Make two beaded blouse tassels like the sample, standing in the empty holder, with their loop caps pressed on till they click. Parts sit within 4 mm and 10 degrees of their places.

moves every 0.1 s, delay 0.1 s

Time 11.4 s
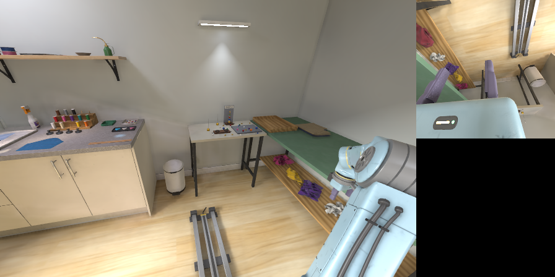C527 R629627365500600500402500479072e584543305 E488527

hold
B501500500
B505500500
B510500500
B516500500
B521500500
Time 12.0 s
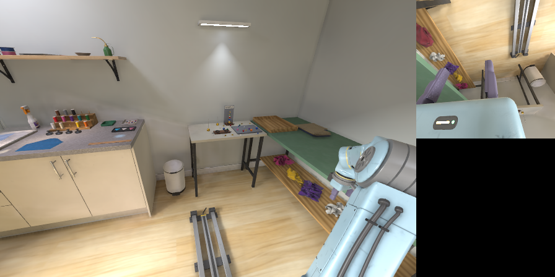C527 R630627365500600500402500479072e584543305 E488527

B525500500
B529500500
B534500500
B539500500
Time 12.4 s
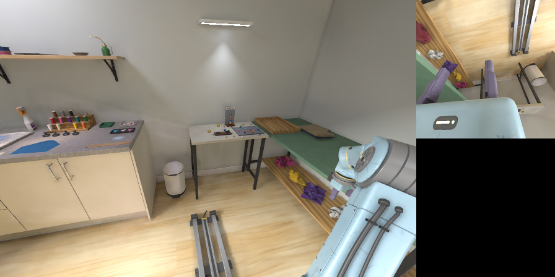C527 R629627365500600500402500479072e584543305 E488527

B543500501
B547500501
B550500500
B554500500
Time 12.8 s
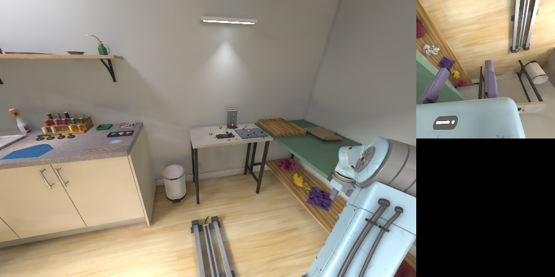C527 R629627365500600500402500479072e584543305 E488527

B557500500
B559500500
B562500500
B566499500
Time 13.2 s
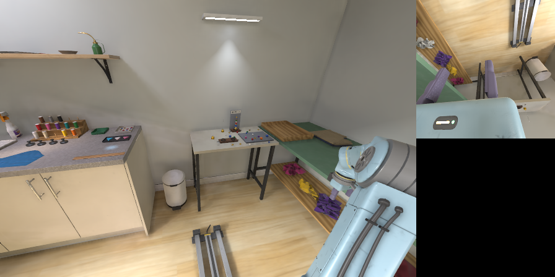C527 R629627365500600500402500479072e584543305 E488527

B566499501
B567500501
B570500500
B571500500
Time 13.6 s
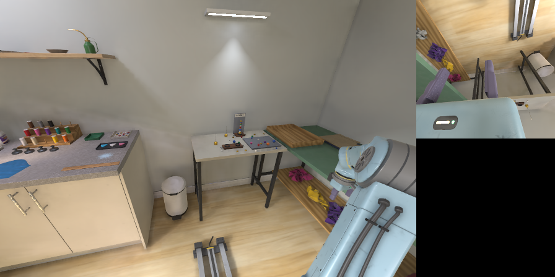C527 R630626365500600500402500479072e584543305 E488527

B571500500
B571500500
B571500500
B570499501
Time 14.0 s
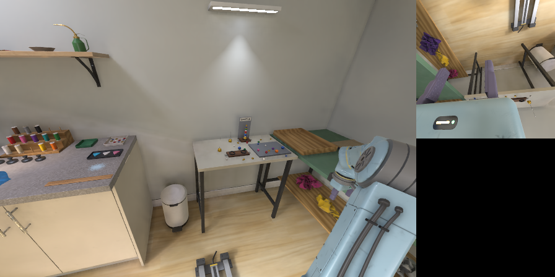C527 R629627365500600500402500479072e584543305 E488527

B569499501
B568500500
B568500500
B565500500
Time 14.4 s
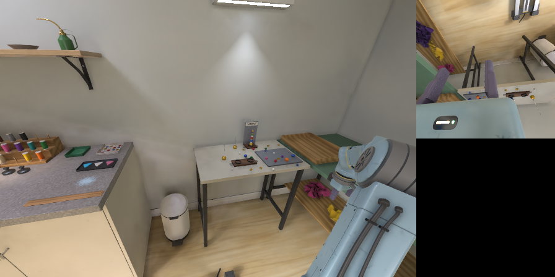C527 R630627365500600500402500479072e584543305 E488527

B564500500
B560499501
B558499501
B554500500
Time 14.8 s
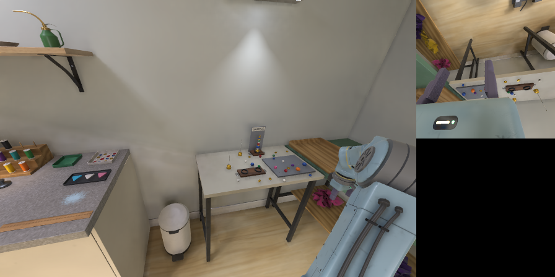C527 R630627365500600500402500479072e584543305 E488527

B551500500
B548500500
B544500500
B540499500
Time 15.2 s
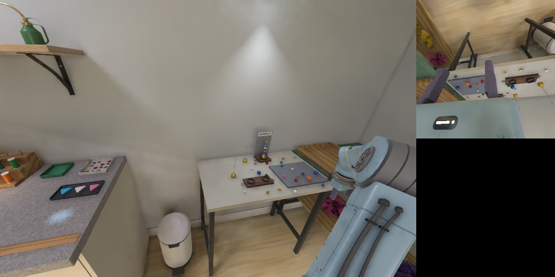C527 R630627365500600500402500479072e584543305 E488527

B536499500
B532500500
B526500500
B521500500
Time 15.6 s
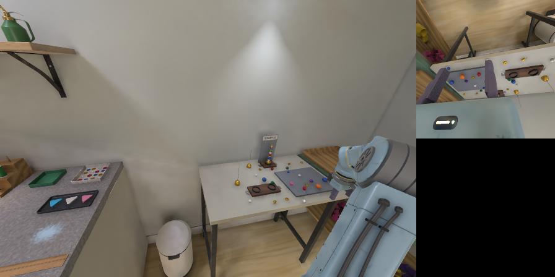C527 R630627365500600500402500479072e584543305 E488527

B517500500
B512500501
B507500501
B502500499
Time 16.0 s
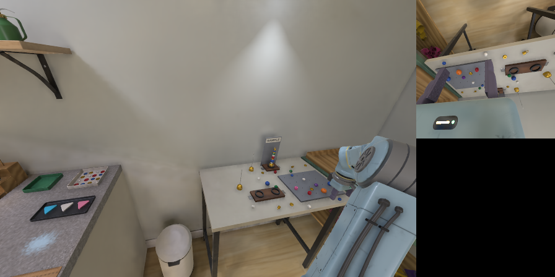C527 R629627365500600500402500479072e584543305 E488527

B500500492
B500500480
B500500468
B500500458
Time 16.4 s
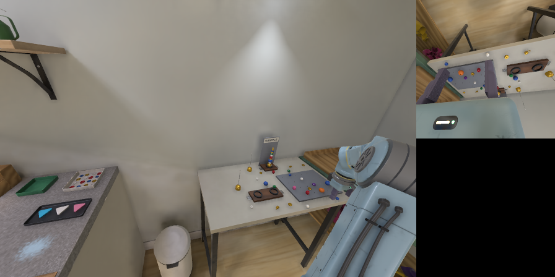C527 R630627365500600500402500479072e584543305 E488527

B500500448
B501500440
B501500434
B500500428
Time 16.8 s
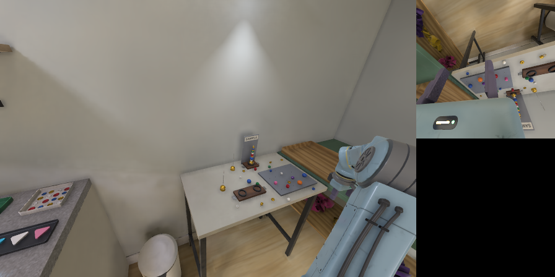C527 R630627365500600500402500479072e584543305 E488527

B500500424
B500500425
B500500426
B500500428
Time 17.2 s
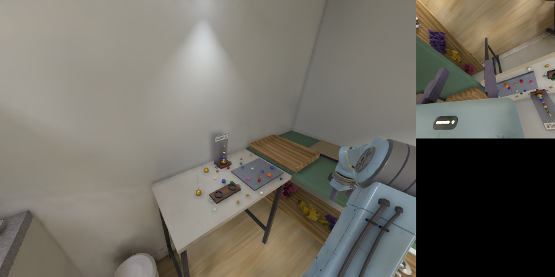C527 R630627365500600500402500479072e584543305 E488527

B500500432
B500500441
B500500450
B500500459
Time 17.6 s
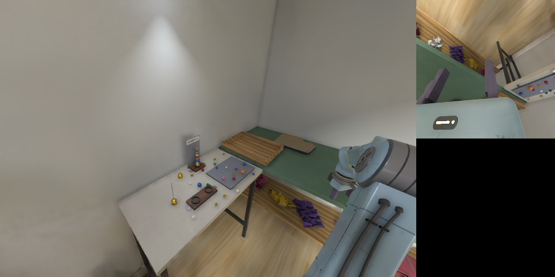C527 R630627365500600500402500479072e584543305 E488527

B500500468
B500500480
B500500493
hold
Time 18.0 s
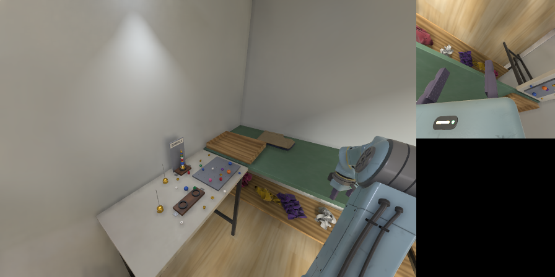C527 R630627365500600500402500479072e584543305 E488527

hold
hold
hold
E503508
E512531
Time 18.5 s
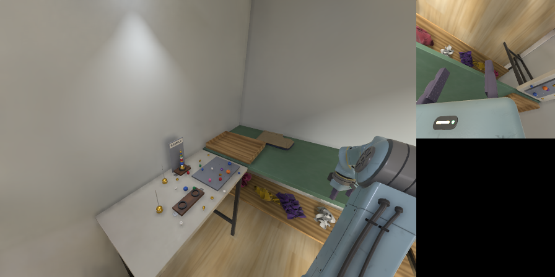C527 R629627365500600500402500479072e584543305 E488527

E522558
E529575
E527570
E518546
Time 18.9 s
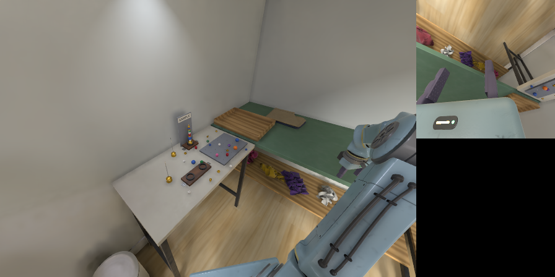C538 R639623356500600500401500486072e589539300 E492538

hold
hold
hold
hold
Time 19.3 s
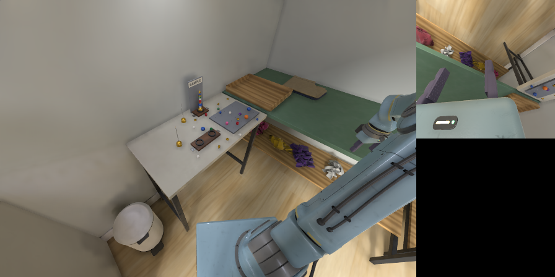C547 R647620349500600500400500492072e594536295 E496547

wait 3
R499500502
R497500505501500500500
R494499509502501500500
R491498514503501500500
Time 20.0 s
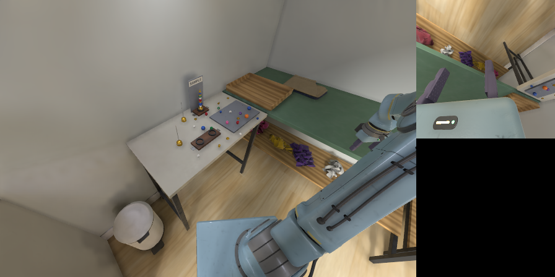C547 R646620349500600501400500492072e593536296 E496547

R487497519505501501500
R484497523506502501500
R480496527507502501500
R476496531507502501500e489497508
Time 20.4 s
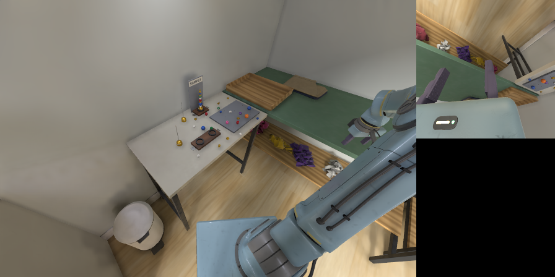C547 R641619357499600508400499495072e592536297 E496547

R473494533508503502500e487497510
R468493537509503503500e487496508
R464492539510504503500e487496508
R460490541511505504500e485496508
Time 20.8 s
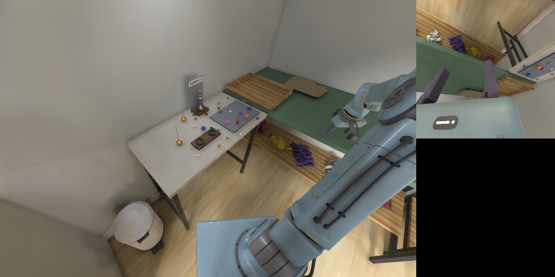C547 R629616372497598520400497498072e587534301 E496547

R455488542512505506500e483496508
R450487542512506507500
R446485541512506508500
R442484540511507509500
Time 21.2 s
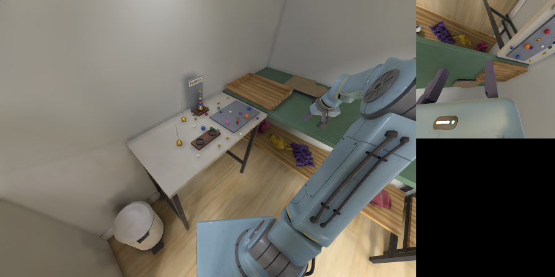C547 R609611390491593537401488506072e579532304 E496547

R438482539511508511500
R433480536511508512500e477495505
R430479532511508514500e475494504
R428478528510509515500e476494502
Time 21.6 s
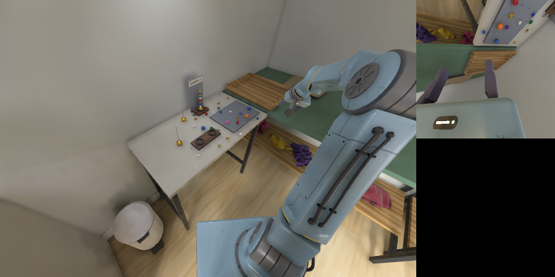C547 R582604407482583553405471513072e570531307 E496547

R429476524510510517500e477495500
R431476519508510518500
R432476515507511519500
R437476511505512519500
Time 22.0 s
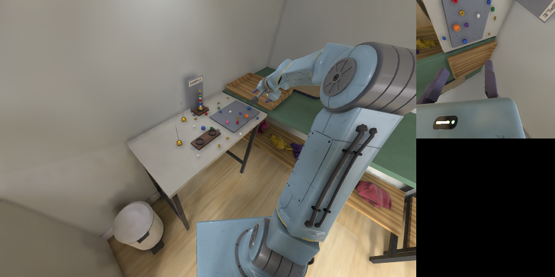C547 R550593418472569567418446521072e560528307 E496547

R439476507504512521500
R442477504503512522500
R447478500501513522500e481496495
R446479496500513522500e479495493
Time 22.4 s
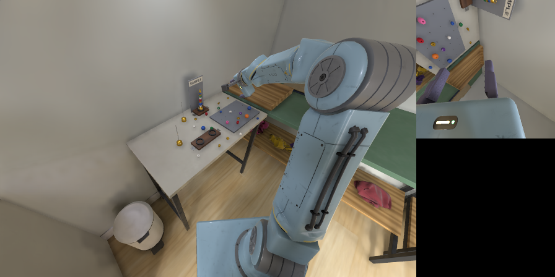C547 R523583421466555576444423531072e552526306 E496547

R449482493499512522500e483496493
R455486493497513522500e486498496
R457490493495513522500e488500499
R458495494494514522500e489501503
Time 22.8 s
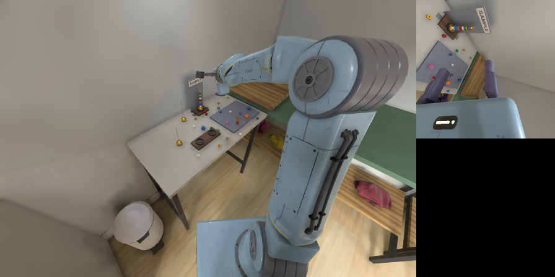C547 R501576418465545582480411541072e544525303 E496547

R464503498492515520500e491504510
R469510501491516519500e493507517
R473516502489516518500e495510521
R477521502488516516500e497512524
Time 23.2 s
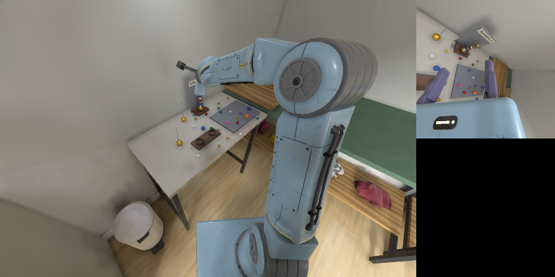C547 R485576417470545584518416551072e540527307 E496547

R479524500487515515500e497513525
R480524497486515513500e498513524
R482524493485514512500e498514523
R483525491484513511500e498514521
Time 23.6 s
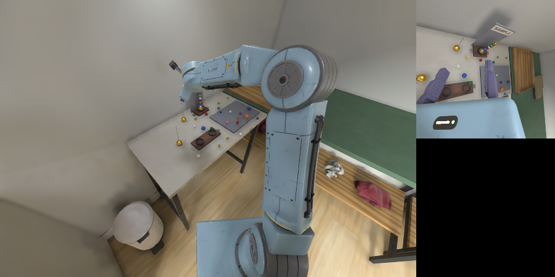C547 R475586416479555580549435558072e538532318 E496547

R485523489484513509500e498514520
R485522486484512508500e499514519
R486521484484510507500e499513518
R487518483485509506500e499513516
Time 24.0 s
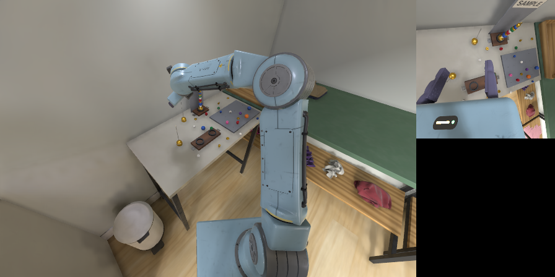C547 R468597411485571568569458559072e538538327 E496547

R488517482485509505500e499513516
R489515482485508504500e499513515
R490513482485507503500e499512513
R491511482487505503500e499511512
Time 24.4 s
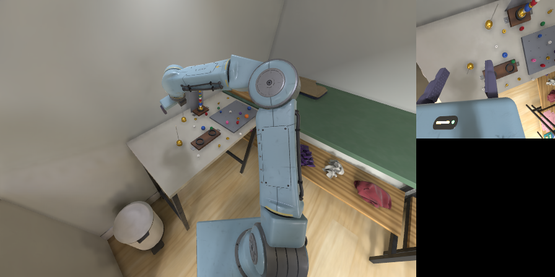C547 R463604403487584552579477557072e537544333 E496547

R492508484488505502500e499510510
R493507485489504502500e499510510
R493506486490503502500e499508508
R495505487491503501500e499507507
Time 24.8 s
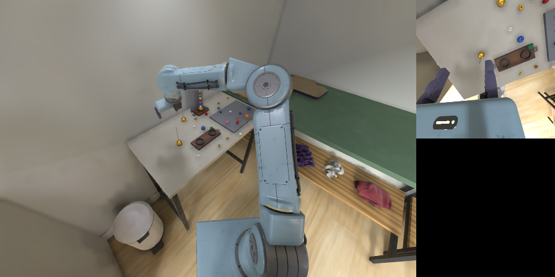C547 R459608396487592536584491554072e537548338 E496547

R496503489492502501500e499507507
R497503491494501500500e500506505
R498502494496501500500e500504504
R497501495497501500500e499503503
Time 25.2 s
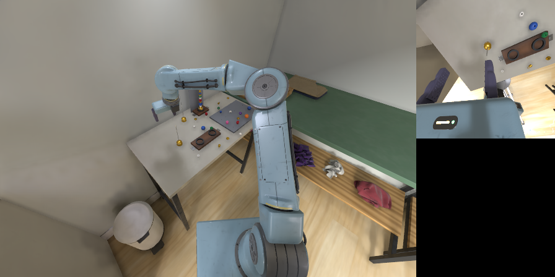C547 R457610391487596526585498552072e537551341 E496547

R499500497498501500500
hold
hold
hold
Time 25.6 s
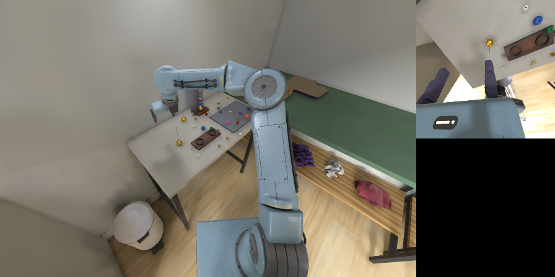C547 R457610389487597523586500551072e536552342 E496547

R501506501500500500460
R502512501499500500460
R503519502499501500460
R503522502500501500460
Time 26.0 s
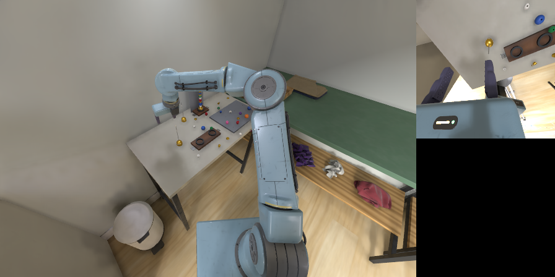C547 R457614390487597522586500551057e537553342 E496547

R503522502500501501467
R503521502
R502519501500501500500
R500518501
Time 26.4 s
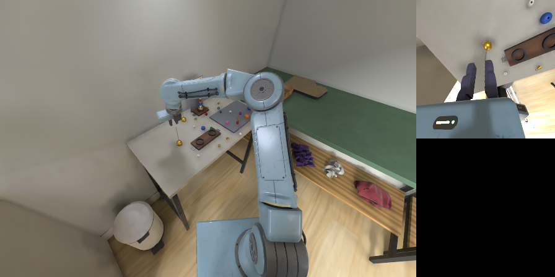C547 R458623391487597522587501549017e538556345 E496547

R500519500e501509507
R500520500e501510508
R500515500
R500509500
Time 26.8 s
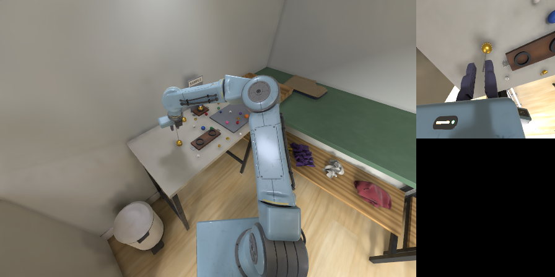C547 R458631391487597522587500549017e538559348 E496547

R500505500
hold
hold
R500499500500500500482
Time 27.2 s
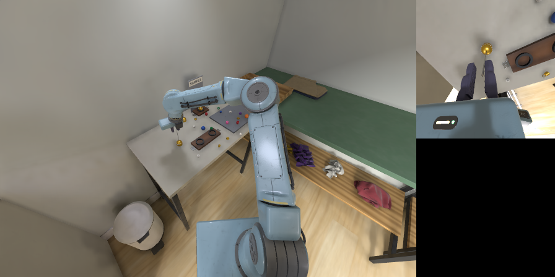C547 R458633391487597522587500549017e537560348 E496547

hold
R500500500
hold
hold
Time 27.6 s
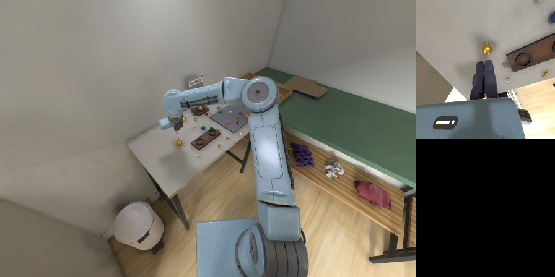C547 R458633391487597522587500549001e537560348 E496547

hold
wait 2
R506488500
R515478500
R530480500
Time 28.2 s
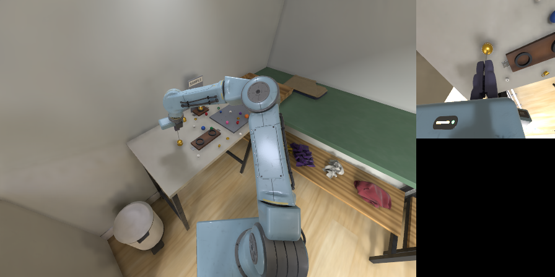C547 R460631390487597522587500549001e538559347 E496547

R543488501e537487489
R550490500500500500500e542489487
R546492500e538491486
R534501500e527496491
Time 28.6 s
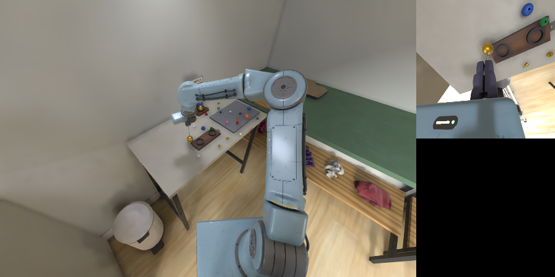C547 R476624391487597522587501549001e553553342 E496547

R521509501e516500497
R509509500e507502500
Re502501500
R500500500
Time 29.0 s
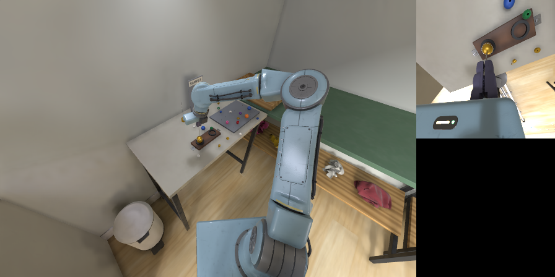C547 R487626391487597522587500549001e561552340 E496547

hold
hold
R500501501
R500502501
R500502501
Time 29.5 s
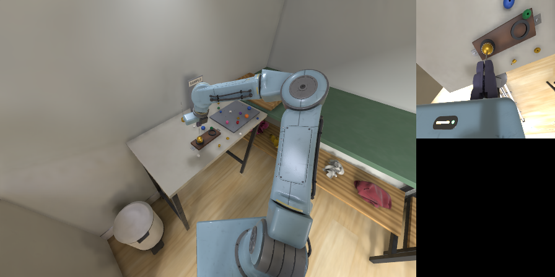C547 R487626391487597522587500549001e561552340 E496547

R500502501501500500500
R500502501
R500502500
R500502500
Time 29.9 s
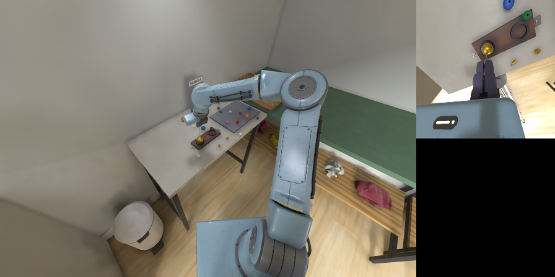C547 R487627392487596523587500549001e561553340 E496547

R500503500
R500504500
R500500500
hold
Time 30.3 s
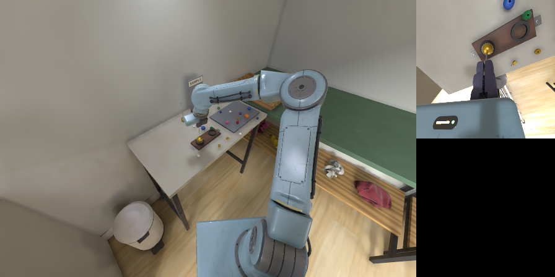C547 R487627392487596524587500549001e561552340 E496547

hold
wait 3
R500498500
R500496500
hold
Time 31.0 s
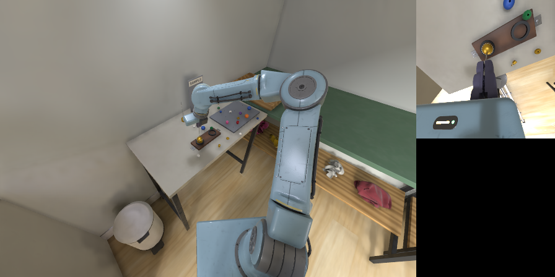C547 R487627391487596523587500549001e561552340 E496547

hold
hold
hold
R500501499
R500502499
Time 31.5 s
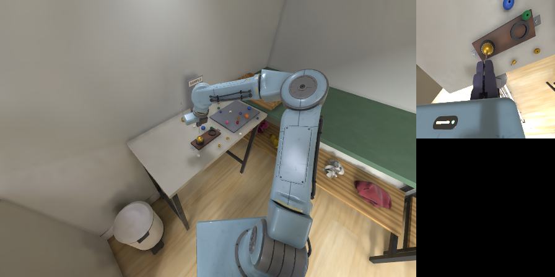C547 R487626391487596523587500549001e561552340 E496547

R500502499
R500502499
R500502500
R500502500
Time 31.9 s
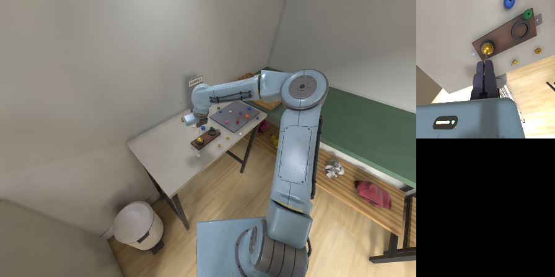C547 R487627391487596523587500549001e561552340 E496547

R500502500
R500503500
R500504500
R500503500
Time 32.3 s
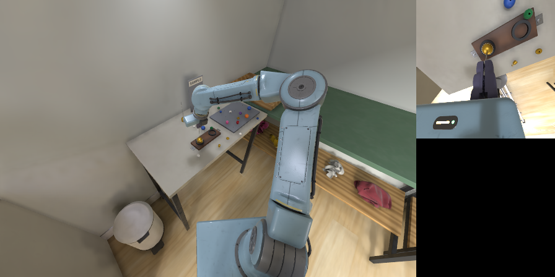C547 R487629391487596523587500549001e561553340 E496547

R500502500
R500502500
hold
R500500500
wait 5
R500500500500500500510
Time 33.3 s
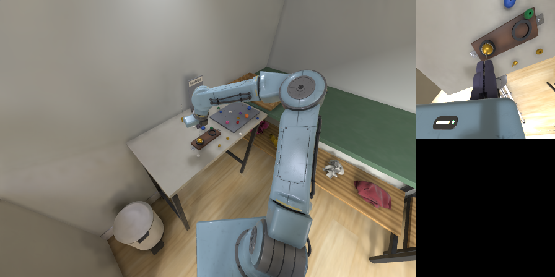C547 R487629391487596523587500549001e561553341 E496547

hold
hold
hold
hold
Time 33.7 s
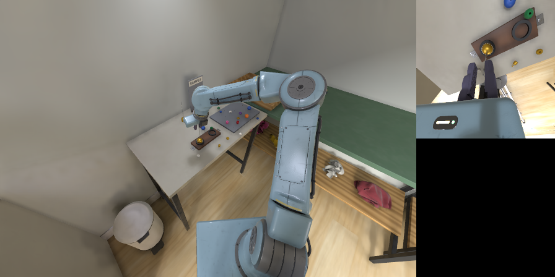C547 R487629391487596523587500549016e561553341 E496547

hold
R500490504
R499483510501500501500
R496490522503499502500
R493503535505499503507
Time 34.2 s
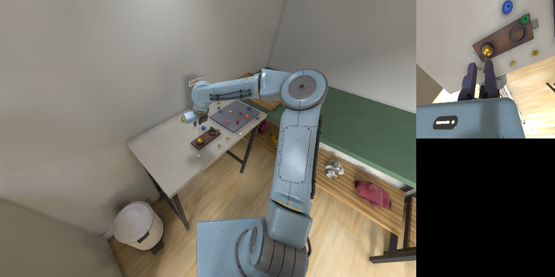C547 R486625395486596524587500549016e561552340 E496547

R490511544507498504500
R489514547508498504500e493530524
R490523543507499504500e493534525
R491532538506499503500
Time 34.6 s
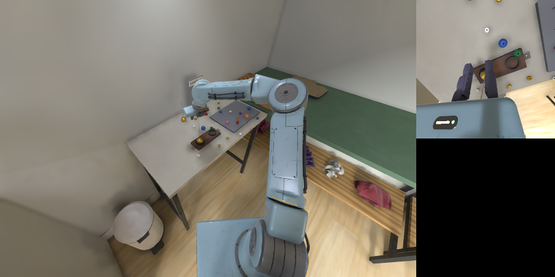C547 R482630413480592533586500551023e558562348 E496547

R493538531505499503500
R494540524504499502500
R497532516503499502500
R497519509
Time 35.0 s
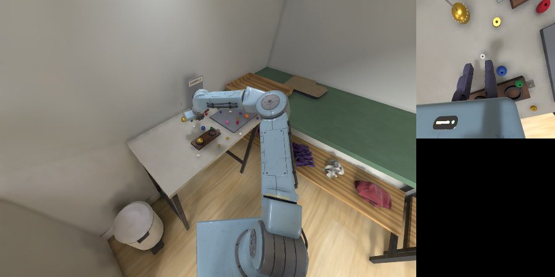C547 R479646425476589538585500552023e554576357 E496547

R499509505
R500504502501500500500
hold
R500499499
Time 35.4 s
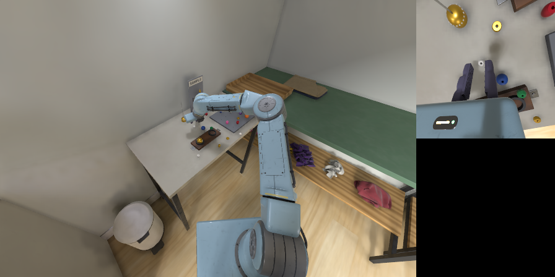C547 R479650427476589540585500553023e553580359 E496547

R499500499
R499504499
R499510499
R498514499e500509504
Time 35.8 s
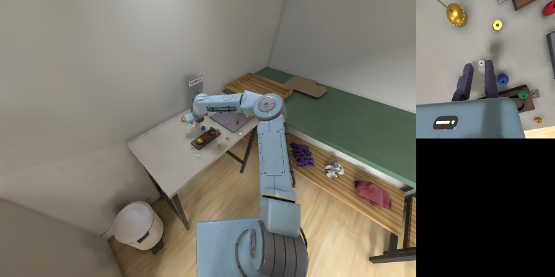C547 R478651427475588540585500553023e553580359 E496547

R497515499
R498514499
R499512499
R500508500
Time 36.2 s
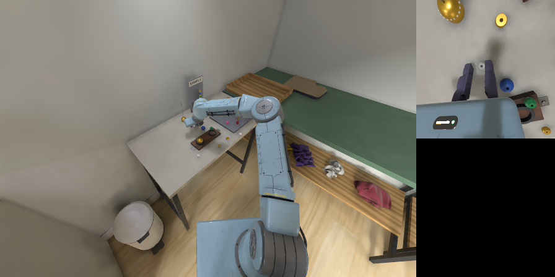C547 R478657427476588540585500552023e553584361 E496547

R500505500
R500503500
hold
hold
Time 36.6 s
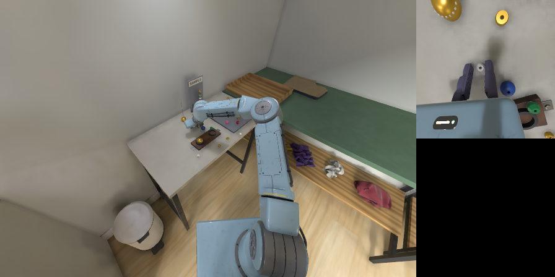C547 R478660427476588540585500553023e552585361 E496547

R500500500500500500489
hold
hold
hold
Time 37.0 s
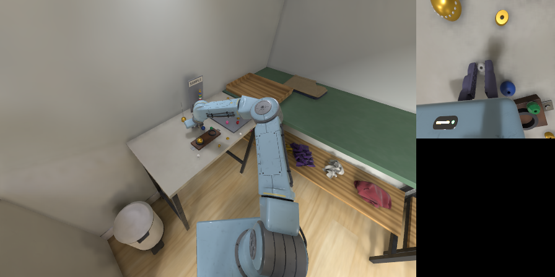C547 R478660427476588540585500553015e552585361 E496547

hold
R500500500500500500495
hold
hold
R500487498
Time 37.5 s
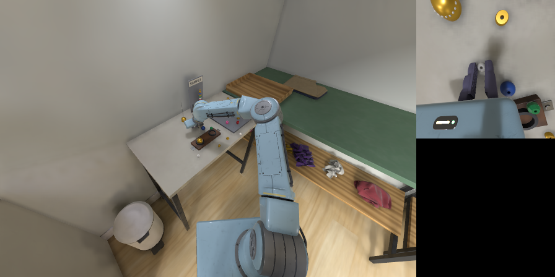C547 R478660427476588540585500553015e552585361 E496547

R501473495
R504460488
R506455483e512469484
R507454479e514468481
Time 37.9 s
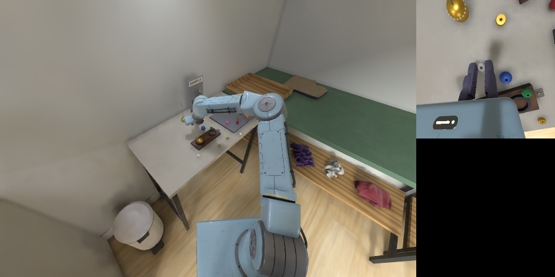C547 R478649424475588540585500553015e554578358 E496547

R507460476500500500500e513468479
R508461474e512467477
R509463472e512468476
R509471469e513470474
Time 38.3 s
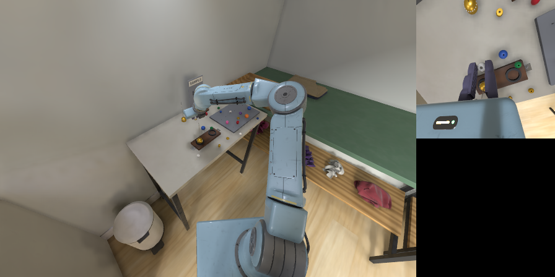C547 R482630414475588540585500553015e560563349 E496547

R510478465e513472473
R511484463e513474472
R511490464e511477473
R509495472e508483480
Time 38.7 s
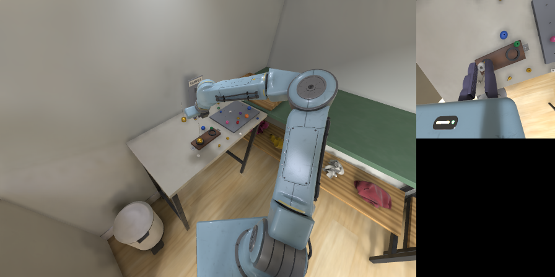C547 R486619399475588540585500553015e565550337 E496547

R506498483e505490488
R502500493e502496495
Re500499499
hold
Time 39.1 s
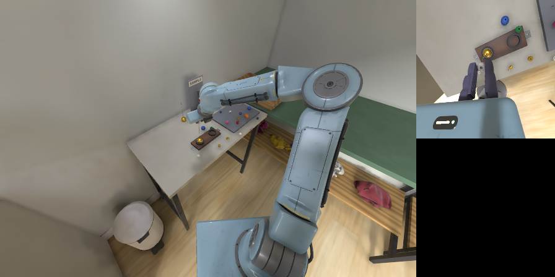C547 R489618390475588540585500553015e568545330 E496547

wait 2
R500500501
R499500503
R499501504
R498502504
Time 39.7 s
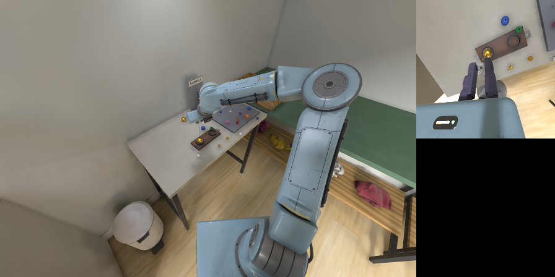C547 R489618391475588540585500553015e568545331 E496547

R498502504
R499502504
R500502503
R500503501
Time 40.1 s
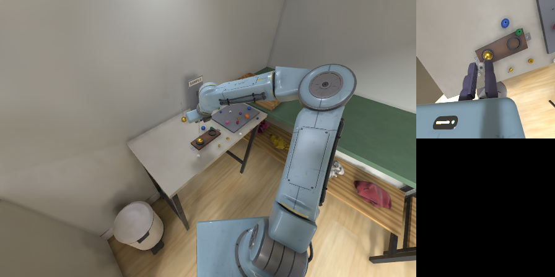C547 R488619393475588540585500553015e567546332 E496547

R499504500
R500505500
R500504500
R500503500
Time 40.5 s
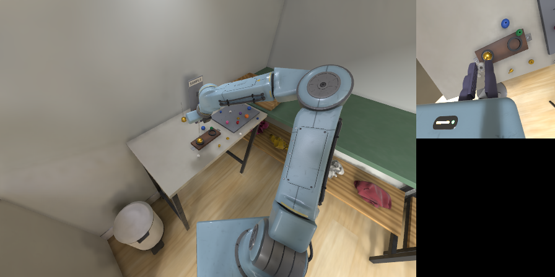C547 R488621393475588540585500553015e567547333 E496547

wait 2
R500500500
hold
R500501500
R500504500
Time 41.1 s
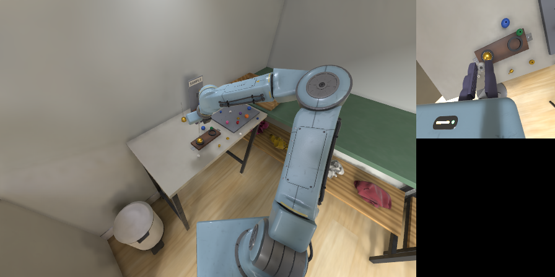C547 R488621393475588540585500553015e567547333 E496547

R500508500
R500515500
R500522500e499509509
R500527500e498511511
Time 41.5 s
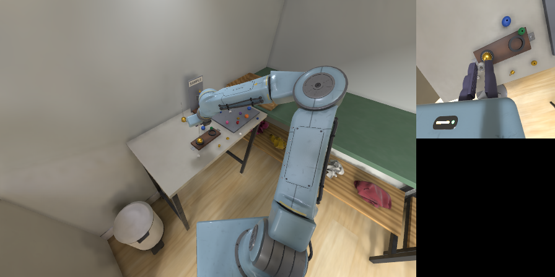C547 R488626393475588540585500552015e566548335 E496547

R500528500e497511511
R500528500e496511511
R501529500e496512512
R500527500e496512512
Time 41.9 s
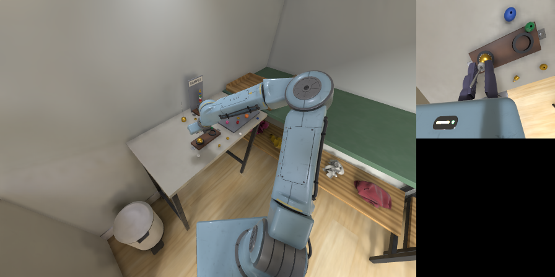C547 R488639393476588540585500552015e565553340 E496547

R500524500e497512511
R500518500
R500511500500500500510
R500505500500500500509
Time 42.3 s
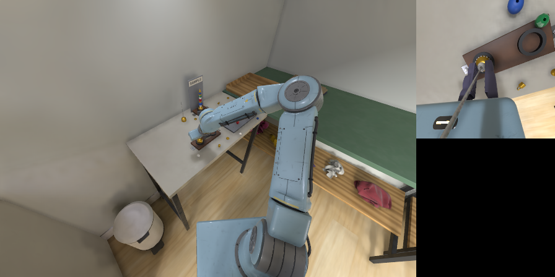C547 R488648393475588540585500553015e564558344 E496547

hold
hold
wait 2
R501494501
R502487501
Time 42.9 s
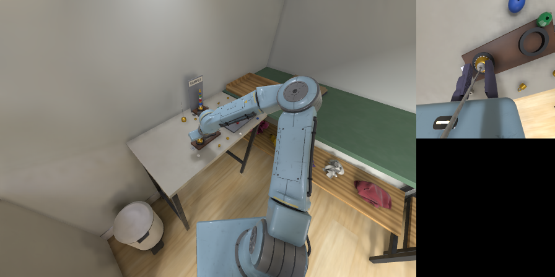C547 R488649393475588540585500553024e563559345 E496547

R502476500
R500466500e505485485
R500457500e507483483
R501454500e506483482
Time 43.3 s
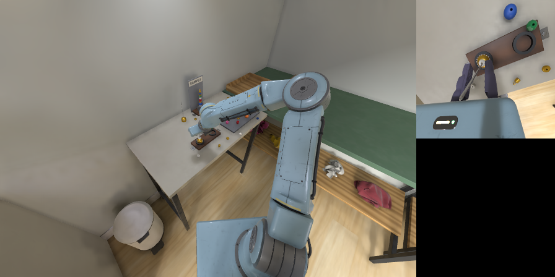C547 R489639393475588540585500553024e565553340 E496547

R500454500e505484483
R500457503501500500500e504488486
R502474512
R504493522502501501510
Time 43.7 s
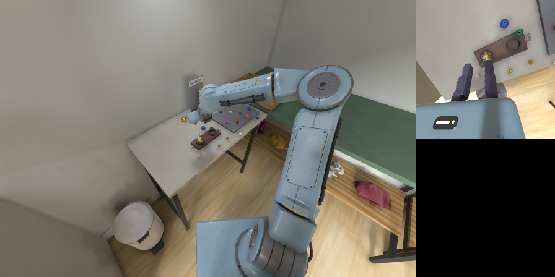C547 R489619394475588540585500553024e567547333 E496547

R505513532503502502500
R507526539503502502500
R507532542503501502500e502532528
R508533541504501502500e503533526
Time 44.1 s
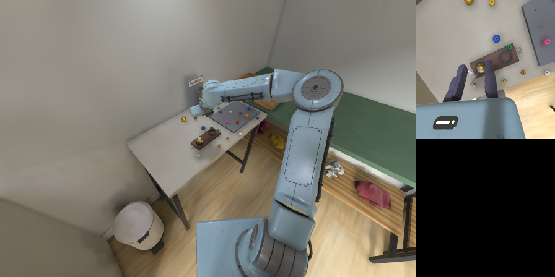C547 R491622407474586544586500551034e568553339 E496547

R507535535504501502500e501531523
R505537527503501501500e499529520
R503539517502501501500e498525516
R501538507e498520512
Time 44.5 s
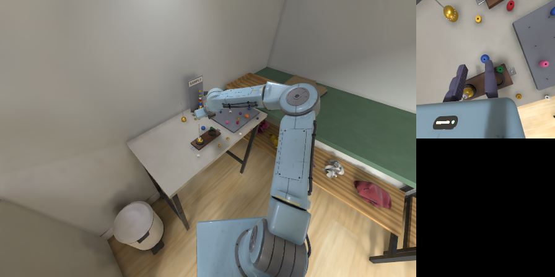C547 R494638422473583548587500549034e568567349 E496547

R500528501
R500519500
R501508500
hold
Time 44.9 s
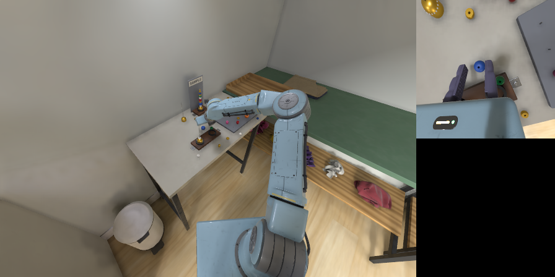C547 R494650424473583549587500549034e567573353 E496547

R500500500
hold
hold
R499504500
R497509499
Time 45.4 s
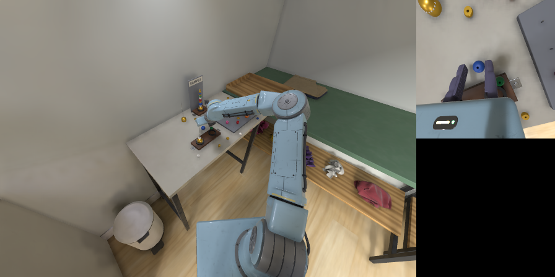C547 R494651424473583549587500549034e567574354 E496547

R497512499
R497512499
R499511499
R499510499
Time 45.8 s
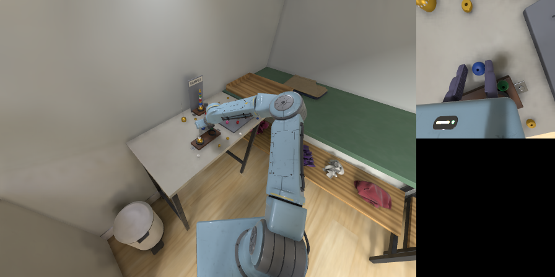C547 R493656424473583549587500549034e566576355 E496547

R500507500
R500505500
hold
R500501500
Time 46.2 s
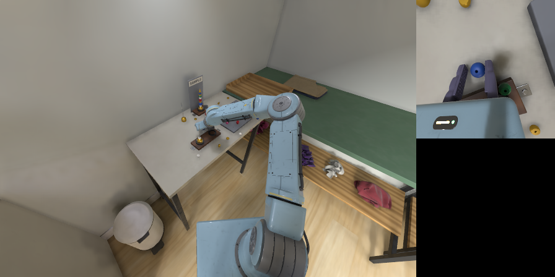C547 R493659424473583549587500549034e565577356 E496547

R500500500500500500489
hold
hold
hold
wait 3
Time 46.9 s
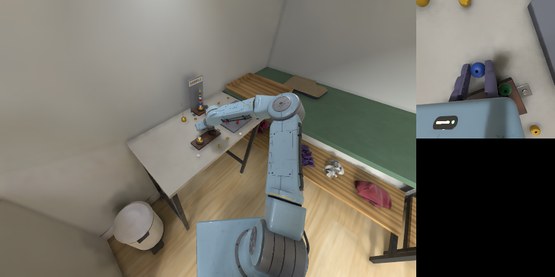C547 R493659424473583549587500549026e565577356 E496547

hold
R500500500500500500496
hold
hold
R500495500e503500499
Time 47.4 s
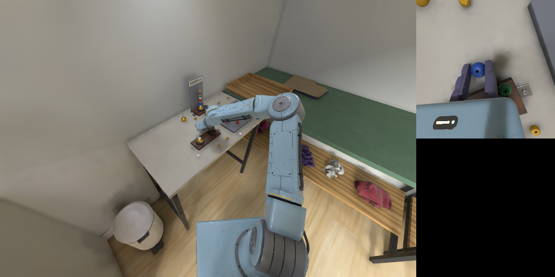C547 R493659424473583549587500549025e565577356 E496547

R500487500
R500475500
R500465500
R500459500e503481489
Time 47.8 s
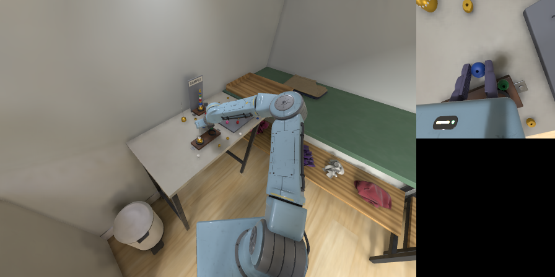C547 R493653424473583549587500549025e566574354 E496547

R500456499e504481488
R499459493e503479486
R498463484e502475483
R497469473e502471479
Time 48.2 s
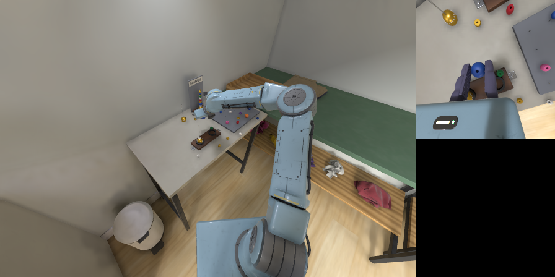C547 R493635422473583549587500549025e567566349 E496547

R496474464e501468475
R495477459e500468472
R494477456e499468469
R495479459e498471470
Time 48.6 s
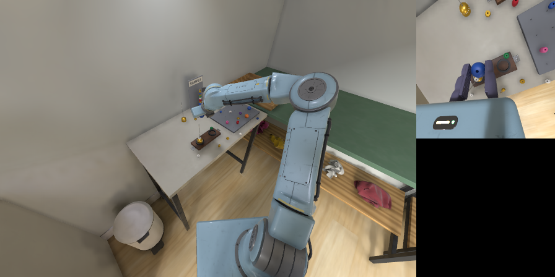C547 R491622408473583549587500549025e568552338 E496547

R496483465e498476473
R497494475e497485483
R498505485
R499507494
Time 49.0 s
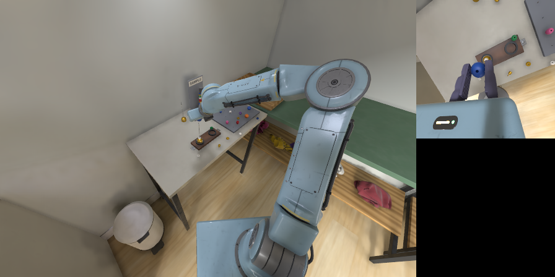C547 R489615393473583549587500549025e567541327 E496547

hold
hold
hold
R500500501
R500500502
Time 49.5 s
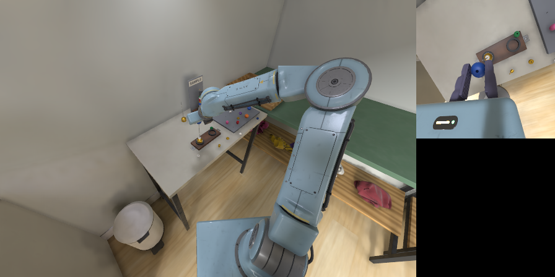C547 R489617391473583549587500549025e566541326 E496547

R500501504
R500502505
R499502505
R499501505
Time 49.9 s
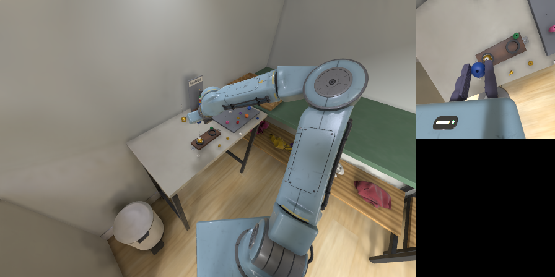C547 R489618393473583549587500549025e566542327 E496547

R500501505
R500502504
R500504503
R500505501
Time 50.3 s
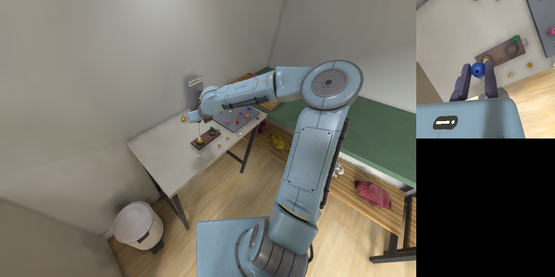C547 R489619394473583549587500549025e566543329 E496547

R500505500
R500504500
R500503500
hold
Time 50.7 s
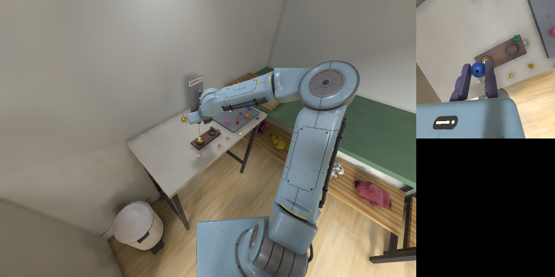C547 R489621395473583549587500549025e566544330 E496547

hold
R500500500
hold
R500502500
R500506500
R500512500
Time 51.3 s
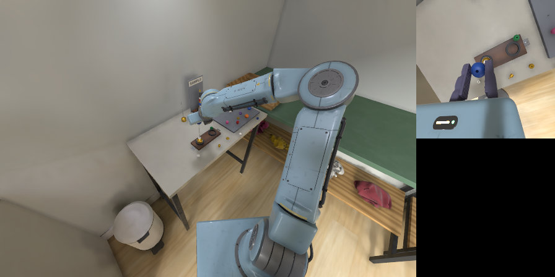C547 R489622395473583549587500549025e566544330 E496547

R499520500e498508510
R500527500e498511513
R500530500e497512514
R500531500e497514515
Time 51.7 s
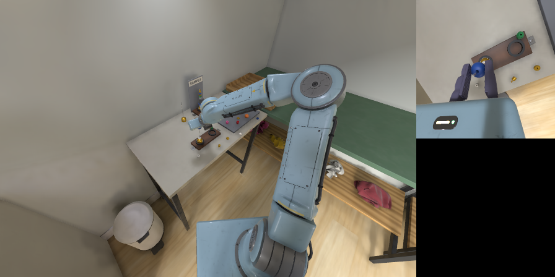C547 R489631395473583549587500549025e565547334 E496547

R500531500e498515516
R500526499e499515514
R500517500
R500511500500500500510
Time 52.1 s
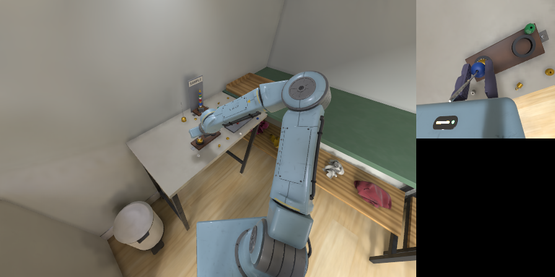C547 R489643394473583549587500549025e564553340 E496547

hold
hold
hold
R500500500
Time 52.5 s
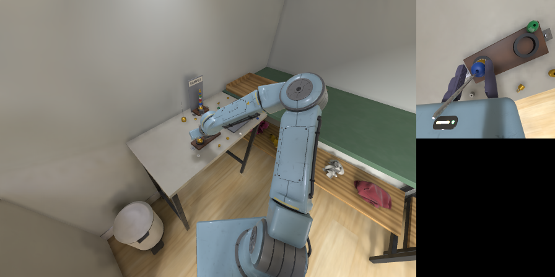C547 R489645395473583549587500549035e563555342 E496547

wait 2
R501495500
R502488501
R502477501
R501467501e502481482
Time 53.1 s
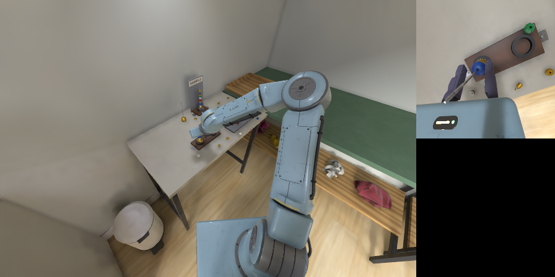C547 R489642395473583549587500549035e563553340 E496547

R500459500e504481480
R500458502e505484481
R499466507
R497480515
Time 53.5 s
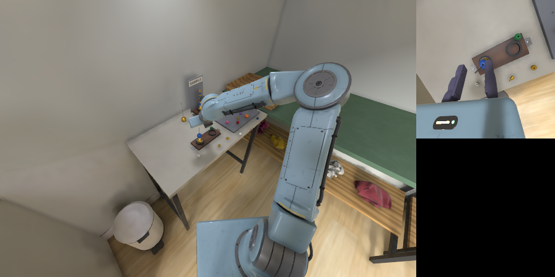C547 R489624396473583549587500549035e565545332 E496547

R495499527
R494516536500500500490
R493525542e494535535
R493527543
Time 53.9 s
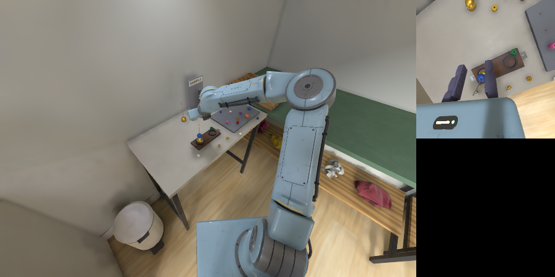C547 R487626408473583549587500549033e564551338 E496547

R493529543500499500500
R492529543
R493529544
R493528543e485544525
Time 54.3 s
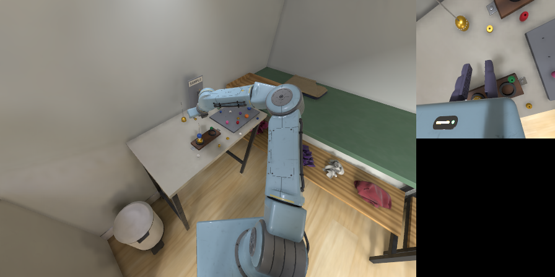C547 R483639427472583548587500550025e559568352 E496547

R493527542e484546523
R493525538
R495519529
R497512518
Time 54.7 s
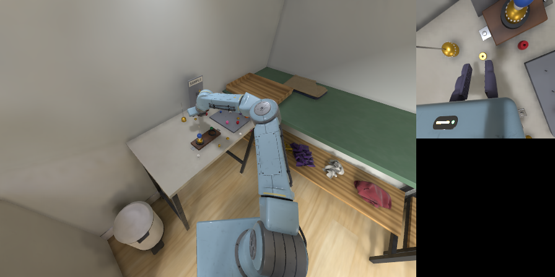C547 R480650444472583548587500550025e552587362 E496547

R499505508
hold
hold
hold
R498506500
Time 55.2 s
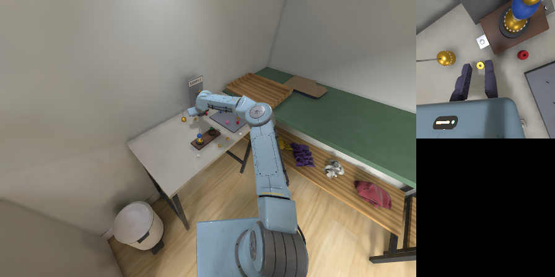C547 R480652447472583548587500550025e549592364 E496547

R496512499500499500500
R496514499
R498512499
R499510500
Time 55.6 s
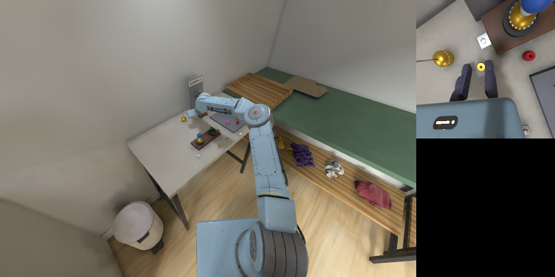C547 R479656447472583548586500551025e548594364 E496547

R500508500
hold
hold
hold
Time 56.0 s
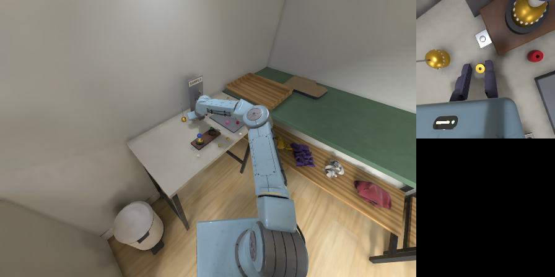C547 R479660447472583548586500551025e548596365 E496547

R500500500500500500489
hold
hold
hold
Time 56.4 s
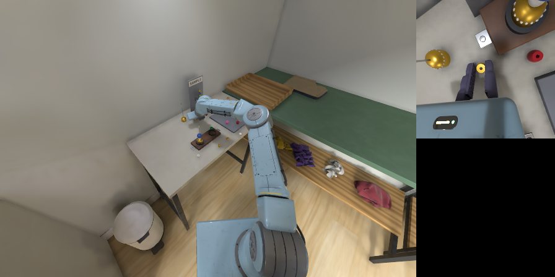C547 R479660447472583548586500551018e548596365 E496547

hold
R500500500500500500495
hold
hold
R501488497
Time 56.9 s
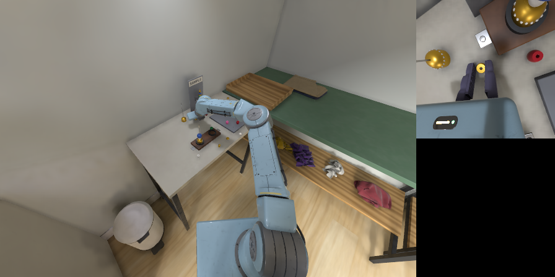C547 R479660447472583548586500551018e548596365 E496547

R502474491
R504465481
R505464471
R506466463500500501500e521459481
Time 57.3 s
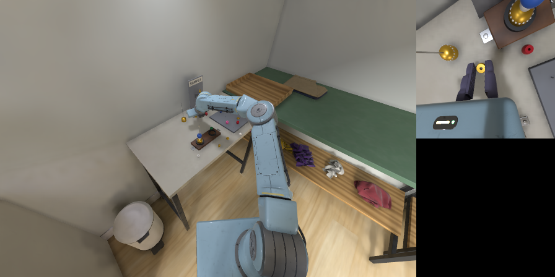C547 R479650443472583548586500550018e551587362 E496547

R507472459e520461479
R508474458e518460476
R508473458e514461474
R508474458e512463472
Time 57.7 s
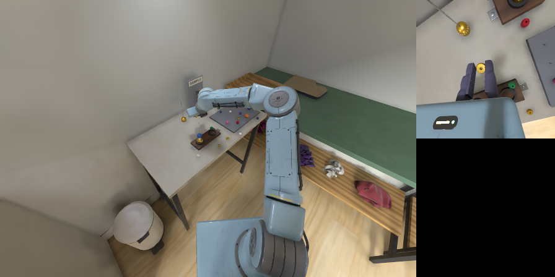C547 R483636425471582549586500550018e559569353 E496547

R507473457e511463470
R507473458e510465469
R507474459e509467467
R507476461
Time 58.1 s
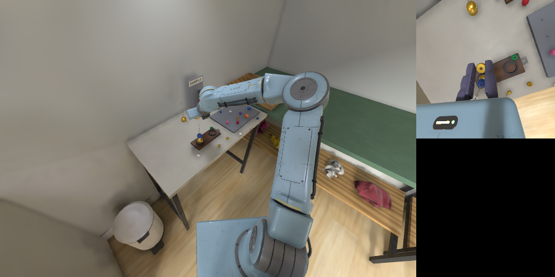C547 R486624407471582549586501550018e564552339 E496547

R506479465
R504491475
R502504486
R501506495
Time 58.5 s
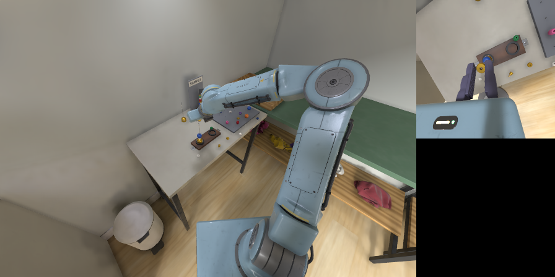C547 R489616392471582549586501550018e566541326 E496547

hold
R500500500
hold
hold
R499500502
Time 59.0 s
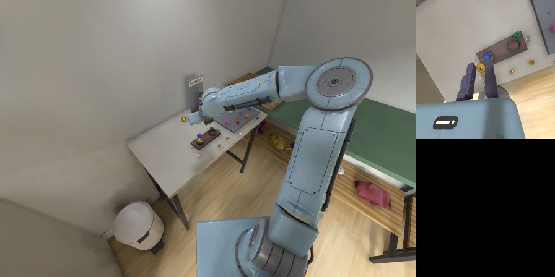C547 R489618391471583548586501550018e566540325 E496547

R499501503
R498501504
R498501504
R498502504
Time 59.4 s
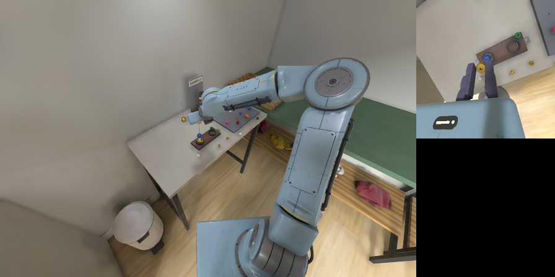C547 R489618392471583548586501550018e566541327 E496547

R498502504
R499502504
R500503502
R500504501
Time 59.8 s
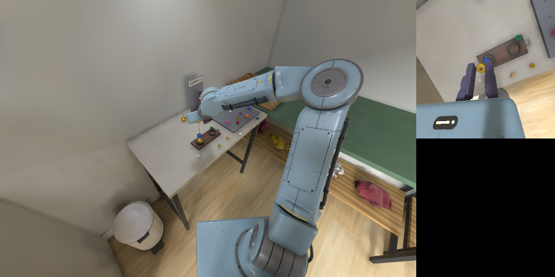C547 R488619394471583548586501550018e565542328 E496547

R499505500
R499504500
R500503500
Re503503503
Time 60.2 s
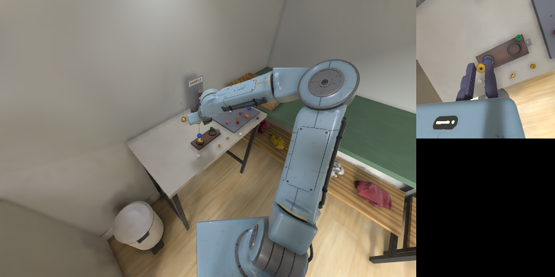C547 R488621394471583548586501550018e565543329 E496547

R500501500
hold
hold
R500504500
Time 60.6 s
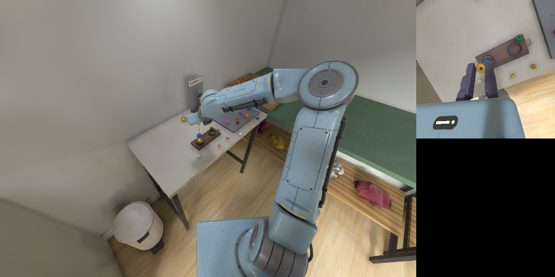C547 R488622394471583548586501550018e565544330 E496547

R500511500
R500520500
R500527500
R500530500
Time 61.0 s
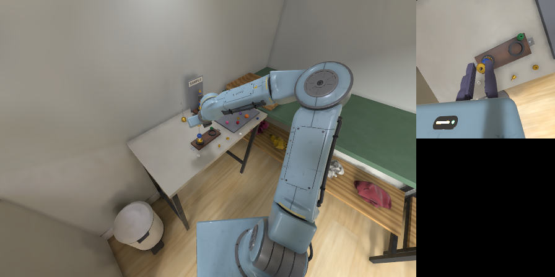C547 R488626394471583549586501550018e564545332 E496547

R500529499e499514514
R500522499e501513512
R500514500500500500510e500508508
R500507500500500500509e500503504
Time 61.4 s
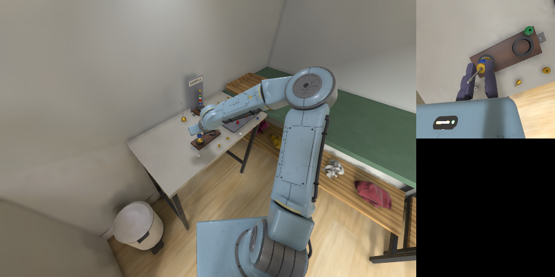C547 R488638394471583549586501550018e563550337 E496547

hold
hold
hold
hold
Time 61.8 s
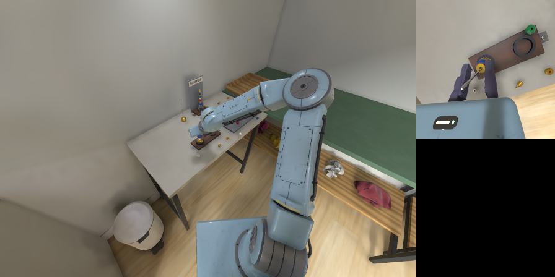C547 R488640394471582549586501550027e563551338 E496547

R501494500
R502487501
R501477501
R501468502e504486484
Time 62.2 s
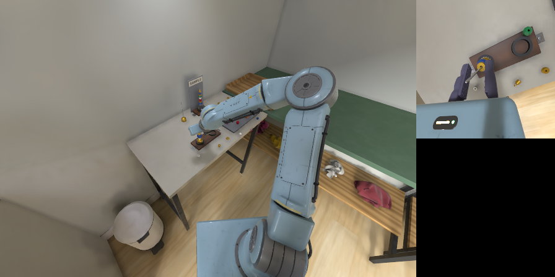C547 R488636394471583548586501550027e563549336 E496547

R501465505e507490487
R502469512e508496493
R503483525501501501500e506508506
R506499537e505519518
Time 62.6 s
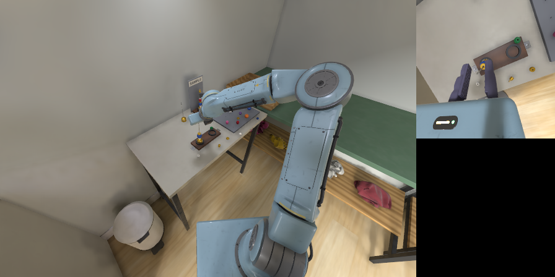C547 R489622398471582549586501550027e565545331 E496547

R507510546502501501500e503527526
R508514549503502501500e502531529
R508517550
R507519548502501501500
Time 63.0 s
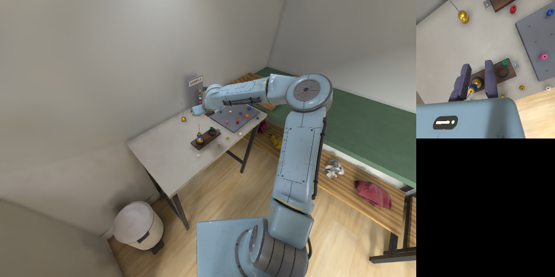C547 R492627418471581551588501548027e567556341 E496547

R507524547503502501500
R507527545
R506528543502501501500e494541524
R507529543503502501500e494543522
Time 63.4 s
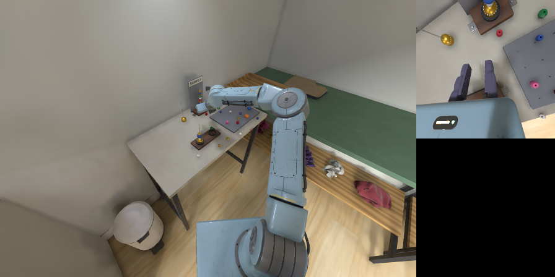C547 R495637438471579554589501546027e565571353 E496547

R507529542
R505527538502501500500
R504519528502501501500
R502512518
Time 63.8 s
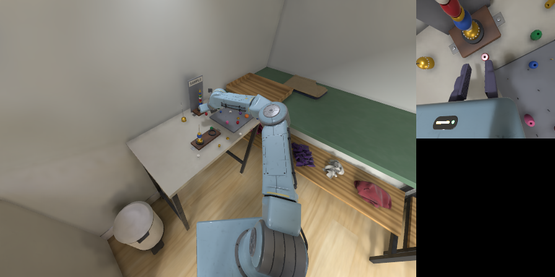C547 R497649455472578556590500545027e561590362 E496547

R501505509
hold
hold
hold
hold
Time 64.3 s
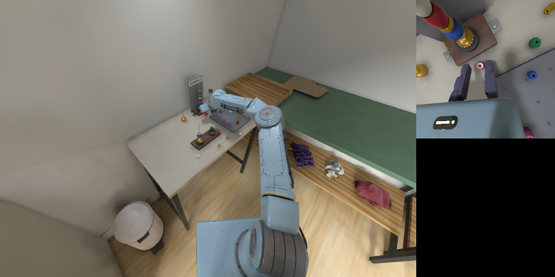C547 R498652458471577557590501544027e559595364 E496547

R501499501501501499500
hold
hold
hold
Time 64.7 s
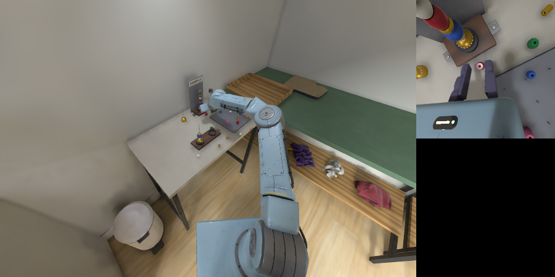C547 R498651459472577558590499544027e559595363 E496547

hold
R500500499500499500500
hold
hold
hold
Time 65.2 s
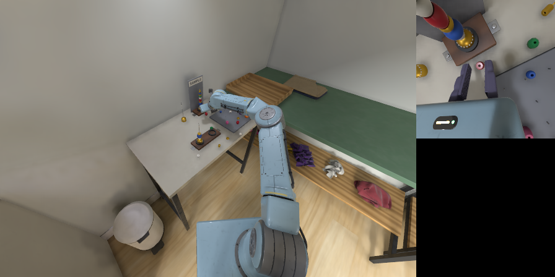C547 R498651458472576558590499544027e559595363 E496547

R500501500499500501500
R499501500
hold
hold
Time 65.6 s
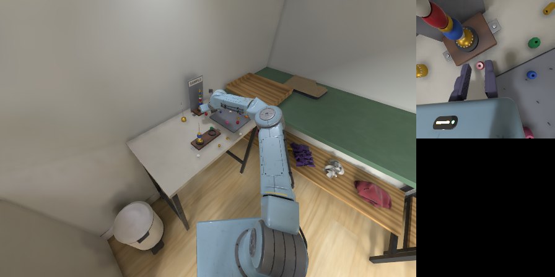C547 R498652458471577557590501544027e559595363 E496547

hold
R501499501501501500500
hold
hold
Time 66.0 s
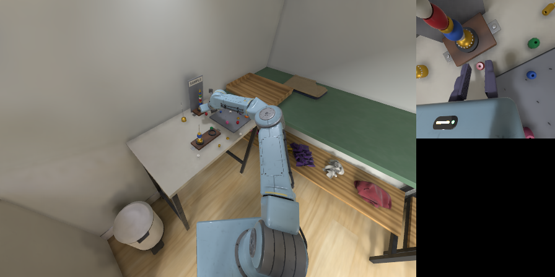C547 R498651459472576558590500544027e559595363 E496547

hold
R499505499
R498509499
R497512498500500499500
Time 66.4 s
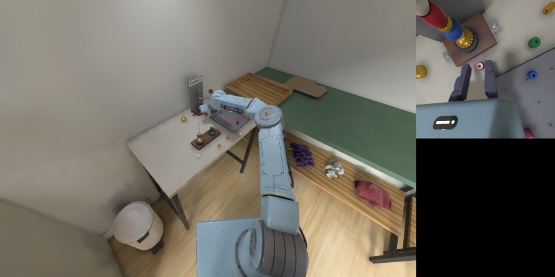C547 R498653458472576558590500544027e559595364 E496547

R497513498
R498512499
R500510500
R500507500
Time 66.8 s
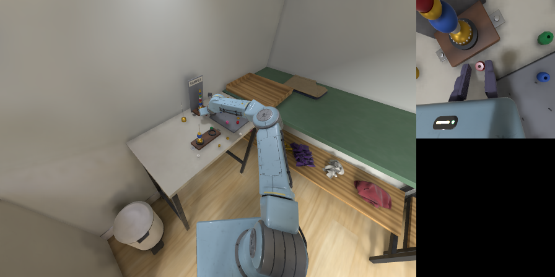C547 R497658458472577558590499544027e558597364 E496547

R500505500499499500500
hold
R501501500500500500500
hold
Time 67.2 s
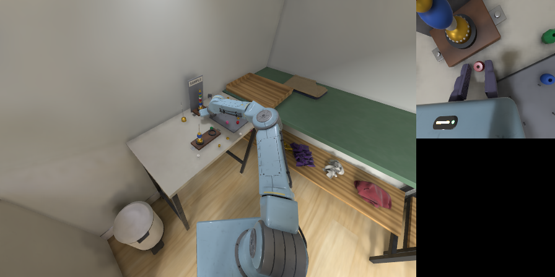C547 R497660458472577557590500544027e558599364 E496547

R500500500500500500487
hold
hold
hold
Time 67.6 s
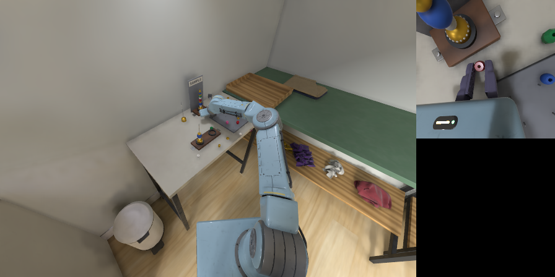C547 R497660458472577558590500544018e558598364 E496547

hold
R500500500500500500495
hold
hold
R500488496
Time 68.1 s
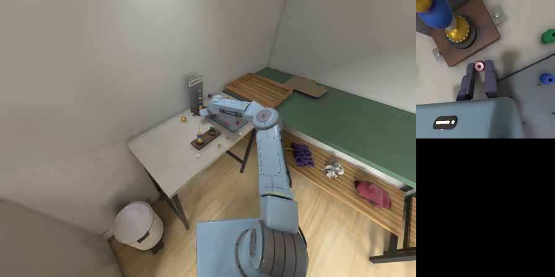C547 R497660458472577558590500544017e558598364 E496547

R499475491
R498467480
R496467470e512460485
R496470462e512457481
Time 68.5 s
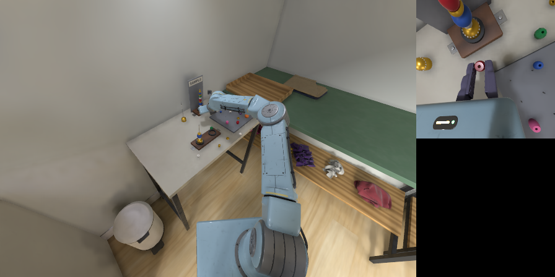C547 R496649452472577558590499544017e560589362 E496547

R496474457500500500500e510455478
R495477455e506456476
R495477455e503458475
R496477456500500499500e502460473
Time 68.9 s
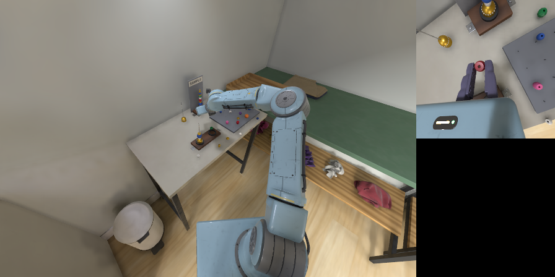C547 R494637433472576558590499544017e564570352 E496547

R495477456e500463472
R495477456e499464470
R495477456e497465469
R495477457e496466467
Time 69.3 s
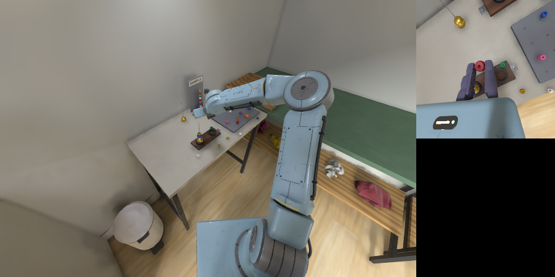C547 R493627414473576559590498544017e564553340 E496547

R495477456e495467465
R495479459e495471466
R496482463500500499500e494476468
R497493474e494485479
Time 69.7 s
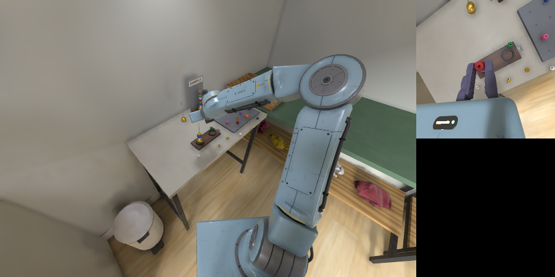C547 R491617395473576559590498544017e562539325 E496547

R498505486500500500500e496495493
R499506495
hold
hold
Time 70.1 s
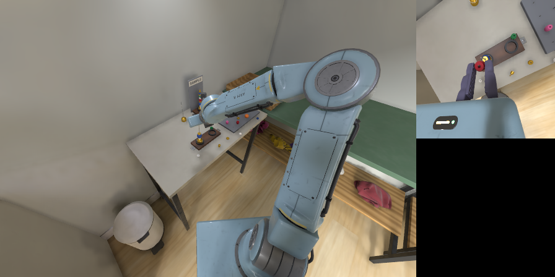C547 R490617389473576559590498544017e561535319 E496547

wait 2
R499501501
R499501503
R498502504
R498502504
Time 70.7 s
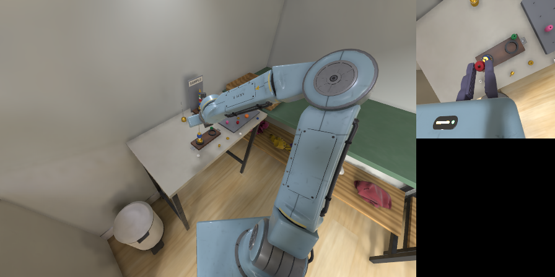C547 R490618390473576559590498544017e561535320 E496547

R498502504
R499502504
R498501504
R498501504
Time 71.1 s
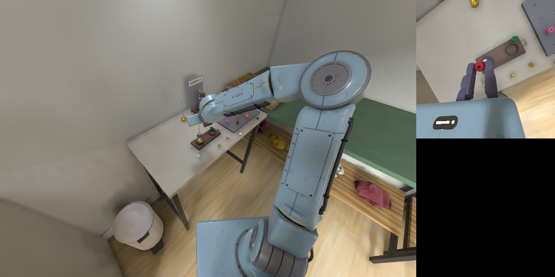C547 R489619392473576559590498544017e560536322 E496547

R499502503
R499504501
R499504500
R500505500
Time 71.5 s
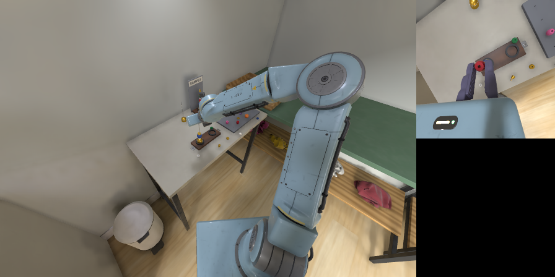C547 R489620393473576559590498544017e560537323 E496547

R501504500
R500503500
hold
hold
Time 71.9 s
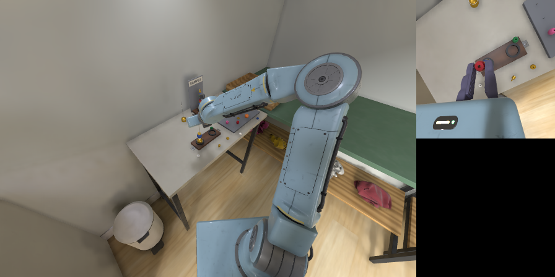C547 R489621393473576559590498544017e560538324 E496547

hold
R500504500
R500510500
R500518500
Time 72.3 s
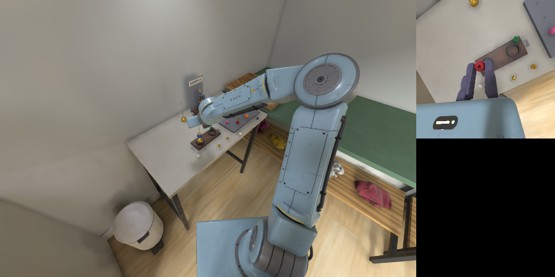C547 R489623393473576559590498544017e559538325 E496547

R500524500e503514518
R500528500e505518521
R500526500e504518520
R499519500
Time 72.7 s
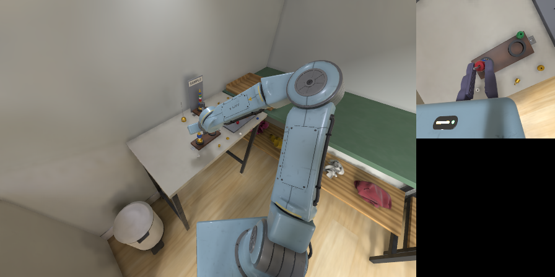C547 R489633393473576559590498544017e560544332 E496547

R500512500500500500510
R500506500
hold
R500500500
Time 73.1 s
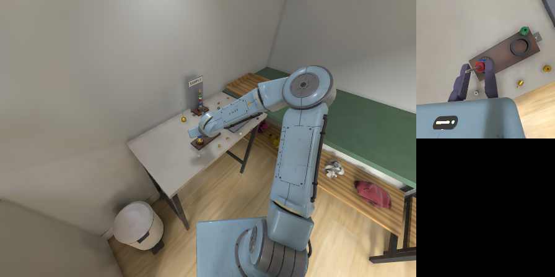C547 R488638393473576559590498544027e561548336 E496547

hold
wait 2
R501495501
R502487501
R502476500
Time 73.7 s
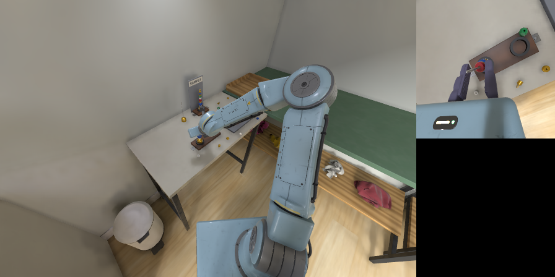C547 R489637393473576559590498544027e561548336 E496547

R500467499e496478475
R499465494e496478472
R500471488498500500496
R499489475496500499500
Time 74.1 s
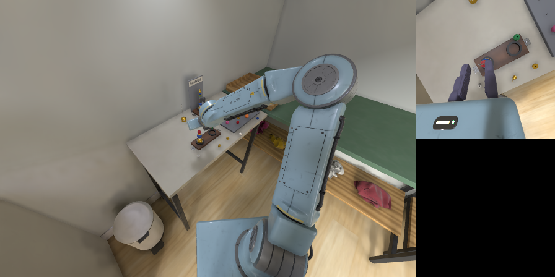C547 R489623391473577559590498544027e559539326 E496547

R498508464495500498500
R498521460494500498500e493494492
R499527464495500499500e496500502
R500534476497500500500e497510517
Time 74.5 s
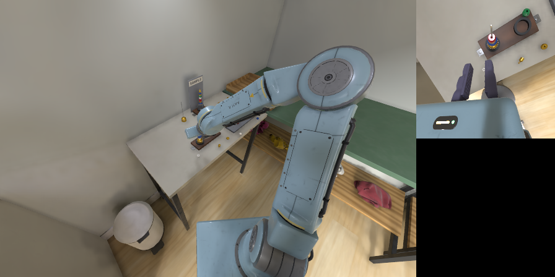C547 R488627376475581553590499544023e556533318 E496547

R499540487498500500500e500520530
R500541496e502528537
R500539498e503531537
R500529500e502525528
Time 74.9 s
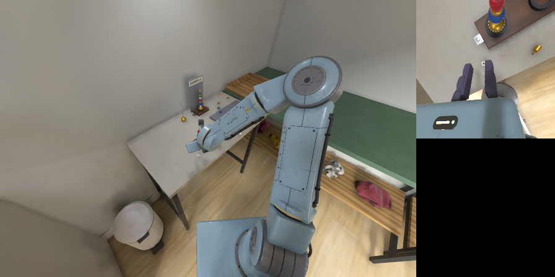C547 R488644371475583551590500544023e556541329 E496547

R500518500e501517518
R500507500e500507508
R500502500e500502502
Re500501500
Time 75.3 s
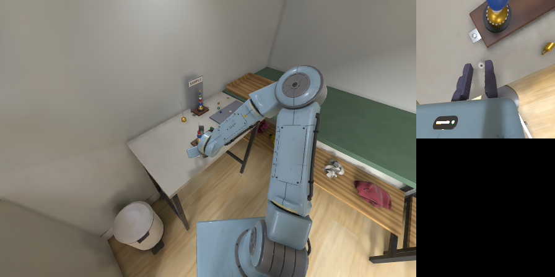C547 R488651371475582551590500544023e557549338 E496547

hold
R500501500
R499505500
R498509499499501499500
R498511499
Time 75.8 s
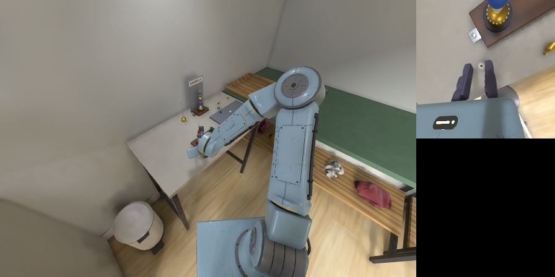C547 R488652371475583551590500544023e557550339 E496547

R498512499
R499512500
R499510500
R500507500
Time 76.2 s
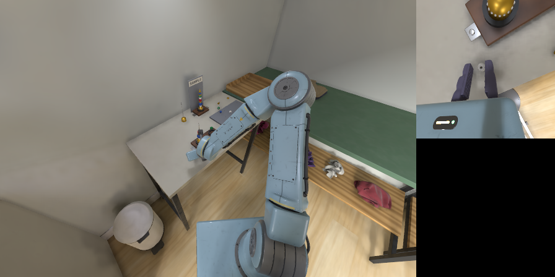C547 R487657371476583550590500543023e555554343 E496547

R500505500
hold
hold
R500500500500500500488
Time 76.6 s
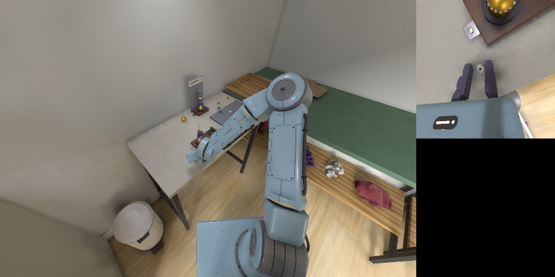C547 R487659371476583550590500543023e555556344 E496547

hold
hold
hold
hold
R500500500500500500495
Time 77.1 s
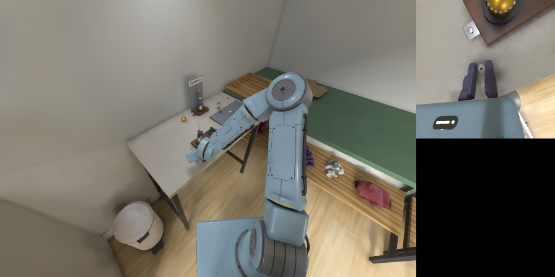C547 R487659371476583550590500543015e555556345 E496547

R500500500500500500504
hold
hold
R501484503e503487488
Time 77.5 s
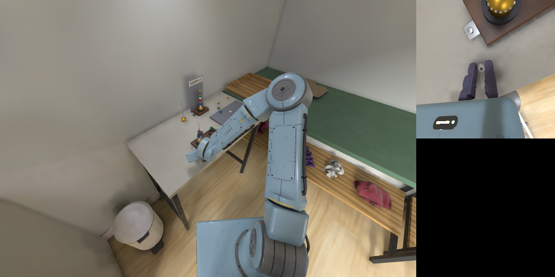C547 R487659371476583550590500543015e555556345 E496547

R501467507e503472474
R502459514e501467468
R502459521e499470468
R503455525e498472467
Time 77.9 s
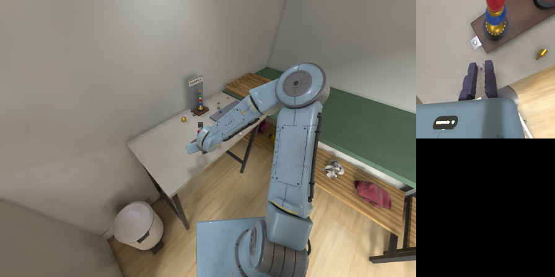C547 R488646375476583550590500543015e556547335 E496547

R502453526e500477471
R502454526501500500500e505486480
R503457525e510494488
R503469518
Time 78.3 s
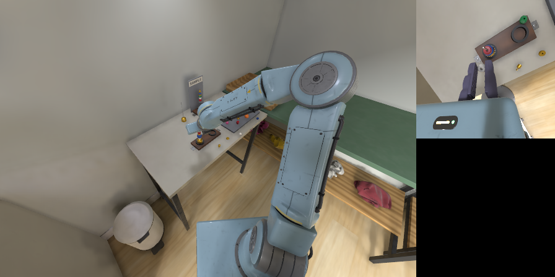C547 R489625387476583551590500543015e557537323 E496547

R501480512
R500491505
R500498501500500499500
hold
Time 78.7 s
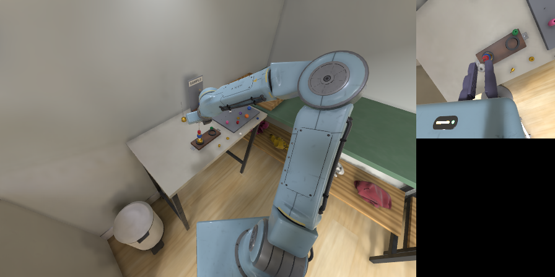C547 R489617391476583551590500543015e560536322 E496547

R500501500
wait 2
R500500501
R499501502
R499502503
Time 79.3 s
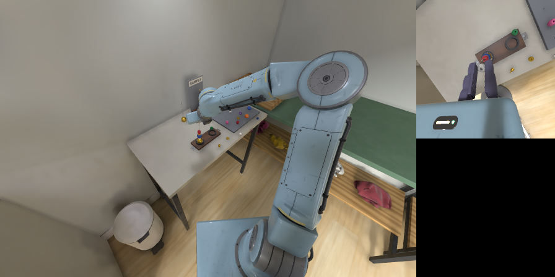C547 R489618391477583551590499543015e559536322 E496547

R499502503
R498502504
R497502504
R498502504
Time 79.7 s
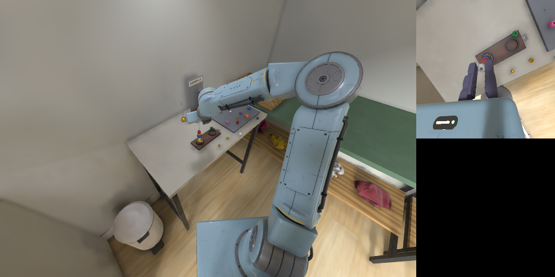C547 R489618392477583550590499543015e559537324 E496547

R499502502
R500504501
R500505500
R500504500
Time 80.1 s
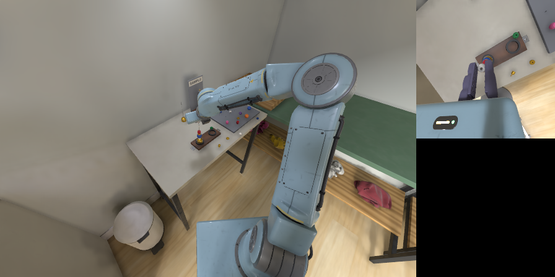C547 R488620394477583550590499543015e558538325 E496547

R500503500
R500502500
hold
hold
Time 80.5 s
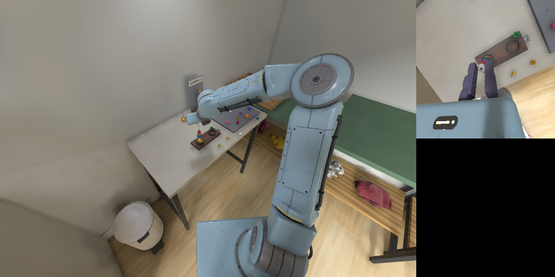C547 R488621394477583551590499543015e558539326 E496547

R500506500
R500512500
R500521500
R500526499e497509513
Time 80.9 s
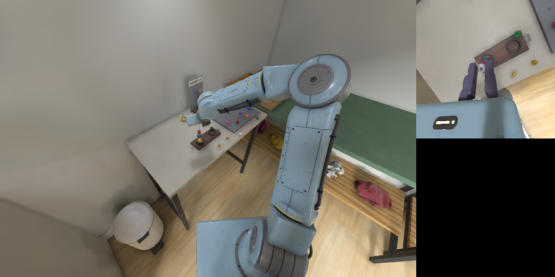C547 R488624394477583551590499543015e557539327 E496547

R500523500e498509512
R500515500500500500510
R500507499500500500509
R500502500
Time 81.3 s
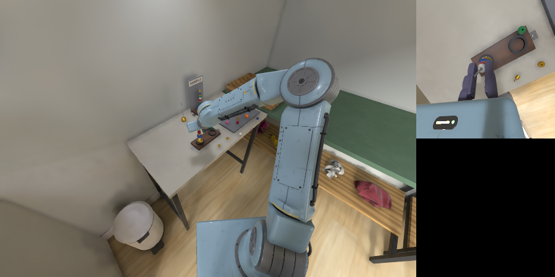C547 R488633393477583551590499543018e556543331 E496547

hold
hold
hold
R501495501
R502488501
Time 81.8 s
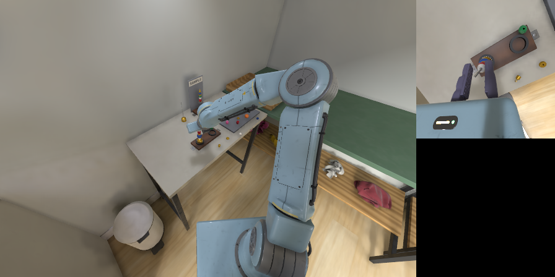C547 R488634393477583551590499543024e555543331 E496547

R502477500
R501469501
R502465504e510493488
R504470510500501500500
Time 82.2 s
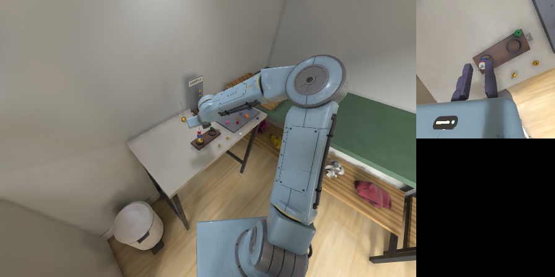C547 R489624394477583551590499543024e557539327 E496547

R508486521501503500500
R512501532502505501500
R515514541502506501500
R517519545502507501503e503524528
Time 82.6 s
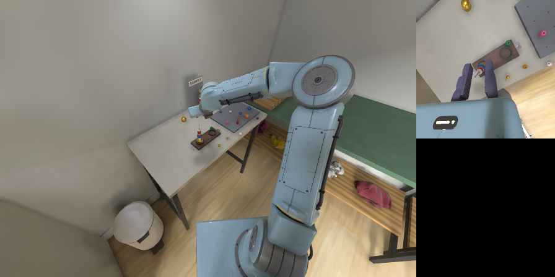C547 R492617402478582552592499539024e560541328 E496547

R518521545501507500500
R518521545502506500500
R518521545502506501500
R518521545502507501500
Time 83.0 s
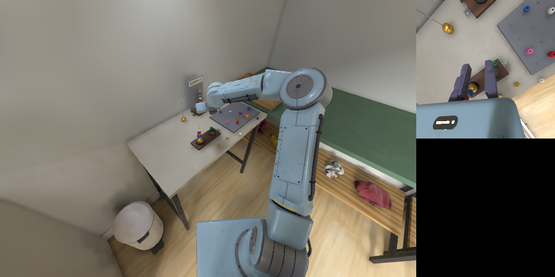C547 R499626422483581556595499530027e561552340 E496547

R518521546502507501500
R517520545502506500500e499535524
R518521545502507500500e497537523
R517521545503507501500e494538522
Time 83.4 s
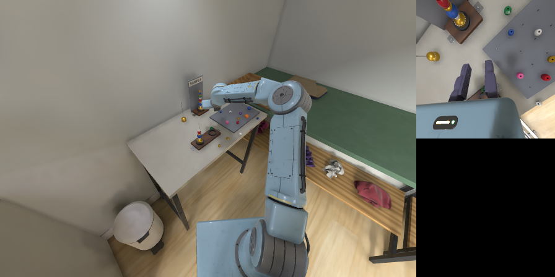C547 R507636442488580559598499520027e560566351 E496547

R517520544503506501500
R519520545502506500500
R516519541502506500500
R513517538502506501500
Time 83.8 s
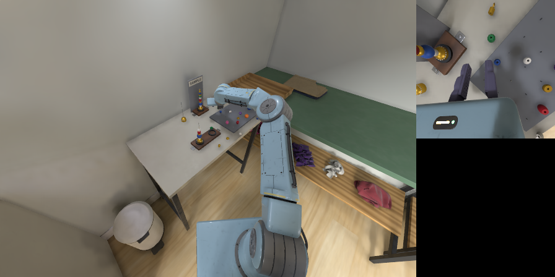C547 R515645462494578562599500510027e556584360 E496547

R511513529502504500500
R507509519501503500500
R504504510
hold
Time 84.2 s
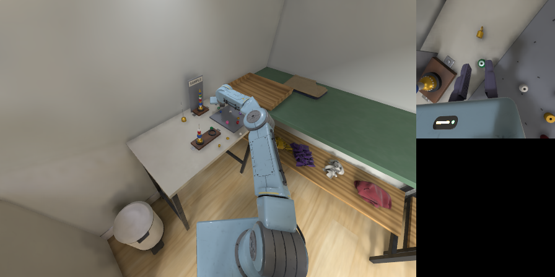C547 R520651475498577564600500503027e549600366 E496547

R500499500501500500500
hold
hold
hold
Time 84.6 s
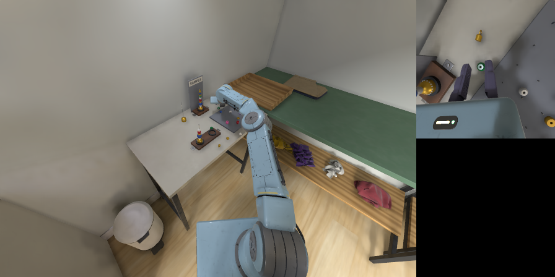C547 R520651475498577564600500503027e548601366 E496547

Re502503501
Re505507501
R500501500
Re505508501
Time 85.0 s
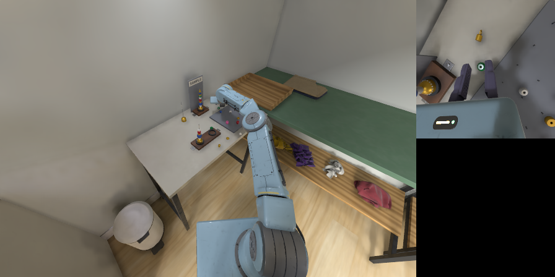C547 R520651475498577564600500503027e549603366 E496547

Re507512501
hold
Re503508501
hold
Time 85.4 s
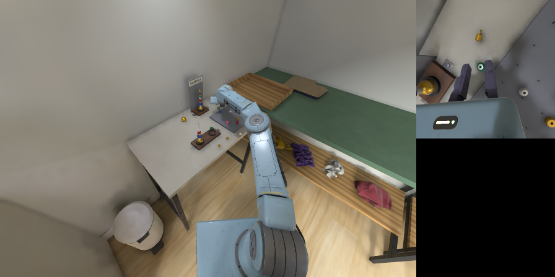C547 R520651475498577564600500503027e551606366 E496547

Re502506501
R500499500
hold
hold
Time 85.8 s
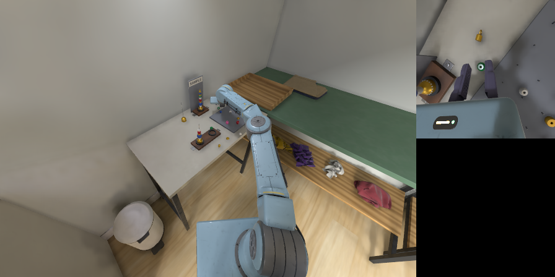C547 R520651475498577564600500503027e552609367 E496547

hold
R498504500
R497509500
R497512500
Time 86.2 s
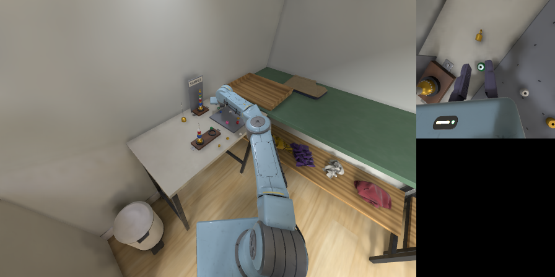C547 R520652476498577564600500503027e552609367 E496547

R498512500
R499511500
R500510500
R500507500
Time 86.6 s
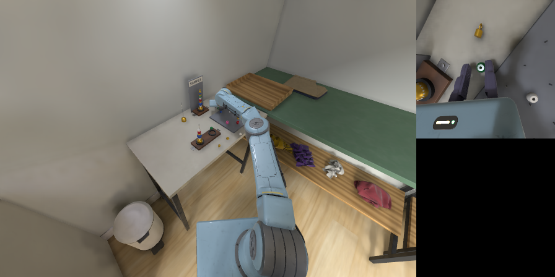C547 R519657475498577564600500503027e551612367 E496547

R500505500
hold
hold
R500500500500500500488
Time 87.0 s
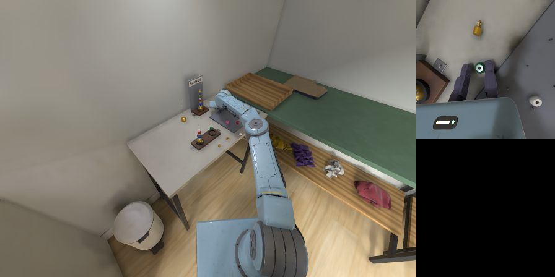C547 R519659475498577564600500503027e551613367 E496547

hold
hold
hold
hold
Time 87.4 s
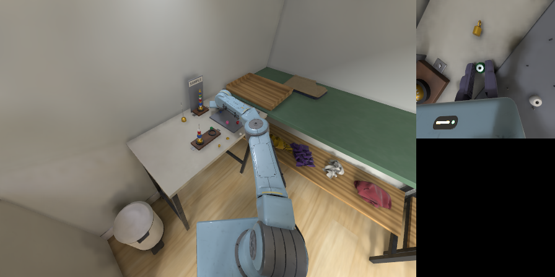C547 R519659475498577564600500503019e551613367 E496547

R500500500500500500494
hold
hold
R498487494
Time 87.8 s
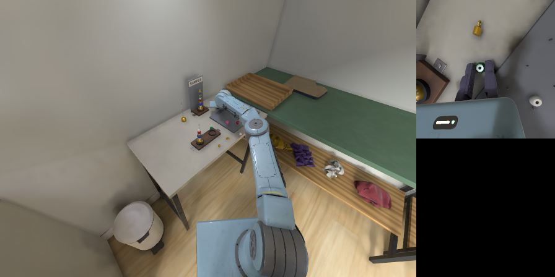C547 R519659475498577564600500503019e551613367 E496547

R496475487
R493473477
R489481469
R486482461e525467489
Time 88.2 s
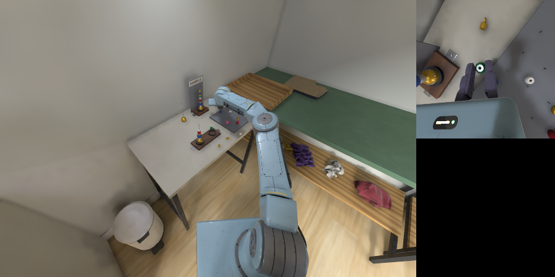C547 R516650468498576565600500503019e558604365 E496547

R485480456e522465486
R484480454e517464485
R483479452e512462484
R483479453e507462483
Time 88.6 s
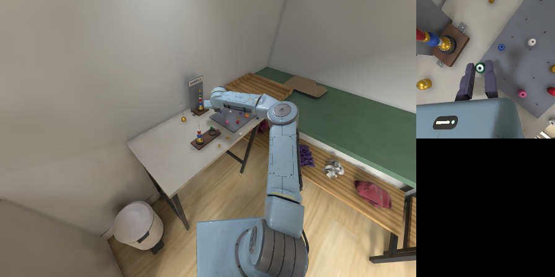C547 R510641449498576565600500503019e568588360 E496547

R483479453e503463482
R483478452e500464481
R483478453e498465481
R483478453500500500500e495465480
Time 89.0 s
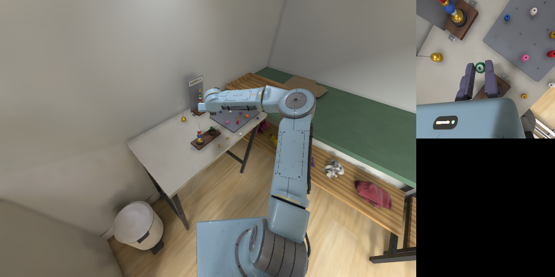C547 R503632428498576565600500503019e570572352 E496547

R482477452e493465478
R482478452e491467477
R483478453e489467476
R484479455e488469475
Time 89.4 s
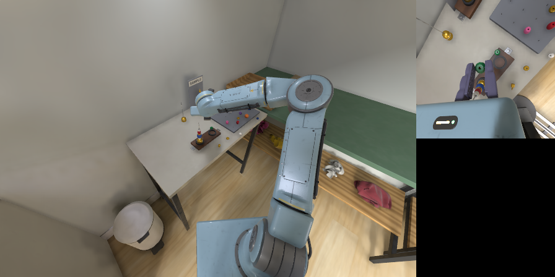C547 R496622407498576565600500503019e567557342 E496547

R484480457e488471475
R487490467e489481482
R491501479e492491493
R496506490e496498499
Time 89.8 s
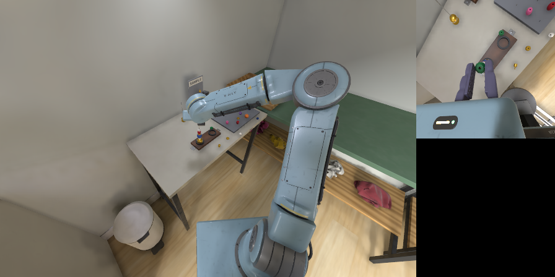C547 R490616391498576565600500503019e562545332 E496547

hold
R499501499
R499500500
hold
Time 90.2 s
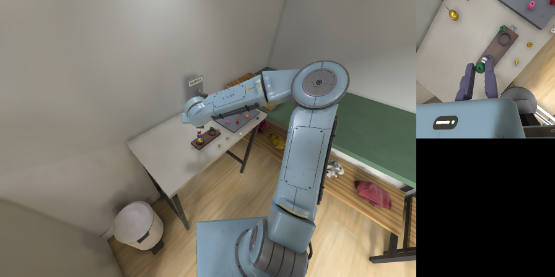C547 R490617389498576565600500503019e561544332 E496547

R500500502
R500501503
R499501504
R499501505
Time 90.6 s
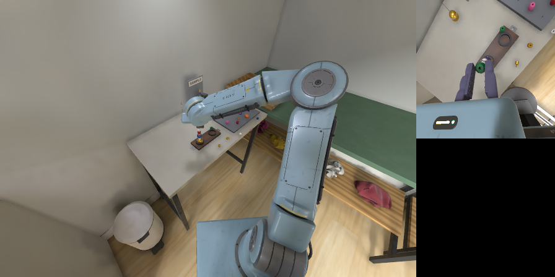C547 R490618390498576565600500503019e561545332 E496547

R499501505
R499501505
R500502505
R500503504
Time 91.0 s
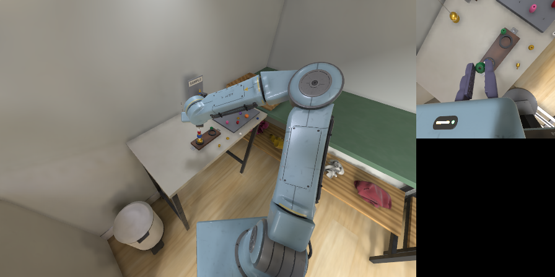C547 R489618392498576565600500503019e561546334 E496547

R500503502
R500504500
R500505500
R500505500
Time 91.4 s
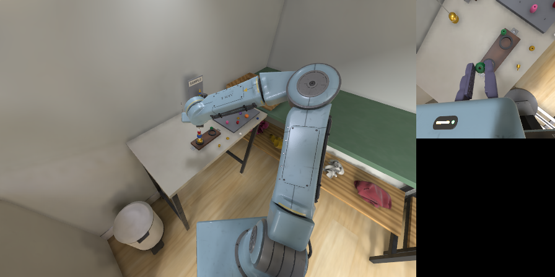C547 R489620393498576565600500503019e561547335 E496547

R499503500
hold
R500500500
hold
hold
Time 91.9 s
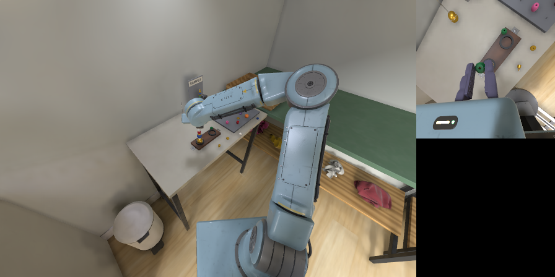C547 R489621393498576565600500503019e560547335 E496547

R500504500e501504504
R500509500e501507506
R500515500e499508508
R500519500e498510510
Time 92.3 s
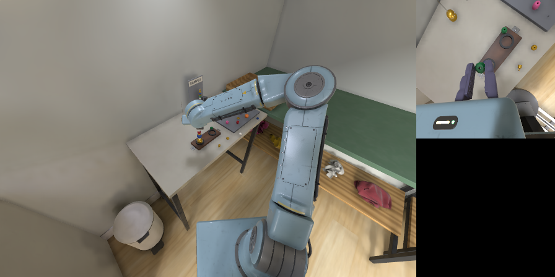C547 R489623393498576565600500503019e561548337 E496547

R500517500
R500512500500500500510
R500505500500500500509
R500502500
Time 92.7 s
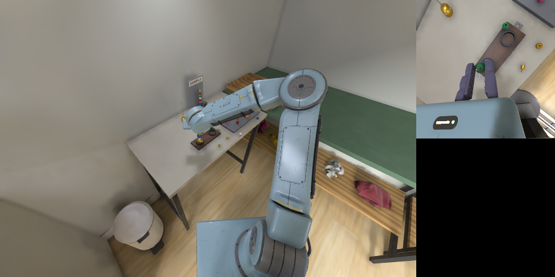C547 R489630393498576565600500503022e560552340 E496547

hold
hold
hold
R501495500
R502488500
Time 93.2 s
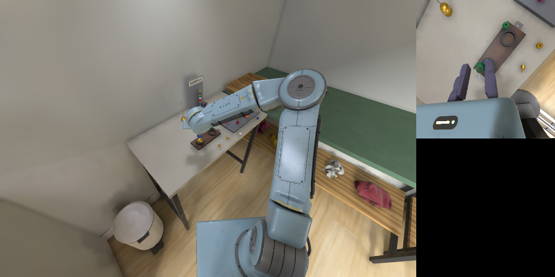C547 R489630393498576565600500503028e560552340 E496547

R502478500e505489489
R502469500e506486485
R504467501e507486483
R507472502500499500500e509489485
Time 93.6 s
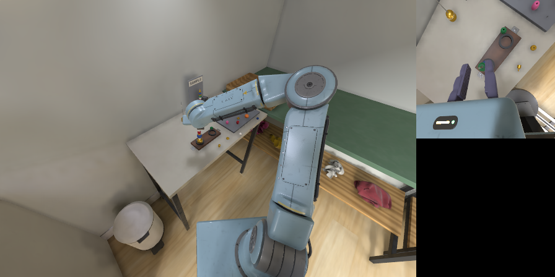C547 R490621393498576565600500503028e561548335 E496547

R516490504499498500500e517498493
R525510506498497500497e524508500
R532525508497496500500e530516505
R536532508497496500500e534522508
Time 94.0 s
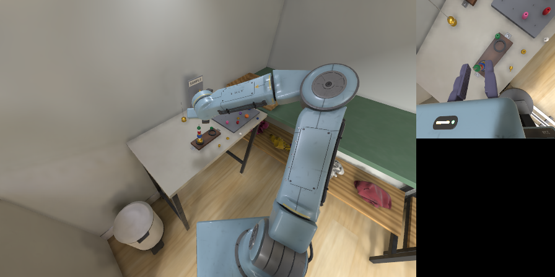C547 R496616394496577564600500506027e569546332 E496547

R537534509497496499500e536525508
R536534509497496499500e535526506
R537534508497496500500e536529504
R537533508497496500500e536530502
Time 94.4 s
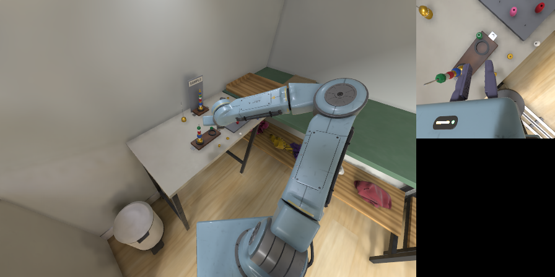C547 R512631398493580560599499512025e584557335 E496547

R535532508497496500500e533529501
R531530507498496500500e528527500
R522528505e520525502
R513525503499499500500e512521504
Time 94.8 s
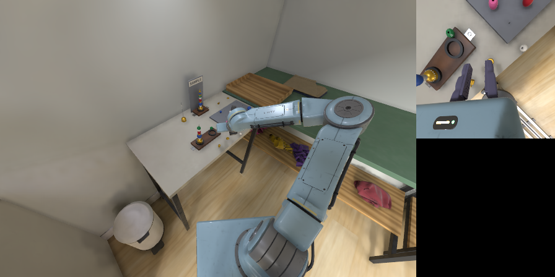C547 R527645402489582556598500518025e598570336 E496547

R505515501e505512503
hold
R500500500
hold
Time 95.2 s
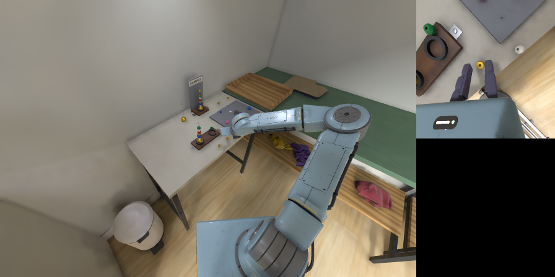C547 R531651402489583555598500519025e602575337 E496547

R500501500
R498504500
R497508500
R496511501500500499500
R496512501
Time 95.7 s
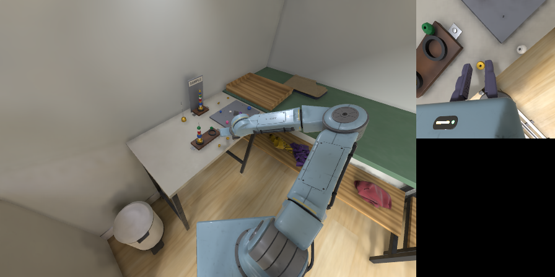C547 R530653402489583555598500519025e601576338 E496547

R497511500
R500509500e503510504
R500507500
R500505500
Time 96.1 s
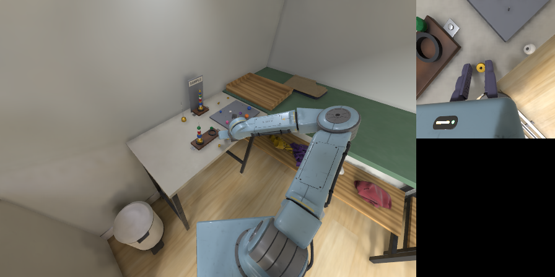C547 R529658403490583555598500519025e600580340 E496547

hold
hold
R500500500500499500489
hold
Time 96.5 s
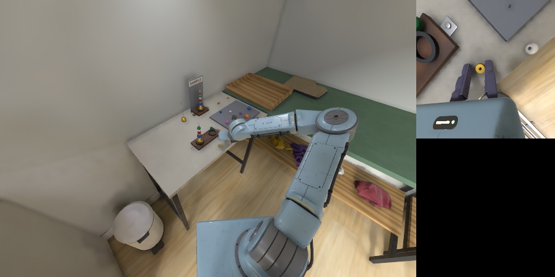C547 R529660403490583555598500519025e601582341 E496547

hold
hold
hold
R500500500500500500495
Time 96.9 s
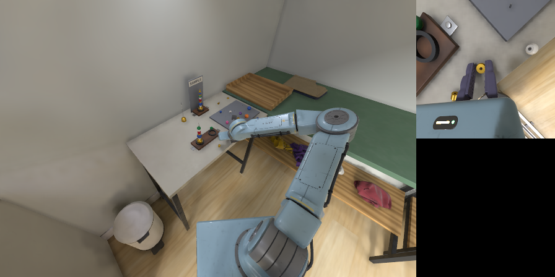C547 R529660403489583555598500520018e601582341 E496547

hold
hold
R498486499
R494472498e493477492
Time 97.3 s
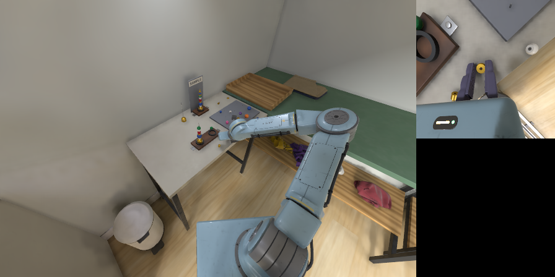C547 R529659402489583555598500520018e601582341 E496547

R486468495e488474493
R480469495e482473496
R475466493e478471496
R472463492e477470494
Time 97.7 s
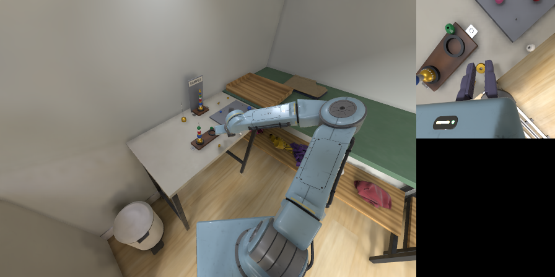C547 R522645400489583555598500520018e596571338 E496547

R471463491e476471493
R471462491e475472492
R471463492e476475492
R470466491e474477492
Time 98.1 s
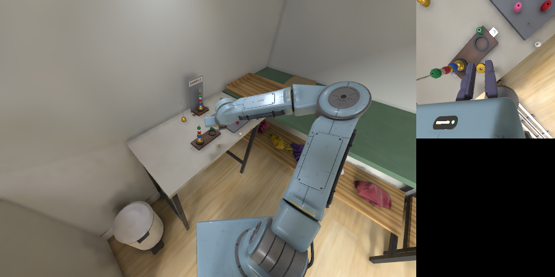C547 R510628396489583555598500520018e585558335 E496547

R463475489501500500500e470482497
R458483488e466487503
R465492490e470492505
R478499493e480496504
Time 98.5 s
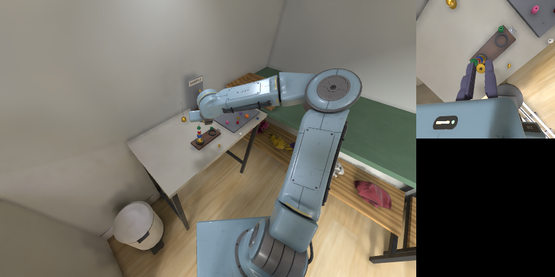C547 R493618392489582556598499520018e572549333 E496547

R489501497500500500500e489499503
Re497501501
hold
hold
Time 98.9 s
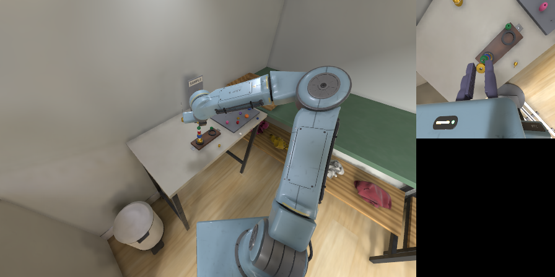C547 R489618390490582556598499520018e567548334 E496547

hold
R500501501
R500501503
R499501504
R499502505
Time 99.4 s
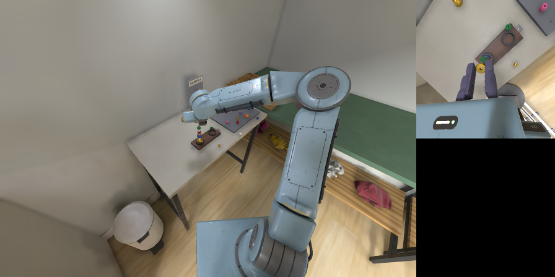C547 R489618391490582556598499520018e567549335 E496547

R500502505
R500502505
R500502503
R500503501
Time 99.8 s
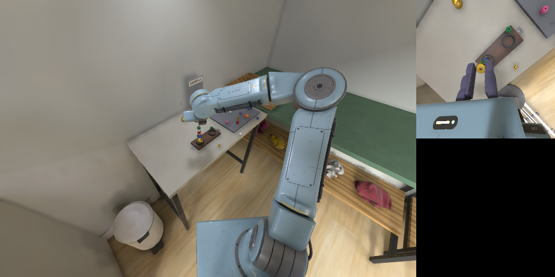C547 R489619393490582556598499520018e566550336 E496547

R500504500
R500505500
R500505500
R500503500
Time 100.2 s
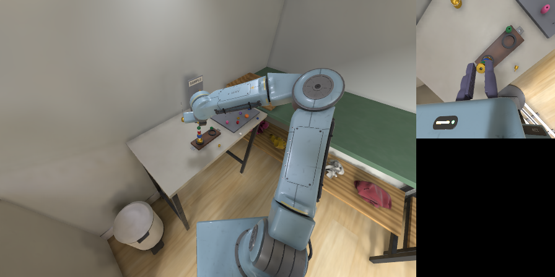C547 R489621393490582556598499520018e566550337 E496547

R500502500
hold
hold
hold
R500505500e501504504
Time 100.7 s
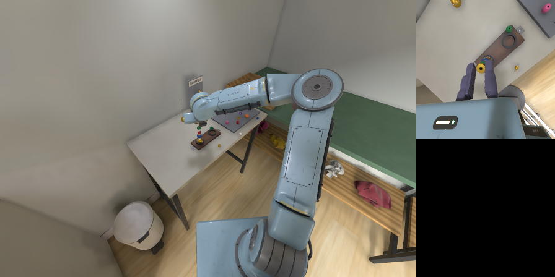C547 R489622393490582556598499520018e566551337 E496547

R500510500e500506506
R500512500e499506506
R500510500500500500510e499505505
R500507500500500500509e500503503
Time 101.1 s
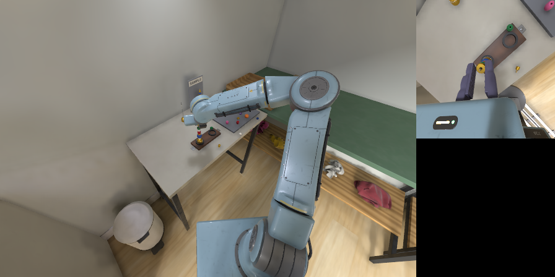C547 R489625393490582556598499520018e566553339 E496547

Re500501501
hold
hold
hold
R503490503
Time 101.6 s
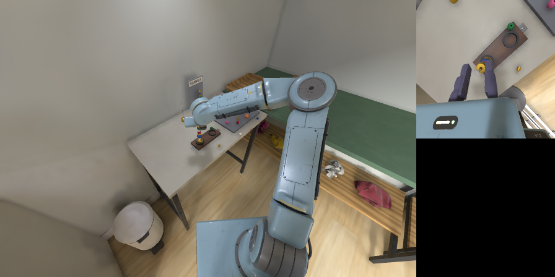C547 R489627393490582556598499520027e566554340 E496547

R506482508
R511486519e509503499
R515497530500500500496e512514508
R520504539e514521513
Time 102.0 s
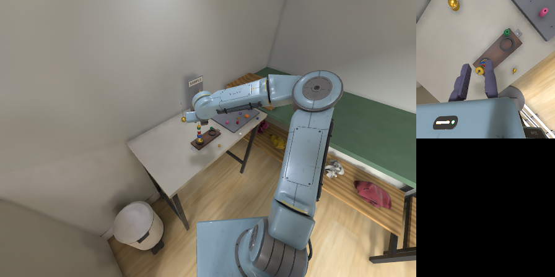C547 R491622398490582556598499520027e568553339 E496547

R522506544e513525516
R522511544e511528517
R522516543e509530517
R522520544e507532518
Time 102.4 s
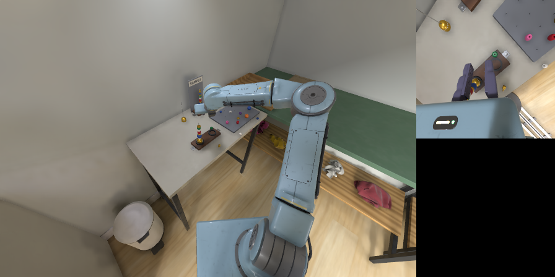C547 R500625416490583555598499520023e574564345 E496547

R521521543e505533517
R521522542500500500500e503533516
R521523541e500534516
R521522542e498534515
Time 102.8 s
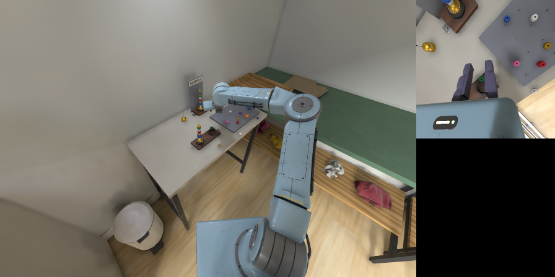C547 R510634435490583555598499520023e576578353 E496547

R521522542e494535515
R519520540e490533514
R517519537500500501500e487531513
R513514527e489524509
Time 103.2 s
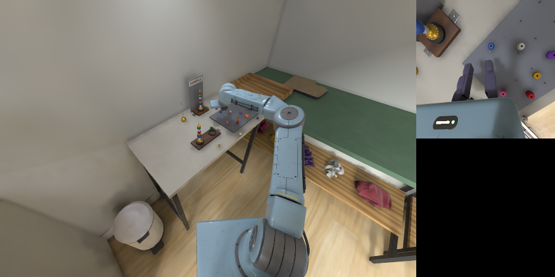C547 R519644453490583555598499520023e573593360 E496547

R508508516
R503503508
hold
hold
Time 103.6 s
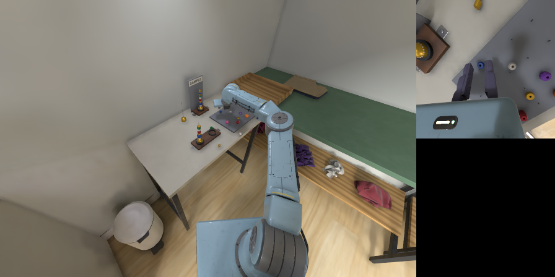C547 R523648462489583554598500520023e569601362 E496547

hold
hold
R499504500
R497508500501501500500
R496511500
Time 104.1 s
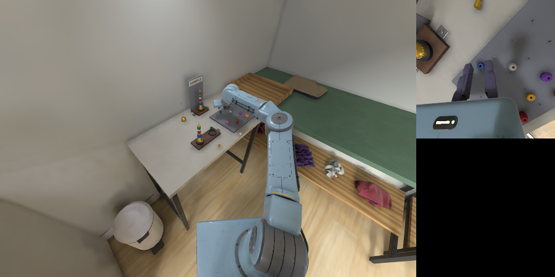C547 R523649462489583555598500520023e569601363 E496547

R497512499
R498512499
R499510500
R500507500
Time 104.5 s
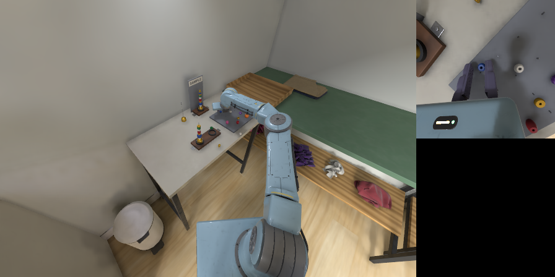C547 R521654461489583555598500519023e569603363 E496547

R500505500
hold
hold
R500500500500500500488
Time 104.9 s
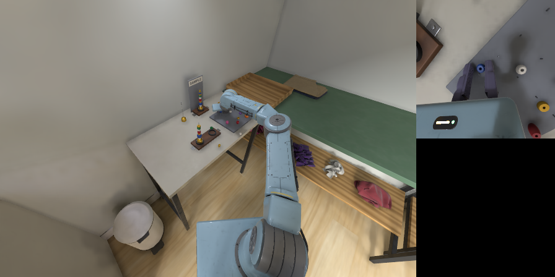C547 R521656461489583555598500519023e569604363 E496547

hold
hold
hold
hold
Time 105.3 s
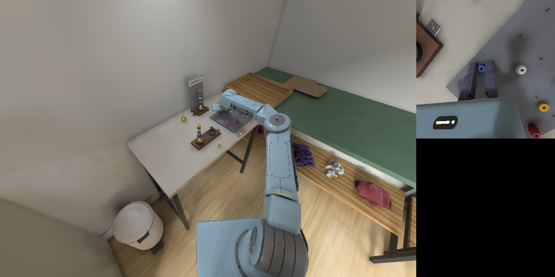C547 R521656461489583555598500519015e569604363 E496547

R500500500500500500495
hold
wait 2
R498487496
R495474490
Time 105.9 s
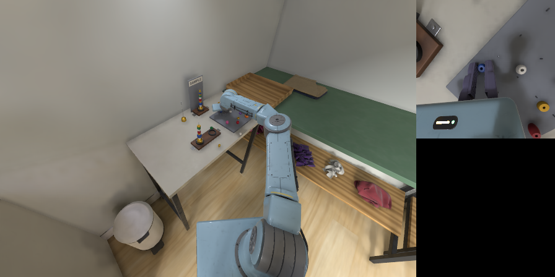C547 R521656461489583555598500519015e569604363 E496547

R491469478e510474493
R486475468
R483475462
R481474459
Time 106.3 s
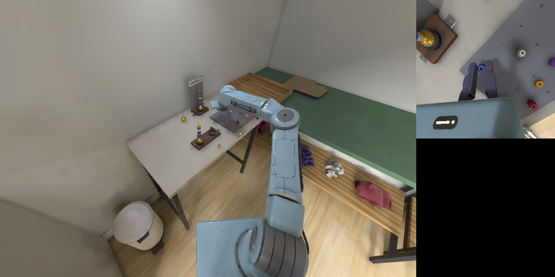C547 R517645453489582556598500519015e573594360 E496547

R481474459e506467485
R480474458
R481475459
R480477457
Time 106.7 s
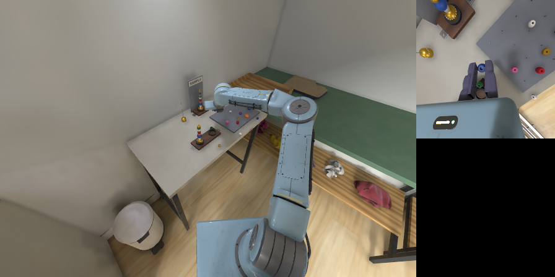C547 R509634434489582556598500519015e576578353 E496547

R479481455e497468482
R479485455e496473483
R479485454e493471482
R479485454500500501500e490471481
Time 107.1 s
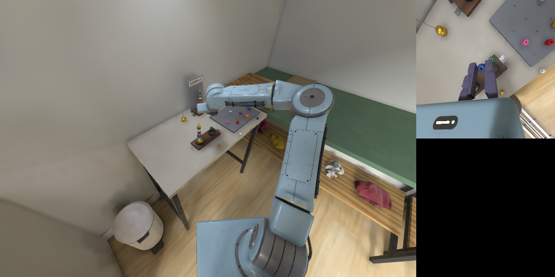C547 R501625415489582556598500519015e574563345 E496547

R479487456e488472481
R481489459e487476482
R486492470e490482487
R492495482e493489492
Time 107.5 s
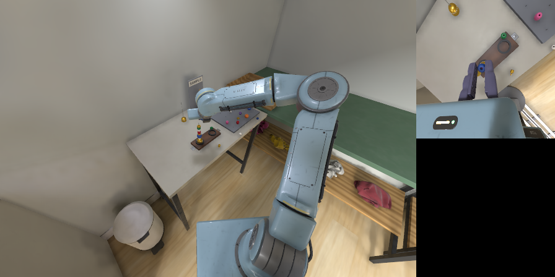C547 R492619396489582556598501519015e570551336 E496547

R496497491e497495496
Re499499499
R500500501
hold
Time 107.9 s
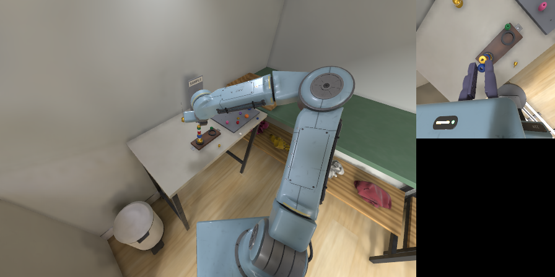C547 R490617390489582556598500519015e568548334 E496547

hold
R500500500
hold
R499501502
R498502503
R498502504
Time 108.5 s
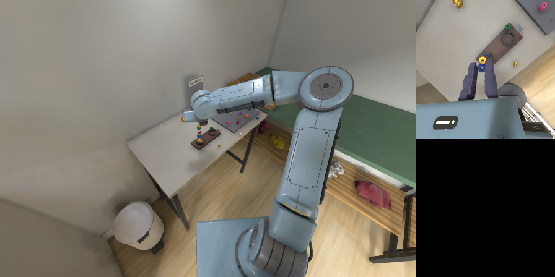C547 R490618391489582556598501519015e568548334 E496547

R498502504
R498502504
R498502503
R499503502
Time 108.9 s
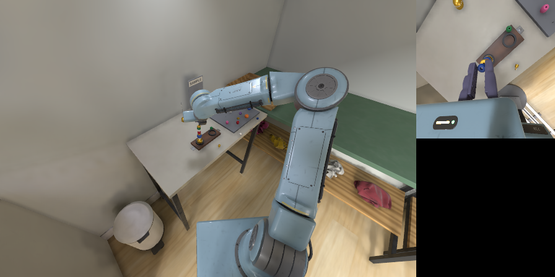C547 R489619393489582556598501519015e567549336 E496547

R500504501
R500505500
R500505500
R500505500
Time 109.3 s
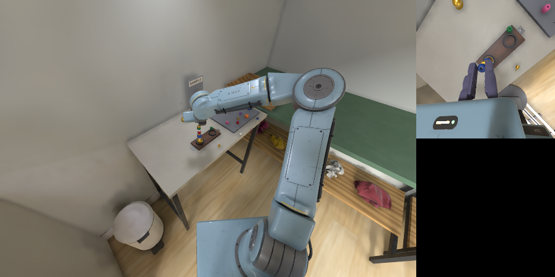C547 R488620393489582556598501519015e566550337 E496547

R500505500
R500505500
R500505500
R500505500
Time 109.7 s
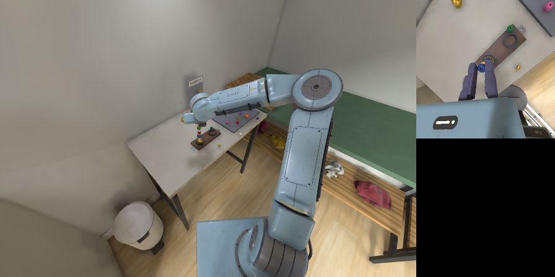C547 R488622393489582556598501519015e566551338 E496547

R500505500e501505504
R500504500
R500502500500500500510
R500501500500500500509
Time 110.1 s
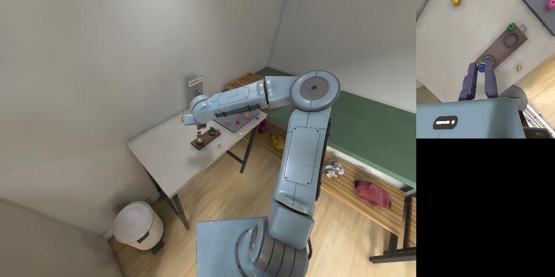C547 R488625393489582556598501519015e566553339 E496547

hold
hold
hold
hold
R501493500
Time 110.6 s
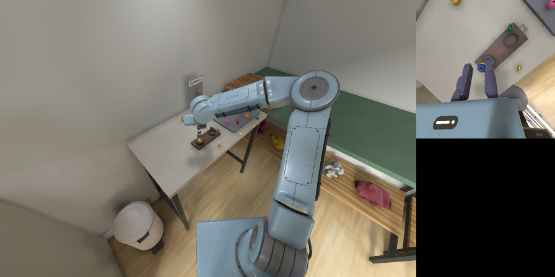C547 R488625393489582556598501519024e566553339 E496547

R502485500
R502475500500499499500e504491489
R501469500500497498500e505490488
R502478499499493496500
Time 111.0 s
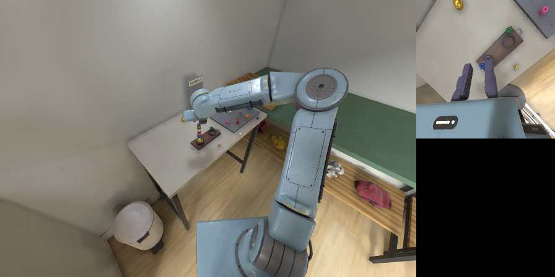C547 R489616393489582556598500520024e567550336 E496547

R503490499500488493500
R504502500500486492500
R505507498499485491500e510511507
R505509498500484490500e510513508
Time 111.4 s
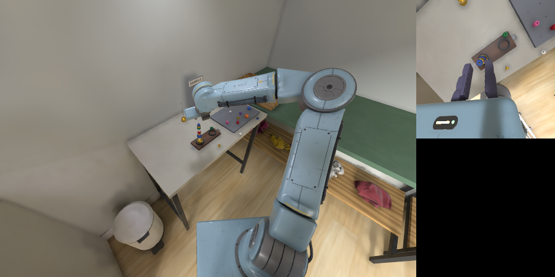C547 R491613393487584553592490538024e570549335 E496547

R505509499500484491500
R504509498499484491500
R505509498499484491500
R505509498500484490500e508512508
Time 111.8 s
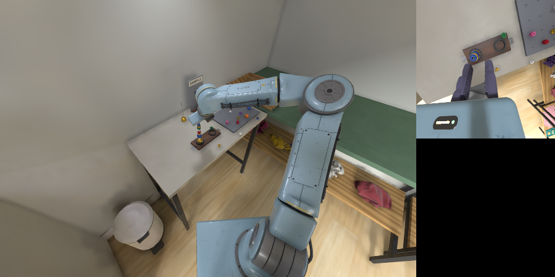C547 R493617392487586549577478559024e574554338 E496547

R505509498500484490496
R505510498500483491500
R505509498500484491500
R505509499500485491500
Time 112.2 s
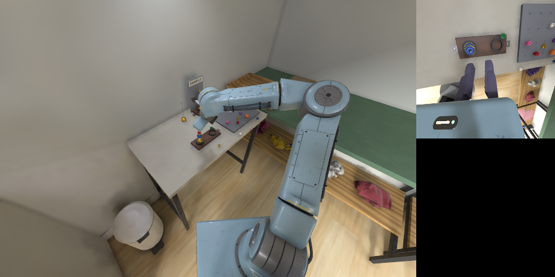C547 R495621391487588546556468576020e577560341 E496547

R505509499499484490500e505512507
R506509499499484490500e506513507
R505509498500484491500e505512506
R504509497500484491500
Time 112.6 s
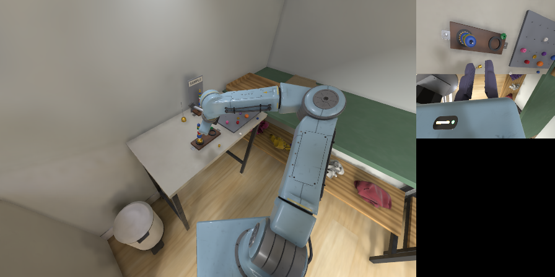C547 R497625390489590543531462587020e579564343 E496547

R505509498500484490500
R505509499499484491500
R505509499499484491500e504511505
R506509499500484491500e503511505
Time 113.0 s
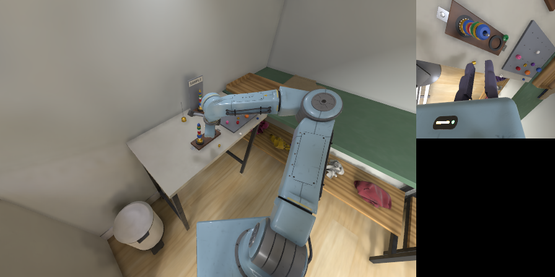C547 R500629390491591540503460592020e581568345 E496547

R505509498500484490500e503510505
R506509498500484490500e502509505
R505509498500484490500e502509504
R506509499499484491500
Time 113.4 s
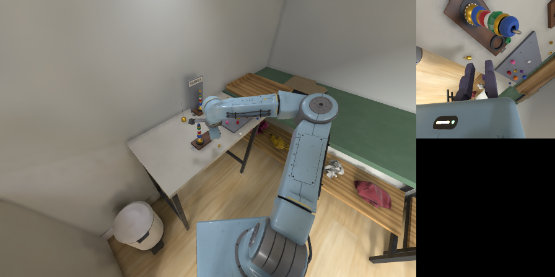C547 R502633389495592538474462589020e583573347 E496547

R505509499499484491500
R505508499500484491500
R505509498500484490500e501508504
R506509498500484490500e501510505
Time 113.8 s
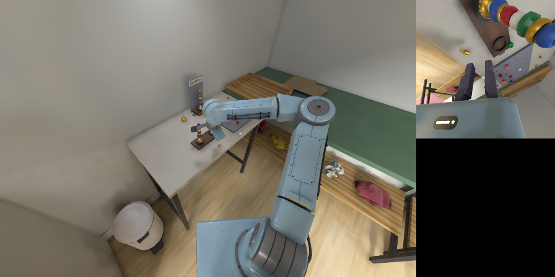C547 R504637388499593537448468579020e583576349 E496547

R505509499500484491500e501509504
R505509499500484491500e501508503
R506508499500485490500e501508503
R505508498500484490500
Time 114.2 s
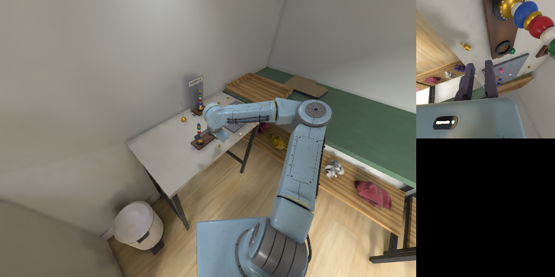C547 R507641388503593537426477563020e584580350 E496547

R505509498499484491500
R506509499499484491500
R506508500500485491500e502510503
R505508499500485491500e502510503
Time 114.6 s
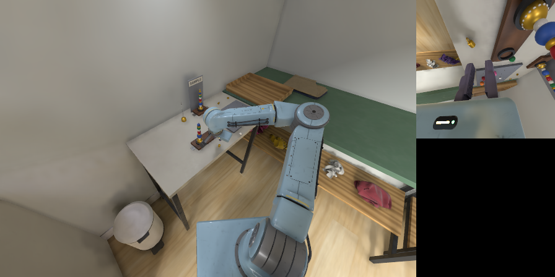C547 R509645387507592538410489543020e585584352 E496547

R504509499500486492500e501509503
R503512499500490494500e501511504
R502516499500494496500
R501511500
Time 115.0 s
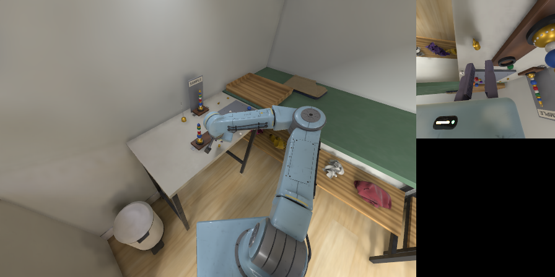C547 R511650387510592539403499526020e586589353 E496547

R500503500
hold
hold
Re499494498
Re496481495
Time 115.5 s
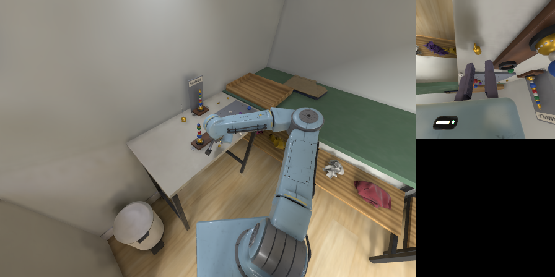C547 R511652387510591539403500525020e586591354 E496547

Re492471493
Re490468491
Re489468490
Re486469490
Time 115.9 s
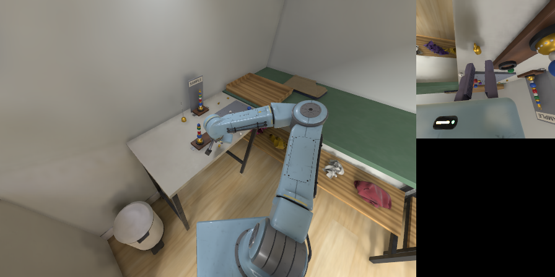C547 R511652387510591539403500525020e583580351 E496547

Re485470490
Re484472490
Re483473489
Re482475489
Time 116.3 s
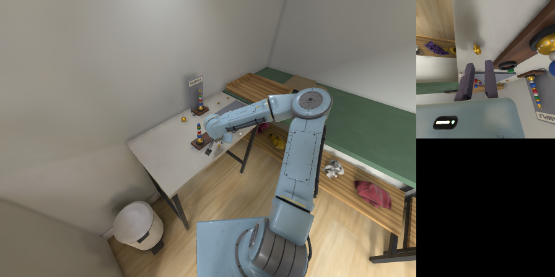C547 R511652387510591539403500525020e576567347 E496547

Re481476489
Re480478489
Re487486493
hold
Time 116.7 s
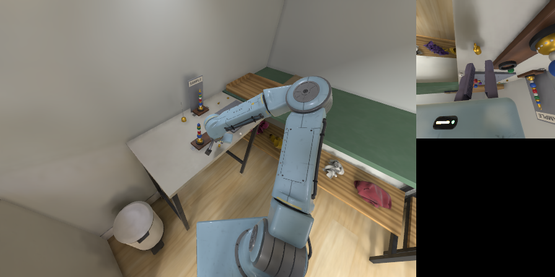C547 R511651387510591540403500525020e567556342 E496547

hold
hold
hold
R501505499
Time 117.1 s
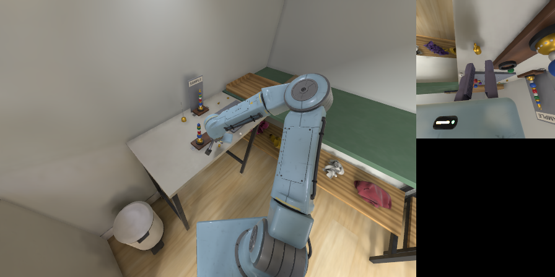C547 R511651387510591539403500525020e566555341 E496547

R502509499
R503512499
R502512499
R501512499
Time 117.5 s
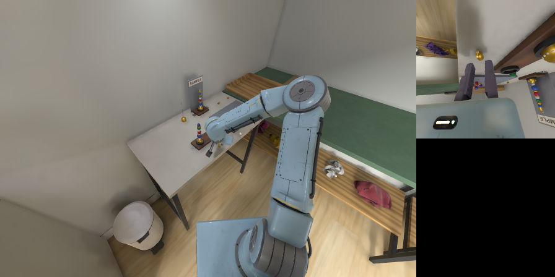C547 R512655386510591539403500525020e566557343 E496547

R501510500
R500507500
R500504500
R500502500
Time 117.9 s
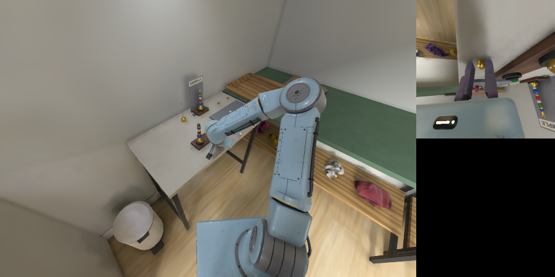C547 R512659386510591539403500525020e566560345 E496547

hold
R500500500500499500480
hold
hold
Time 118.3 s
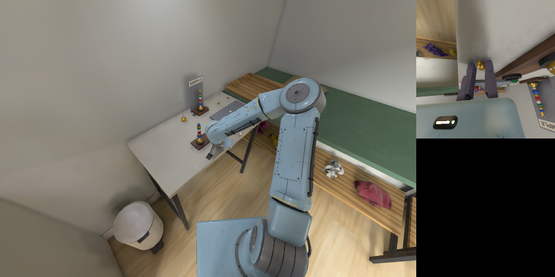C547 R512660386510591540403500524013e566560345 E496547

hold
hold
hold
R499489500499502502500
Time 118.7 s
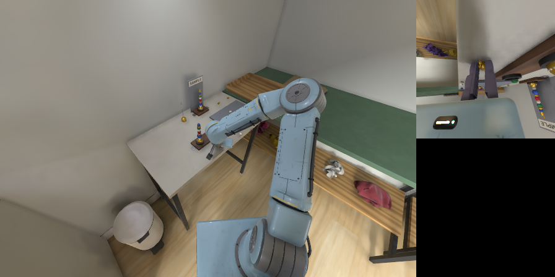C547 R512660386510591540403500524012e566560345 E496547

R498478500499504504500e505487488
R496478500500507507500e507489489
R493486501499510511500
R492488501498512513500
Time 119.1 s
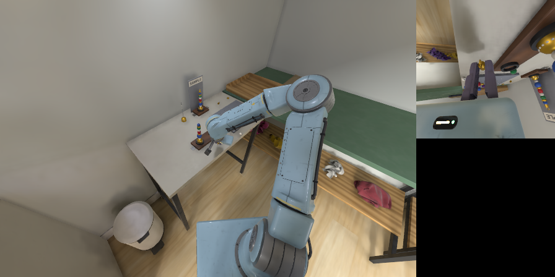C547 R511652386506592538406493532012e568556341 E496547

R491488500498513514500
R491488500499513514500
R492488501499513515500
R492487501499513515500
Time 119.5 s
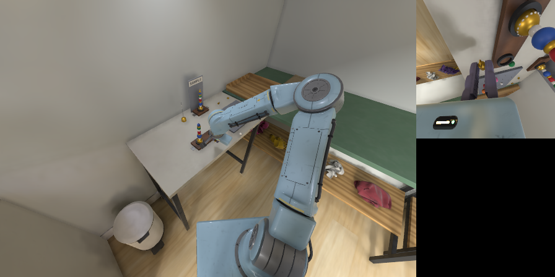C547 R507647386493593536417475550012e571554338 E496547

R492487501499513514500e509498494
R491487501498513514500
R492488501498513514500
R492488501499513514500
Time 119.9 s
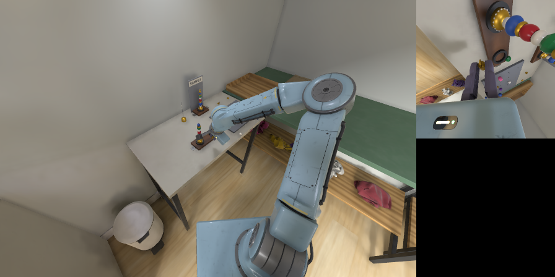C547 R503641387480591536436460566012e575553335 E496547

R491488501499513514500
R491487501499513514500
R492487501499513514500
R492487501498513514500
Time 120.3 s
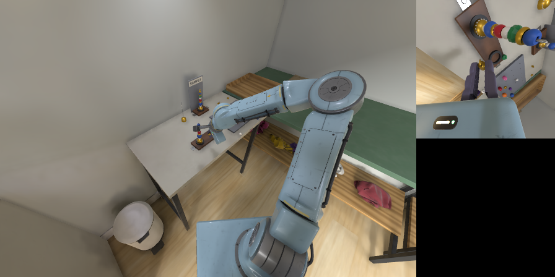C547 R499636387469586540461450577012e576550332 E496547

R492487501498513514500e502495493
R492487501499512514500
R493487501499512514500
R492487502499513514500
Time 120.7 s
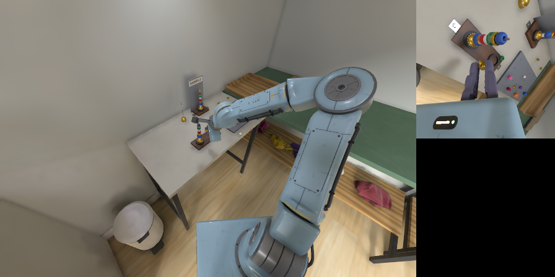C547 R496630388460580545488447584012e576547329 E496547

R492487502499514514500
R492487501498513514500
R493487501498513514500e514508503
R493486502499513515500
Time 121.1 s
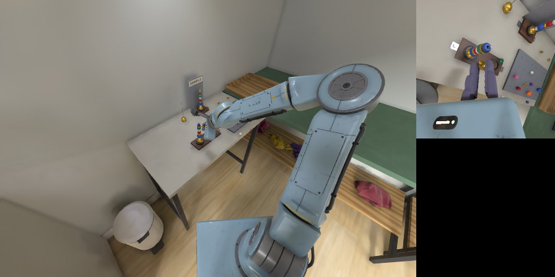C547 R493624389454572552516449585012e575544326 E496547

R493486503499513515500
R493487502499513514500
R493487502498514514500
R493487502498514514500
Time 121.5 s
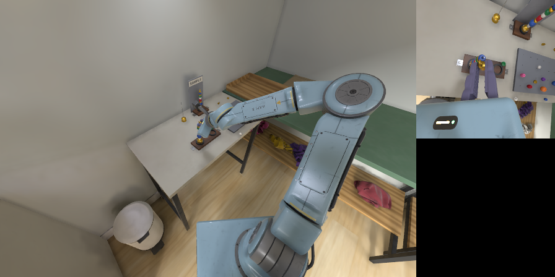C547 R489618389450562560543457579012e582550329 E496547

R493487501499513514500
R493487502499513514500
R494487502499513514500
R493487501499513514500
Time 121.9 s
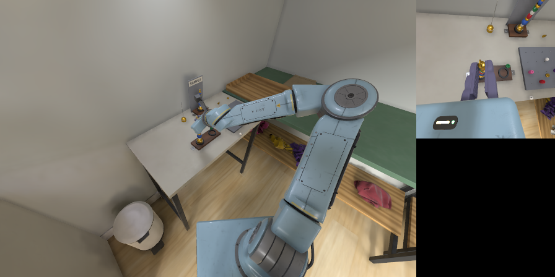C547 R486612390451553569567471569012e584555333 E496547

R494487502499513514500e497507508
R493487502498513514500e495506508
R494488502498513514500
R495494501499512512500
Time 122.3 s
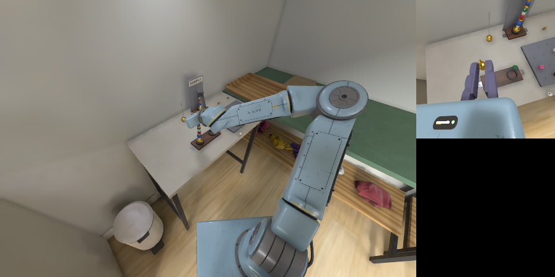C547 R483606391455545577583489555012e583558336 E496547

R496504501500509510500
R497519501500506506500
R499530500e496523520
R499528500
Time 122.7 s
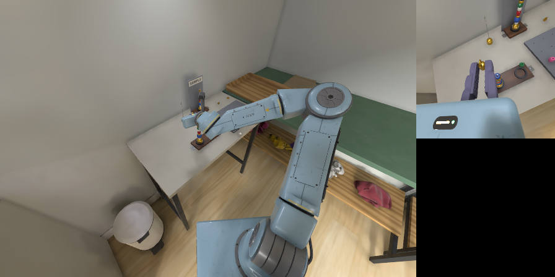C547 R482611391460540582590500544012e580561341 E496547

R500519500
R500509499
R500503500
hold
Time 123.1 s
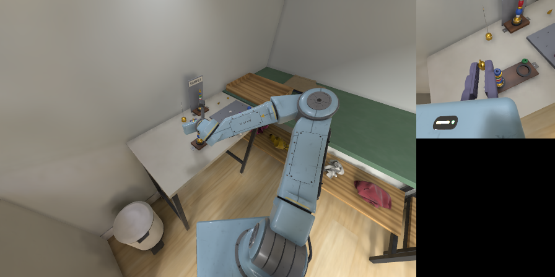C547 R482618391460540582590500544012e579568346 E496547

R500500500
hold
R502500500
R503501501
R504501501
R505501501
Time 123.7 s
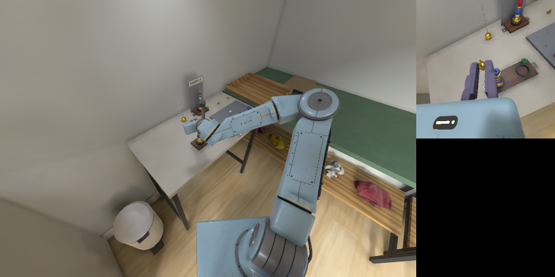C547 R483618391460541582590500544012e580568346 E496547

R506501501
R506501501
R505501501
R505501501
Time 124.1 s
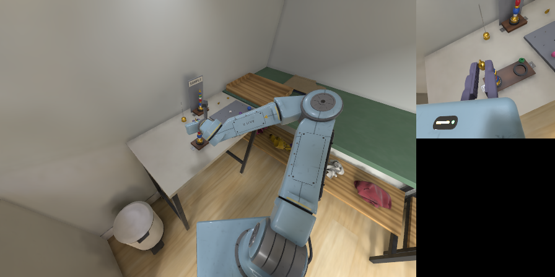C547 R485619392460541582590500544012e582569345 E496547

R506501501
R506502501
R504502501
R502502501
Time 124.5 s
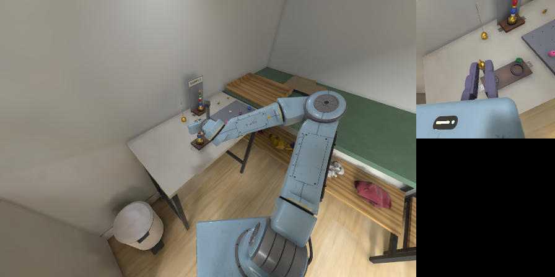C547 R487619392460541582590500544012e584569344 E496547

R501503500
R500504500
R500504500
R500504500
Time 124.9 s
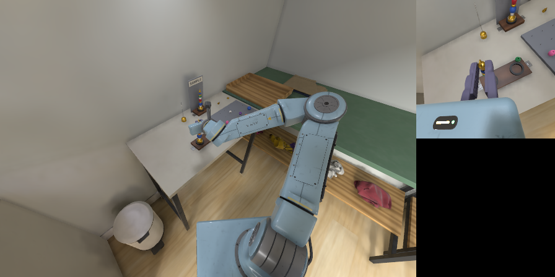C547 R488620393460541582590500544012e585570345 E496547

R500504500
R500503500
R500500500
hold
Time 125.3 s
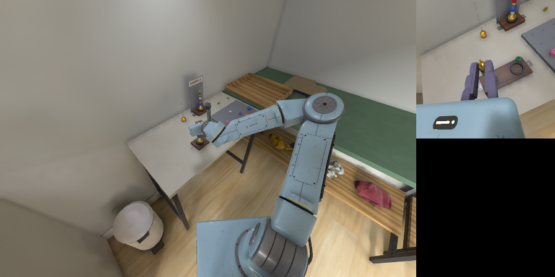C547 R488622393460540582590500544012e585571345 E496547

hold
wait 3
R500500500500500500510
R500500500500500501509
hold
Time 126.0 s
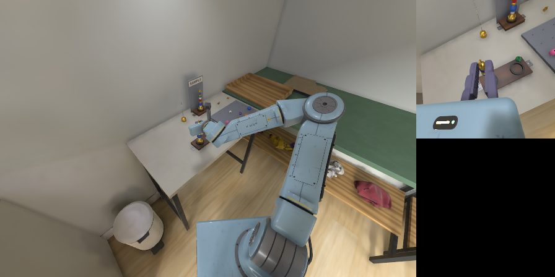C547 R488621393460541582590500544012e585571345 E496547

hold
hold
hold
R501489500499500499500
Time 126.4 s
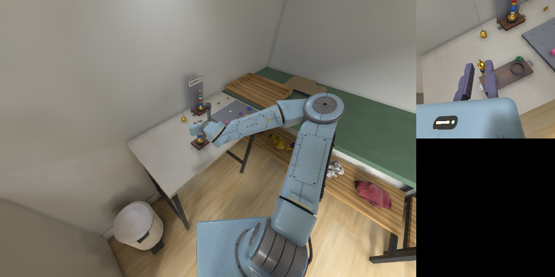C547 R488621393460540582590500544021e585572345 E496547

R501480501497500498500
R501484501493500497500
R501493501489501495500
R500498500486501493500e486473485
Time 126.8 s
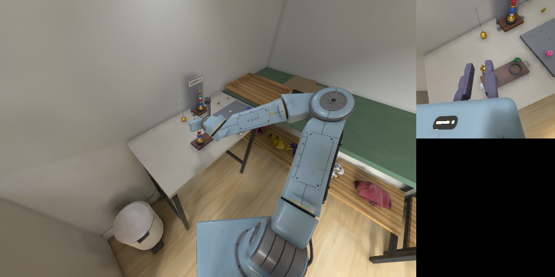C547 R488616393461546580590500544021e584563340 E496547

R499500500484500492492
R499501501483500492500e483479489
R499500500483501492500
R500500500483501492500
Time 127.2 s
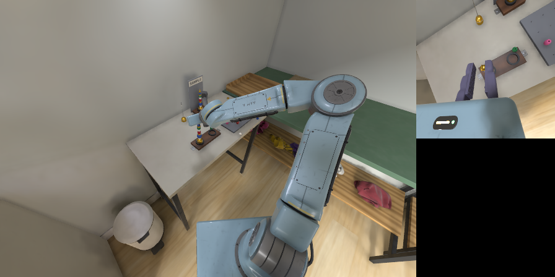C547 R488615393468567567590500543014e577552334 E496547

R500500499483500493500e489499504
R500501499483500492500
R500501499483500492500
R499500498483501492500e486508513
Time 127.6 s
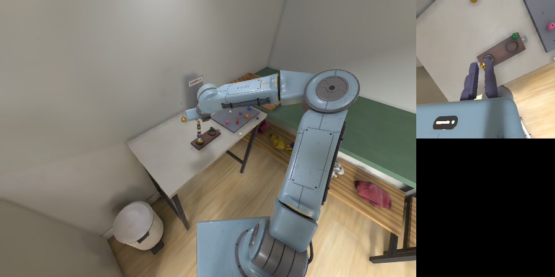C547 R488616393478585548590500543013e571550335 E496547

R500501499482501492500
R499500499482500492500
R499499498483500492500
R500500499484501492500
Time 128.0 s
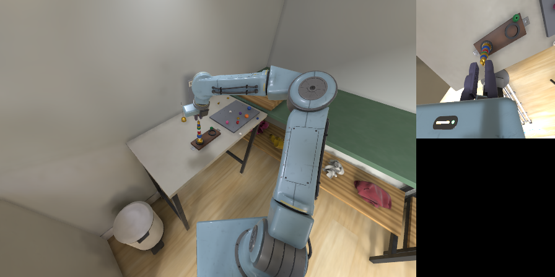C547 R488615392489597523590500543013e564553340 E496547

R500499499485501493500
R500499499489500495500
R500499499493500497500
hold
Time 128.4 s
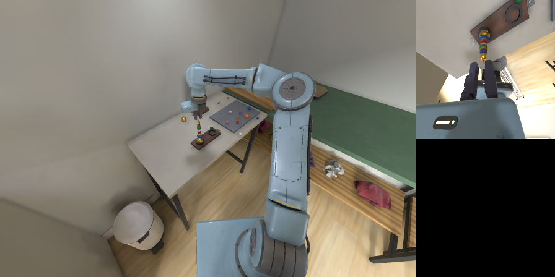C547 R488615392499600502591500543013e556556344 E496547

hold
hold
R500503500
R500506499
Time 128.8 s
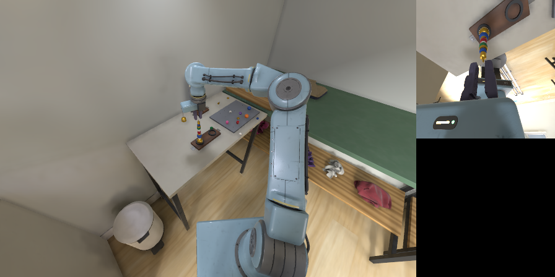C547 R488615392500600500591500542013e554556345 E496547

R499508499
R499509499
R499507500
R499505500
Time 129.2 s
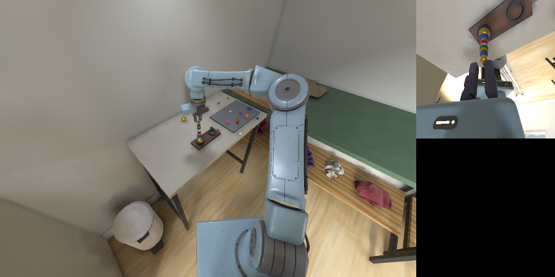C547 R488619391500600500591500542013e555557345 E496547

Re501503502
hold
hold
R500500500500500499487
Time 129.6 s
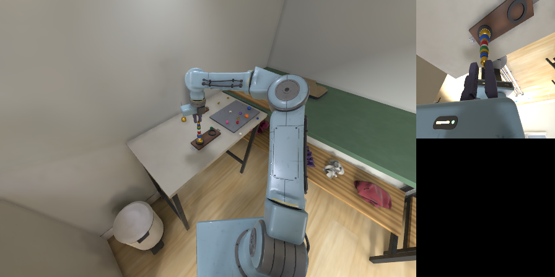C547 R487619391500600500591500542013e555558346 E496547

hold
hold
hold
hold
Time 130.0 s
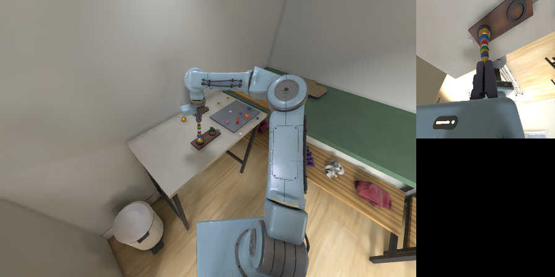C547 R487619391501600500591499542001e554558346 E496547

hold
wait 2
R500500500500509500500
R500500500501519501500
R500500500501528501500e494490493
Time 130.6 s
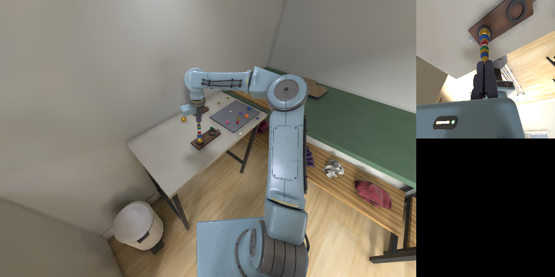C547 R487619391501600500593499537001e554557345 E496547

R500500500500536500500e493490493
R500500500500539500500e495493495
R500500500500540500500e498497498
R500500500500539500500e500500499
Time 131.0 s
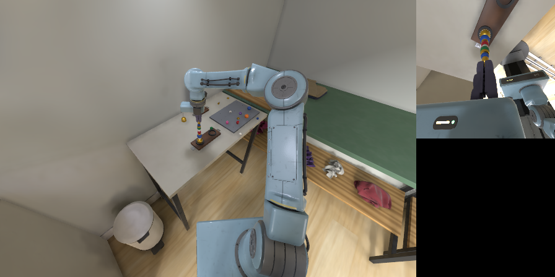C547 R487620391501600500599499487001e552553343 E496547

R500500500500538500500e500499499
R500500500501531500500e500499499
R500500500501522500500e502501501
R499500499500512501500
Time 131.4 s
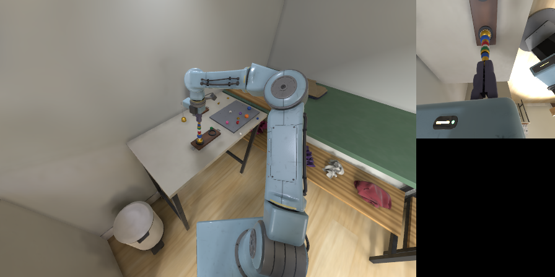C547 R487620391501600500578500437001e551553343 E496547

R499501498
R499503498
R499505500
R500508500
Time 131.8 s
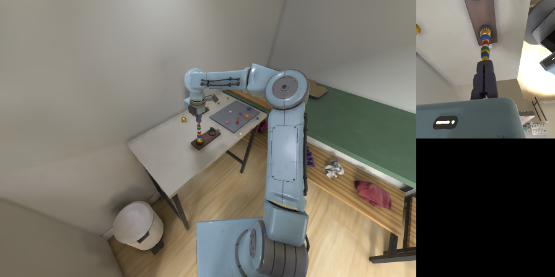C547 R487620391500600500571500429001e552553343 E496547

R500511500
R500512500
R501514501
R501513501
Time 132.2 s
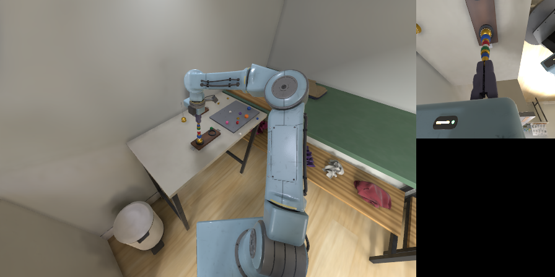C547 R486620391500600501571501429001e551553343 E496547

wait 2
R501510500
R501508500
R501504501
R500500501e502502501
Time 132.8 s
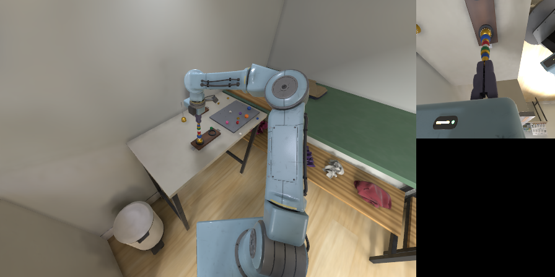C547 R487620391500600501571501429001e551553343 E496547

R500497500e502501501
R500495500e501499499
hold
hold
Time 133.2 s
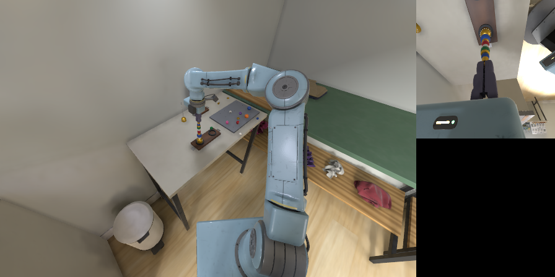C547 R487619391500600500571500429001e552553343 E496547

hold
R501501500
R501502500
R501503501
R500503501501500500510
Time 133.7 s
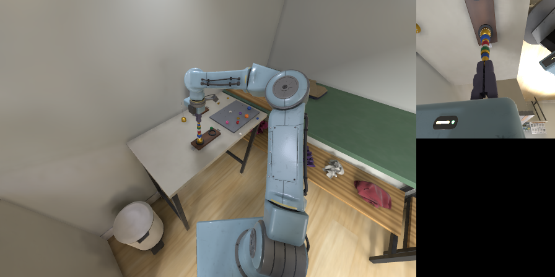C547 R487619391500600500571500430001e552553343 E496547

R500502500501500500508
R500501500500500500500
hold
hold
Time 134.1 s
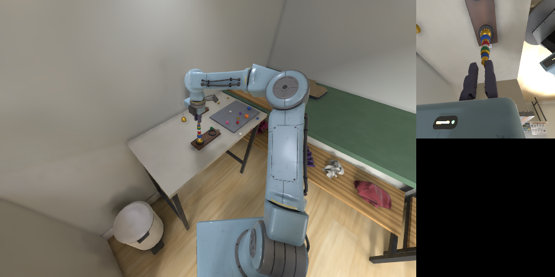C547 R487620391500600500571500430014e552554343 E496547

hold
R501493500
R503486500501498500500
R506485504504495499500
R508490509506492498500
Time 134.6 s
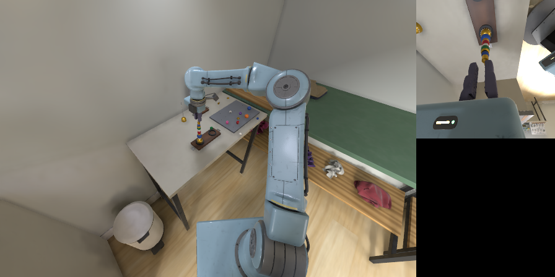C547 R488617391500600501572501430014e552552342 E496547

R509502513507489497500
R511514515509486496513
R512520517510485496500e514512508
R512520517510486497500
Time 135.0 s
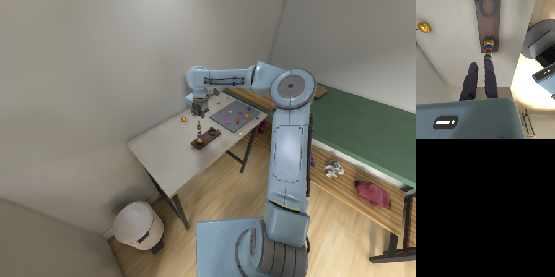C547 R492617396503599512582505443014e555553342 E496547

R512519517509486497500
R512519516510486496500
R512520516510486496500
R511519516510486497500e517516507
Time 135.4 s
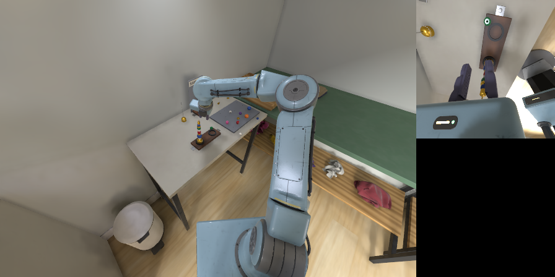C547 R497626404504596527593507463027e561558345 E496547

R511519517510485497500e518518508
R512519517509485496500e517517507
R511519516510486496500e517518507
R511519516510487497500
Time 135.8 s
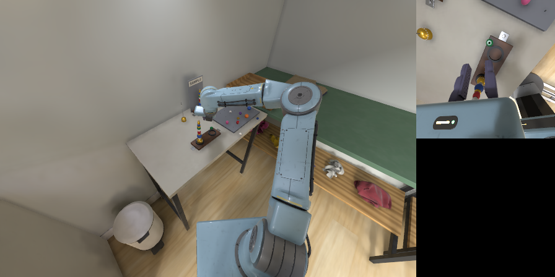C547 R502635411501591542599505486027e568565348 E496547

R510517515509487497500
R509516513508488497500
R507518509506491498500
R504520506503495499500e509518506
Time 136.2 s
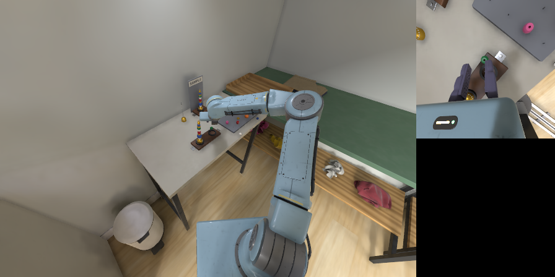C547 R506642418496584553600501506027e575573350 E496547

R501513503501498499500
hold
hold
hold
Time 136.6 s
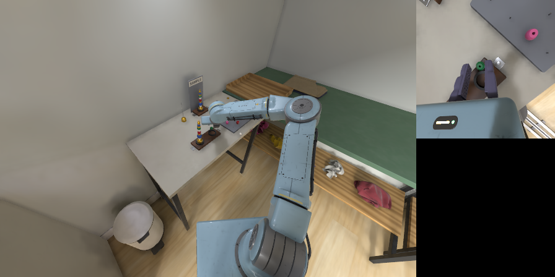C547 R507648419494583556599500511027e577578352 E496547

R499504500500500501500
R498509500
R497512500
R497512499
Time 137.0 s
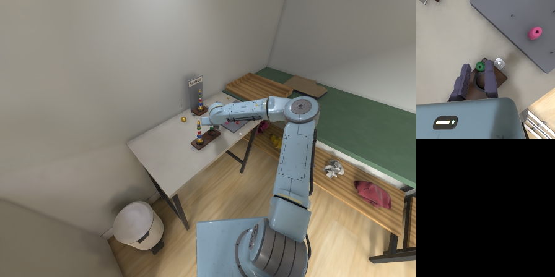C547 R507651419493583555599501511027e577579353 E496547

R499511500
R500510500e502509503
R500507500
R500504500
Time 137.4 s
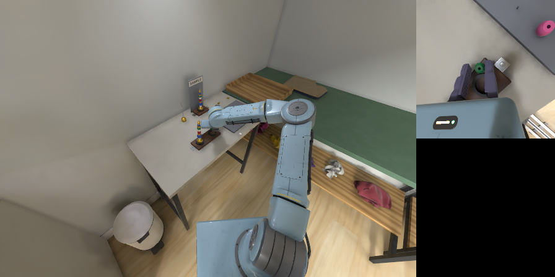C547 R506655419493583555599501511027e577582354 E496547

R500502500
hold
hold
R500500500500499500488
hold
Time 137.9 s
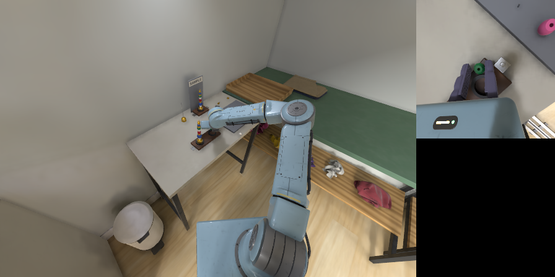C547 R506656419494583556599501511027e577583355 E496547

hold
hold
hold
hold
R500500500500500500495
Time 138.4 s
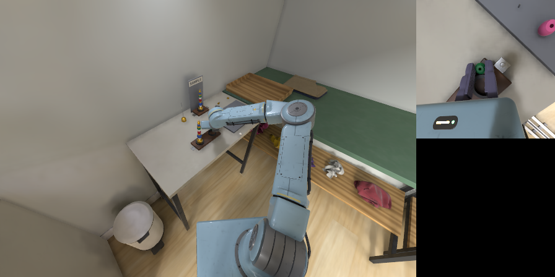C547 R506656419493583555599501512019e577583355 E496547

hold
hold
R505490497
R512481493
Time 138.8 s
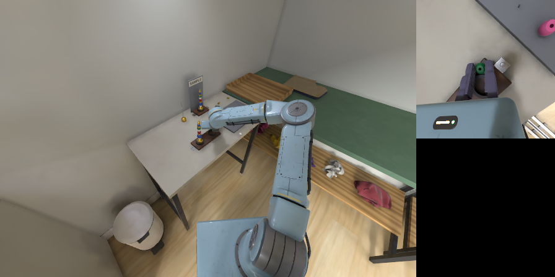C547 R506655419493583555599501512019e577583355 E496547

R523485487e521486484
R533497482e532492481
R539504479e534496480
R537508479e532498480
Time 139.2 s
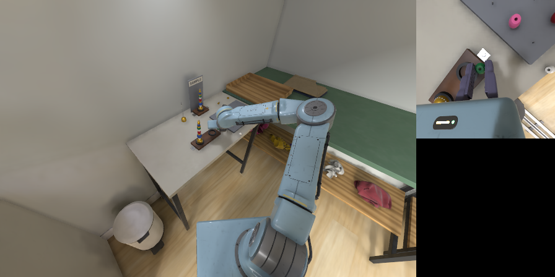C547 R518651413493583556599501512019e586578348 E496547

R526515485e522506489
R514520492e514513498
R506515497
hold
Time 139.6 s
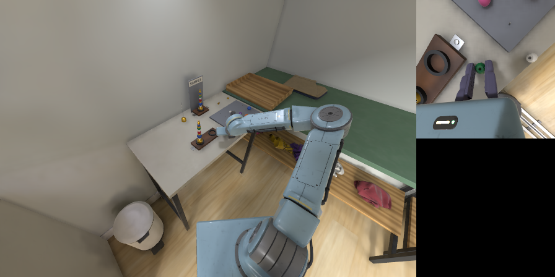C547 R528658407493583555599501512019e597580343 E496547

hold
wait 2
R500501500
R500503500
R500504500
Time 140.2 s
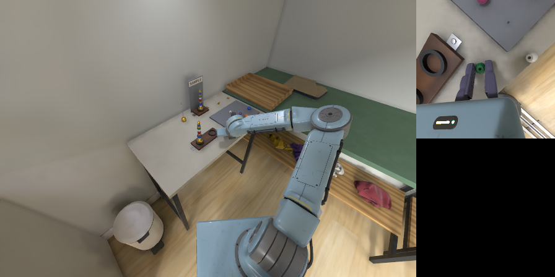C547 R528658407493583556599501512019e597581343 E496547

R500503501
R500503501
R500504500
R500500500
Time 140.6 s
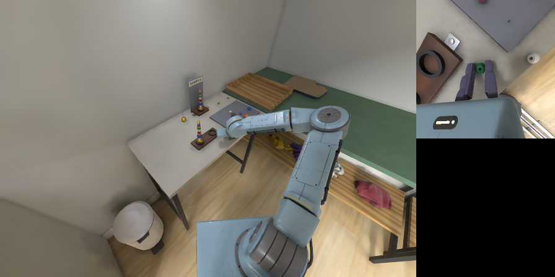C547 R528659407493583556599501512019e597582344 E496547

hold
hold
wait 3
R500500500500500500510
R500500500500500500509
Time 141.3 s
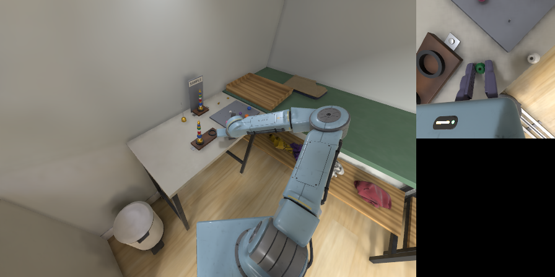C547 R528659407493583556599501512019e597582344 E496547

hold
hold
hold
hold
R501494500
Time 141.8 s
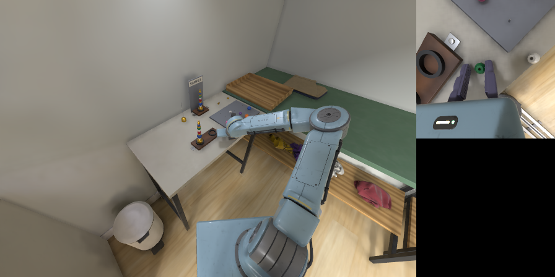C547 R528659407493583556599501512028e597582344 E496547

R502487500
R499474501e497481492
R493465504e492476492
R482466509499499500500e482479499
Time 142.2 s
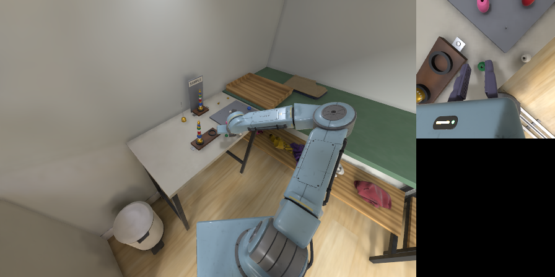C547 R528651408493583556599501512028e596577342 E496547

R471473515498498499490e473487509
R463478520497498499500e467494516
R458481522497498499500e463499519
R455483523497498500500e460503520
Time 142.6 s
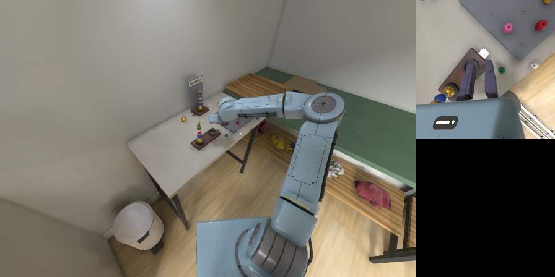C547 R514639415492585552599500514018e586571344 E496547

R456484523497497500500e460505519
R457484523497497499500e459508519
R456484523497497499500e457510518
R457485523497498500500e455511515
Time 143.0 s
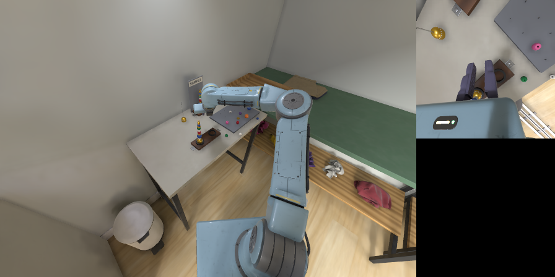C547 R495633425491588548598500518018e568573353 E496547

R457484523498498499500e452513513
R458484522498497499500
R461484521498497500500
R465486519498498500500
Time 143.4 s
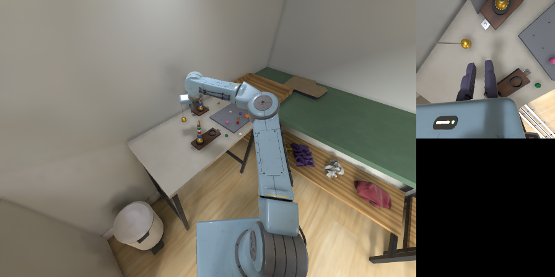C547 R476625435490590543597500522018e547578359 E496547

R471490516498499499500
R475490515499499499500
R479491512499499500500
R485494509499499500500
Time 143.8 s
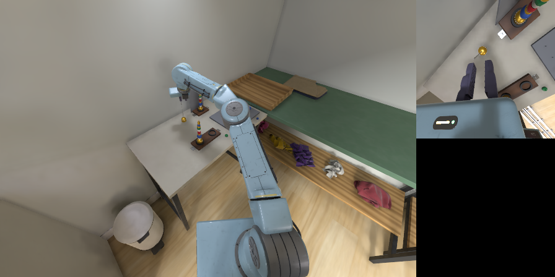C547 R463621441490591540597500525018e524585360 E496547

R492497506
hold
hold
hold
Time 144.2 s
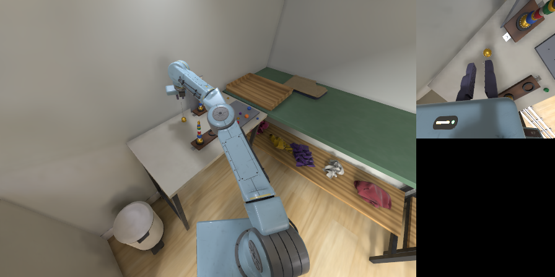C547 R460620443490591539597500525018e512589358 E496547

R497506499
R495512498
R496517498
R499517499
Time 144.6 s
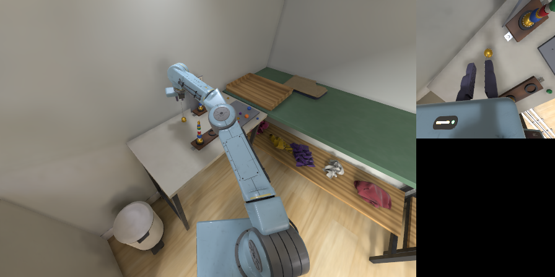C547 R458623442490591539597500525018e513590358 E496547

R500518500
R500519500
R500515500
R501509500
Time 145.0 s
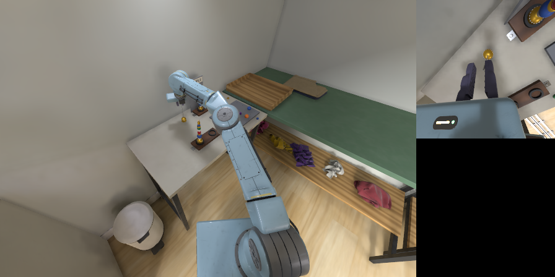C547 R458631442490591539597500525018e517592360 E496547

R500505500
hold
hold
R500499500500500500482
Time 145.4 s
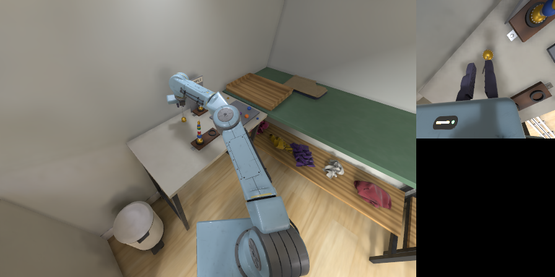C547 R458633442490591540597500525018e517593361 E496547

hold
R500500500
hold
hold
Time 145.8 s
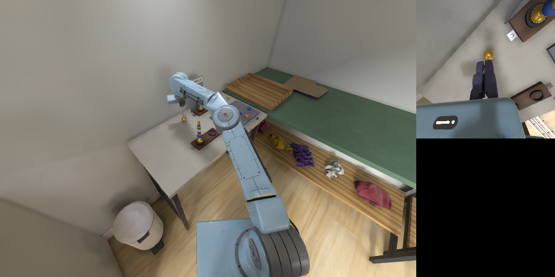C547 R458633442490591540597500525001e517593361 E496547

hold
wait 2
R505489500501500500500
R511479501502500500500
R522479502504501501500
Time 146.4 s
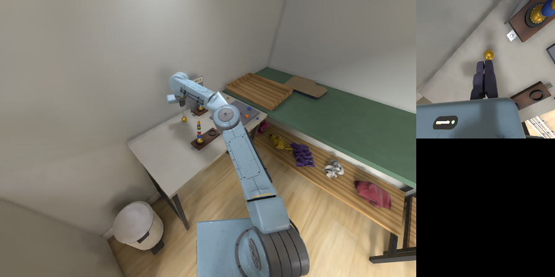C547 R459631442490591540597500525001e518592360 E496547

R531489502506502501500e543484503
R540492503507502501500e551484501
R542492503507502501500e550484498
R542491503507502501500e546484495
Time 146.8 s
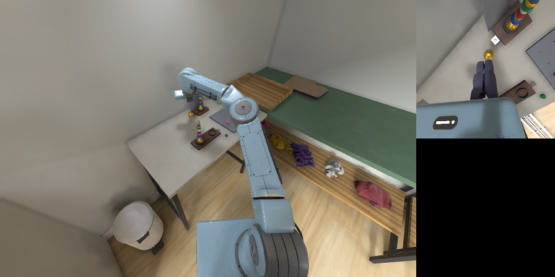C547 R472625444490587548597499523001e535584361 E496547

R543491503507502501500e544485493
R542491503507502501500e541487491
R541492505508502502500e537490491
R536496511508502502500e529497494
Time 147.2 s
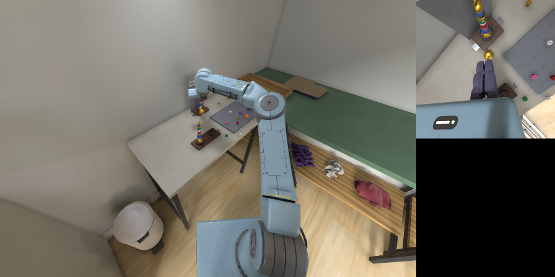C547 R491621445490581557598498520001e554578358 E496547

R533499519507502501500e521505498
R527503528507502501500e510513504
R523507535508502501500e503520508
R521509538508502501500e498523510
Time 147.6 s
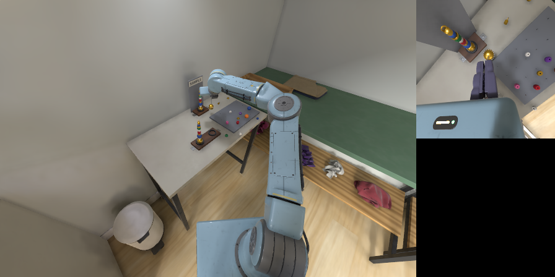C547 R505620453490574566599499516001e564579357 E496547

R520508538508503501500e494524510
R520508537508503501500
R519508538508502501500
R519507537508502501500
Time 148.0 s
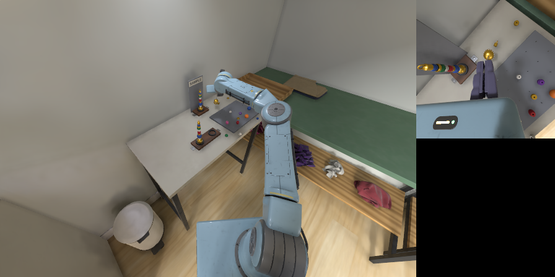C547 R514624470491566575599499512001e561590362 E496547

R517507533507502501500
R512509523505501501500
R507510514503501501500
R503506507502500500500
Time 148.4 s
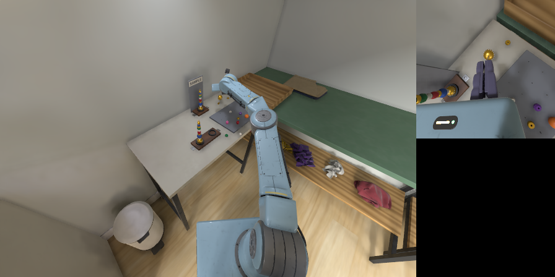C547 R521628483492558581600500510001e554601365 E496547

hold
hold
hold
hold
R499503499
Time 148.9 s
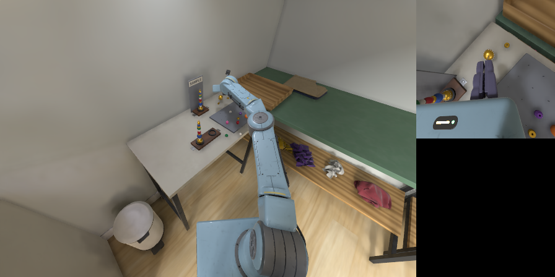C547 R522629485492557582600499510001e552603366 E496547

R499506499
R500508499500501501500
R500509498
R500507497
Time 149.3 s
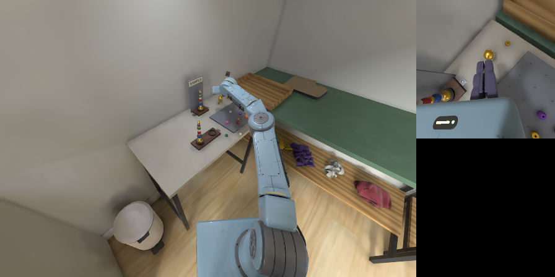C547 R522632485492557582600500509001e553603366 E496547

R500503497
R498500495
R496500493
R495500492
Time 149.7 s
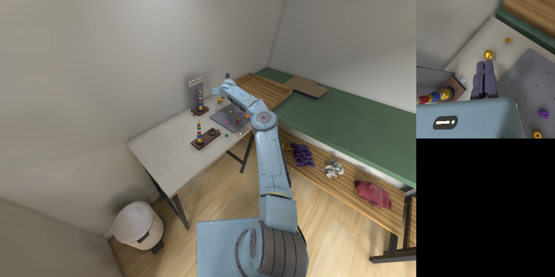C547 R521633483492557582600500509001e556602365 E496547

R496500493
R496500493
R496500492
R496500492
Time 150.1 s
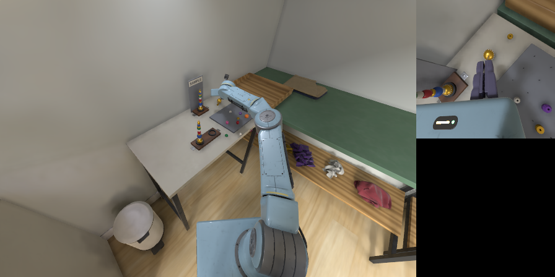C547 R519633480492557582600500509001e559599364 E496547

R497500492
R497500494
R498500497
hold
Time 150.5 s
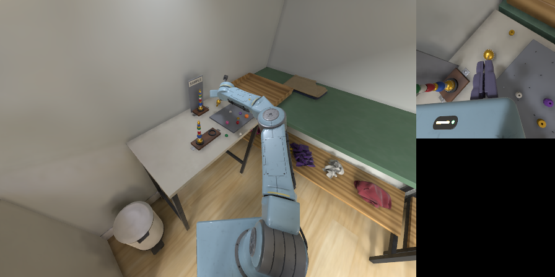C547 R518633477492557582600500509001e562596363 E496547

hold
hold
R499500498
R498500496
R498499494e506499499
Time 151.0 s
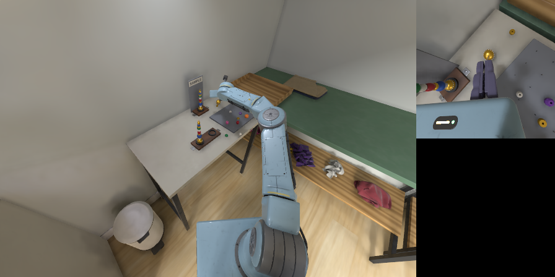C547 R518634476492557582600500509001e562596363 E496547

R498500493
R498500492
R497500492
R496500491500499500500
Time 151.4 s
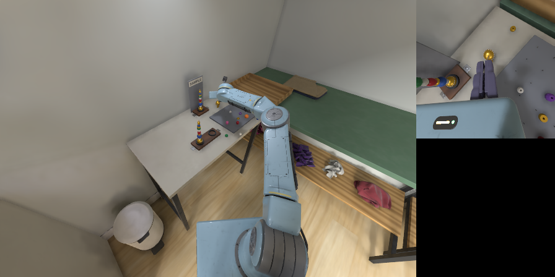C547 R517634473493557582600500509001e564595362 E496547

R496500491
R497499491
R497500492
R497500492
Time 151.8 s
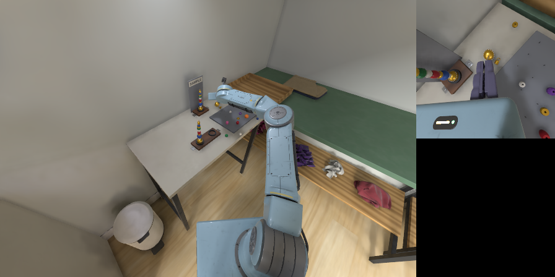C547 R515634469492557582600500510001e567592361 E496547

R497500492
R498500494
R498500496
hold
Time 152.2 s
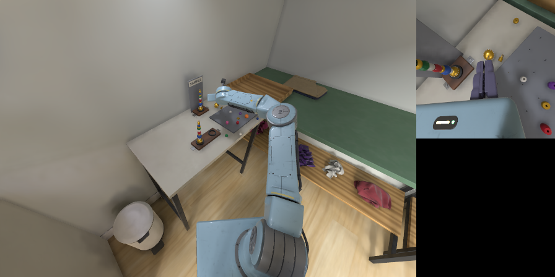C547 R514634466492557582600500510001e568590360 E496547

hold
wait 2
R500499500
R502494502
R505488505501500500500
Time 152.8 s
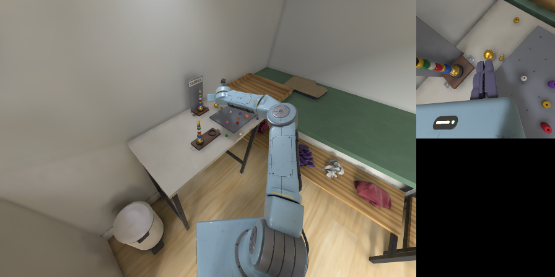C547 R514633466492557582600500510001e568590360 E496547

R511491512503501500500
R517497520505502500500
R521502525507502500500
R523503527508502500500
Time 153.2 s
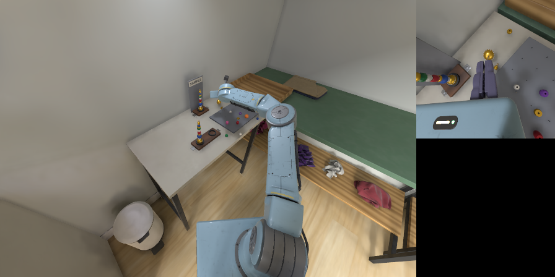C547 R520630472493552585600500508001e568591360 E496547

R524503528507502500500
R523503526507502501500
R518502519506502501500e496519505
R511501512504501500500
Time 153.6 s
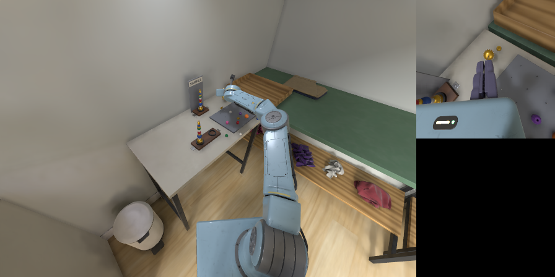C547 R530632484496543590600500505001e565599363 E496547

R505501506
hold
R500500500
hold
hold
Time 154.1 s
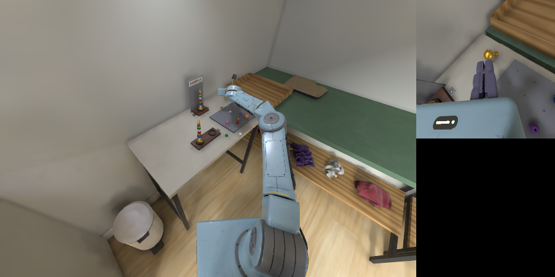C547 R532632486496541591600500504001e564602364 E496547

R503500503501500500500
R507501507502500500500
R512503512503500500500
R516503515504500500500
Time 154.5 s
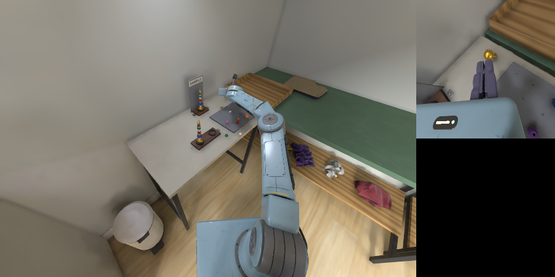C547 R534632488496539592600500504001e563604364 E496547

R517502516504501500500
R515502514504501500500
R509502510
R505505505
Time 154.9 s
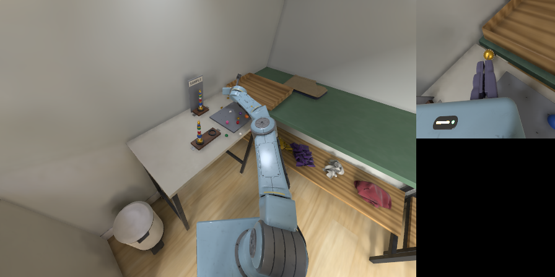C547 R540633495497534594600500503001e558610366 E496547

R501507502
R500509500
R499506499
R499501499499500500500
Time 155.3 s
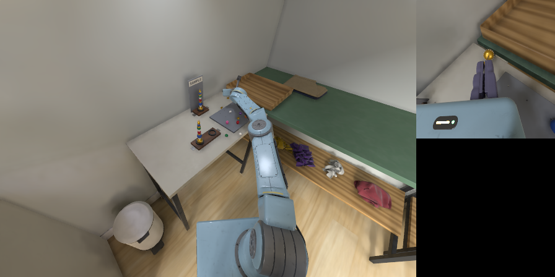C547 R541637495497534594600500503001e556614367 E496547

R497498497497500500500
R495497495495499500500
R495497495494499500500
R493498495494500500500
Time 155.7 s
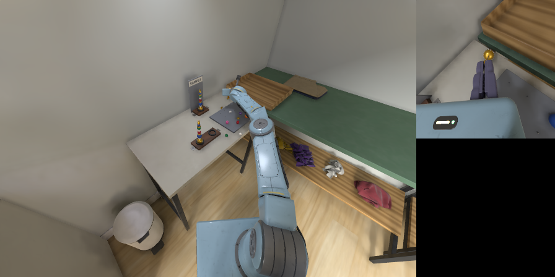C547 R539636494496539592600500504001e557612367 E496547

R493497494494500500500
R494496494494499500500
R494496494494499500500
R493497494494500500500
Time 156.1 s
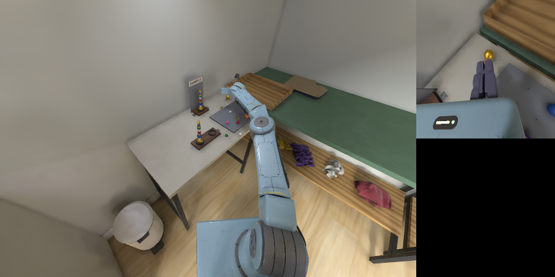C547 R537635491496548588600500505001e556609366 E496547

R495497495495500500500
R497499497496500500500
hold
R499500500
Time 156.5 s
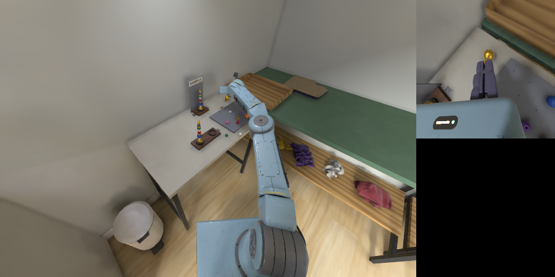C547 R535634489496554584600500505001e555608366 E496547

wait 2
R502499500
R504499499499500500500
R504499498
R502499498499499500500
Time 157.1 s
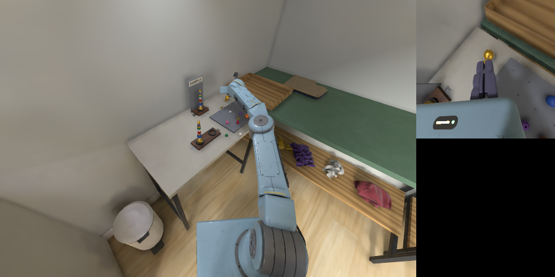C547 R535634489496554584600500505001e555607366 E496547

R498499496498499499500
R494499495498499499500
R492499494498499500500
R492500493497499500500
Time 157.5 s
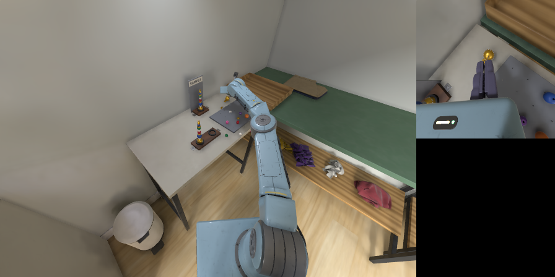C547 R535633488495556583600499506001e556606366 E496547

R492499492497499500500
R492499492497499500500
R492499492497499500500
R491499493498498500500
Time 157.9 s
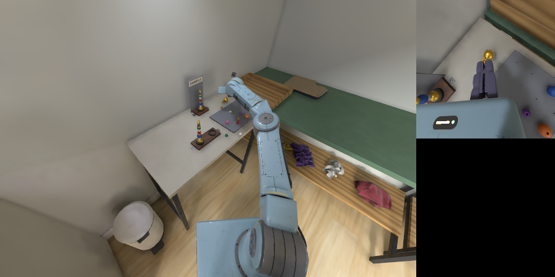C547 R531633484494560580600500508001e558603365 E496547

R493500494498499500500
R496500496
hold
hold
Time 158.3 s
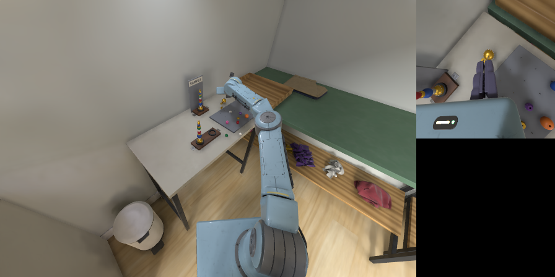C547 R528633482493562578600500509001e559601365 E496547

hold
R500500500
hold
R499500501
R498500502
R497500502499499500500
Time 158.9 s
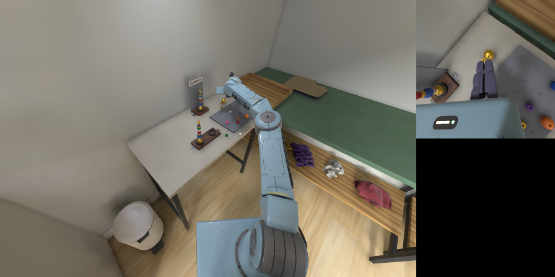C547 R528633482493562578600500509001e559601365 E496547

R497500500
R496500496
R495500493
R494500492500499500500
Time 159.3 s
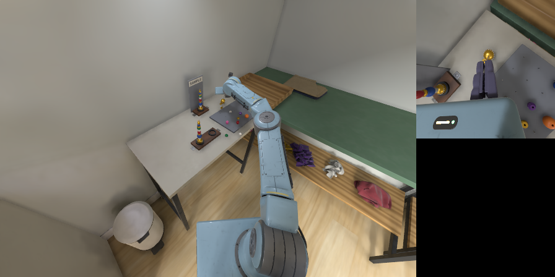C547 R526633481492563577599500510001e558601365 E496547

R494500492500498500500
R494499491
R494500491500499500500
R493500492
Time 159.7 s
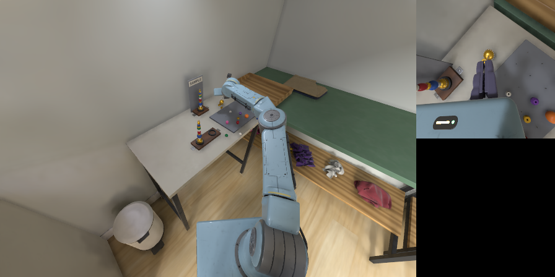C547 R523633477491563577599500512001e562598364 E496547

R494500492500499500500
R494500491e508497498
R494500492500499500500
R495500494
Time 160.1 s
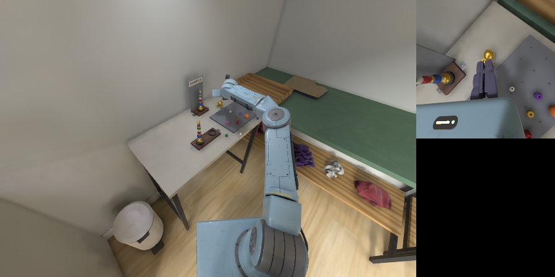C547 R521633474490563577599500513001e565596362 E496547

R497500496500499500500
R499500498
hold
hold
R499500500
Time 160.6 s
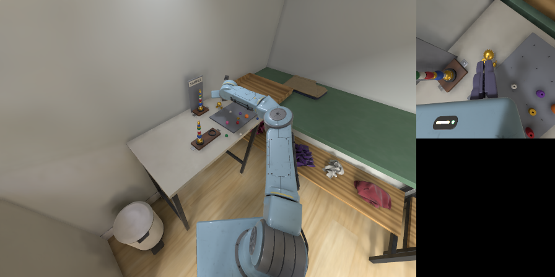C547 R520633472489563577599500514001e566595362 E496547

R498500500501500501500
R496499496
R495500493500499500500
R494500491
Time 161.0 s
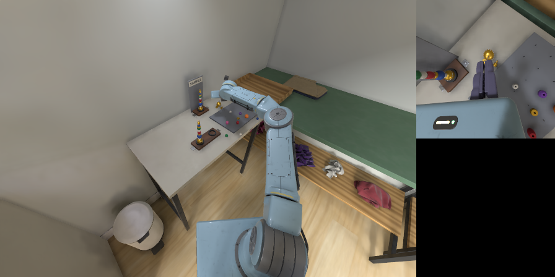C547 R519633471489562578599501514001e567594362 E496547

R494500490
R493499490500499500500
R493500490
R494500490500499500500
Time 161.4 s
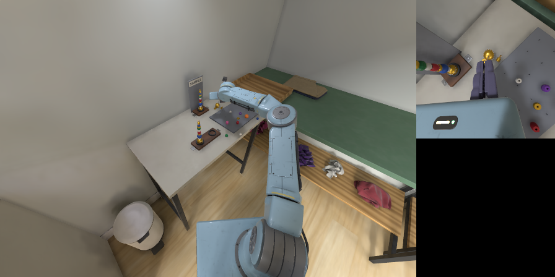C547 R516633467488562577599500516001e568592361 E496547

R494500491
R495500493
R496501495
hold
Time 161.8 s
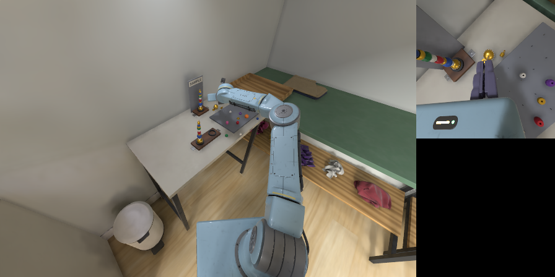C547 R513633463487562577599500517001e570589359 E496547

R500500500500499500500
R500499500
hold
hold
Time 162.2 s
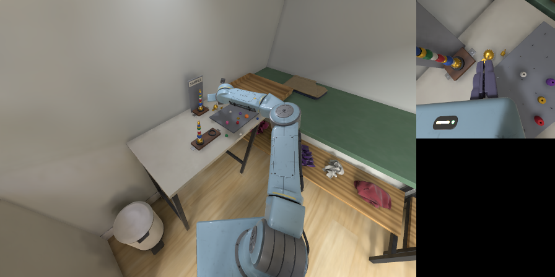C547 R513633463486562577598500517001e570589359 E496547

R500496501
R501492501
R503488502500501502500
R507488503499501505500
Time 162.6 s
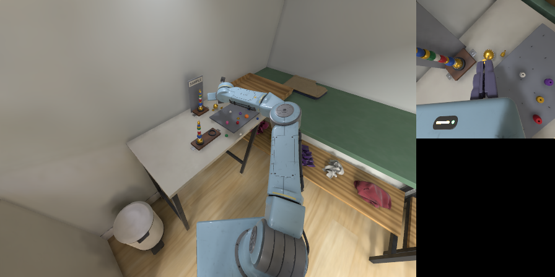C547 R513631463486562577598500517001e570588359 E496547

R512492502499502509500
R516498502499503513500
R519501502498503515500e522512496
R521502502497504517500e524515495
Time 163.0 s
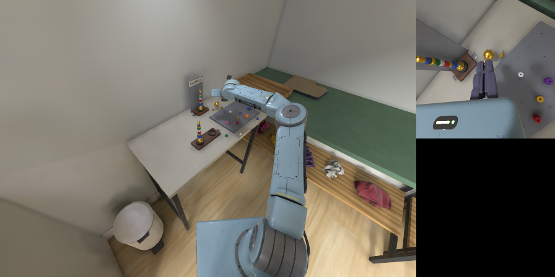C547 R519628464479561576598516513001e574588358 E496547

R520503501497504517500
R519503501498503517500
R520505500498504517500
R520506500497504517500
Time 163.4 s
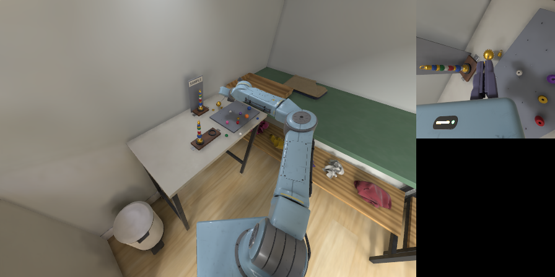C547 R528629465468558575591542507001e584594356 E496547

R518506500497503517500
R518506501498504517500
R518507500498504517500
R517509499497504517500
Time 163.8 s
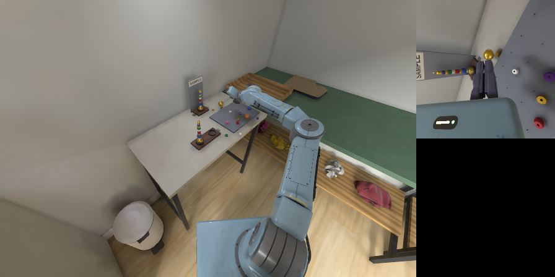C547 R536632465458551575577564499001e593602353 E496547

R515509499498503516500e515526495
R513508499498503515500e513526495
R510508500498502511500
R506506500499501506500
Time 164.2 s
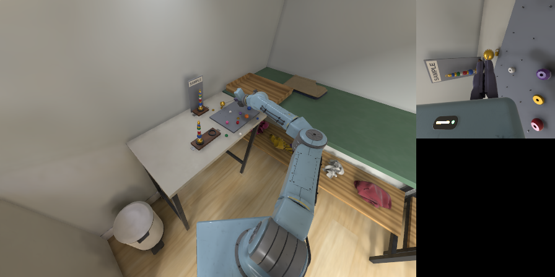C547 R542636464451543576560580493001e599613351 E496547

hold
hold
hold
R500501500
R499503500
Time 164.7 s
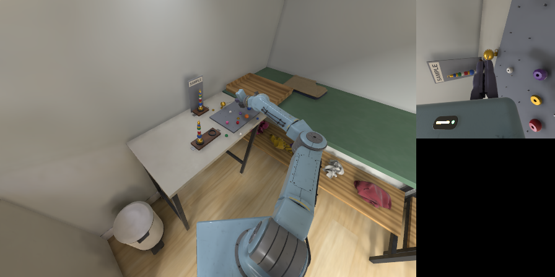C547 R543637465450542575557582492001e600616350 E496547

R499504501
R499504501
R500504501
R500503501
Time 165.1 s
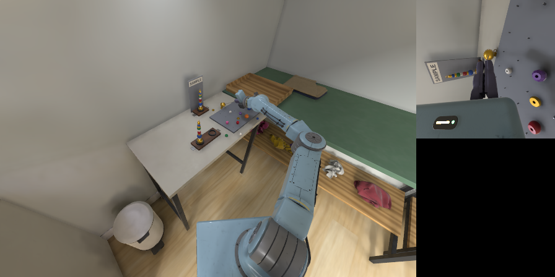C547 R543638465450542575557582492001e600616350 E496547

R499503501
R498503500501501501500
R498502501
R498501501500500500500
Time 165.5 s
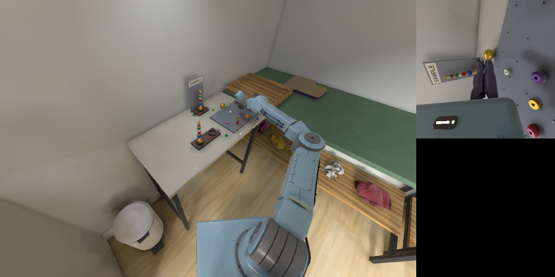C547 R543640465450542576557582492001e600617350 E496547

R498501501
R499501501
R498501502
R497500502
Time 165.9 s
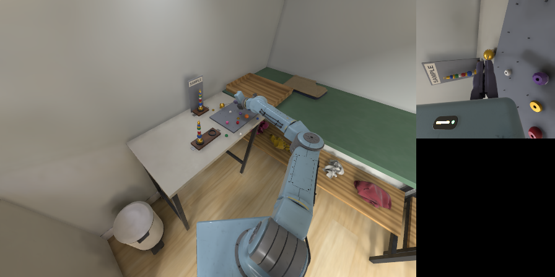C547 R542640466450542576557582492001e599617351 E496547

R497500502
R498500501
R498500501
R498500501
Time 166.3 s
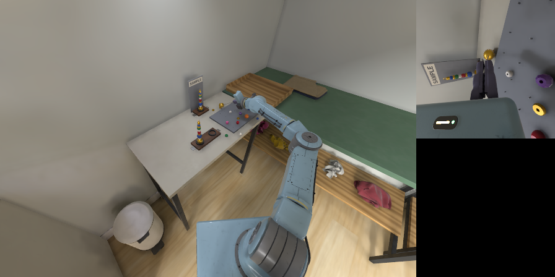C547 R541641466450542576557582492001e598618352 E496547

R498500501
hold
hold
hold
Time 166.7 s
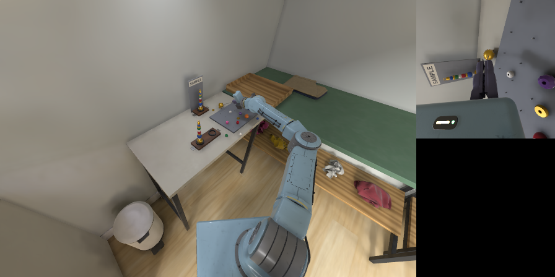C547 R540641467450542576557582492001e597618352 E496547

hold
hold
R501497500
R501493499
R499484495499500499500
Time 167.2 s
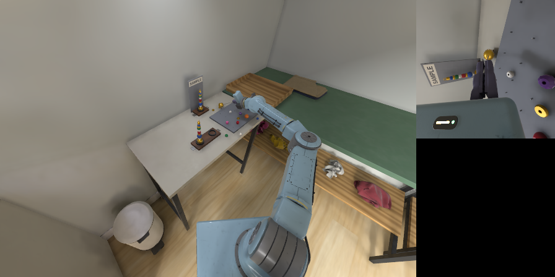C547 R540640467450542576557582492001e597617352 E496547

R496477490498499496500
R491479481496498492500
R488486472495498489500
R485489464493498486500e502453488
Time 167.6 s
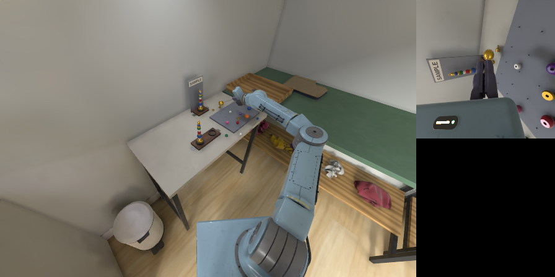C547 R538632462452547574562578491001e599607350 E496547

R484489460492497484500
R483488460492497484500
R484488460492497484500
R483487459491497483500
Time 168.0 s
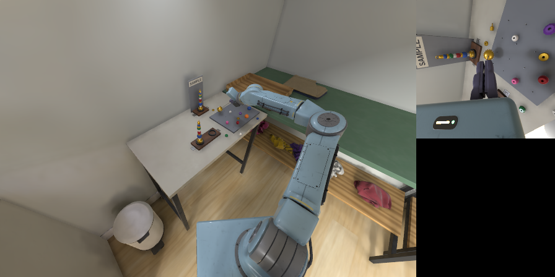C547 R532627446462564567578561486001e598585345 E496547

R483488461491497484500e481460488
R481489461492497484500e478464490
R479492463492497484500e474466492
R473497466492497484500e467471497
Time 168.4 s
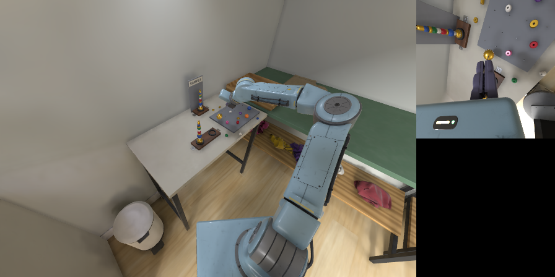C547 R525622428477579557591538484001e590566339 E496547

R469504470492497484500e462479503
R466508475492497484500e459485507
R468509478493498486500e459490509
R475508484495498490500
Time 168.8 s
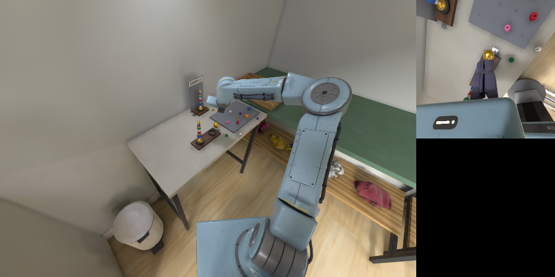C547 R512623415496589546598512485001e574556339 E496547

R485505490496499494500
R493502495498500497500
hold
hold
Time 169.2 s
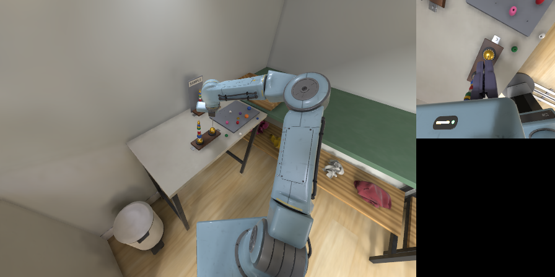C547 R505625410506591541599500486001e564554341 E496547

hold
hold
R500501500
R500502500
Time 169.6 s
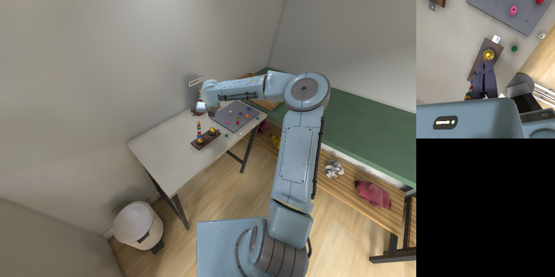C547 R505625410505591541599500486001e564554341 E496547

R500502500
R500502500
R500502500
R500502500
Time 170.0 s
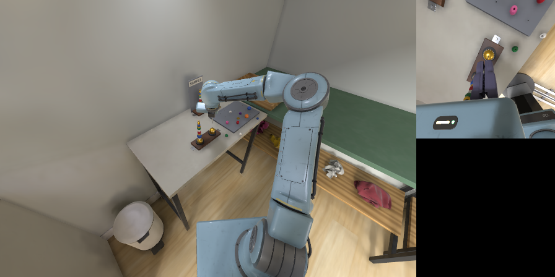C547 R505626410505591541599500486001e564555341 E496547

R501502500
R501503500
R500503500
R500504500
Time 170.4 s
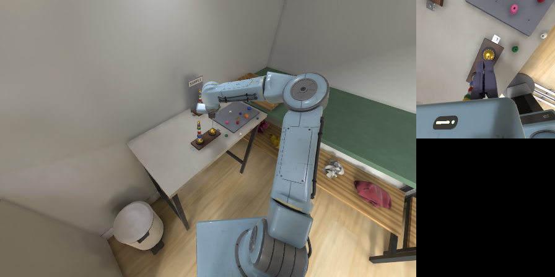C547 R505628410505591541599500486001e564555342 E496547

R500504500
R500503500
hold
hold
R500500500500500500510
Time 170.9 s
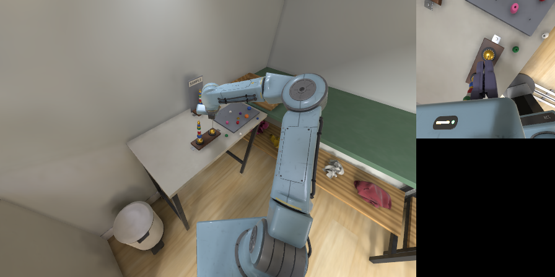C547 R505629410506591541599500486001e564556342 E496547

hold
hold
hold
hold
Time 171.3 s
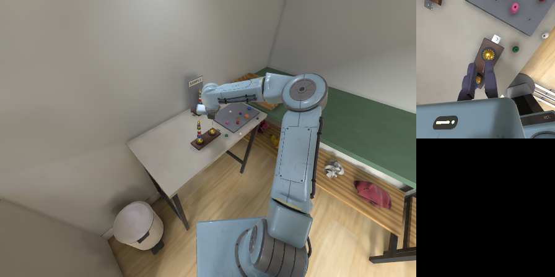C547 R505629410506591541599500486016e564556342 E496547

hold
R502493502
R504485506
R506481517502500500500e502502501
R508484528504501499507e500508506
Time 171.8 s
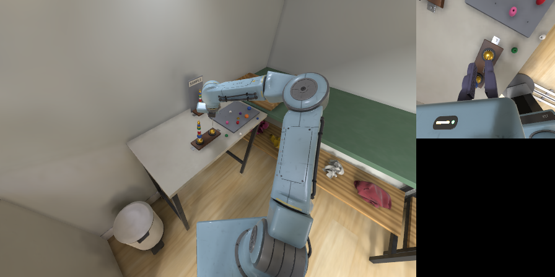C547 R506626411505591541599500486016e564555341 E496547

R510495539506502499500e497515513
R511506545507502499500e495522519
R512515548507502499500e495527522
R511520545506501498500e494530521
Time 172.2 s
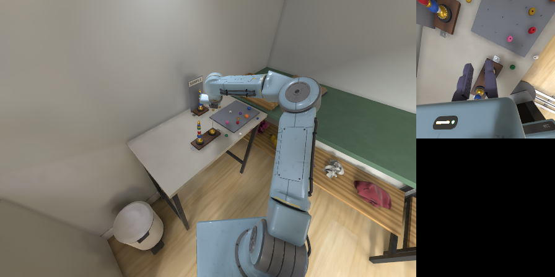C547 R510623427508587548599500484023e564561347 E496547

R510523543507501498500e493531520
R511525544507502499500e492533520
R511526544507502499500e490535519
R511526543507501499500e489537518
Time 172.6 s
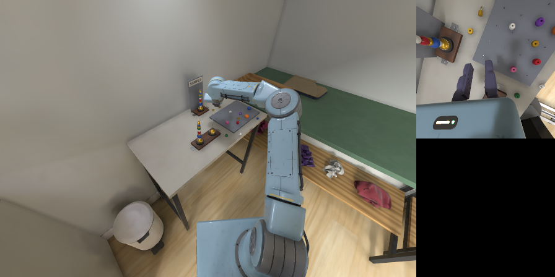C547 R514633446511582556598500481023e560575356 E496547

R510526542506501499500
R511526542506501499500
R509525540507501499500
R509522537506501499500
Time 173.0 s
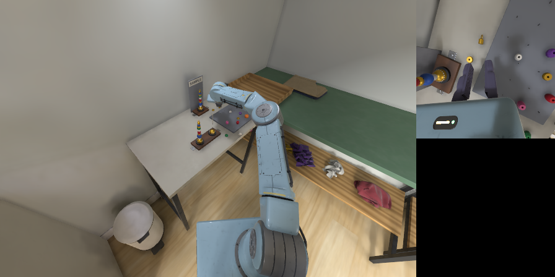C547 R519644465513577562598500479023e554592363 E496547

R506516527504501499500
R504510517503501499500
R502504508
hold
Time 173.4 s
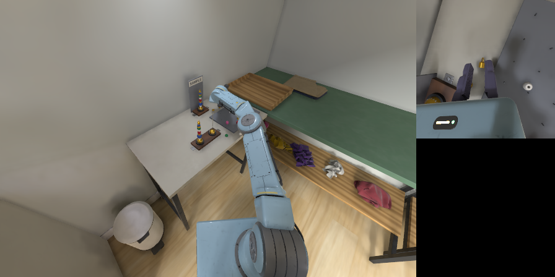C547 R522651477516573567597500477023e543606367 E496547

R500500500501500500500
hold
hold
R498507501
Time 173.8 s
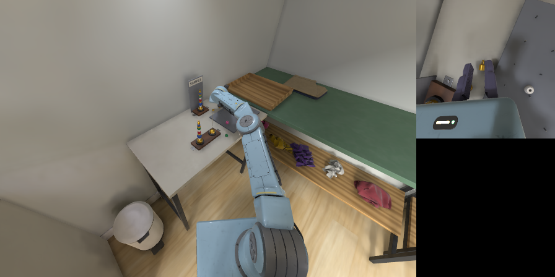C547 R522652478516572567597500477023e543607367 E496547

R496513501
R496515501
R498512500
R499510500
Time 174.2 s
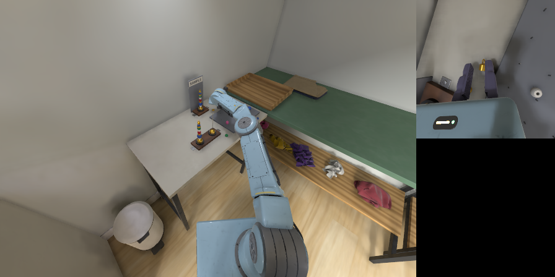C547 R521656478516572568597500477023e542610367 E496547

R499508500
hold
hold
R500499500500500500487
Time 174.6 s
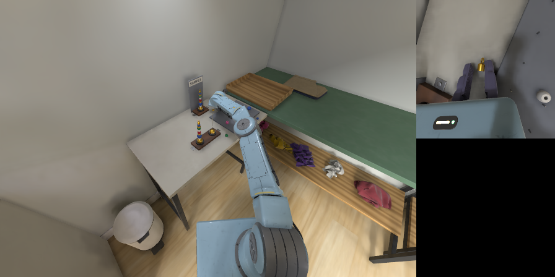C547 R521660478516572567597500477023e541612367 E496547

hold
R500500500
hold
hold
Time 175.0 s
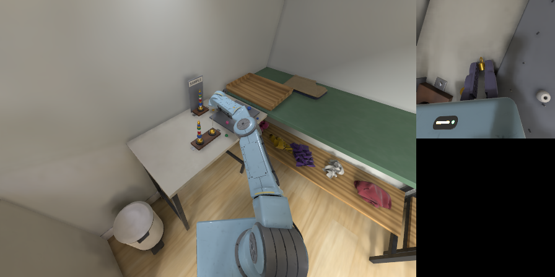C547 R521659478516572567597500477012e541612367 E496547

R500500500500500500497
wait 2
R500494500
R500485500
R500472500
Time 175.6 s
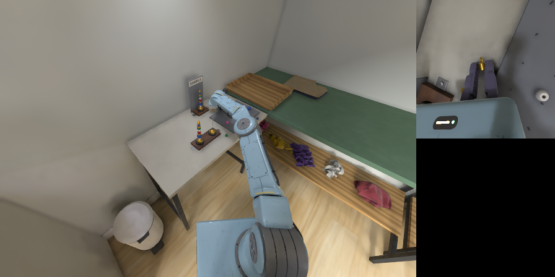C547 R521657478516572568597500477012e541611367 E496547

R500462499
R500454498
R500455496500499500500
R499466490500498500500
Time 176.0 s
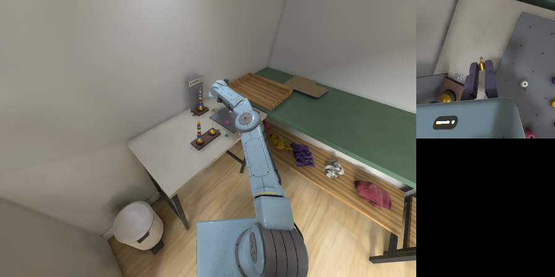C547 R521640478515572568597500478012e541603366 E496547

R500474482500497500500
R500482475500496500500e536467489
R499489469500494500500
R498493466500493500500
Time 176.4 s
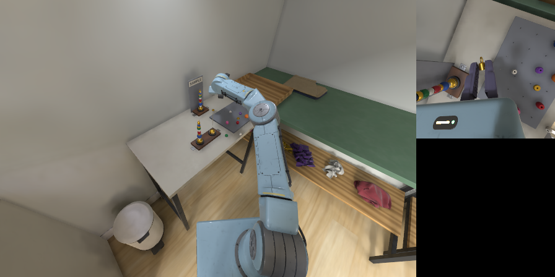C547 R521630469512572569599500483012e552589363 E496547

R498494462500493500500
R497494456499492500500
R498493451499491500500e530467474
R498492448500491500500e529469472
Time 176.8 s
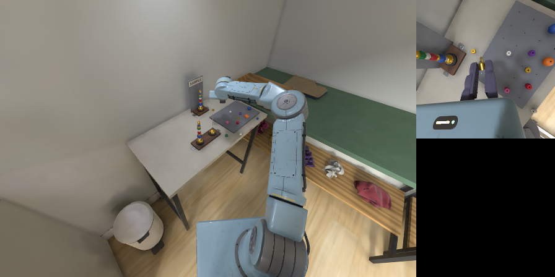C547 R520627451504572570600500495012e566574354 E496547

R497492447500491500500e526470471
R497493447499490500500e523471470
R497498448499490500500e520476471
R497508452499491500500e518485477
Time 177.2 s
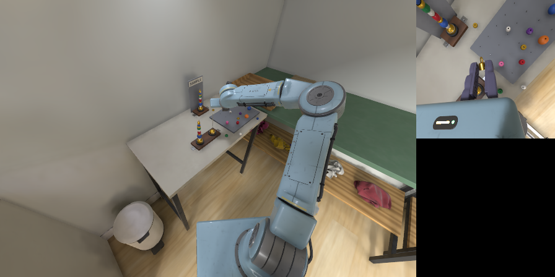C547 R519623428494572570600499509012e578560341 E496547

R497518456499492500500e517493485
R498528460499493501500e517503493
R498536461500493501500e519513500
R498539462500493500500e519520505
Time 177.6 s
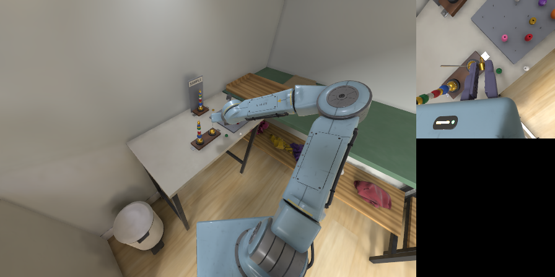C547 R518633408486572568598500521012e585557334 E496547

R498540467500494500500e517526510
R499544476499496500500e515534516
R499541486499497500500e512536518
R499531493
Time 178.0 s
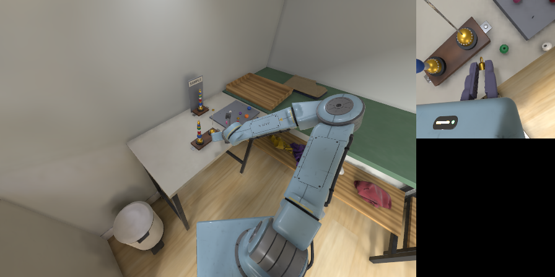C547 R518651395480572567596500528012e593568338 E496547

R500519498
R500509500
hold
R500499500
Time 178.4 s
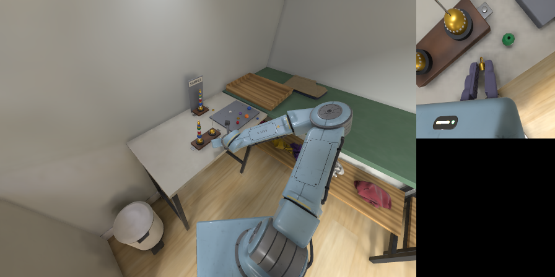C547 R518658394480572566596500529012e595577342 E496547

hold
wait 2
R500501500
R500503500
R499504500
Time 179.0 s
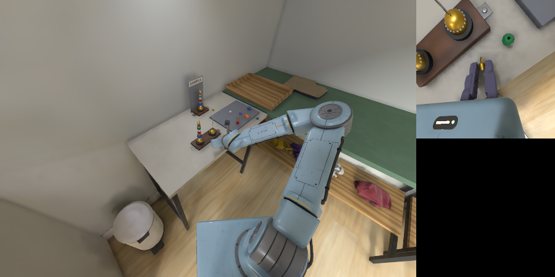C547 R518658394480572566596500529012e595577343 E496547

R499504500
R499504500
R500500500
hold
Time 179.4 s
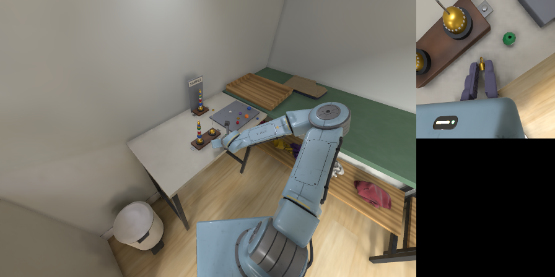C547 R517659395480572567596500529012e595578343 E496547

hold
hold
hold
hold
R500500500500500500509
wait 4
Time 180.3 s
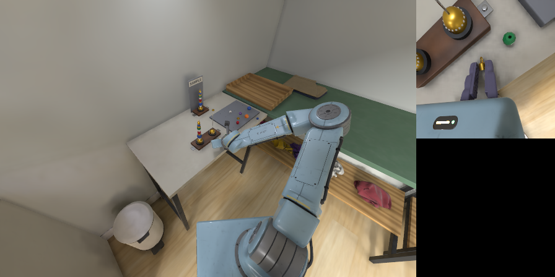C547 R518659394480572566596500529012e595578343 E496547

hold
hold
hold
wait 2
R502490502
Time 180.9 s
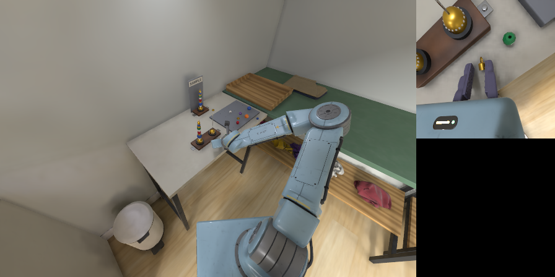C547 R518659394480572566596500529021e595578343 E496547

R504479506
R506469516499500500500
R509464527498500499500e493467482
R512465535498500499500e490472486
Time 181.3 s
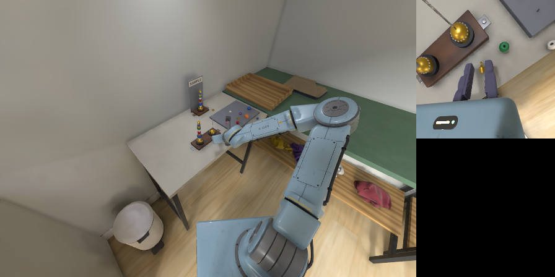C547 R519651398480573566596500529021e594570339 E496547

R513471540497500499500e488480492
R513473543497499499500e487487498
R513475543497499499500e490496503
R514480544e495508510
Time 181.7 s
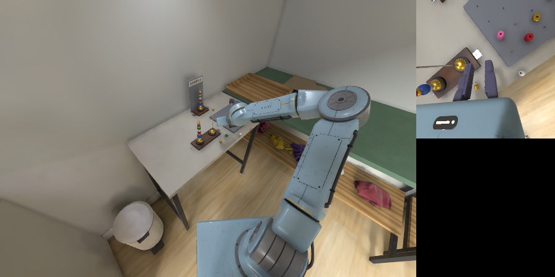C547 R524637415481576562595500530021e589560335 E496547

R514491544497500499500e500521517
R514505543497499499500
R514516544497499499500
R515523544497500499500
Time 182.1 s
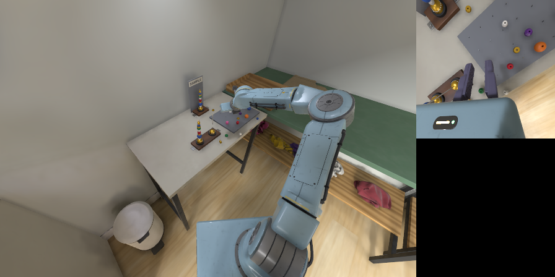C547 R530633434481579559595500530021e588568342 E496547

R514525544497500499500
R513525542498500499500
R512522538498500499500
R509516528
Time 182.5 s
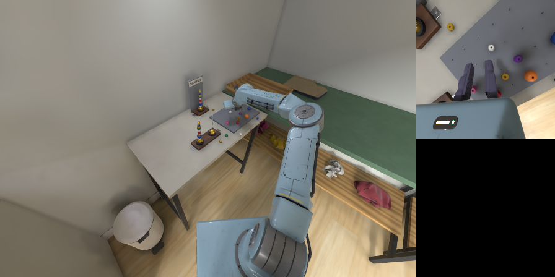C547 R536644453482582555595501531021e583587354 E496547

R505510517499500499500
R502504508
R501501502
hold
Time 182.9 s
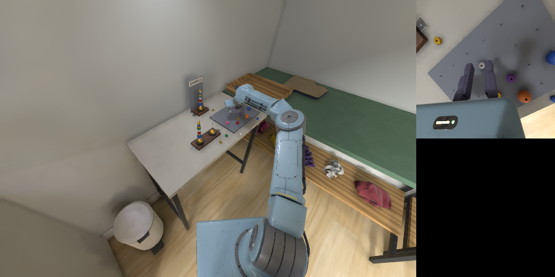C547 R539649462482583553595500531021e577596359 E496547

hold
R498504500
R497509500500499500500
R496512499e502509501
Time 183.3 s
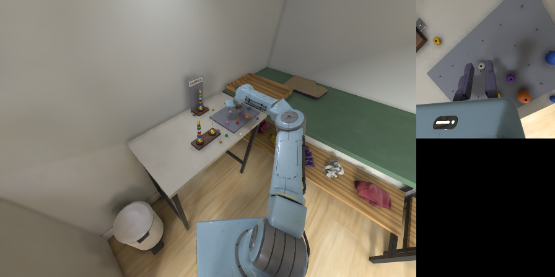C547 R539649462483583553595500531021e577597359 E496547

R497512499
R499511500
R500510500
R500508500
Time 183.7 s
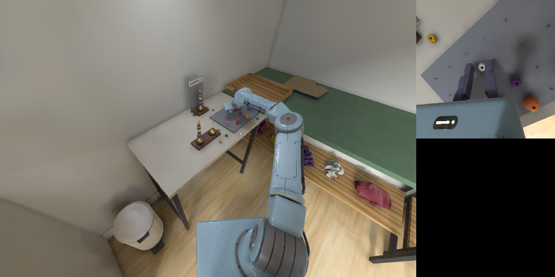C547 R538654462482583553595500532021e578600360 E496547

R500504500
R500502500
hold
R500500500500500500490
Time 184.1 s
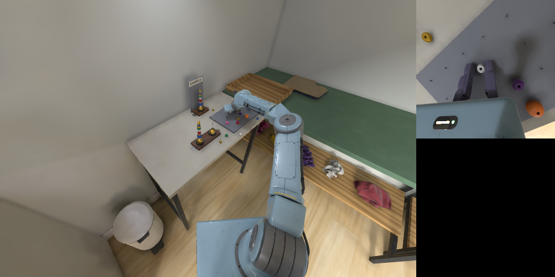C547 R538657462482583553595500532021e578601360 E496547

hold
hold
hold
hold
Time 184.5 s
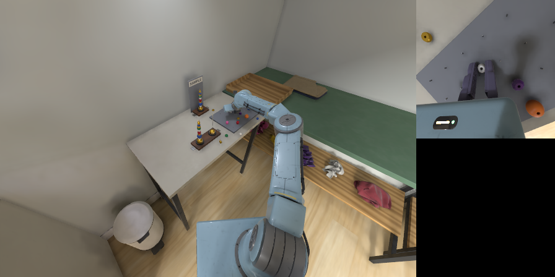C547 R538657462482583553595500532015e578601360 E496547

R500500500501500500495
hold
hold
hold
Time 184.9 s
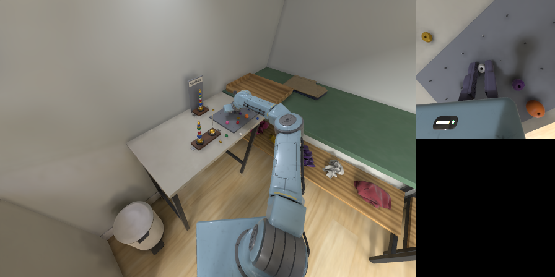C547 R538657462482582554595500532015e578601360 E496547

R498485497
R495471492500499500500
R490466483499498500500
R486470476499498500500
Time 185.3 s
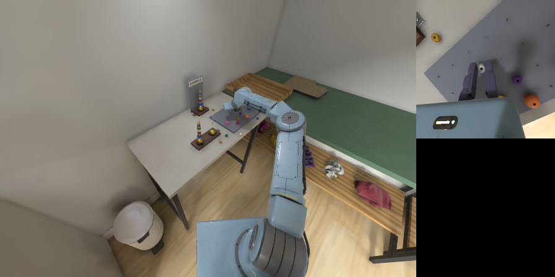C547 R536650460482582554595500532014e579596358 E496547

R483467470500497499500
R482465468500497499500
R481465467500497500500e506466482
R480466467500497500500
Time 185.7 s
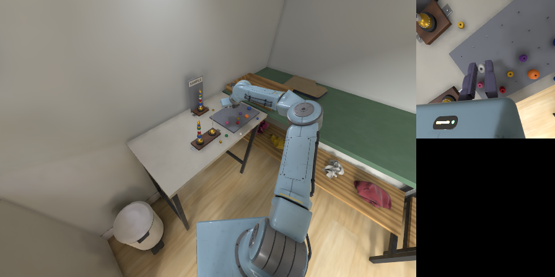C547 R530636448481583553593499536015e582580351 E496547

R479470465500496500500
R478477462499496500500
R476484459499496500500
R475489457500496500500e498474480
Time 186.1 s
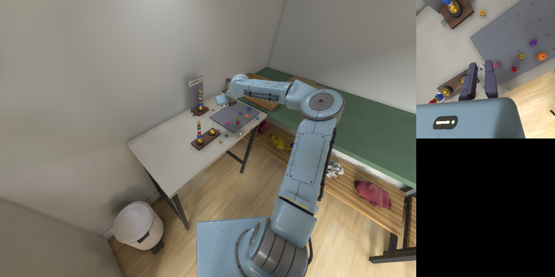C547 R521623432478583552591499541015e583566343 E496547

R475493458500496500500e497477482
R478494461500496500500e495479484
R483496471500497500500e495484488
R490498482499498499500
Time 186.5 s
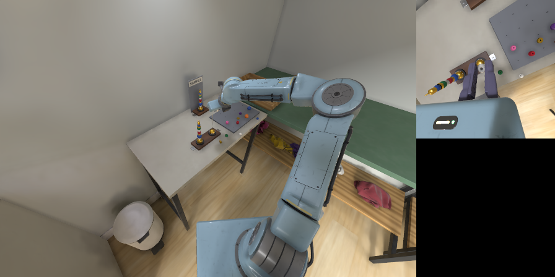C547 R510619414475582551589498546014e582555334 E496547

R495499492
hold
hold
hold
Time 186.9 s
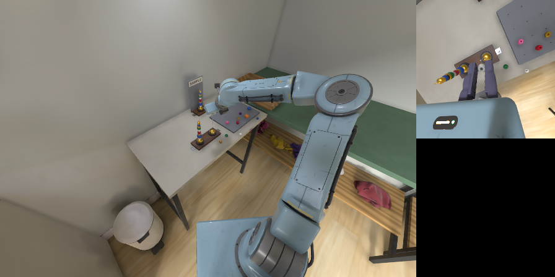C547 R508618409475583550588498548014e580552332 E496547

R499500501
R499501502
R498501503
R497501503
R496502504
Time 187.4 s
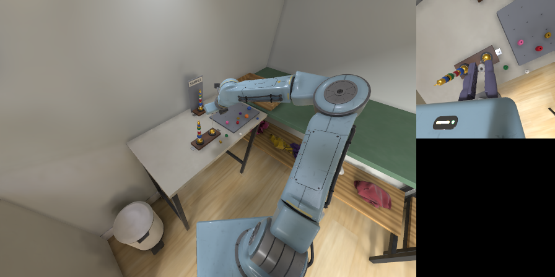C547 R507618410475583550588498548014e580552333 E496547

R497502504
R498502503
R499503502
R499504501
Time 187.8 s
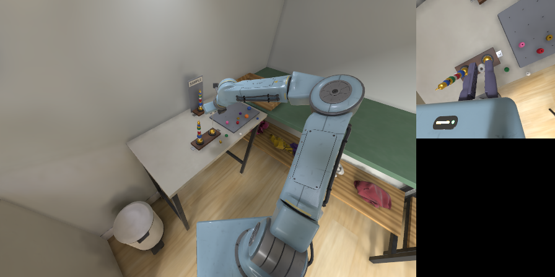C547 R506619411475583550588498548014e578553335 E496547

R499505500
R500505500
R500504500
R500503500
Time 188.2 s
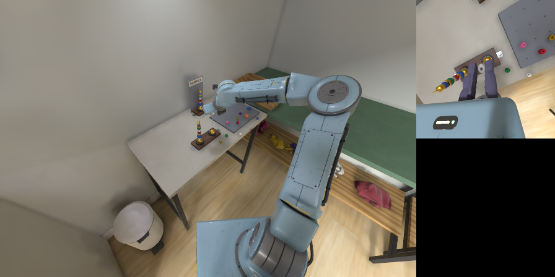C547 R505621411475583550588498548014e578554335 E496547

hold
hold
hold
R500503500
R500508500
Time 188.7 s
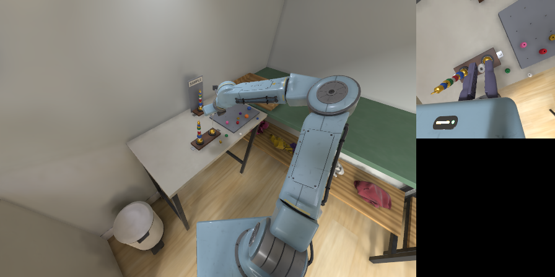C547 R505622411475583550588498548014e578554336 E496547

R500516500
R500522500e502510508
R500526500
R500528500
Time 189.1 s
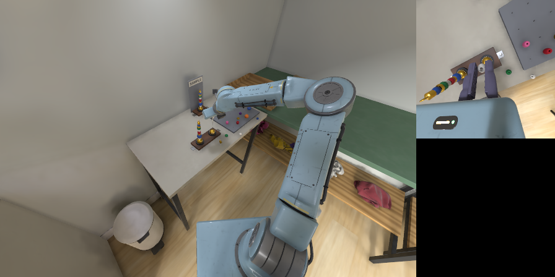C547 R505628411475583550588498548014e578557338 E496547

R499528500
R500529500
R500527500500500501500e501515511
R500524500e503515510
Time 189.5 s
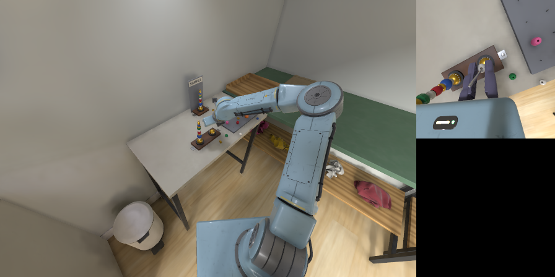C547 R505641411475583550588498548014e577561342 E496547

R501518500e501511507
R500511500500500500510e500506504
R500505500500500500509e500503502
Re500501501
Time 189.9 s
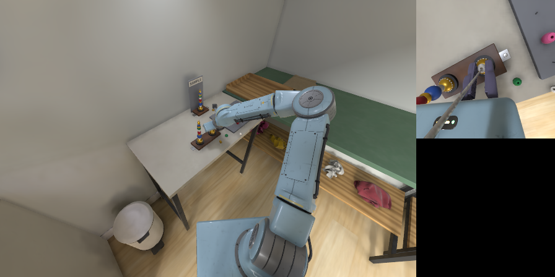C547 R505649411474583550588499548015e578566345 E496547

hold
hold
hold
R501494500
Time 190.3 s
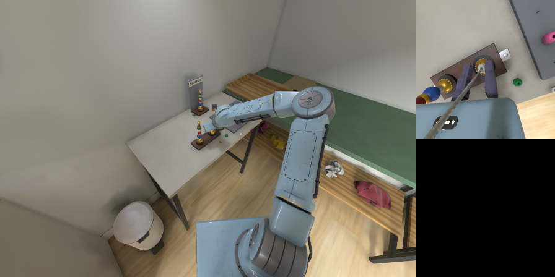C547 R505649411474583550588499548024e578567346 E496547

R502487501
R502475500
R501464500e501482486
R499455500e502481484
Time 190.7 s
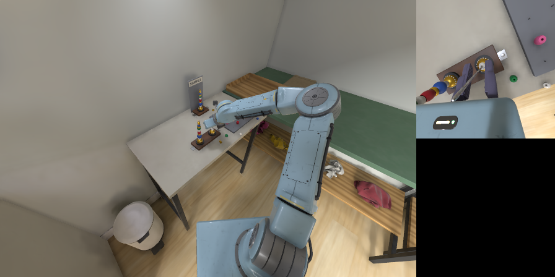C547 R506641411474583550588499548024e578563343 E496547

R500452501e501481483
R501453501e501483484
R503458503e502488488
R512472510501502500500e506496493
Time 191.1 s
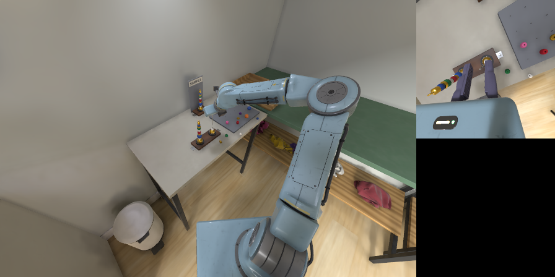C547 R506621412474583550588499548024e578555336 E496547

R521490518501503500500e510506500
R531506527501504500500e514515506
R537516532502504501510e517522510
R540521534502505501500e517525511
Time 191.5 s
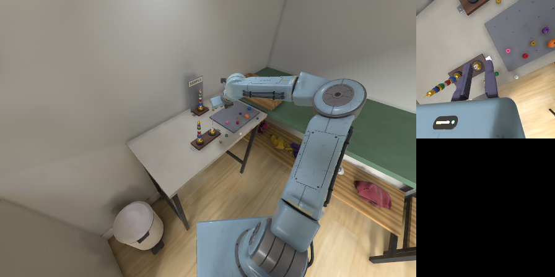C547 R517618421476582552590498544024e583556335 E496547

R540521534502505501500e516526512
R539520533502505500500e514527512
R539520533502505500500
R540521533502504501500
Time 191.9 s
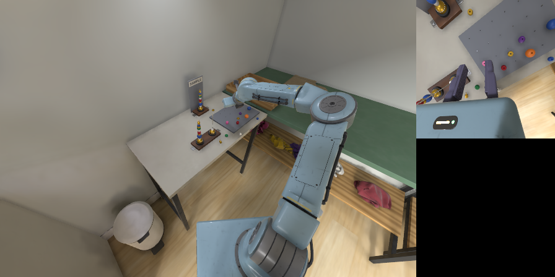C547 R534627436480580556593498537034e590568340 E496547

R539520533502504501500
R540520534502505501500
R538520533502505501500
R540520533502505500500
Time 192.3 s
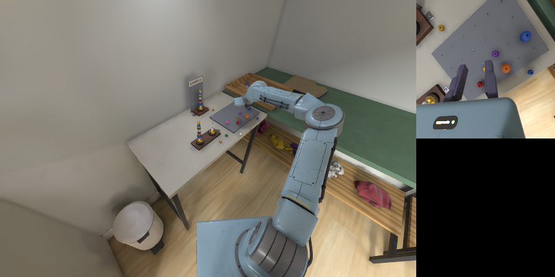C547 R551636451482579559595499530034e594581346 E496547

R539520534502505500500
R537519532502504501500
R535518531502504501500
R527514523501504500500
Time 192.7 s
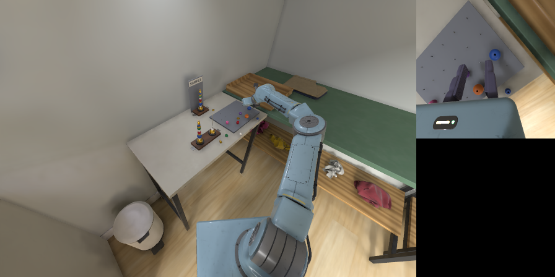C547 R568645465485577562597500524034e592597352 E496547

R514507513501502500500
R507502506
hold
hold
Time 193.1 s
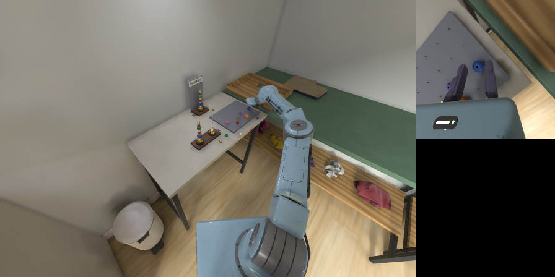C547 R574648470487576563598500521034e588605356 E496547

hold
R499504500
R497509500500501500500
R496513500
R497513500
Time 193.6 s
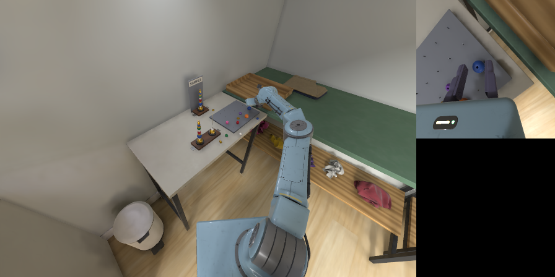C547 R574650470487576563598500521034e588606357 E496547

R498512500
R499510500
R500507500
R500505500
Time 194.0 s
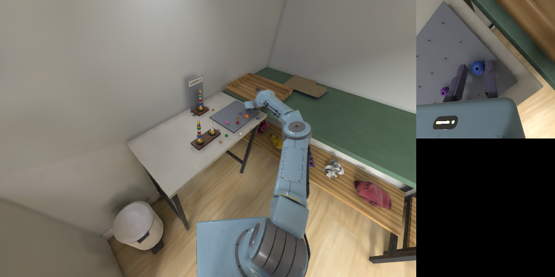C547 R573655470487576563598499520034e588608357 E496547

hold
hold
R500500500500500500489
hold
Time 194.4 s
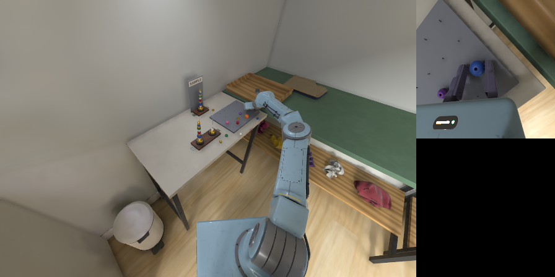C547 R573657470487576563598499520034e588609357 E496547

hold
hold
R500500500500500500495
hold
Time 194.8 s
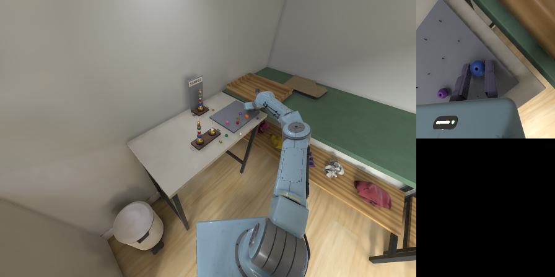C547 R573657470487576563598499520026e588609357 E496547

hold
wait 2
R496487496
R491475491500499500500
R482474482499498500500e513475488
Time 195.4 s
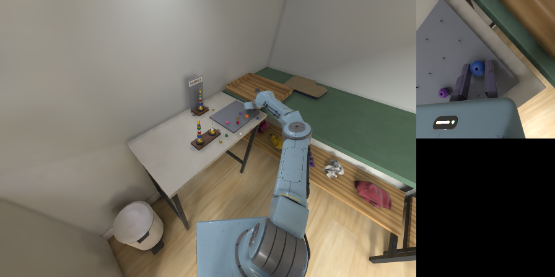C547 R572655470487576563598499520025e588607356 E496547

R472480474499498501500e515469485
R466480469500498500500e512462483
R465480466499497500500e507461483
R464481465499497500500
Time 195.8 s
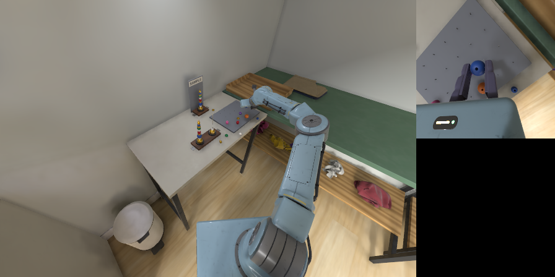C547 R561644460486576563597499523025e594593350 E496547

R464480465499497500500
R464480466499497500500
R464480465499497500500
R464480466499497501500e491468485
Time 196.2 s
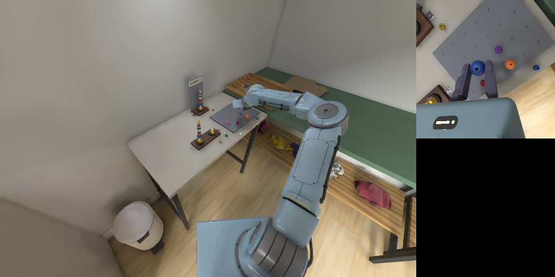C547 R545635444483577561596499527025e593575343 E496547

R464479466499497500500e490470485
R465479466499497500500e487470485
R463479465500497500500e484469484
R463480465500497500500e483471484
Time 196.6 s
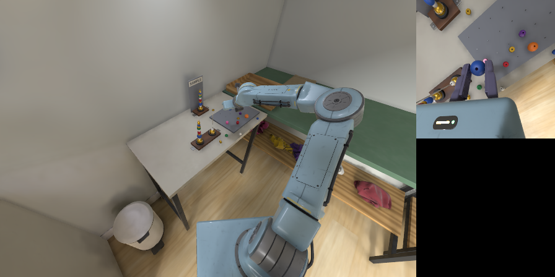C547 R530626429480578560595500532025e588561336 E496547

R465481467499497500500e483474485
R466481468e482475485
R469484471499498500500
R478495479
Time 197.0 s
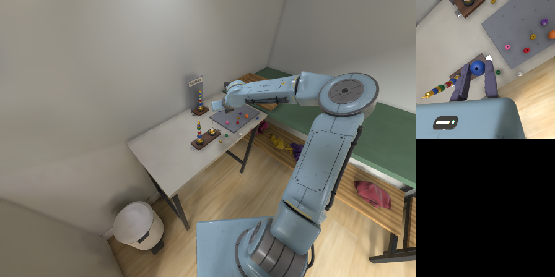C547 R514617413478578559594500535025e580549329 E496547

R487505488500499500500
R494506495
hold
hold
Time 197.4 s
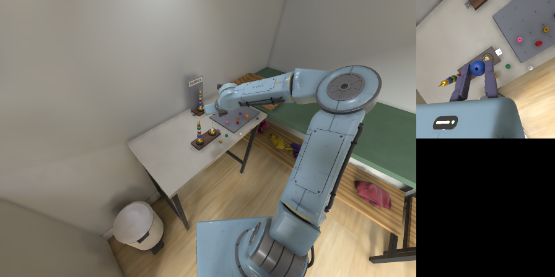C547 R508617407477578558593500537025e576545327 E496547

hold
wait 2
R500501502
R500501503
R500502504
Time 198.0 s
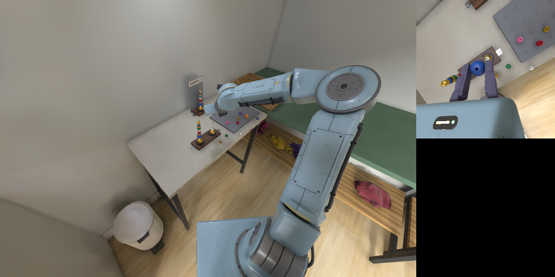C547 R508617407477578558593500537025e576545327 E496547

R500502505
R499502506
R499501505
R499502504
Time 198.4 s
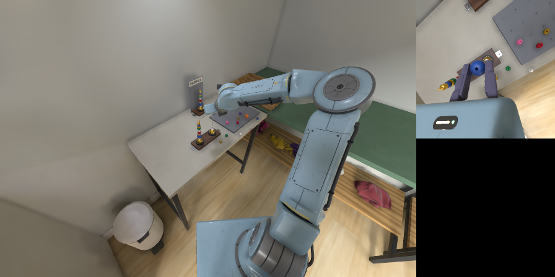C547 R507618409477578558593500537025e575547329 E496547

R499502504
R500502504
R500503502
R500504501
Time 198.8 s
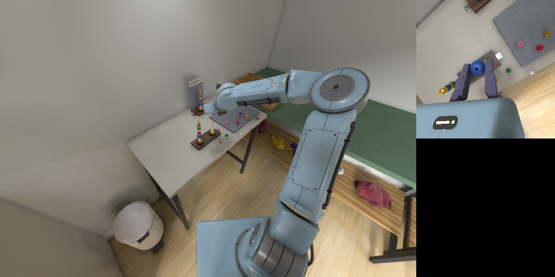C547 R507619411477578558593500537025e575548330 E496547

R500505500
R500505500
R500503500
hold
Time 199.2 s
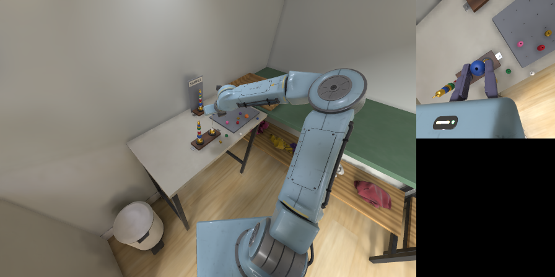C547 R507621411477578558593500537025e575548331 E496547

hold
R500505500
R500511500e503507505
R500519500
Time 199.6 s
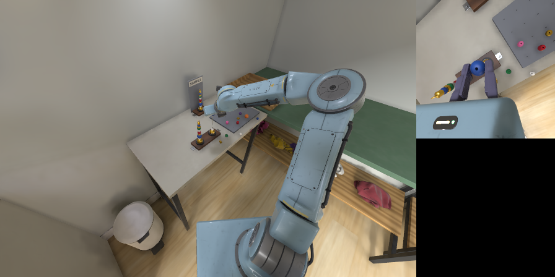C547 R507622411477578558593500537025e575549332 E496547

R500526500
R499529500
R500531500e502516515
R500531500
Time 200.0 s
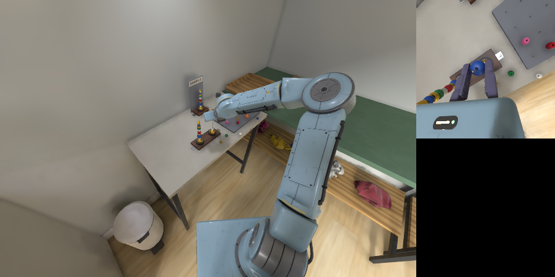C547 R507632411477578558593500537025e575553336 E496547

R500528500
R500521499
R501513500500500500510
R500506500
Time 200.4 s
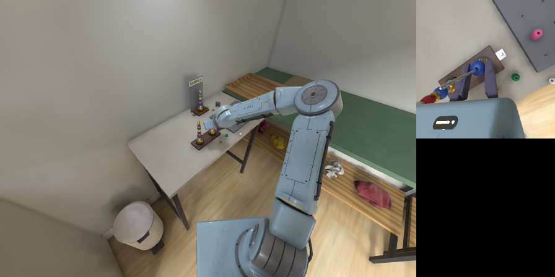C547 R507645411477578558593500537025e576560342 E496547

hold
hold
hold
hold
R501494500
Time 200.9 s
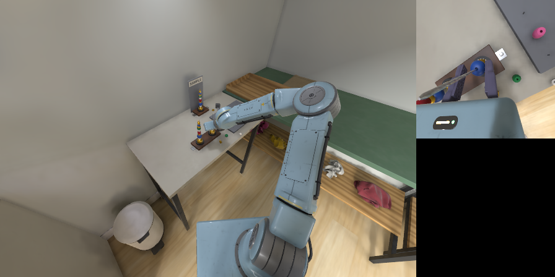C547 R507646411477578558593500537035e576561343 E496547

R502486501e502492493
R502475501
R501465500
R500457500e497476479
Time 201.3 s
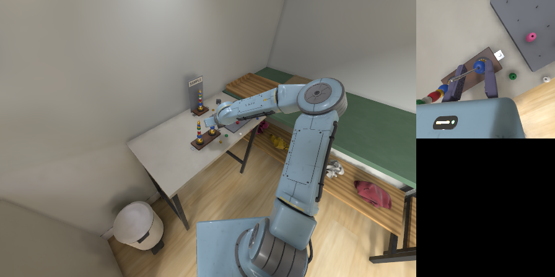C547 R508638412477578558593500537035e576557340 E496547

R500456503e501482482
R501468511
R501484520500501500490
R501504534500502500500
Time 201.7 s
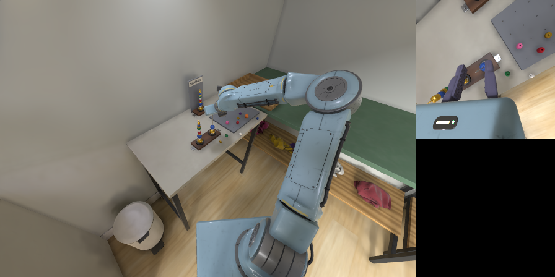C547 R508622415477578558593500537035e575550333 E496547

R502519543501503500500
R502526547501504501500e493537533
R502526547501504501500
R503528549501503500500
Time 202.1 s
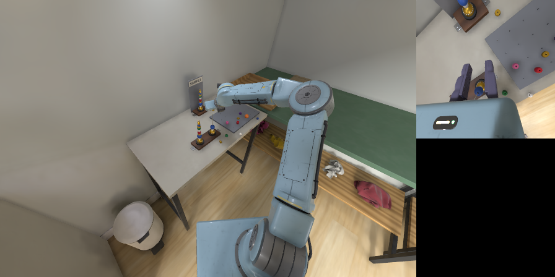C547 R508630433479578560595501532025e572561344 E496547

R502527548501503500500
R503527548501503500500
R502527549501503500500
R502525544501503500500
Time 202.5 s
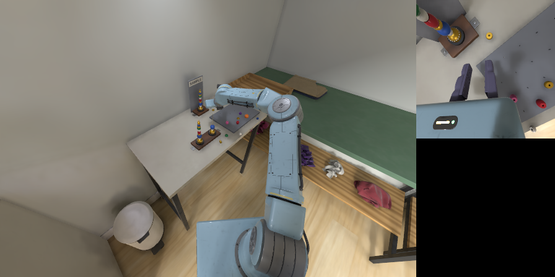C547 R509642455482577561596501528025e566580357 E496547

R502523540501503500500
R502518532501503500500
R501512522
R501506511
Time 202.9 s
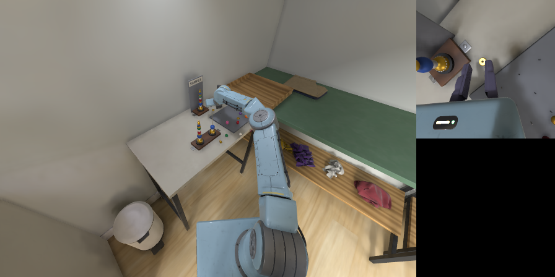C547 R510651470484577562597501524025e555599365 E496547

R500503504
hold
hold
R499504500
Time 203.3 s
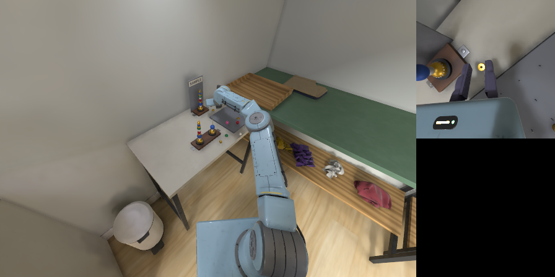C547 R510652472485577562597500524025e551602366 E496547

R498509500501501500500
R497512500
R497513499
R498512499
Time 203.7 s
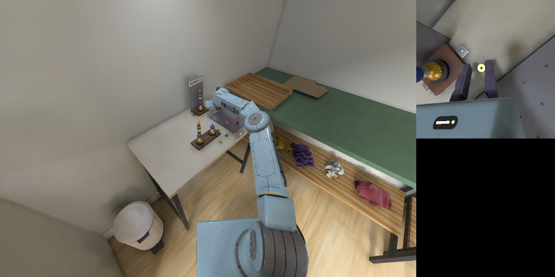C547 R509656472485576563597500523025e551604366 E496547

R499510500
R500507500
R500504500
hold
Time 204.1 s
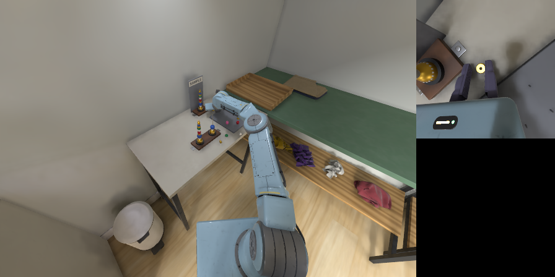C547 R509660472485576563597500523025e551606366 E496547

hold
R500500500500500500489
hold
hold
hold
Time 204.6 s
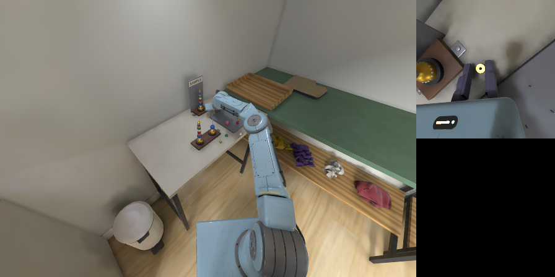C547 R509660472485576563597500523019e551606367 E496547

hold
hold
R500487495500500500495
R500473488500499500500e515476495
R500469476500498500500e524465490
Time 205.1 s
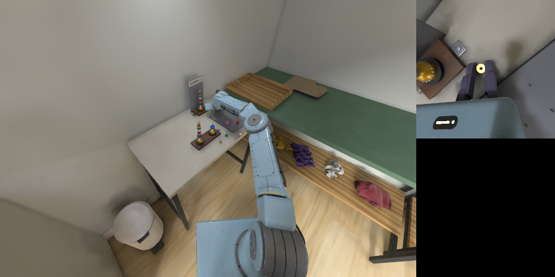C547 R509658471485576563597500523018e552604366 E496547

R499475467500497500500e527459486
R498474459500497500500e526453481
R499472455500497500500e524451477
R499472453499496500500e520453475
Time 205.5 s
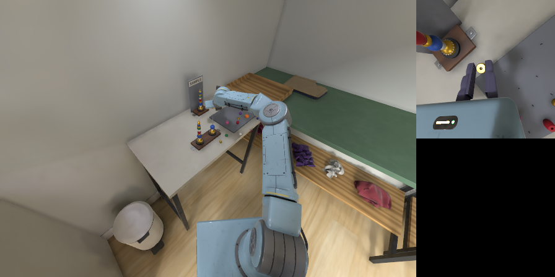C547 R508645458483576563596500527017e563586360 E496547

R498473454499496500500e517457473
R498471453500496500500e514459472
R498471454500496500500e512461470
R498472454499496500500e510462468
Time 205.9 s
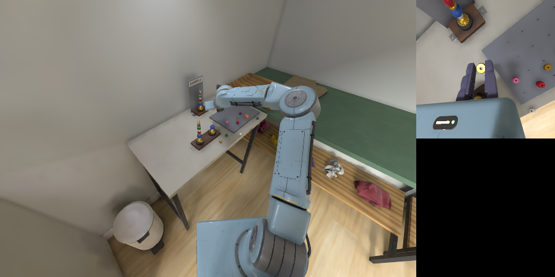C547 R508632437479576562595499532017e571566348 E496547

R498472454499497499500e508464466
R498473457500497500500
R498475459500497500500
R499487470500497500500
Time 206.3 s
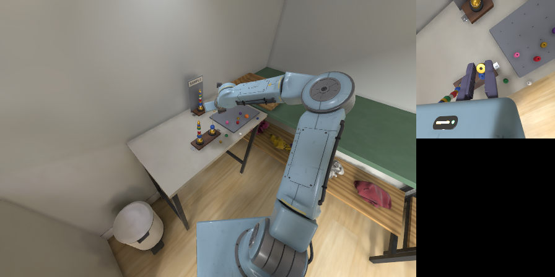C547 R508620417477576561593499537017e574550333 E496547

R498501481
R499505492
hold
hold
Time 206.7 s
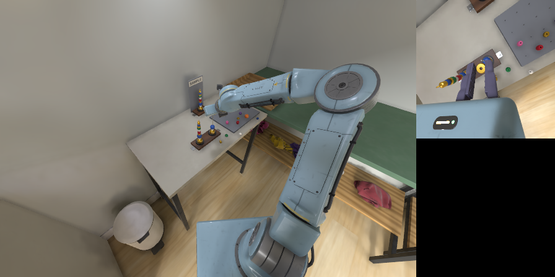C547 R507618408475576560592499539017e574544326 E496547

R500500501
hold
R499500501
R499501503
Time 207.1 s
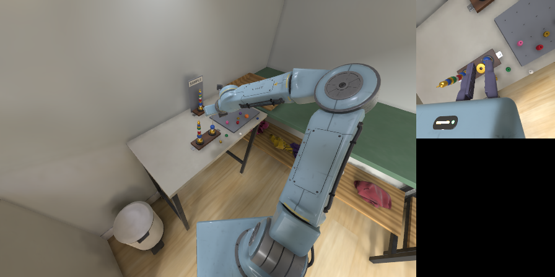C547 R507618408475576560592499539017e574544326 E496547

R499501504
R499501504
R498502504
R498502505
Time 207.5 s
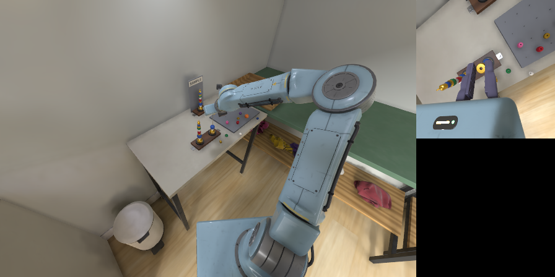C547 R507618410475576560592499539017e574545327 E496547

R498502505e502505506
R499501504
R499502503
R499503501
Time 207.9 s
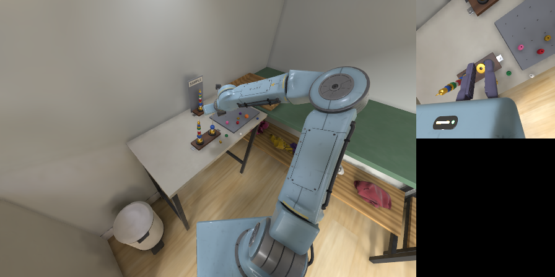C547 R506619411475576560592499539017e574547330 E496547

R500504500
R500505500
R500504500
R500503500
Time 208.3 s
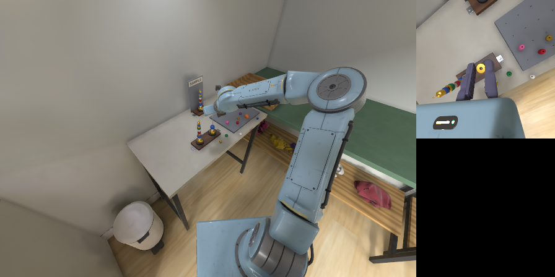C547 R506621412475576560592499539017e574547331 E496547

hold
R499501500
hold
hold
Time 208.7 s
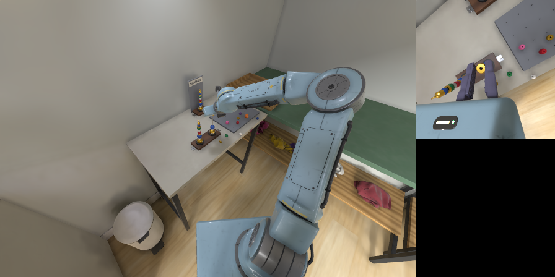C547 R506622412475576560592499539017e574547331 E496547

R500505500
R500511500
R500520500
R501527500e502513513
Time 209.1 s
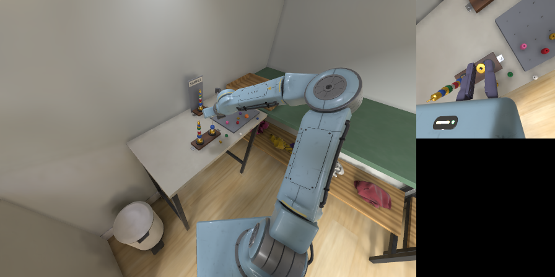C547 R506625412475576560592499539017e573548332 E496547

R500530500e504517515
R500530500e504518515
R500522500e503514511
R501514499500500500510e503509507
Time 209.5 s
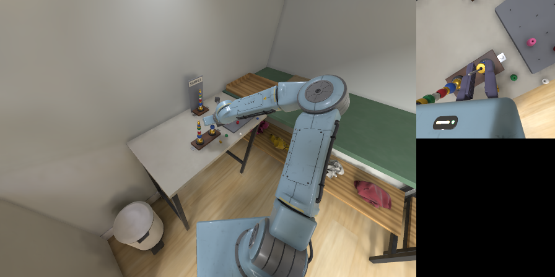C547 R506637412475576560592499539017e574555338 E496547

R500507499500500500509
hold
hold
hold
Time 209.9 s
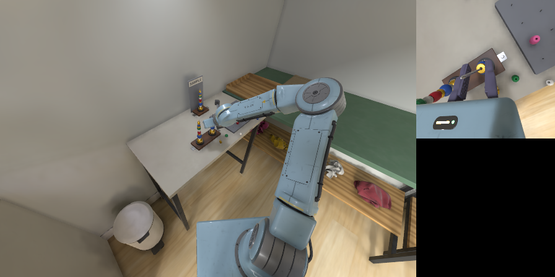C547 R506640411475576560592499539028e575557340 E496547

hold
hold
hold
hold
R501495501
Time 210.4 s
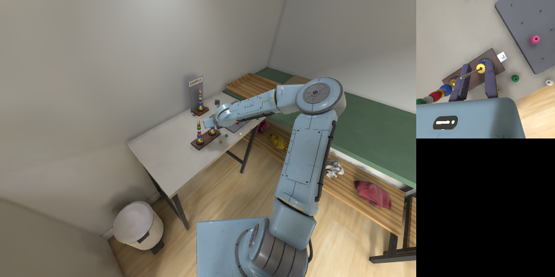C547 R506640411475576560592499539027e575557340 E496547

R502487501
R502475500
R501464500e496479481
R500456500e499479479
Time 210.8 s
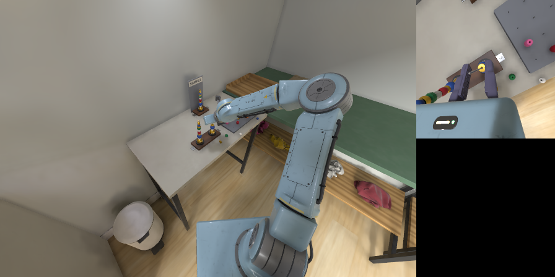C547 R507632412475576560592499539027e574553336 E496547

R502456502e502483481
R509468505499499499500
R518486510498499499500
R528506516498499499500
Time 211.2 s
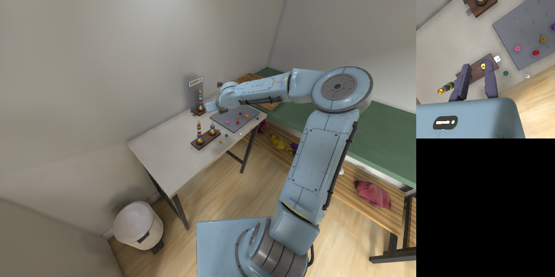C547 R509617413475576559592499540027e575546329 E496547

R535521520497499499500
R540530522497499499500e530533515
R541531522497498499500
R541531522497498499500
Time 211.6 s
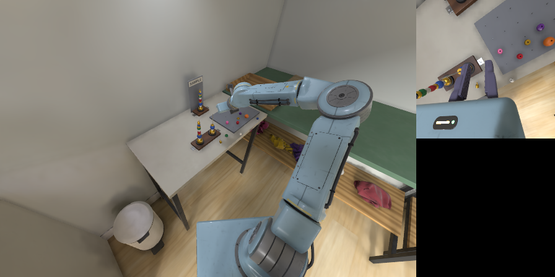C547 R525626422475579556591499542027e585556333 E496547

R541530522497499499500
R538528521497499499500
R535527519497499499500
R525527514
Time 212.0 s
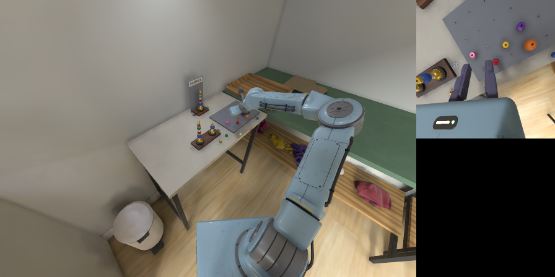C547 R542639431475582551590500544027e596572338 E496547

R515524508499499499500e509523506
R506514503
R502505501500500500500
hold
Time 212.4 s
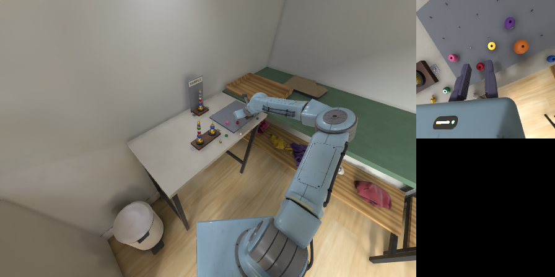C547 R548647434475583549589500545027e600582341 E496547

R500500500
R500500500
R499504499
R498510498
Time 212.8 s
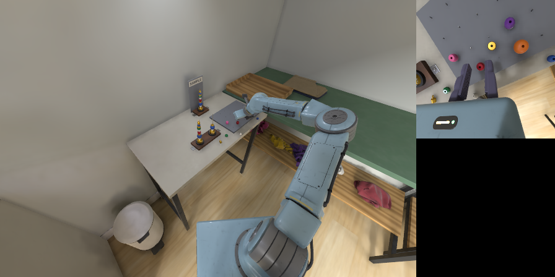C547 R548647434475583550589500545027e600582341 E496547

R497514497501500500500
R497515498
R498514499
R499512499
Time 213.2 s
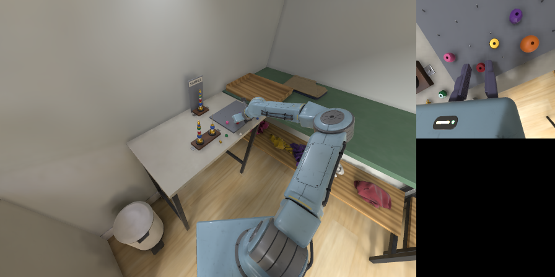C547 R546653434475583550589500545027e600583342 E496547

R500508499
R500506500
hold
hold
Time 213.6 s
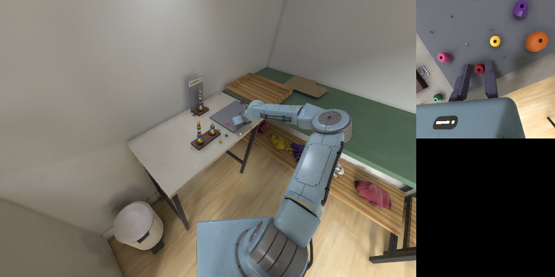C547 R546657433475583550589500545027e600584343 E496547

R500500500500501500487
hold
hold
hold
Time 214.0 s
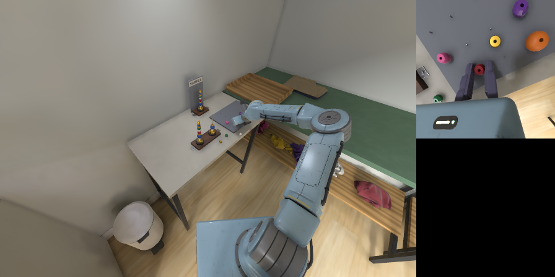C547 R546657433475583550590500544018e600584343 E496547

hold
hold
R501500500500500500494
hold
hold
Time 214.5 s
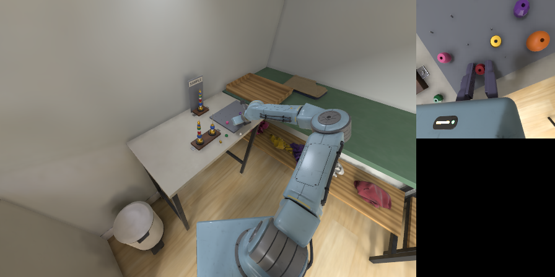C547 R546657433475583550590500545018e600584343 E496547

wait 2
R497486498500500500500
R492472495
R482466489e493476492
R475469483
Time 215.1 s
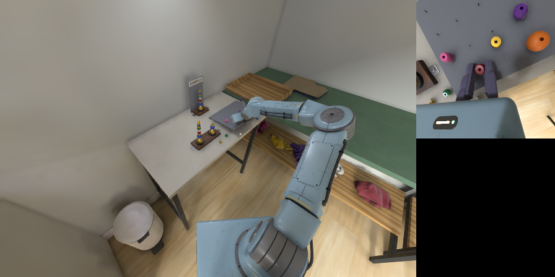C547 R544649432475583550590500544018e599580342 E496547

R469469480
R465467478500500501500
R465466478
R466466478e482472490
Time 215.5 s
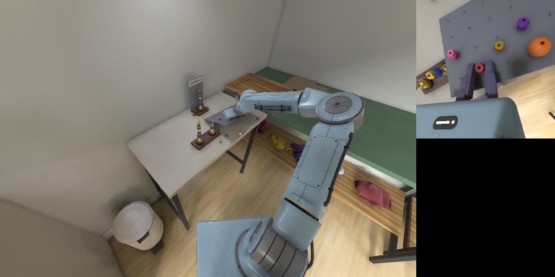C547 R530636423475583550590500544018e592567338 E496547

R466467479
R466468479
R467469480
R472473482
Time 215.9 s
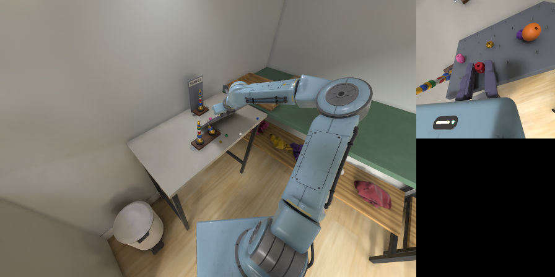C547 R515622414475583550590500544018e583554333 E496547

R480487487500500501500
R488499492
R495503497
hold
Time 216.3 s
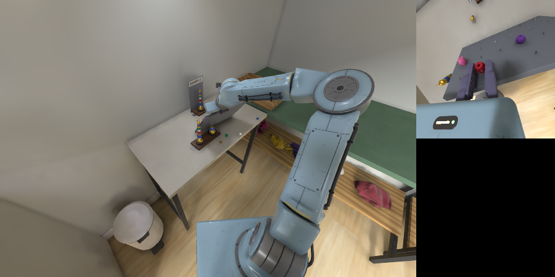C547 R508618409475583550590501544018e577548330 E496547

hold
hold
hold
hold
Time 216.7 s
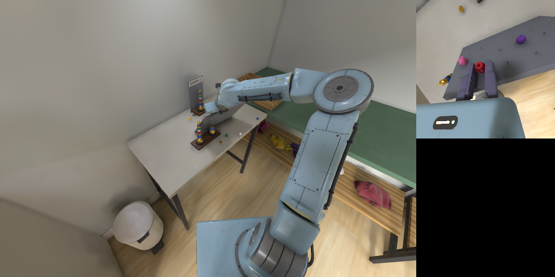C547 R507618409474583550590501544018e577548330 E496547

hold
hold
hold
hold
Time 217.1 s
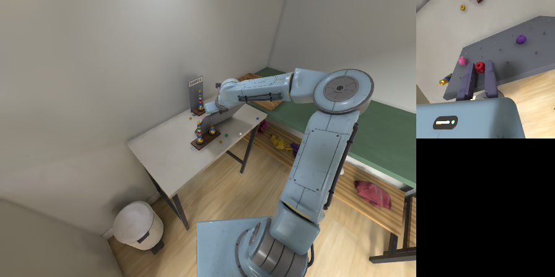C547 R507618409474583550590501544018e577548330 E496547

hold
hold
hold
hold
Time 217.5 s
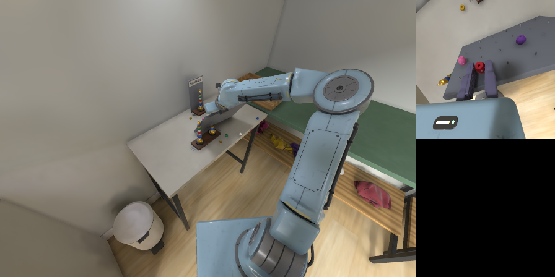C547 R507618409474583550590501544018e577548330 E496547

hold
hold
hold
hold
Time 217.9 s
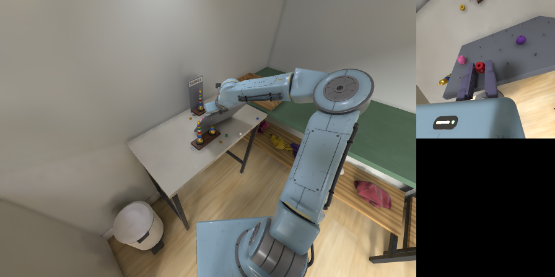C547 R507618409474583550590501544018e577548330 E496547

hold
hold
hold
hold
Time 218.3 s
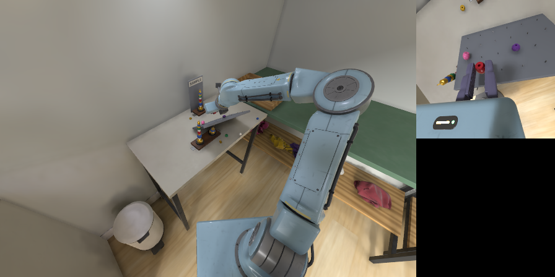C547 R508618409474582550590501544018e577548330 E496547

hold
hold
hold
hold
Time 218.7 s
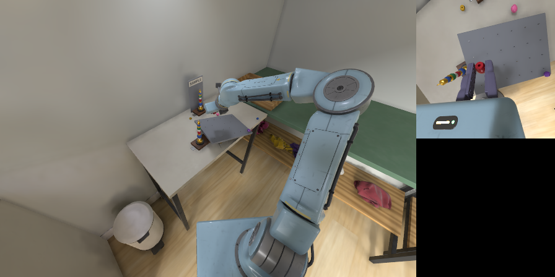C547 R508618409474582550590501544017e577548330 E496547

hold
hold
hold
hold
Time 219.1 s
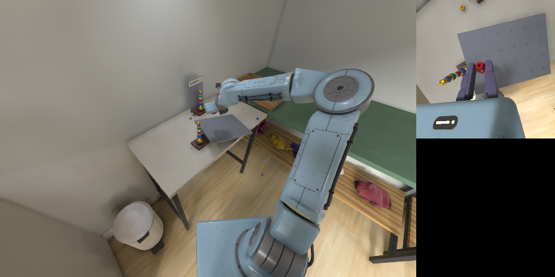C547 R508618409474582550590501544017e577548330 E496547

hold
hold
hold
hold
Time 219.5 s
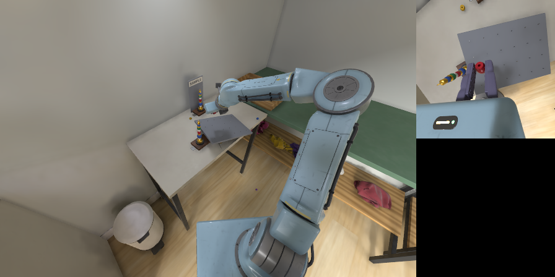C547 R508618409474582550590501544017e577548330 E496547

hold
hold
hold
hold
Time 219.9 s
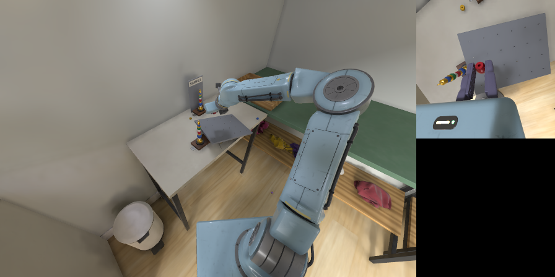C547 R508618409474582550590501544017e577548330 E496547

hold
hold
hold
hold
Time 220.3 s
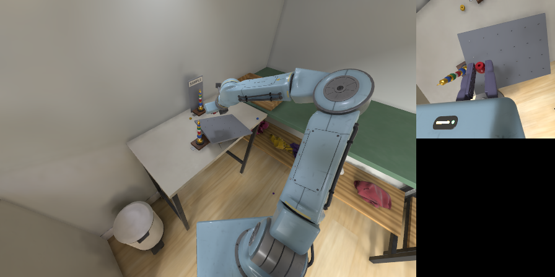C547 R508618409474582550590501544017e577548330 E496547

hold
hold
hold
hold
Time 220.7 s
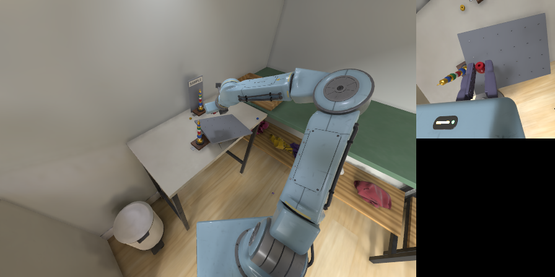C547 R508618409474582550590501544017e577548330 E496547

hold
R499491499
R496482498501499500500
R488475492503499501500
R478476487504499503500e491486488
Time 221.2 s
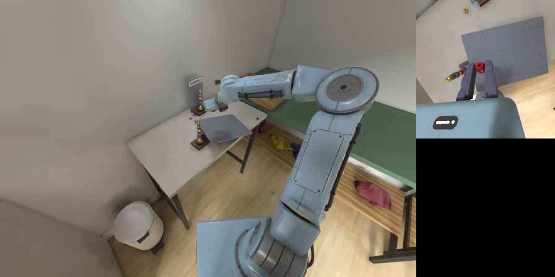C547 R506612408474582551589501545017e577547328 E496547

R465482479507498504500e483483487
R459494476508497504500e473479485
R458502474508497504500e466479484
R460507475508497505500e461480484
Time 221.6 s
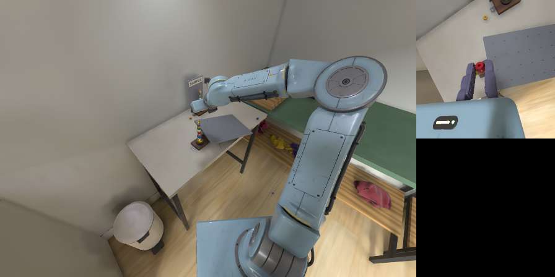C547 R491606399468574558588501548017e569539322 E496547

R468514480507498504500e469489493
R477520485504498502500e490506512
R481524489504498502500e503518526
R478530487505499503500e502526535
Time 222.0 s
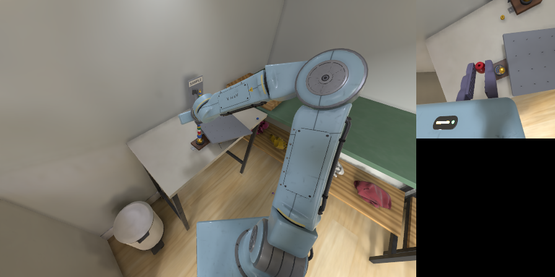C547 R478614391462567564586500551017e557535321 E496547

R474536484505499504500e496532541
R473540483505498504500e490537543
R473540484506498503500e484540542
R475540484506499503500
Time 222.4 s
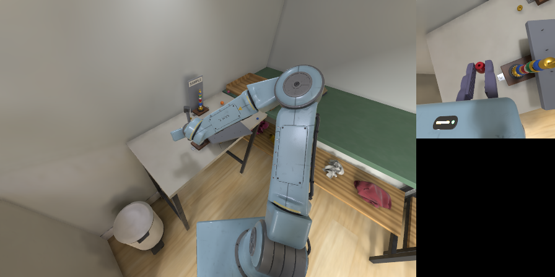C547 R467630384457560568585500553017e555549338 E496547

R477541485505499503500
R482544489503499502500
R489543494502499501500e484546527
R495535497e495543523
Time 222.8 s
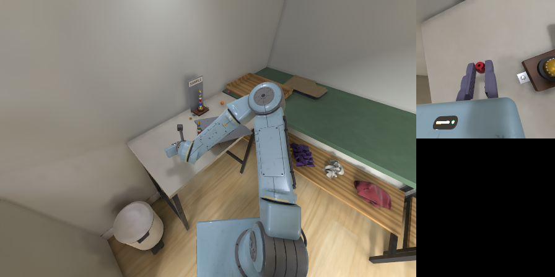C547 R458648378454554571584500554017e545567353 E496547

R498522499e500529514
R500509500e500512505
Re500503501
hold
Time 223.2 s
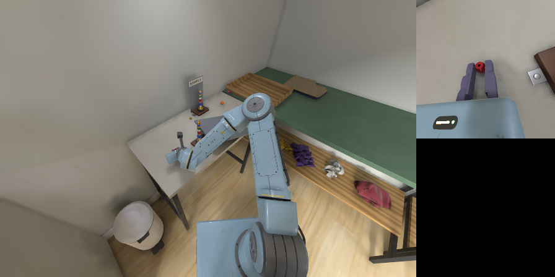C547 R457656377454553571584500555017e544580360 E496547

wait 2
R500501500
R500503500
R500504500
R499504500
R499503500
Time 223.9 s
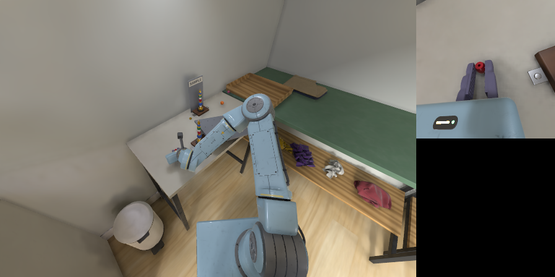C547 R457658377454553571584500555017e543581360 E496547

R499503500
R500500500
hold
hold
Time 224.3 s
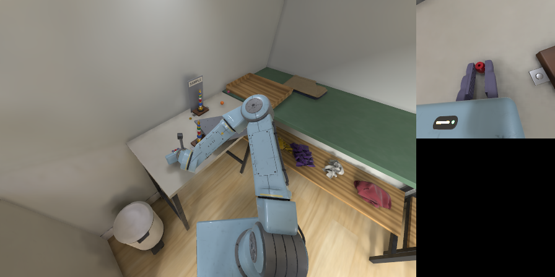C547 R457658377454553571584500554017e543581360 E496547

hold
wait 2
R500500500500500500513
hold
hold
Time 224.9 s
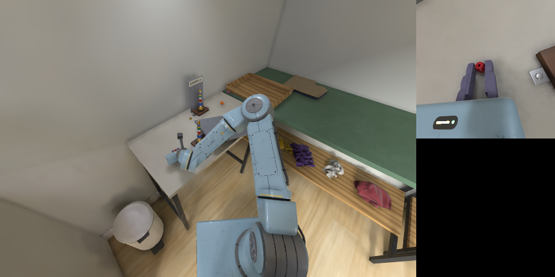C547 R457658377454553571584500555020e543581360 E496547

hold
hold
hold
R501495500
R502488501
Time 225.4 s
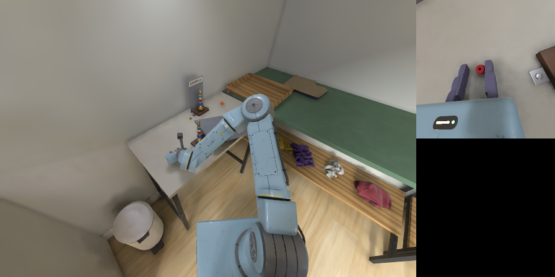C547 R457658377454554571584500555031e543581360 E496547

R502476501
R501466500
R500458500
R500455500e509462476
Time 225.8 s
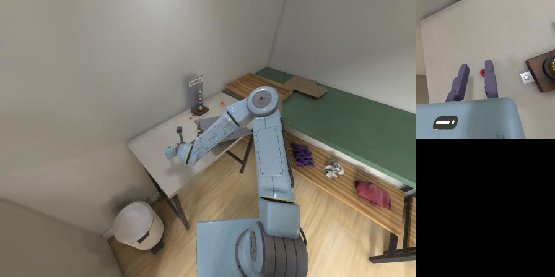C547 R457646378454553571584500555031e545572356 E496547

R501453500e510463474
R503455502
R511461506499502500500
R522468512498505500500
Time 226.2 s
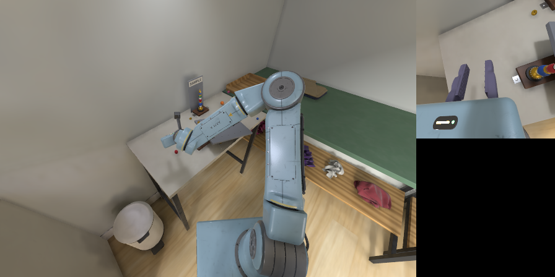C547 R458626378454554571584500554031e550555344 E496547

R534475519497507500500e524479475
R542482523496509500500e527484477
R545486525496509500500e524486477
R546485525496510499492e521486476
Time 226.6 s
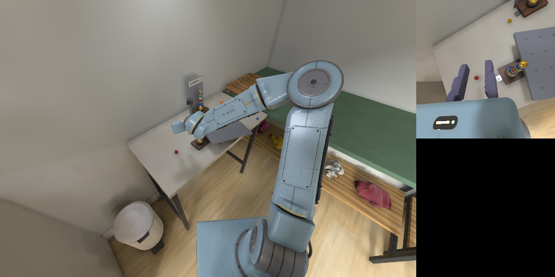C547 R474616387462557573590503544031e559544332 E496547

R546487525495510499500
R546490525495510500500
R545498524496509500500e514496489
R545505524496509499500e515503497
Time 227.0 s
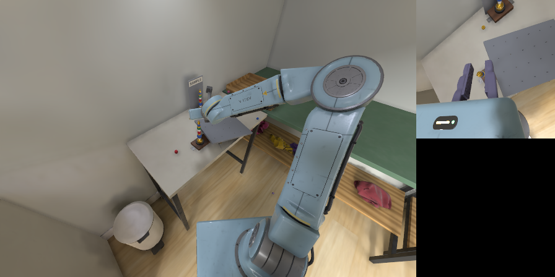C547 R494611398474563573595505530023e567539323 E496547

R546513525495510499500e516508503
R545517524496510499500e516511507
R546519524496510499500e516512509
R545520524496509500500
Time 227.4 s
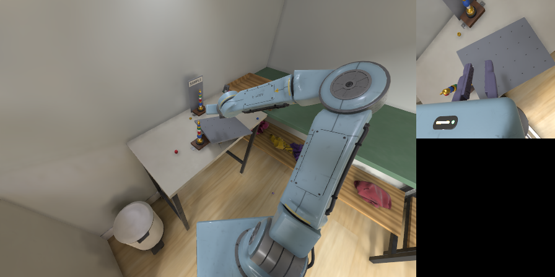C547 R514617409485568572599505516023e574542323 E496547

R544519524496509500500
R546519524495510499500e514516510
R545519523495510499500
R544519523496509500500
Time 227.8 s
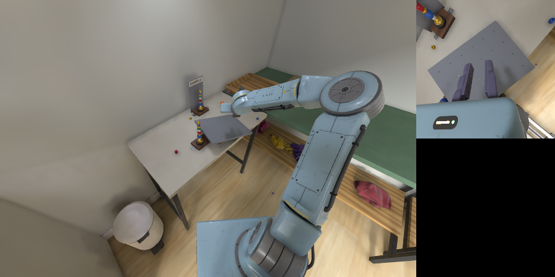C547 R534625419496573568600505501023e581548328 E496547

R544518524496509500500e514519512
R545518524496509499500e514521512
R546519523496510499500e512523513
R545519523496510500500e511524513
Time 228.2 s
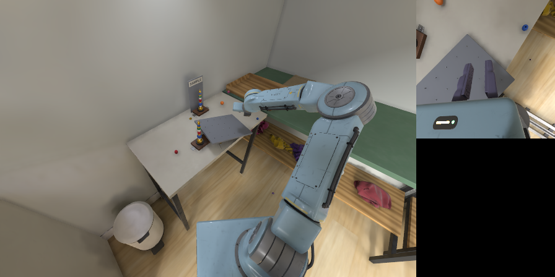C547 R554634430506577563599504487023e587557333 E496547

R544518523496509500500e511525514
R545519523496509499500e510527515
R542518522496509499500e507528515
R538517520496508499500e505528514
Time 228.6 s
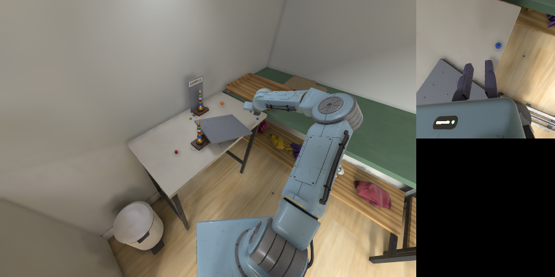C547 R574642440515581557596502472023e592568339 E496547

R527518514498506500500
R516519509499504500500
R506512504
hold
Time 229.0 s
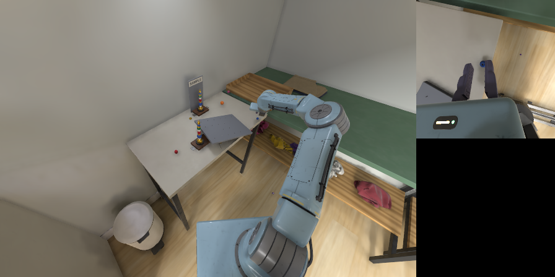C547 R584650446519583552594501465023e593578344 E496547

hold
hold
R500504500
R499509501
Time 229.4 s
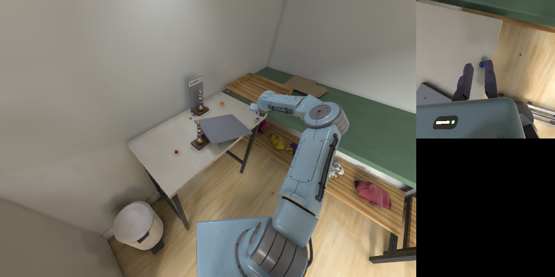C547 R584650446519583552594500465023e593579345 E496547

R497514502
R497515501
R499515500
R500512500
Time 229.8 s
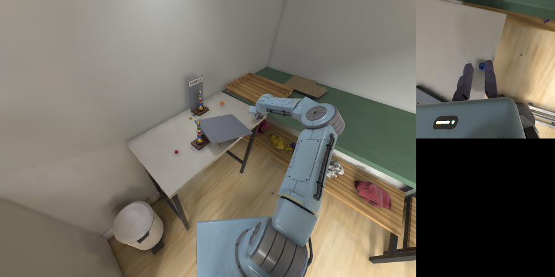C547 R583656446519583552594500465023e593581346 E496547

R499508500
R499505500
R500503500
hold
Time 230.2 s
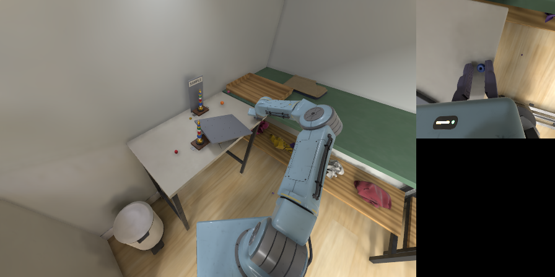C547 R583660446519583552594500465023e593583347 E496547

R500500500500500499488
hold
R500500500500500500500
hold
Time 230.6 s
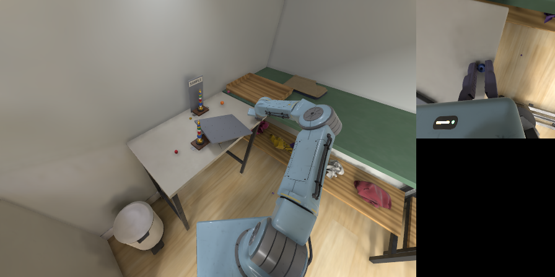C547 R583660446520583552594500465015e592583347 E496547

hold
R500500500500500500494
R500500500500500500504
hold
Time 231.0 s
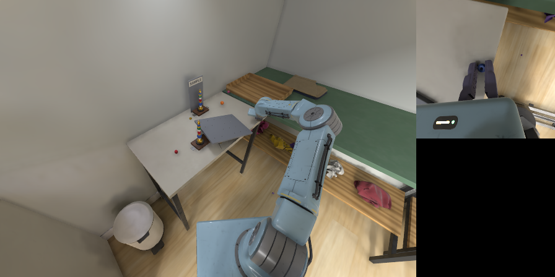C547 R583660446520583552594500465014e592583347 E496547

hold
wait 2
R495488497500499500500
R489477492500498500500e501482490
R478477483500496500500e500476488
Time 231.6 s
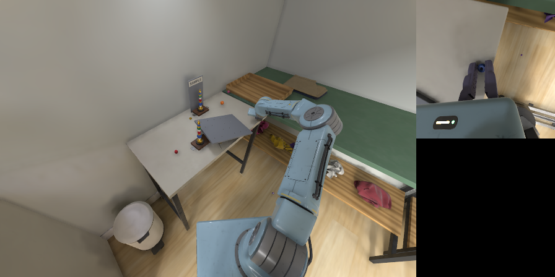C547 R582658446519583553594500465014e592582346 E496547

R469484476500494500500e497473487
R461486471500493500500
R460486469499492500500
R459486468499492500500
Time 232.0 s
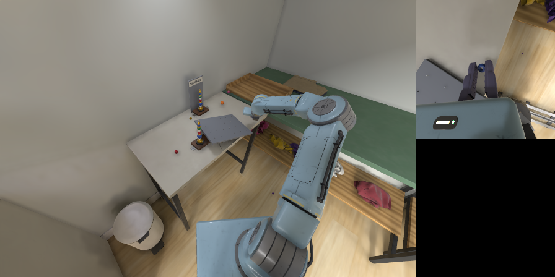C547 R570649436515582554596500473014e591570341 E496547

R458486468500492501500e490474486
R458486468500492501500e490477486
R459486468499492500500e487477487
R457485468499492500500e484477487
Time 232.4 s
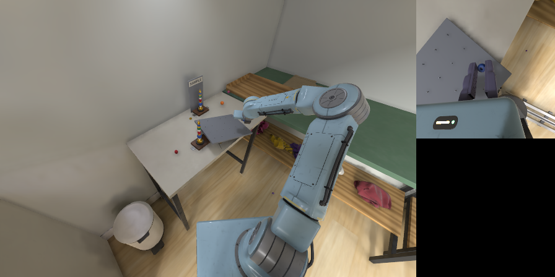C547 R552643422508583556599500485014e586558334 E496547

R458485469500492500500e484478487
R459486468500492500500e484479487
R458485468500492500500e483480487
R459486469500492500500e482482488
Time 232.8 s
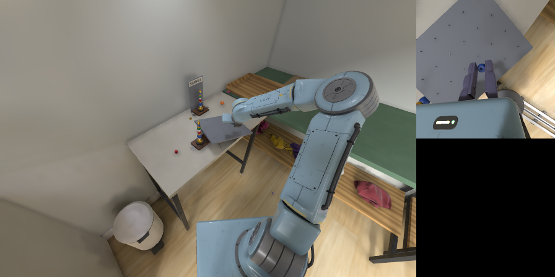C547 R533636407501583556600500498014e579548329 E496547

R458487468499492500500e481482488
R459491469499492500500e481486490
R460497470500492500500e481490494
R461506469500493500500e481495502
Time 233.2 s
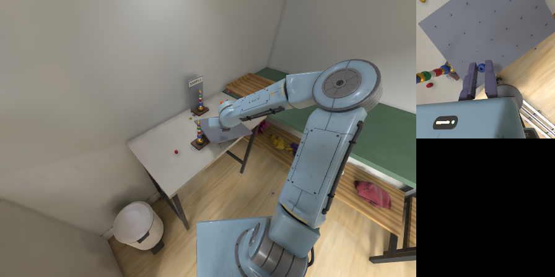C547 R515631393494583556599500510014e570540324 E496547

R460515469500492500500e481501510
R461520471500492501500e480507516
R461522470500493501500e478510519
R462523470500493500500e476513522
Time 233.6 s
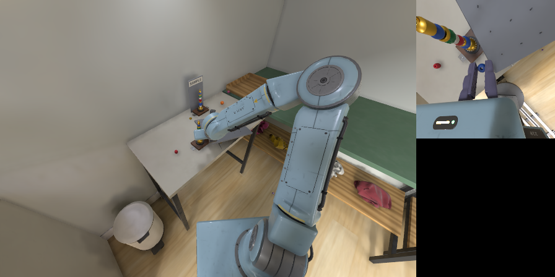C547 R498636380488583555598500522014e561540327 E496547

R464525472499493500500e475517524
R472531479499494500500e477523528
R482536486500496500500e481529530
R491531493e488526525
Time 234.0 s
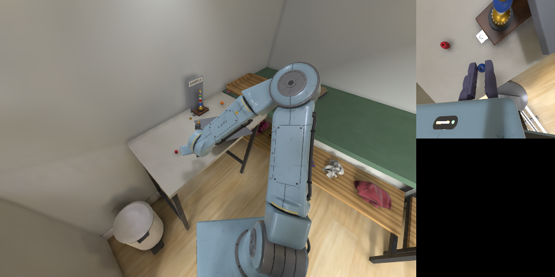C547 R483648368482583553595500531014e550548338 E496547

R497521497
R500510500
hold
hold
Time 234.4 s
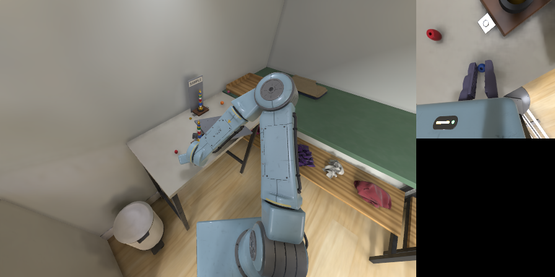C547 R480658366481583553594500533014e547556346 E496547

hold
R500500500
R500501500
R501502500
R501503500
R501504499
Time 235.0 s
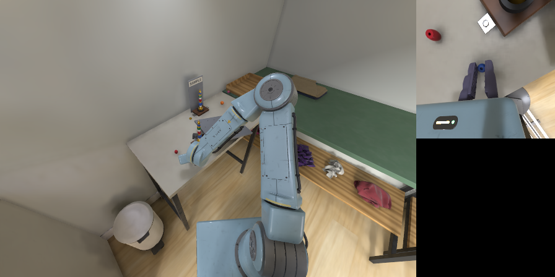C547 R480658366481583553594500533014e547557346 E496547

R500504499
R500504500
R500504500
R500500500
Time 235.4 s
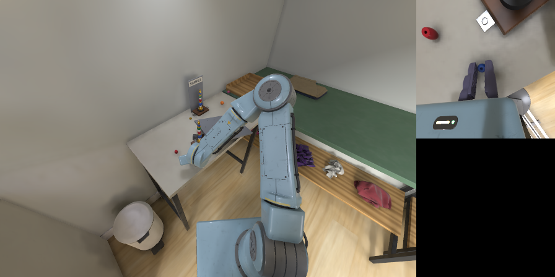C547 R481659366481583553594500533014e546558347 E496547

hold
hold
hold
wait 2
R500500501500500500510
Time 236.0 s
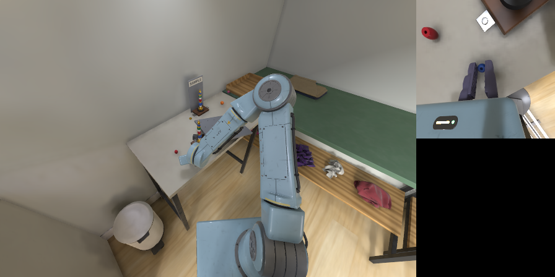C547 R481659366482583553594500533014e546558347 E496547

R500500501500500500509
hold
hold
hold
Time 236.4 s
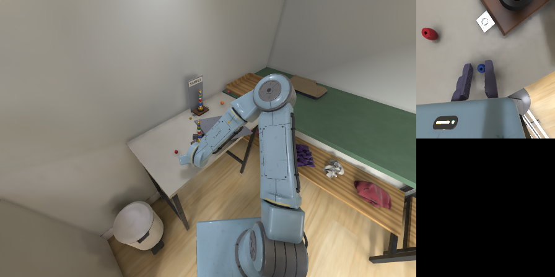C547 R481659366482583553594500533024e546558347 E496547

hold
R502494499
R503487498
R504475496
R506465496e510469470
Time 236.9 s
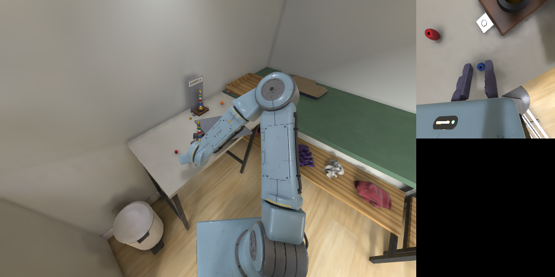C547 R481657366482583553594500533024e547555344 E496547

R511463500503498498500e514469467
R518466507505496496500e516472467
R526474517509494494500e520481474
R534481526512492493500e524490483
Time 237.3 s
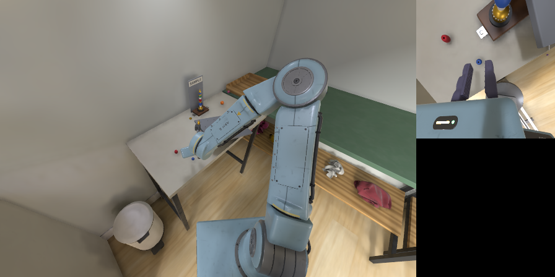C547 R486641366482581556593496536024e553541330 E496547

R537485531513491492500e527496488
R538486531514491491500e528500491
R538486531515491491500e530503492
R537486531515491491497e531505493
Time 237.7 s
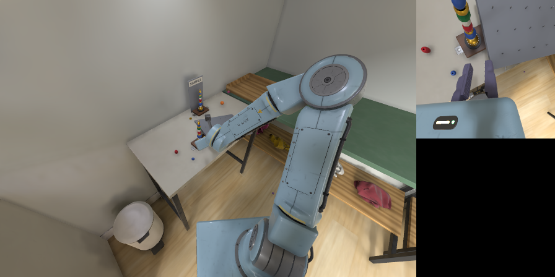C547 R502634379483571568586477545024e564539324 E496547

R536487529515491491500
R533490525514491491500
R526496516514491492500
R520502508515491492500
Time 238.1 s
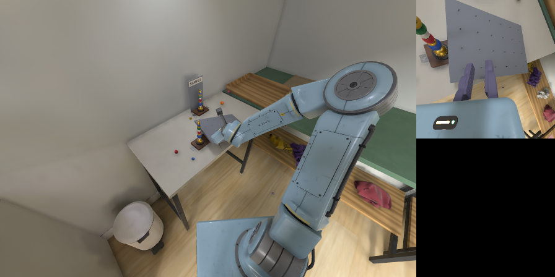C547 R517628391481557580575456549021e578542321 E496547

R516506502515491491500
R513509498514491491500
R511509497514491491500
R512509497515491491500
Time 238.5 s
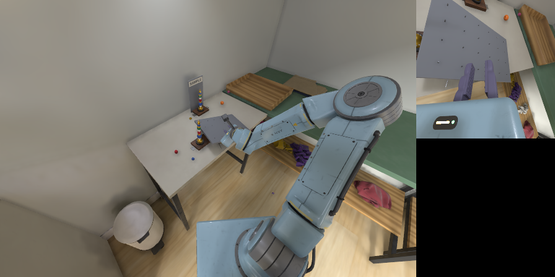C547 R525630393476541588561436547021e590551325 E496547

R512509497514491491500
R512509497514491492500
R512509497514491492500
R512510497514490491500
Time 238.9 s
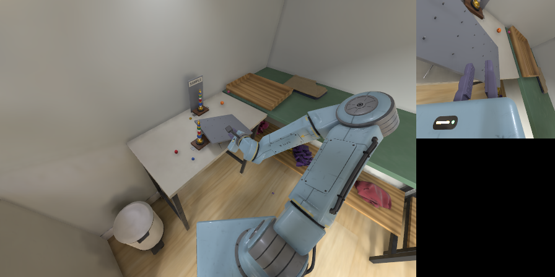C547 R530634392468525591545419538021e600562327 E496547

R512509496514490491500
R511509496514491492500
R510513498513492492500
R507517500511493493500
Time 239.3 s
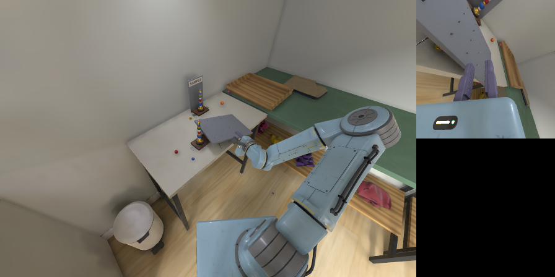C547 R535638390457510590530408524021e609572327 E496547

R502519500508495495500
R500522501505496497500
R498518502503498498500
R499511501502499498500
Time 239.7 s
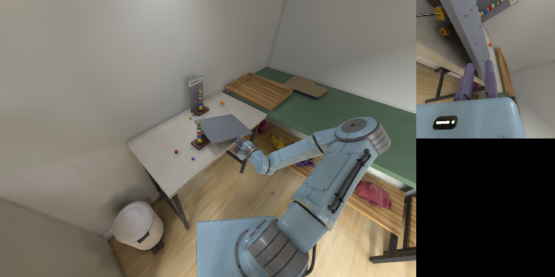C547 R537647390450502586520403514021e614583330 E496547

R499505500
hold
hold
hold
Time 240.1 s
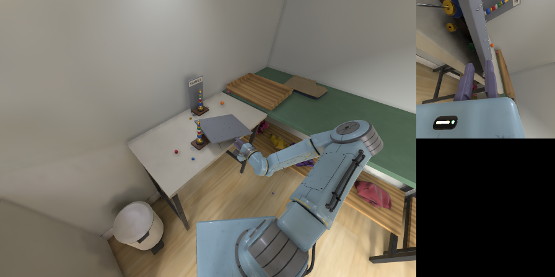C547 R537650390449502586518403513021e614586331 E496547

R500500502
R498500504
R496500507
R495500509
R494500510
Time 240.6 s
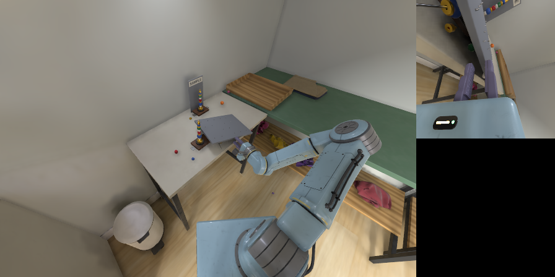C547 R536650392449502586518403513021e613586332 E496547

R494500511501500501500
R494500511
R494500511500500500500
R494500510
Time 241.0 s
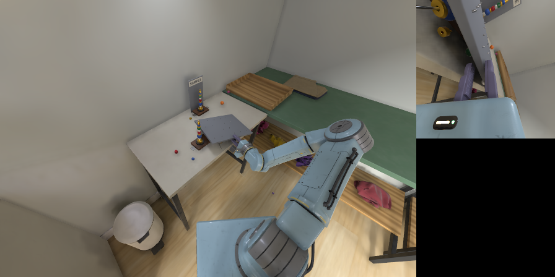C547 R533650397449500586519403512021e611588335 E496547

R495500510
R496500508
R497500505
hold
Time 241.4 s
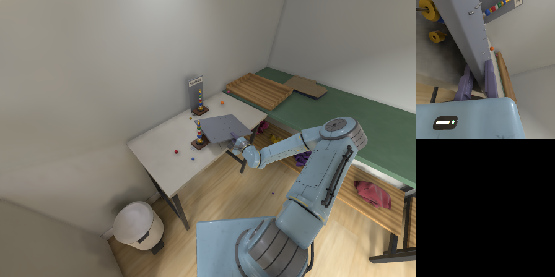C547 R531650401449501586519403512021e608588338 E496547

R499501500e497499502
R500501500500500500479
R500501500
hold
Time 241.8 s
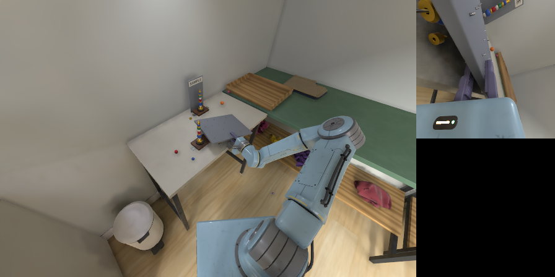C547 R530650401449501586519403512017e607588338 E496547

hold
hold
hold
R500499500
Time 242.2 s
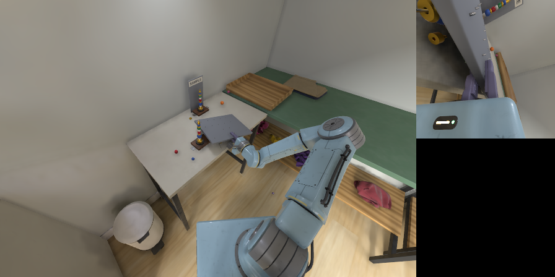C547 R530650401449500586519403512011e607588338 E496547

R500498500
R500495500
R500492500
R500490500
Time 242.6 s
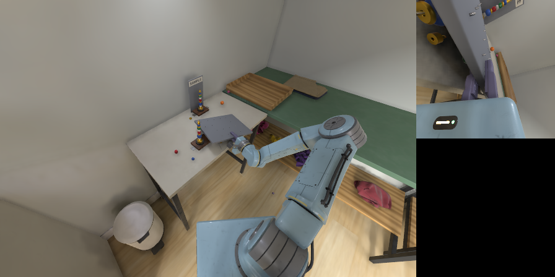C547 R531649401449502586518403513011e607586338 E496547

R500489500
R502490501503500501500
R505491503504499500500
R509492506504499499500
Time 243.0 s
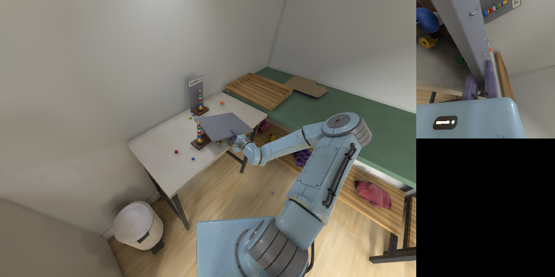C547 R531645402449502586518402513011e607583336 E496547

R512493509505499498500
R515493511506499497500
R517494512505498497500
R518493512505498497500
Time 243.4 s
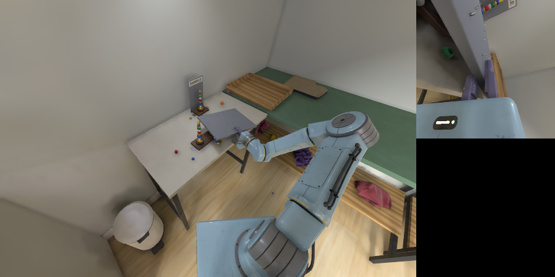C547 R537643406447500585513401508011e608580334 E496547

R517493512505499497500
R517493512506499496500
R517494512505498496500e500494497
R516494511505498497500e499495498
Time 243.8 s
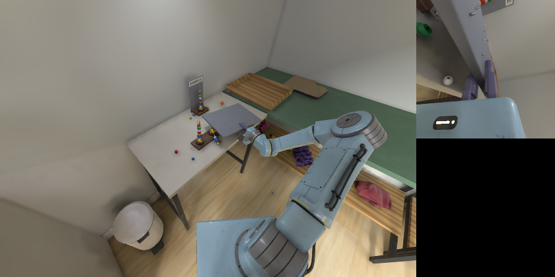C547 R544640411444499583506400502011e609578331 E496547

R513494509505499498500e502499498
R509496507504499499500e503501498
R506497504e503501498
Re503501498
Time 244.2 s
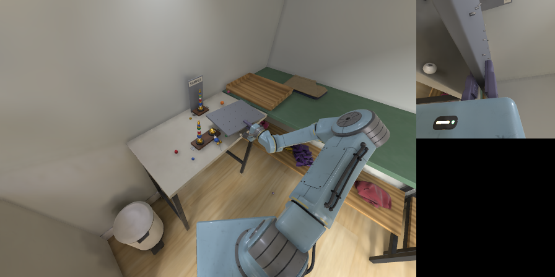C547 R549639415442498581502400499011e608576331 E496547

R501498500
hold
hold
R503500502502499501500
R507501505
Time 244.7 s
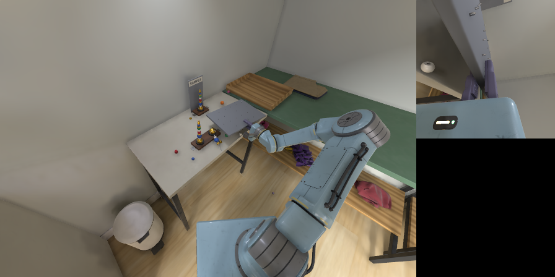C547 R550639415441498581502400498011e609576331 E496547

R514504509501498501500
R519505512501497500500
R524506515501497501500
R525507516502497501500
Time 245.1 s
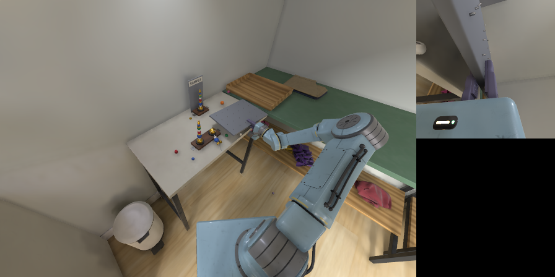C547 R556641420438498578501400499011e610579331 E496547

R526508516502497501500
R525507516501497501500
R525507516501497501500
R525508516501497501500
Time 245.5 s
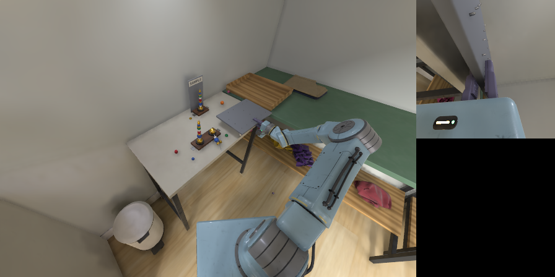C547 R567645427433498574501400499011e612586332 E496547

R523507515501498501500
R519505512502498501500
R512507508
R507508505501499501500
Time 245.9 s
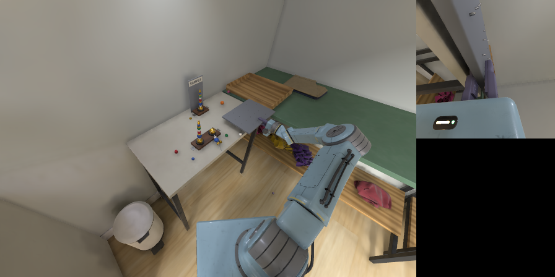C547 R577649433430499571501400499011e613593335 E496547

R502510502
R500512500
R500511499
R500507500
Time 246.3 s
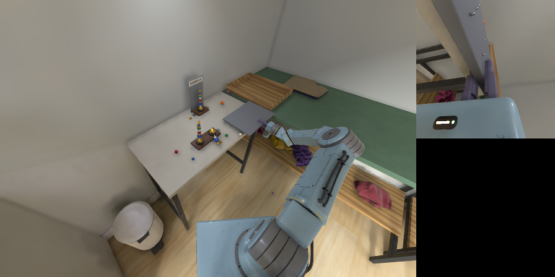C547 R578654434429499571500400499011e613599337 E496547

hold
R500499500
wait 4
R500498499
hold
hold
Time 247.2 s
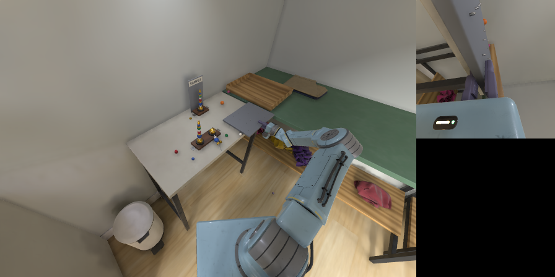C547 R578656434430499571500400499011e613600337 E496547

R500498500
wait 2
R500500500
R500501500
R500501500
R500501500
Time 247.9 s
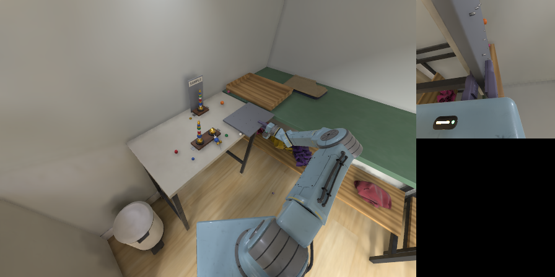C547 R578656434430499571500400499011e613600337 E496547

R500502500
R500503500
R500502499
R500501499
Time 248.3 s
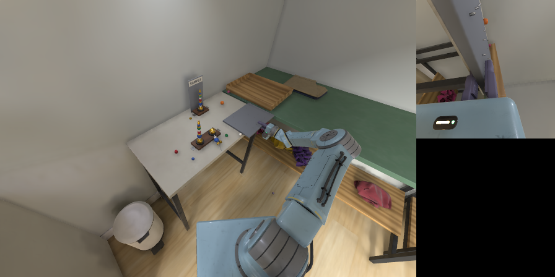C547 R578658434429499571501400499011e613602338 E496547

hold
R500499500
hold
hold
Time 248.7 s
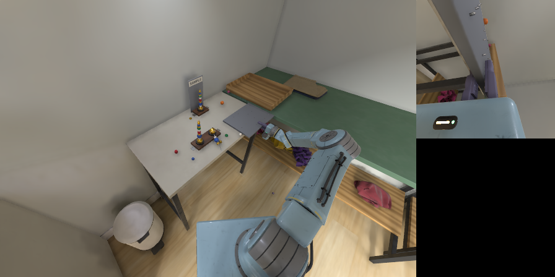C547 R578658434430499571501400499011e613602338 E496547

hold
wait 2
R499500500500499500510
R499500500500499500509
hold
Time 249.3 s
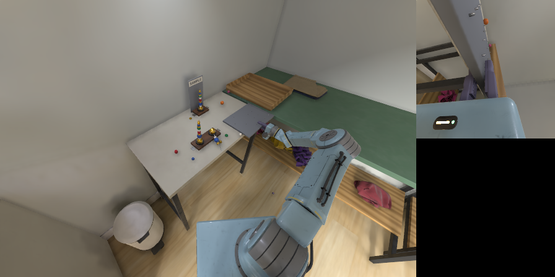C547 R578658434429500570500400500018e613602338 E496547

hold
R501500499
R502498498
R504498496
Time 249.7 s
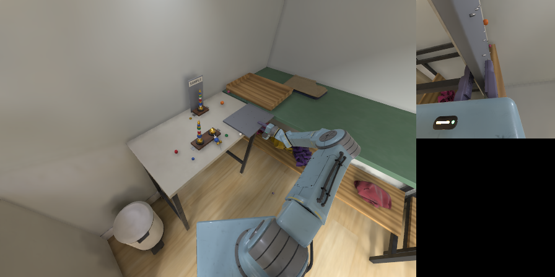C547 R578658434429499570501400499021e613602338 E496547

R509498491
R514500486
R517500483
R515501485500500499479
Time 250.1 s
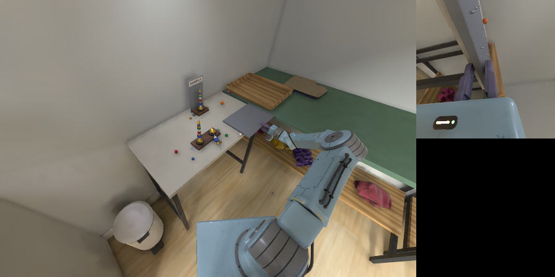C547 R582657429429499570501400499021e616601335 E496547

R509500491499500498500
R505500497496500496500
R503501501492500493500
R503501503490500490500
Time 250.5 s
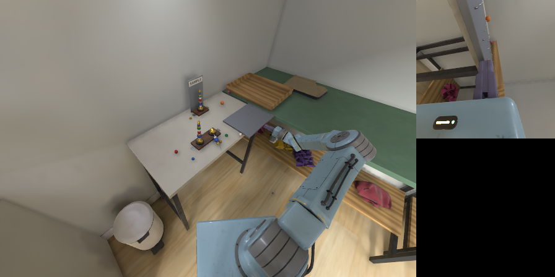C547 R586657426429505570496400503000e617597332 E496547

R503500504489500488500
R503500504489500489500
R502500503492500492500
R502500502496500496500
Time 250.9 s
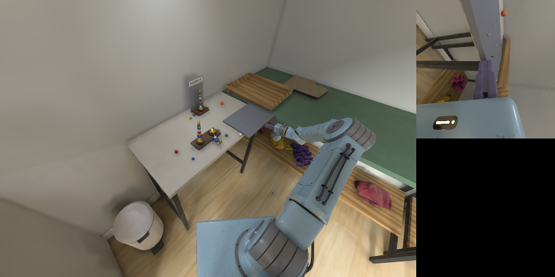C547 R588657427432527568480404519000e611587335 E496547

R500500501498500498500
hold
R500500500
hold
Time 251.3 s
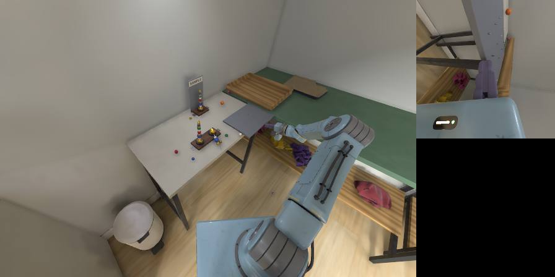C547 R588658428433531567478405522000e608585336 E496547

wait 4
R499501500
hold
hold
hold
R499500501
R497500503
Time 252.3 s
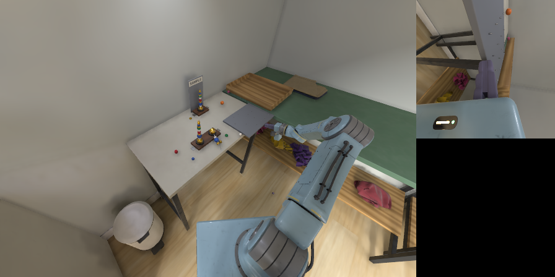C547 R588658428433531567478405522000e608585336 E496547

R494500506
R491500508
R490500509
R488500511
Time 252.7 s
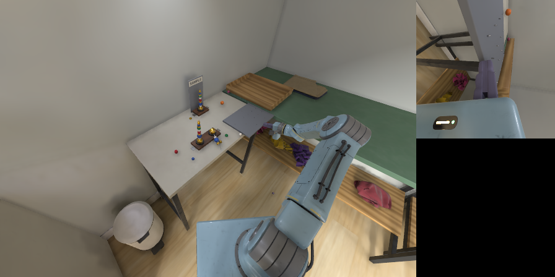C547 R586658430433531567478405522000e607585337 E496547

R487501513
R486501513
R486501512
R486501512
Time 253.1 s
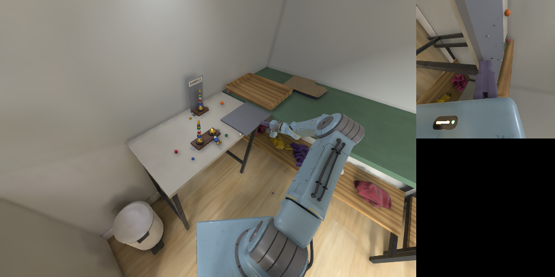C547 R582657434433531567478405522000e604586340 E496547

R486502512
R485501513
R485501513
R486501512
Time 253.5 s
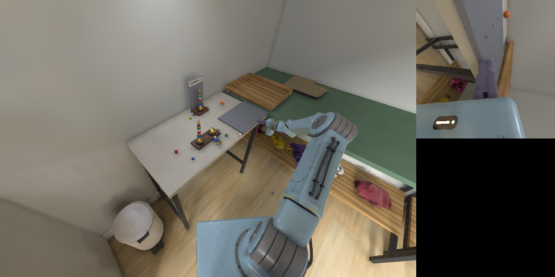C547 R578657438433531567477405522000e602587343 E496547

R488502510
R489502507
R488502506
R485502505
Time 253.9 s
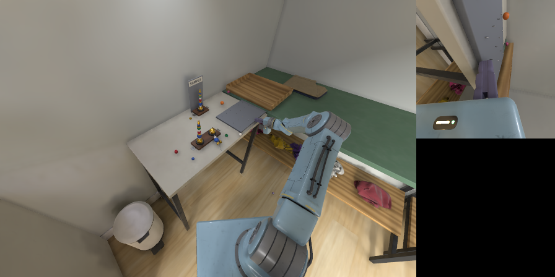C547 R574657441433531567478405522000e599588345 E496547

R483502505
R483502505
R485502504
R488502503
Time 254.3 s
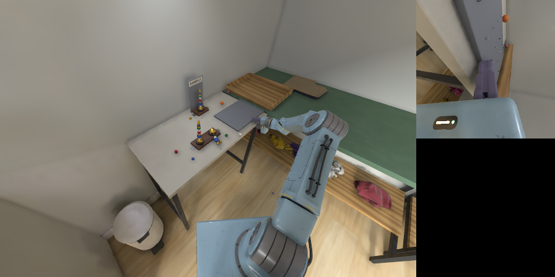C547 R570657442433531568478405521000e597587346 E496547

hold
R493502502
hold
hold
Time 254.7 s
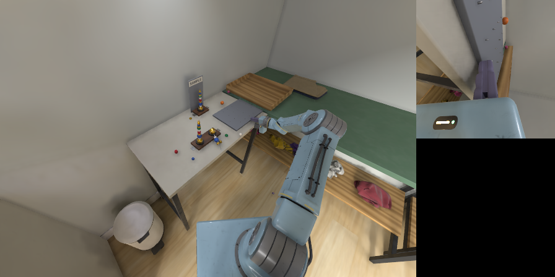C547 R568657443433531567478405521000e597587346 E496547

B499499500
B493494500
B481484500
B471475499
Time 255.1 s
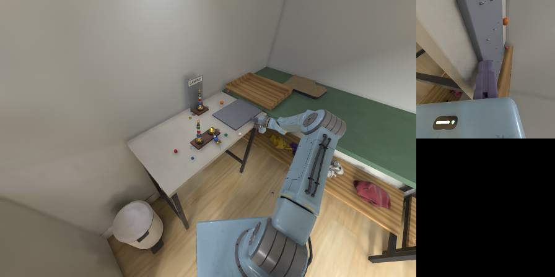C547 R567657442433531567478405522000e596587347 E496547

B466471499
B469473500
B477480500
B489491500
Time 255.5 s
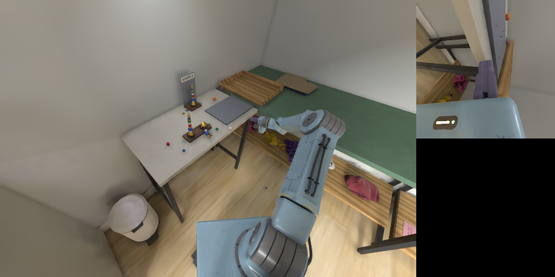C547 R567657443433531567478405522000e595588348 E496547

hold
hold
hold
hold
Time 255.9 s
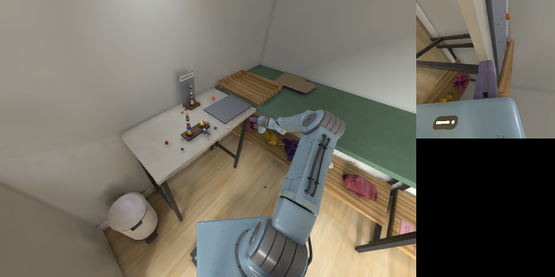C547 R567657443433531567478405522000e596588347 E496547

hold
hold
R497500498499501502500
R494499494498502504500
R489499489496503508500
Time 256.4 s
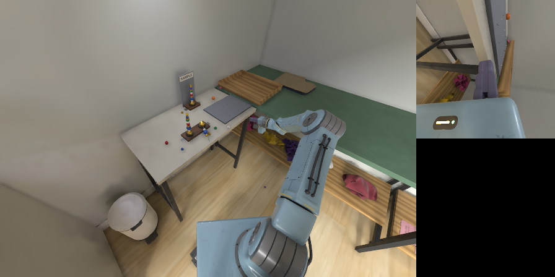C547 R566657442433530567480405523000e596587346 E496547

R485499485495505511500
R483499483494506513500
R482498482493506514513
R481498481493506515500
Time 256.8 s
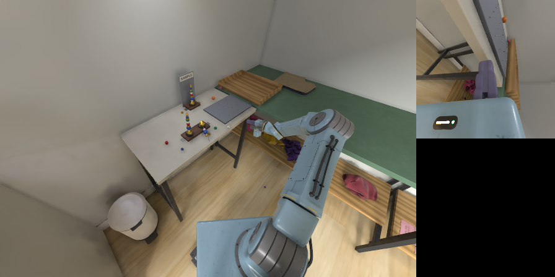C547 R560657435433524570499405532000e599585344 E496547

R481498481493506515500
R481498481493506515500
R481498482494506514500
R482499481493506514500
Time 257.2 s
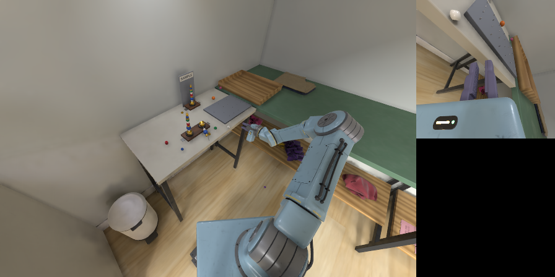C547 R551656427436518574523412541013e603584340 E496547

R481499481493506515500
R481498482493507515500
R481499481493507514500
R481498481494506514500
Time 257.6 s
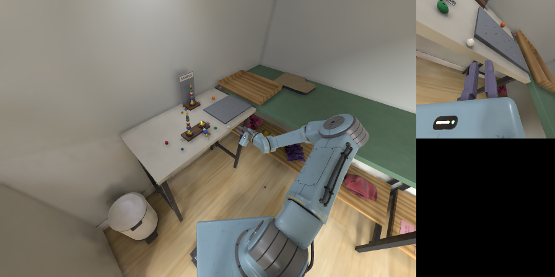C547 R543655419440512579546424546013e607585338 E496547

R482499481493506515500
R481499481493506515500
R481498481493506515500
R482498482493507515500e502514503
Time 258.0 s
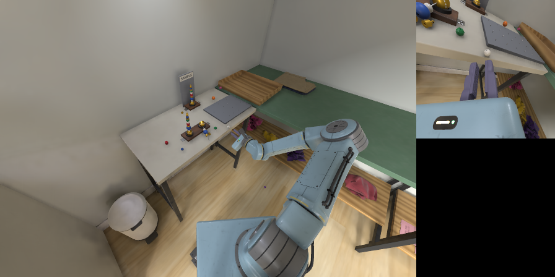C547 R535654410446508584566442548013e610590337 E496547

R482499482494507514500
R478500481494506515500
R476501480493506516500
R473502482493506514500
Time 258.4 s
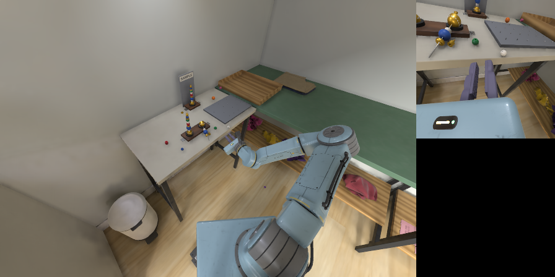C547 R526654402453506588581464546013e611598338 E496547

R470503484494506513500e490533516
R470504486495506512500
R471504487495505512500
R473504488495504511500
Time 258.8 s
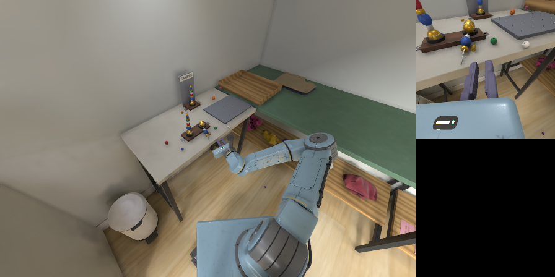C547 R514656395460506592590485540013e608613344 E496547

R475504489496504509500
R481503492497503507500
R488502495498502504500
R495501497499501502500
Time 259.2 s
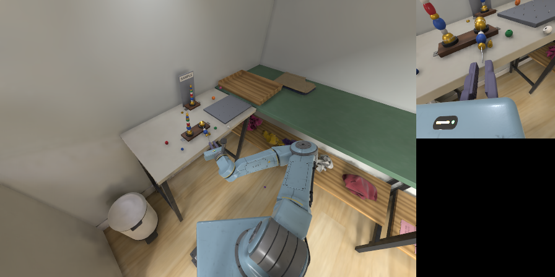C547 R504657390464507593593499536013e601629349 E496547

hold
hold
hold
R499499504499500499500e497491503
R497498508496500499500
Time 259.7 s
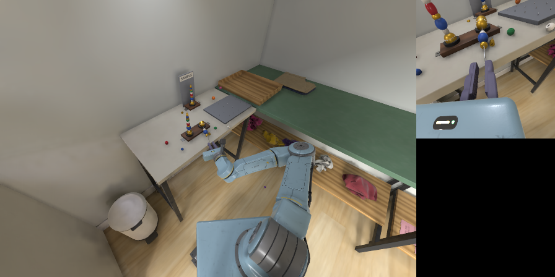C547 R503657390465507593594500535013e600631350 E496547

R495497513493499498500
R495497517491499496500
R494497519490499496500
R494497517491499497500
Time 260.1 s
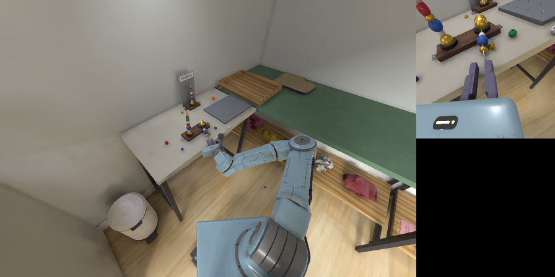C547 R502656395465517592593500536013e598622352 E496547

R495498513493499497500
R496499509495499498500
R498504505
R499507503
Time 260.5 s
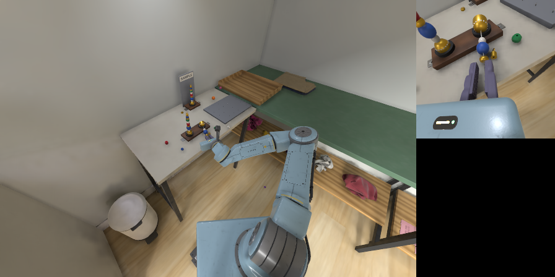C547 R499655401464529589593500537013e595612354 E496547

R499507501
R499504501
R500502501
hold
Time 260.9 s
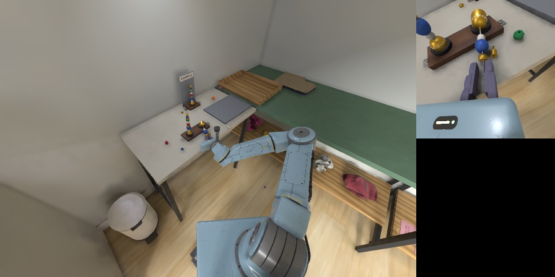C547 R499658402464529589593500538013e594614354 E496547

hold
R500500500500500500487
hold
hold
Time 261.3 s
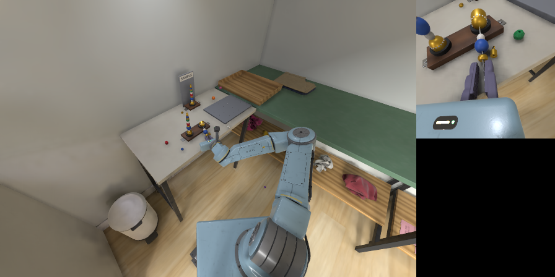C547 R499658402464529589593500538008e594614354 E496547

hold
hold
hold
hold
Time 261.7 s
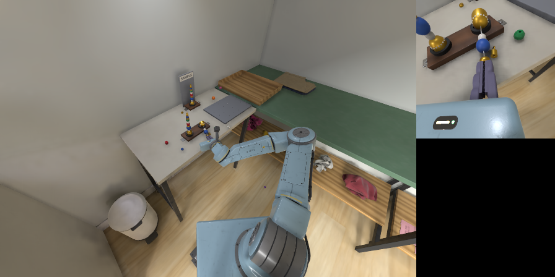C547 R499658402464529589593500538001e594614354 E496547

hold
R500497500
R500494500
R500488500
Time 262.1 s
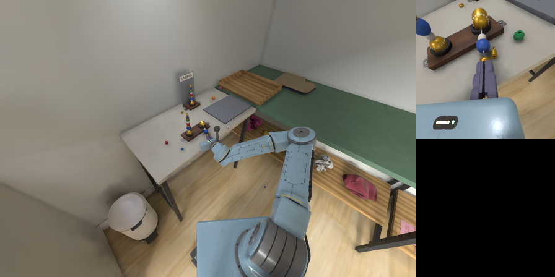C547 R499657402464529589593500538001e594614354 E496547

R500483500
R500481499
R500482499
R500486500
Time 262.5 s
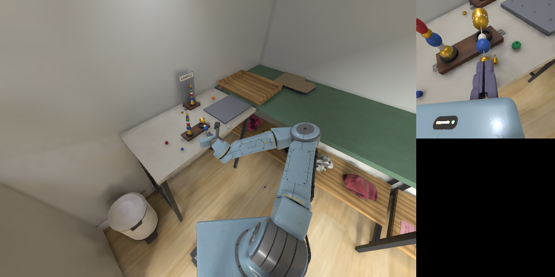C547 R499650402464529589593500538001e594608353 E496547

R500492500
R500496500
hold
hold
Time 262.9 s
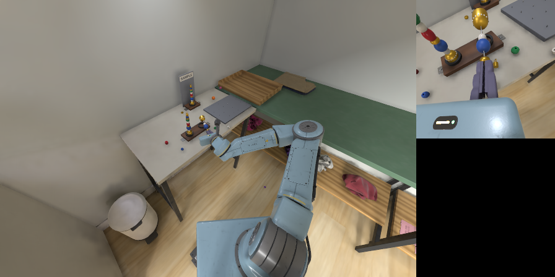C547 R499647402464529589593500538001e594604353 E496547

hold
R499499500498501501500
R499498500496503502500
R498496499493506504500
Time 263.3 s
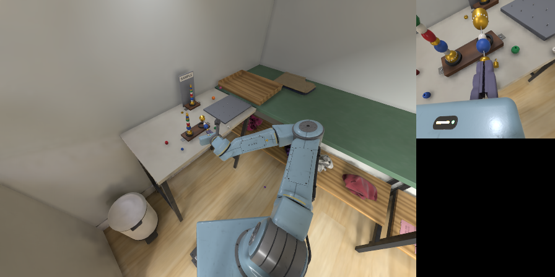C547 R498647402465531588593502536001e594604353 E496547

R498494499489508506500
R498493499487509507500
R498493498487509507500
R498493498487509507500
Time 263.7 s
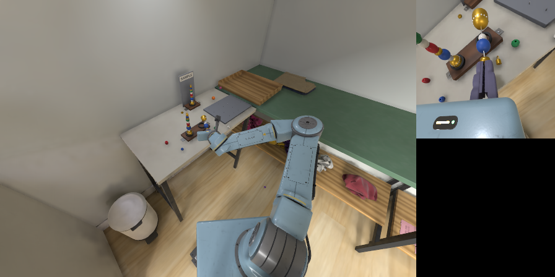C547 R498644402472543586596515523001e591599354 E496547

R498493498487510508500
R497493498487510508500
R497493497486509507500
R497492497486509507500
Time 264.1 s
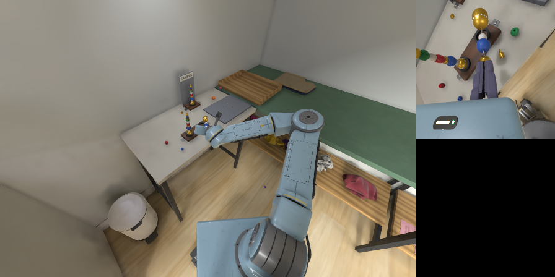C547 R497641401479557579595529504001e587592354 E496547

R497493497487509507500
R497492498487510507500
R498492498486510508500
R497493497486509508500e496491498
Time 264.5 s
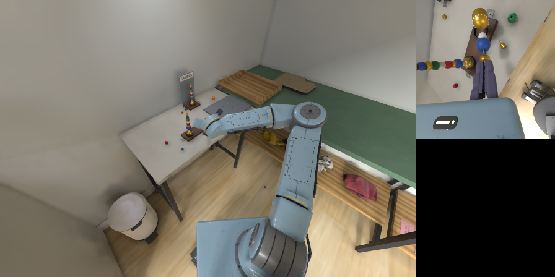C547 R495638400483571568591538483001e584584352 E496547

R497492497487509507500e496491498
R496492497487509507500e495491498
R496492497487510507500e495493499
R497493497487510507500
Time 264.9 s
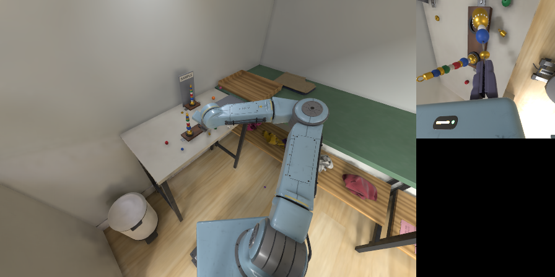C547 R494635398483582555582542462001e582580351 E496547

R497492497486510508500
R496492497487509508500
R496492497487509507500
R497492497486509507500e498499500
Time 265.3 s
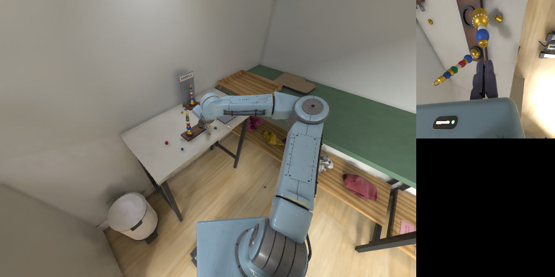C547 R492632397480590539570541442001e580577351 E496547

R497492497486509507500e499502501
R499496499487510507500e500502501
R501498500487510507500e502503501
R504501502487509507500
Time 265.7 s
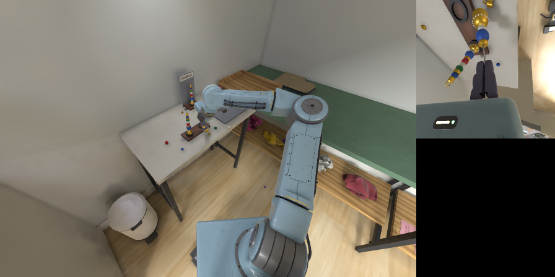C547 R491629396475594523556534424001e579577351 E496547

R505502503486509508500
R505502503486510508500
R506502504486510507500e506512503
R506502503487510507500e507514503
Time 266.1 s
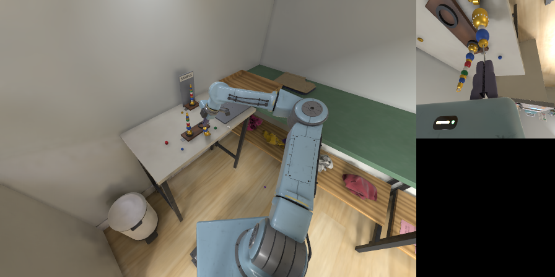C547 R493629397466594507541521411001e581580351 E496547

R505503503487509508500
R504502503487509507500
R504502503488508506500
R504501502491506505500
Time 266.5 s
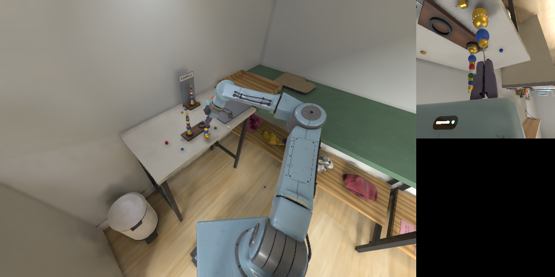C547 R496630398456590494526506404001e584585353 E496547

R503500502494504503500
hold
hold
hold
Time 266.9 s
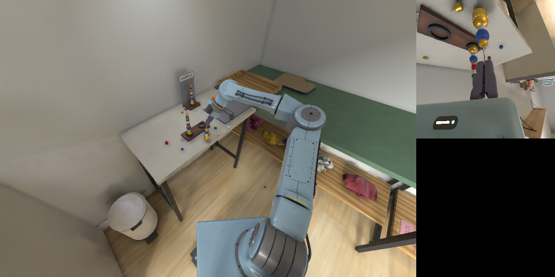C547 R496631399453588490521500402001e585587353 E496547

hold
R500501500
R500503500
R500504500
R500504500
R500504500
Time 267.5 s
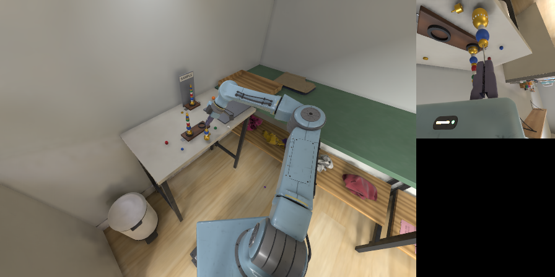C547 R496632399453588490521500402001e585588353 E496547

R500505500
R500505500
R500504500
R500504500
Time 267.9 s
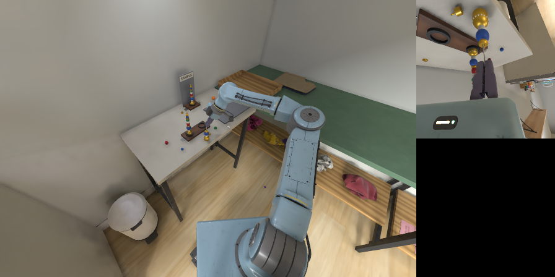C547 R496634399453587490521500402001e585589353 E496547

R500500500
hold
hold
hold
hold
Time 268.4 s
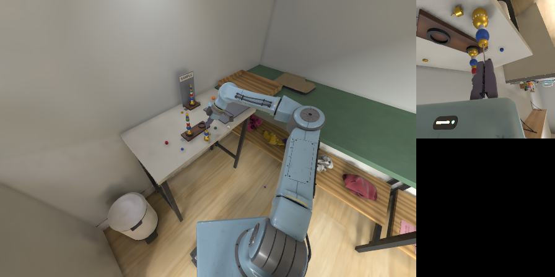C547 R496634399453588490521500402001e585589353 E496547

hold
R500500500500501500510
R500500500500501500509
hold
hold
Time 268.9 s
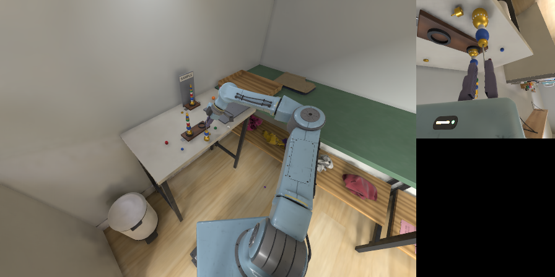C547 R496634399453588490521500402015e585588353 E496547

R500500499
R500500497
R501500497500499500500
R501499498501498498500
R500498499502497495500
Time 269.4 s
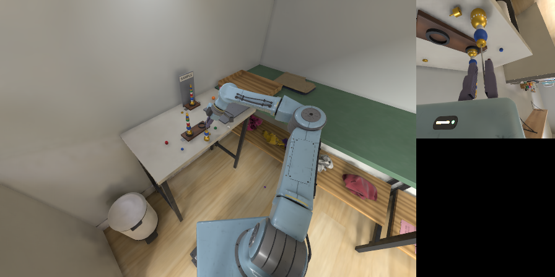C547 R497634398453588490521500402015e586588353 E496547

R499496499503496491500
R500496500504494488500
R500495500505493486500e479482501
R501494500505493485500
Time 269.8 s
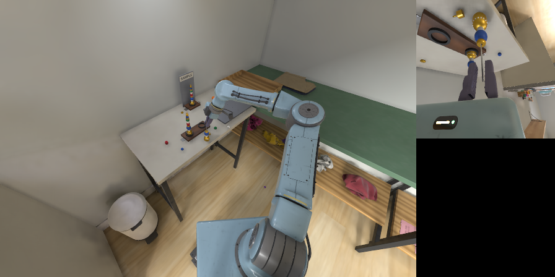C547 R497632398464593491528501404015e580582353 E496547

R500494500505492485500
R500494500505492486500
R500495500504493487500
R501495500504494488500e483489499
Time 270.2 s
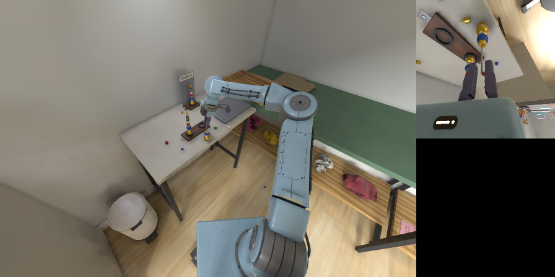C547 R497630398486599496539501408015e571574352 E496547

R500497500503496492500
R500499500502498496500
hold
R500500500
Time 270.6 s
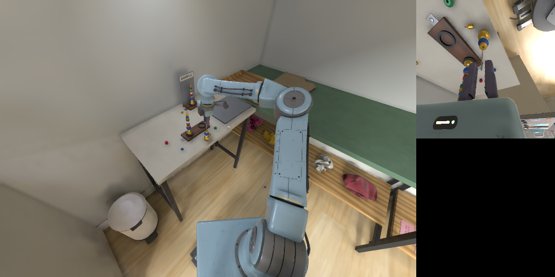C547 R497628398499600500545500411015e565570352 E496547

hold
hold
R500499501
R499499502499500499500
R499499503
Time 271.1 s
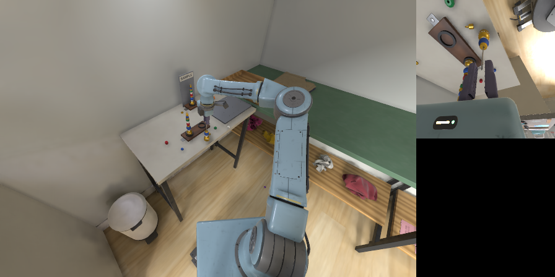C547 R497628398499600500545500411015e565570352 E496547

R499500503
hold
hold
R500500500500500500485
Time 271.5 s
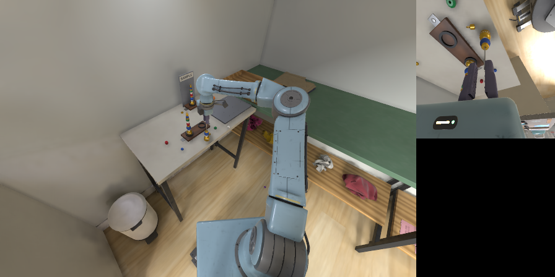C547 R497628399500600499545499411015e564570353 E496547

hold
hold
hold
hold
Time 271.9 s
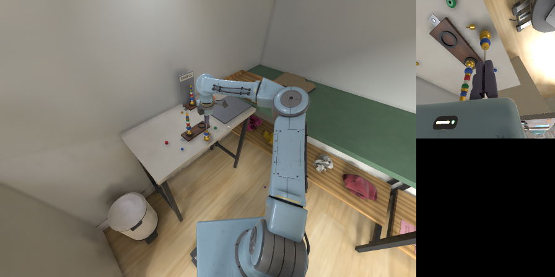C547 R497628399500600499545499411001e564570353 E496547

hold
hold
hold
R501488502502498499500
R504478505504497498500
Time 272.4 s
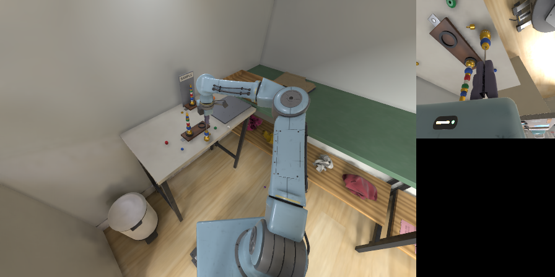C547 R497628399500600499545499411001e564570352 E496547

R508481511507494496500e500493496
R513492517509492494500
R516498520511490493500
R516498521513489492500
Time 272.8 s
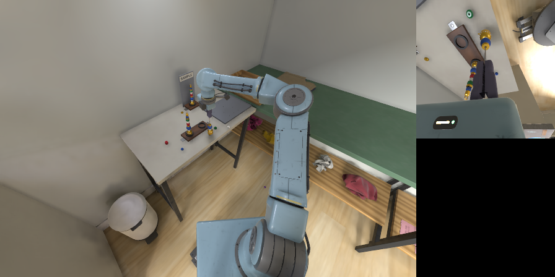C547 R501622405507599512554506416001e564568351 E496547

R516498522513489492500e509505501
R516498522513489492500e511507501
R517498522513489492500e512507500
R516497522513489492500e513507500
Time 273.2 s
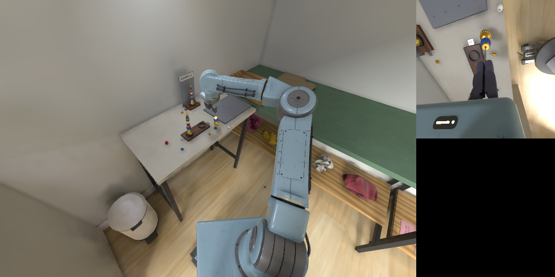C547 R508621415514593533569514429001e567569351 E496547

R516497522513489492500e514508500
R515498521513489492500e515511501
R516497521513489492500
R516496522513489492500
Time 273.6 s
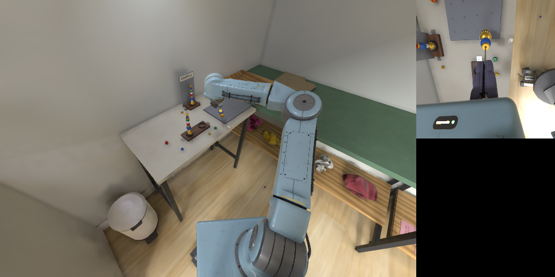C547 R515620424518583553582518445001e573573351 E496547

R515497522514489492500
R515497521514489492500e518517501
R515497521513489492500
R515497521513489492500
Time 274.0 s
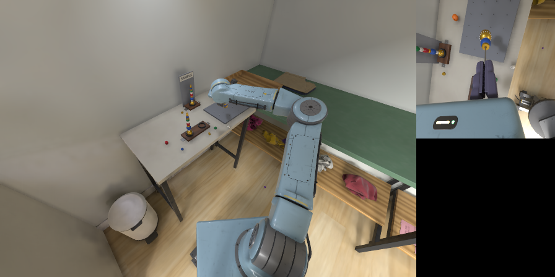C547 R522618434516568571591517463001e580579351 E496547

R514496521513488492500
R515496521513488492500
R515496521513489493500e519522498
R514496520513489493500e518523498
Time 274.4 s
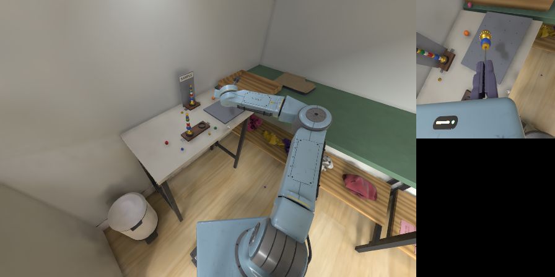C547 R528617443510551585598511483001e588586351 E496547

R514497519513490492500
R513497518512490492500
R509498513509493495500
R506498508506496497500
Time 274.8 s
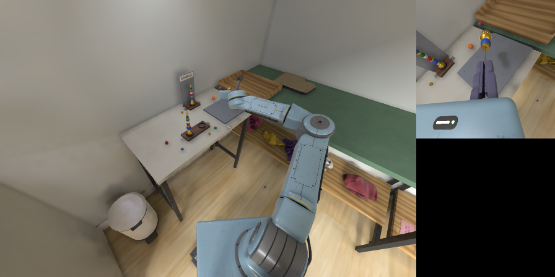C547 R534615451501534594600501499001e595595350 E496547

hold
R501500501501499500500
hold
R500500500500500500500
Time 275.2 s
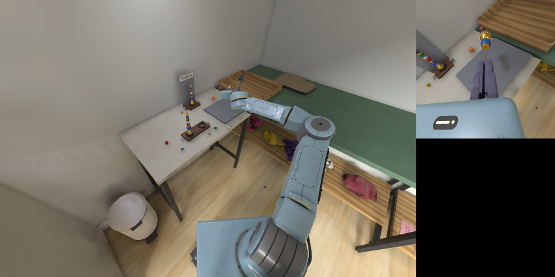C547 R535615453498531595600500502001e597597349 E496547

B501501500
B507506498
B518516495
B530526493
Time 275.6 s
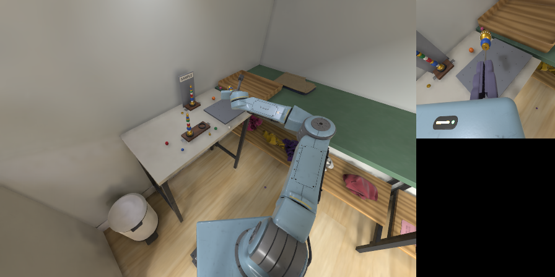C547 R534615453498531595600500502001e597597349 E496547

B537531492
B537533491
B530528492
B513512495
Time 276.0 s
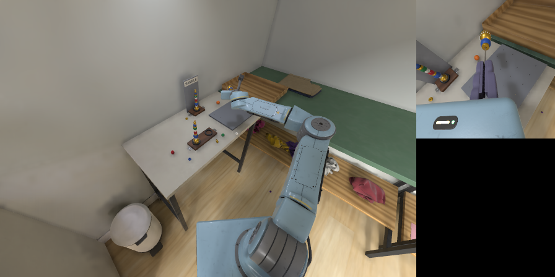C547 R535615453498531595600500502001e599597348 E496547

hold
hold
hold
hold
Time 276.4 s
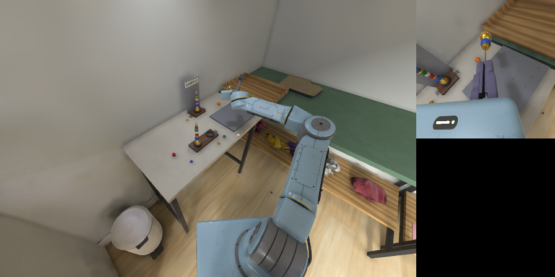C547 R535615453498531595600500502001e597597349 E496547

hold
hold
R500500500
R500505500e500505500
R500513500e500513500
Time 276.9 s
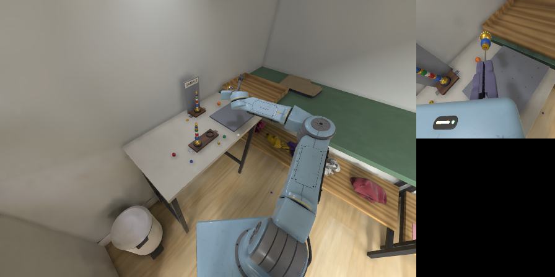C547 R535615453498531595600500502001e597597349 E496547

R500520500e500520500
R500524500e500524500
R500527500e501526501
R500522500e500521500
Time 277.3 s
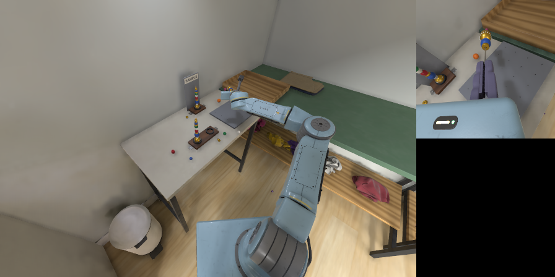C547 R535616453498531595600500502001e597597350 E496547

R500519500e500519500
R500517500e500518500
R500512500e499515499
hold
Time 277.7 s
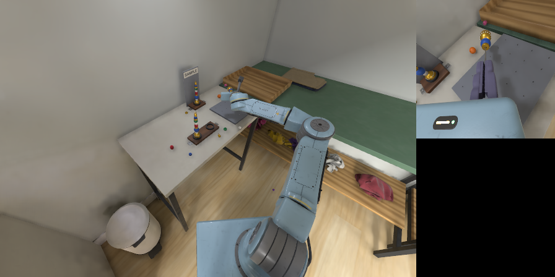C547 R535617453498531595600500502001e597598350 E496547

hold
hold
hold
hold
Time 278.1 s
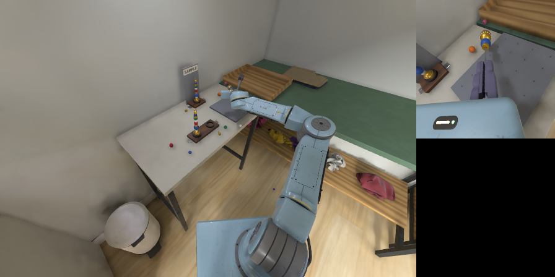C547 R535614453498531595600500502001e597596349 E496547

R499501504
R498502509501499500500
R497505517502499500500
R496507523502499500500
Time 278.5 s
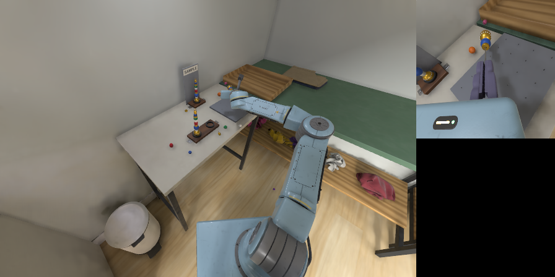C547 R534615455498530595600500502001e596597350 E496547

R495507526502499500500
R495507527503498500500
R495508529503498500500
R495508528503498500500e480517513
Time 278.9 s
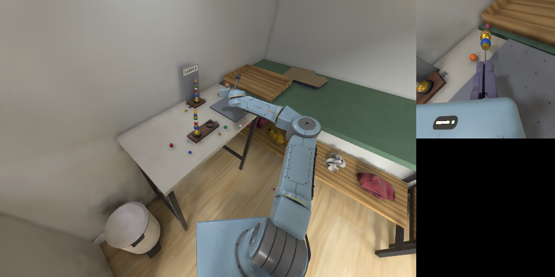C547 R532618466496527596600500504001e588602355 E496547

R495507528503498501500
R495508528503499501500
R494507528503499500500
R495508528503498500500
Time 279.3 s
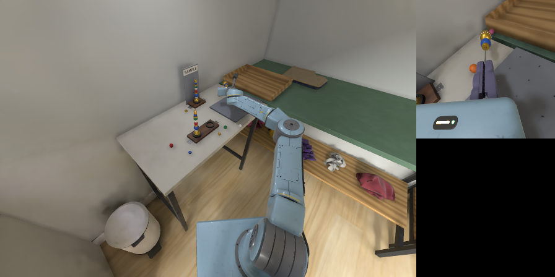C547 R530622479494524597600500506001e579608361 E496547

R497507524
R497506520501499500500
R497503514
R499503511501500500500
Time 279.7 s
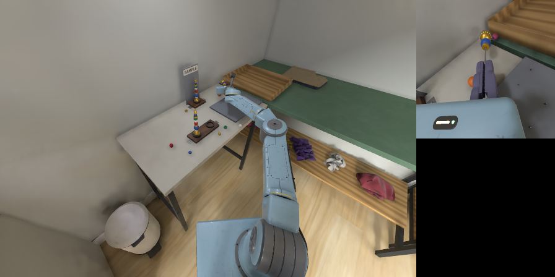C547 R528625489492521597600500509001e566612365 E496547

R500503510
R500503510
R499503510
R499503509
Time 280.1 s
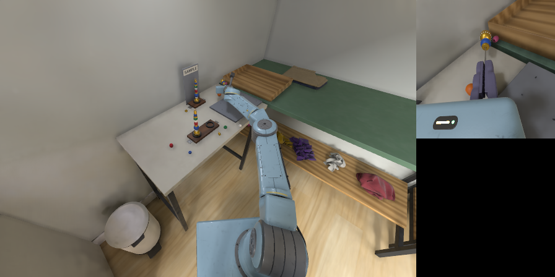C547 R528627494491520598600500509001e558613366 E496547

R500502507
R500500504
R500500502
hold
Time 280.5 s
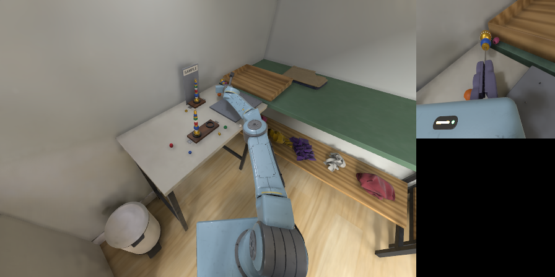C547 R527628497492520598600500509001e550614367 E496547

hold
hold
hold
R500502501
R500503501
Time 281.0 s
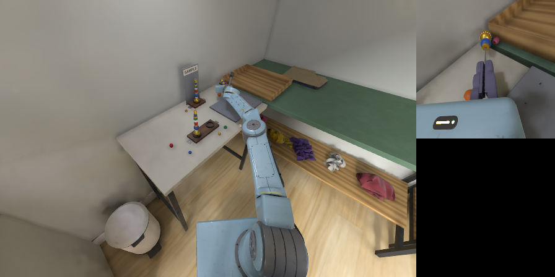C547 R527628497492520598600500509001e549615367 E496547

R499504501
R500503502
R500504502
R500503501
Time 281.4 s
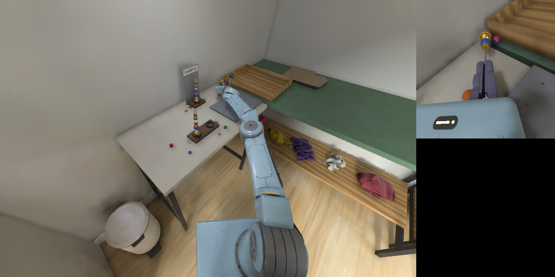C547 R527629498491520598600500509001e547616368 E496547

R501503501
R502502501500501500500
R504500500
R505499500500501500500
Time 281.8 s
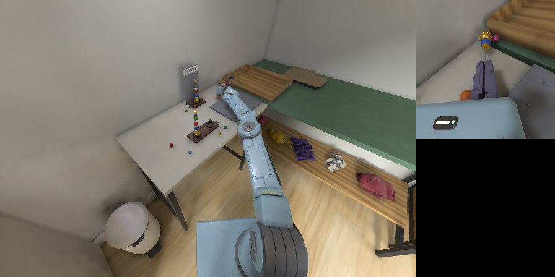C547 R528631498492521598600500508001e545617368 E496547

R505500500500501500500
R503500499500501500500
R504499499500502500500
R503499499
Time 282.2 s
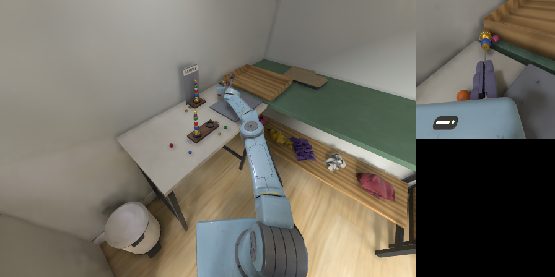C547 R530630498494521598600500506001e547617368 E496547

R503500498500501500500
R504500497500501500500
R503499497500501500500
R502499497500502500500
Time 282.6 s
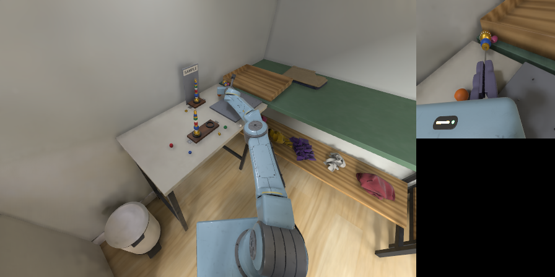C547 R531630497496521598600500504001e551616367 E496547

R503500497
R502500497500501500500
R502499497500502501500
R502498496499502500500
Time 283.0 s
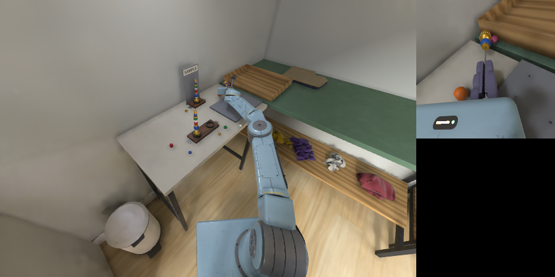C547 R532630496498521598600500502001e555615367 E496547

R502499496499502500500
R502499497499502500500
R502500497499502500500
R502499496499502500500
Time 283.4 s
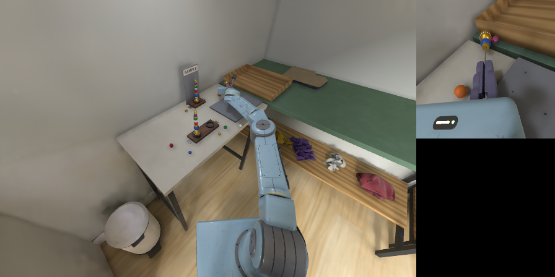C547 R533630494501523597600500499001e558614367 E496547

R503499496499502500500
R501499497500502500500
R501499498500502500500
R501499499
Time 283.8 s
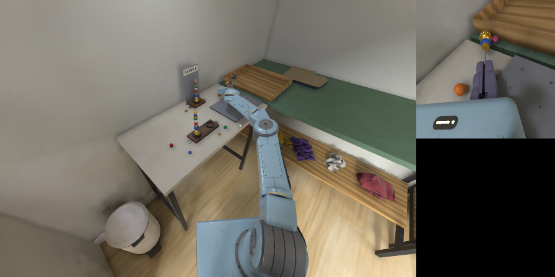C547 R534630492504524597600500496001e560613366 E496547

R501499499
hold
hold
hold
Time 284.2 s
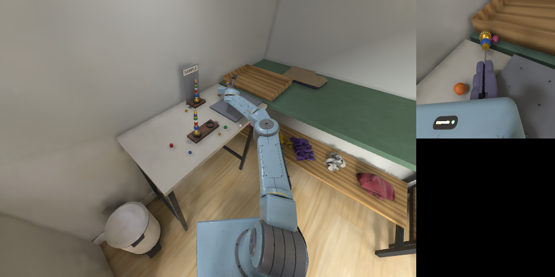C547 R534629492505524597600500495001e561612366 E496547

hold
R501499499500501500500
R502499498499501500500
R503499497499501500500
R503499496499501500500
R503499496499502500500
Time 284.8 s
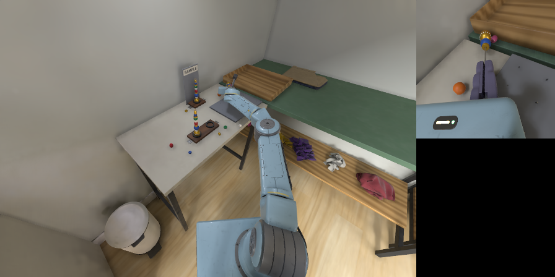C547 R535629491506526596600500494001e562612366 E496547

R503498496
R504499496499501500500
R505499496499502500500
R504499496499502500500
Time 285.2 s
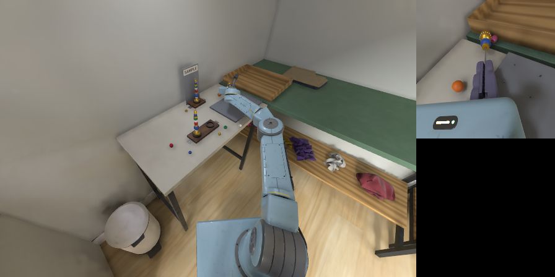C547 R537629489508527596600500492001e564610365 E496547

R503499496
R503499496499501501500
R503499496
R504498496
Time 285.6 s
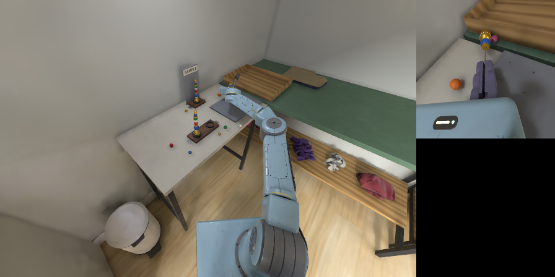C547 R538628488510529595599500489001e567609364 E496547

R505499496500501500500
R504499496
R503499496
R504499496499501500500
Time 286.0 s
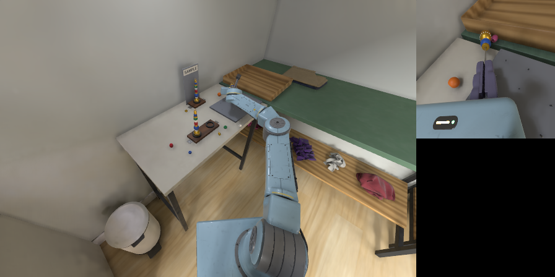C547 R540628486511529595599501488001e570608363 E496547

R503499497
R504499497
R505499496
R504499496499501500500
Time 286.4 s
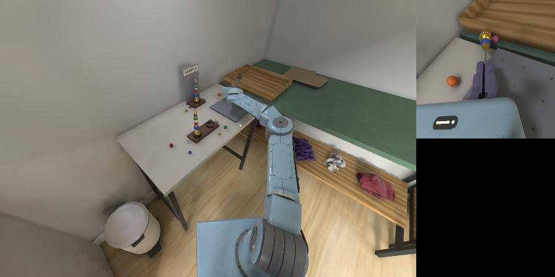C547 R542627484512530595599500487001e572607363 E496547

R504499496
R503499496
R504499496
R504499496500501500500
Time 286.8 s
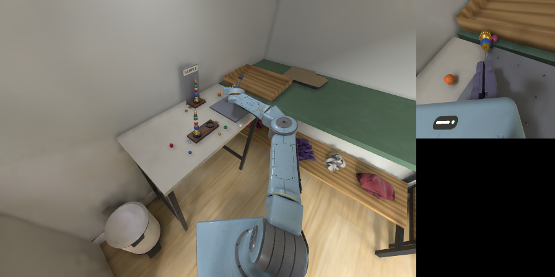C547 R543627482513531594599500487001e575606362 E496547

R504499497
R503499497
R504499496499500500500
R505499496
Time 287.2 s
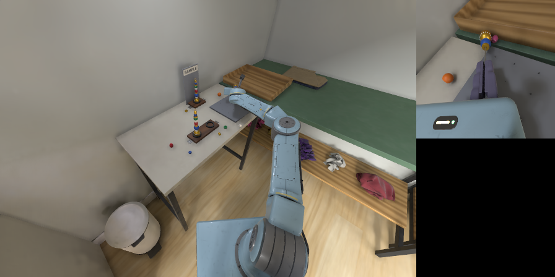C547 R545627481513532594599500486001e577606361 E496547

R504500496e506502499
R504501496500501500500
R504500496
R503499496
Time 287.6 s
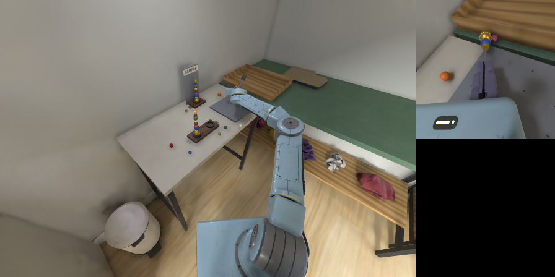C547 R547627479514533593599500485001e580605360 E496547

R504499496
R504499497
R504499497
R504500496499501500500
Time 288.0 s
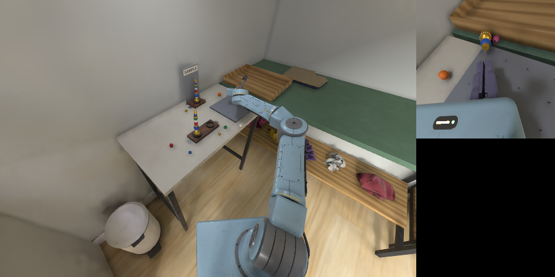C547 R548626477514533593599500485001e582605359 E496547

R504500496
R502500498
R501500499
hold
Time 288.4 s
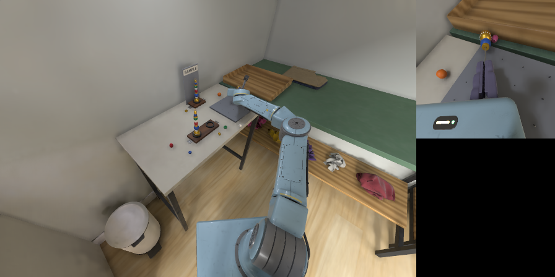C547 R550626476515534593599500484001e584604358 E496547

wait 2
R501500500
R502500499
R502500498
R503499497
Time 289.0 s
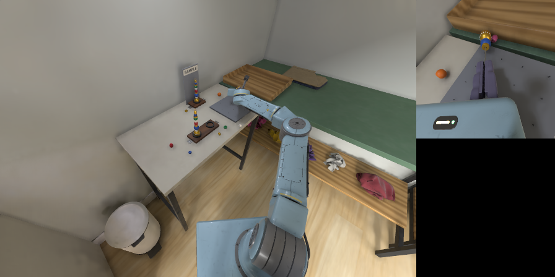C547 R550626476515534593599500484001e584604358 E496547

R504500497
R504500497
R503500496
R504500496
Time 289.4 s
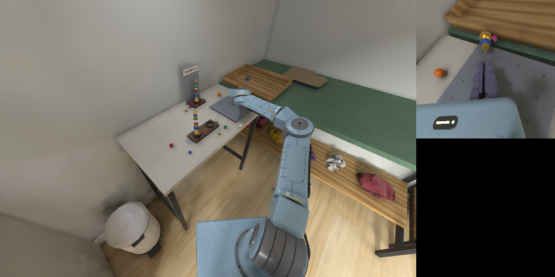C547 R552626474515534593599500484001e586604357 E496547

R505500497
R504500497
R504499496501501500500
R504500496
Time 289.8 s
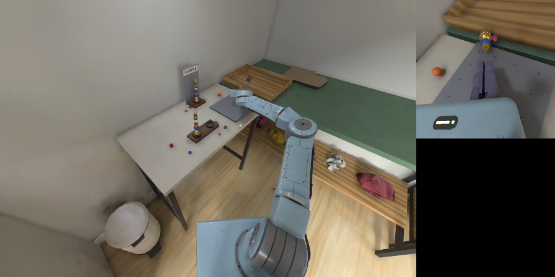C547 R554626473515534593599500484001e589603355 E496547

R504500497
R505500497
R505500496
R504500496
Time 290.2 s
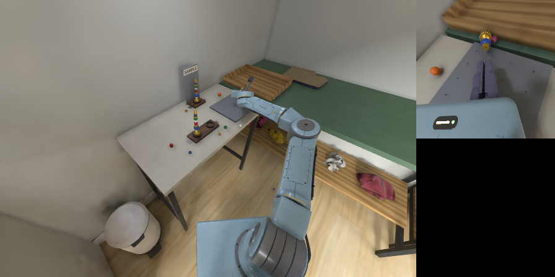C547 R556626471516533593599500483001e591603354 E496547

R503500497
R504500497500501500500
R504500496
R504499496
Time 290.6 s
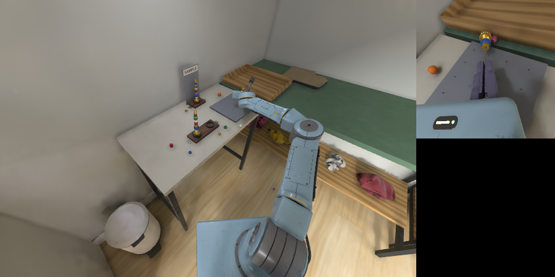C547 R557627470516533593598500483001e593603353 E496547

R504499496
R503500496
R503500496
R504500496500501500500
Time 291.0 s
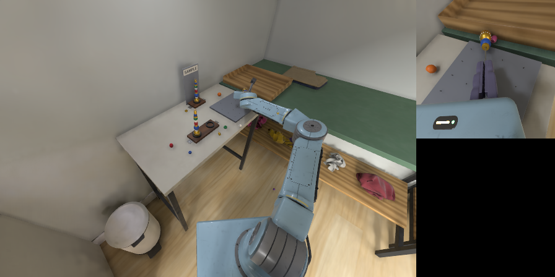C547 R559626468517533593598500482001e595602352 E496547

R504500496
R504500496
R505499496e505503498
R504499496
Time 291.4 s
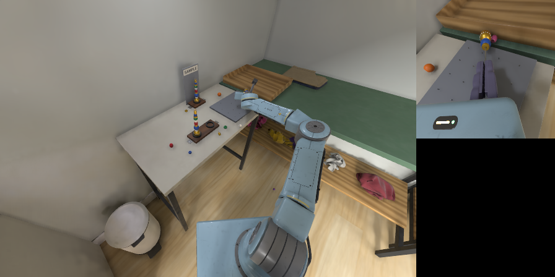C547 R561626466517533593598500482001e597602350 E496547

R504500497
R504500497
R504500496500501500500
R503500496
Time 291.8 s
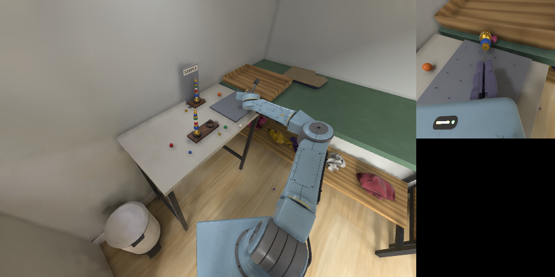C547 R563626465517533593598500482001e599602349 E496547

R503500496
R504500496
R505499496
R504500496
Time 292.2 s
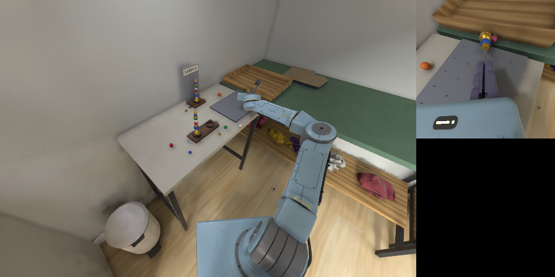C547 R564626463518533593598500481001e601602348 E496547

R504500496
R504500497500501500500
R504500497
R504500496
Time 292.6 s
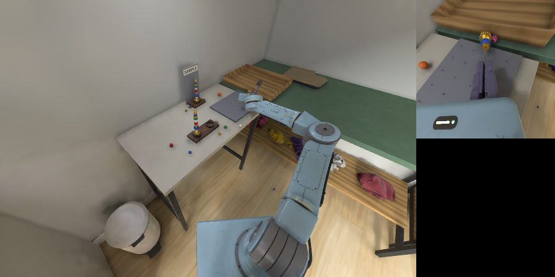C547 R566626461519533592598500480001e603601346 E496547

R504500496
R503500496
R503500497
R503500498
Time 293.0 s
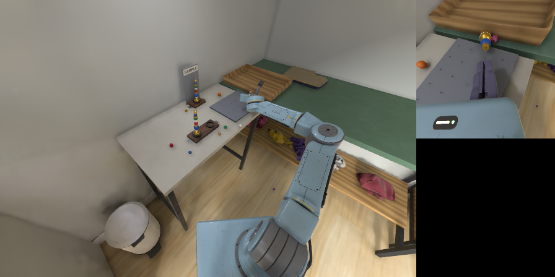C547 R568626459519534592598500480001e605601345 E496547

R501500499
hold
hold
hold
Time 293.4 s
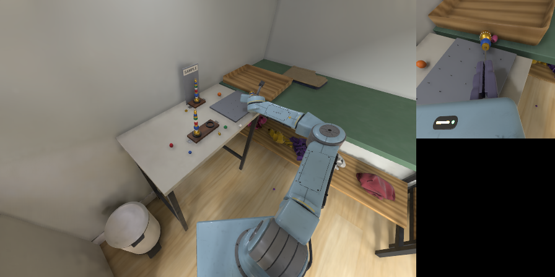C547 R568626459519533592598500480001e605601344 E496547

R501500499
R502500498
R503500497501501500500
R503500496
R504500496
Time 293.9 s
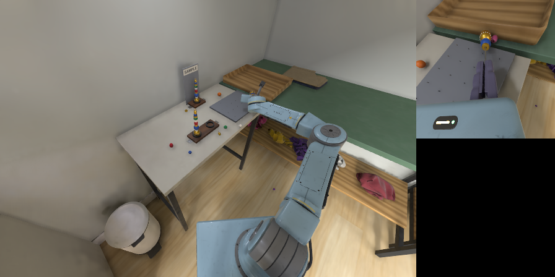C547 R569626458519533592598500479001e606601344 E496547

R504500496
R504500496
R504500496
R504500496
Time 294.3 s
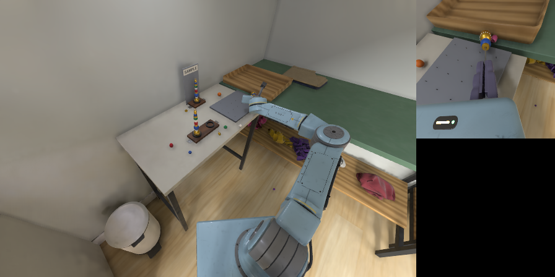C547 R571626456520533592598500479001e608601342 E496547

R504500496
R504500496500501499500
R504500496
R504500497
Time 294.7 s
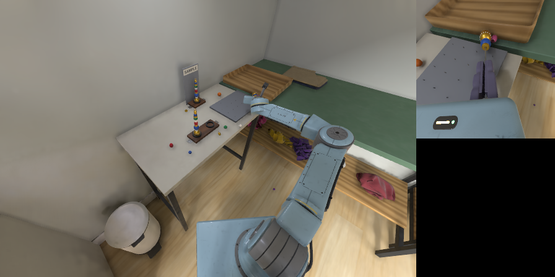C547 R573626454520533592598500478001e609600341 E496547

R504499496
R504499496
R504500496
R504500496
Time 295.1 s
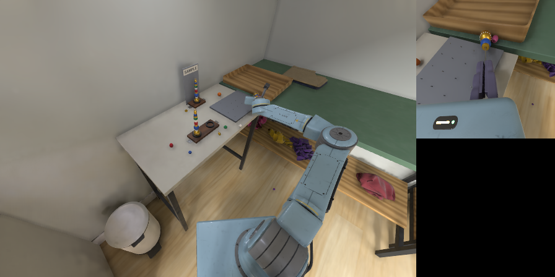C547 R574626453521533592598500478001e611600339 E496547

R503500496
R504500496500501500500e504503497
R504500496
R504500496
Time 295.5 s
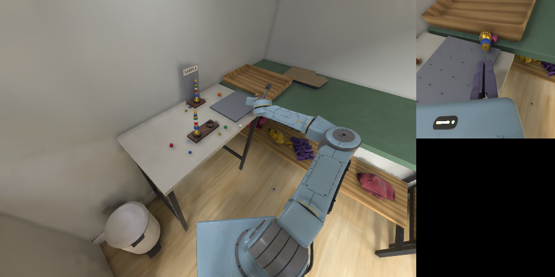C547 R576626451521533592597500478001e613600338 E496547

R504500496
R504500496
R504500496
R504499496
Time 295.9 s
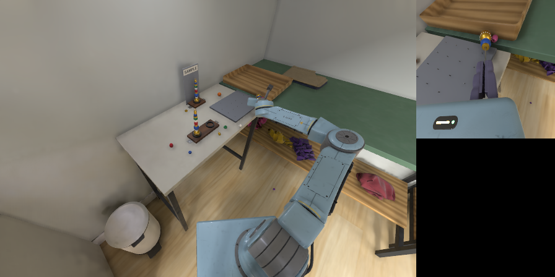C547 R578626449521533592597500477001e614600336 E496547

R504500497
R504500496500501500500
R503500496
R503499496
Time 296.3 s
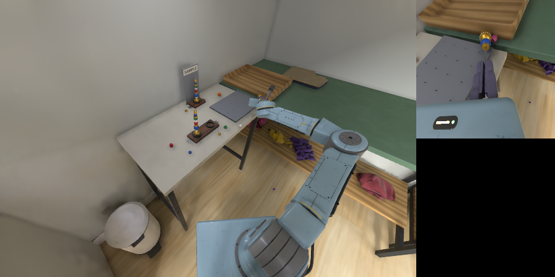C547 R580626448522533592597500477001e616600334 E496547

R504500496
R505500496
R504500496
R503500496
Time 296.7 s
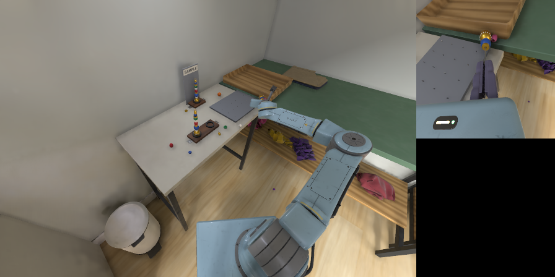C547 R581626446522533592597500476001e617599333 E496547

R504499496
R504499497501501500500
R504500497
R504501496
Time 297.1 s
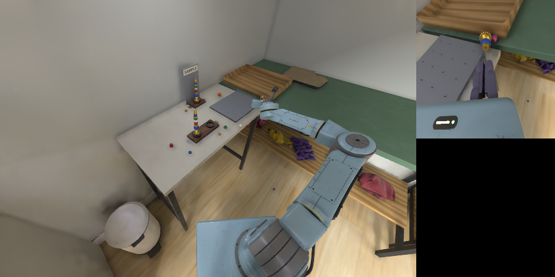C547 R583626444523533592597500476001e619599331 E496547

R504500496
R502499498
R501499499
R501500499
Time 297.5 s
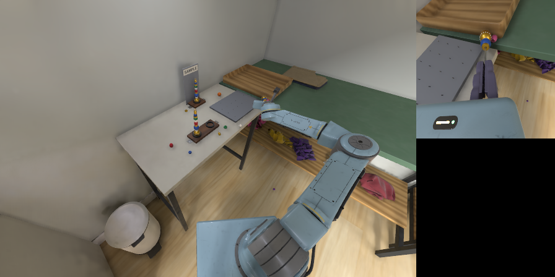C547 R584626443523533592597500476001e620599329 E496547

hold
hold
R498499501
R497499501
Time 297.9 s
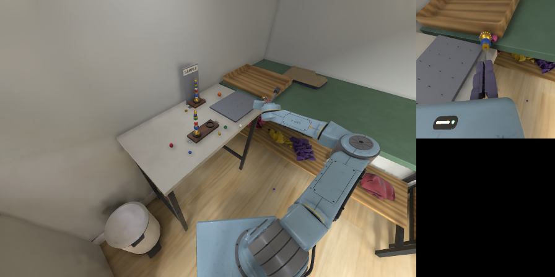C547 R585626442523533592597500476001e620599329 E496547

R496498501
R496497500
R495494499
R494492498
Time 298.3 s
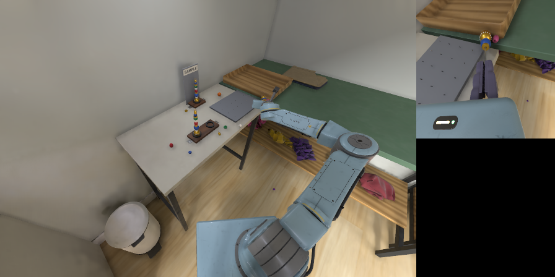C547 R583626443523533592597500476001e619598330 E496547

R495492498
R497495498
R498497499
hold
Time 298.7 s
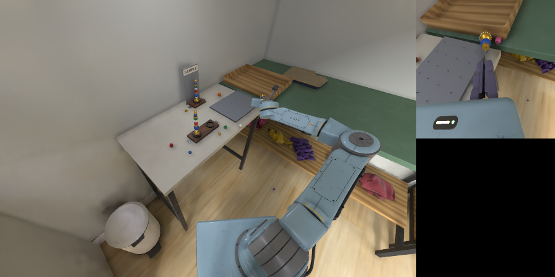C547 R581623442523533592597500476001e619596330 E496547

hold
hold
R501498500
R500491500e501494500
R500483500e501485500
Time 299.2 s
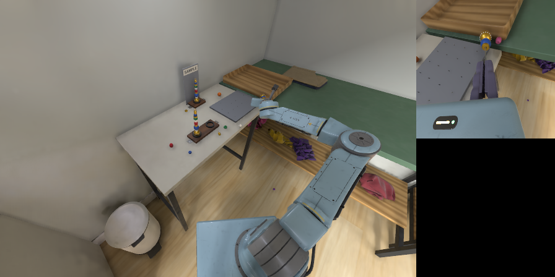C547 R581622442523533592597500476001e618595330 E496547

R500477500e500478500
R500475500e499476499
R500477500e500479499
R500482499e500483500
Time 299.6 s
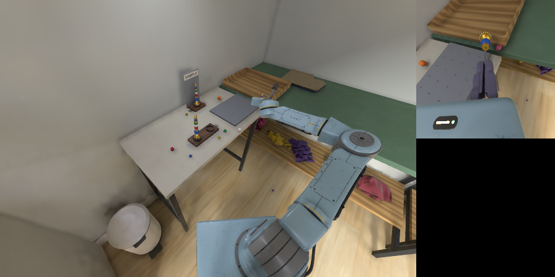C547 R581620442523533592597500476001e618594330 E496547

R500484500e500484500
R500487500e500487501
R500493500e501492501
Re501498501
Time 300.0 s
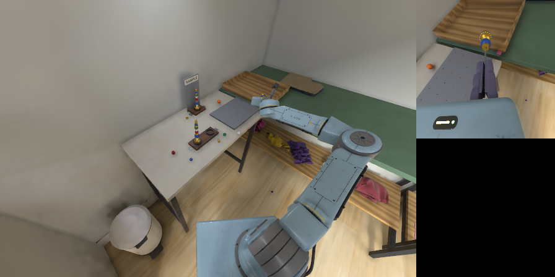C547 R581621442523533592597500476001e618595330 E496547

hold
hold
hold
R494499498497500500500
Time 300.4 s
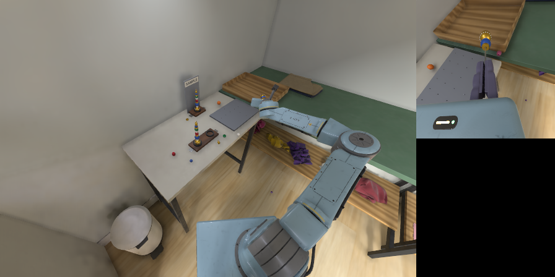C547 R581622442523533592597500476001e619596330 E496547

R486499495494499501500
R474498489489499502500
R466499485485499503500e482470506
R459498483483498503500e478469508
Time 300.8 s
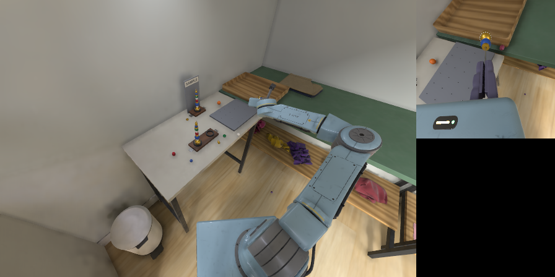C547 R575622439522542588597499476001e615590331 E496547

R458498482482498503500e475470509
R457497482481497503500e473472509
R457497482481497503500e472476509
R457497481481498503500e471479510
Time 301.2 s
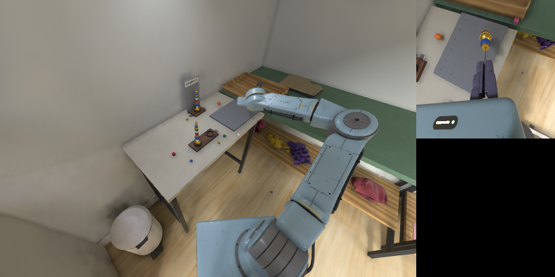C547 R557621431516565574598497481001e605577335 E496547

R457497481482498504500e471483511
R457497481481498504500e470486512
R458497481481498503500e470489513
R458497481482498503500e469492513
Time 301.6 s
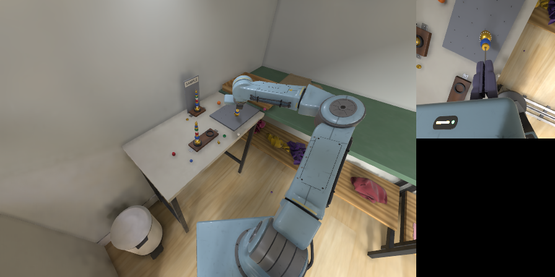C547 R538620423510584553599497485001e592569340 E496547

R458497480482498503500e468494513
R458497480482498503500e467496513
R456495480481498504500e465497513
R458495481482498504500e465499513
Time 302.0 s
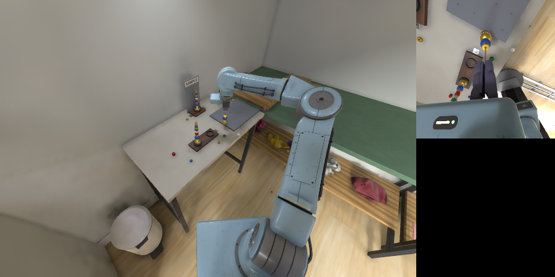C547 R519619414505596528599498489001e578566345 E496547

R462497483483498503500e468501511
R473503487488499502500e477505510
R484509493493499501500e489507507
R494507496
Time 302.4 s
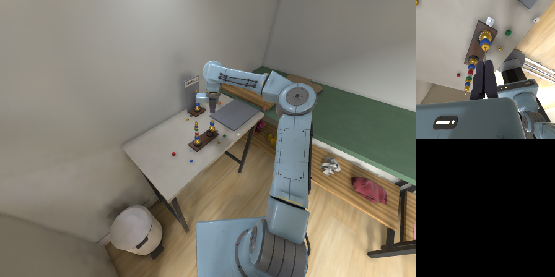C547 R503618406501600505600500492001e565567350 E496547

R498502499499500500500
hold
hold
hold
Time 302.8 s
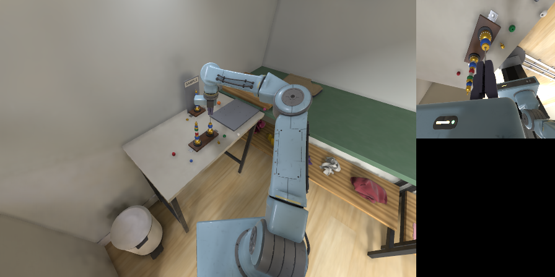C547 R501620406500600501600500493001e563568351 E496547

R499501500
R499502500
R499503500
R499503500
R499503500
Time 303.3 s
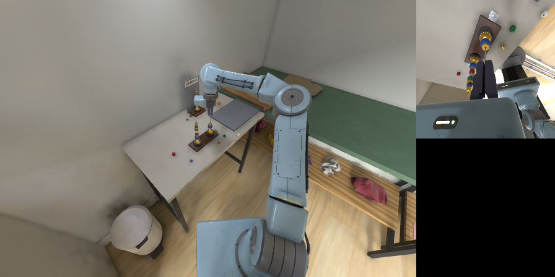C547 R501620406500600501600500493001e563568351 E496547

R500502500
R500502500
R500503500
R500504500
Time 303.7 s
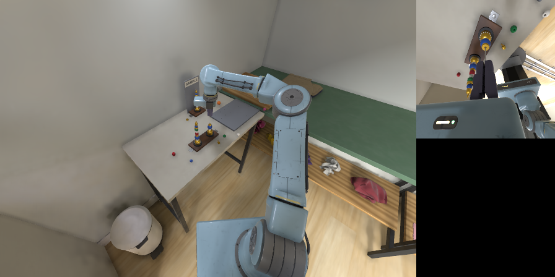C547 R501622406500600501600500493001e563569352 E496547

R500504500
R500504500
R500503500
hold
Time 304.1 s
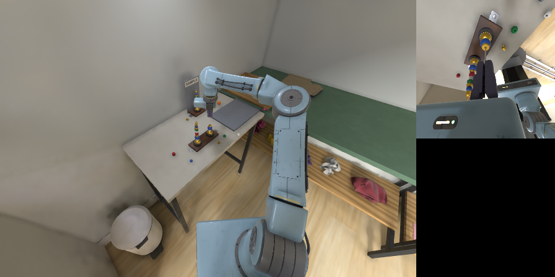C547 R501623406500600501600500493001e564569352 E496547

R500500500
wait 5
R500500500500500500510
hold
hold
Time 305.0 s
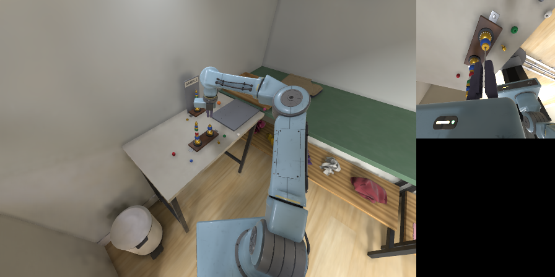C547 R501623406500600502600500493011e564569352 E496547

hold
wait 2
R501494499
R502486499
R500474498501499501500
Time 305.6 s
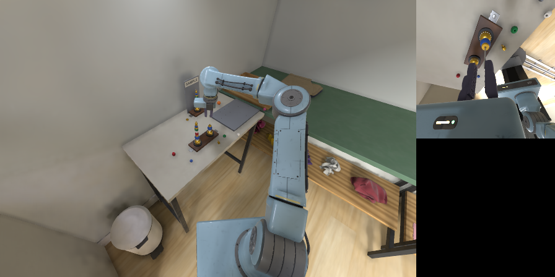C547 R501623405500600501600500493016e564569352 E496547

R494468496502497501500
R485473490505494501500e497487492
R476484484508491502500e501492494
R471494479511488503500
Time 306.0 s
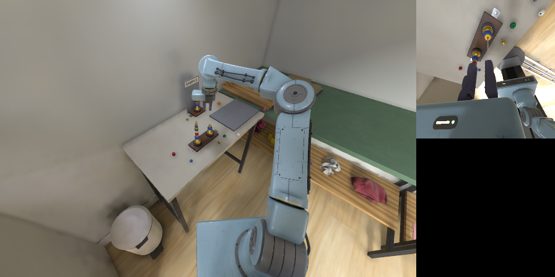C547 R498611403499600505600501497016e562563348 E496547

R468500477512486503510
R467504477512486503500e501499499
R468508478511487503500e500503502
R470518479510488503500e498508506
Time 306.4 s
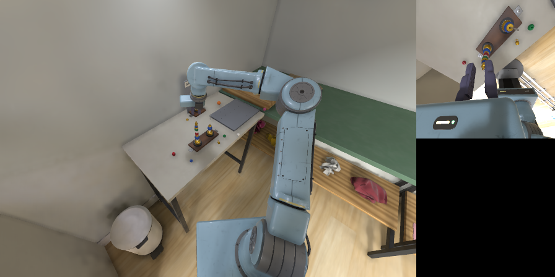C547 R485610393492597522598504518023e563560346 E496547

R472529481510489503500e497513510
R474538482509490503500e495518513
R474543482509490503500e492521515
R475544482509489503500e489525517
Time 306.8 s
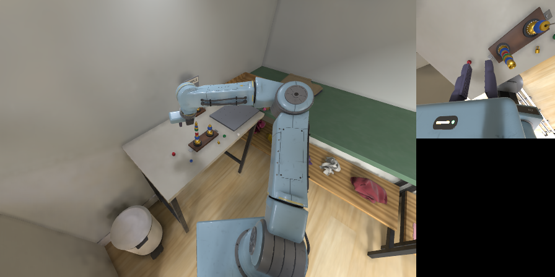C547 R472622385483592534594505535026e561566350 E496547

R475544482509489503500e486526517
R476542483508490502500e483527516
R478538485508491502500e482526514
R484528488506494502500e486522511
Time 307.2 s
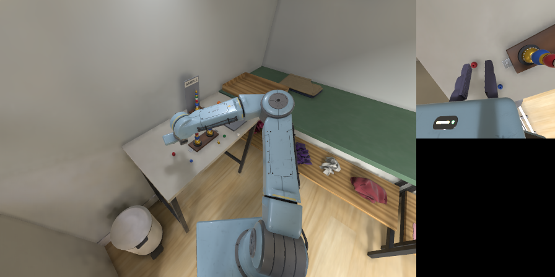C547 R461641377473586543587502550026e554577358 E496547

R490517492504496501500
R495508497
hold
hold
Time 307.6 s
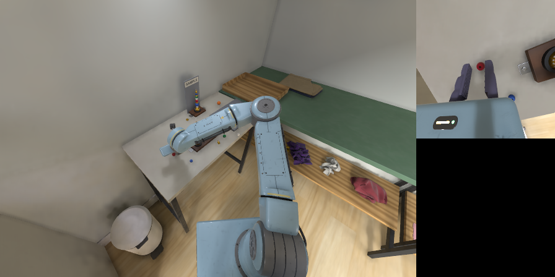C547 R456650373469583546583500556026e550584361 E496547

hold
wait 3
R501499500
hold
hold
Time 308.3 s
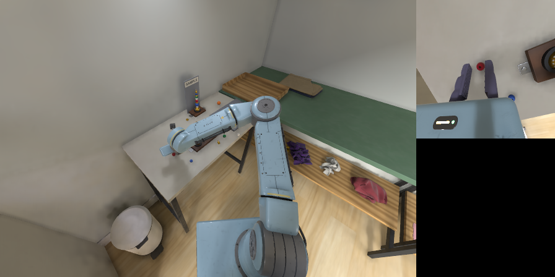C547 R456650373469583546583500556026e550583361 E496547

hold
R499505500
R498509499
R497512498
R497513498e497513505
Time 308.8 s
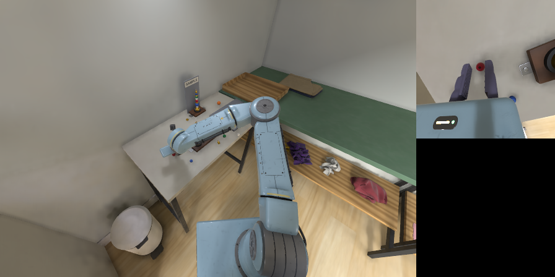C547 R456652373469583546583500556026e549584361 E496547

R498513499500499500500e499514505
R499511499
R500507499
R500505500
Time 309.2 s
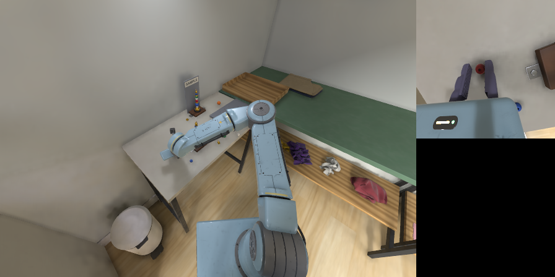C547 R455657372468583546583500556026e548589363 E496547

hold
R500501500
R500500500500500500488
hold
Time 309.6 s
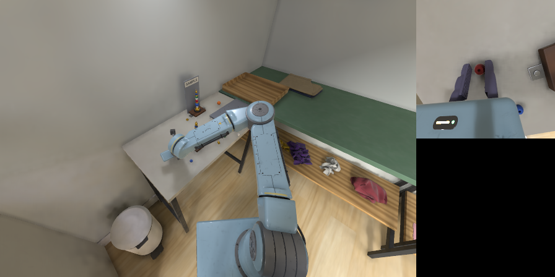C547 R455658372468583546583500556026e548590363 E496547

hold
hold
hold
R500501500500500500494
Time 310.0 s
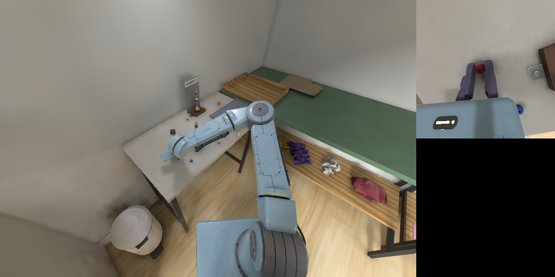C547 R455658372468583546583500556018e548590363 E496547

hold
hold
R500494500
R500486500
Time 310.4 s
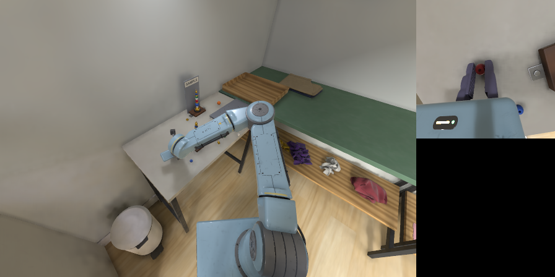C547 R455658372468583546583500556017e548590363 E496547

R500474500e503481493
R501464501e507477491
R504458503e510472488
R509457506e515472486
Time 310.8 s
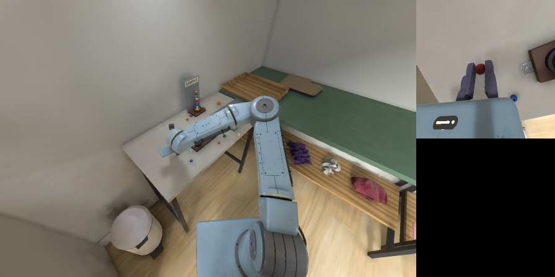C547 R455647372468583546583500556017e549582360 E496547

R517459511e523477486
R524461516e529482486
R528462519e532485486
R529462520e531487486
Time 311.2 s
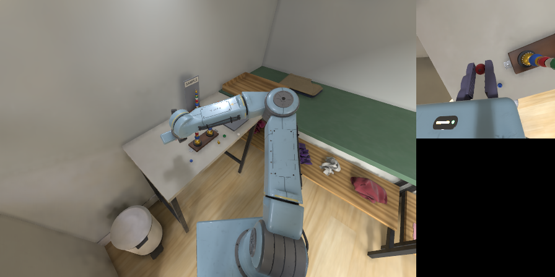C547 R462629377468583546583500556017e559572354 E496547

R530464520e529490486
R530467521e526494488
R532475523e527500490
R535486524e528507493
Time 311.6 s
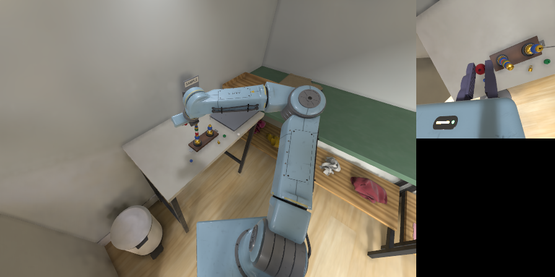C547 R475613386468583546582501557017e572567348 E496547

R538500526e530515497
R539510527e530522499
R539515526e528524499
R536515524e525523498
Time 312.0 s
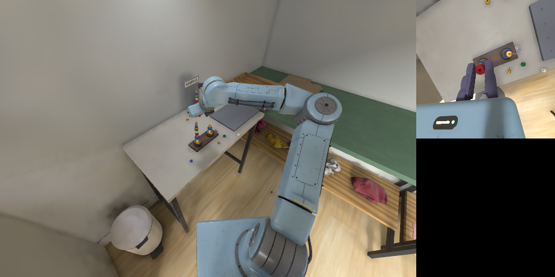C547 R491612397468583546582501557017e585573347 E496547

R527510518e518518499
R516507511
R507503505
hold
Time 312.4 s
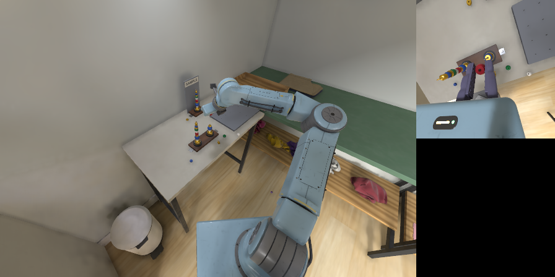C547 R503617405468583546582501557017e593581346 E496547

hold
hold
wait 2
R499500499
hold
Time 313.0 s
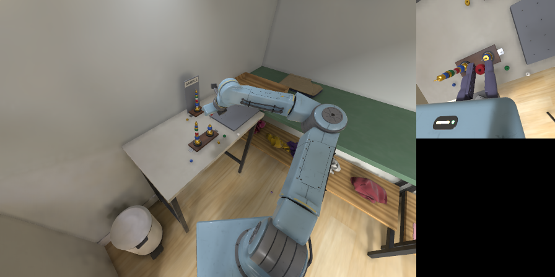C547 R503617405468583546583501556017e593581346 E496547

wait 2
R500500501
R499501502
R498501503
R498501504
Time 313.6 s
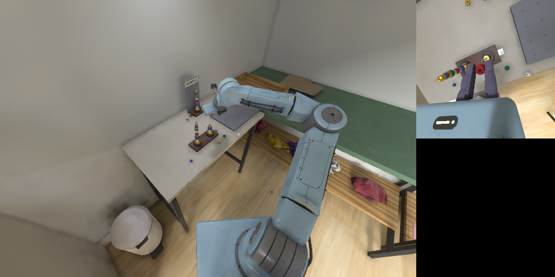C547 R503617406468583546583501557017e593581346 E496547

R498502505
R498502505
R499502504
R499502503
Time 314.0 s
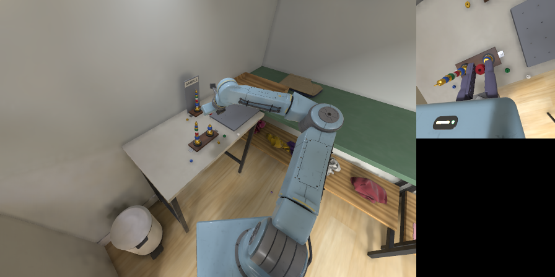C547 R502618407468583546582501557017e591582347 E496547

R499503502
R499504501
R500505500
R500504500
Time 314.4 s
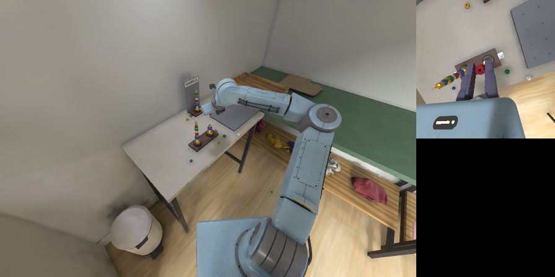C547 R502619408468583546583501556017e591583348 E496547

R500503500
hold
hold
hold
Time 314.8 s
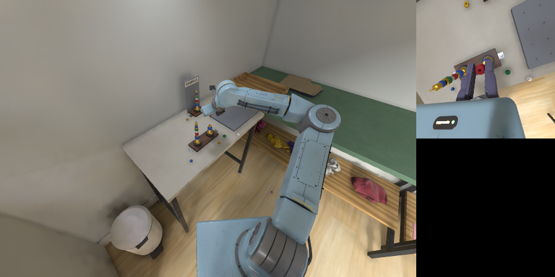C547 R502621408468583546583501557017e591584348 E496547

R500504500
R500509500e502508502
R500517500e503514504
R500524500e503516505
R500527500e503518505
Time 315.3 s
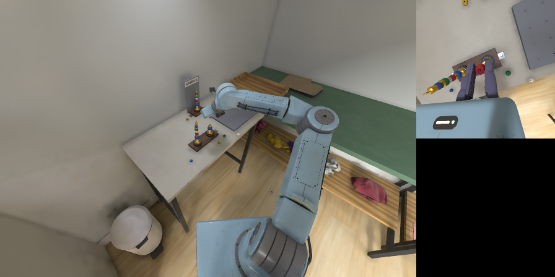C547 R502625408468583546583501556017e592587349 E496547

R500526500
R500520500
R500512500500500500510
R500506500500501500509
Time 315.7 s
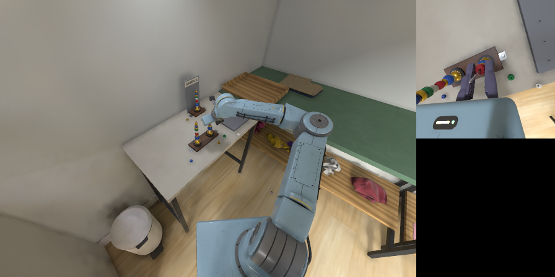C547 R502635408468583546582500557017e593594351 E496547

hold
hold
hold
hold
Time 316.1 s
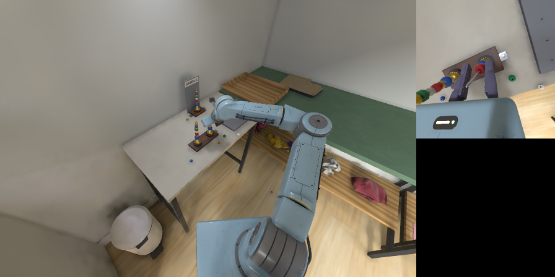C547 R502637408468583546583501556027e593594351 E496547

hold
hold
R501500500
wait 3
R501494501
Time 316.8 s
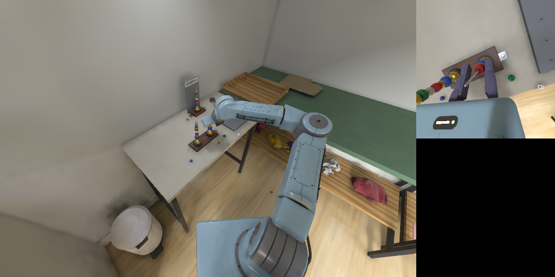C547 R502637408469583546583500556027e593594351 E496547

R502487501e501495498
R501475501e500488496
R501467501e498480494
R502462499500498499500e497476493
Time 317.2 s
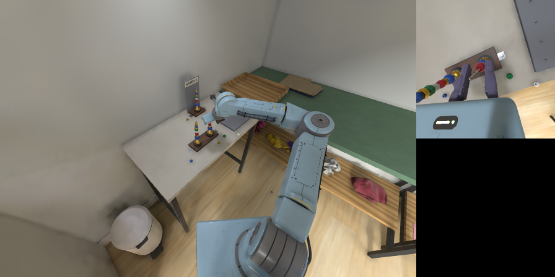C547 R502631409468583546583501556026e593591350 E496547

R504465500499496497500e497479493
R508476500498492494500
R512488500497489492500
R516495501496487490500
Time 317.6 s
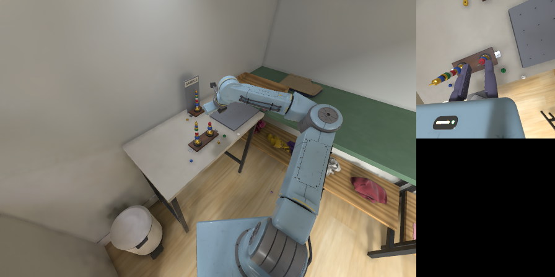C547 R504617409469585543579497561027e592582347 E496547

R517497501496486489500
R517498500496486489500e498499501
R517498500496486489496e497500502
R517499500496485489500e496498502
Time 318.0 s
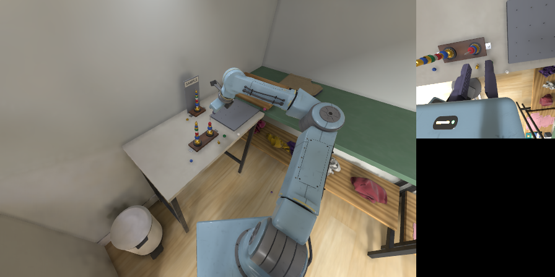C547 R512615409475591532563490577027e591581347 E496547

R517499500496486489500e495496501
R517500500496486488500e495497501
R516504500496486488500
R517513501495486489500
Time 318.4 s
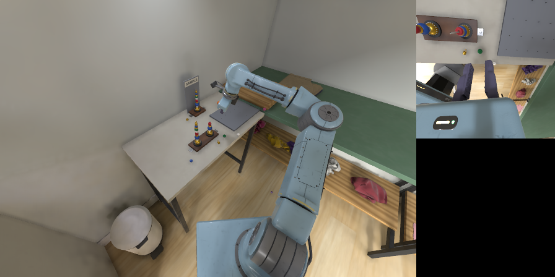C547 R519614409485596522542486590023e590580347 E496547

R518522501495486489500
R518528501496486489500e502515506
R518531500496485489500e503519507
R517532501496486489500e502518506
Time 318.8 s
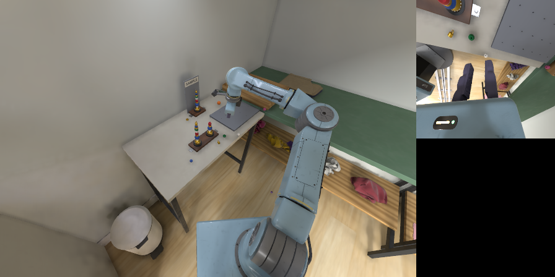C547 R527623409498599514519487597023e590584349 E496547

R517532501496486489500e502517505
R517531501496486489500e502518505
R518531501496486489500e502519505
R517530501496486489500e502519504
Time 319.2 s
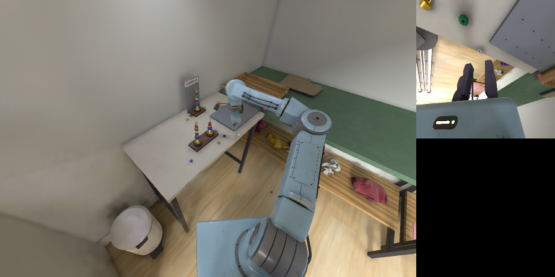C547 R535637410512599509495492600023e591592352 E496547

R515528501497487490500e502519504
R511521501498491493500
R507512501498495495500
R504506500
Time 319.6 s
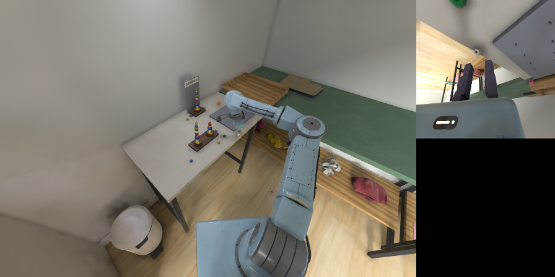C547 R541649410524597508476498597023e592600353 E496547

R500502500500499500500
hold
R500499500
R500499500
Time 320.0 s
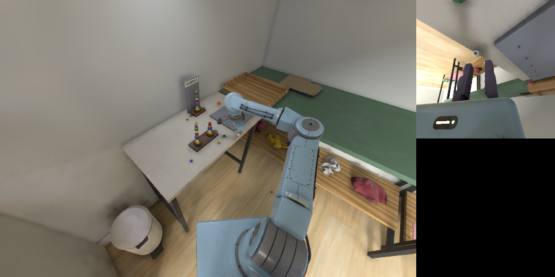C547 R542651410526596507473500596023e592601354 E496547

hold
Re499494499
Re496482498
Re494473496
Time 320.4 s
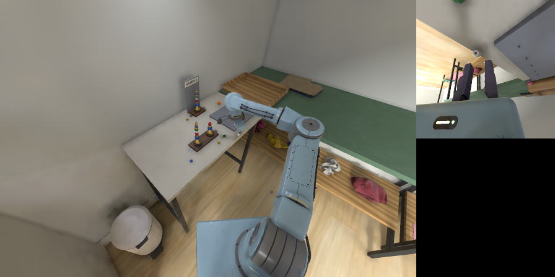C547 R542651410526596507473500596023e591600353 E496547

Re493471495
Re491471495
Re488470495
Re487473495
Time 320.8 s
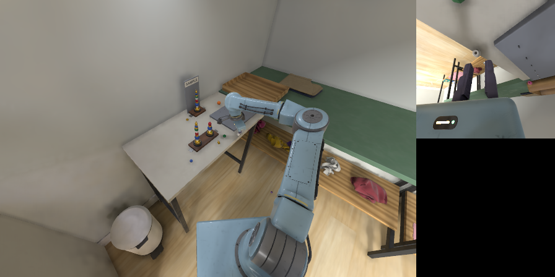C547 R542651410526596507473500596023e588588351 E496547

Re486474495
R500500500e484474495
Re483476495
Re481477495
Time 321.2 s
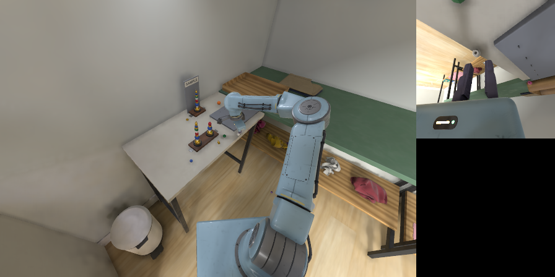C547 R542651410526596507473500596023e582576349 E496547

Re480478496
Re483482496
hold
hold
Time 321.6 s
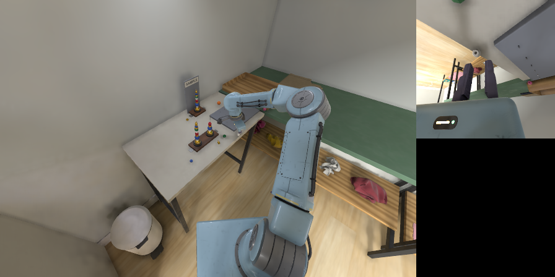C547 R542651410526596507474500596023e574567347 E496547

hold
R501504498500500499500
R501508497
R501512497
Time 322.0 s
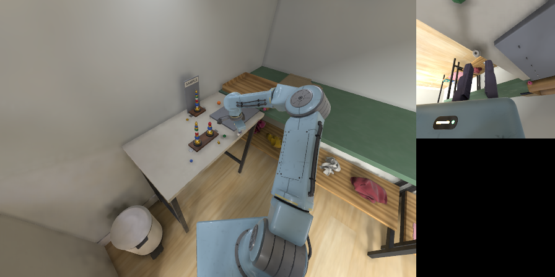C547 R542651410526596507473500596023e574566347 E496547

R501512497
R501511497
R501509499
R500508500
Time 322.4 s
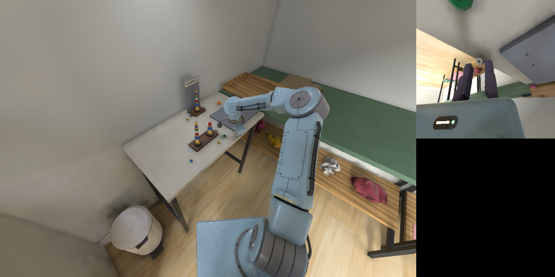C547 R543656408527596507473500596023e574568348 E496547

R500505500
R500502500
hold
R500500500500500500488
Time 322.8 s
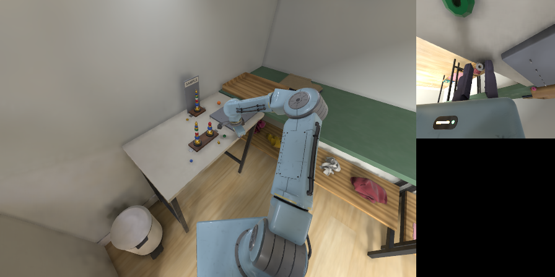C547 R543658408527596507473500596023e574569349 E496547

hold
hold
hold
R500501500
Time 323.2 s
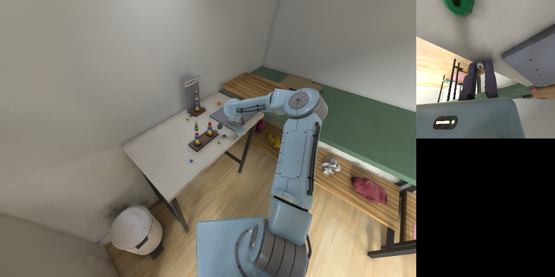C547 R543658408527596507473500596015e574569349 E496547

R500501500500500500494
R500501500500500500504
hold
hold
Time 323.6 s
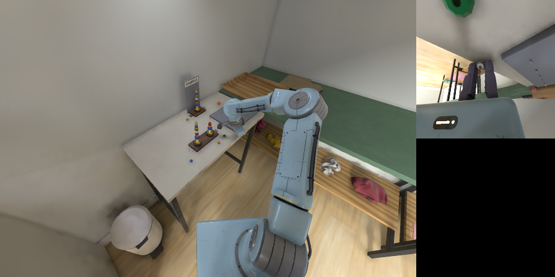C547 R543658409527596507473500596015e574569349 E496547

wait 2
R500494500
R500485500
R500471500
R499461500
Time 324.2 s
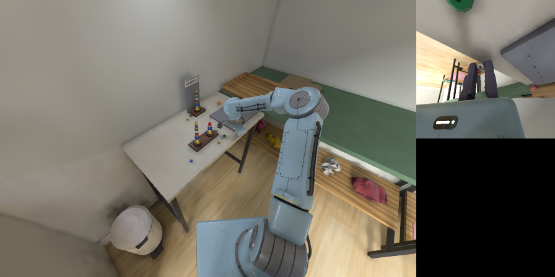C547 R543655408527596507473500596015e574567348 E496547

R496461500500502502500e498483488
R492466500500505505500e500486490
R488476499501508508500e501490492
R482483498502510511500
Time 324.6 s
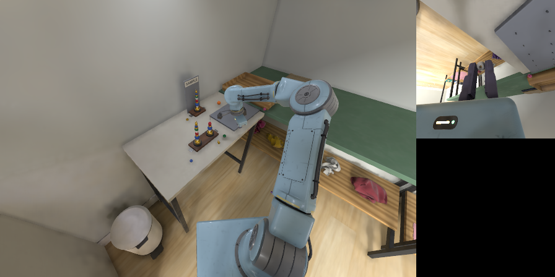C547 R541639408524597507477499597015e573560342 E496547

R480489499503512513500
R480490499503512514500
R480490498503512514500
R479490498503512514500
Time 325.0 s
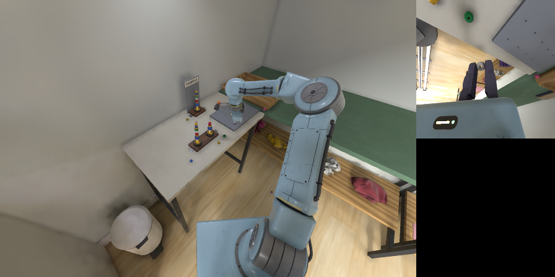C547 R533633408506599508495492600015e574557340 E496547

R479490499503512514500e509499495
R480490499502512515500e515505497
R480490499502512514500e513504497
R480489499503512514500e512503497
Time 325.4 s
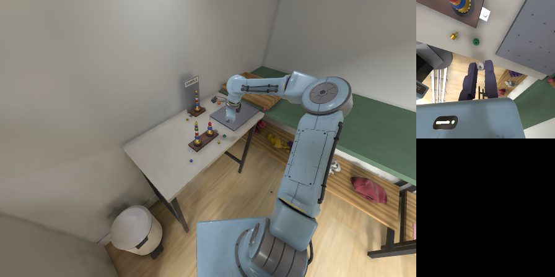C547 R524629407487598512516490598015e578556338 E496547

R479489499503512514500e513504497
R481489500503512514500e510502496
R480489500503512514500
R480488499503512514500
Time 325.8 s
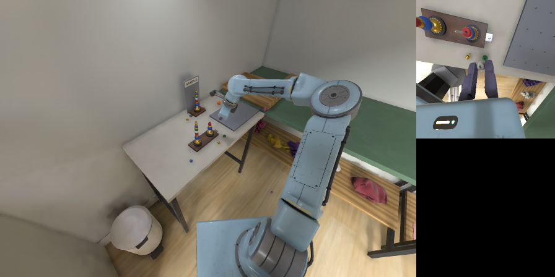C547 R515624407470593520536491593015e583557336 E496547

R481489499502511514500e505498495
R482490499502510513500e507501498
R487493500502508509500e504500498
R492495500502505506500
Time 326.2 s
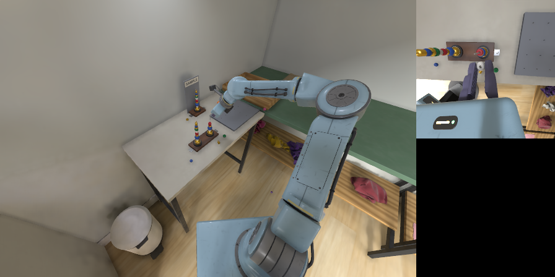C547 R506619406456585530553498585015e584556334 E496547

R496497500
hold
hold
hold
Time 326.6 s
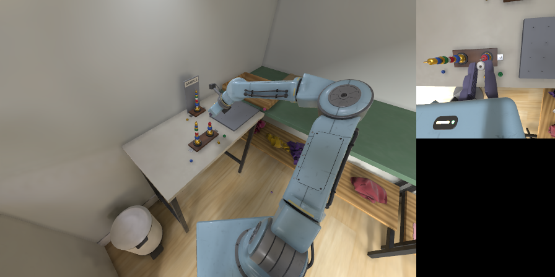C547 R504618406453582533557499582015e585556333 E496547

hold
R499501501
R497502502
R496502502
R495502502
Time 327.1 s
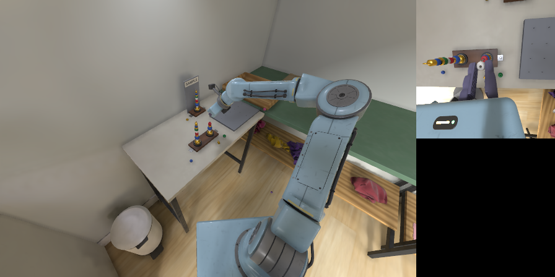C547 R503618407453582533557499582015e584556334 E496547

R496502501
R497502501
R499503501
R500505501
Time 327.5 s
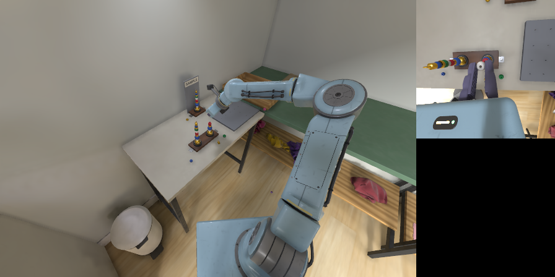C547 R502619407453582533557499582015e583556335 E496547

R500505500
R500504499
hold
R500501500
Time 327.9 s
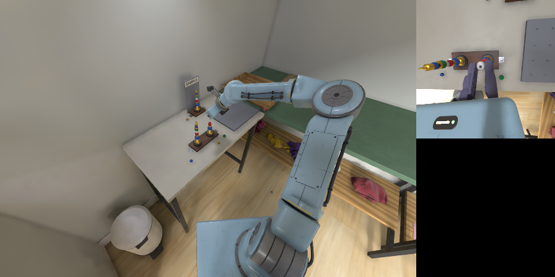C547 R502621407453582533557499582015e583557336 E496547

hold
hold
R500505500
R500510500
R500518500
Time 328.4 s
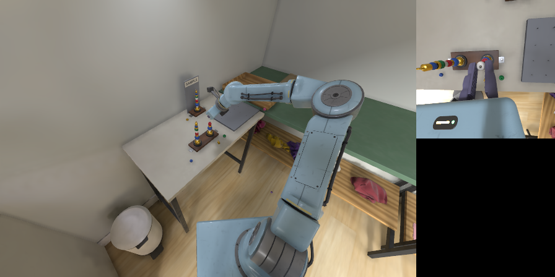C547 R502623407453582533557499582015e583557336 E496547

R500523500
R500521500
R500514500500500500510
R500506500500500500509
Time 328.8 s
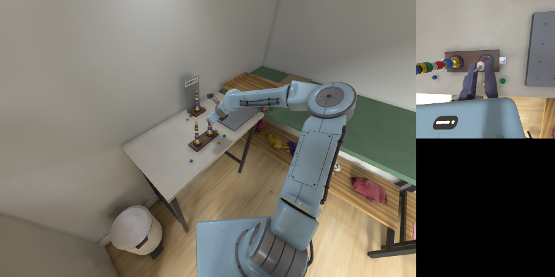C547 R502631407453582533557499582015e582560338 E496547

R500502500
hold
hold
hold
R501495501
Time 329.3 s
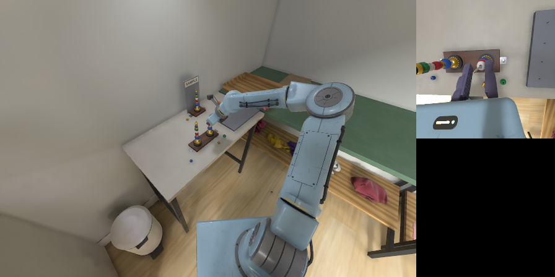C547 R502632407453582533557499582024e582560339 E496547

R501488502
R501477501
R500468500
R501460500
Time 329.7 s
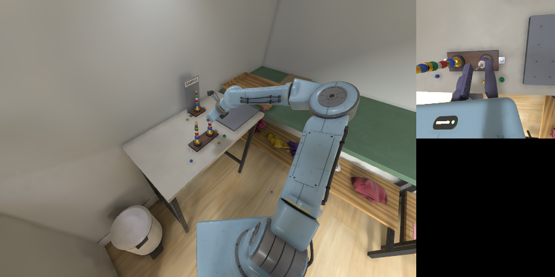C547 R502625408453582533557499582024e583559337 E496547

R501459500500501500500
R503468500499503499500
R507485500498505499503e499493494
R513509500497509498500e500495495
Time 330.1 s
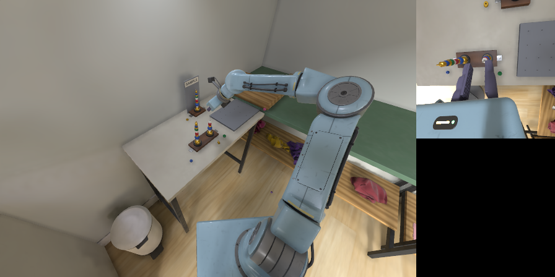C547 R503610408455583534559499581024e582553333 E496547

R520530499495514497500e497494496
R522542498495516496500
R524546498495516496500
R524546497495516496500
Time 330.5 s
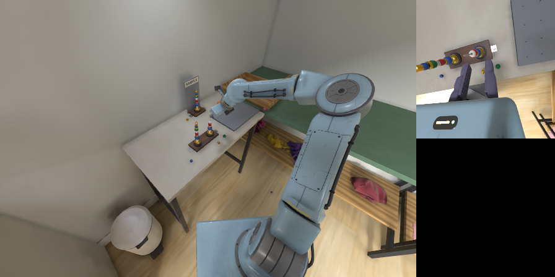C547 R512624407466587536575501566027e581551331 E496547

R524546497495516496500
R523544497495515496500
R521540498495514497500
R515529498496511498500
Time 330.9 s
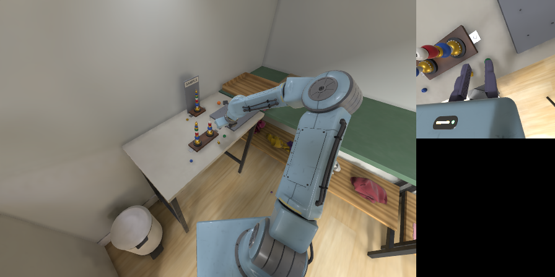C547 R522644406480591536588501547027e574550334 E496547

R509518499498506498500
R505508499499503499500
hold
R500500500
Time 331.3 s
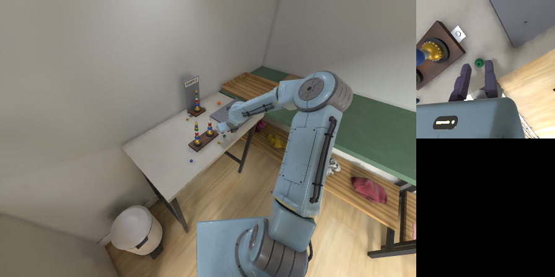C547 R526651406485593535592500539027e570551336 E496547

hold
hold
hold
R499504499
R497509499
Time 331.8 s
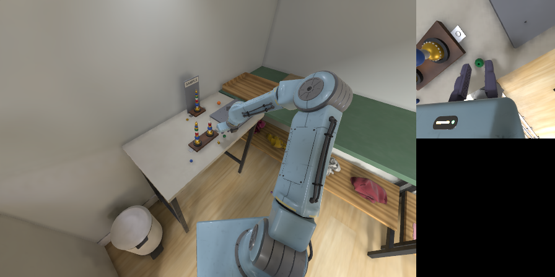C547 R526651406485593535592500539027e570551336 E496547

R496511499500499499500
R497512498
R498511499
R500509500
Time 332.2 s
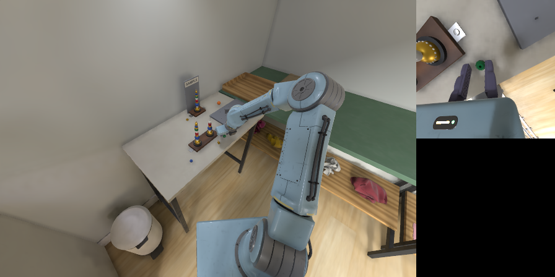C547 R524656405486593534592500539027e568553338 E496547

R500506500
R500504500
hold
R500501500
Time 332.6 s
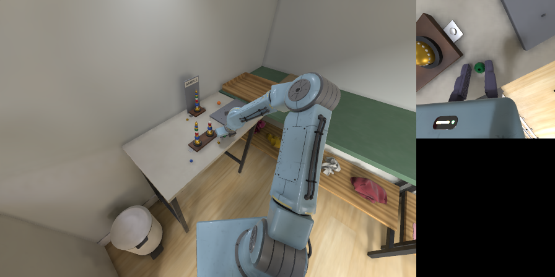C547 R524658405486593534592499539027e567554340 E496547

R500500500500500500488
hold
hold
hold
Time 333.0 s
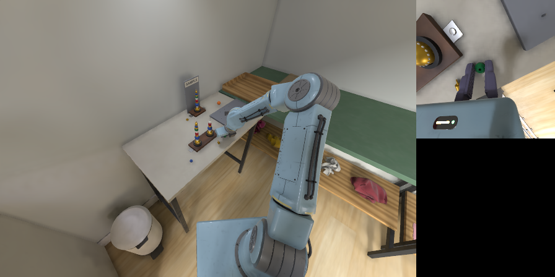C547 R524658405486593534592499539019e567554340 E496547

hold
R500500500500500500493
R500500500500500500504
hold
hold
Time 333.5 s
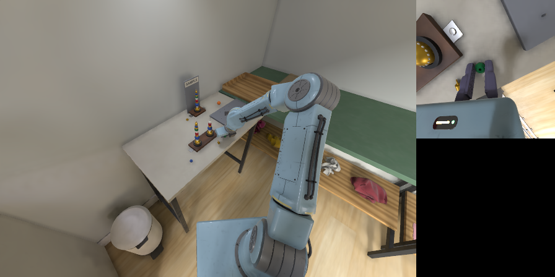C547 R524658405486593534592499539019e567554340 E496547

hold
hold
R500494500
R500486500
R501473500
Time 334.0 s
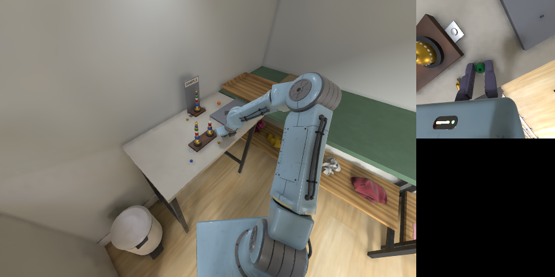C547 R524656405486593534592499540019e567553339 E496547

R500463500
R500457500
R500454500
R499454500
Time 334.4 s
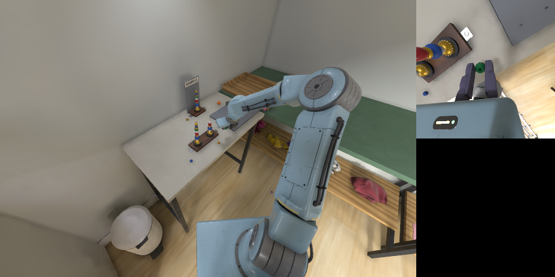C547 R524640405486593534592500539019e571548333 E496547

R495458500
R484465501
R472472501
R461481501
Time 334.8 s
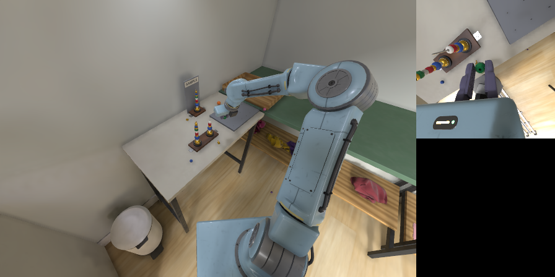C547 R519622405485593534592500540019e570542326 E496547

R459488501
R468492500
R479495500e489501504
R491498500e497502503
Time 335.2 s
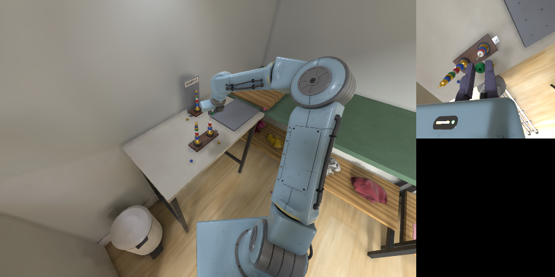C547 R504617405486593534592499539019e560541328 E496547

hold
R500500500
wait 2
R500501501
R499502503
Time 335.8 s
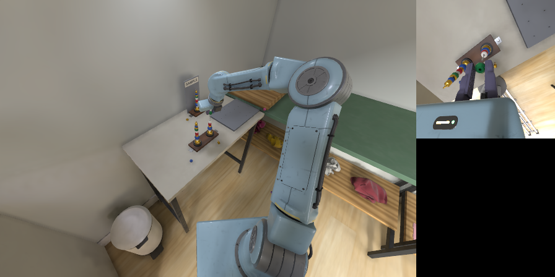C547 R503617405486593534592500539019e560541329 E496547

R499502504
R499503504
R500503504
R500503503
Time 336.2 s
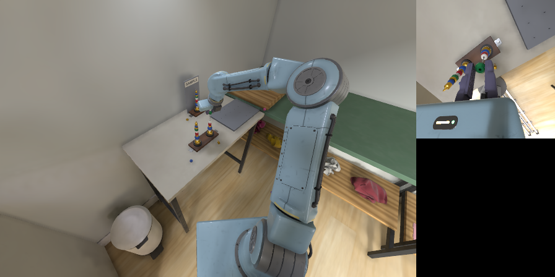C547 R503618407486593534592500539019e559542330 E496547

R500504501
R500505500
R500505500
R500504500
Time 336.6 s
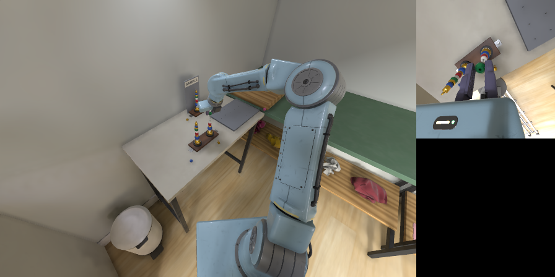C547 R503620408486593534592500540019e559543331 E496547

hold
hold
hold
R500504500
R500509500
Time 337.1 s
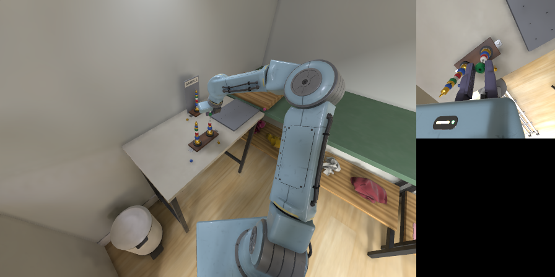C547 R502621408486593534592500540019e559543331 E496547

R500515500
R500519500
R500517500
R500511500501500500510
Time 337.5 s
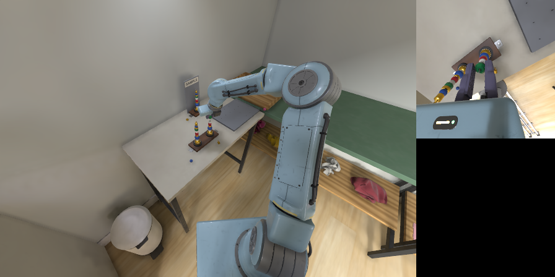C547 R502627408486593534592500539019e559545333 E496547

R500505500501500500509
R500501500500500500500
hold
hold
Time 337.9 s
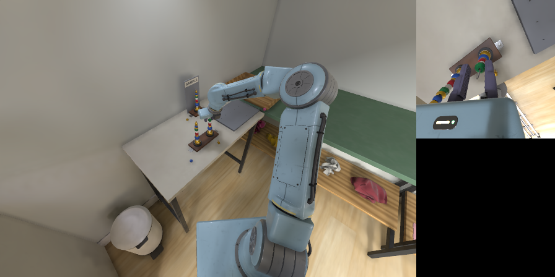C547 R503630408486593535592499539028e558546334 E496547

hold
R499490502
R496481507501500501500
R486485517503500501500
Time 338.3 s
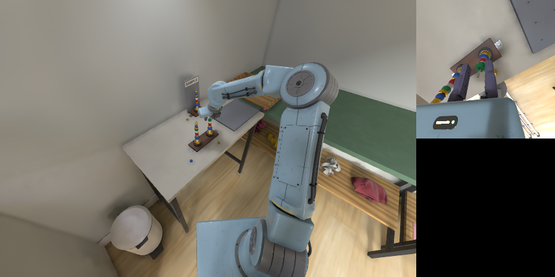C547 R502627408486593535592499539028e558546334 E496547

R475496526504500502497
R466503533505500502500
R465505535505500502500
R466514534505500502500
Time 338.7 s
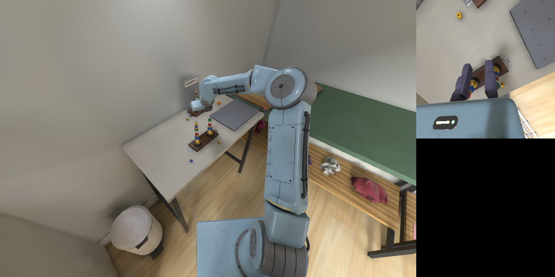C547 R491625420483590540592500539025e552550340 E496547

R467525533505500503500
R470532529505500503500
R473536527505500502500
R474537526505500502500
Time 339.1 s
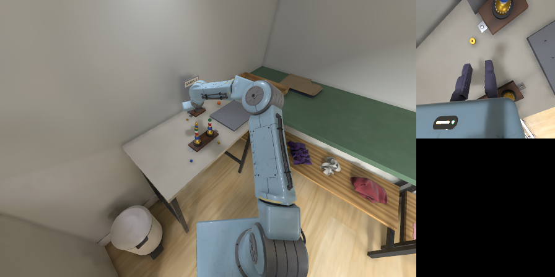C547 R477636434480586546592500539025e540564351 E496547

R476534524504500502500
R482526518503500501500
R489517511
R495508505502500501500
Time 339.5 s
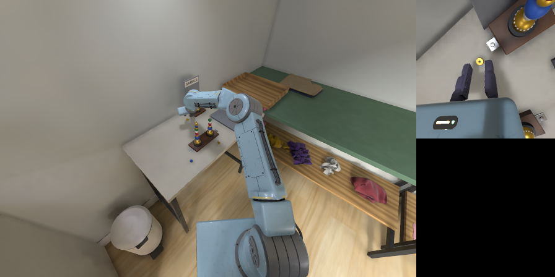C547 R468649443479584550592500539025e530578358 E496547

hold
hold
hold
R499504500500499500500
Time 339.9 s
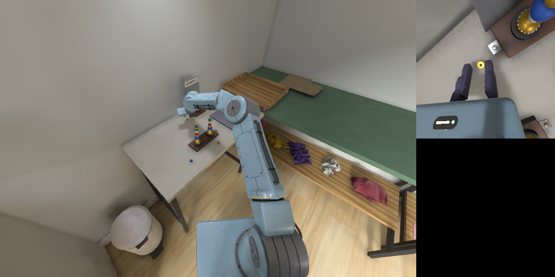C547 R467650443478583551592500539025e529580359 E496547

R497508500
R497512500
R497512500
R498511500
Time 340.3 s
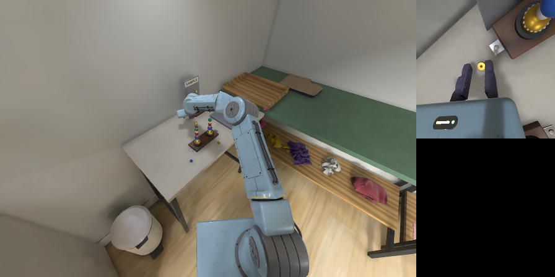C547 R466654443477583551592500540025e528582359 E496547

R499510500
R500507500
R500505500
hold
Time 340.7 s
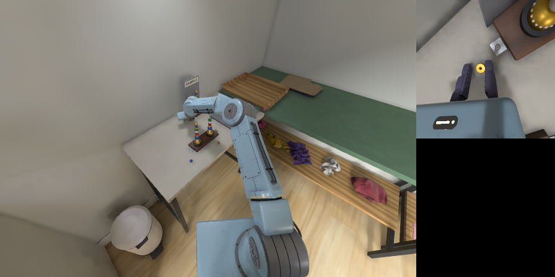C547 R466658443478583551592500540025e527584360 E496547

hold
R500500500500500499489
hold
R500500500500500500500
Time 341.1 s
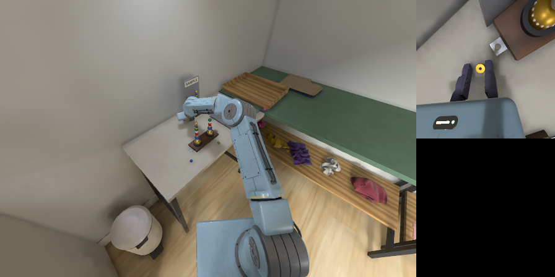C547 R466658443478583551592500540022e527585360 E496547

hold
hold
R500500500500500500494
hold
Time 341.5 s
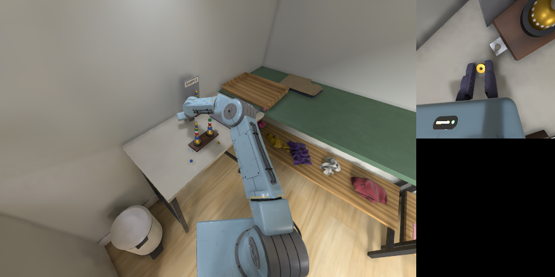C547 R466658443478583551592500540018e527584360 E496547

hold
R503486497
R506473494
R512468488
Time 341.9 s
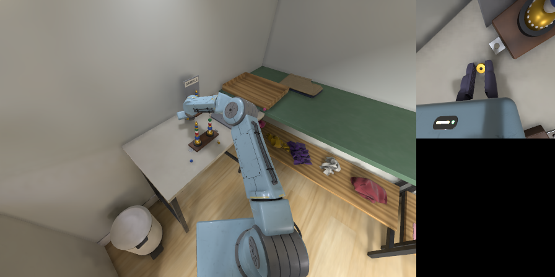C547 R467654443478583552592500540018e528583359 E496547

R517471482
R522468478
R524466476
R524466475
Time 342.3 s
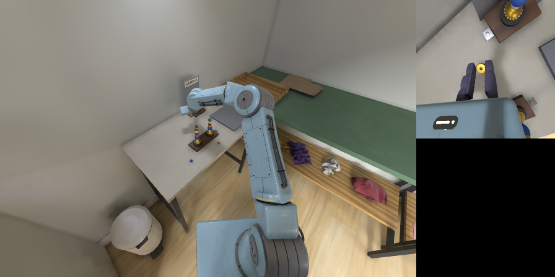C547 R474640435478583552592500540018e535568353 E496547

R525465474
R524465475
R525466475
R526470473e527473472
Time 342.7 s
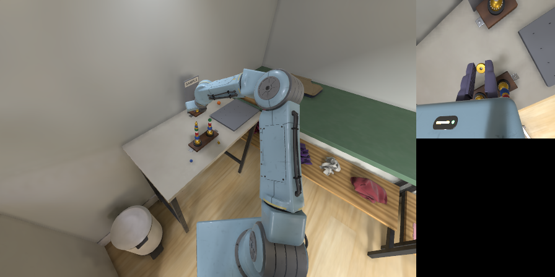C547 R485625424478583552592500540018e545552342 E496547

R528476471e526476471
R531487470e523477469
R530495469e519479470
R523500477e513486477
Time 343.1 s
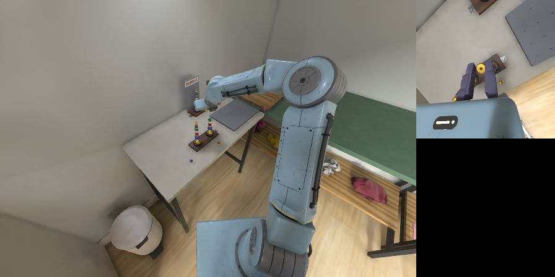C547 R498616411478583552592500540018e556541329 E496547

R514502486e508492486
R507502493e504497494
Re501499498
hold
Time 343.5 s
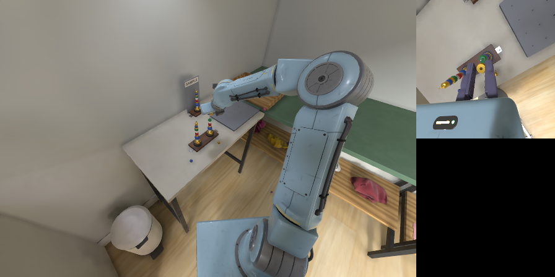C547 R504616405478583551592500540018e560536322 E496547

hold
hold
R499501502
R498501503
R498501504
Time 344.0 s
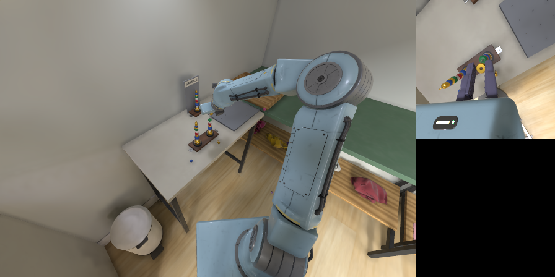C547 R504617406478583551592500540018e560536322 E496547

R498501504
R498502504
R497502504
R498502504
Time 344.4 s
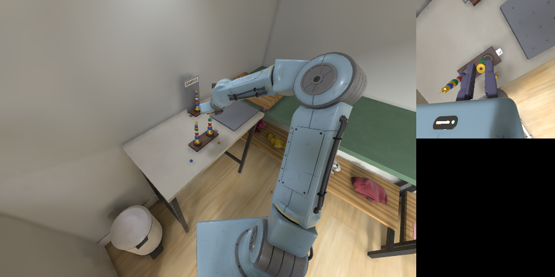C547 R503617407478583551592500540018e559537323 E496547

R499503502
R500504501
R500504500
R500504500
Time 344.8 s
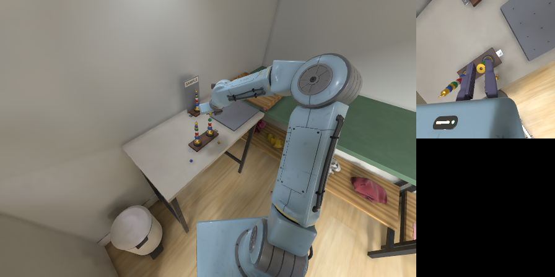C547 R502619408478583551592500540018e559538325 E496547

R500504500
hold
hold
hold
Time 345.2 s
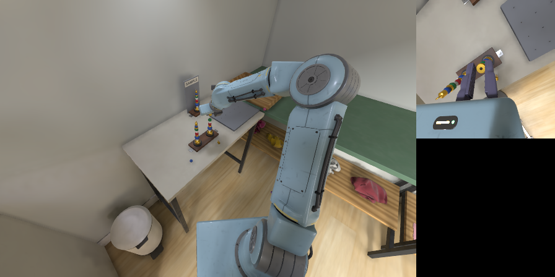C547 R502620408478583551592500540018e558538325 E496547

R500505500
R500510499
R499512500
R500511500500500501510
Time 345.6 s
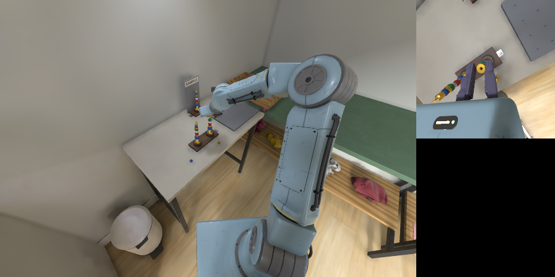C547 R502623408478583551592500540018e558539326 E496547

R500507500500500501509
R500502500500500500500
R500500500
hold
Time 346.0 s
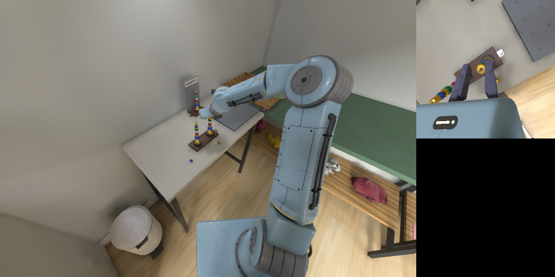C547 R502625408477583551592501540027e557540327 E496547

hold
R501494500
R502486500
R500475497
R496468492499501500500
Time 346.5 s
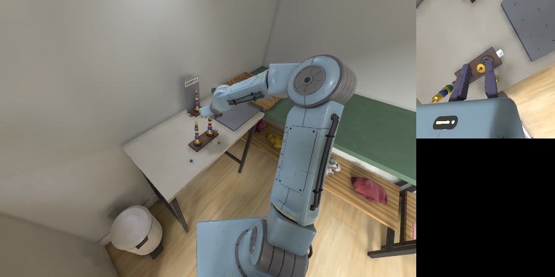C547 R503622408477583551592501540027e558539326 E496547

R490472479498503499500
R484483467498505499496
R479494459498506499500
R479503456497506499500
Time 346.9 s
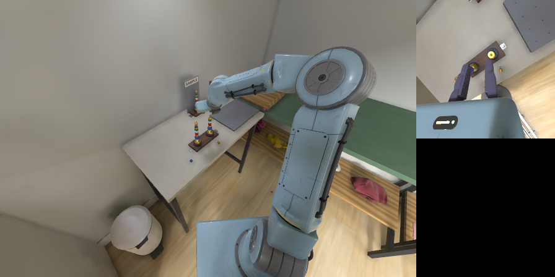C547 R499611400480584551593501536026e555532317 E496547

R481515460497506499500
R483527465497505499500
R485536470498504499500
R487543472498504500500
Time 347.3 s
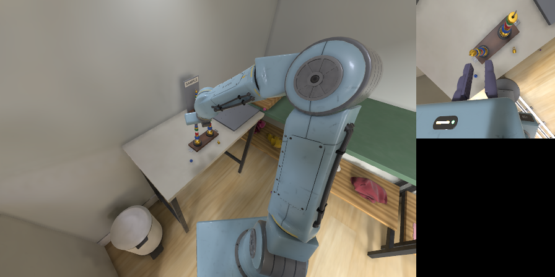C547 R490617382486586549596500528023e544527308 E496547

R487545472498504500500
R488545473498504500500e472509515
R488544474498504500500e474512519
R489540477498503500500e477515520
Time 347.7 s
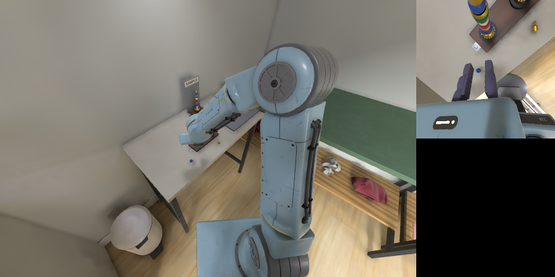C547 R485636370489587547598500522023e532530312 E496547

R491528483499502500500
R495517489500502500500
R498508495
hold
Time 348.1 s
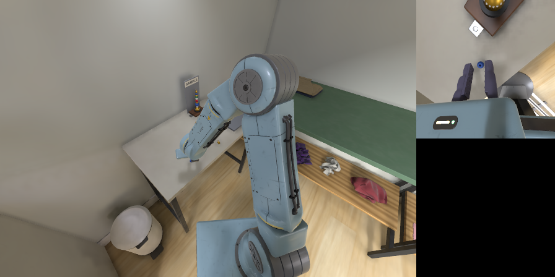C547 R481650362491588546598500518023e524535318 E496547

R500500500
hold
hold
Re507502506
Re515505513
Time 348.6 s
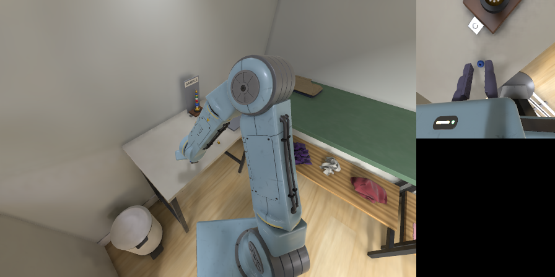C547 R481650361492588546598500518023e523535319 E496547

Re518507516
Re518508516
Re518509516
Re519511517
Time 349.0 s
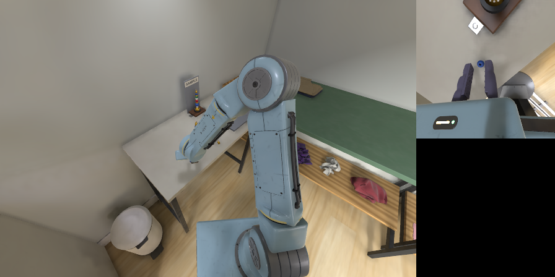C547 R481650361492588546598500518023e530538325 E496547

Re519512518
Re519514518
Re519516519
Re519517519
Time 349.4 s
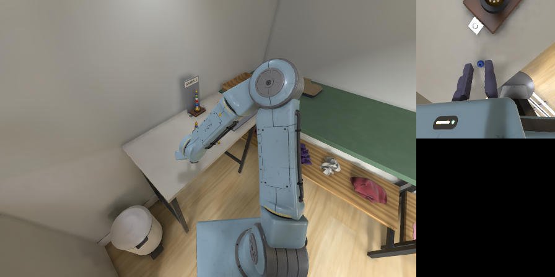C547 R481650361492588546598500518023e539543333 E496547

Re519519519
Re518521519
Re518523519
Re514519516
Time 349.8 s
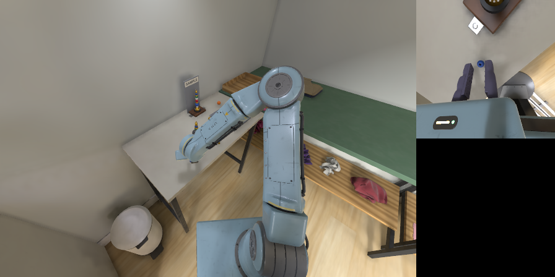C547 R481650361491588546598500518023e547551341 E496547

hold
hold
hold
hold
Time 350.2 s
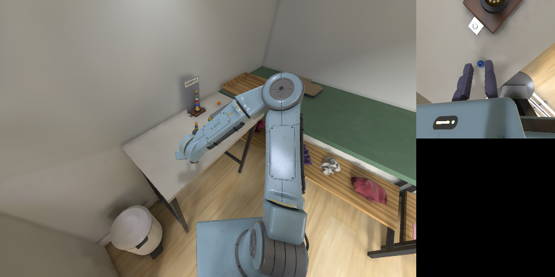C547 R481650361491588546598500518023e551556345 E496547

R499504500
R497509499
R496512499
R497512499e494511508
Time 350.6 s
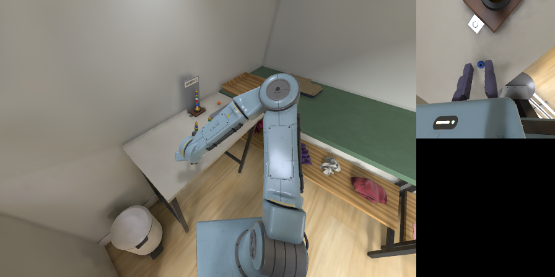C547 R480653361491588546598500518023e549557346 E496547

R498511500499501500500e496511508
R500510500e497509506
R500507500500500500500e498505504
R500504500e499504502
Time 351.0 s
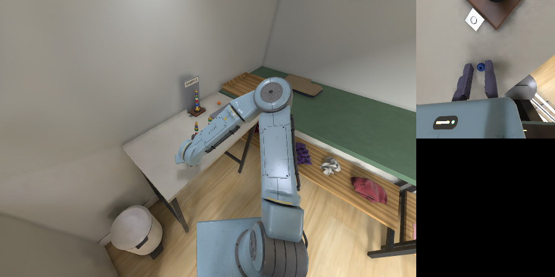C547 R480658361492589546599500517023e547561349 E496547

R500502500
hold
hold
R500500500500500500488
hold
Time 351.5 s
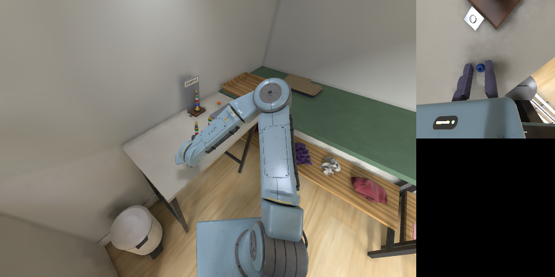C547 R479658361492589546598500517023e547562350 E496547

hold
hold
hold
R500500500500500500494
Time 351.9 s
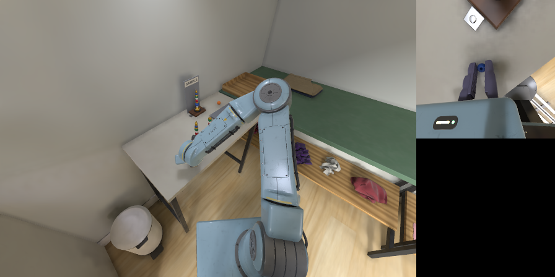C547 R479658361492589546598500517015e547562350 E496547

R500500500500500500504
hold
hold
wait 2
R500492500
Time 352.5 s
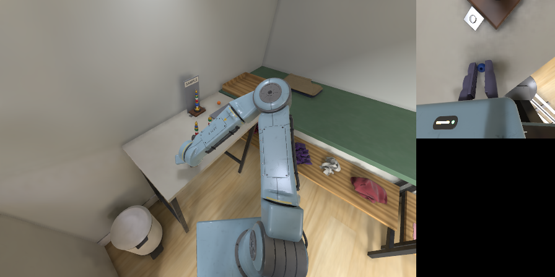C547 R479658361492589546598500517015e547562350 E496547

R500481500
R502466503e511476481
R505455508e519472475
R509452516e524474474
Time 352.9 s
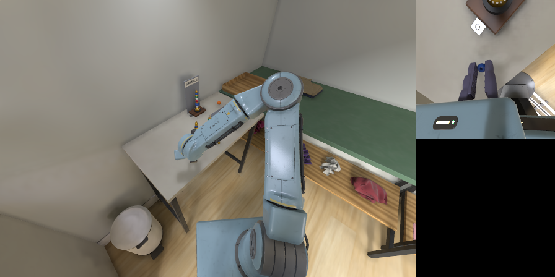C547 R480647362492589546598500518015e550556345 E496547

R512452523e526480476
R515454528e526486480
R515456529e524491484
R515458530501500499500e520495488
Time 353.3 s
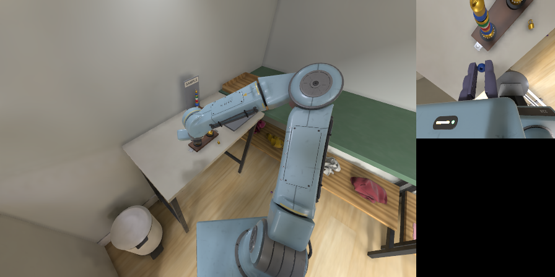C547 R485626372492589545598500517015e561546334 E496547

R517463532e518499493
R520476537e517507501
R522491541e516515510
R523504544e516521516
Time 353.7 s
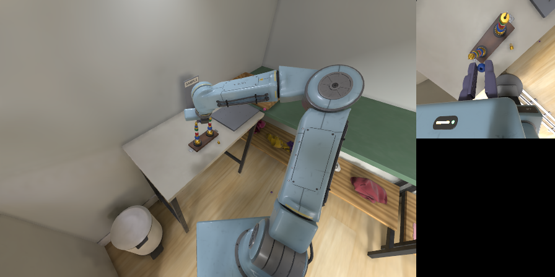C547 R493613388492588546598500518015e569546332 E496547

R523510542e514523518
R518510533e510519514
R511506521e506513508
R504502509
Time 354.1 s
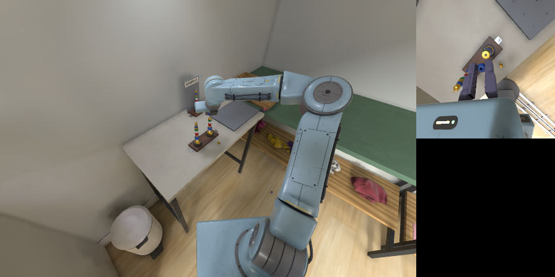C547 R502617404492589546598500517015e575556338 E496547

hold
hold
hold
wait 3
R500501502
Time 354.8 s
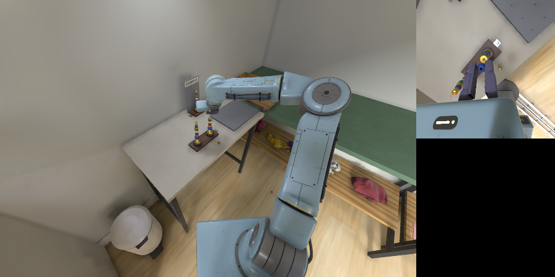C547 R503616405492588546598499518015e576557339 E496547

R500502503
R499503504
R499503504
R500503504
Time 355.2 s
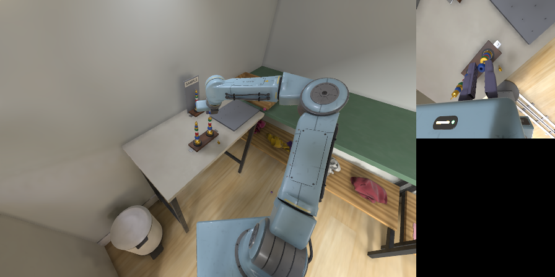C547 R502617406492588546598499518015e575558340 E496547

R501504502
R500505501
R500505500
R500505500
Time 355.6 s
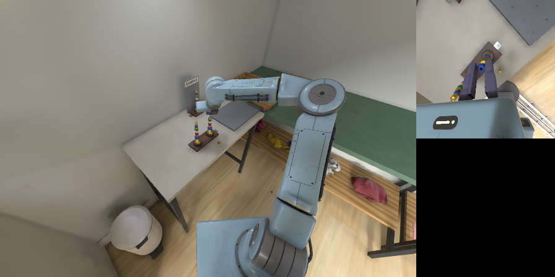C547 R502619407492588546598500518015e575559341 E496547

R500505500
R500506500
R500506500
R500505500
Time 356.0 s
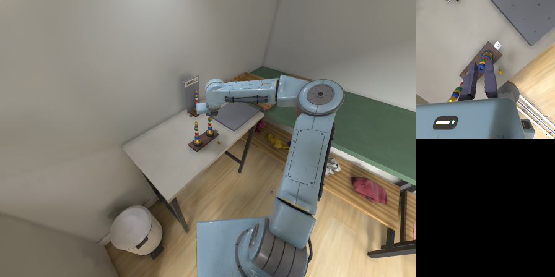C547 R502622407492588546598499518015e575560342 E496547

R500505500
R500504500
R500503500500500500510
R500501500500500500509
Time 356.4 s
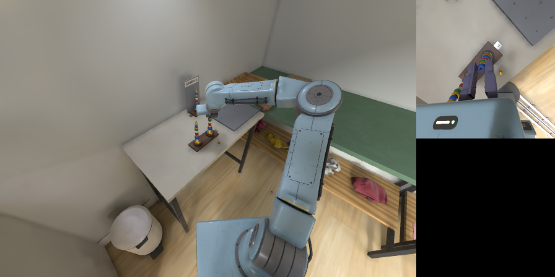C547 R502624407492588546598500517015e575560342 E496547

hold
hold
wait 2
R501495500
R502489500e504498497
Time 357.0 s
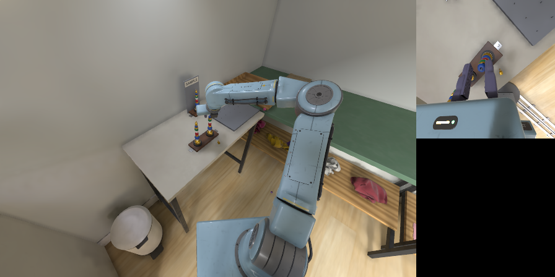C547 R502624407492588546598500517024e575560342 E496547

R502477500e503493494
R501469500e500488490
R501468498499499500500e498487490
R503476496497499500496e500491492
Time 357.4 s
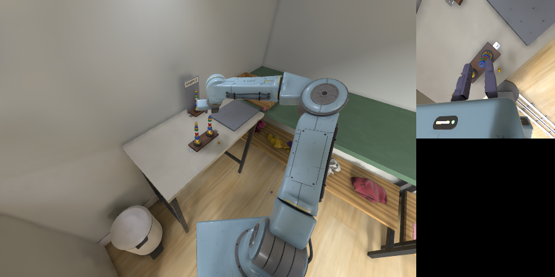C547 R503615407492588546598500518024e575557340 E496547

R507498492493498498500e503500498
R510522488490496497500e507510505
R513539486487495496500e510517510
R514546484485495496500e510521513
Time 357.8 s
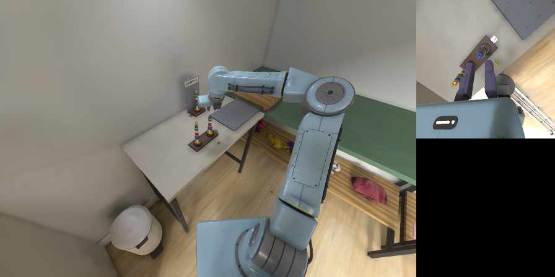C547 R506613404493592537598499521020e577557339 E496547

R514549483485495496500e509523513
R515549484485495496500e509524513
R514545484486495497500e507525513
R511541486487495497500e506524512
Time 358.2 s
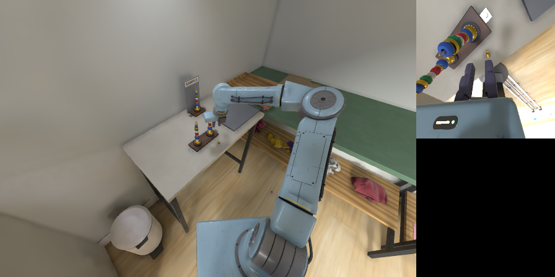C547 R512634397497599515596499529020e581567344 E496547

R509537489491496497500e504522511
R505529494495498499500
R502517497
hold
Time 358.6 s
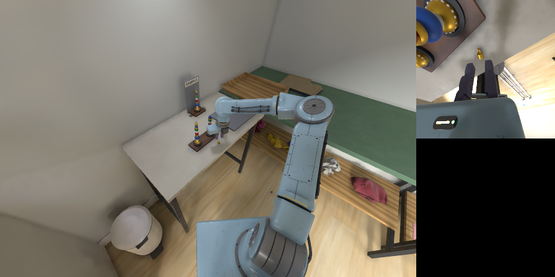C547 R516650392499600501594500535020e583576349 E496547

hold
hold
R498506499499501499500
R497513498
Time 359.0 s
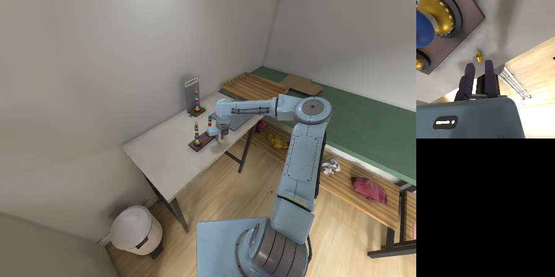C547 R516652392499600501594500535020e583577349 E496547

R497515499
R499512500
R499509500e501509504
R499506500
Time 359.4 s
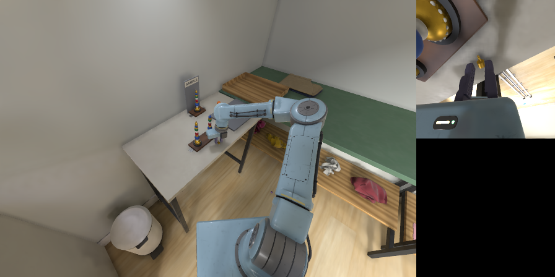C547 R515657391500600500594500534020e582580351 E496547

R500503500
hold
hold
R501500500500500500480
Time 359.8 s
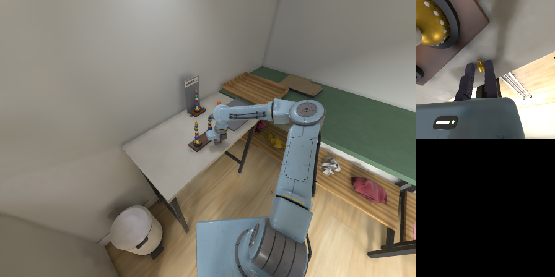C547 R515659391500600500594500534020e582582352 E496547

hold
hold
hold
hold
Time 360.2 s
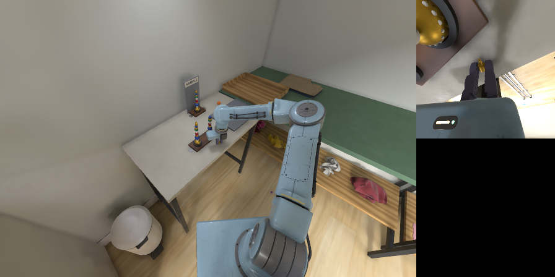C547 R515659391500600500594500534012e583582352 E496547

hold
R499487501502500501500
R498475502504500501500
R497474504509500503500e506485489
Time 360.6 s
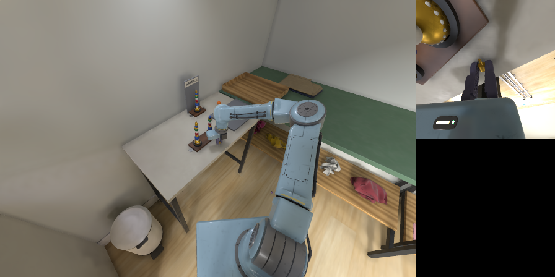C547 R515657391500600501594500534012e583580351 E496547

R495478507513500505500e511490489
R496479507516500506500e512490488
R494478508518500506500e512489487
R494477508518500506500e512491488
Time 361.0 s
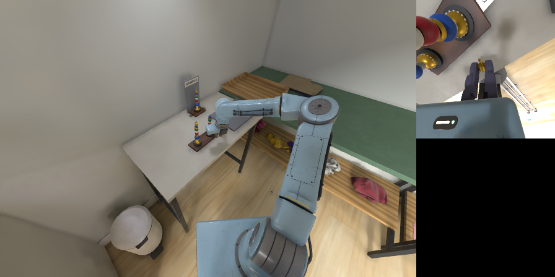C547 R513646394493598519594500534012e586574346 E496547

R495477508517500506500
R495476508518499507500
R495476508518499507500
R494476508517500506500e509497492
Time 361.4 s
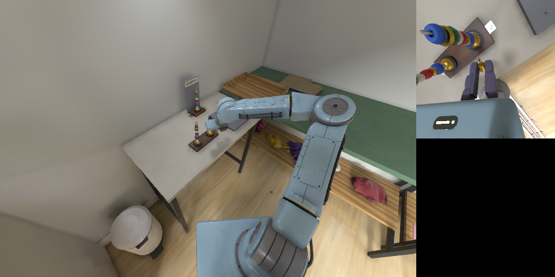C547 R511636397484588544594500534012e591570341 E496547

R494476508518500506500e509501495
R495476508518500507500e510504496
R495476507518500507500e510506497
R495476507517500506500e508509499
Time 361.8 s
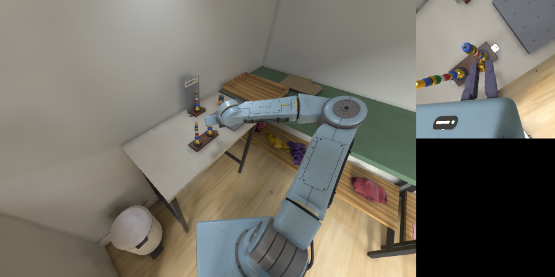C547 R508625401476571566594500534012e595570338 E496547

R495475507517500506500e508512501
R495475507518500506500
R495475507518500506500
R495475507518500506500
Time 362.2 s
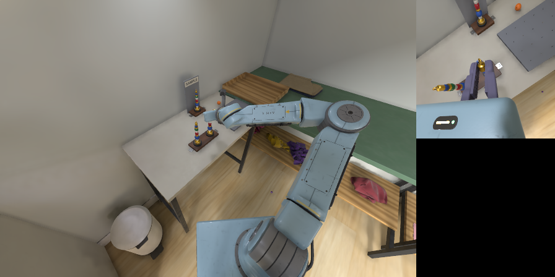C547 R506614404470549582594500534012e598574338 E496547

R495475507518500507500e506523509
R495475506518500506500e505526511
R496475506518500506500e503524510
R496481505517500506500e501524510
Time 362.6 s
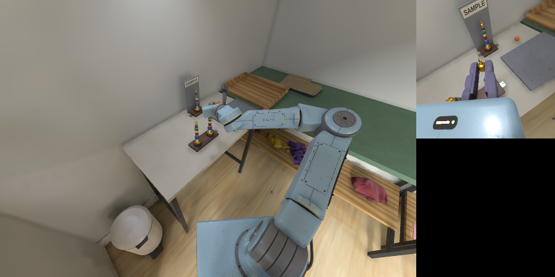C547 R504603407467522592594500534012e601583341 E496547

R496491504514500505500e500527511
R497509503509500503500e500533512
R499526502505500501500
R500536501
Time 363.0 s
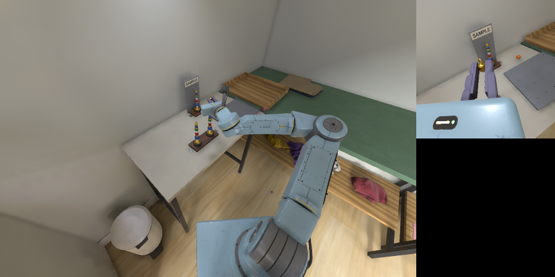C547 R503599409466501594594501534012e601595346 E496547

R500538500
R500530500
R500519500
R500509500
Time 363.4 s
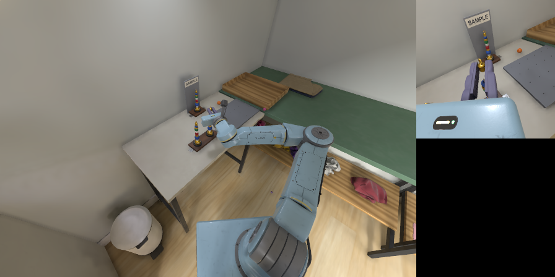C547 R502614409466499594594500534012e601608349 E496547

hold
R500500500
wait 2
R500501499
R499502498
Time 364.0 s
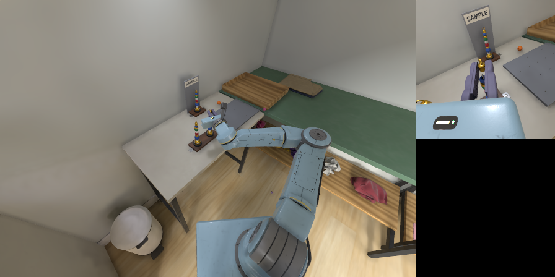C547 R502616409466499594594500534012e601610349 E496547

R499503498
R498503498
R499503498
R499503499
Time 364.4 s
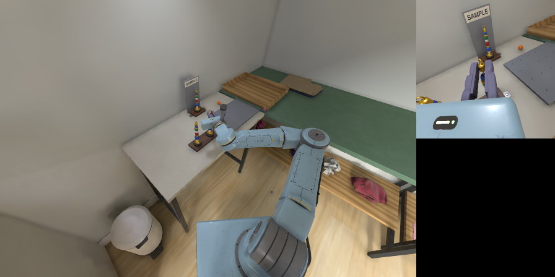C547 R502618408466499594594500534012e601611350 E496547

R500504500
R500504500
R500504500
R500504500
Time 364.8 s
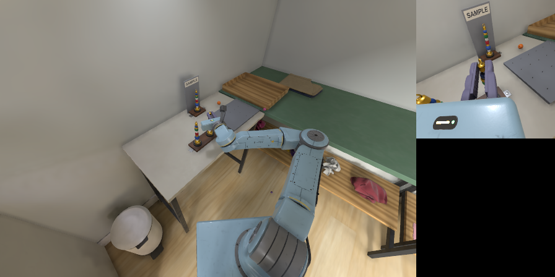C547 R502619408466499594594500534012e601613350 E496547

R500503500
R500502500
hold
R500500500
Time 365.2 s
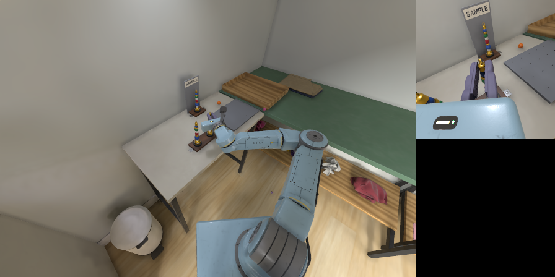C547 R502620408466499594594500534012e601614350 E496547

hold
R500500500500500500500
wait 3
R500500500500500500510
R500500500500500500509
hold
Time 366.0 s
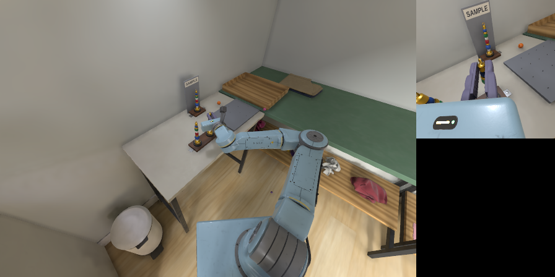C547 R502620408466499594594500534012e601614350 E496547

hold
hold
hold
R501492500
R502484501499499499500
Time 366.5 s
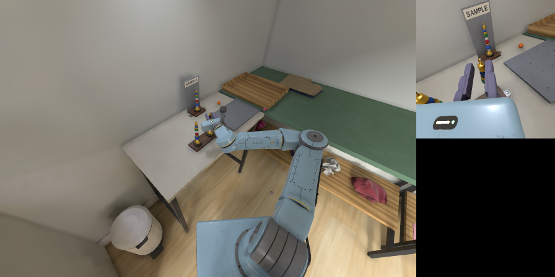C547 R502620407466499594594500534021e601614350 E496547

R501478501495498497500
R500476501492498494500
R498484500489496492500
R498495501487495491500
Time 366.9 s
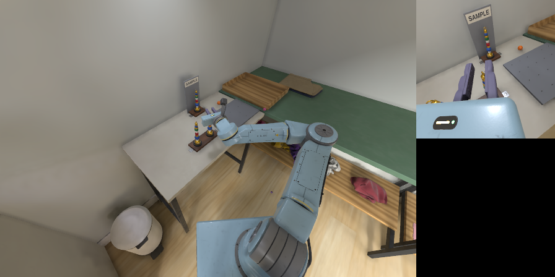C547 R502611408464507593593498536021e601600347 E496547

R499500501486495490500
R499501501486495489492
R499502500485495489500
R499502500485495489500e484456484
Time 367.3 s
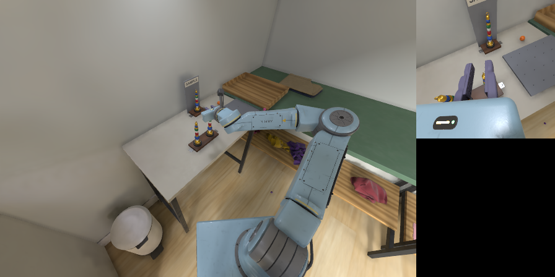C547 R502610408460531586589492544021e599579341 E496547

R499501500486495489500
R499501500486495490500
R499500499486495490500
R500500500487496490500
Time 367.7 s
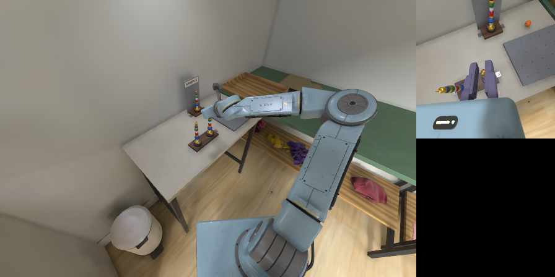C547 R501611408461555574584488553013e591560334 E496547

R500500500487496491500e483487498
R500500500487496490500
R500501499486495490500e493507511
R499501498485495489500
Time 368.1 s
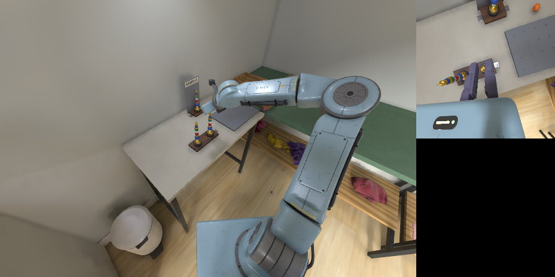C547 R501611408466573559578488561013e583553331 E496547

R501501499485495490500
R500500498486495490500
R500500499485495489500
R500500499486495489500
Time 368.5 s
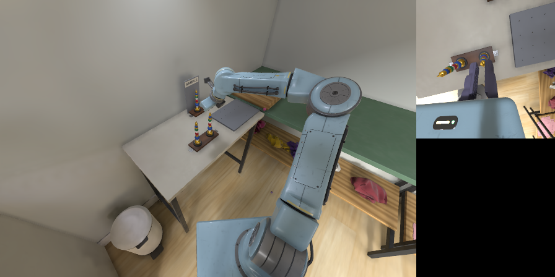C547 R501611408475589539571490570013e578556337 E496547

R500499499486495489500
R501498499486496489500
R501499499486496490500
R501499499487496490500
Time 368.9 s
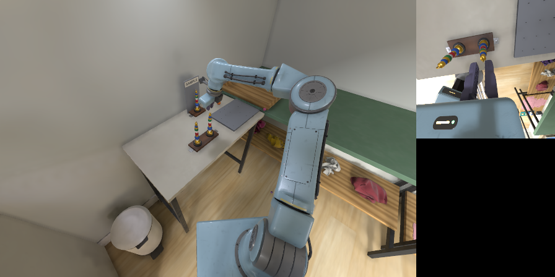C547 R501610407488598517564494577013e567557343 E496547

R501504499490496492500
R500511499493498495500
R501512500496499497500e497509507
hold
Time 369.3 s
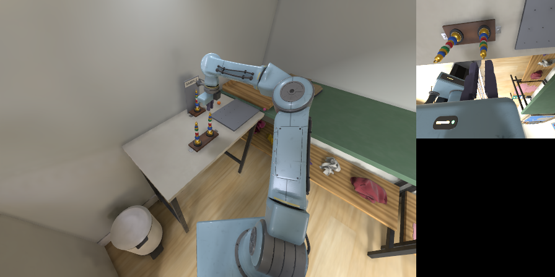C547 R502612407499600501559500580013e559560347 E496547

R500501500500500500500
hold
hold
R500501499
R500504499
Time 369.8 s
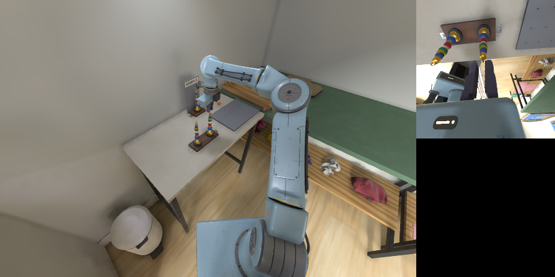C547 R501614407500600500559500581013e559562348 E496547

R500507499
R499508499
R499507499
R499506499
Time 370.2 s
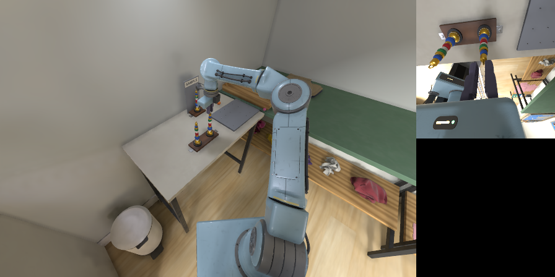C547 R501617406500600500559500581013e560562348 E496547

R500504499
hold
hold
R499500500500500500487
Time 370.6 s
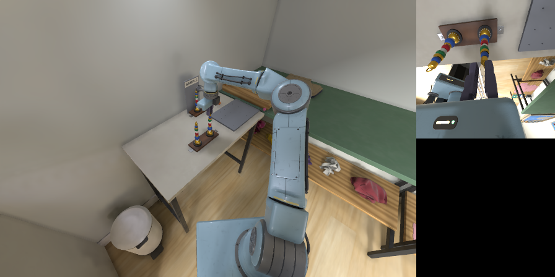C547 R501618406500600500559500581013e560563349 E496547

hold
hold
hold
hold
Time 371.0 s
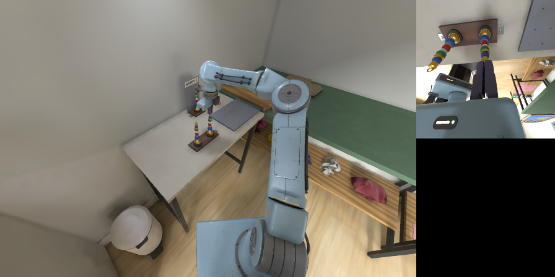C547 R501618406500600500559500581001e560563349 E496547

hold
hold
hold
R500500500500492500500
R500500500500483500500
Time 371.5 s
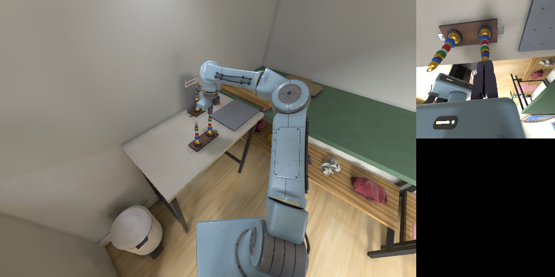C547 R501618406500600500558500582001e560563349 E496547

R501500500500474499500
R500500500500466499500e507516508
R500500500500463500500
R501500501500462500500
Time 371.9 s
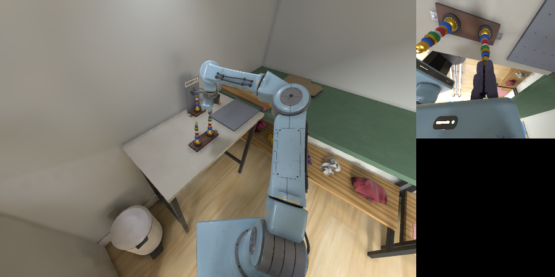C547 R501618406500600500517500599001e562567351 E496547

R500500500500463499500e504517509
R500501500500462499500
R500501500500462500500
R500500500500464500500e503518508
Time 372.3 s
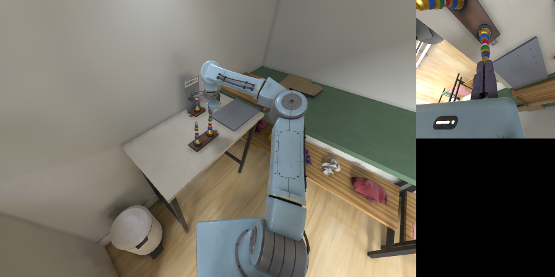C547 R501618406500600500461500592001e565575355 E496547

R500500500500471500500
R500500500500479500500
R499500499500489499500
R498501500
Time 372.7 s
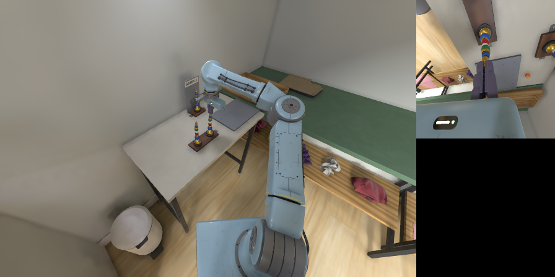C547 R501618406500600500428500569001e566581357 E496547

R498503500
R499505500
R500507500500500500500
R500510500
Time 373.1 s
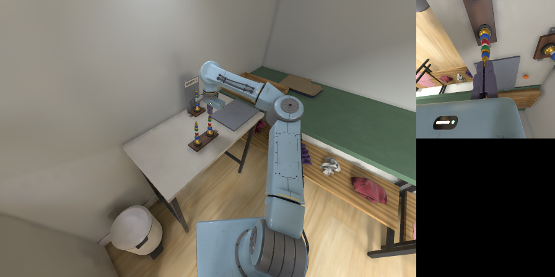C547 R500619406500600500427500569001e565581358 E496547

R500512500
R500513501
hold
hold
R500510501e502509503
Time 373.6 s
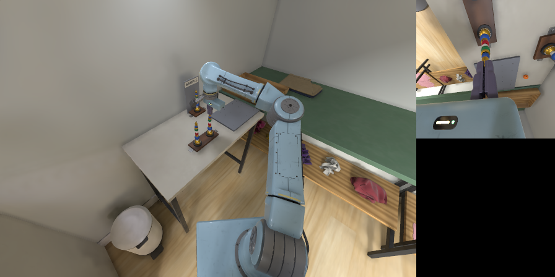C547 R500619406500600501427500569001e565581358 E496547

R500507501
R500503501
R500499500
R500496500
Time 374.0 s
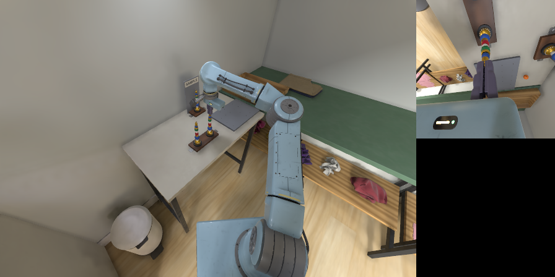C547 R501619406500600500427500569001e565582358 E496547

R500495500
hold
R500499500
hold
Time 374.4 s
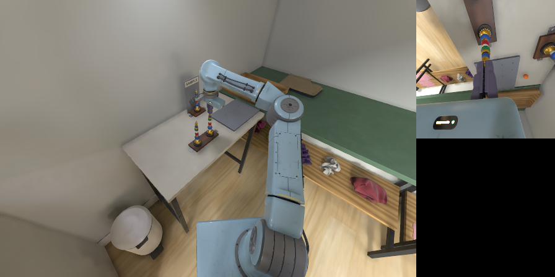C547 R501617406500600500427500569001e565581357 E496547

hold
R500501500
R500502500
R500503500
R499503501500500500510
R500502501500500500508
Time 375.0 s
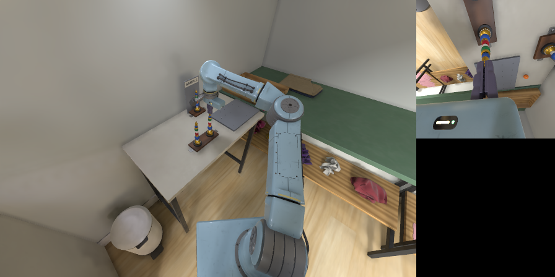C547 R500618406500600500427500569001e565581357 E496547

R500501500
hold
hold
hold
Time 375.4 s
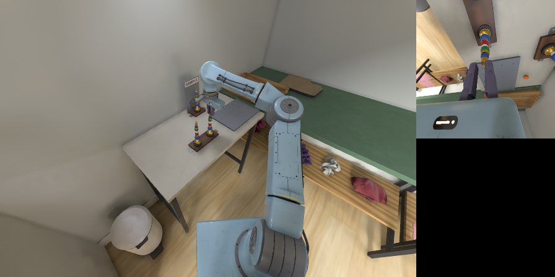C547 R500619406500600500427500569014e565581358 E496547

R499490502501501501500
R499480505501502501500
R500484509502506503500
R502493514503511505500e503503500
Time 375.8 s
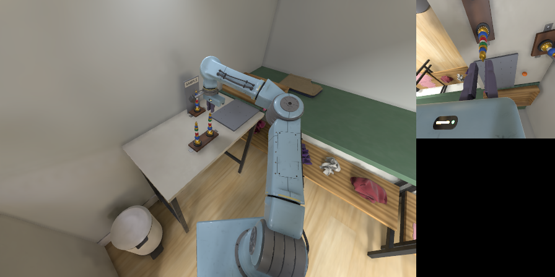C547 R500613407499600501429498571014e564579357 E496547

R505500519504514507500e507510502
R505503521505515508500e509510502
R505504522506516508500e509510502
R505504522506516508500
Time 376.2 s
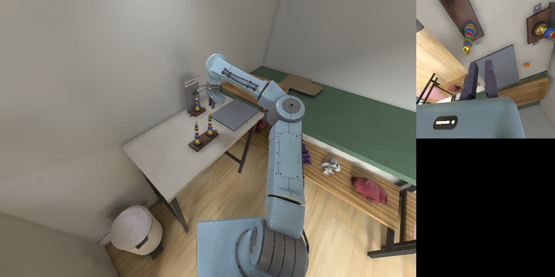C547 R502613415489599509446487583014e566581357 E496547

R504504522505516509500
R505504521505516508520
R505505522505517508500
R505504522505516508500
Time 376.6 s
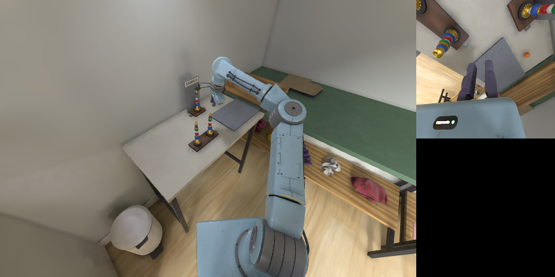C547 R504615425481596520471475592021e569584358 E496547

R505506522506516508500e508510501
R506509522506516508500e508513502
R506511522505516509500e508514502
R505511522505516509500
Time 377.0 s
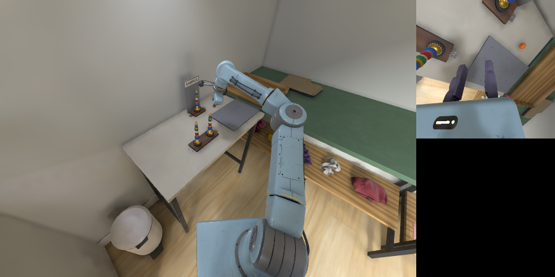C547 R506618435476591533498466594034e572589359 E496547

R505511522506516508500
R506511521506516508500
R506511521505516508500
R506511521505516508500
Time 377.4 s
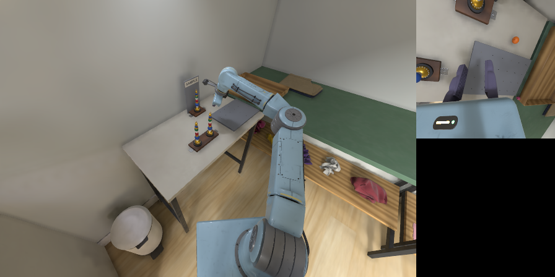C547 R509624445474585546526460588034e574593359 E496547

R506512522505516508500e500512503
R507512522505515508500e499512503
R506512522505516508500e497511503
R506510521506516508500e496510504
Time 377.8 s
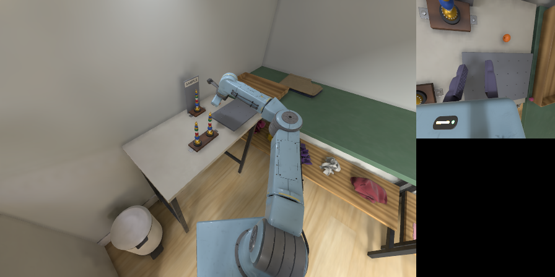C547 R511629454477578558551459575034e574598361 E496547

R506511521506516508500
R507511521505516508500
R507511521505516508500
R507511521505516508500
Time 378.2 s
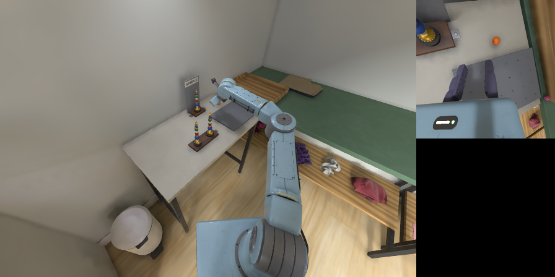C547 R514634464484571569573462556034e571602362 E496547

R507511521505516507500
R507511521505516507500
R507512521506516508500
R507512520506516508500
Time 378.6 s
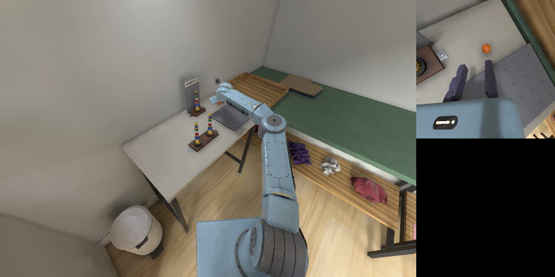C547 R517639473494564577589468534034e565606364 E496547

R507512521505516508500
R506511521505515508500
R507511520505515508500
R507510518505514507500
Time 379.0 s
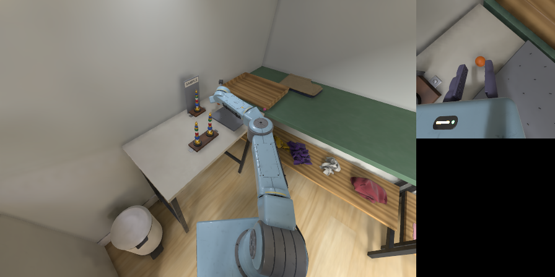C547 R520644483506558581597478509034e554612367 E496547

R504507513504511505500
R503505508502507503500
hold
R501501501500501500500
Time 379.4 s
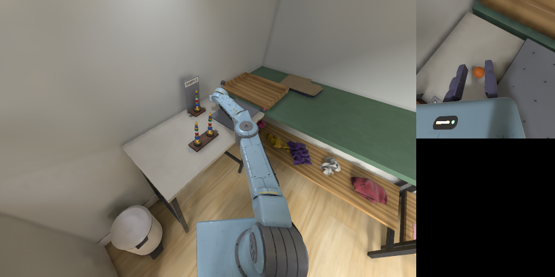C547 R522647488514555583599485494034e541617368 E496547

hold
hold
R499503499
R498507499
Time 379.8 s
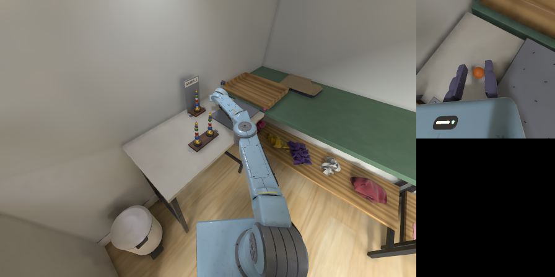C547 R522647488514555582599485493034e539617368 E496547

R497510499
R497511499
R498510499
R499508500
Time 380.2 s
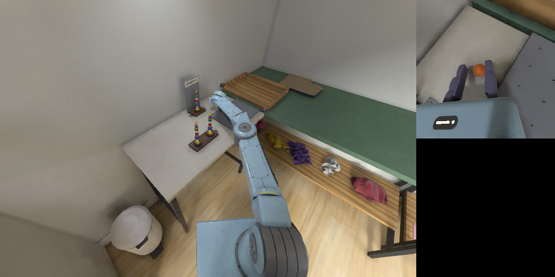C547 R521652487514555582599485493034e540619368 E496547

R500507500
R500507500
R500506500
R500504500
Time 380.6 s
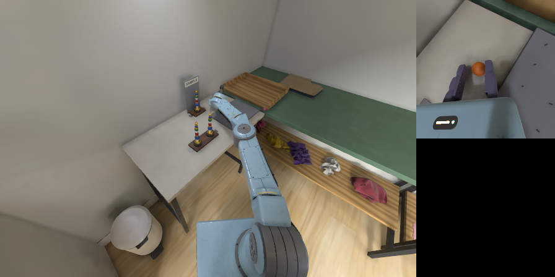C547 R521655487514555582599485493034e539621368 E496547

hold
hold
R500500500500500500488
hold
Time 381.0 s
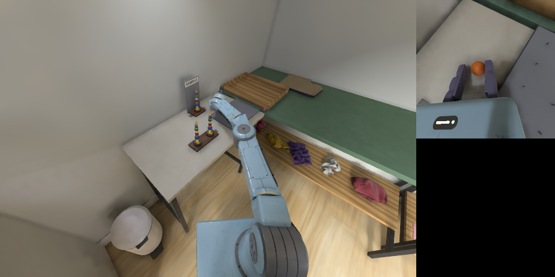C547 R521655487514555582599484493034e539621368 E496547

hold
hold
hold
R499500500500500500495
hold
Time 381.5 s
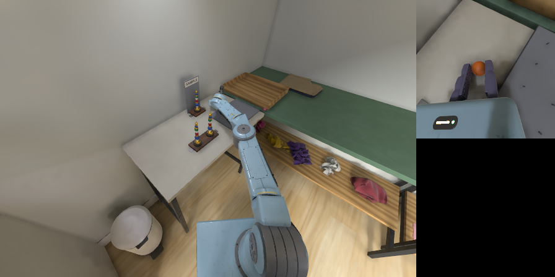C547 R521655487514555582599484493025e539621368 E496547

R500500500
hold
R501498500
R502488498499502502500
R505479495498504504500
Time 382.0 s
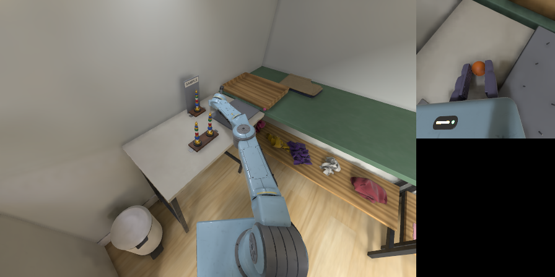C547 R521655487514555582599484493025e539621368 E496547

R510481491497507507500
R514489487496509511500e527491500
R516493485495511513500e528492498
R517492484495512513500e527492497
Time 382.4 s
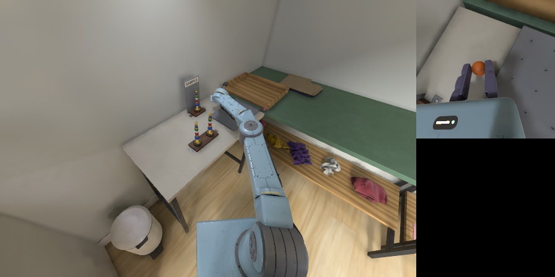C547 R525647484516560579599494484025e547615368 E496547

R517491484495513514500
R518496484494513514500
R517496484494512514500
R517499484495512513500
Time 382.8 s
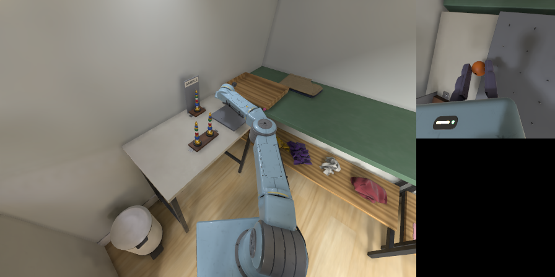C547 R532645476517569570593513465025e558612366 E496547

R517502484495512513500
R516503484494512514500
R516504484494512514500
R517504483494513514500
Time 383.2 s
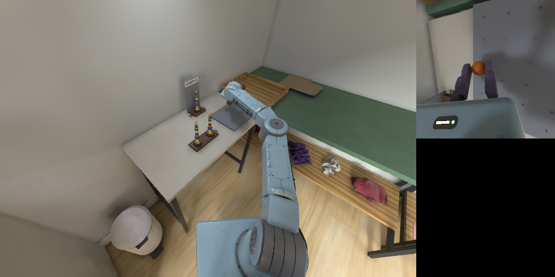C547 R540645469514578561581527447025e568610364 E496547

R517503484495513513500
R516503484495512513500
R516504484494512514500
R517504483494513514500e522504491
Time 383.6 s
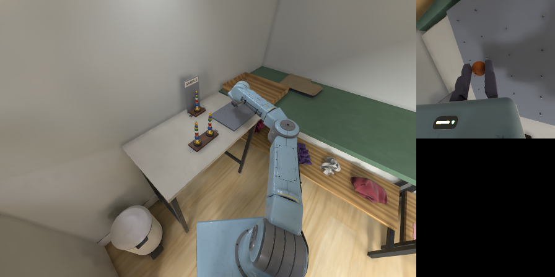C547 R547647462508585553562537431025e578609361 E496547

R517504484495512514500
R516504484495512514500
R516503484494513514500
R515503484494512513500
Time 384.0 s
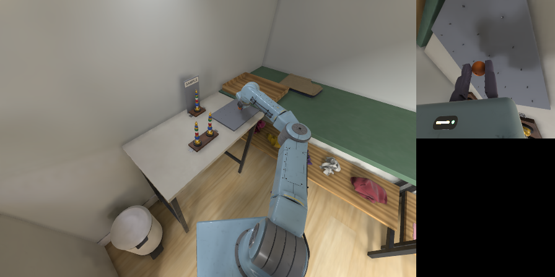C547 R554648455498589545539542418025e588611357 E496547

R515503484495511513500
R514503485495511513500
R511502489496509510500e514506492
R507502494497505506500
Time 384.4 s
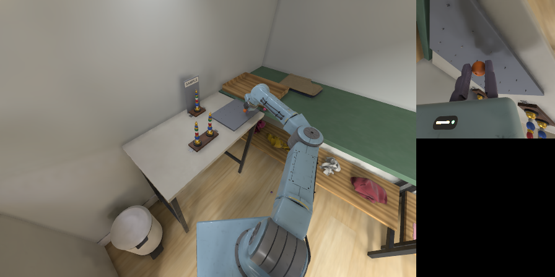C547 R561649448488591539515540410025e596611352 E496547

R503501497499502502500
R501500499
hold
hold
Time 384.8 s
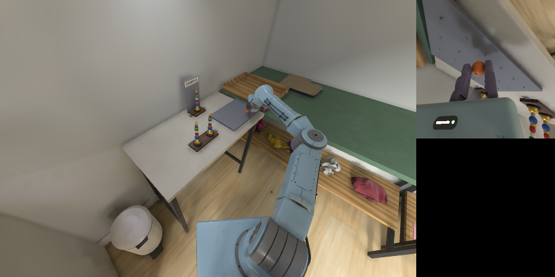C547 R563650446485592537508539408025e599613351 E496547

hold
R500502501
R500504501
R500505501
R500505501
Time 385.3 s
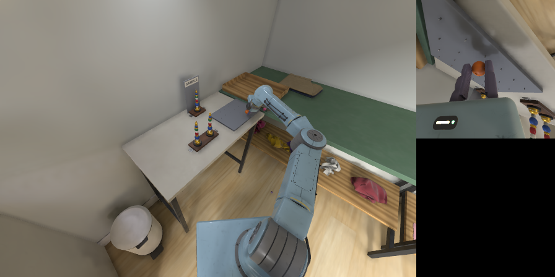C547 R563651447485592537509539408025e599613351 E496547

R500506501
R501505501
R501504500
R500503500
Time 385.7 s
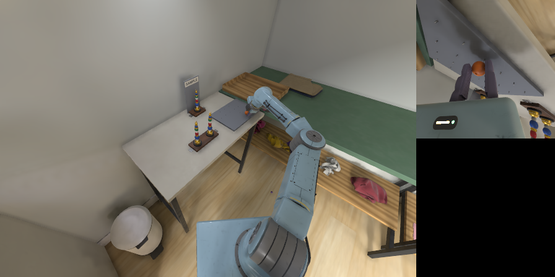C547 R563653447485592537509539408025e598614351 E496547

R500503500
R500504500
R500504500
R500503500
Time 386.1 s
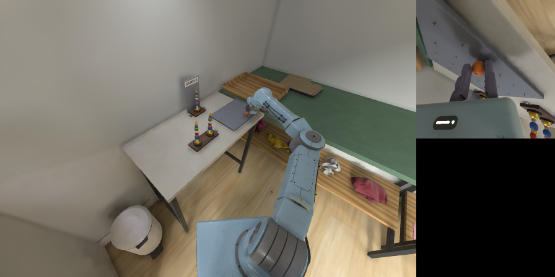C547 R563654447485592537509539408025e599615351 E496547

R500502500
hold
hold
R500500500500500500510
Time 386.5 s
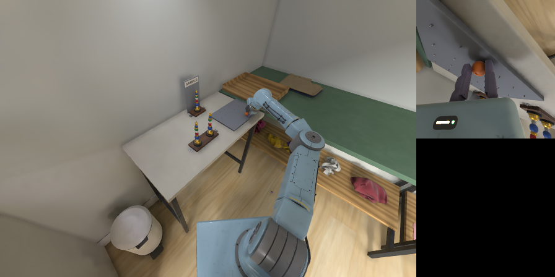C547 R563655447485592537509539408025e599616351 E496547

R500500500500500500508
hold
hold
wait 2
R500500499
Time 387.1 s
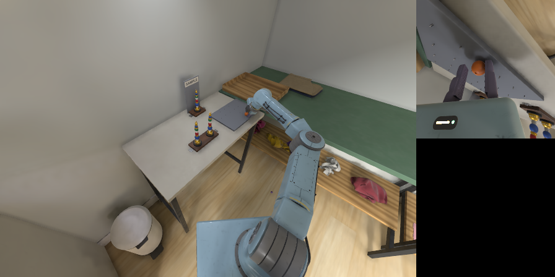C547 R563655447485592537509539408033e599616351 E496547

R501500497
R501499496
R501496496
R501490495
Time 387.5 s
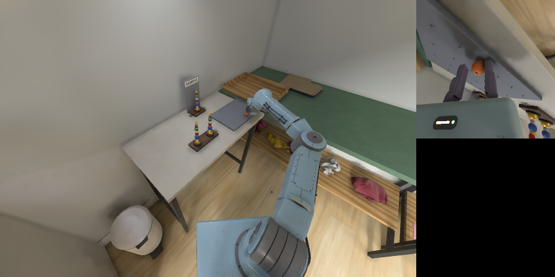C547 R563655446485592537509539408033e600615350 E496547

R504484494500500499500
R508483496500498495500e503491496
R512486499501496491500
R516486501502495487500
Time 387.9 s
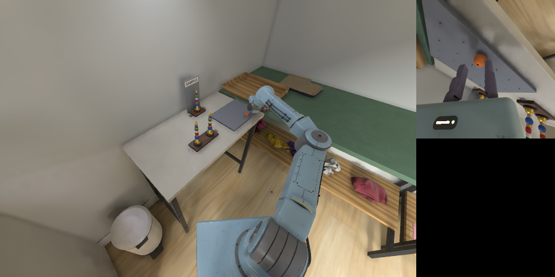C547 R565649444488592537511539408033e602612349 E496547

R519485502502494484500
R519489505502493482500
R517495508503493482493
R517499509503493482500e495500504
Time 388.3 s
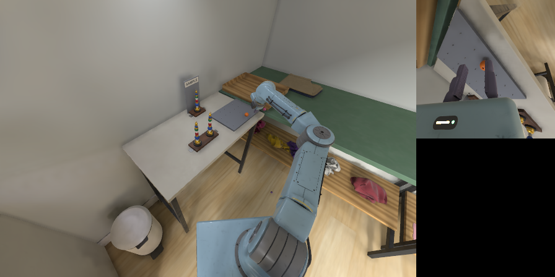C547 R573644445505592540528537411033e601606349 E496547

R516501510502493482500
R515503511502493482500
R515502511503493482500
R516502511503493483500
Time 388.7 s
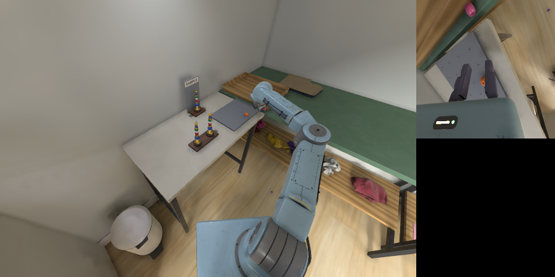C547 R580644449525586545547530417026e598605351 E496547

R515502511503493483500
R515502511503493482500e497504503
R514501511503493482500e497506504
R514501511502493482500e498505501
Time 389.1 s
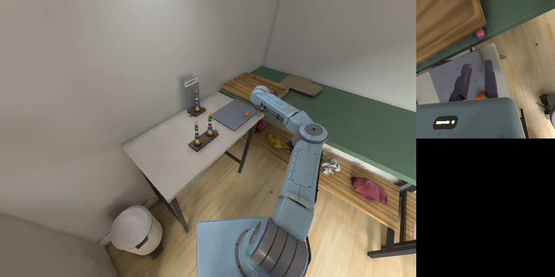C547 R587645454541575552562519424026e597606352 E496547

R514501511502494483500e497505502
R515503512502494485500
R515506512502495488500
R515508513502497492500
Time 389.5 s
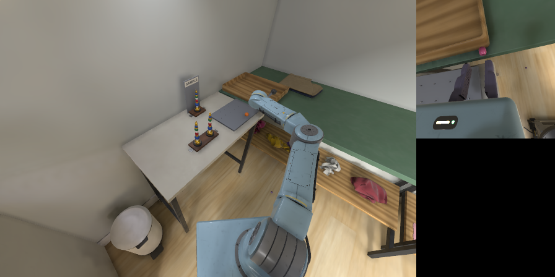C547 R593646460553561559572504431026e595609353 E496547

R513511513
R510509510
R507506507
R503503503
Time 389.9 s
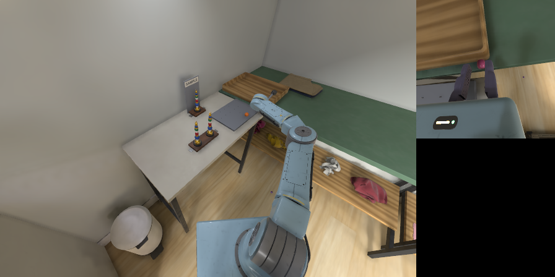C547 R599650465555556561574500433026e592613355 E496547

hold
hold
R500500500
hold
R499504501500499499500
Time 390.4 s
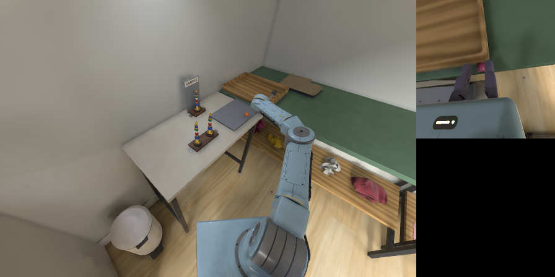C547 R600650466555556562574501433026e592613355 E496547

R498508502
R498510503
R499509503
hold
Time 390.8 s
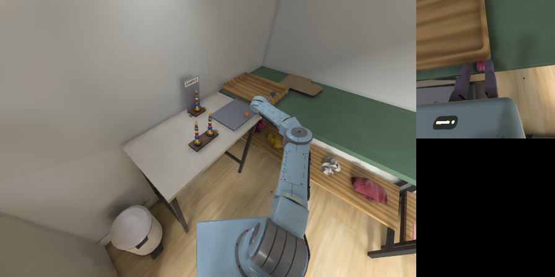C547 R599654467555556562575500434026e591615356 E496547

hold
R500500500
hold
hold
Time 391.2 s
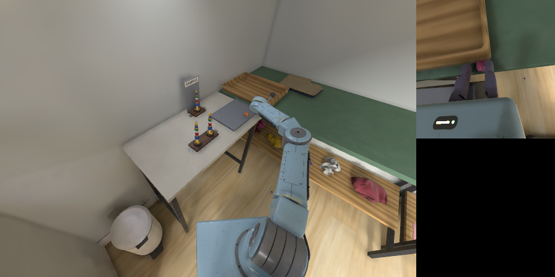C547 R599655467555556562575500434026e590616356 E496547

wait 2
R500502500
R501503500
R501504501
R501504501
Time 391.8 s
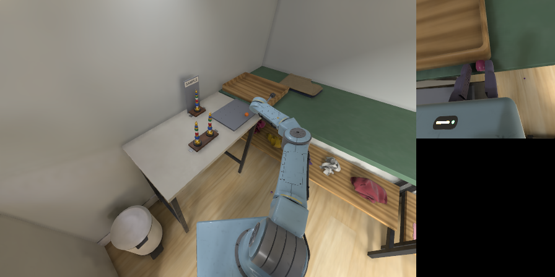C547 R599655467555556562575500434026e590616356 E496547

R501504501
R501503501
R500503501
hold
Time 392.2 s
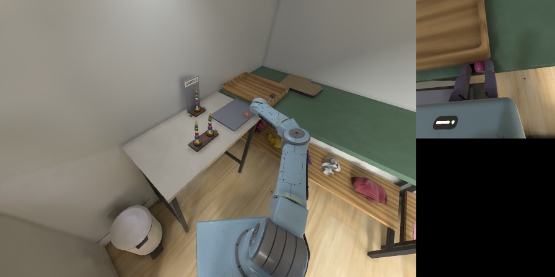C547 R599657467555556562575500434026e590617357 E496547

R500501500
hold
hold
R500500500500500500488
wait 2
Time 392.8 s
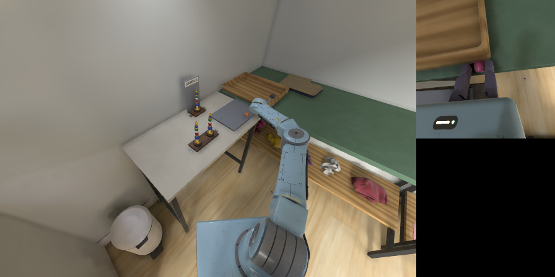C547 R599657468555556562575500434024e590618357 E496547

hold
hold
R500500500500500500495
hold
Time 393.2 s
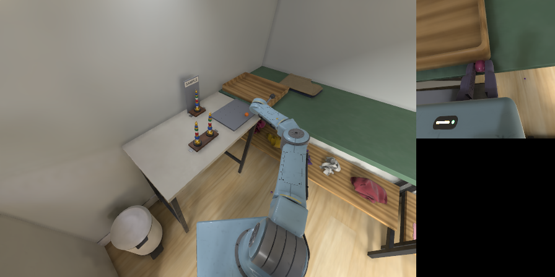C547 R599657468555556562575500434018e590618357 E496547

hold
R499498499
R498494498
R498487498
R499479499
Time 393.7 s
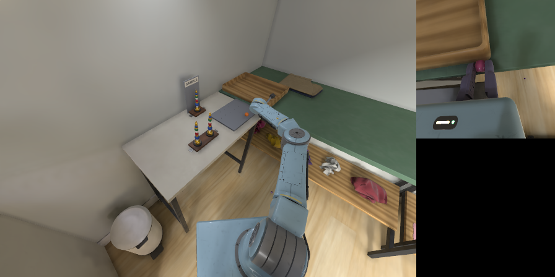C547 R599656467555556562575500434018e590617356 E496547

R500467499e502485498
R500456499e501481498
R500452500
R500451500
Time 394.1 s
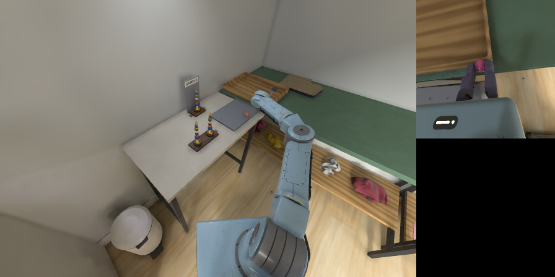C547 R599642467555556562575500434018e591610355 E496547

R499451500
R497456498499501501500
R490467495497502505500
R484481492496504510500
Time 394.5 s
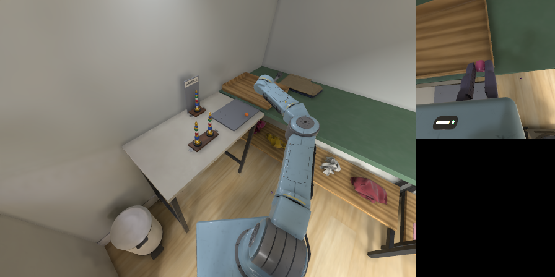C547 R598622466555557561574500433018e588599355 E496547

R479492489494506513500
R475499487493507516500
R474502486493508517500
R474503486493508516500e488499505
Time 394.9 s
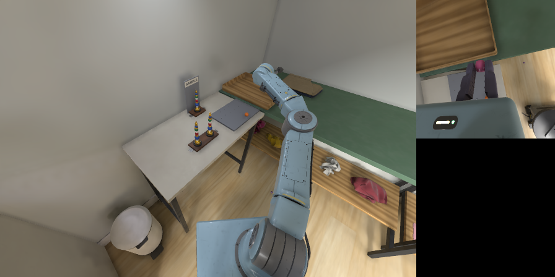C547 R589617462547571552568508427018e583594356 E496547

R473502486492507516500
R473502486492507517500
R474501486493508517500
R473502486493508516500
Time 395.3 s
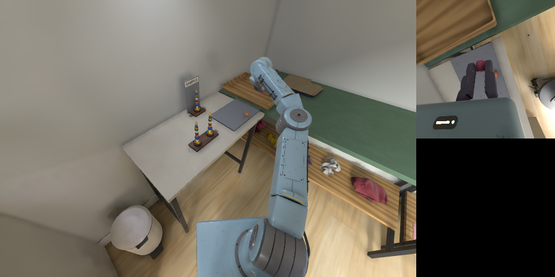C547 R578617455533586538557515419017e577592358 E496547

R473501486493507516500
R472500486493507517500
R472500486492507517500
R473500486492507516500
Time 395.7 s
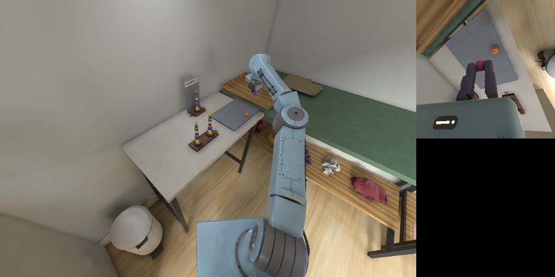C547 R565618449513596526543518411018e574591358 E496547

R472500486492508517500
R473500486493507516500e503504500
R473500487493507516500
R472500486493507517500
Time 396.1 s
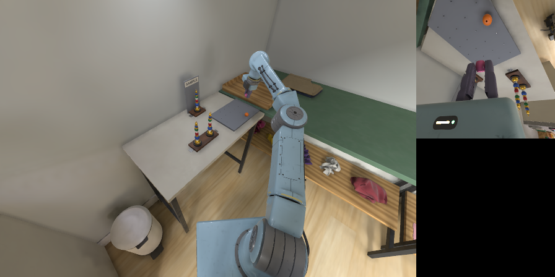C547 R553618443491599514528516405018e574591359 E496547

R472499486493508517500
R474499487492507516500
R472499487492507517500
R473500487493507517500e514512498
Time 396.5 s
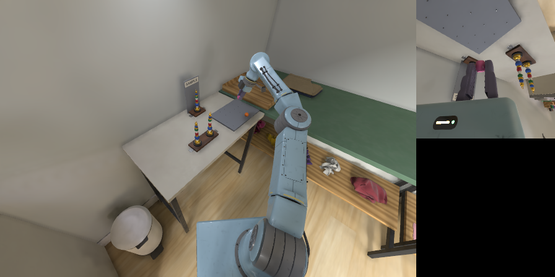C547 R541617437468595506514510402018e577592358 E496547

R476503488494507515500e515516499
R479510490494506513500
R486522494496504509500
R493533497498502505500
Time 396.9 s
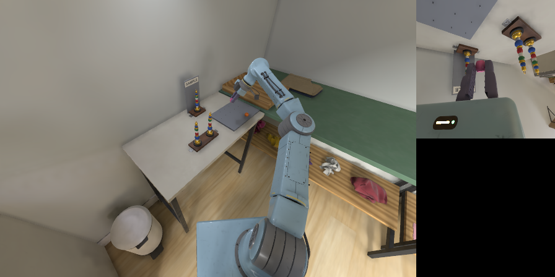C547 R530619431448586501502502400018e583598357 E496547

R498541499e512530499
R500544500e509531500
R500545501e507530499
R500542500e506528498
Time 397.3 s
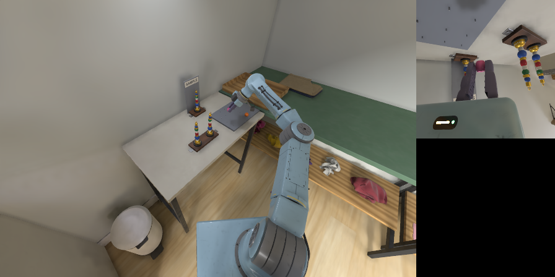C547 R528636431445583500500500400018e588611357 E496547

R500530500
R501519500
R501509500
hold
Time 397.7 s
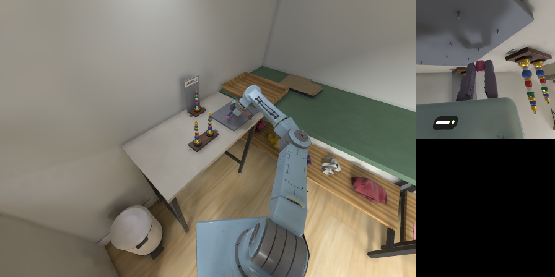C547 R528649431445583500500500400018e590619356 E496547

hold
hold
R499500500
R499502500
R500504500
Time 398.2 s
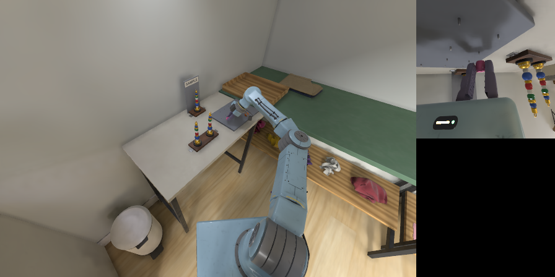C547 R528650431445583500500500400018e590620356 E496547

R500505500
R500504500
R500503501
R500503501
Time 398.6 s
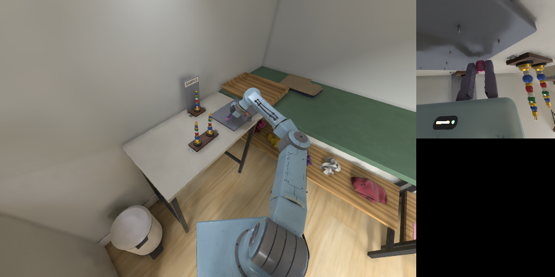C547 R528652431445583500500500400018e590621356 E496547

R499503500
R500503500
R500503500
R500504500
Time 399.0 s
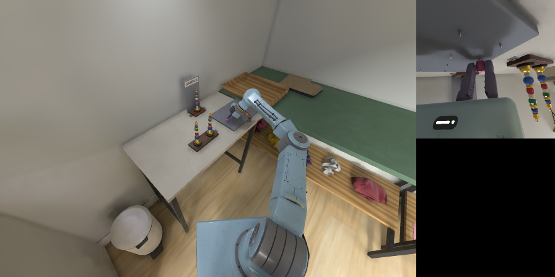C547 R528654431445583500500500400018e590621357 E496547

R500503500
hold
hold
R501501500
R501502500500500500510
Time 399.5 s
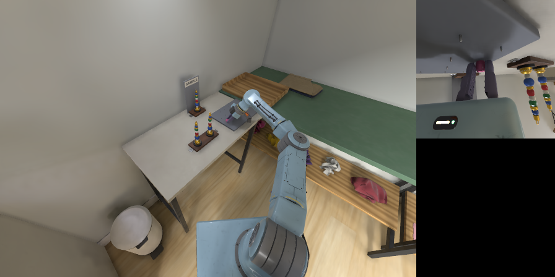C547 R528655431445583500500500400018e590622356 E496547

R500502500500500500509
hold
hold
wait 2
R502491497501499499500
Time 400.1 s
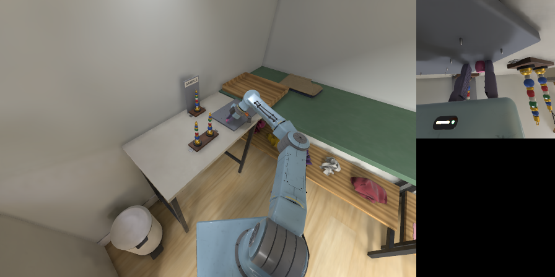C547 R528655431445583500500500400027e590622356 E496547

R505482494501499498500e507490498
R514478491503497495500e511485494
R524481488504495491500e517482489
R532491483506493487500e523485485
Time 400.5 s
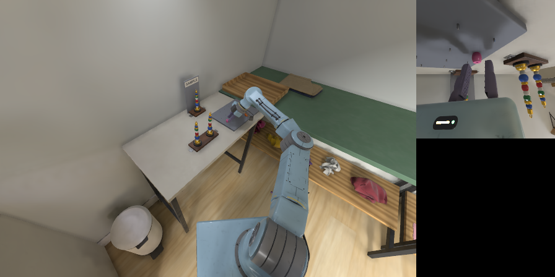C547 R531649428448585501503503400027e593618355 E496547

R536503482507492486500e526491483
R540508481507491485500e528494480
R540507480507490484503e526496480
R538507481507491485500e526497478
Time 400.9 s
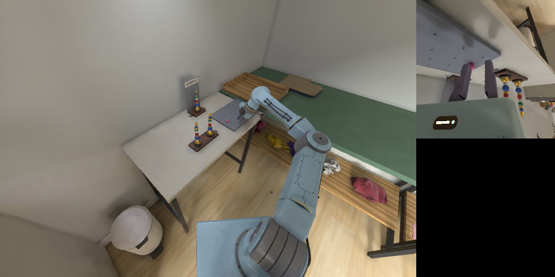C547 R547649421466594505516511402027e604614347 E496547

R539507481507491485500e525497478
R540507480507491484500e525498476
R539508481507491484500e523501477
R540506481507491485500e524502474
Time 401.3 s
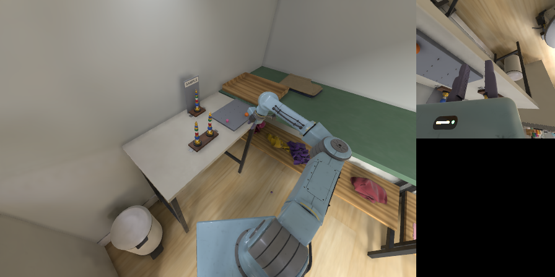C547 R564651412488598513533517407030e615612338 E496547

R539506482507491485500e523504473
R539507481507491485500e521508474
R538506481507492485500e520510473
R539505482507492485500e521512469
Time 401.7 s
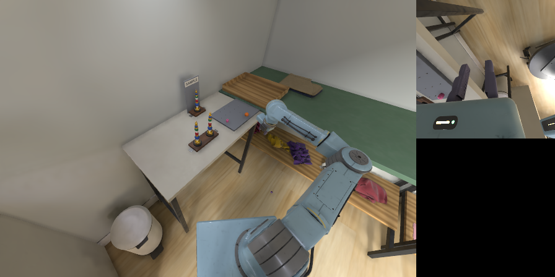C547 R582655404508597524549517415030e626615326 E496547

R538506482507491485500e520515469
R539505481507491484500
R538505482507491485500e516522466
R538505482507491485500e514530464
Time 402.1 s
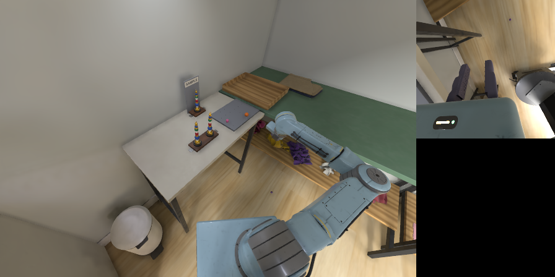C547 R599657396526589537564513424030e634621312 E496547

R539505481508491485500e513532459
R536504482508492485500e509531461
R533505484506493486500e506529464
R525503488504494490500e504518471
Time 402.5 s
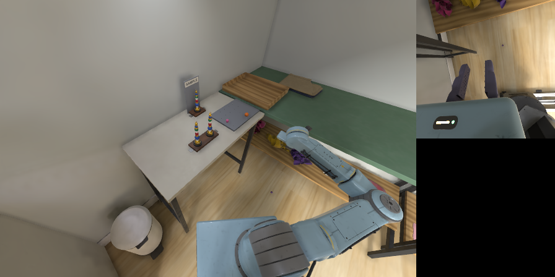C547 R616659388539577551576506435030e640635294 E496547

R516502492503496493500e503506480
R507501497
R502501499
hold
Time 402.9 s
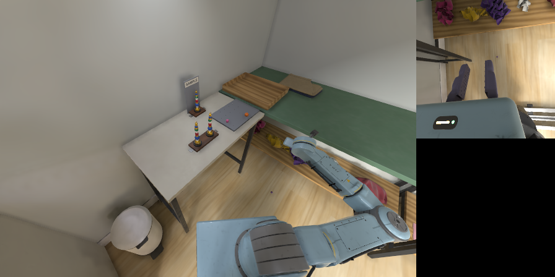C547 R624660384544569558580500440030e641639285 E496547

hold
hold
Re503482500
Re506465498
Re505461498
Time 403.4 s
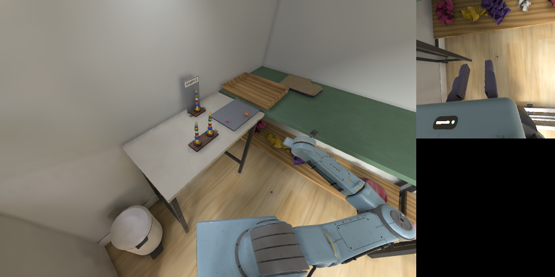C547 R623660384544569557580500440030e642636285 E496547

R500500500e503462499
hold
Re499457502
Re497447504
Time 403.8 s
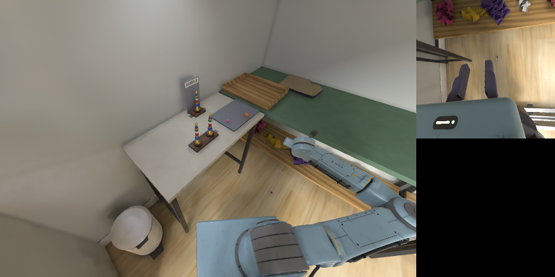C547 R623661384543569557580500440030e643622285 E496547

Re494453506
Re493463507
Re491463508
R500500500e490463508
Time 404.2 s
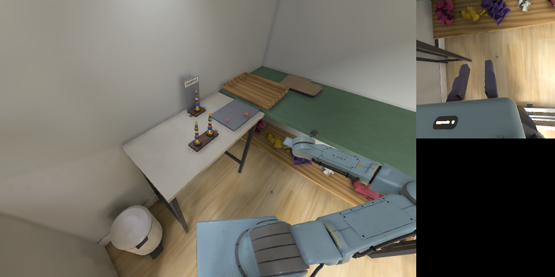C547 R624660384544569557580500439030e641602287 E496547

Re488465509
Re487467509
Re485467511
R499500500500499500500e484469512
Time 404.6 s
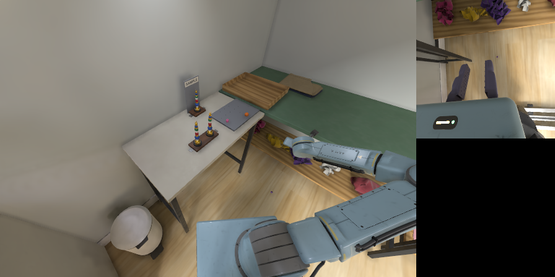C547 R624660385544569558580500440030e636586291 E496547

Re483471512
Re482473512
Re481475514
Re481477514
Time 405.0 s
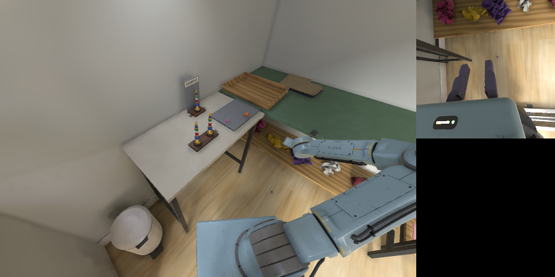C547 R624660384543569558580500440030e629573297 E496547

Re481479513
Re484483511
hold
hold
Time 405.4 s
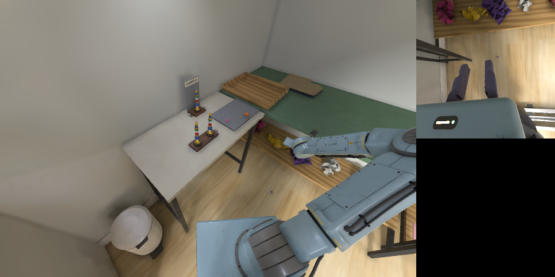C547 R624660384543569558580500440030e621565302 E496547

hold
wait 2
R500502500
R500506500e499505500
R500509500e498508500
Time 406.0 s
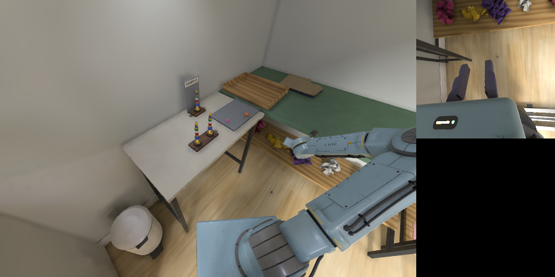C547 R623660384543569558580500440030e621564302 E496547

R500512500e499511500
R500514500e500514500
R500519500e500519499
R500521500e500521499
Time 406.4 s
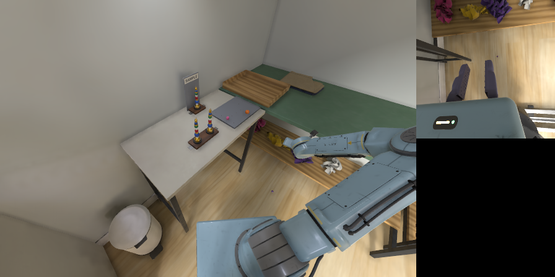C547 R623660385543569558580500440030e620563303 E496547

R500523500e501523500
R500525500e502524501
R500526500e502526501
R500523500e501523500
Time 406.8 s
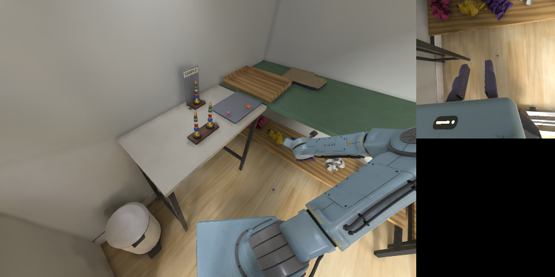C547 R623661384543569558580500440030e621564303 E496547

R500520500e500520500
R500520500e500519500
R500520500e500520500
R500519500e499519499
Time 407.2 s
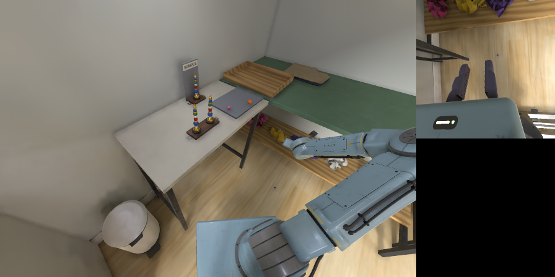C547 R623662384543569558580500440030e621565303 E496547

R500522500e500521500
R500521500e500521500
R501521500e500521500
R500520500e500520499
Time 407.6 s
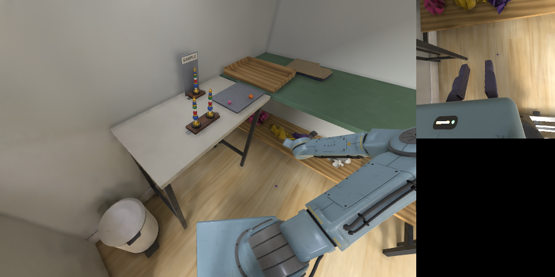C547 R623662385543569558580500440030e621564303 E496547

R500521500e500521500
R500520500e500520500
R500520500e500520500
R500520500e500520500
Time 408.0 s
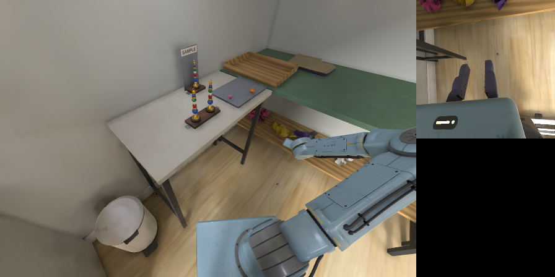C547 R624662385543569558580500440030e621564303 E496547

R500520500e500519500
R500519500e500519500
R500519500e500519499
R500522499e500521500
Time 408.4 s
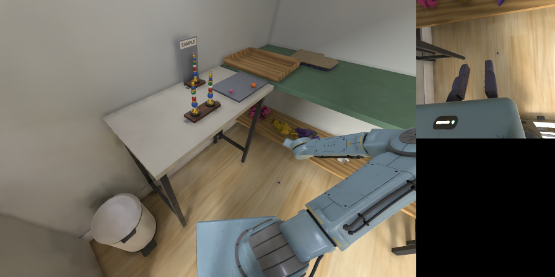C547 R624662385543569558580500440030e621565303 E496547

R500521500e500520500
R500519500e500519500
R500518500e500519499
R500520500e500520499
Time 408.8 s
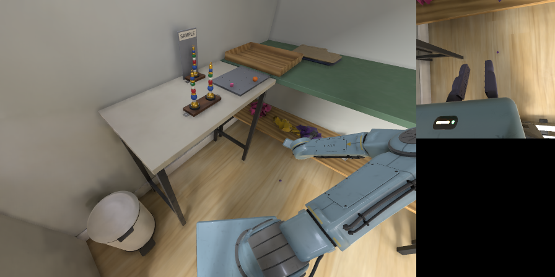C547 R624662384543569558580500440030e621565303 E496547

R500520500e499520500
R500521500e499520500
R500522500e501522500
R500520500e500520500
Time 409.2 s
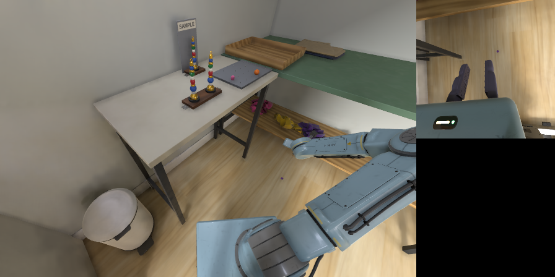C547 R624661384543569558580500440030e621564303 E496547

R500520500e500520500
R500520500e500520500
R500519500e500519499
R500520500e500520500
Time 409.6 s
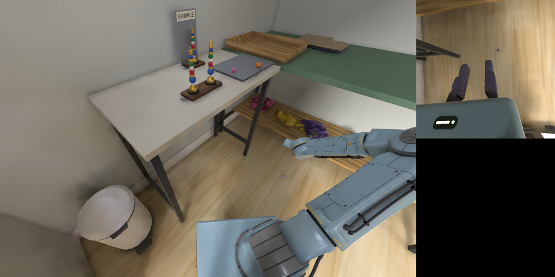C547 R624662384543569558580500440030e621564303 E496547

R500520500e500520500
R500519500e500519500
R500519500e500519500
R500520500e500520500
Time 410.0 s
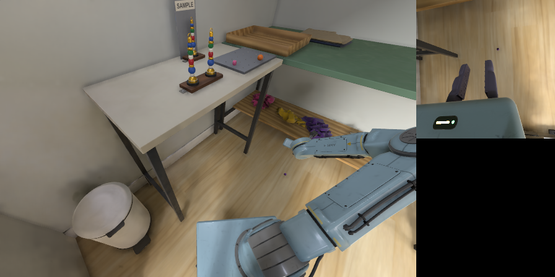C547 R624661384543569558580500440030e621564303 E496547

R500519500e499519499
R500516500e498517498
R500513500e497513498
R500510500e499510499
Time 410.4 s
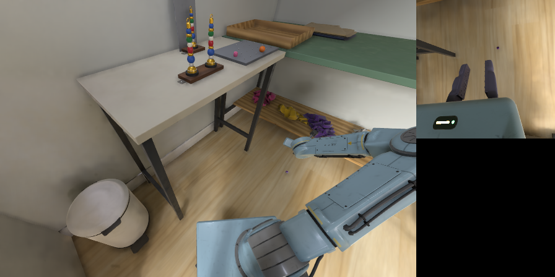C547 R624660384543569558580500440030e621564303 E496547

R500507500e500506500
Re501503500
hold
hold
hold
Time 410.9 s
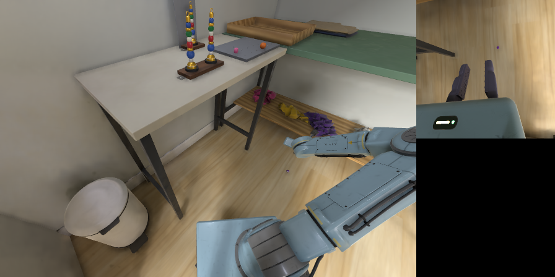C547 R624660384543569558580500440030e620564302 E496547

R502507501
R505515503
R511527506
R515538508
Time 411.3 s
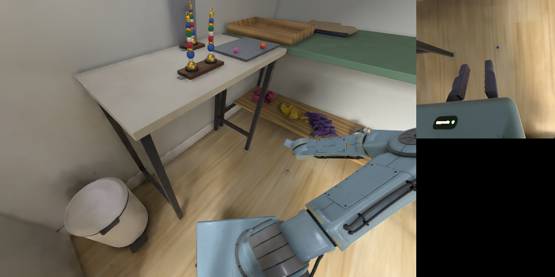C547 R625664386543569558580500440030e622567303 E496547

R517544509
R518547510
R518547511e515548508
R518547510500500501500e513548506
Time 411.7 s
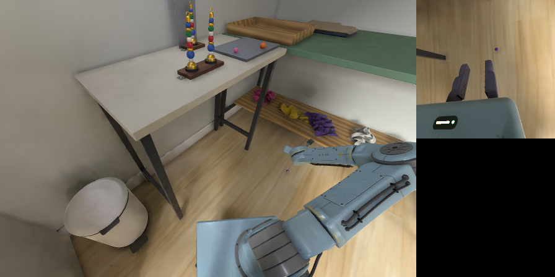C547 R633684390543569558580500440030e629585308 E496547

R519546509
R519548510500500500500
R518547510
R519548510
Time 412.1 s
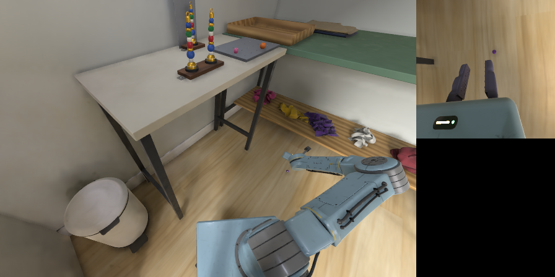C547 R641705394543570557580500440030e633605311 E496547

R519546510
R518547510
R519548510
R518546510500500500500
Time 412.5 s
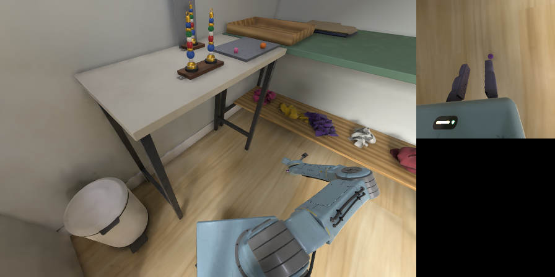C547 R649726399543570557580500440030e632626315 E496547

R517545509
R516540509
R512529506
R507518504
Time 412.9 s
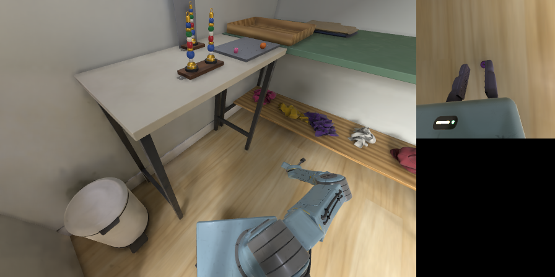C547 R656745403543570557580500440030e626646319 E496547

R504508502
hold
hold
R500505501
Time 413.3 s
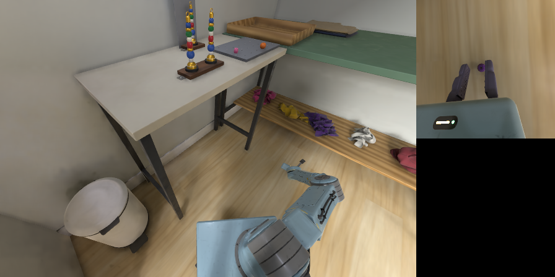C547 R658748403543570557580500440030e623651321 E496547

R499511503
R498514503
R498513502
R499513501500501499500
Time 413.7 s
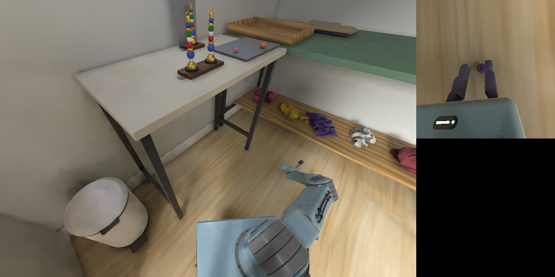C547 R657753404543570557580500440030e621655322 E496547

R500511501
R500508501
R500505500
hold
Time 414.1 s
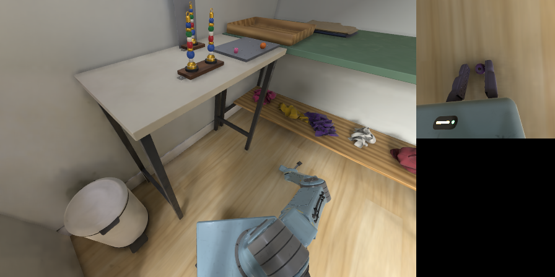C547 R657757405544569557579499439030e617661323 E496547

R500501500
R500500500500500500485
hold
hold
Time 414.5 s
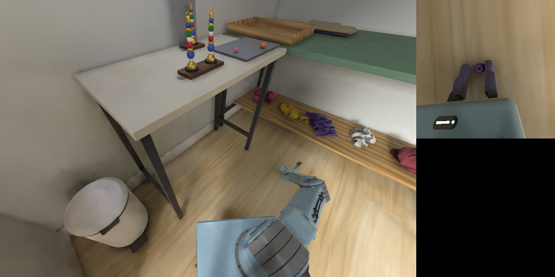C547 R657757405544569557579500439024e617662323 E496547

hold
hold
R500500500500500500494
hold
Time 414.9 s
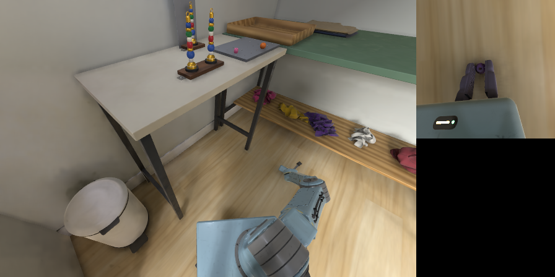C547 R657757404544569557579499439018e617661323 E496547

hold
R500493500
R500485500
R500476499
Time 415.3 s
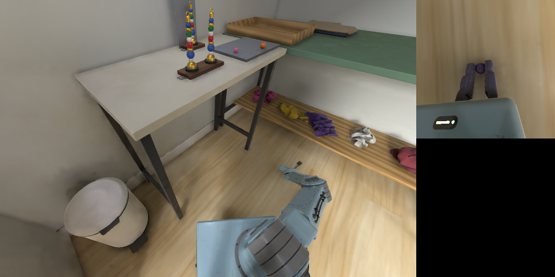C547 R657755405544569557579499439018e618660323 E496547

R497470498
R492463497
R488460495
R485456493e516453493
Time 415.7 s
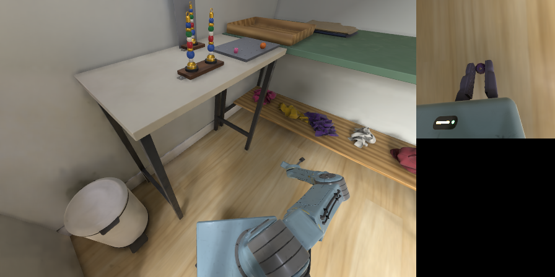C547 R655741403544569557579499439018e625647320 E496547

R483452492e514451492
R482449491e511448491
R481449491
R481450492
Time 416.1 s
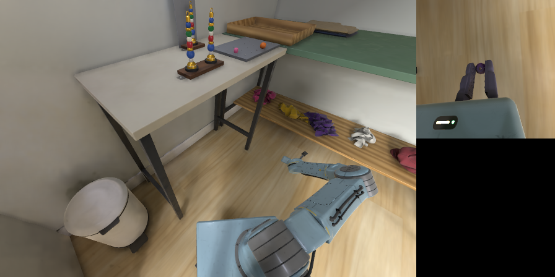C547 R647719400544569557579500439018e632626316 E496547

R481450492
R481450492
R482449492
R482449493
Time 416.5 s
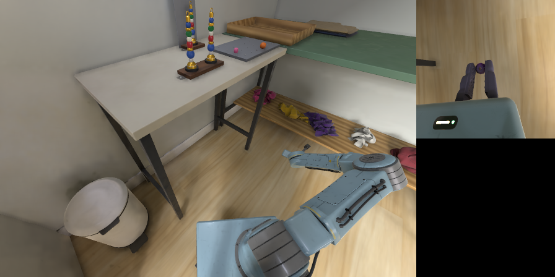C547 R639697396544569557579499439018e632604313 E496547

R481449493
R481449492
R481449492
R481449492
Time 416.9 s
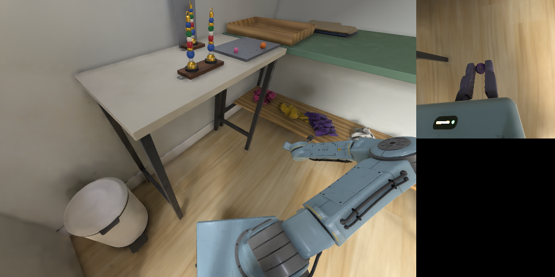C547 R631675392544569557579499439018e627582310 E496547

R481449492
R482452493
R484455493e475460485
R488466495e481471487
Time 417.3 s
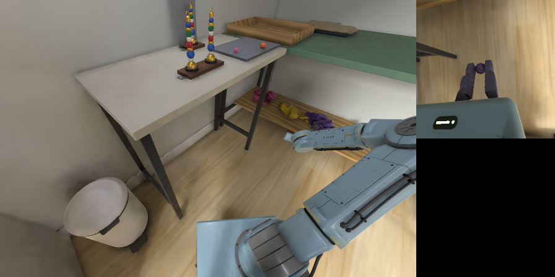C547 R623653388544569557579500439018e616560305 E496547

R493480497e487482493
R496491499e493491497
R499497500e498497499
hold
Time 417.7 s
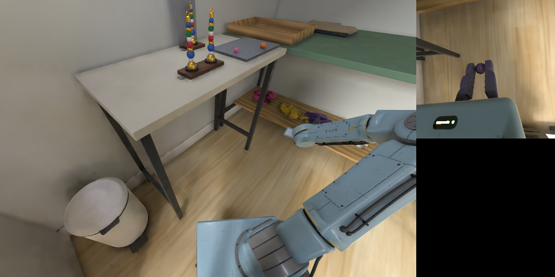C547 R620645387544570557579500439018e609551301 E496547

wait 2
R500499500
R500496500e500495500
R500492500e500491500
R500488500e501488500
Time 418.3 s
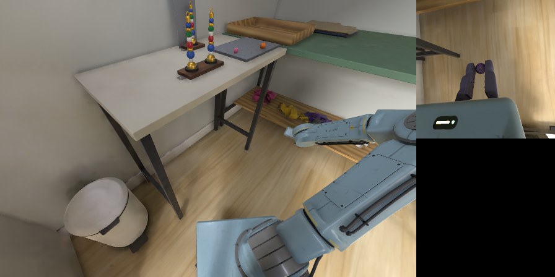C547 R620645387544569557579500439018e609551301 E496547

R500486500e501486500
R500483500e501483500
R500481500e500480500
R500478500e498478499
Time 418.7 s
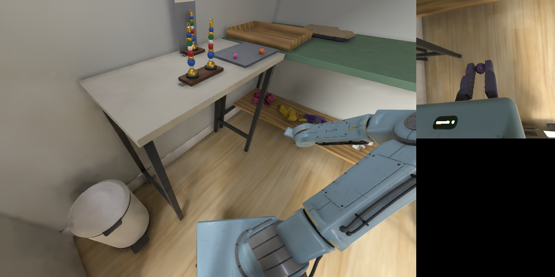C547 R620645387544569557579500439018e609551301 E496547

R500475500e496476498
R500475500e497476498
R500480500e500479500
R500480500e500479500
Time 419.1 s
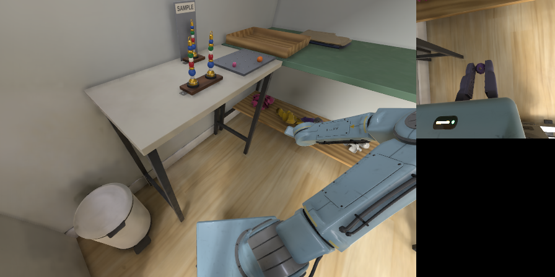C547 R620643387544569557579500439018e608550301 E496547

R500480500e500480499
R500481500e501481499
R500481500e500481500
R500482500e500481500
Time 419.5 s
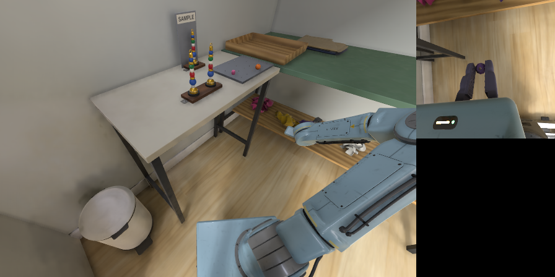C547 R620643387544569557579500439018e608550301 E496547

R500482500e501481500
R500480500e500480500
R500480500e500479500
R500480500e500479500
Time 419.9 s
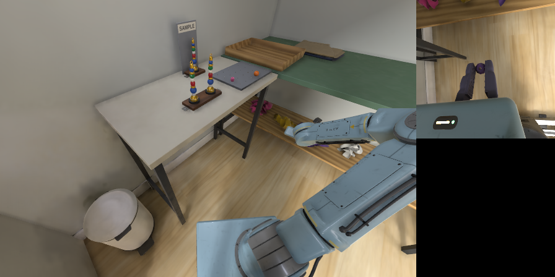C547 R620643387544569557579500439018e608550301 E496547

R500479500e500479500
R500478500e499478499
R501480500e500480499
R500480500e500480499
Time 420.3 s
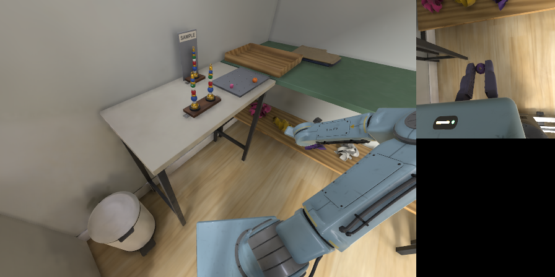C547 R620643387544570557579500439018e608549301 E496547

R500483500e501482500
R500482500e501482500
R500481500e501481500
R500478500e499478500
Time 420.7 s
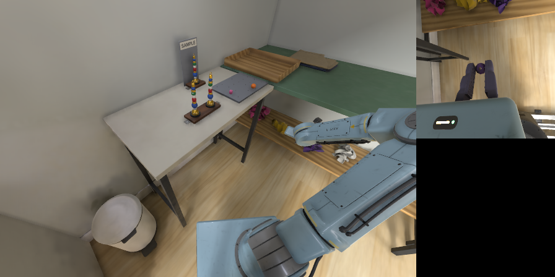C547 R620643387544570557579500439018e608550301 E496547

R500480500e500479500
R500480500e501480500
R500480500e500480500
R500480500e500480500
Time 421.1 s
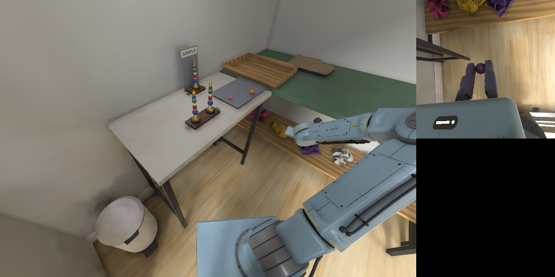C547 R620643387544569557579500439018e608550301 E496547

R500479500e500479500
R500479500e500479500
R500479500e500479500
R500480500e500479500
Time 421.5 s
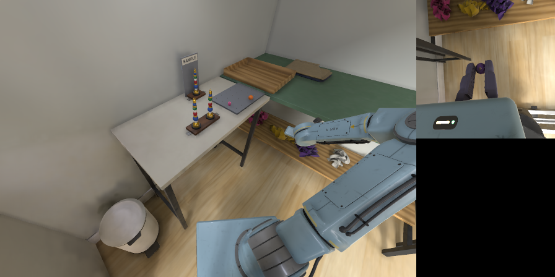C547 R620643387544569557579500439018e608550301 E496547

R500480500e500479500
R500480500e501480500
R500480500e501480500
R500479500e500479500
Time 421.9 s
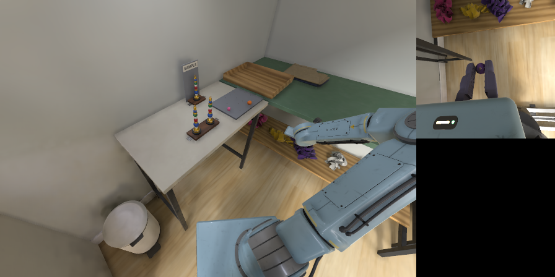C547 R620643387544569557579500439018e608550301 E496547

R500478500e499478499
R500480500e500480500
R500480501e501480500
R500481500e501480500
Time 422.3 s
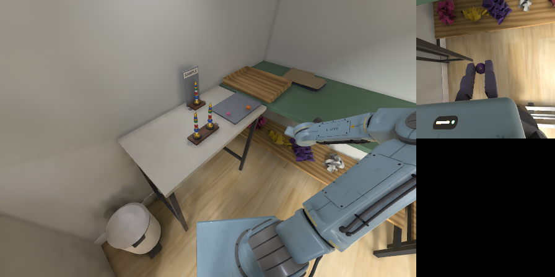C547 R620643387544569557579500439018e608550301 E496547

R500482500e501481500
R500484500e503483501
R500487500e503486501
R500491500e502490501
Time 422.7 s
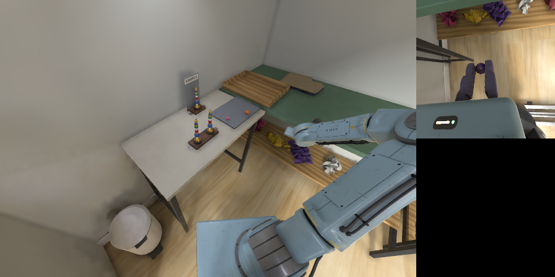C547 R620644387544569557579500439018e609550301 E496547

R500494500e500494500
Re500497499
hold
hold
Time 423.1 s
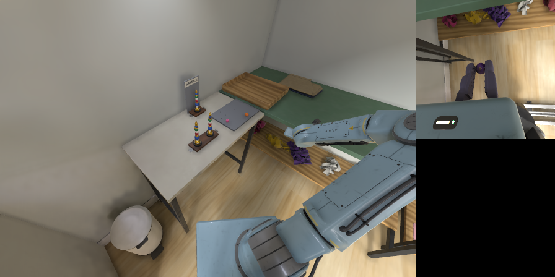C547 R620645387544569557579500439018e610551301 E496547

R495499506
R489498513
R479498523
R472498530
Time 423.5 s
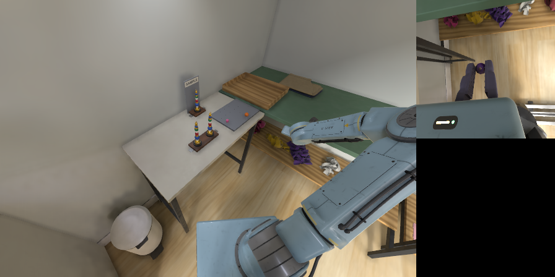C547 R617645391544570557579500439018e608551304 E496547

R466497537
R465497538
R463496539e481509533
R464497539
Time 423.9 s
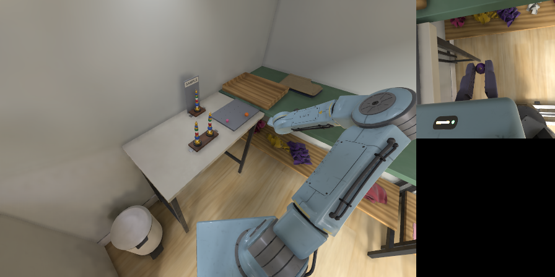C547 R602644407544570557579499439018e600553318 E496547

R465497539
R465497539
R465497538e480516528
R465497538e480518528
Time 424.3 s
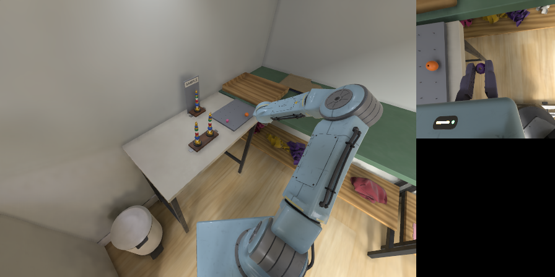C547 R586643424544570556579499439018e590558332 E496547

R464497539e476519528
R463497539e474520528
R464497540e473523528
R465497539
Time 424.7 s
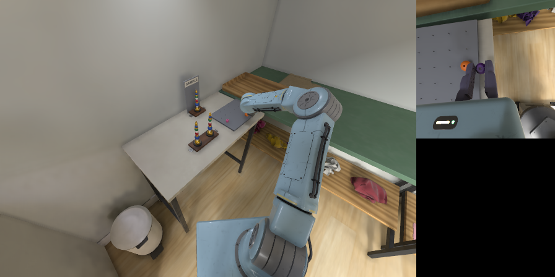C547 R570642441544570556579499439018e580567345 E496547

R468504535
R473511530501499499500
R481518521
R490519511
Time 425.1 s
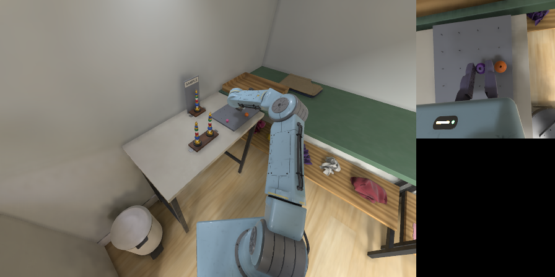C547 R556645455544569557580499439018e567578356 E496547

R497513504
hold
hold
hold
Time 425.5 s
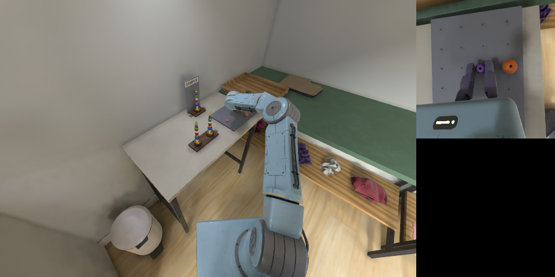C547 R555649457544569557580499440018e564583359 E496547

hold
R501501500
R501503501
R501504501
R500505501
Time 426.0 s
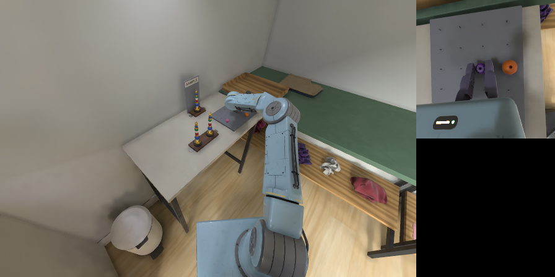C547 R555650457544569557580499440018e564584359 E496547

R501505500
R501505500
R501503500
R500503500
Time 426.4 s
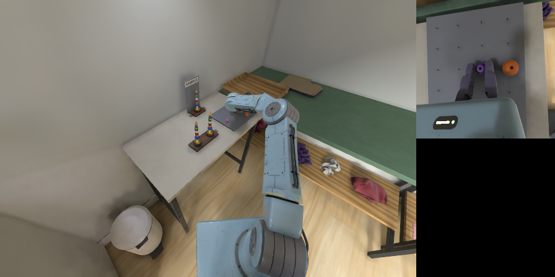C547 R555652458544569557580499440018e564585359 E496547

R500503500
R500503500
R500502500e503504501
R500503500
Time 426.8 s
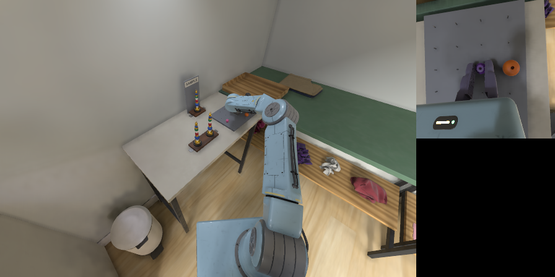C547 R556653458544569557580499440018e564586360 E496547

hold
R500502500
hold
hold
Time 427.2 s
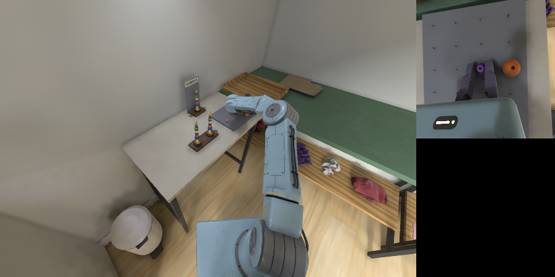C547 R556654458544569557580499440018e565587360 E496547

hold
R500500500500500500510
hold
hold
hold
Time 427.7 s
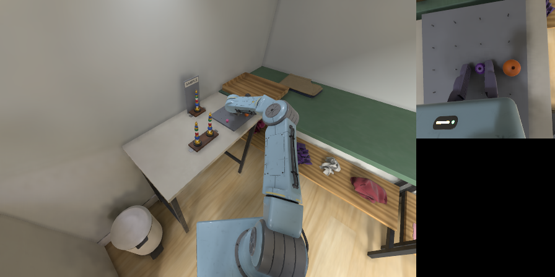C547 R556654458544569557580499440028e565587360 E496547

R500498500
R501495499
R502487498
R502477498
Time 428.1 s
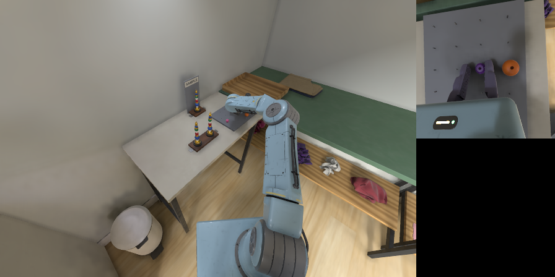C547 R556653457544569557580499440028e565586360 E496547

R504470495
R508469490
R515469482500500500540
R521471474500500500540e522468476
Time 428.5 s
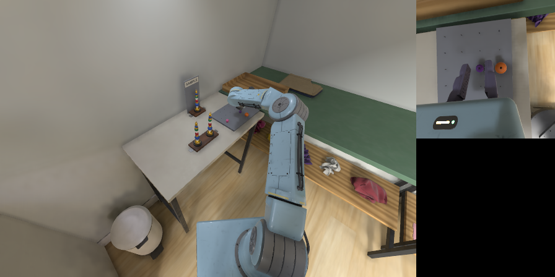C547 R559640454544569557580499440028e567578356 E496547

R525473468500500500540
R527473466500500500535
R526474468
R524476470499501501500e517473469
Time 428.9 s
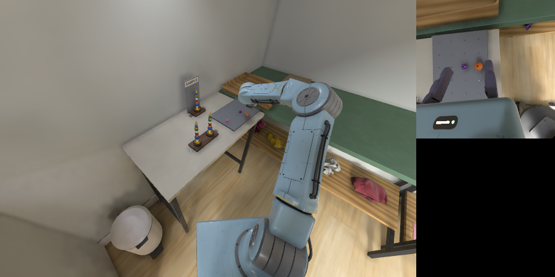C547 R570628440544569558580499440070e576562343 E496547

R520480476
R514486484
R507493491
hold
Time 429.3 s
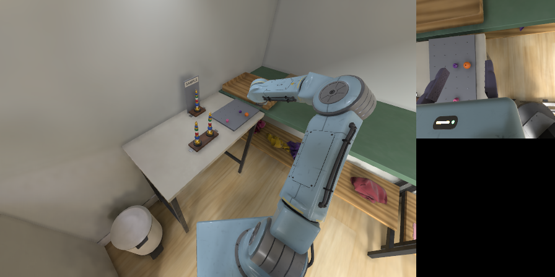C547 R577620431544569557580500439072e582552332 E496547

hold
hold
hold
hold
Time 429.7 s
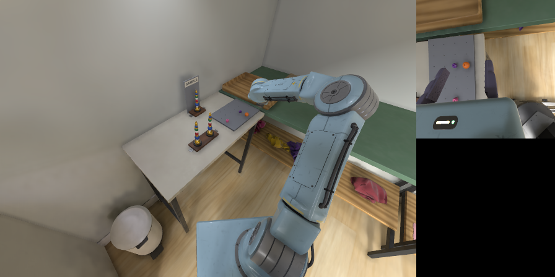C547 R578620431544569557579499439072e582552331 E496547

hold
hold
hold
hold
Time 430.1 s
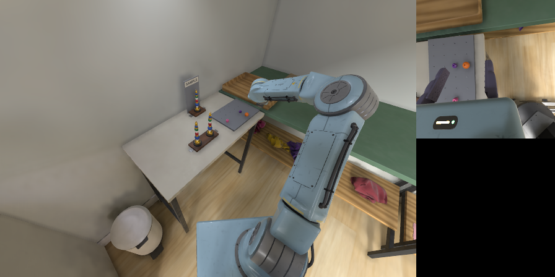C547 R578620431544569557579499439072e582552331 E496547

done
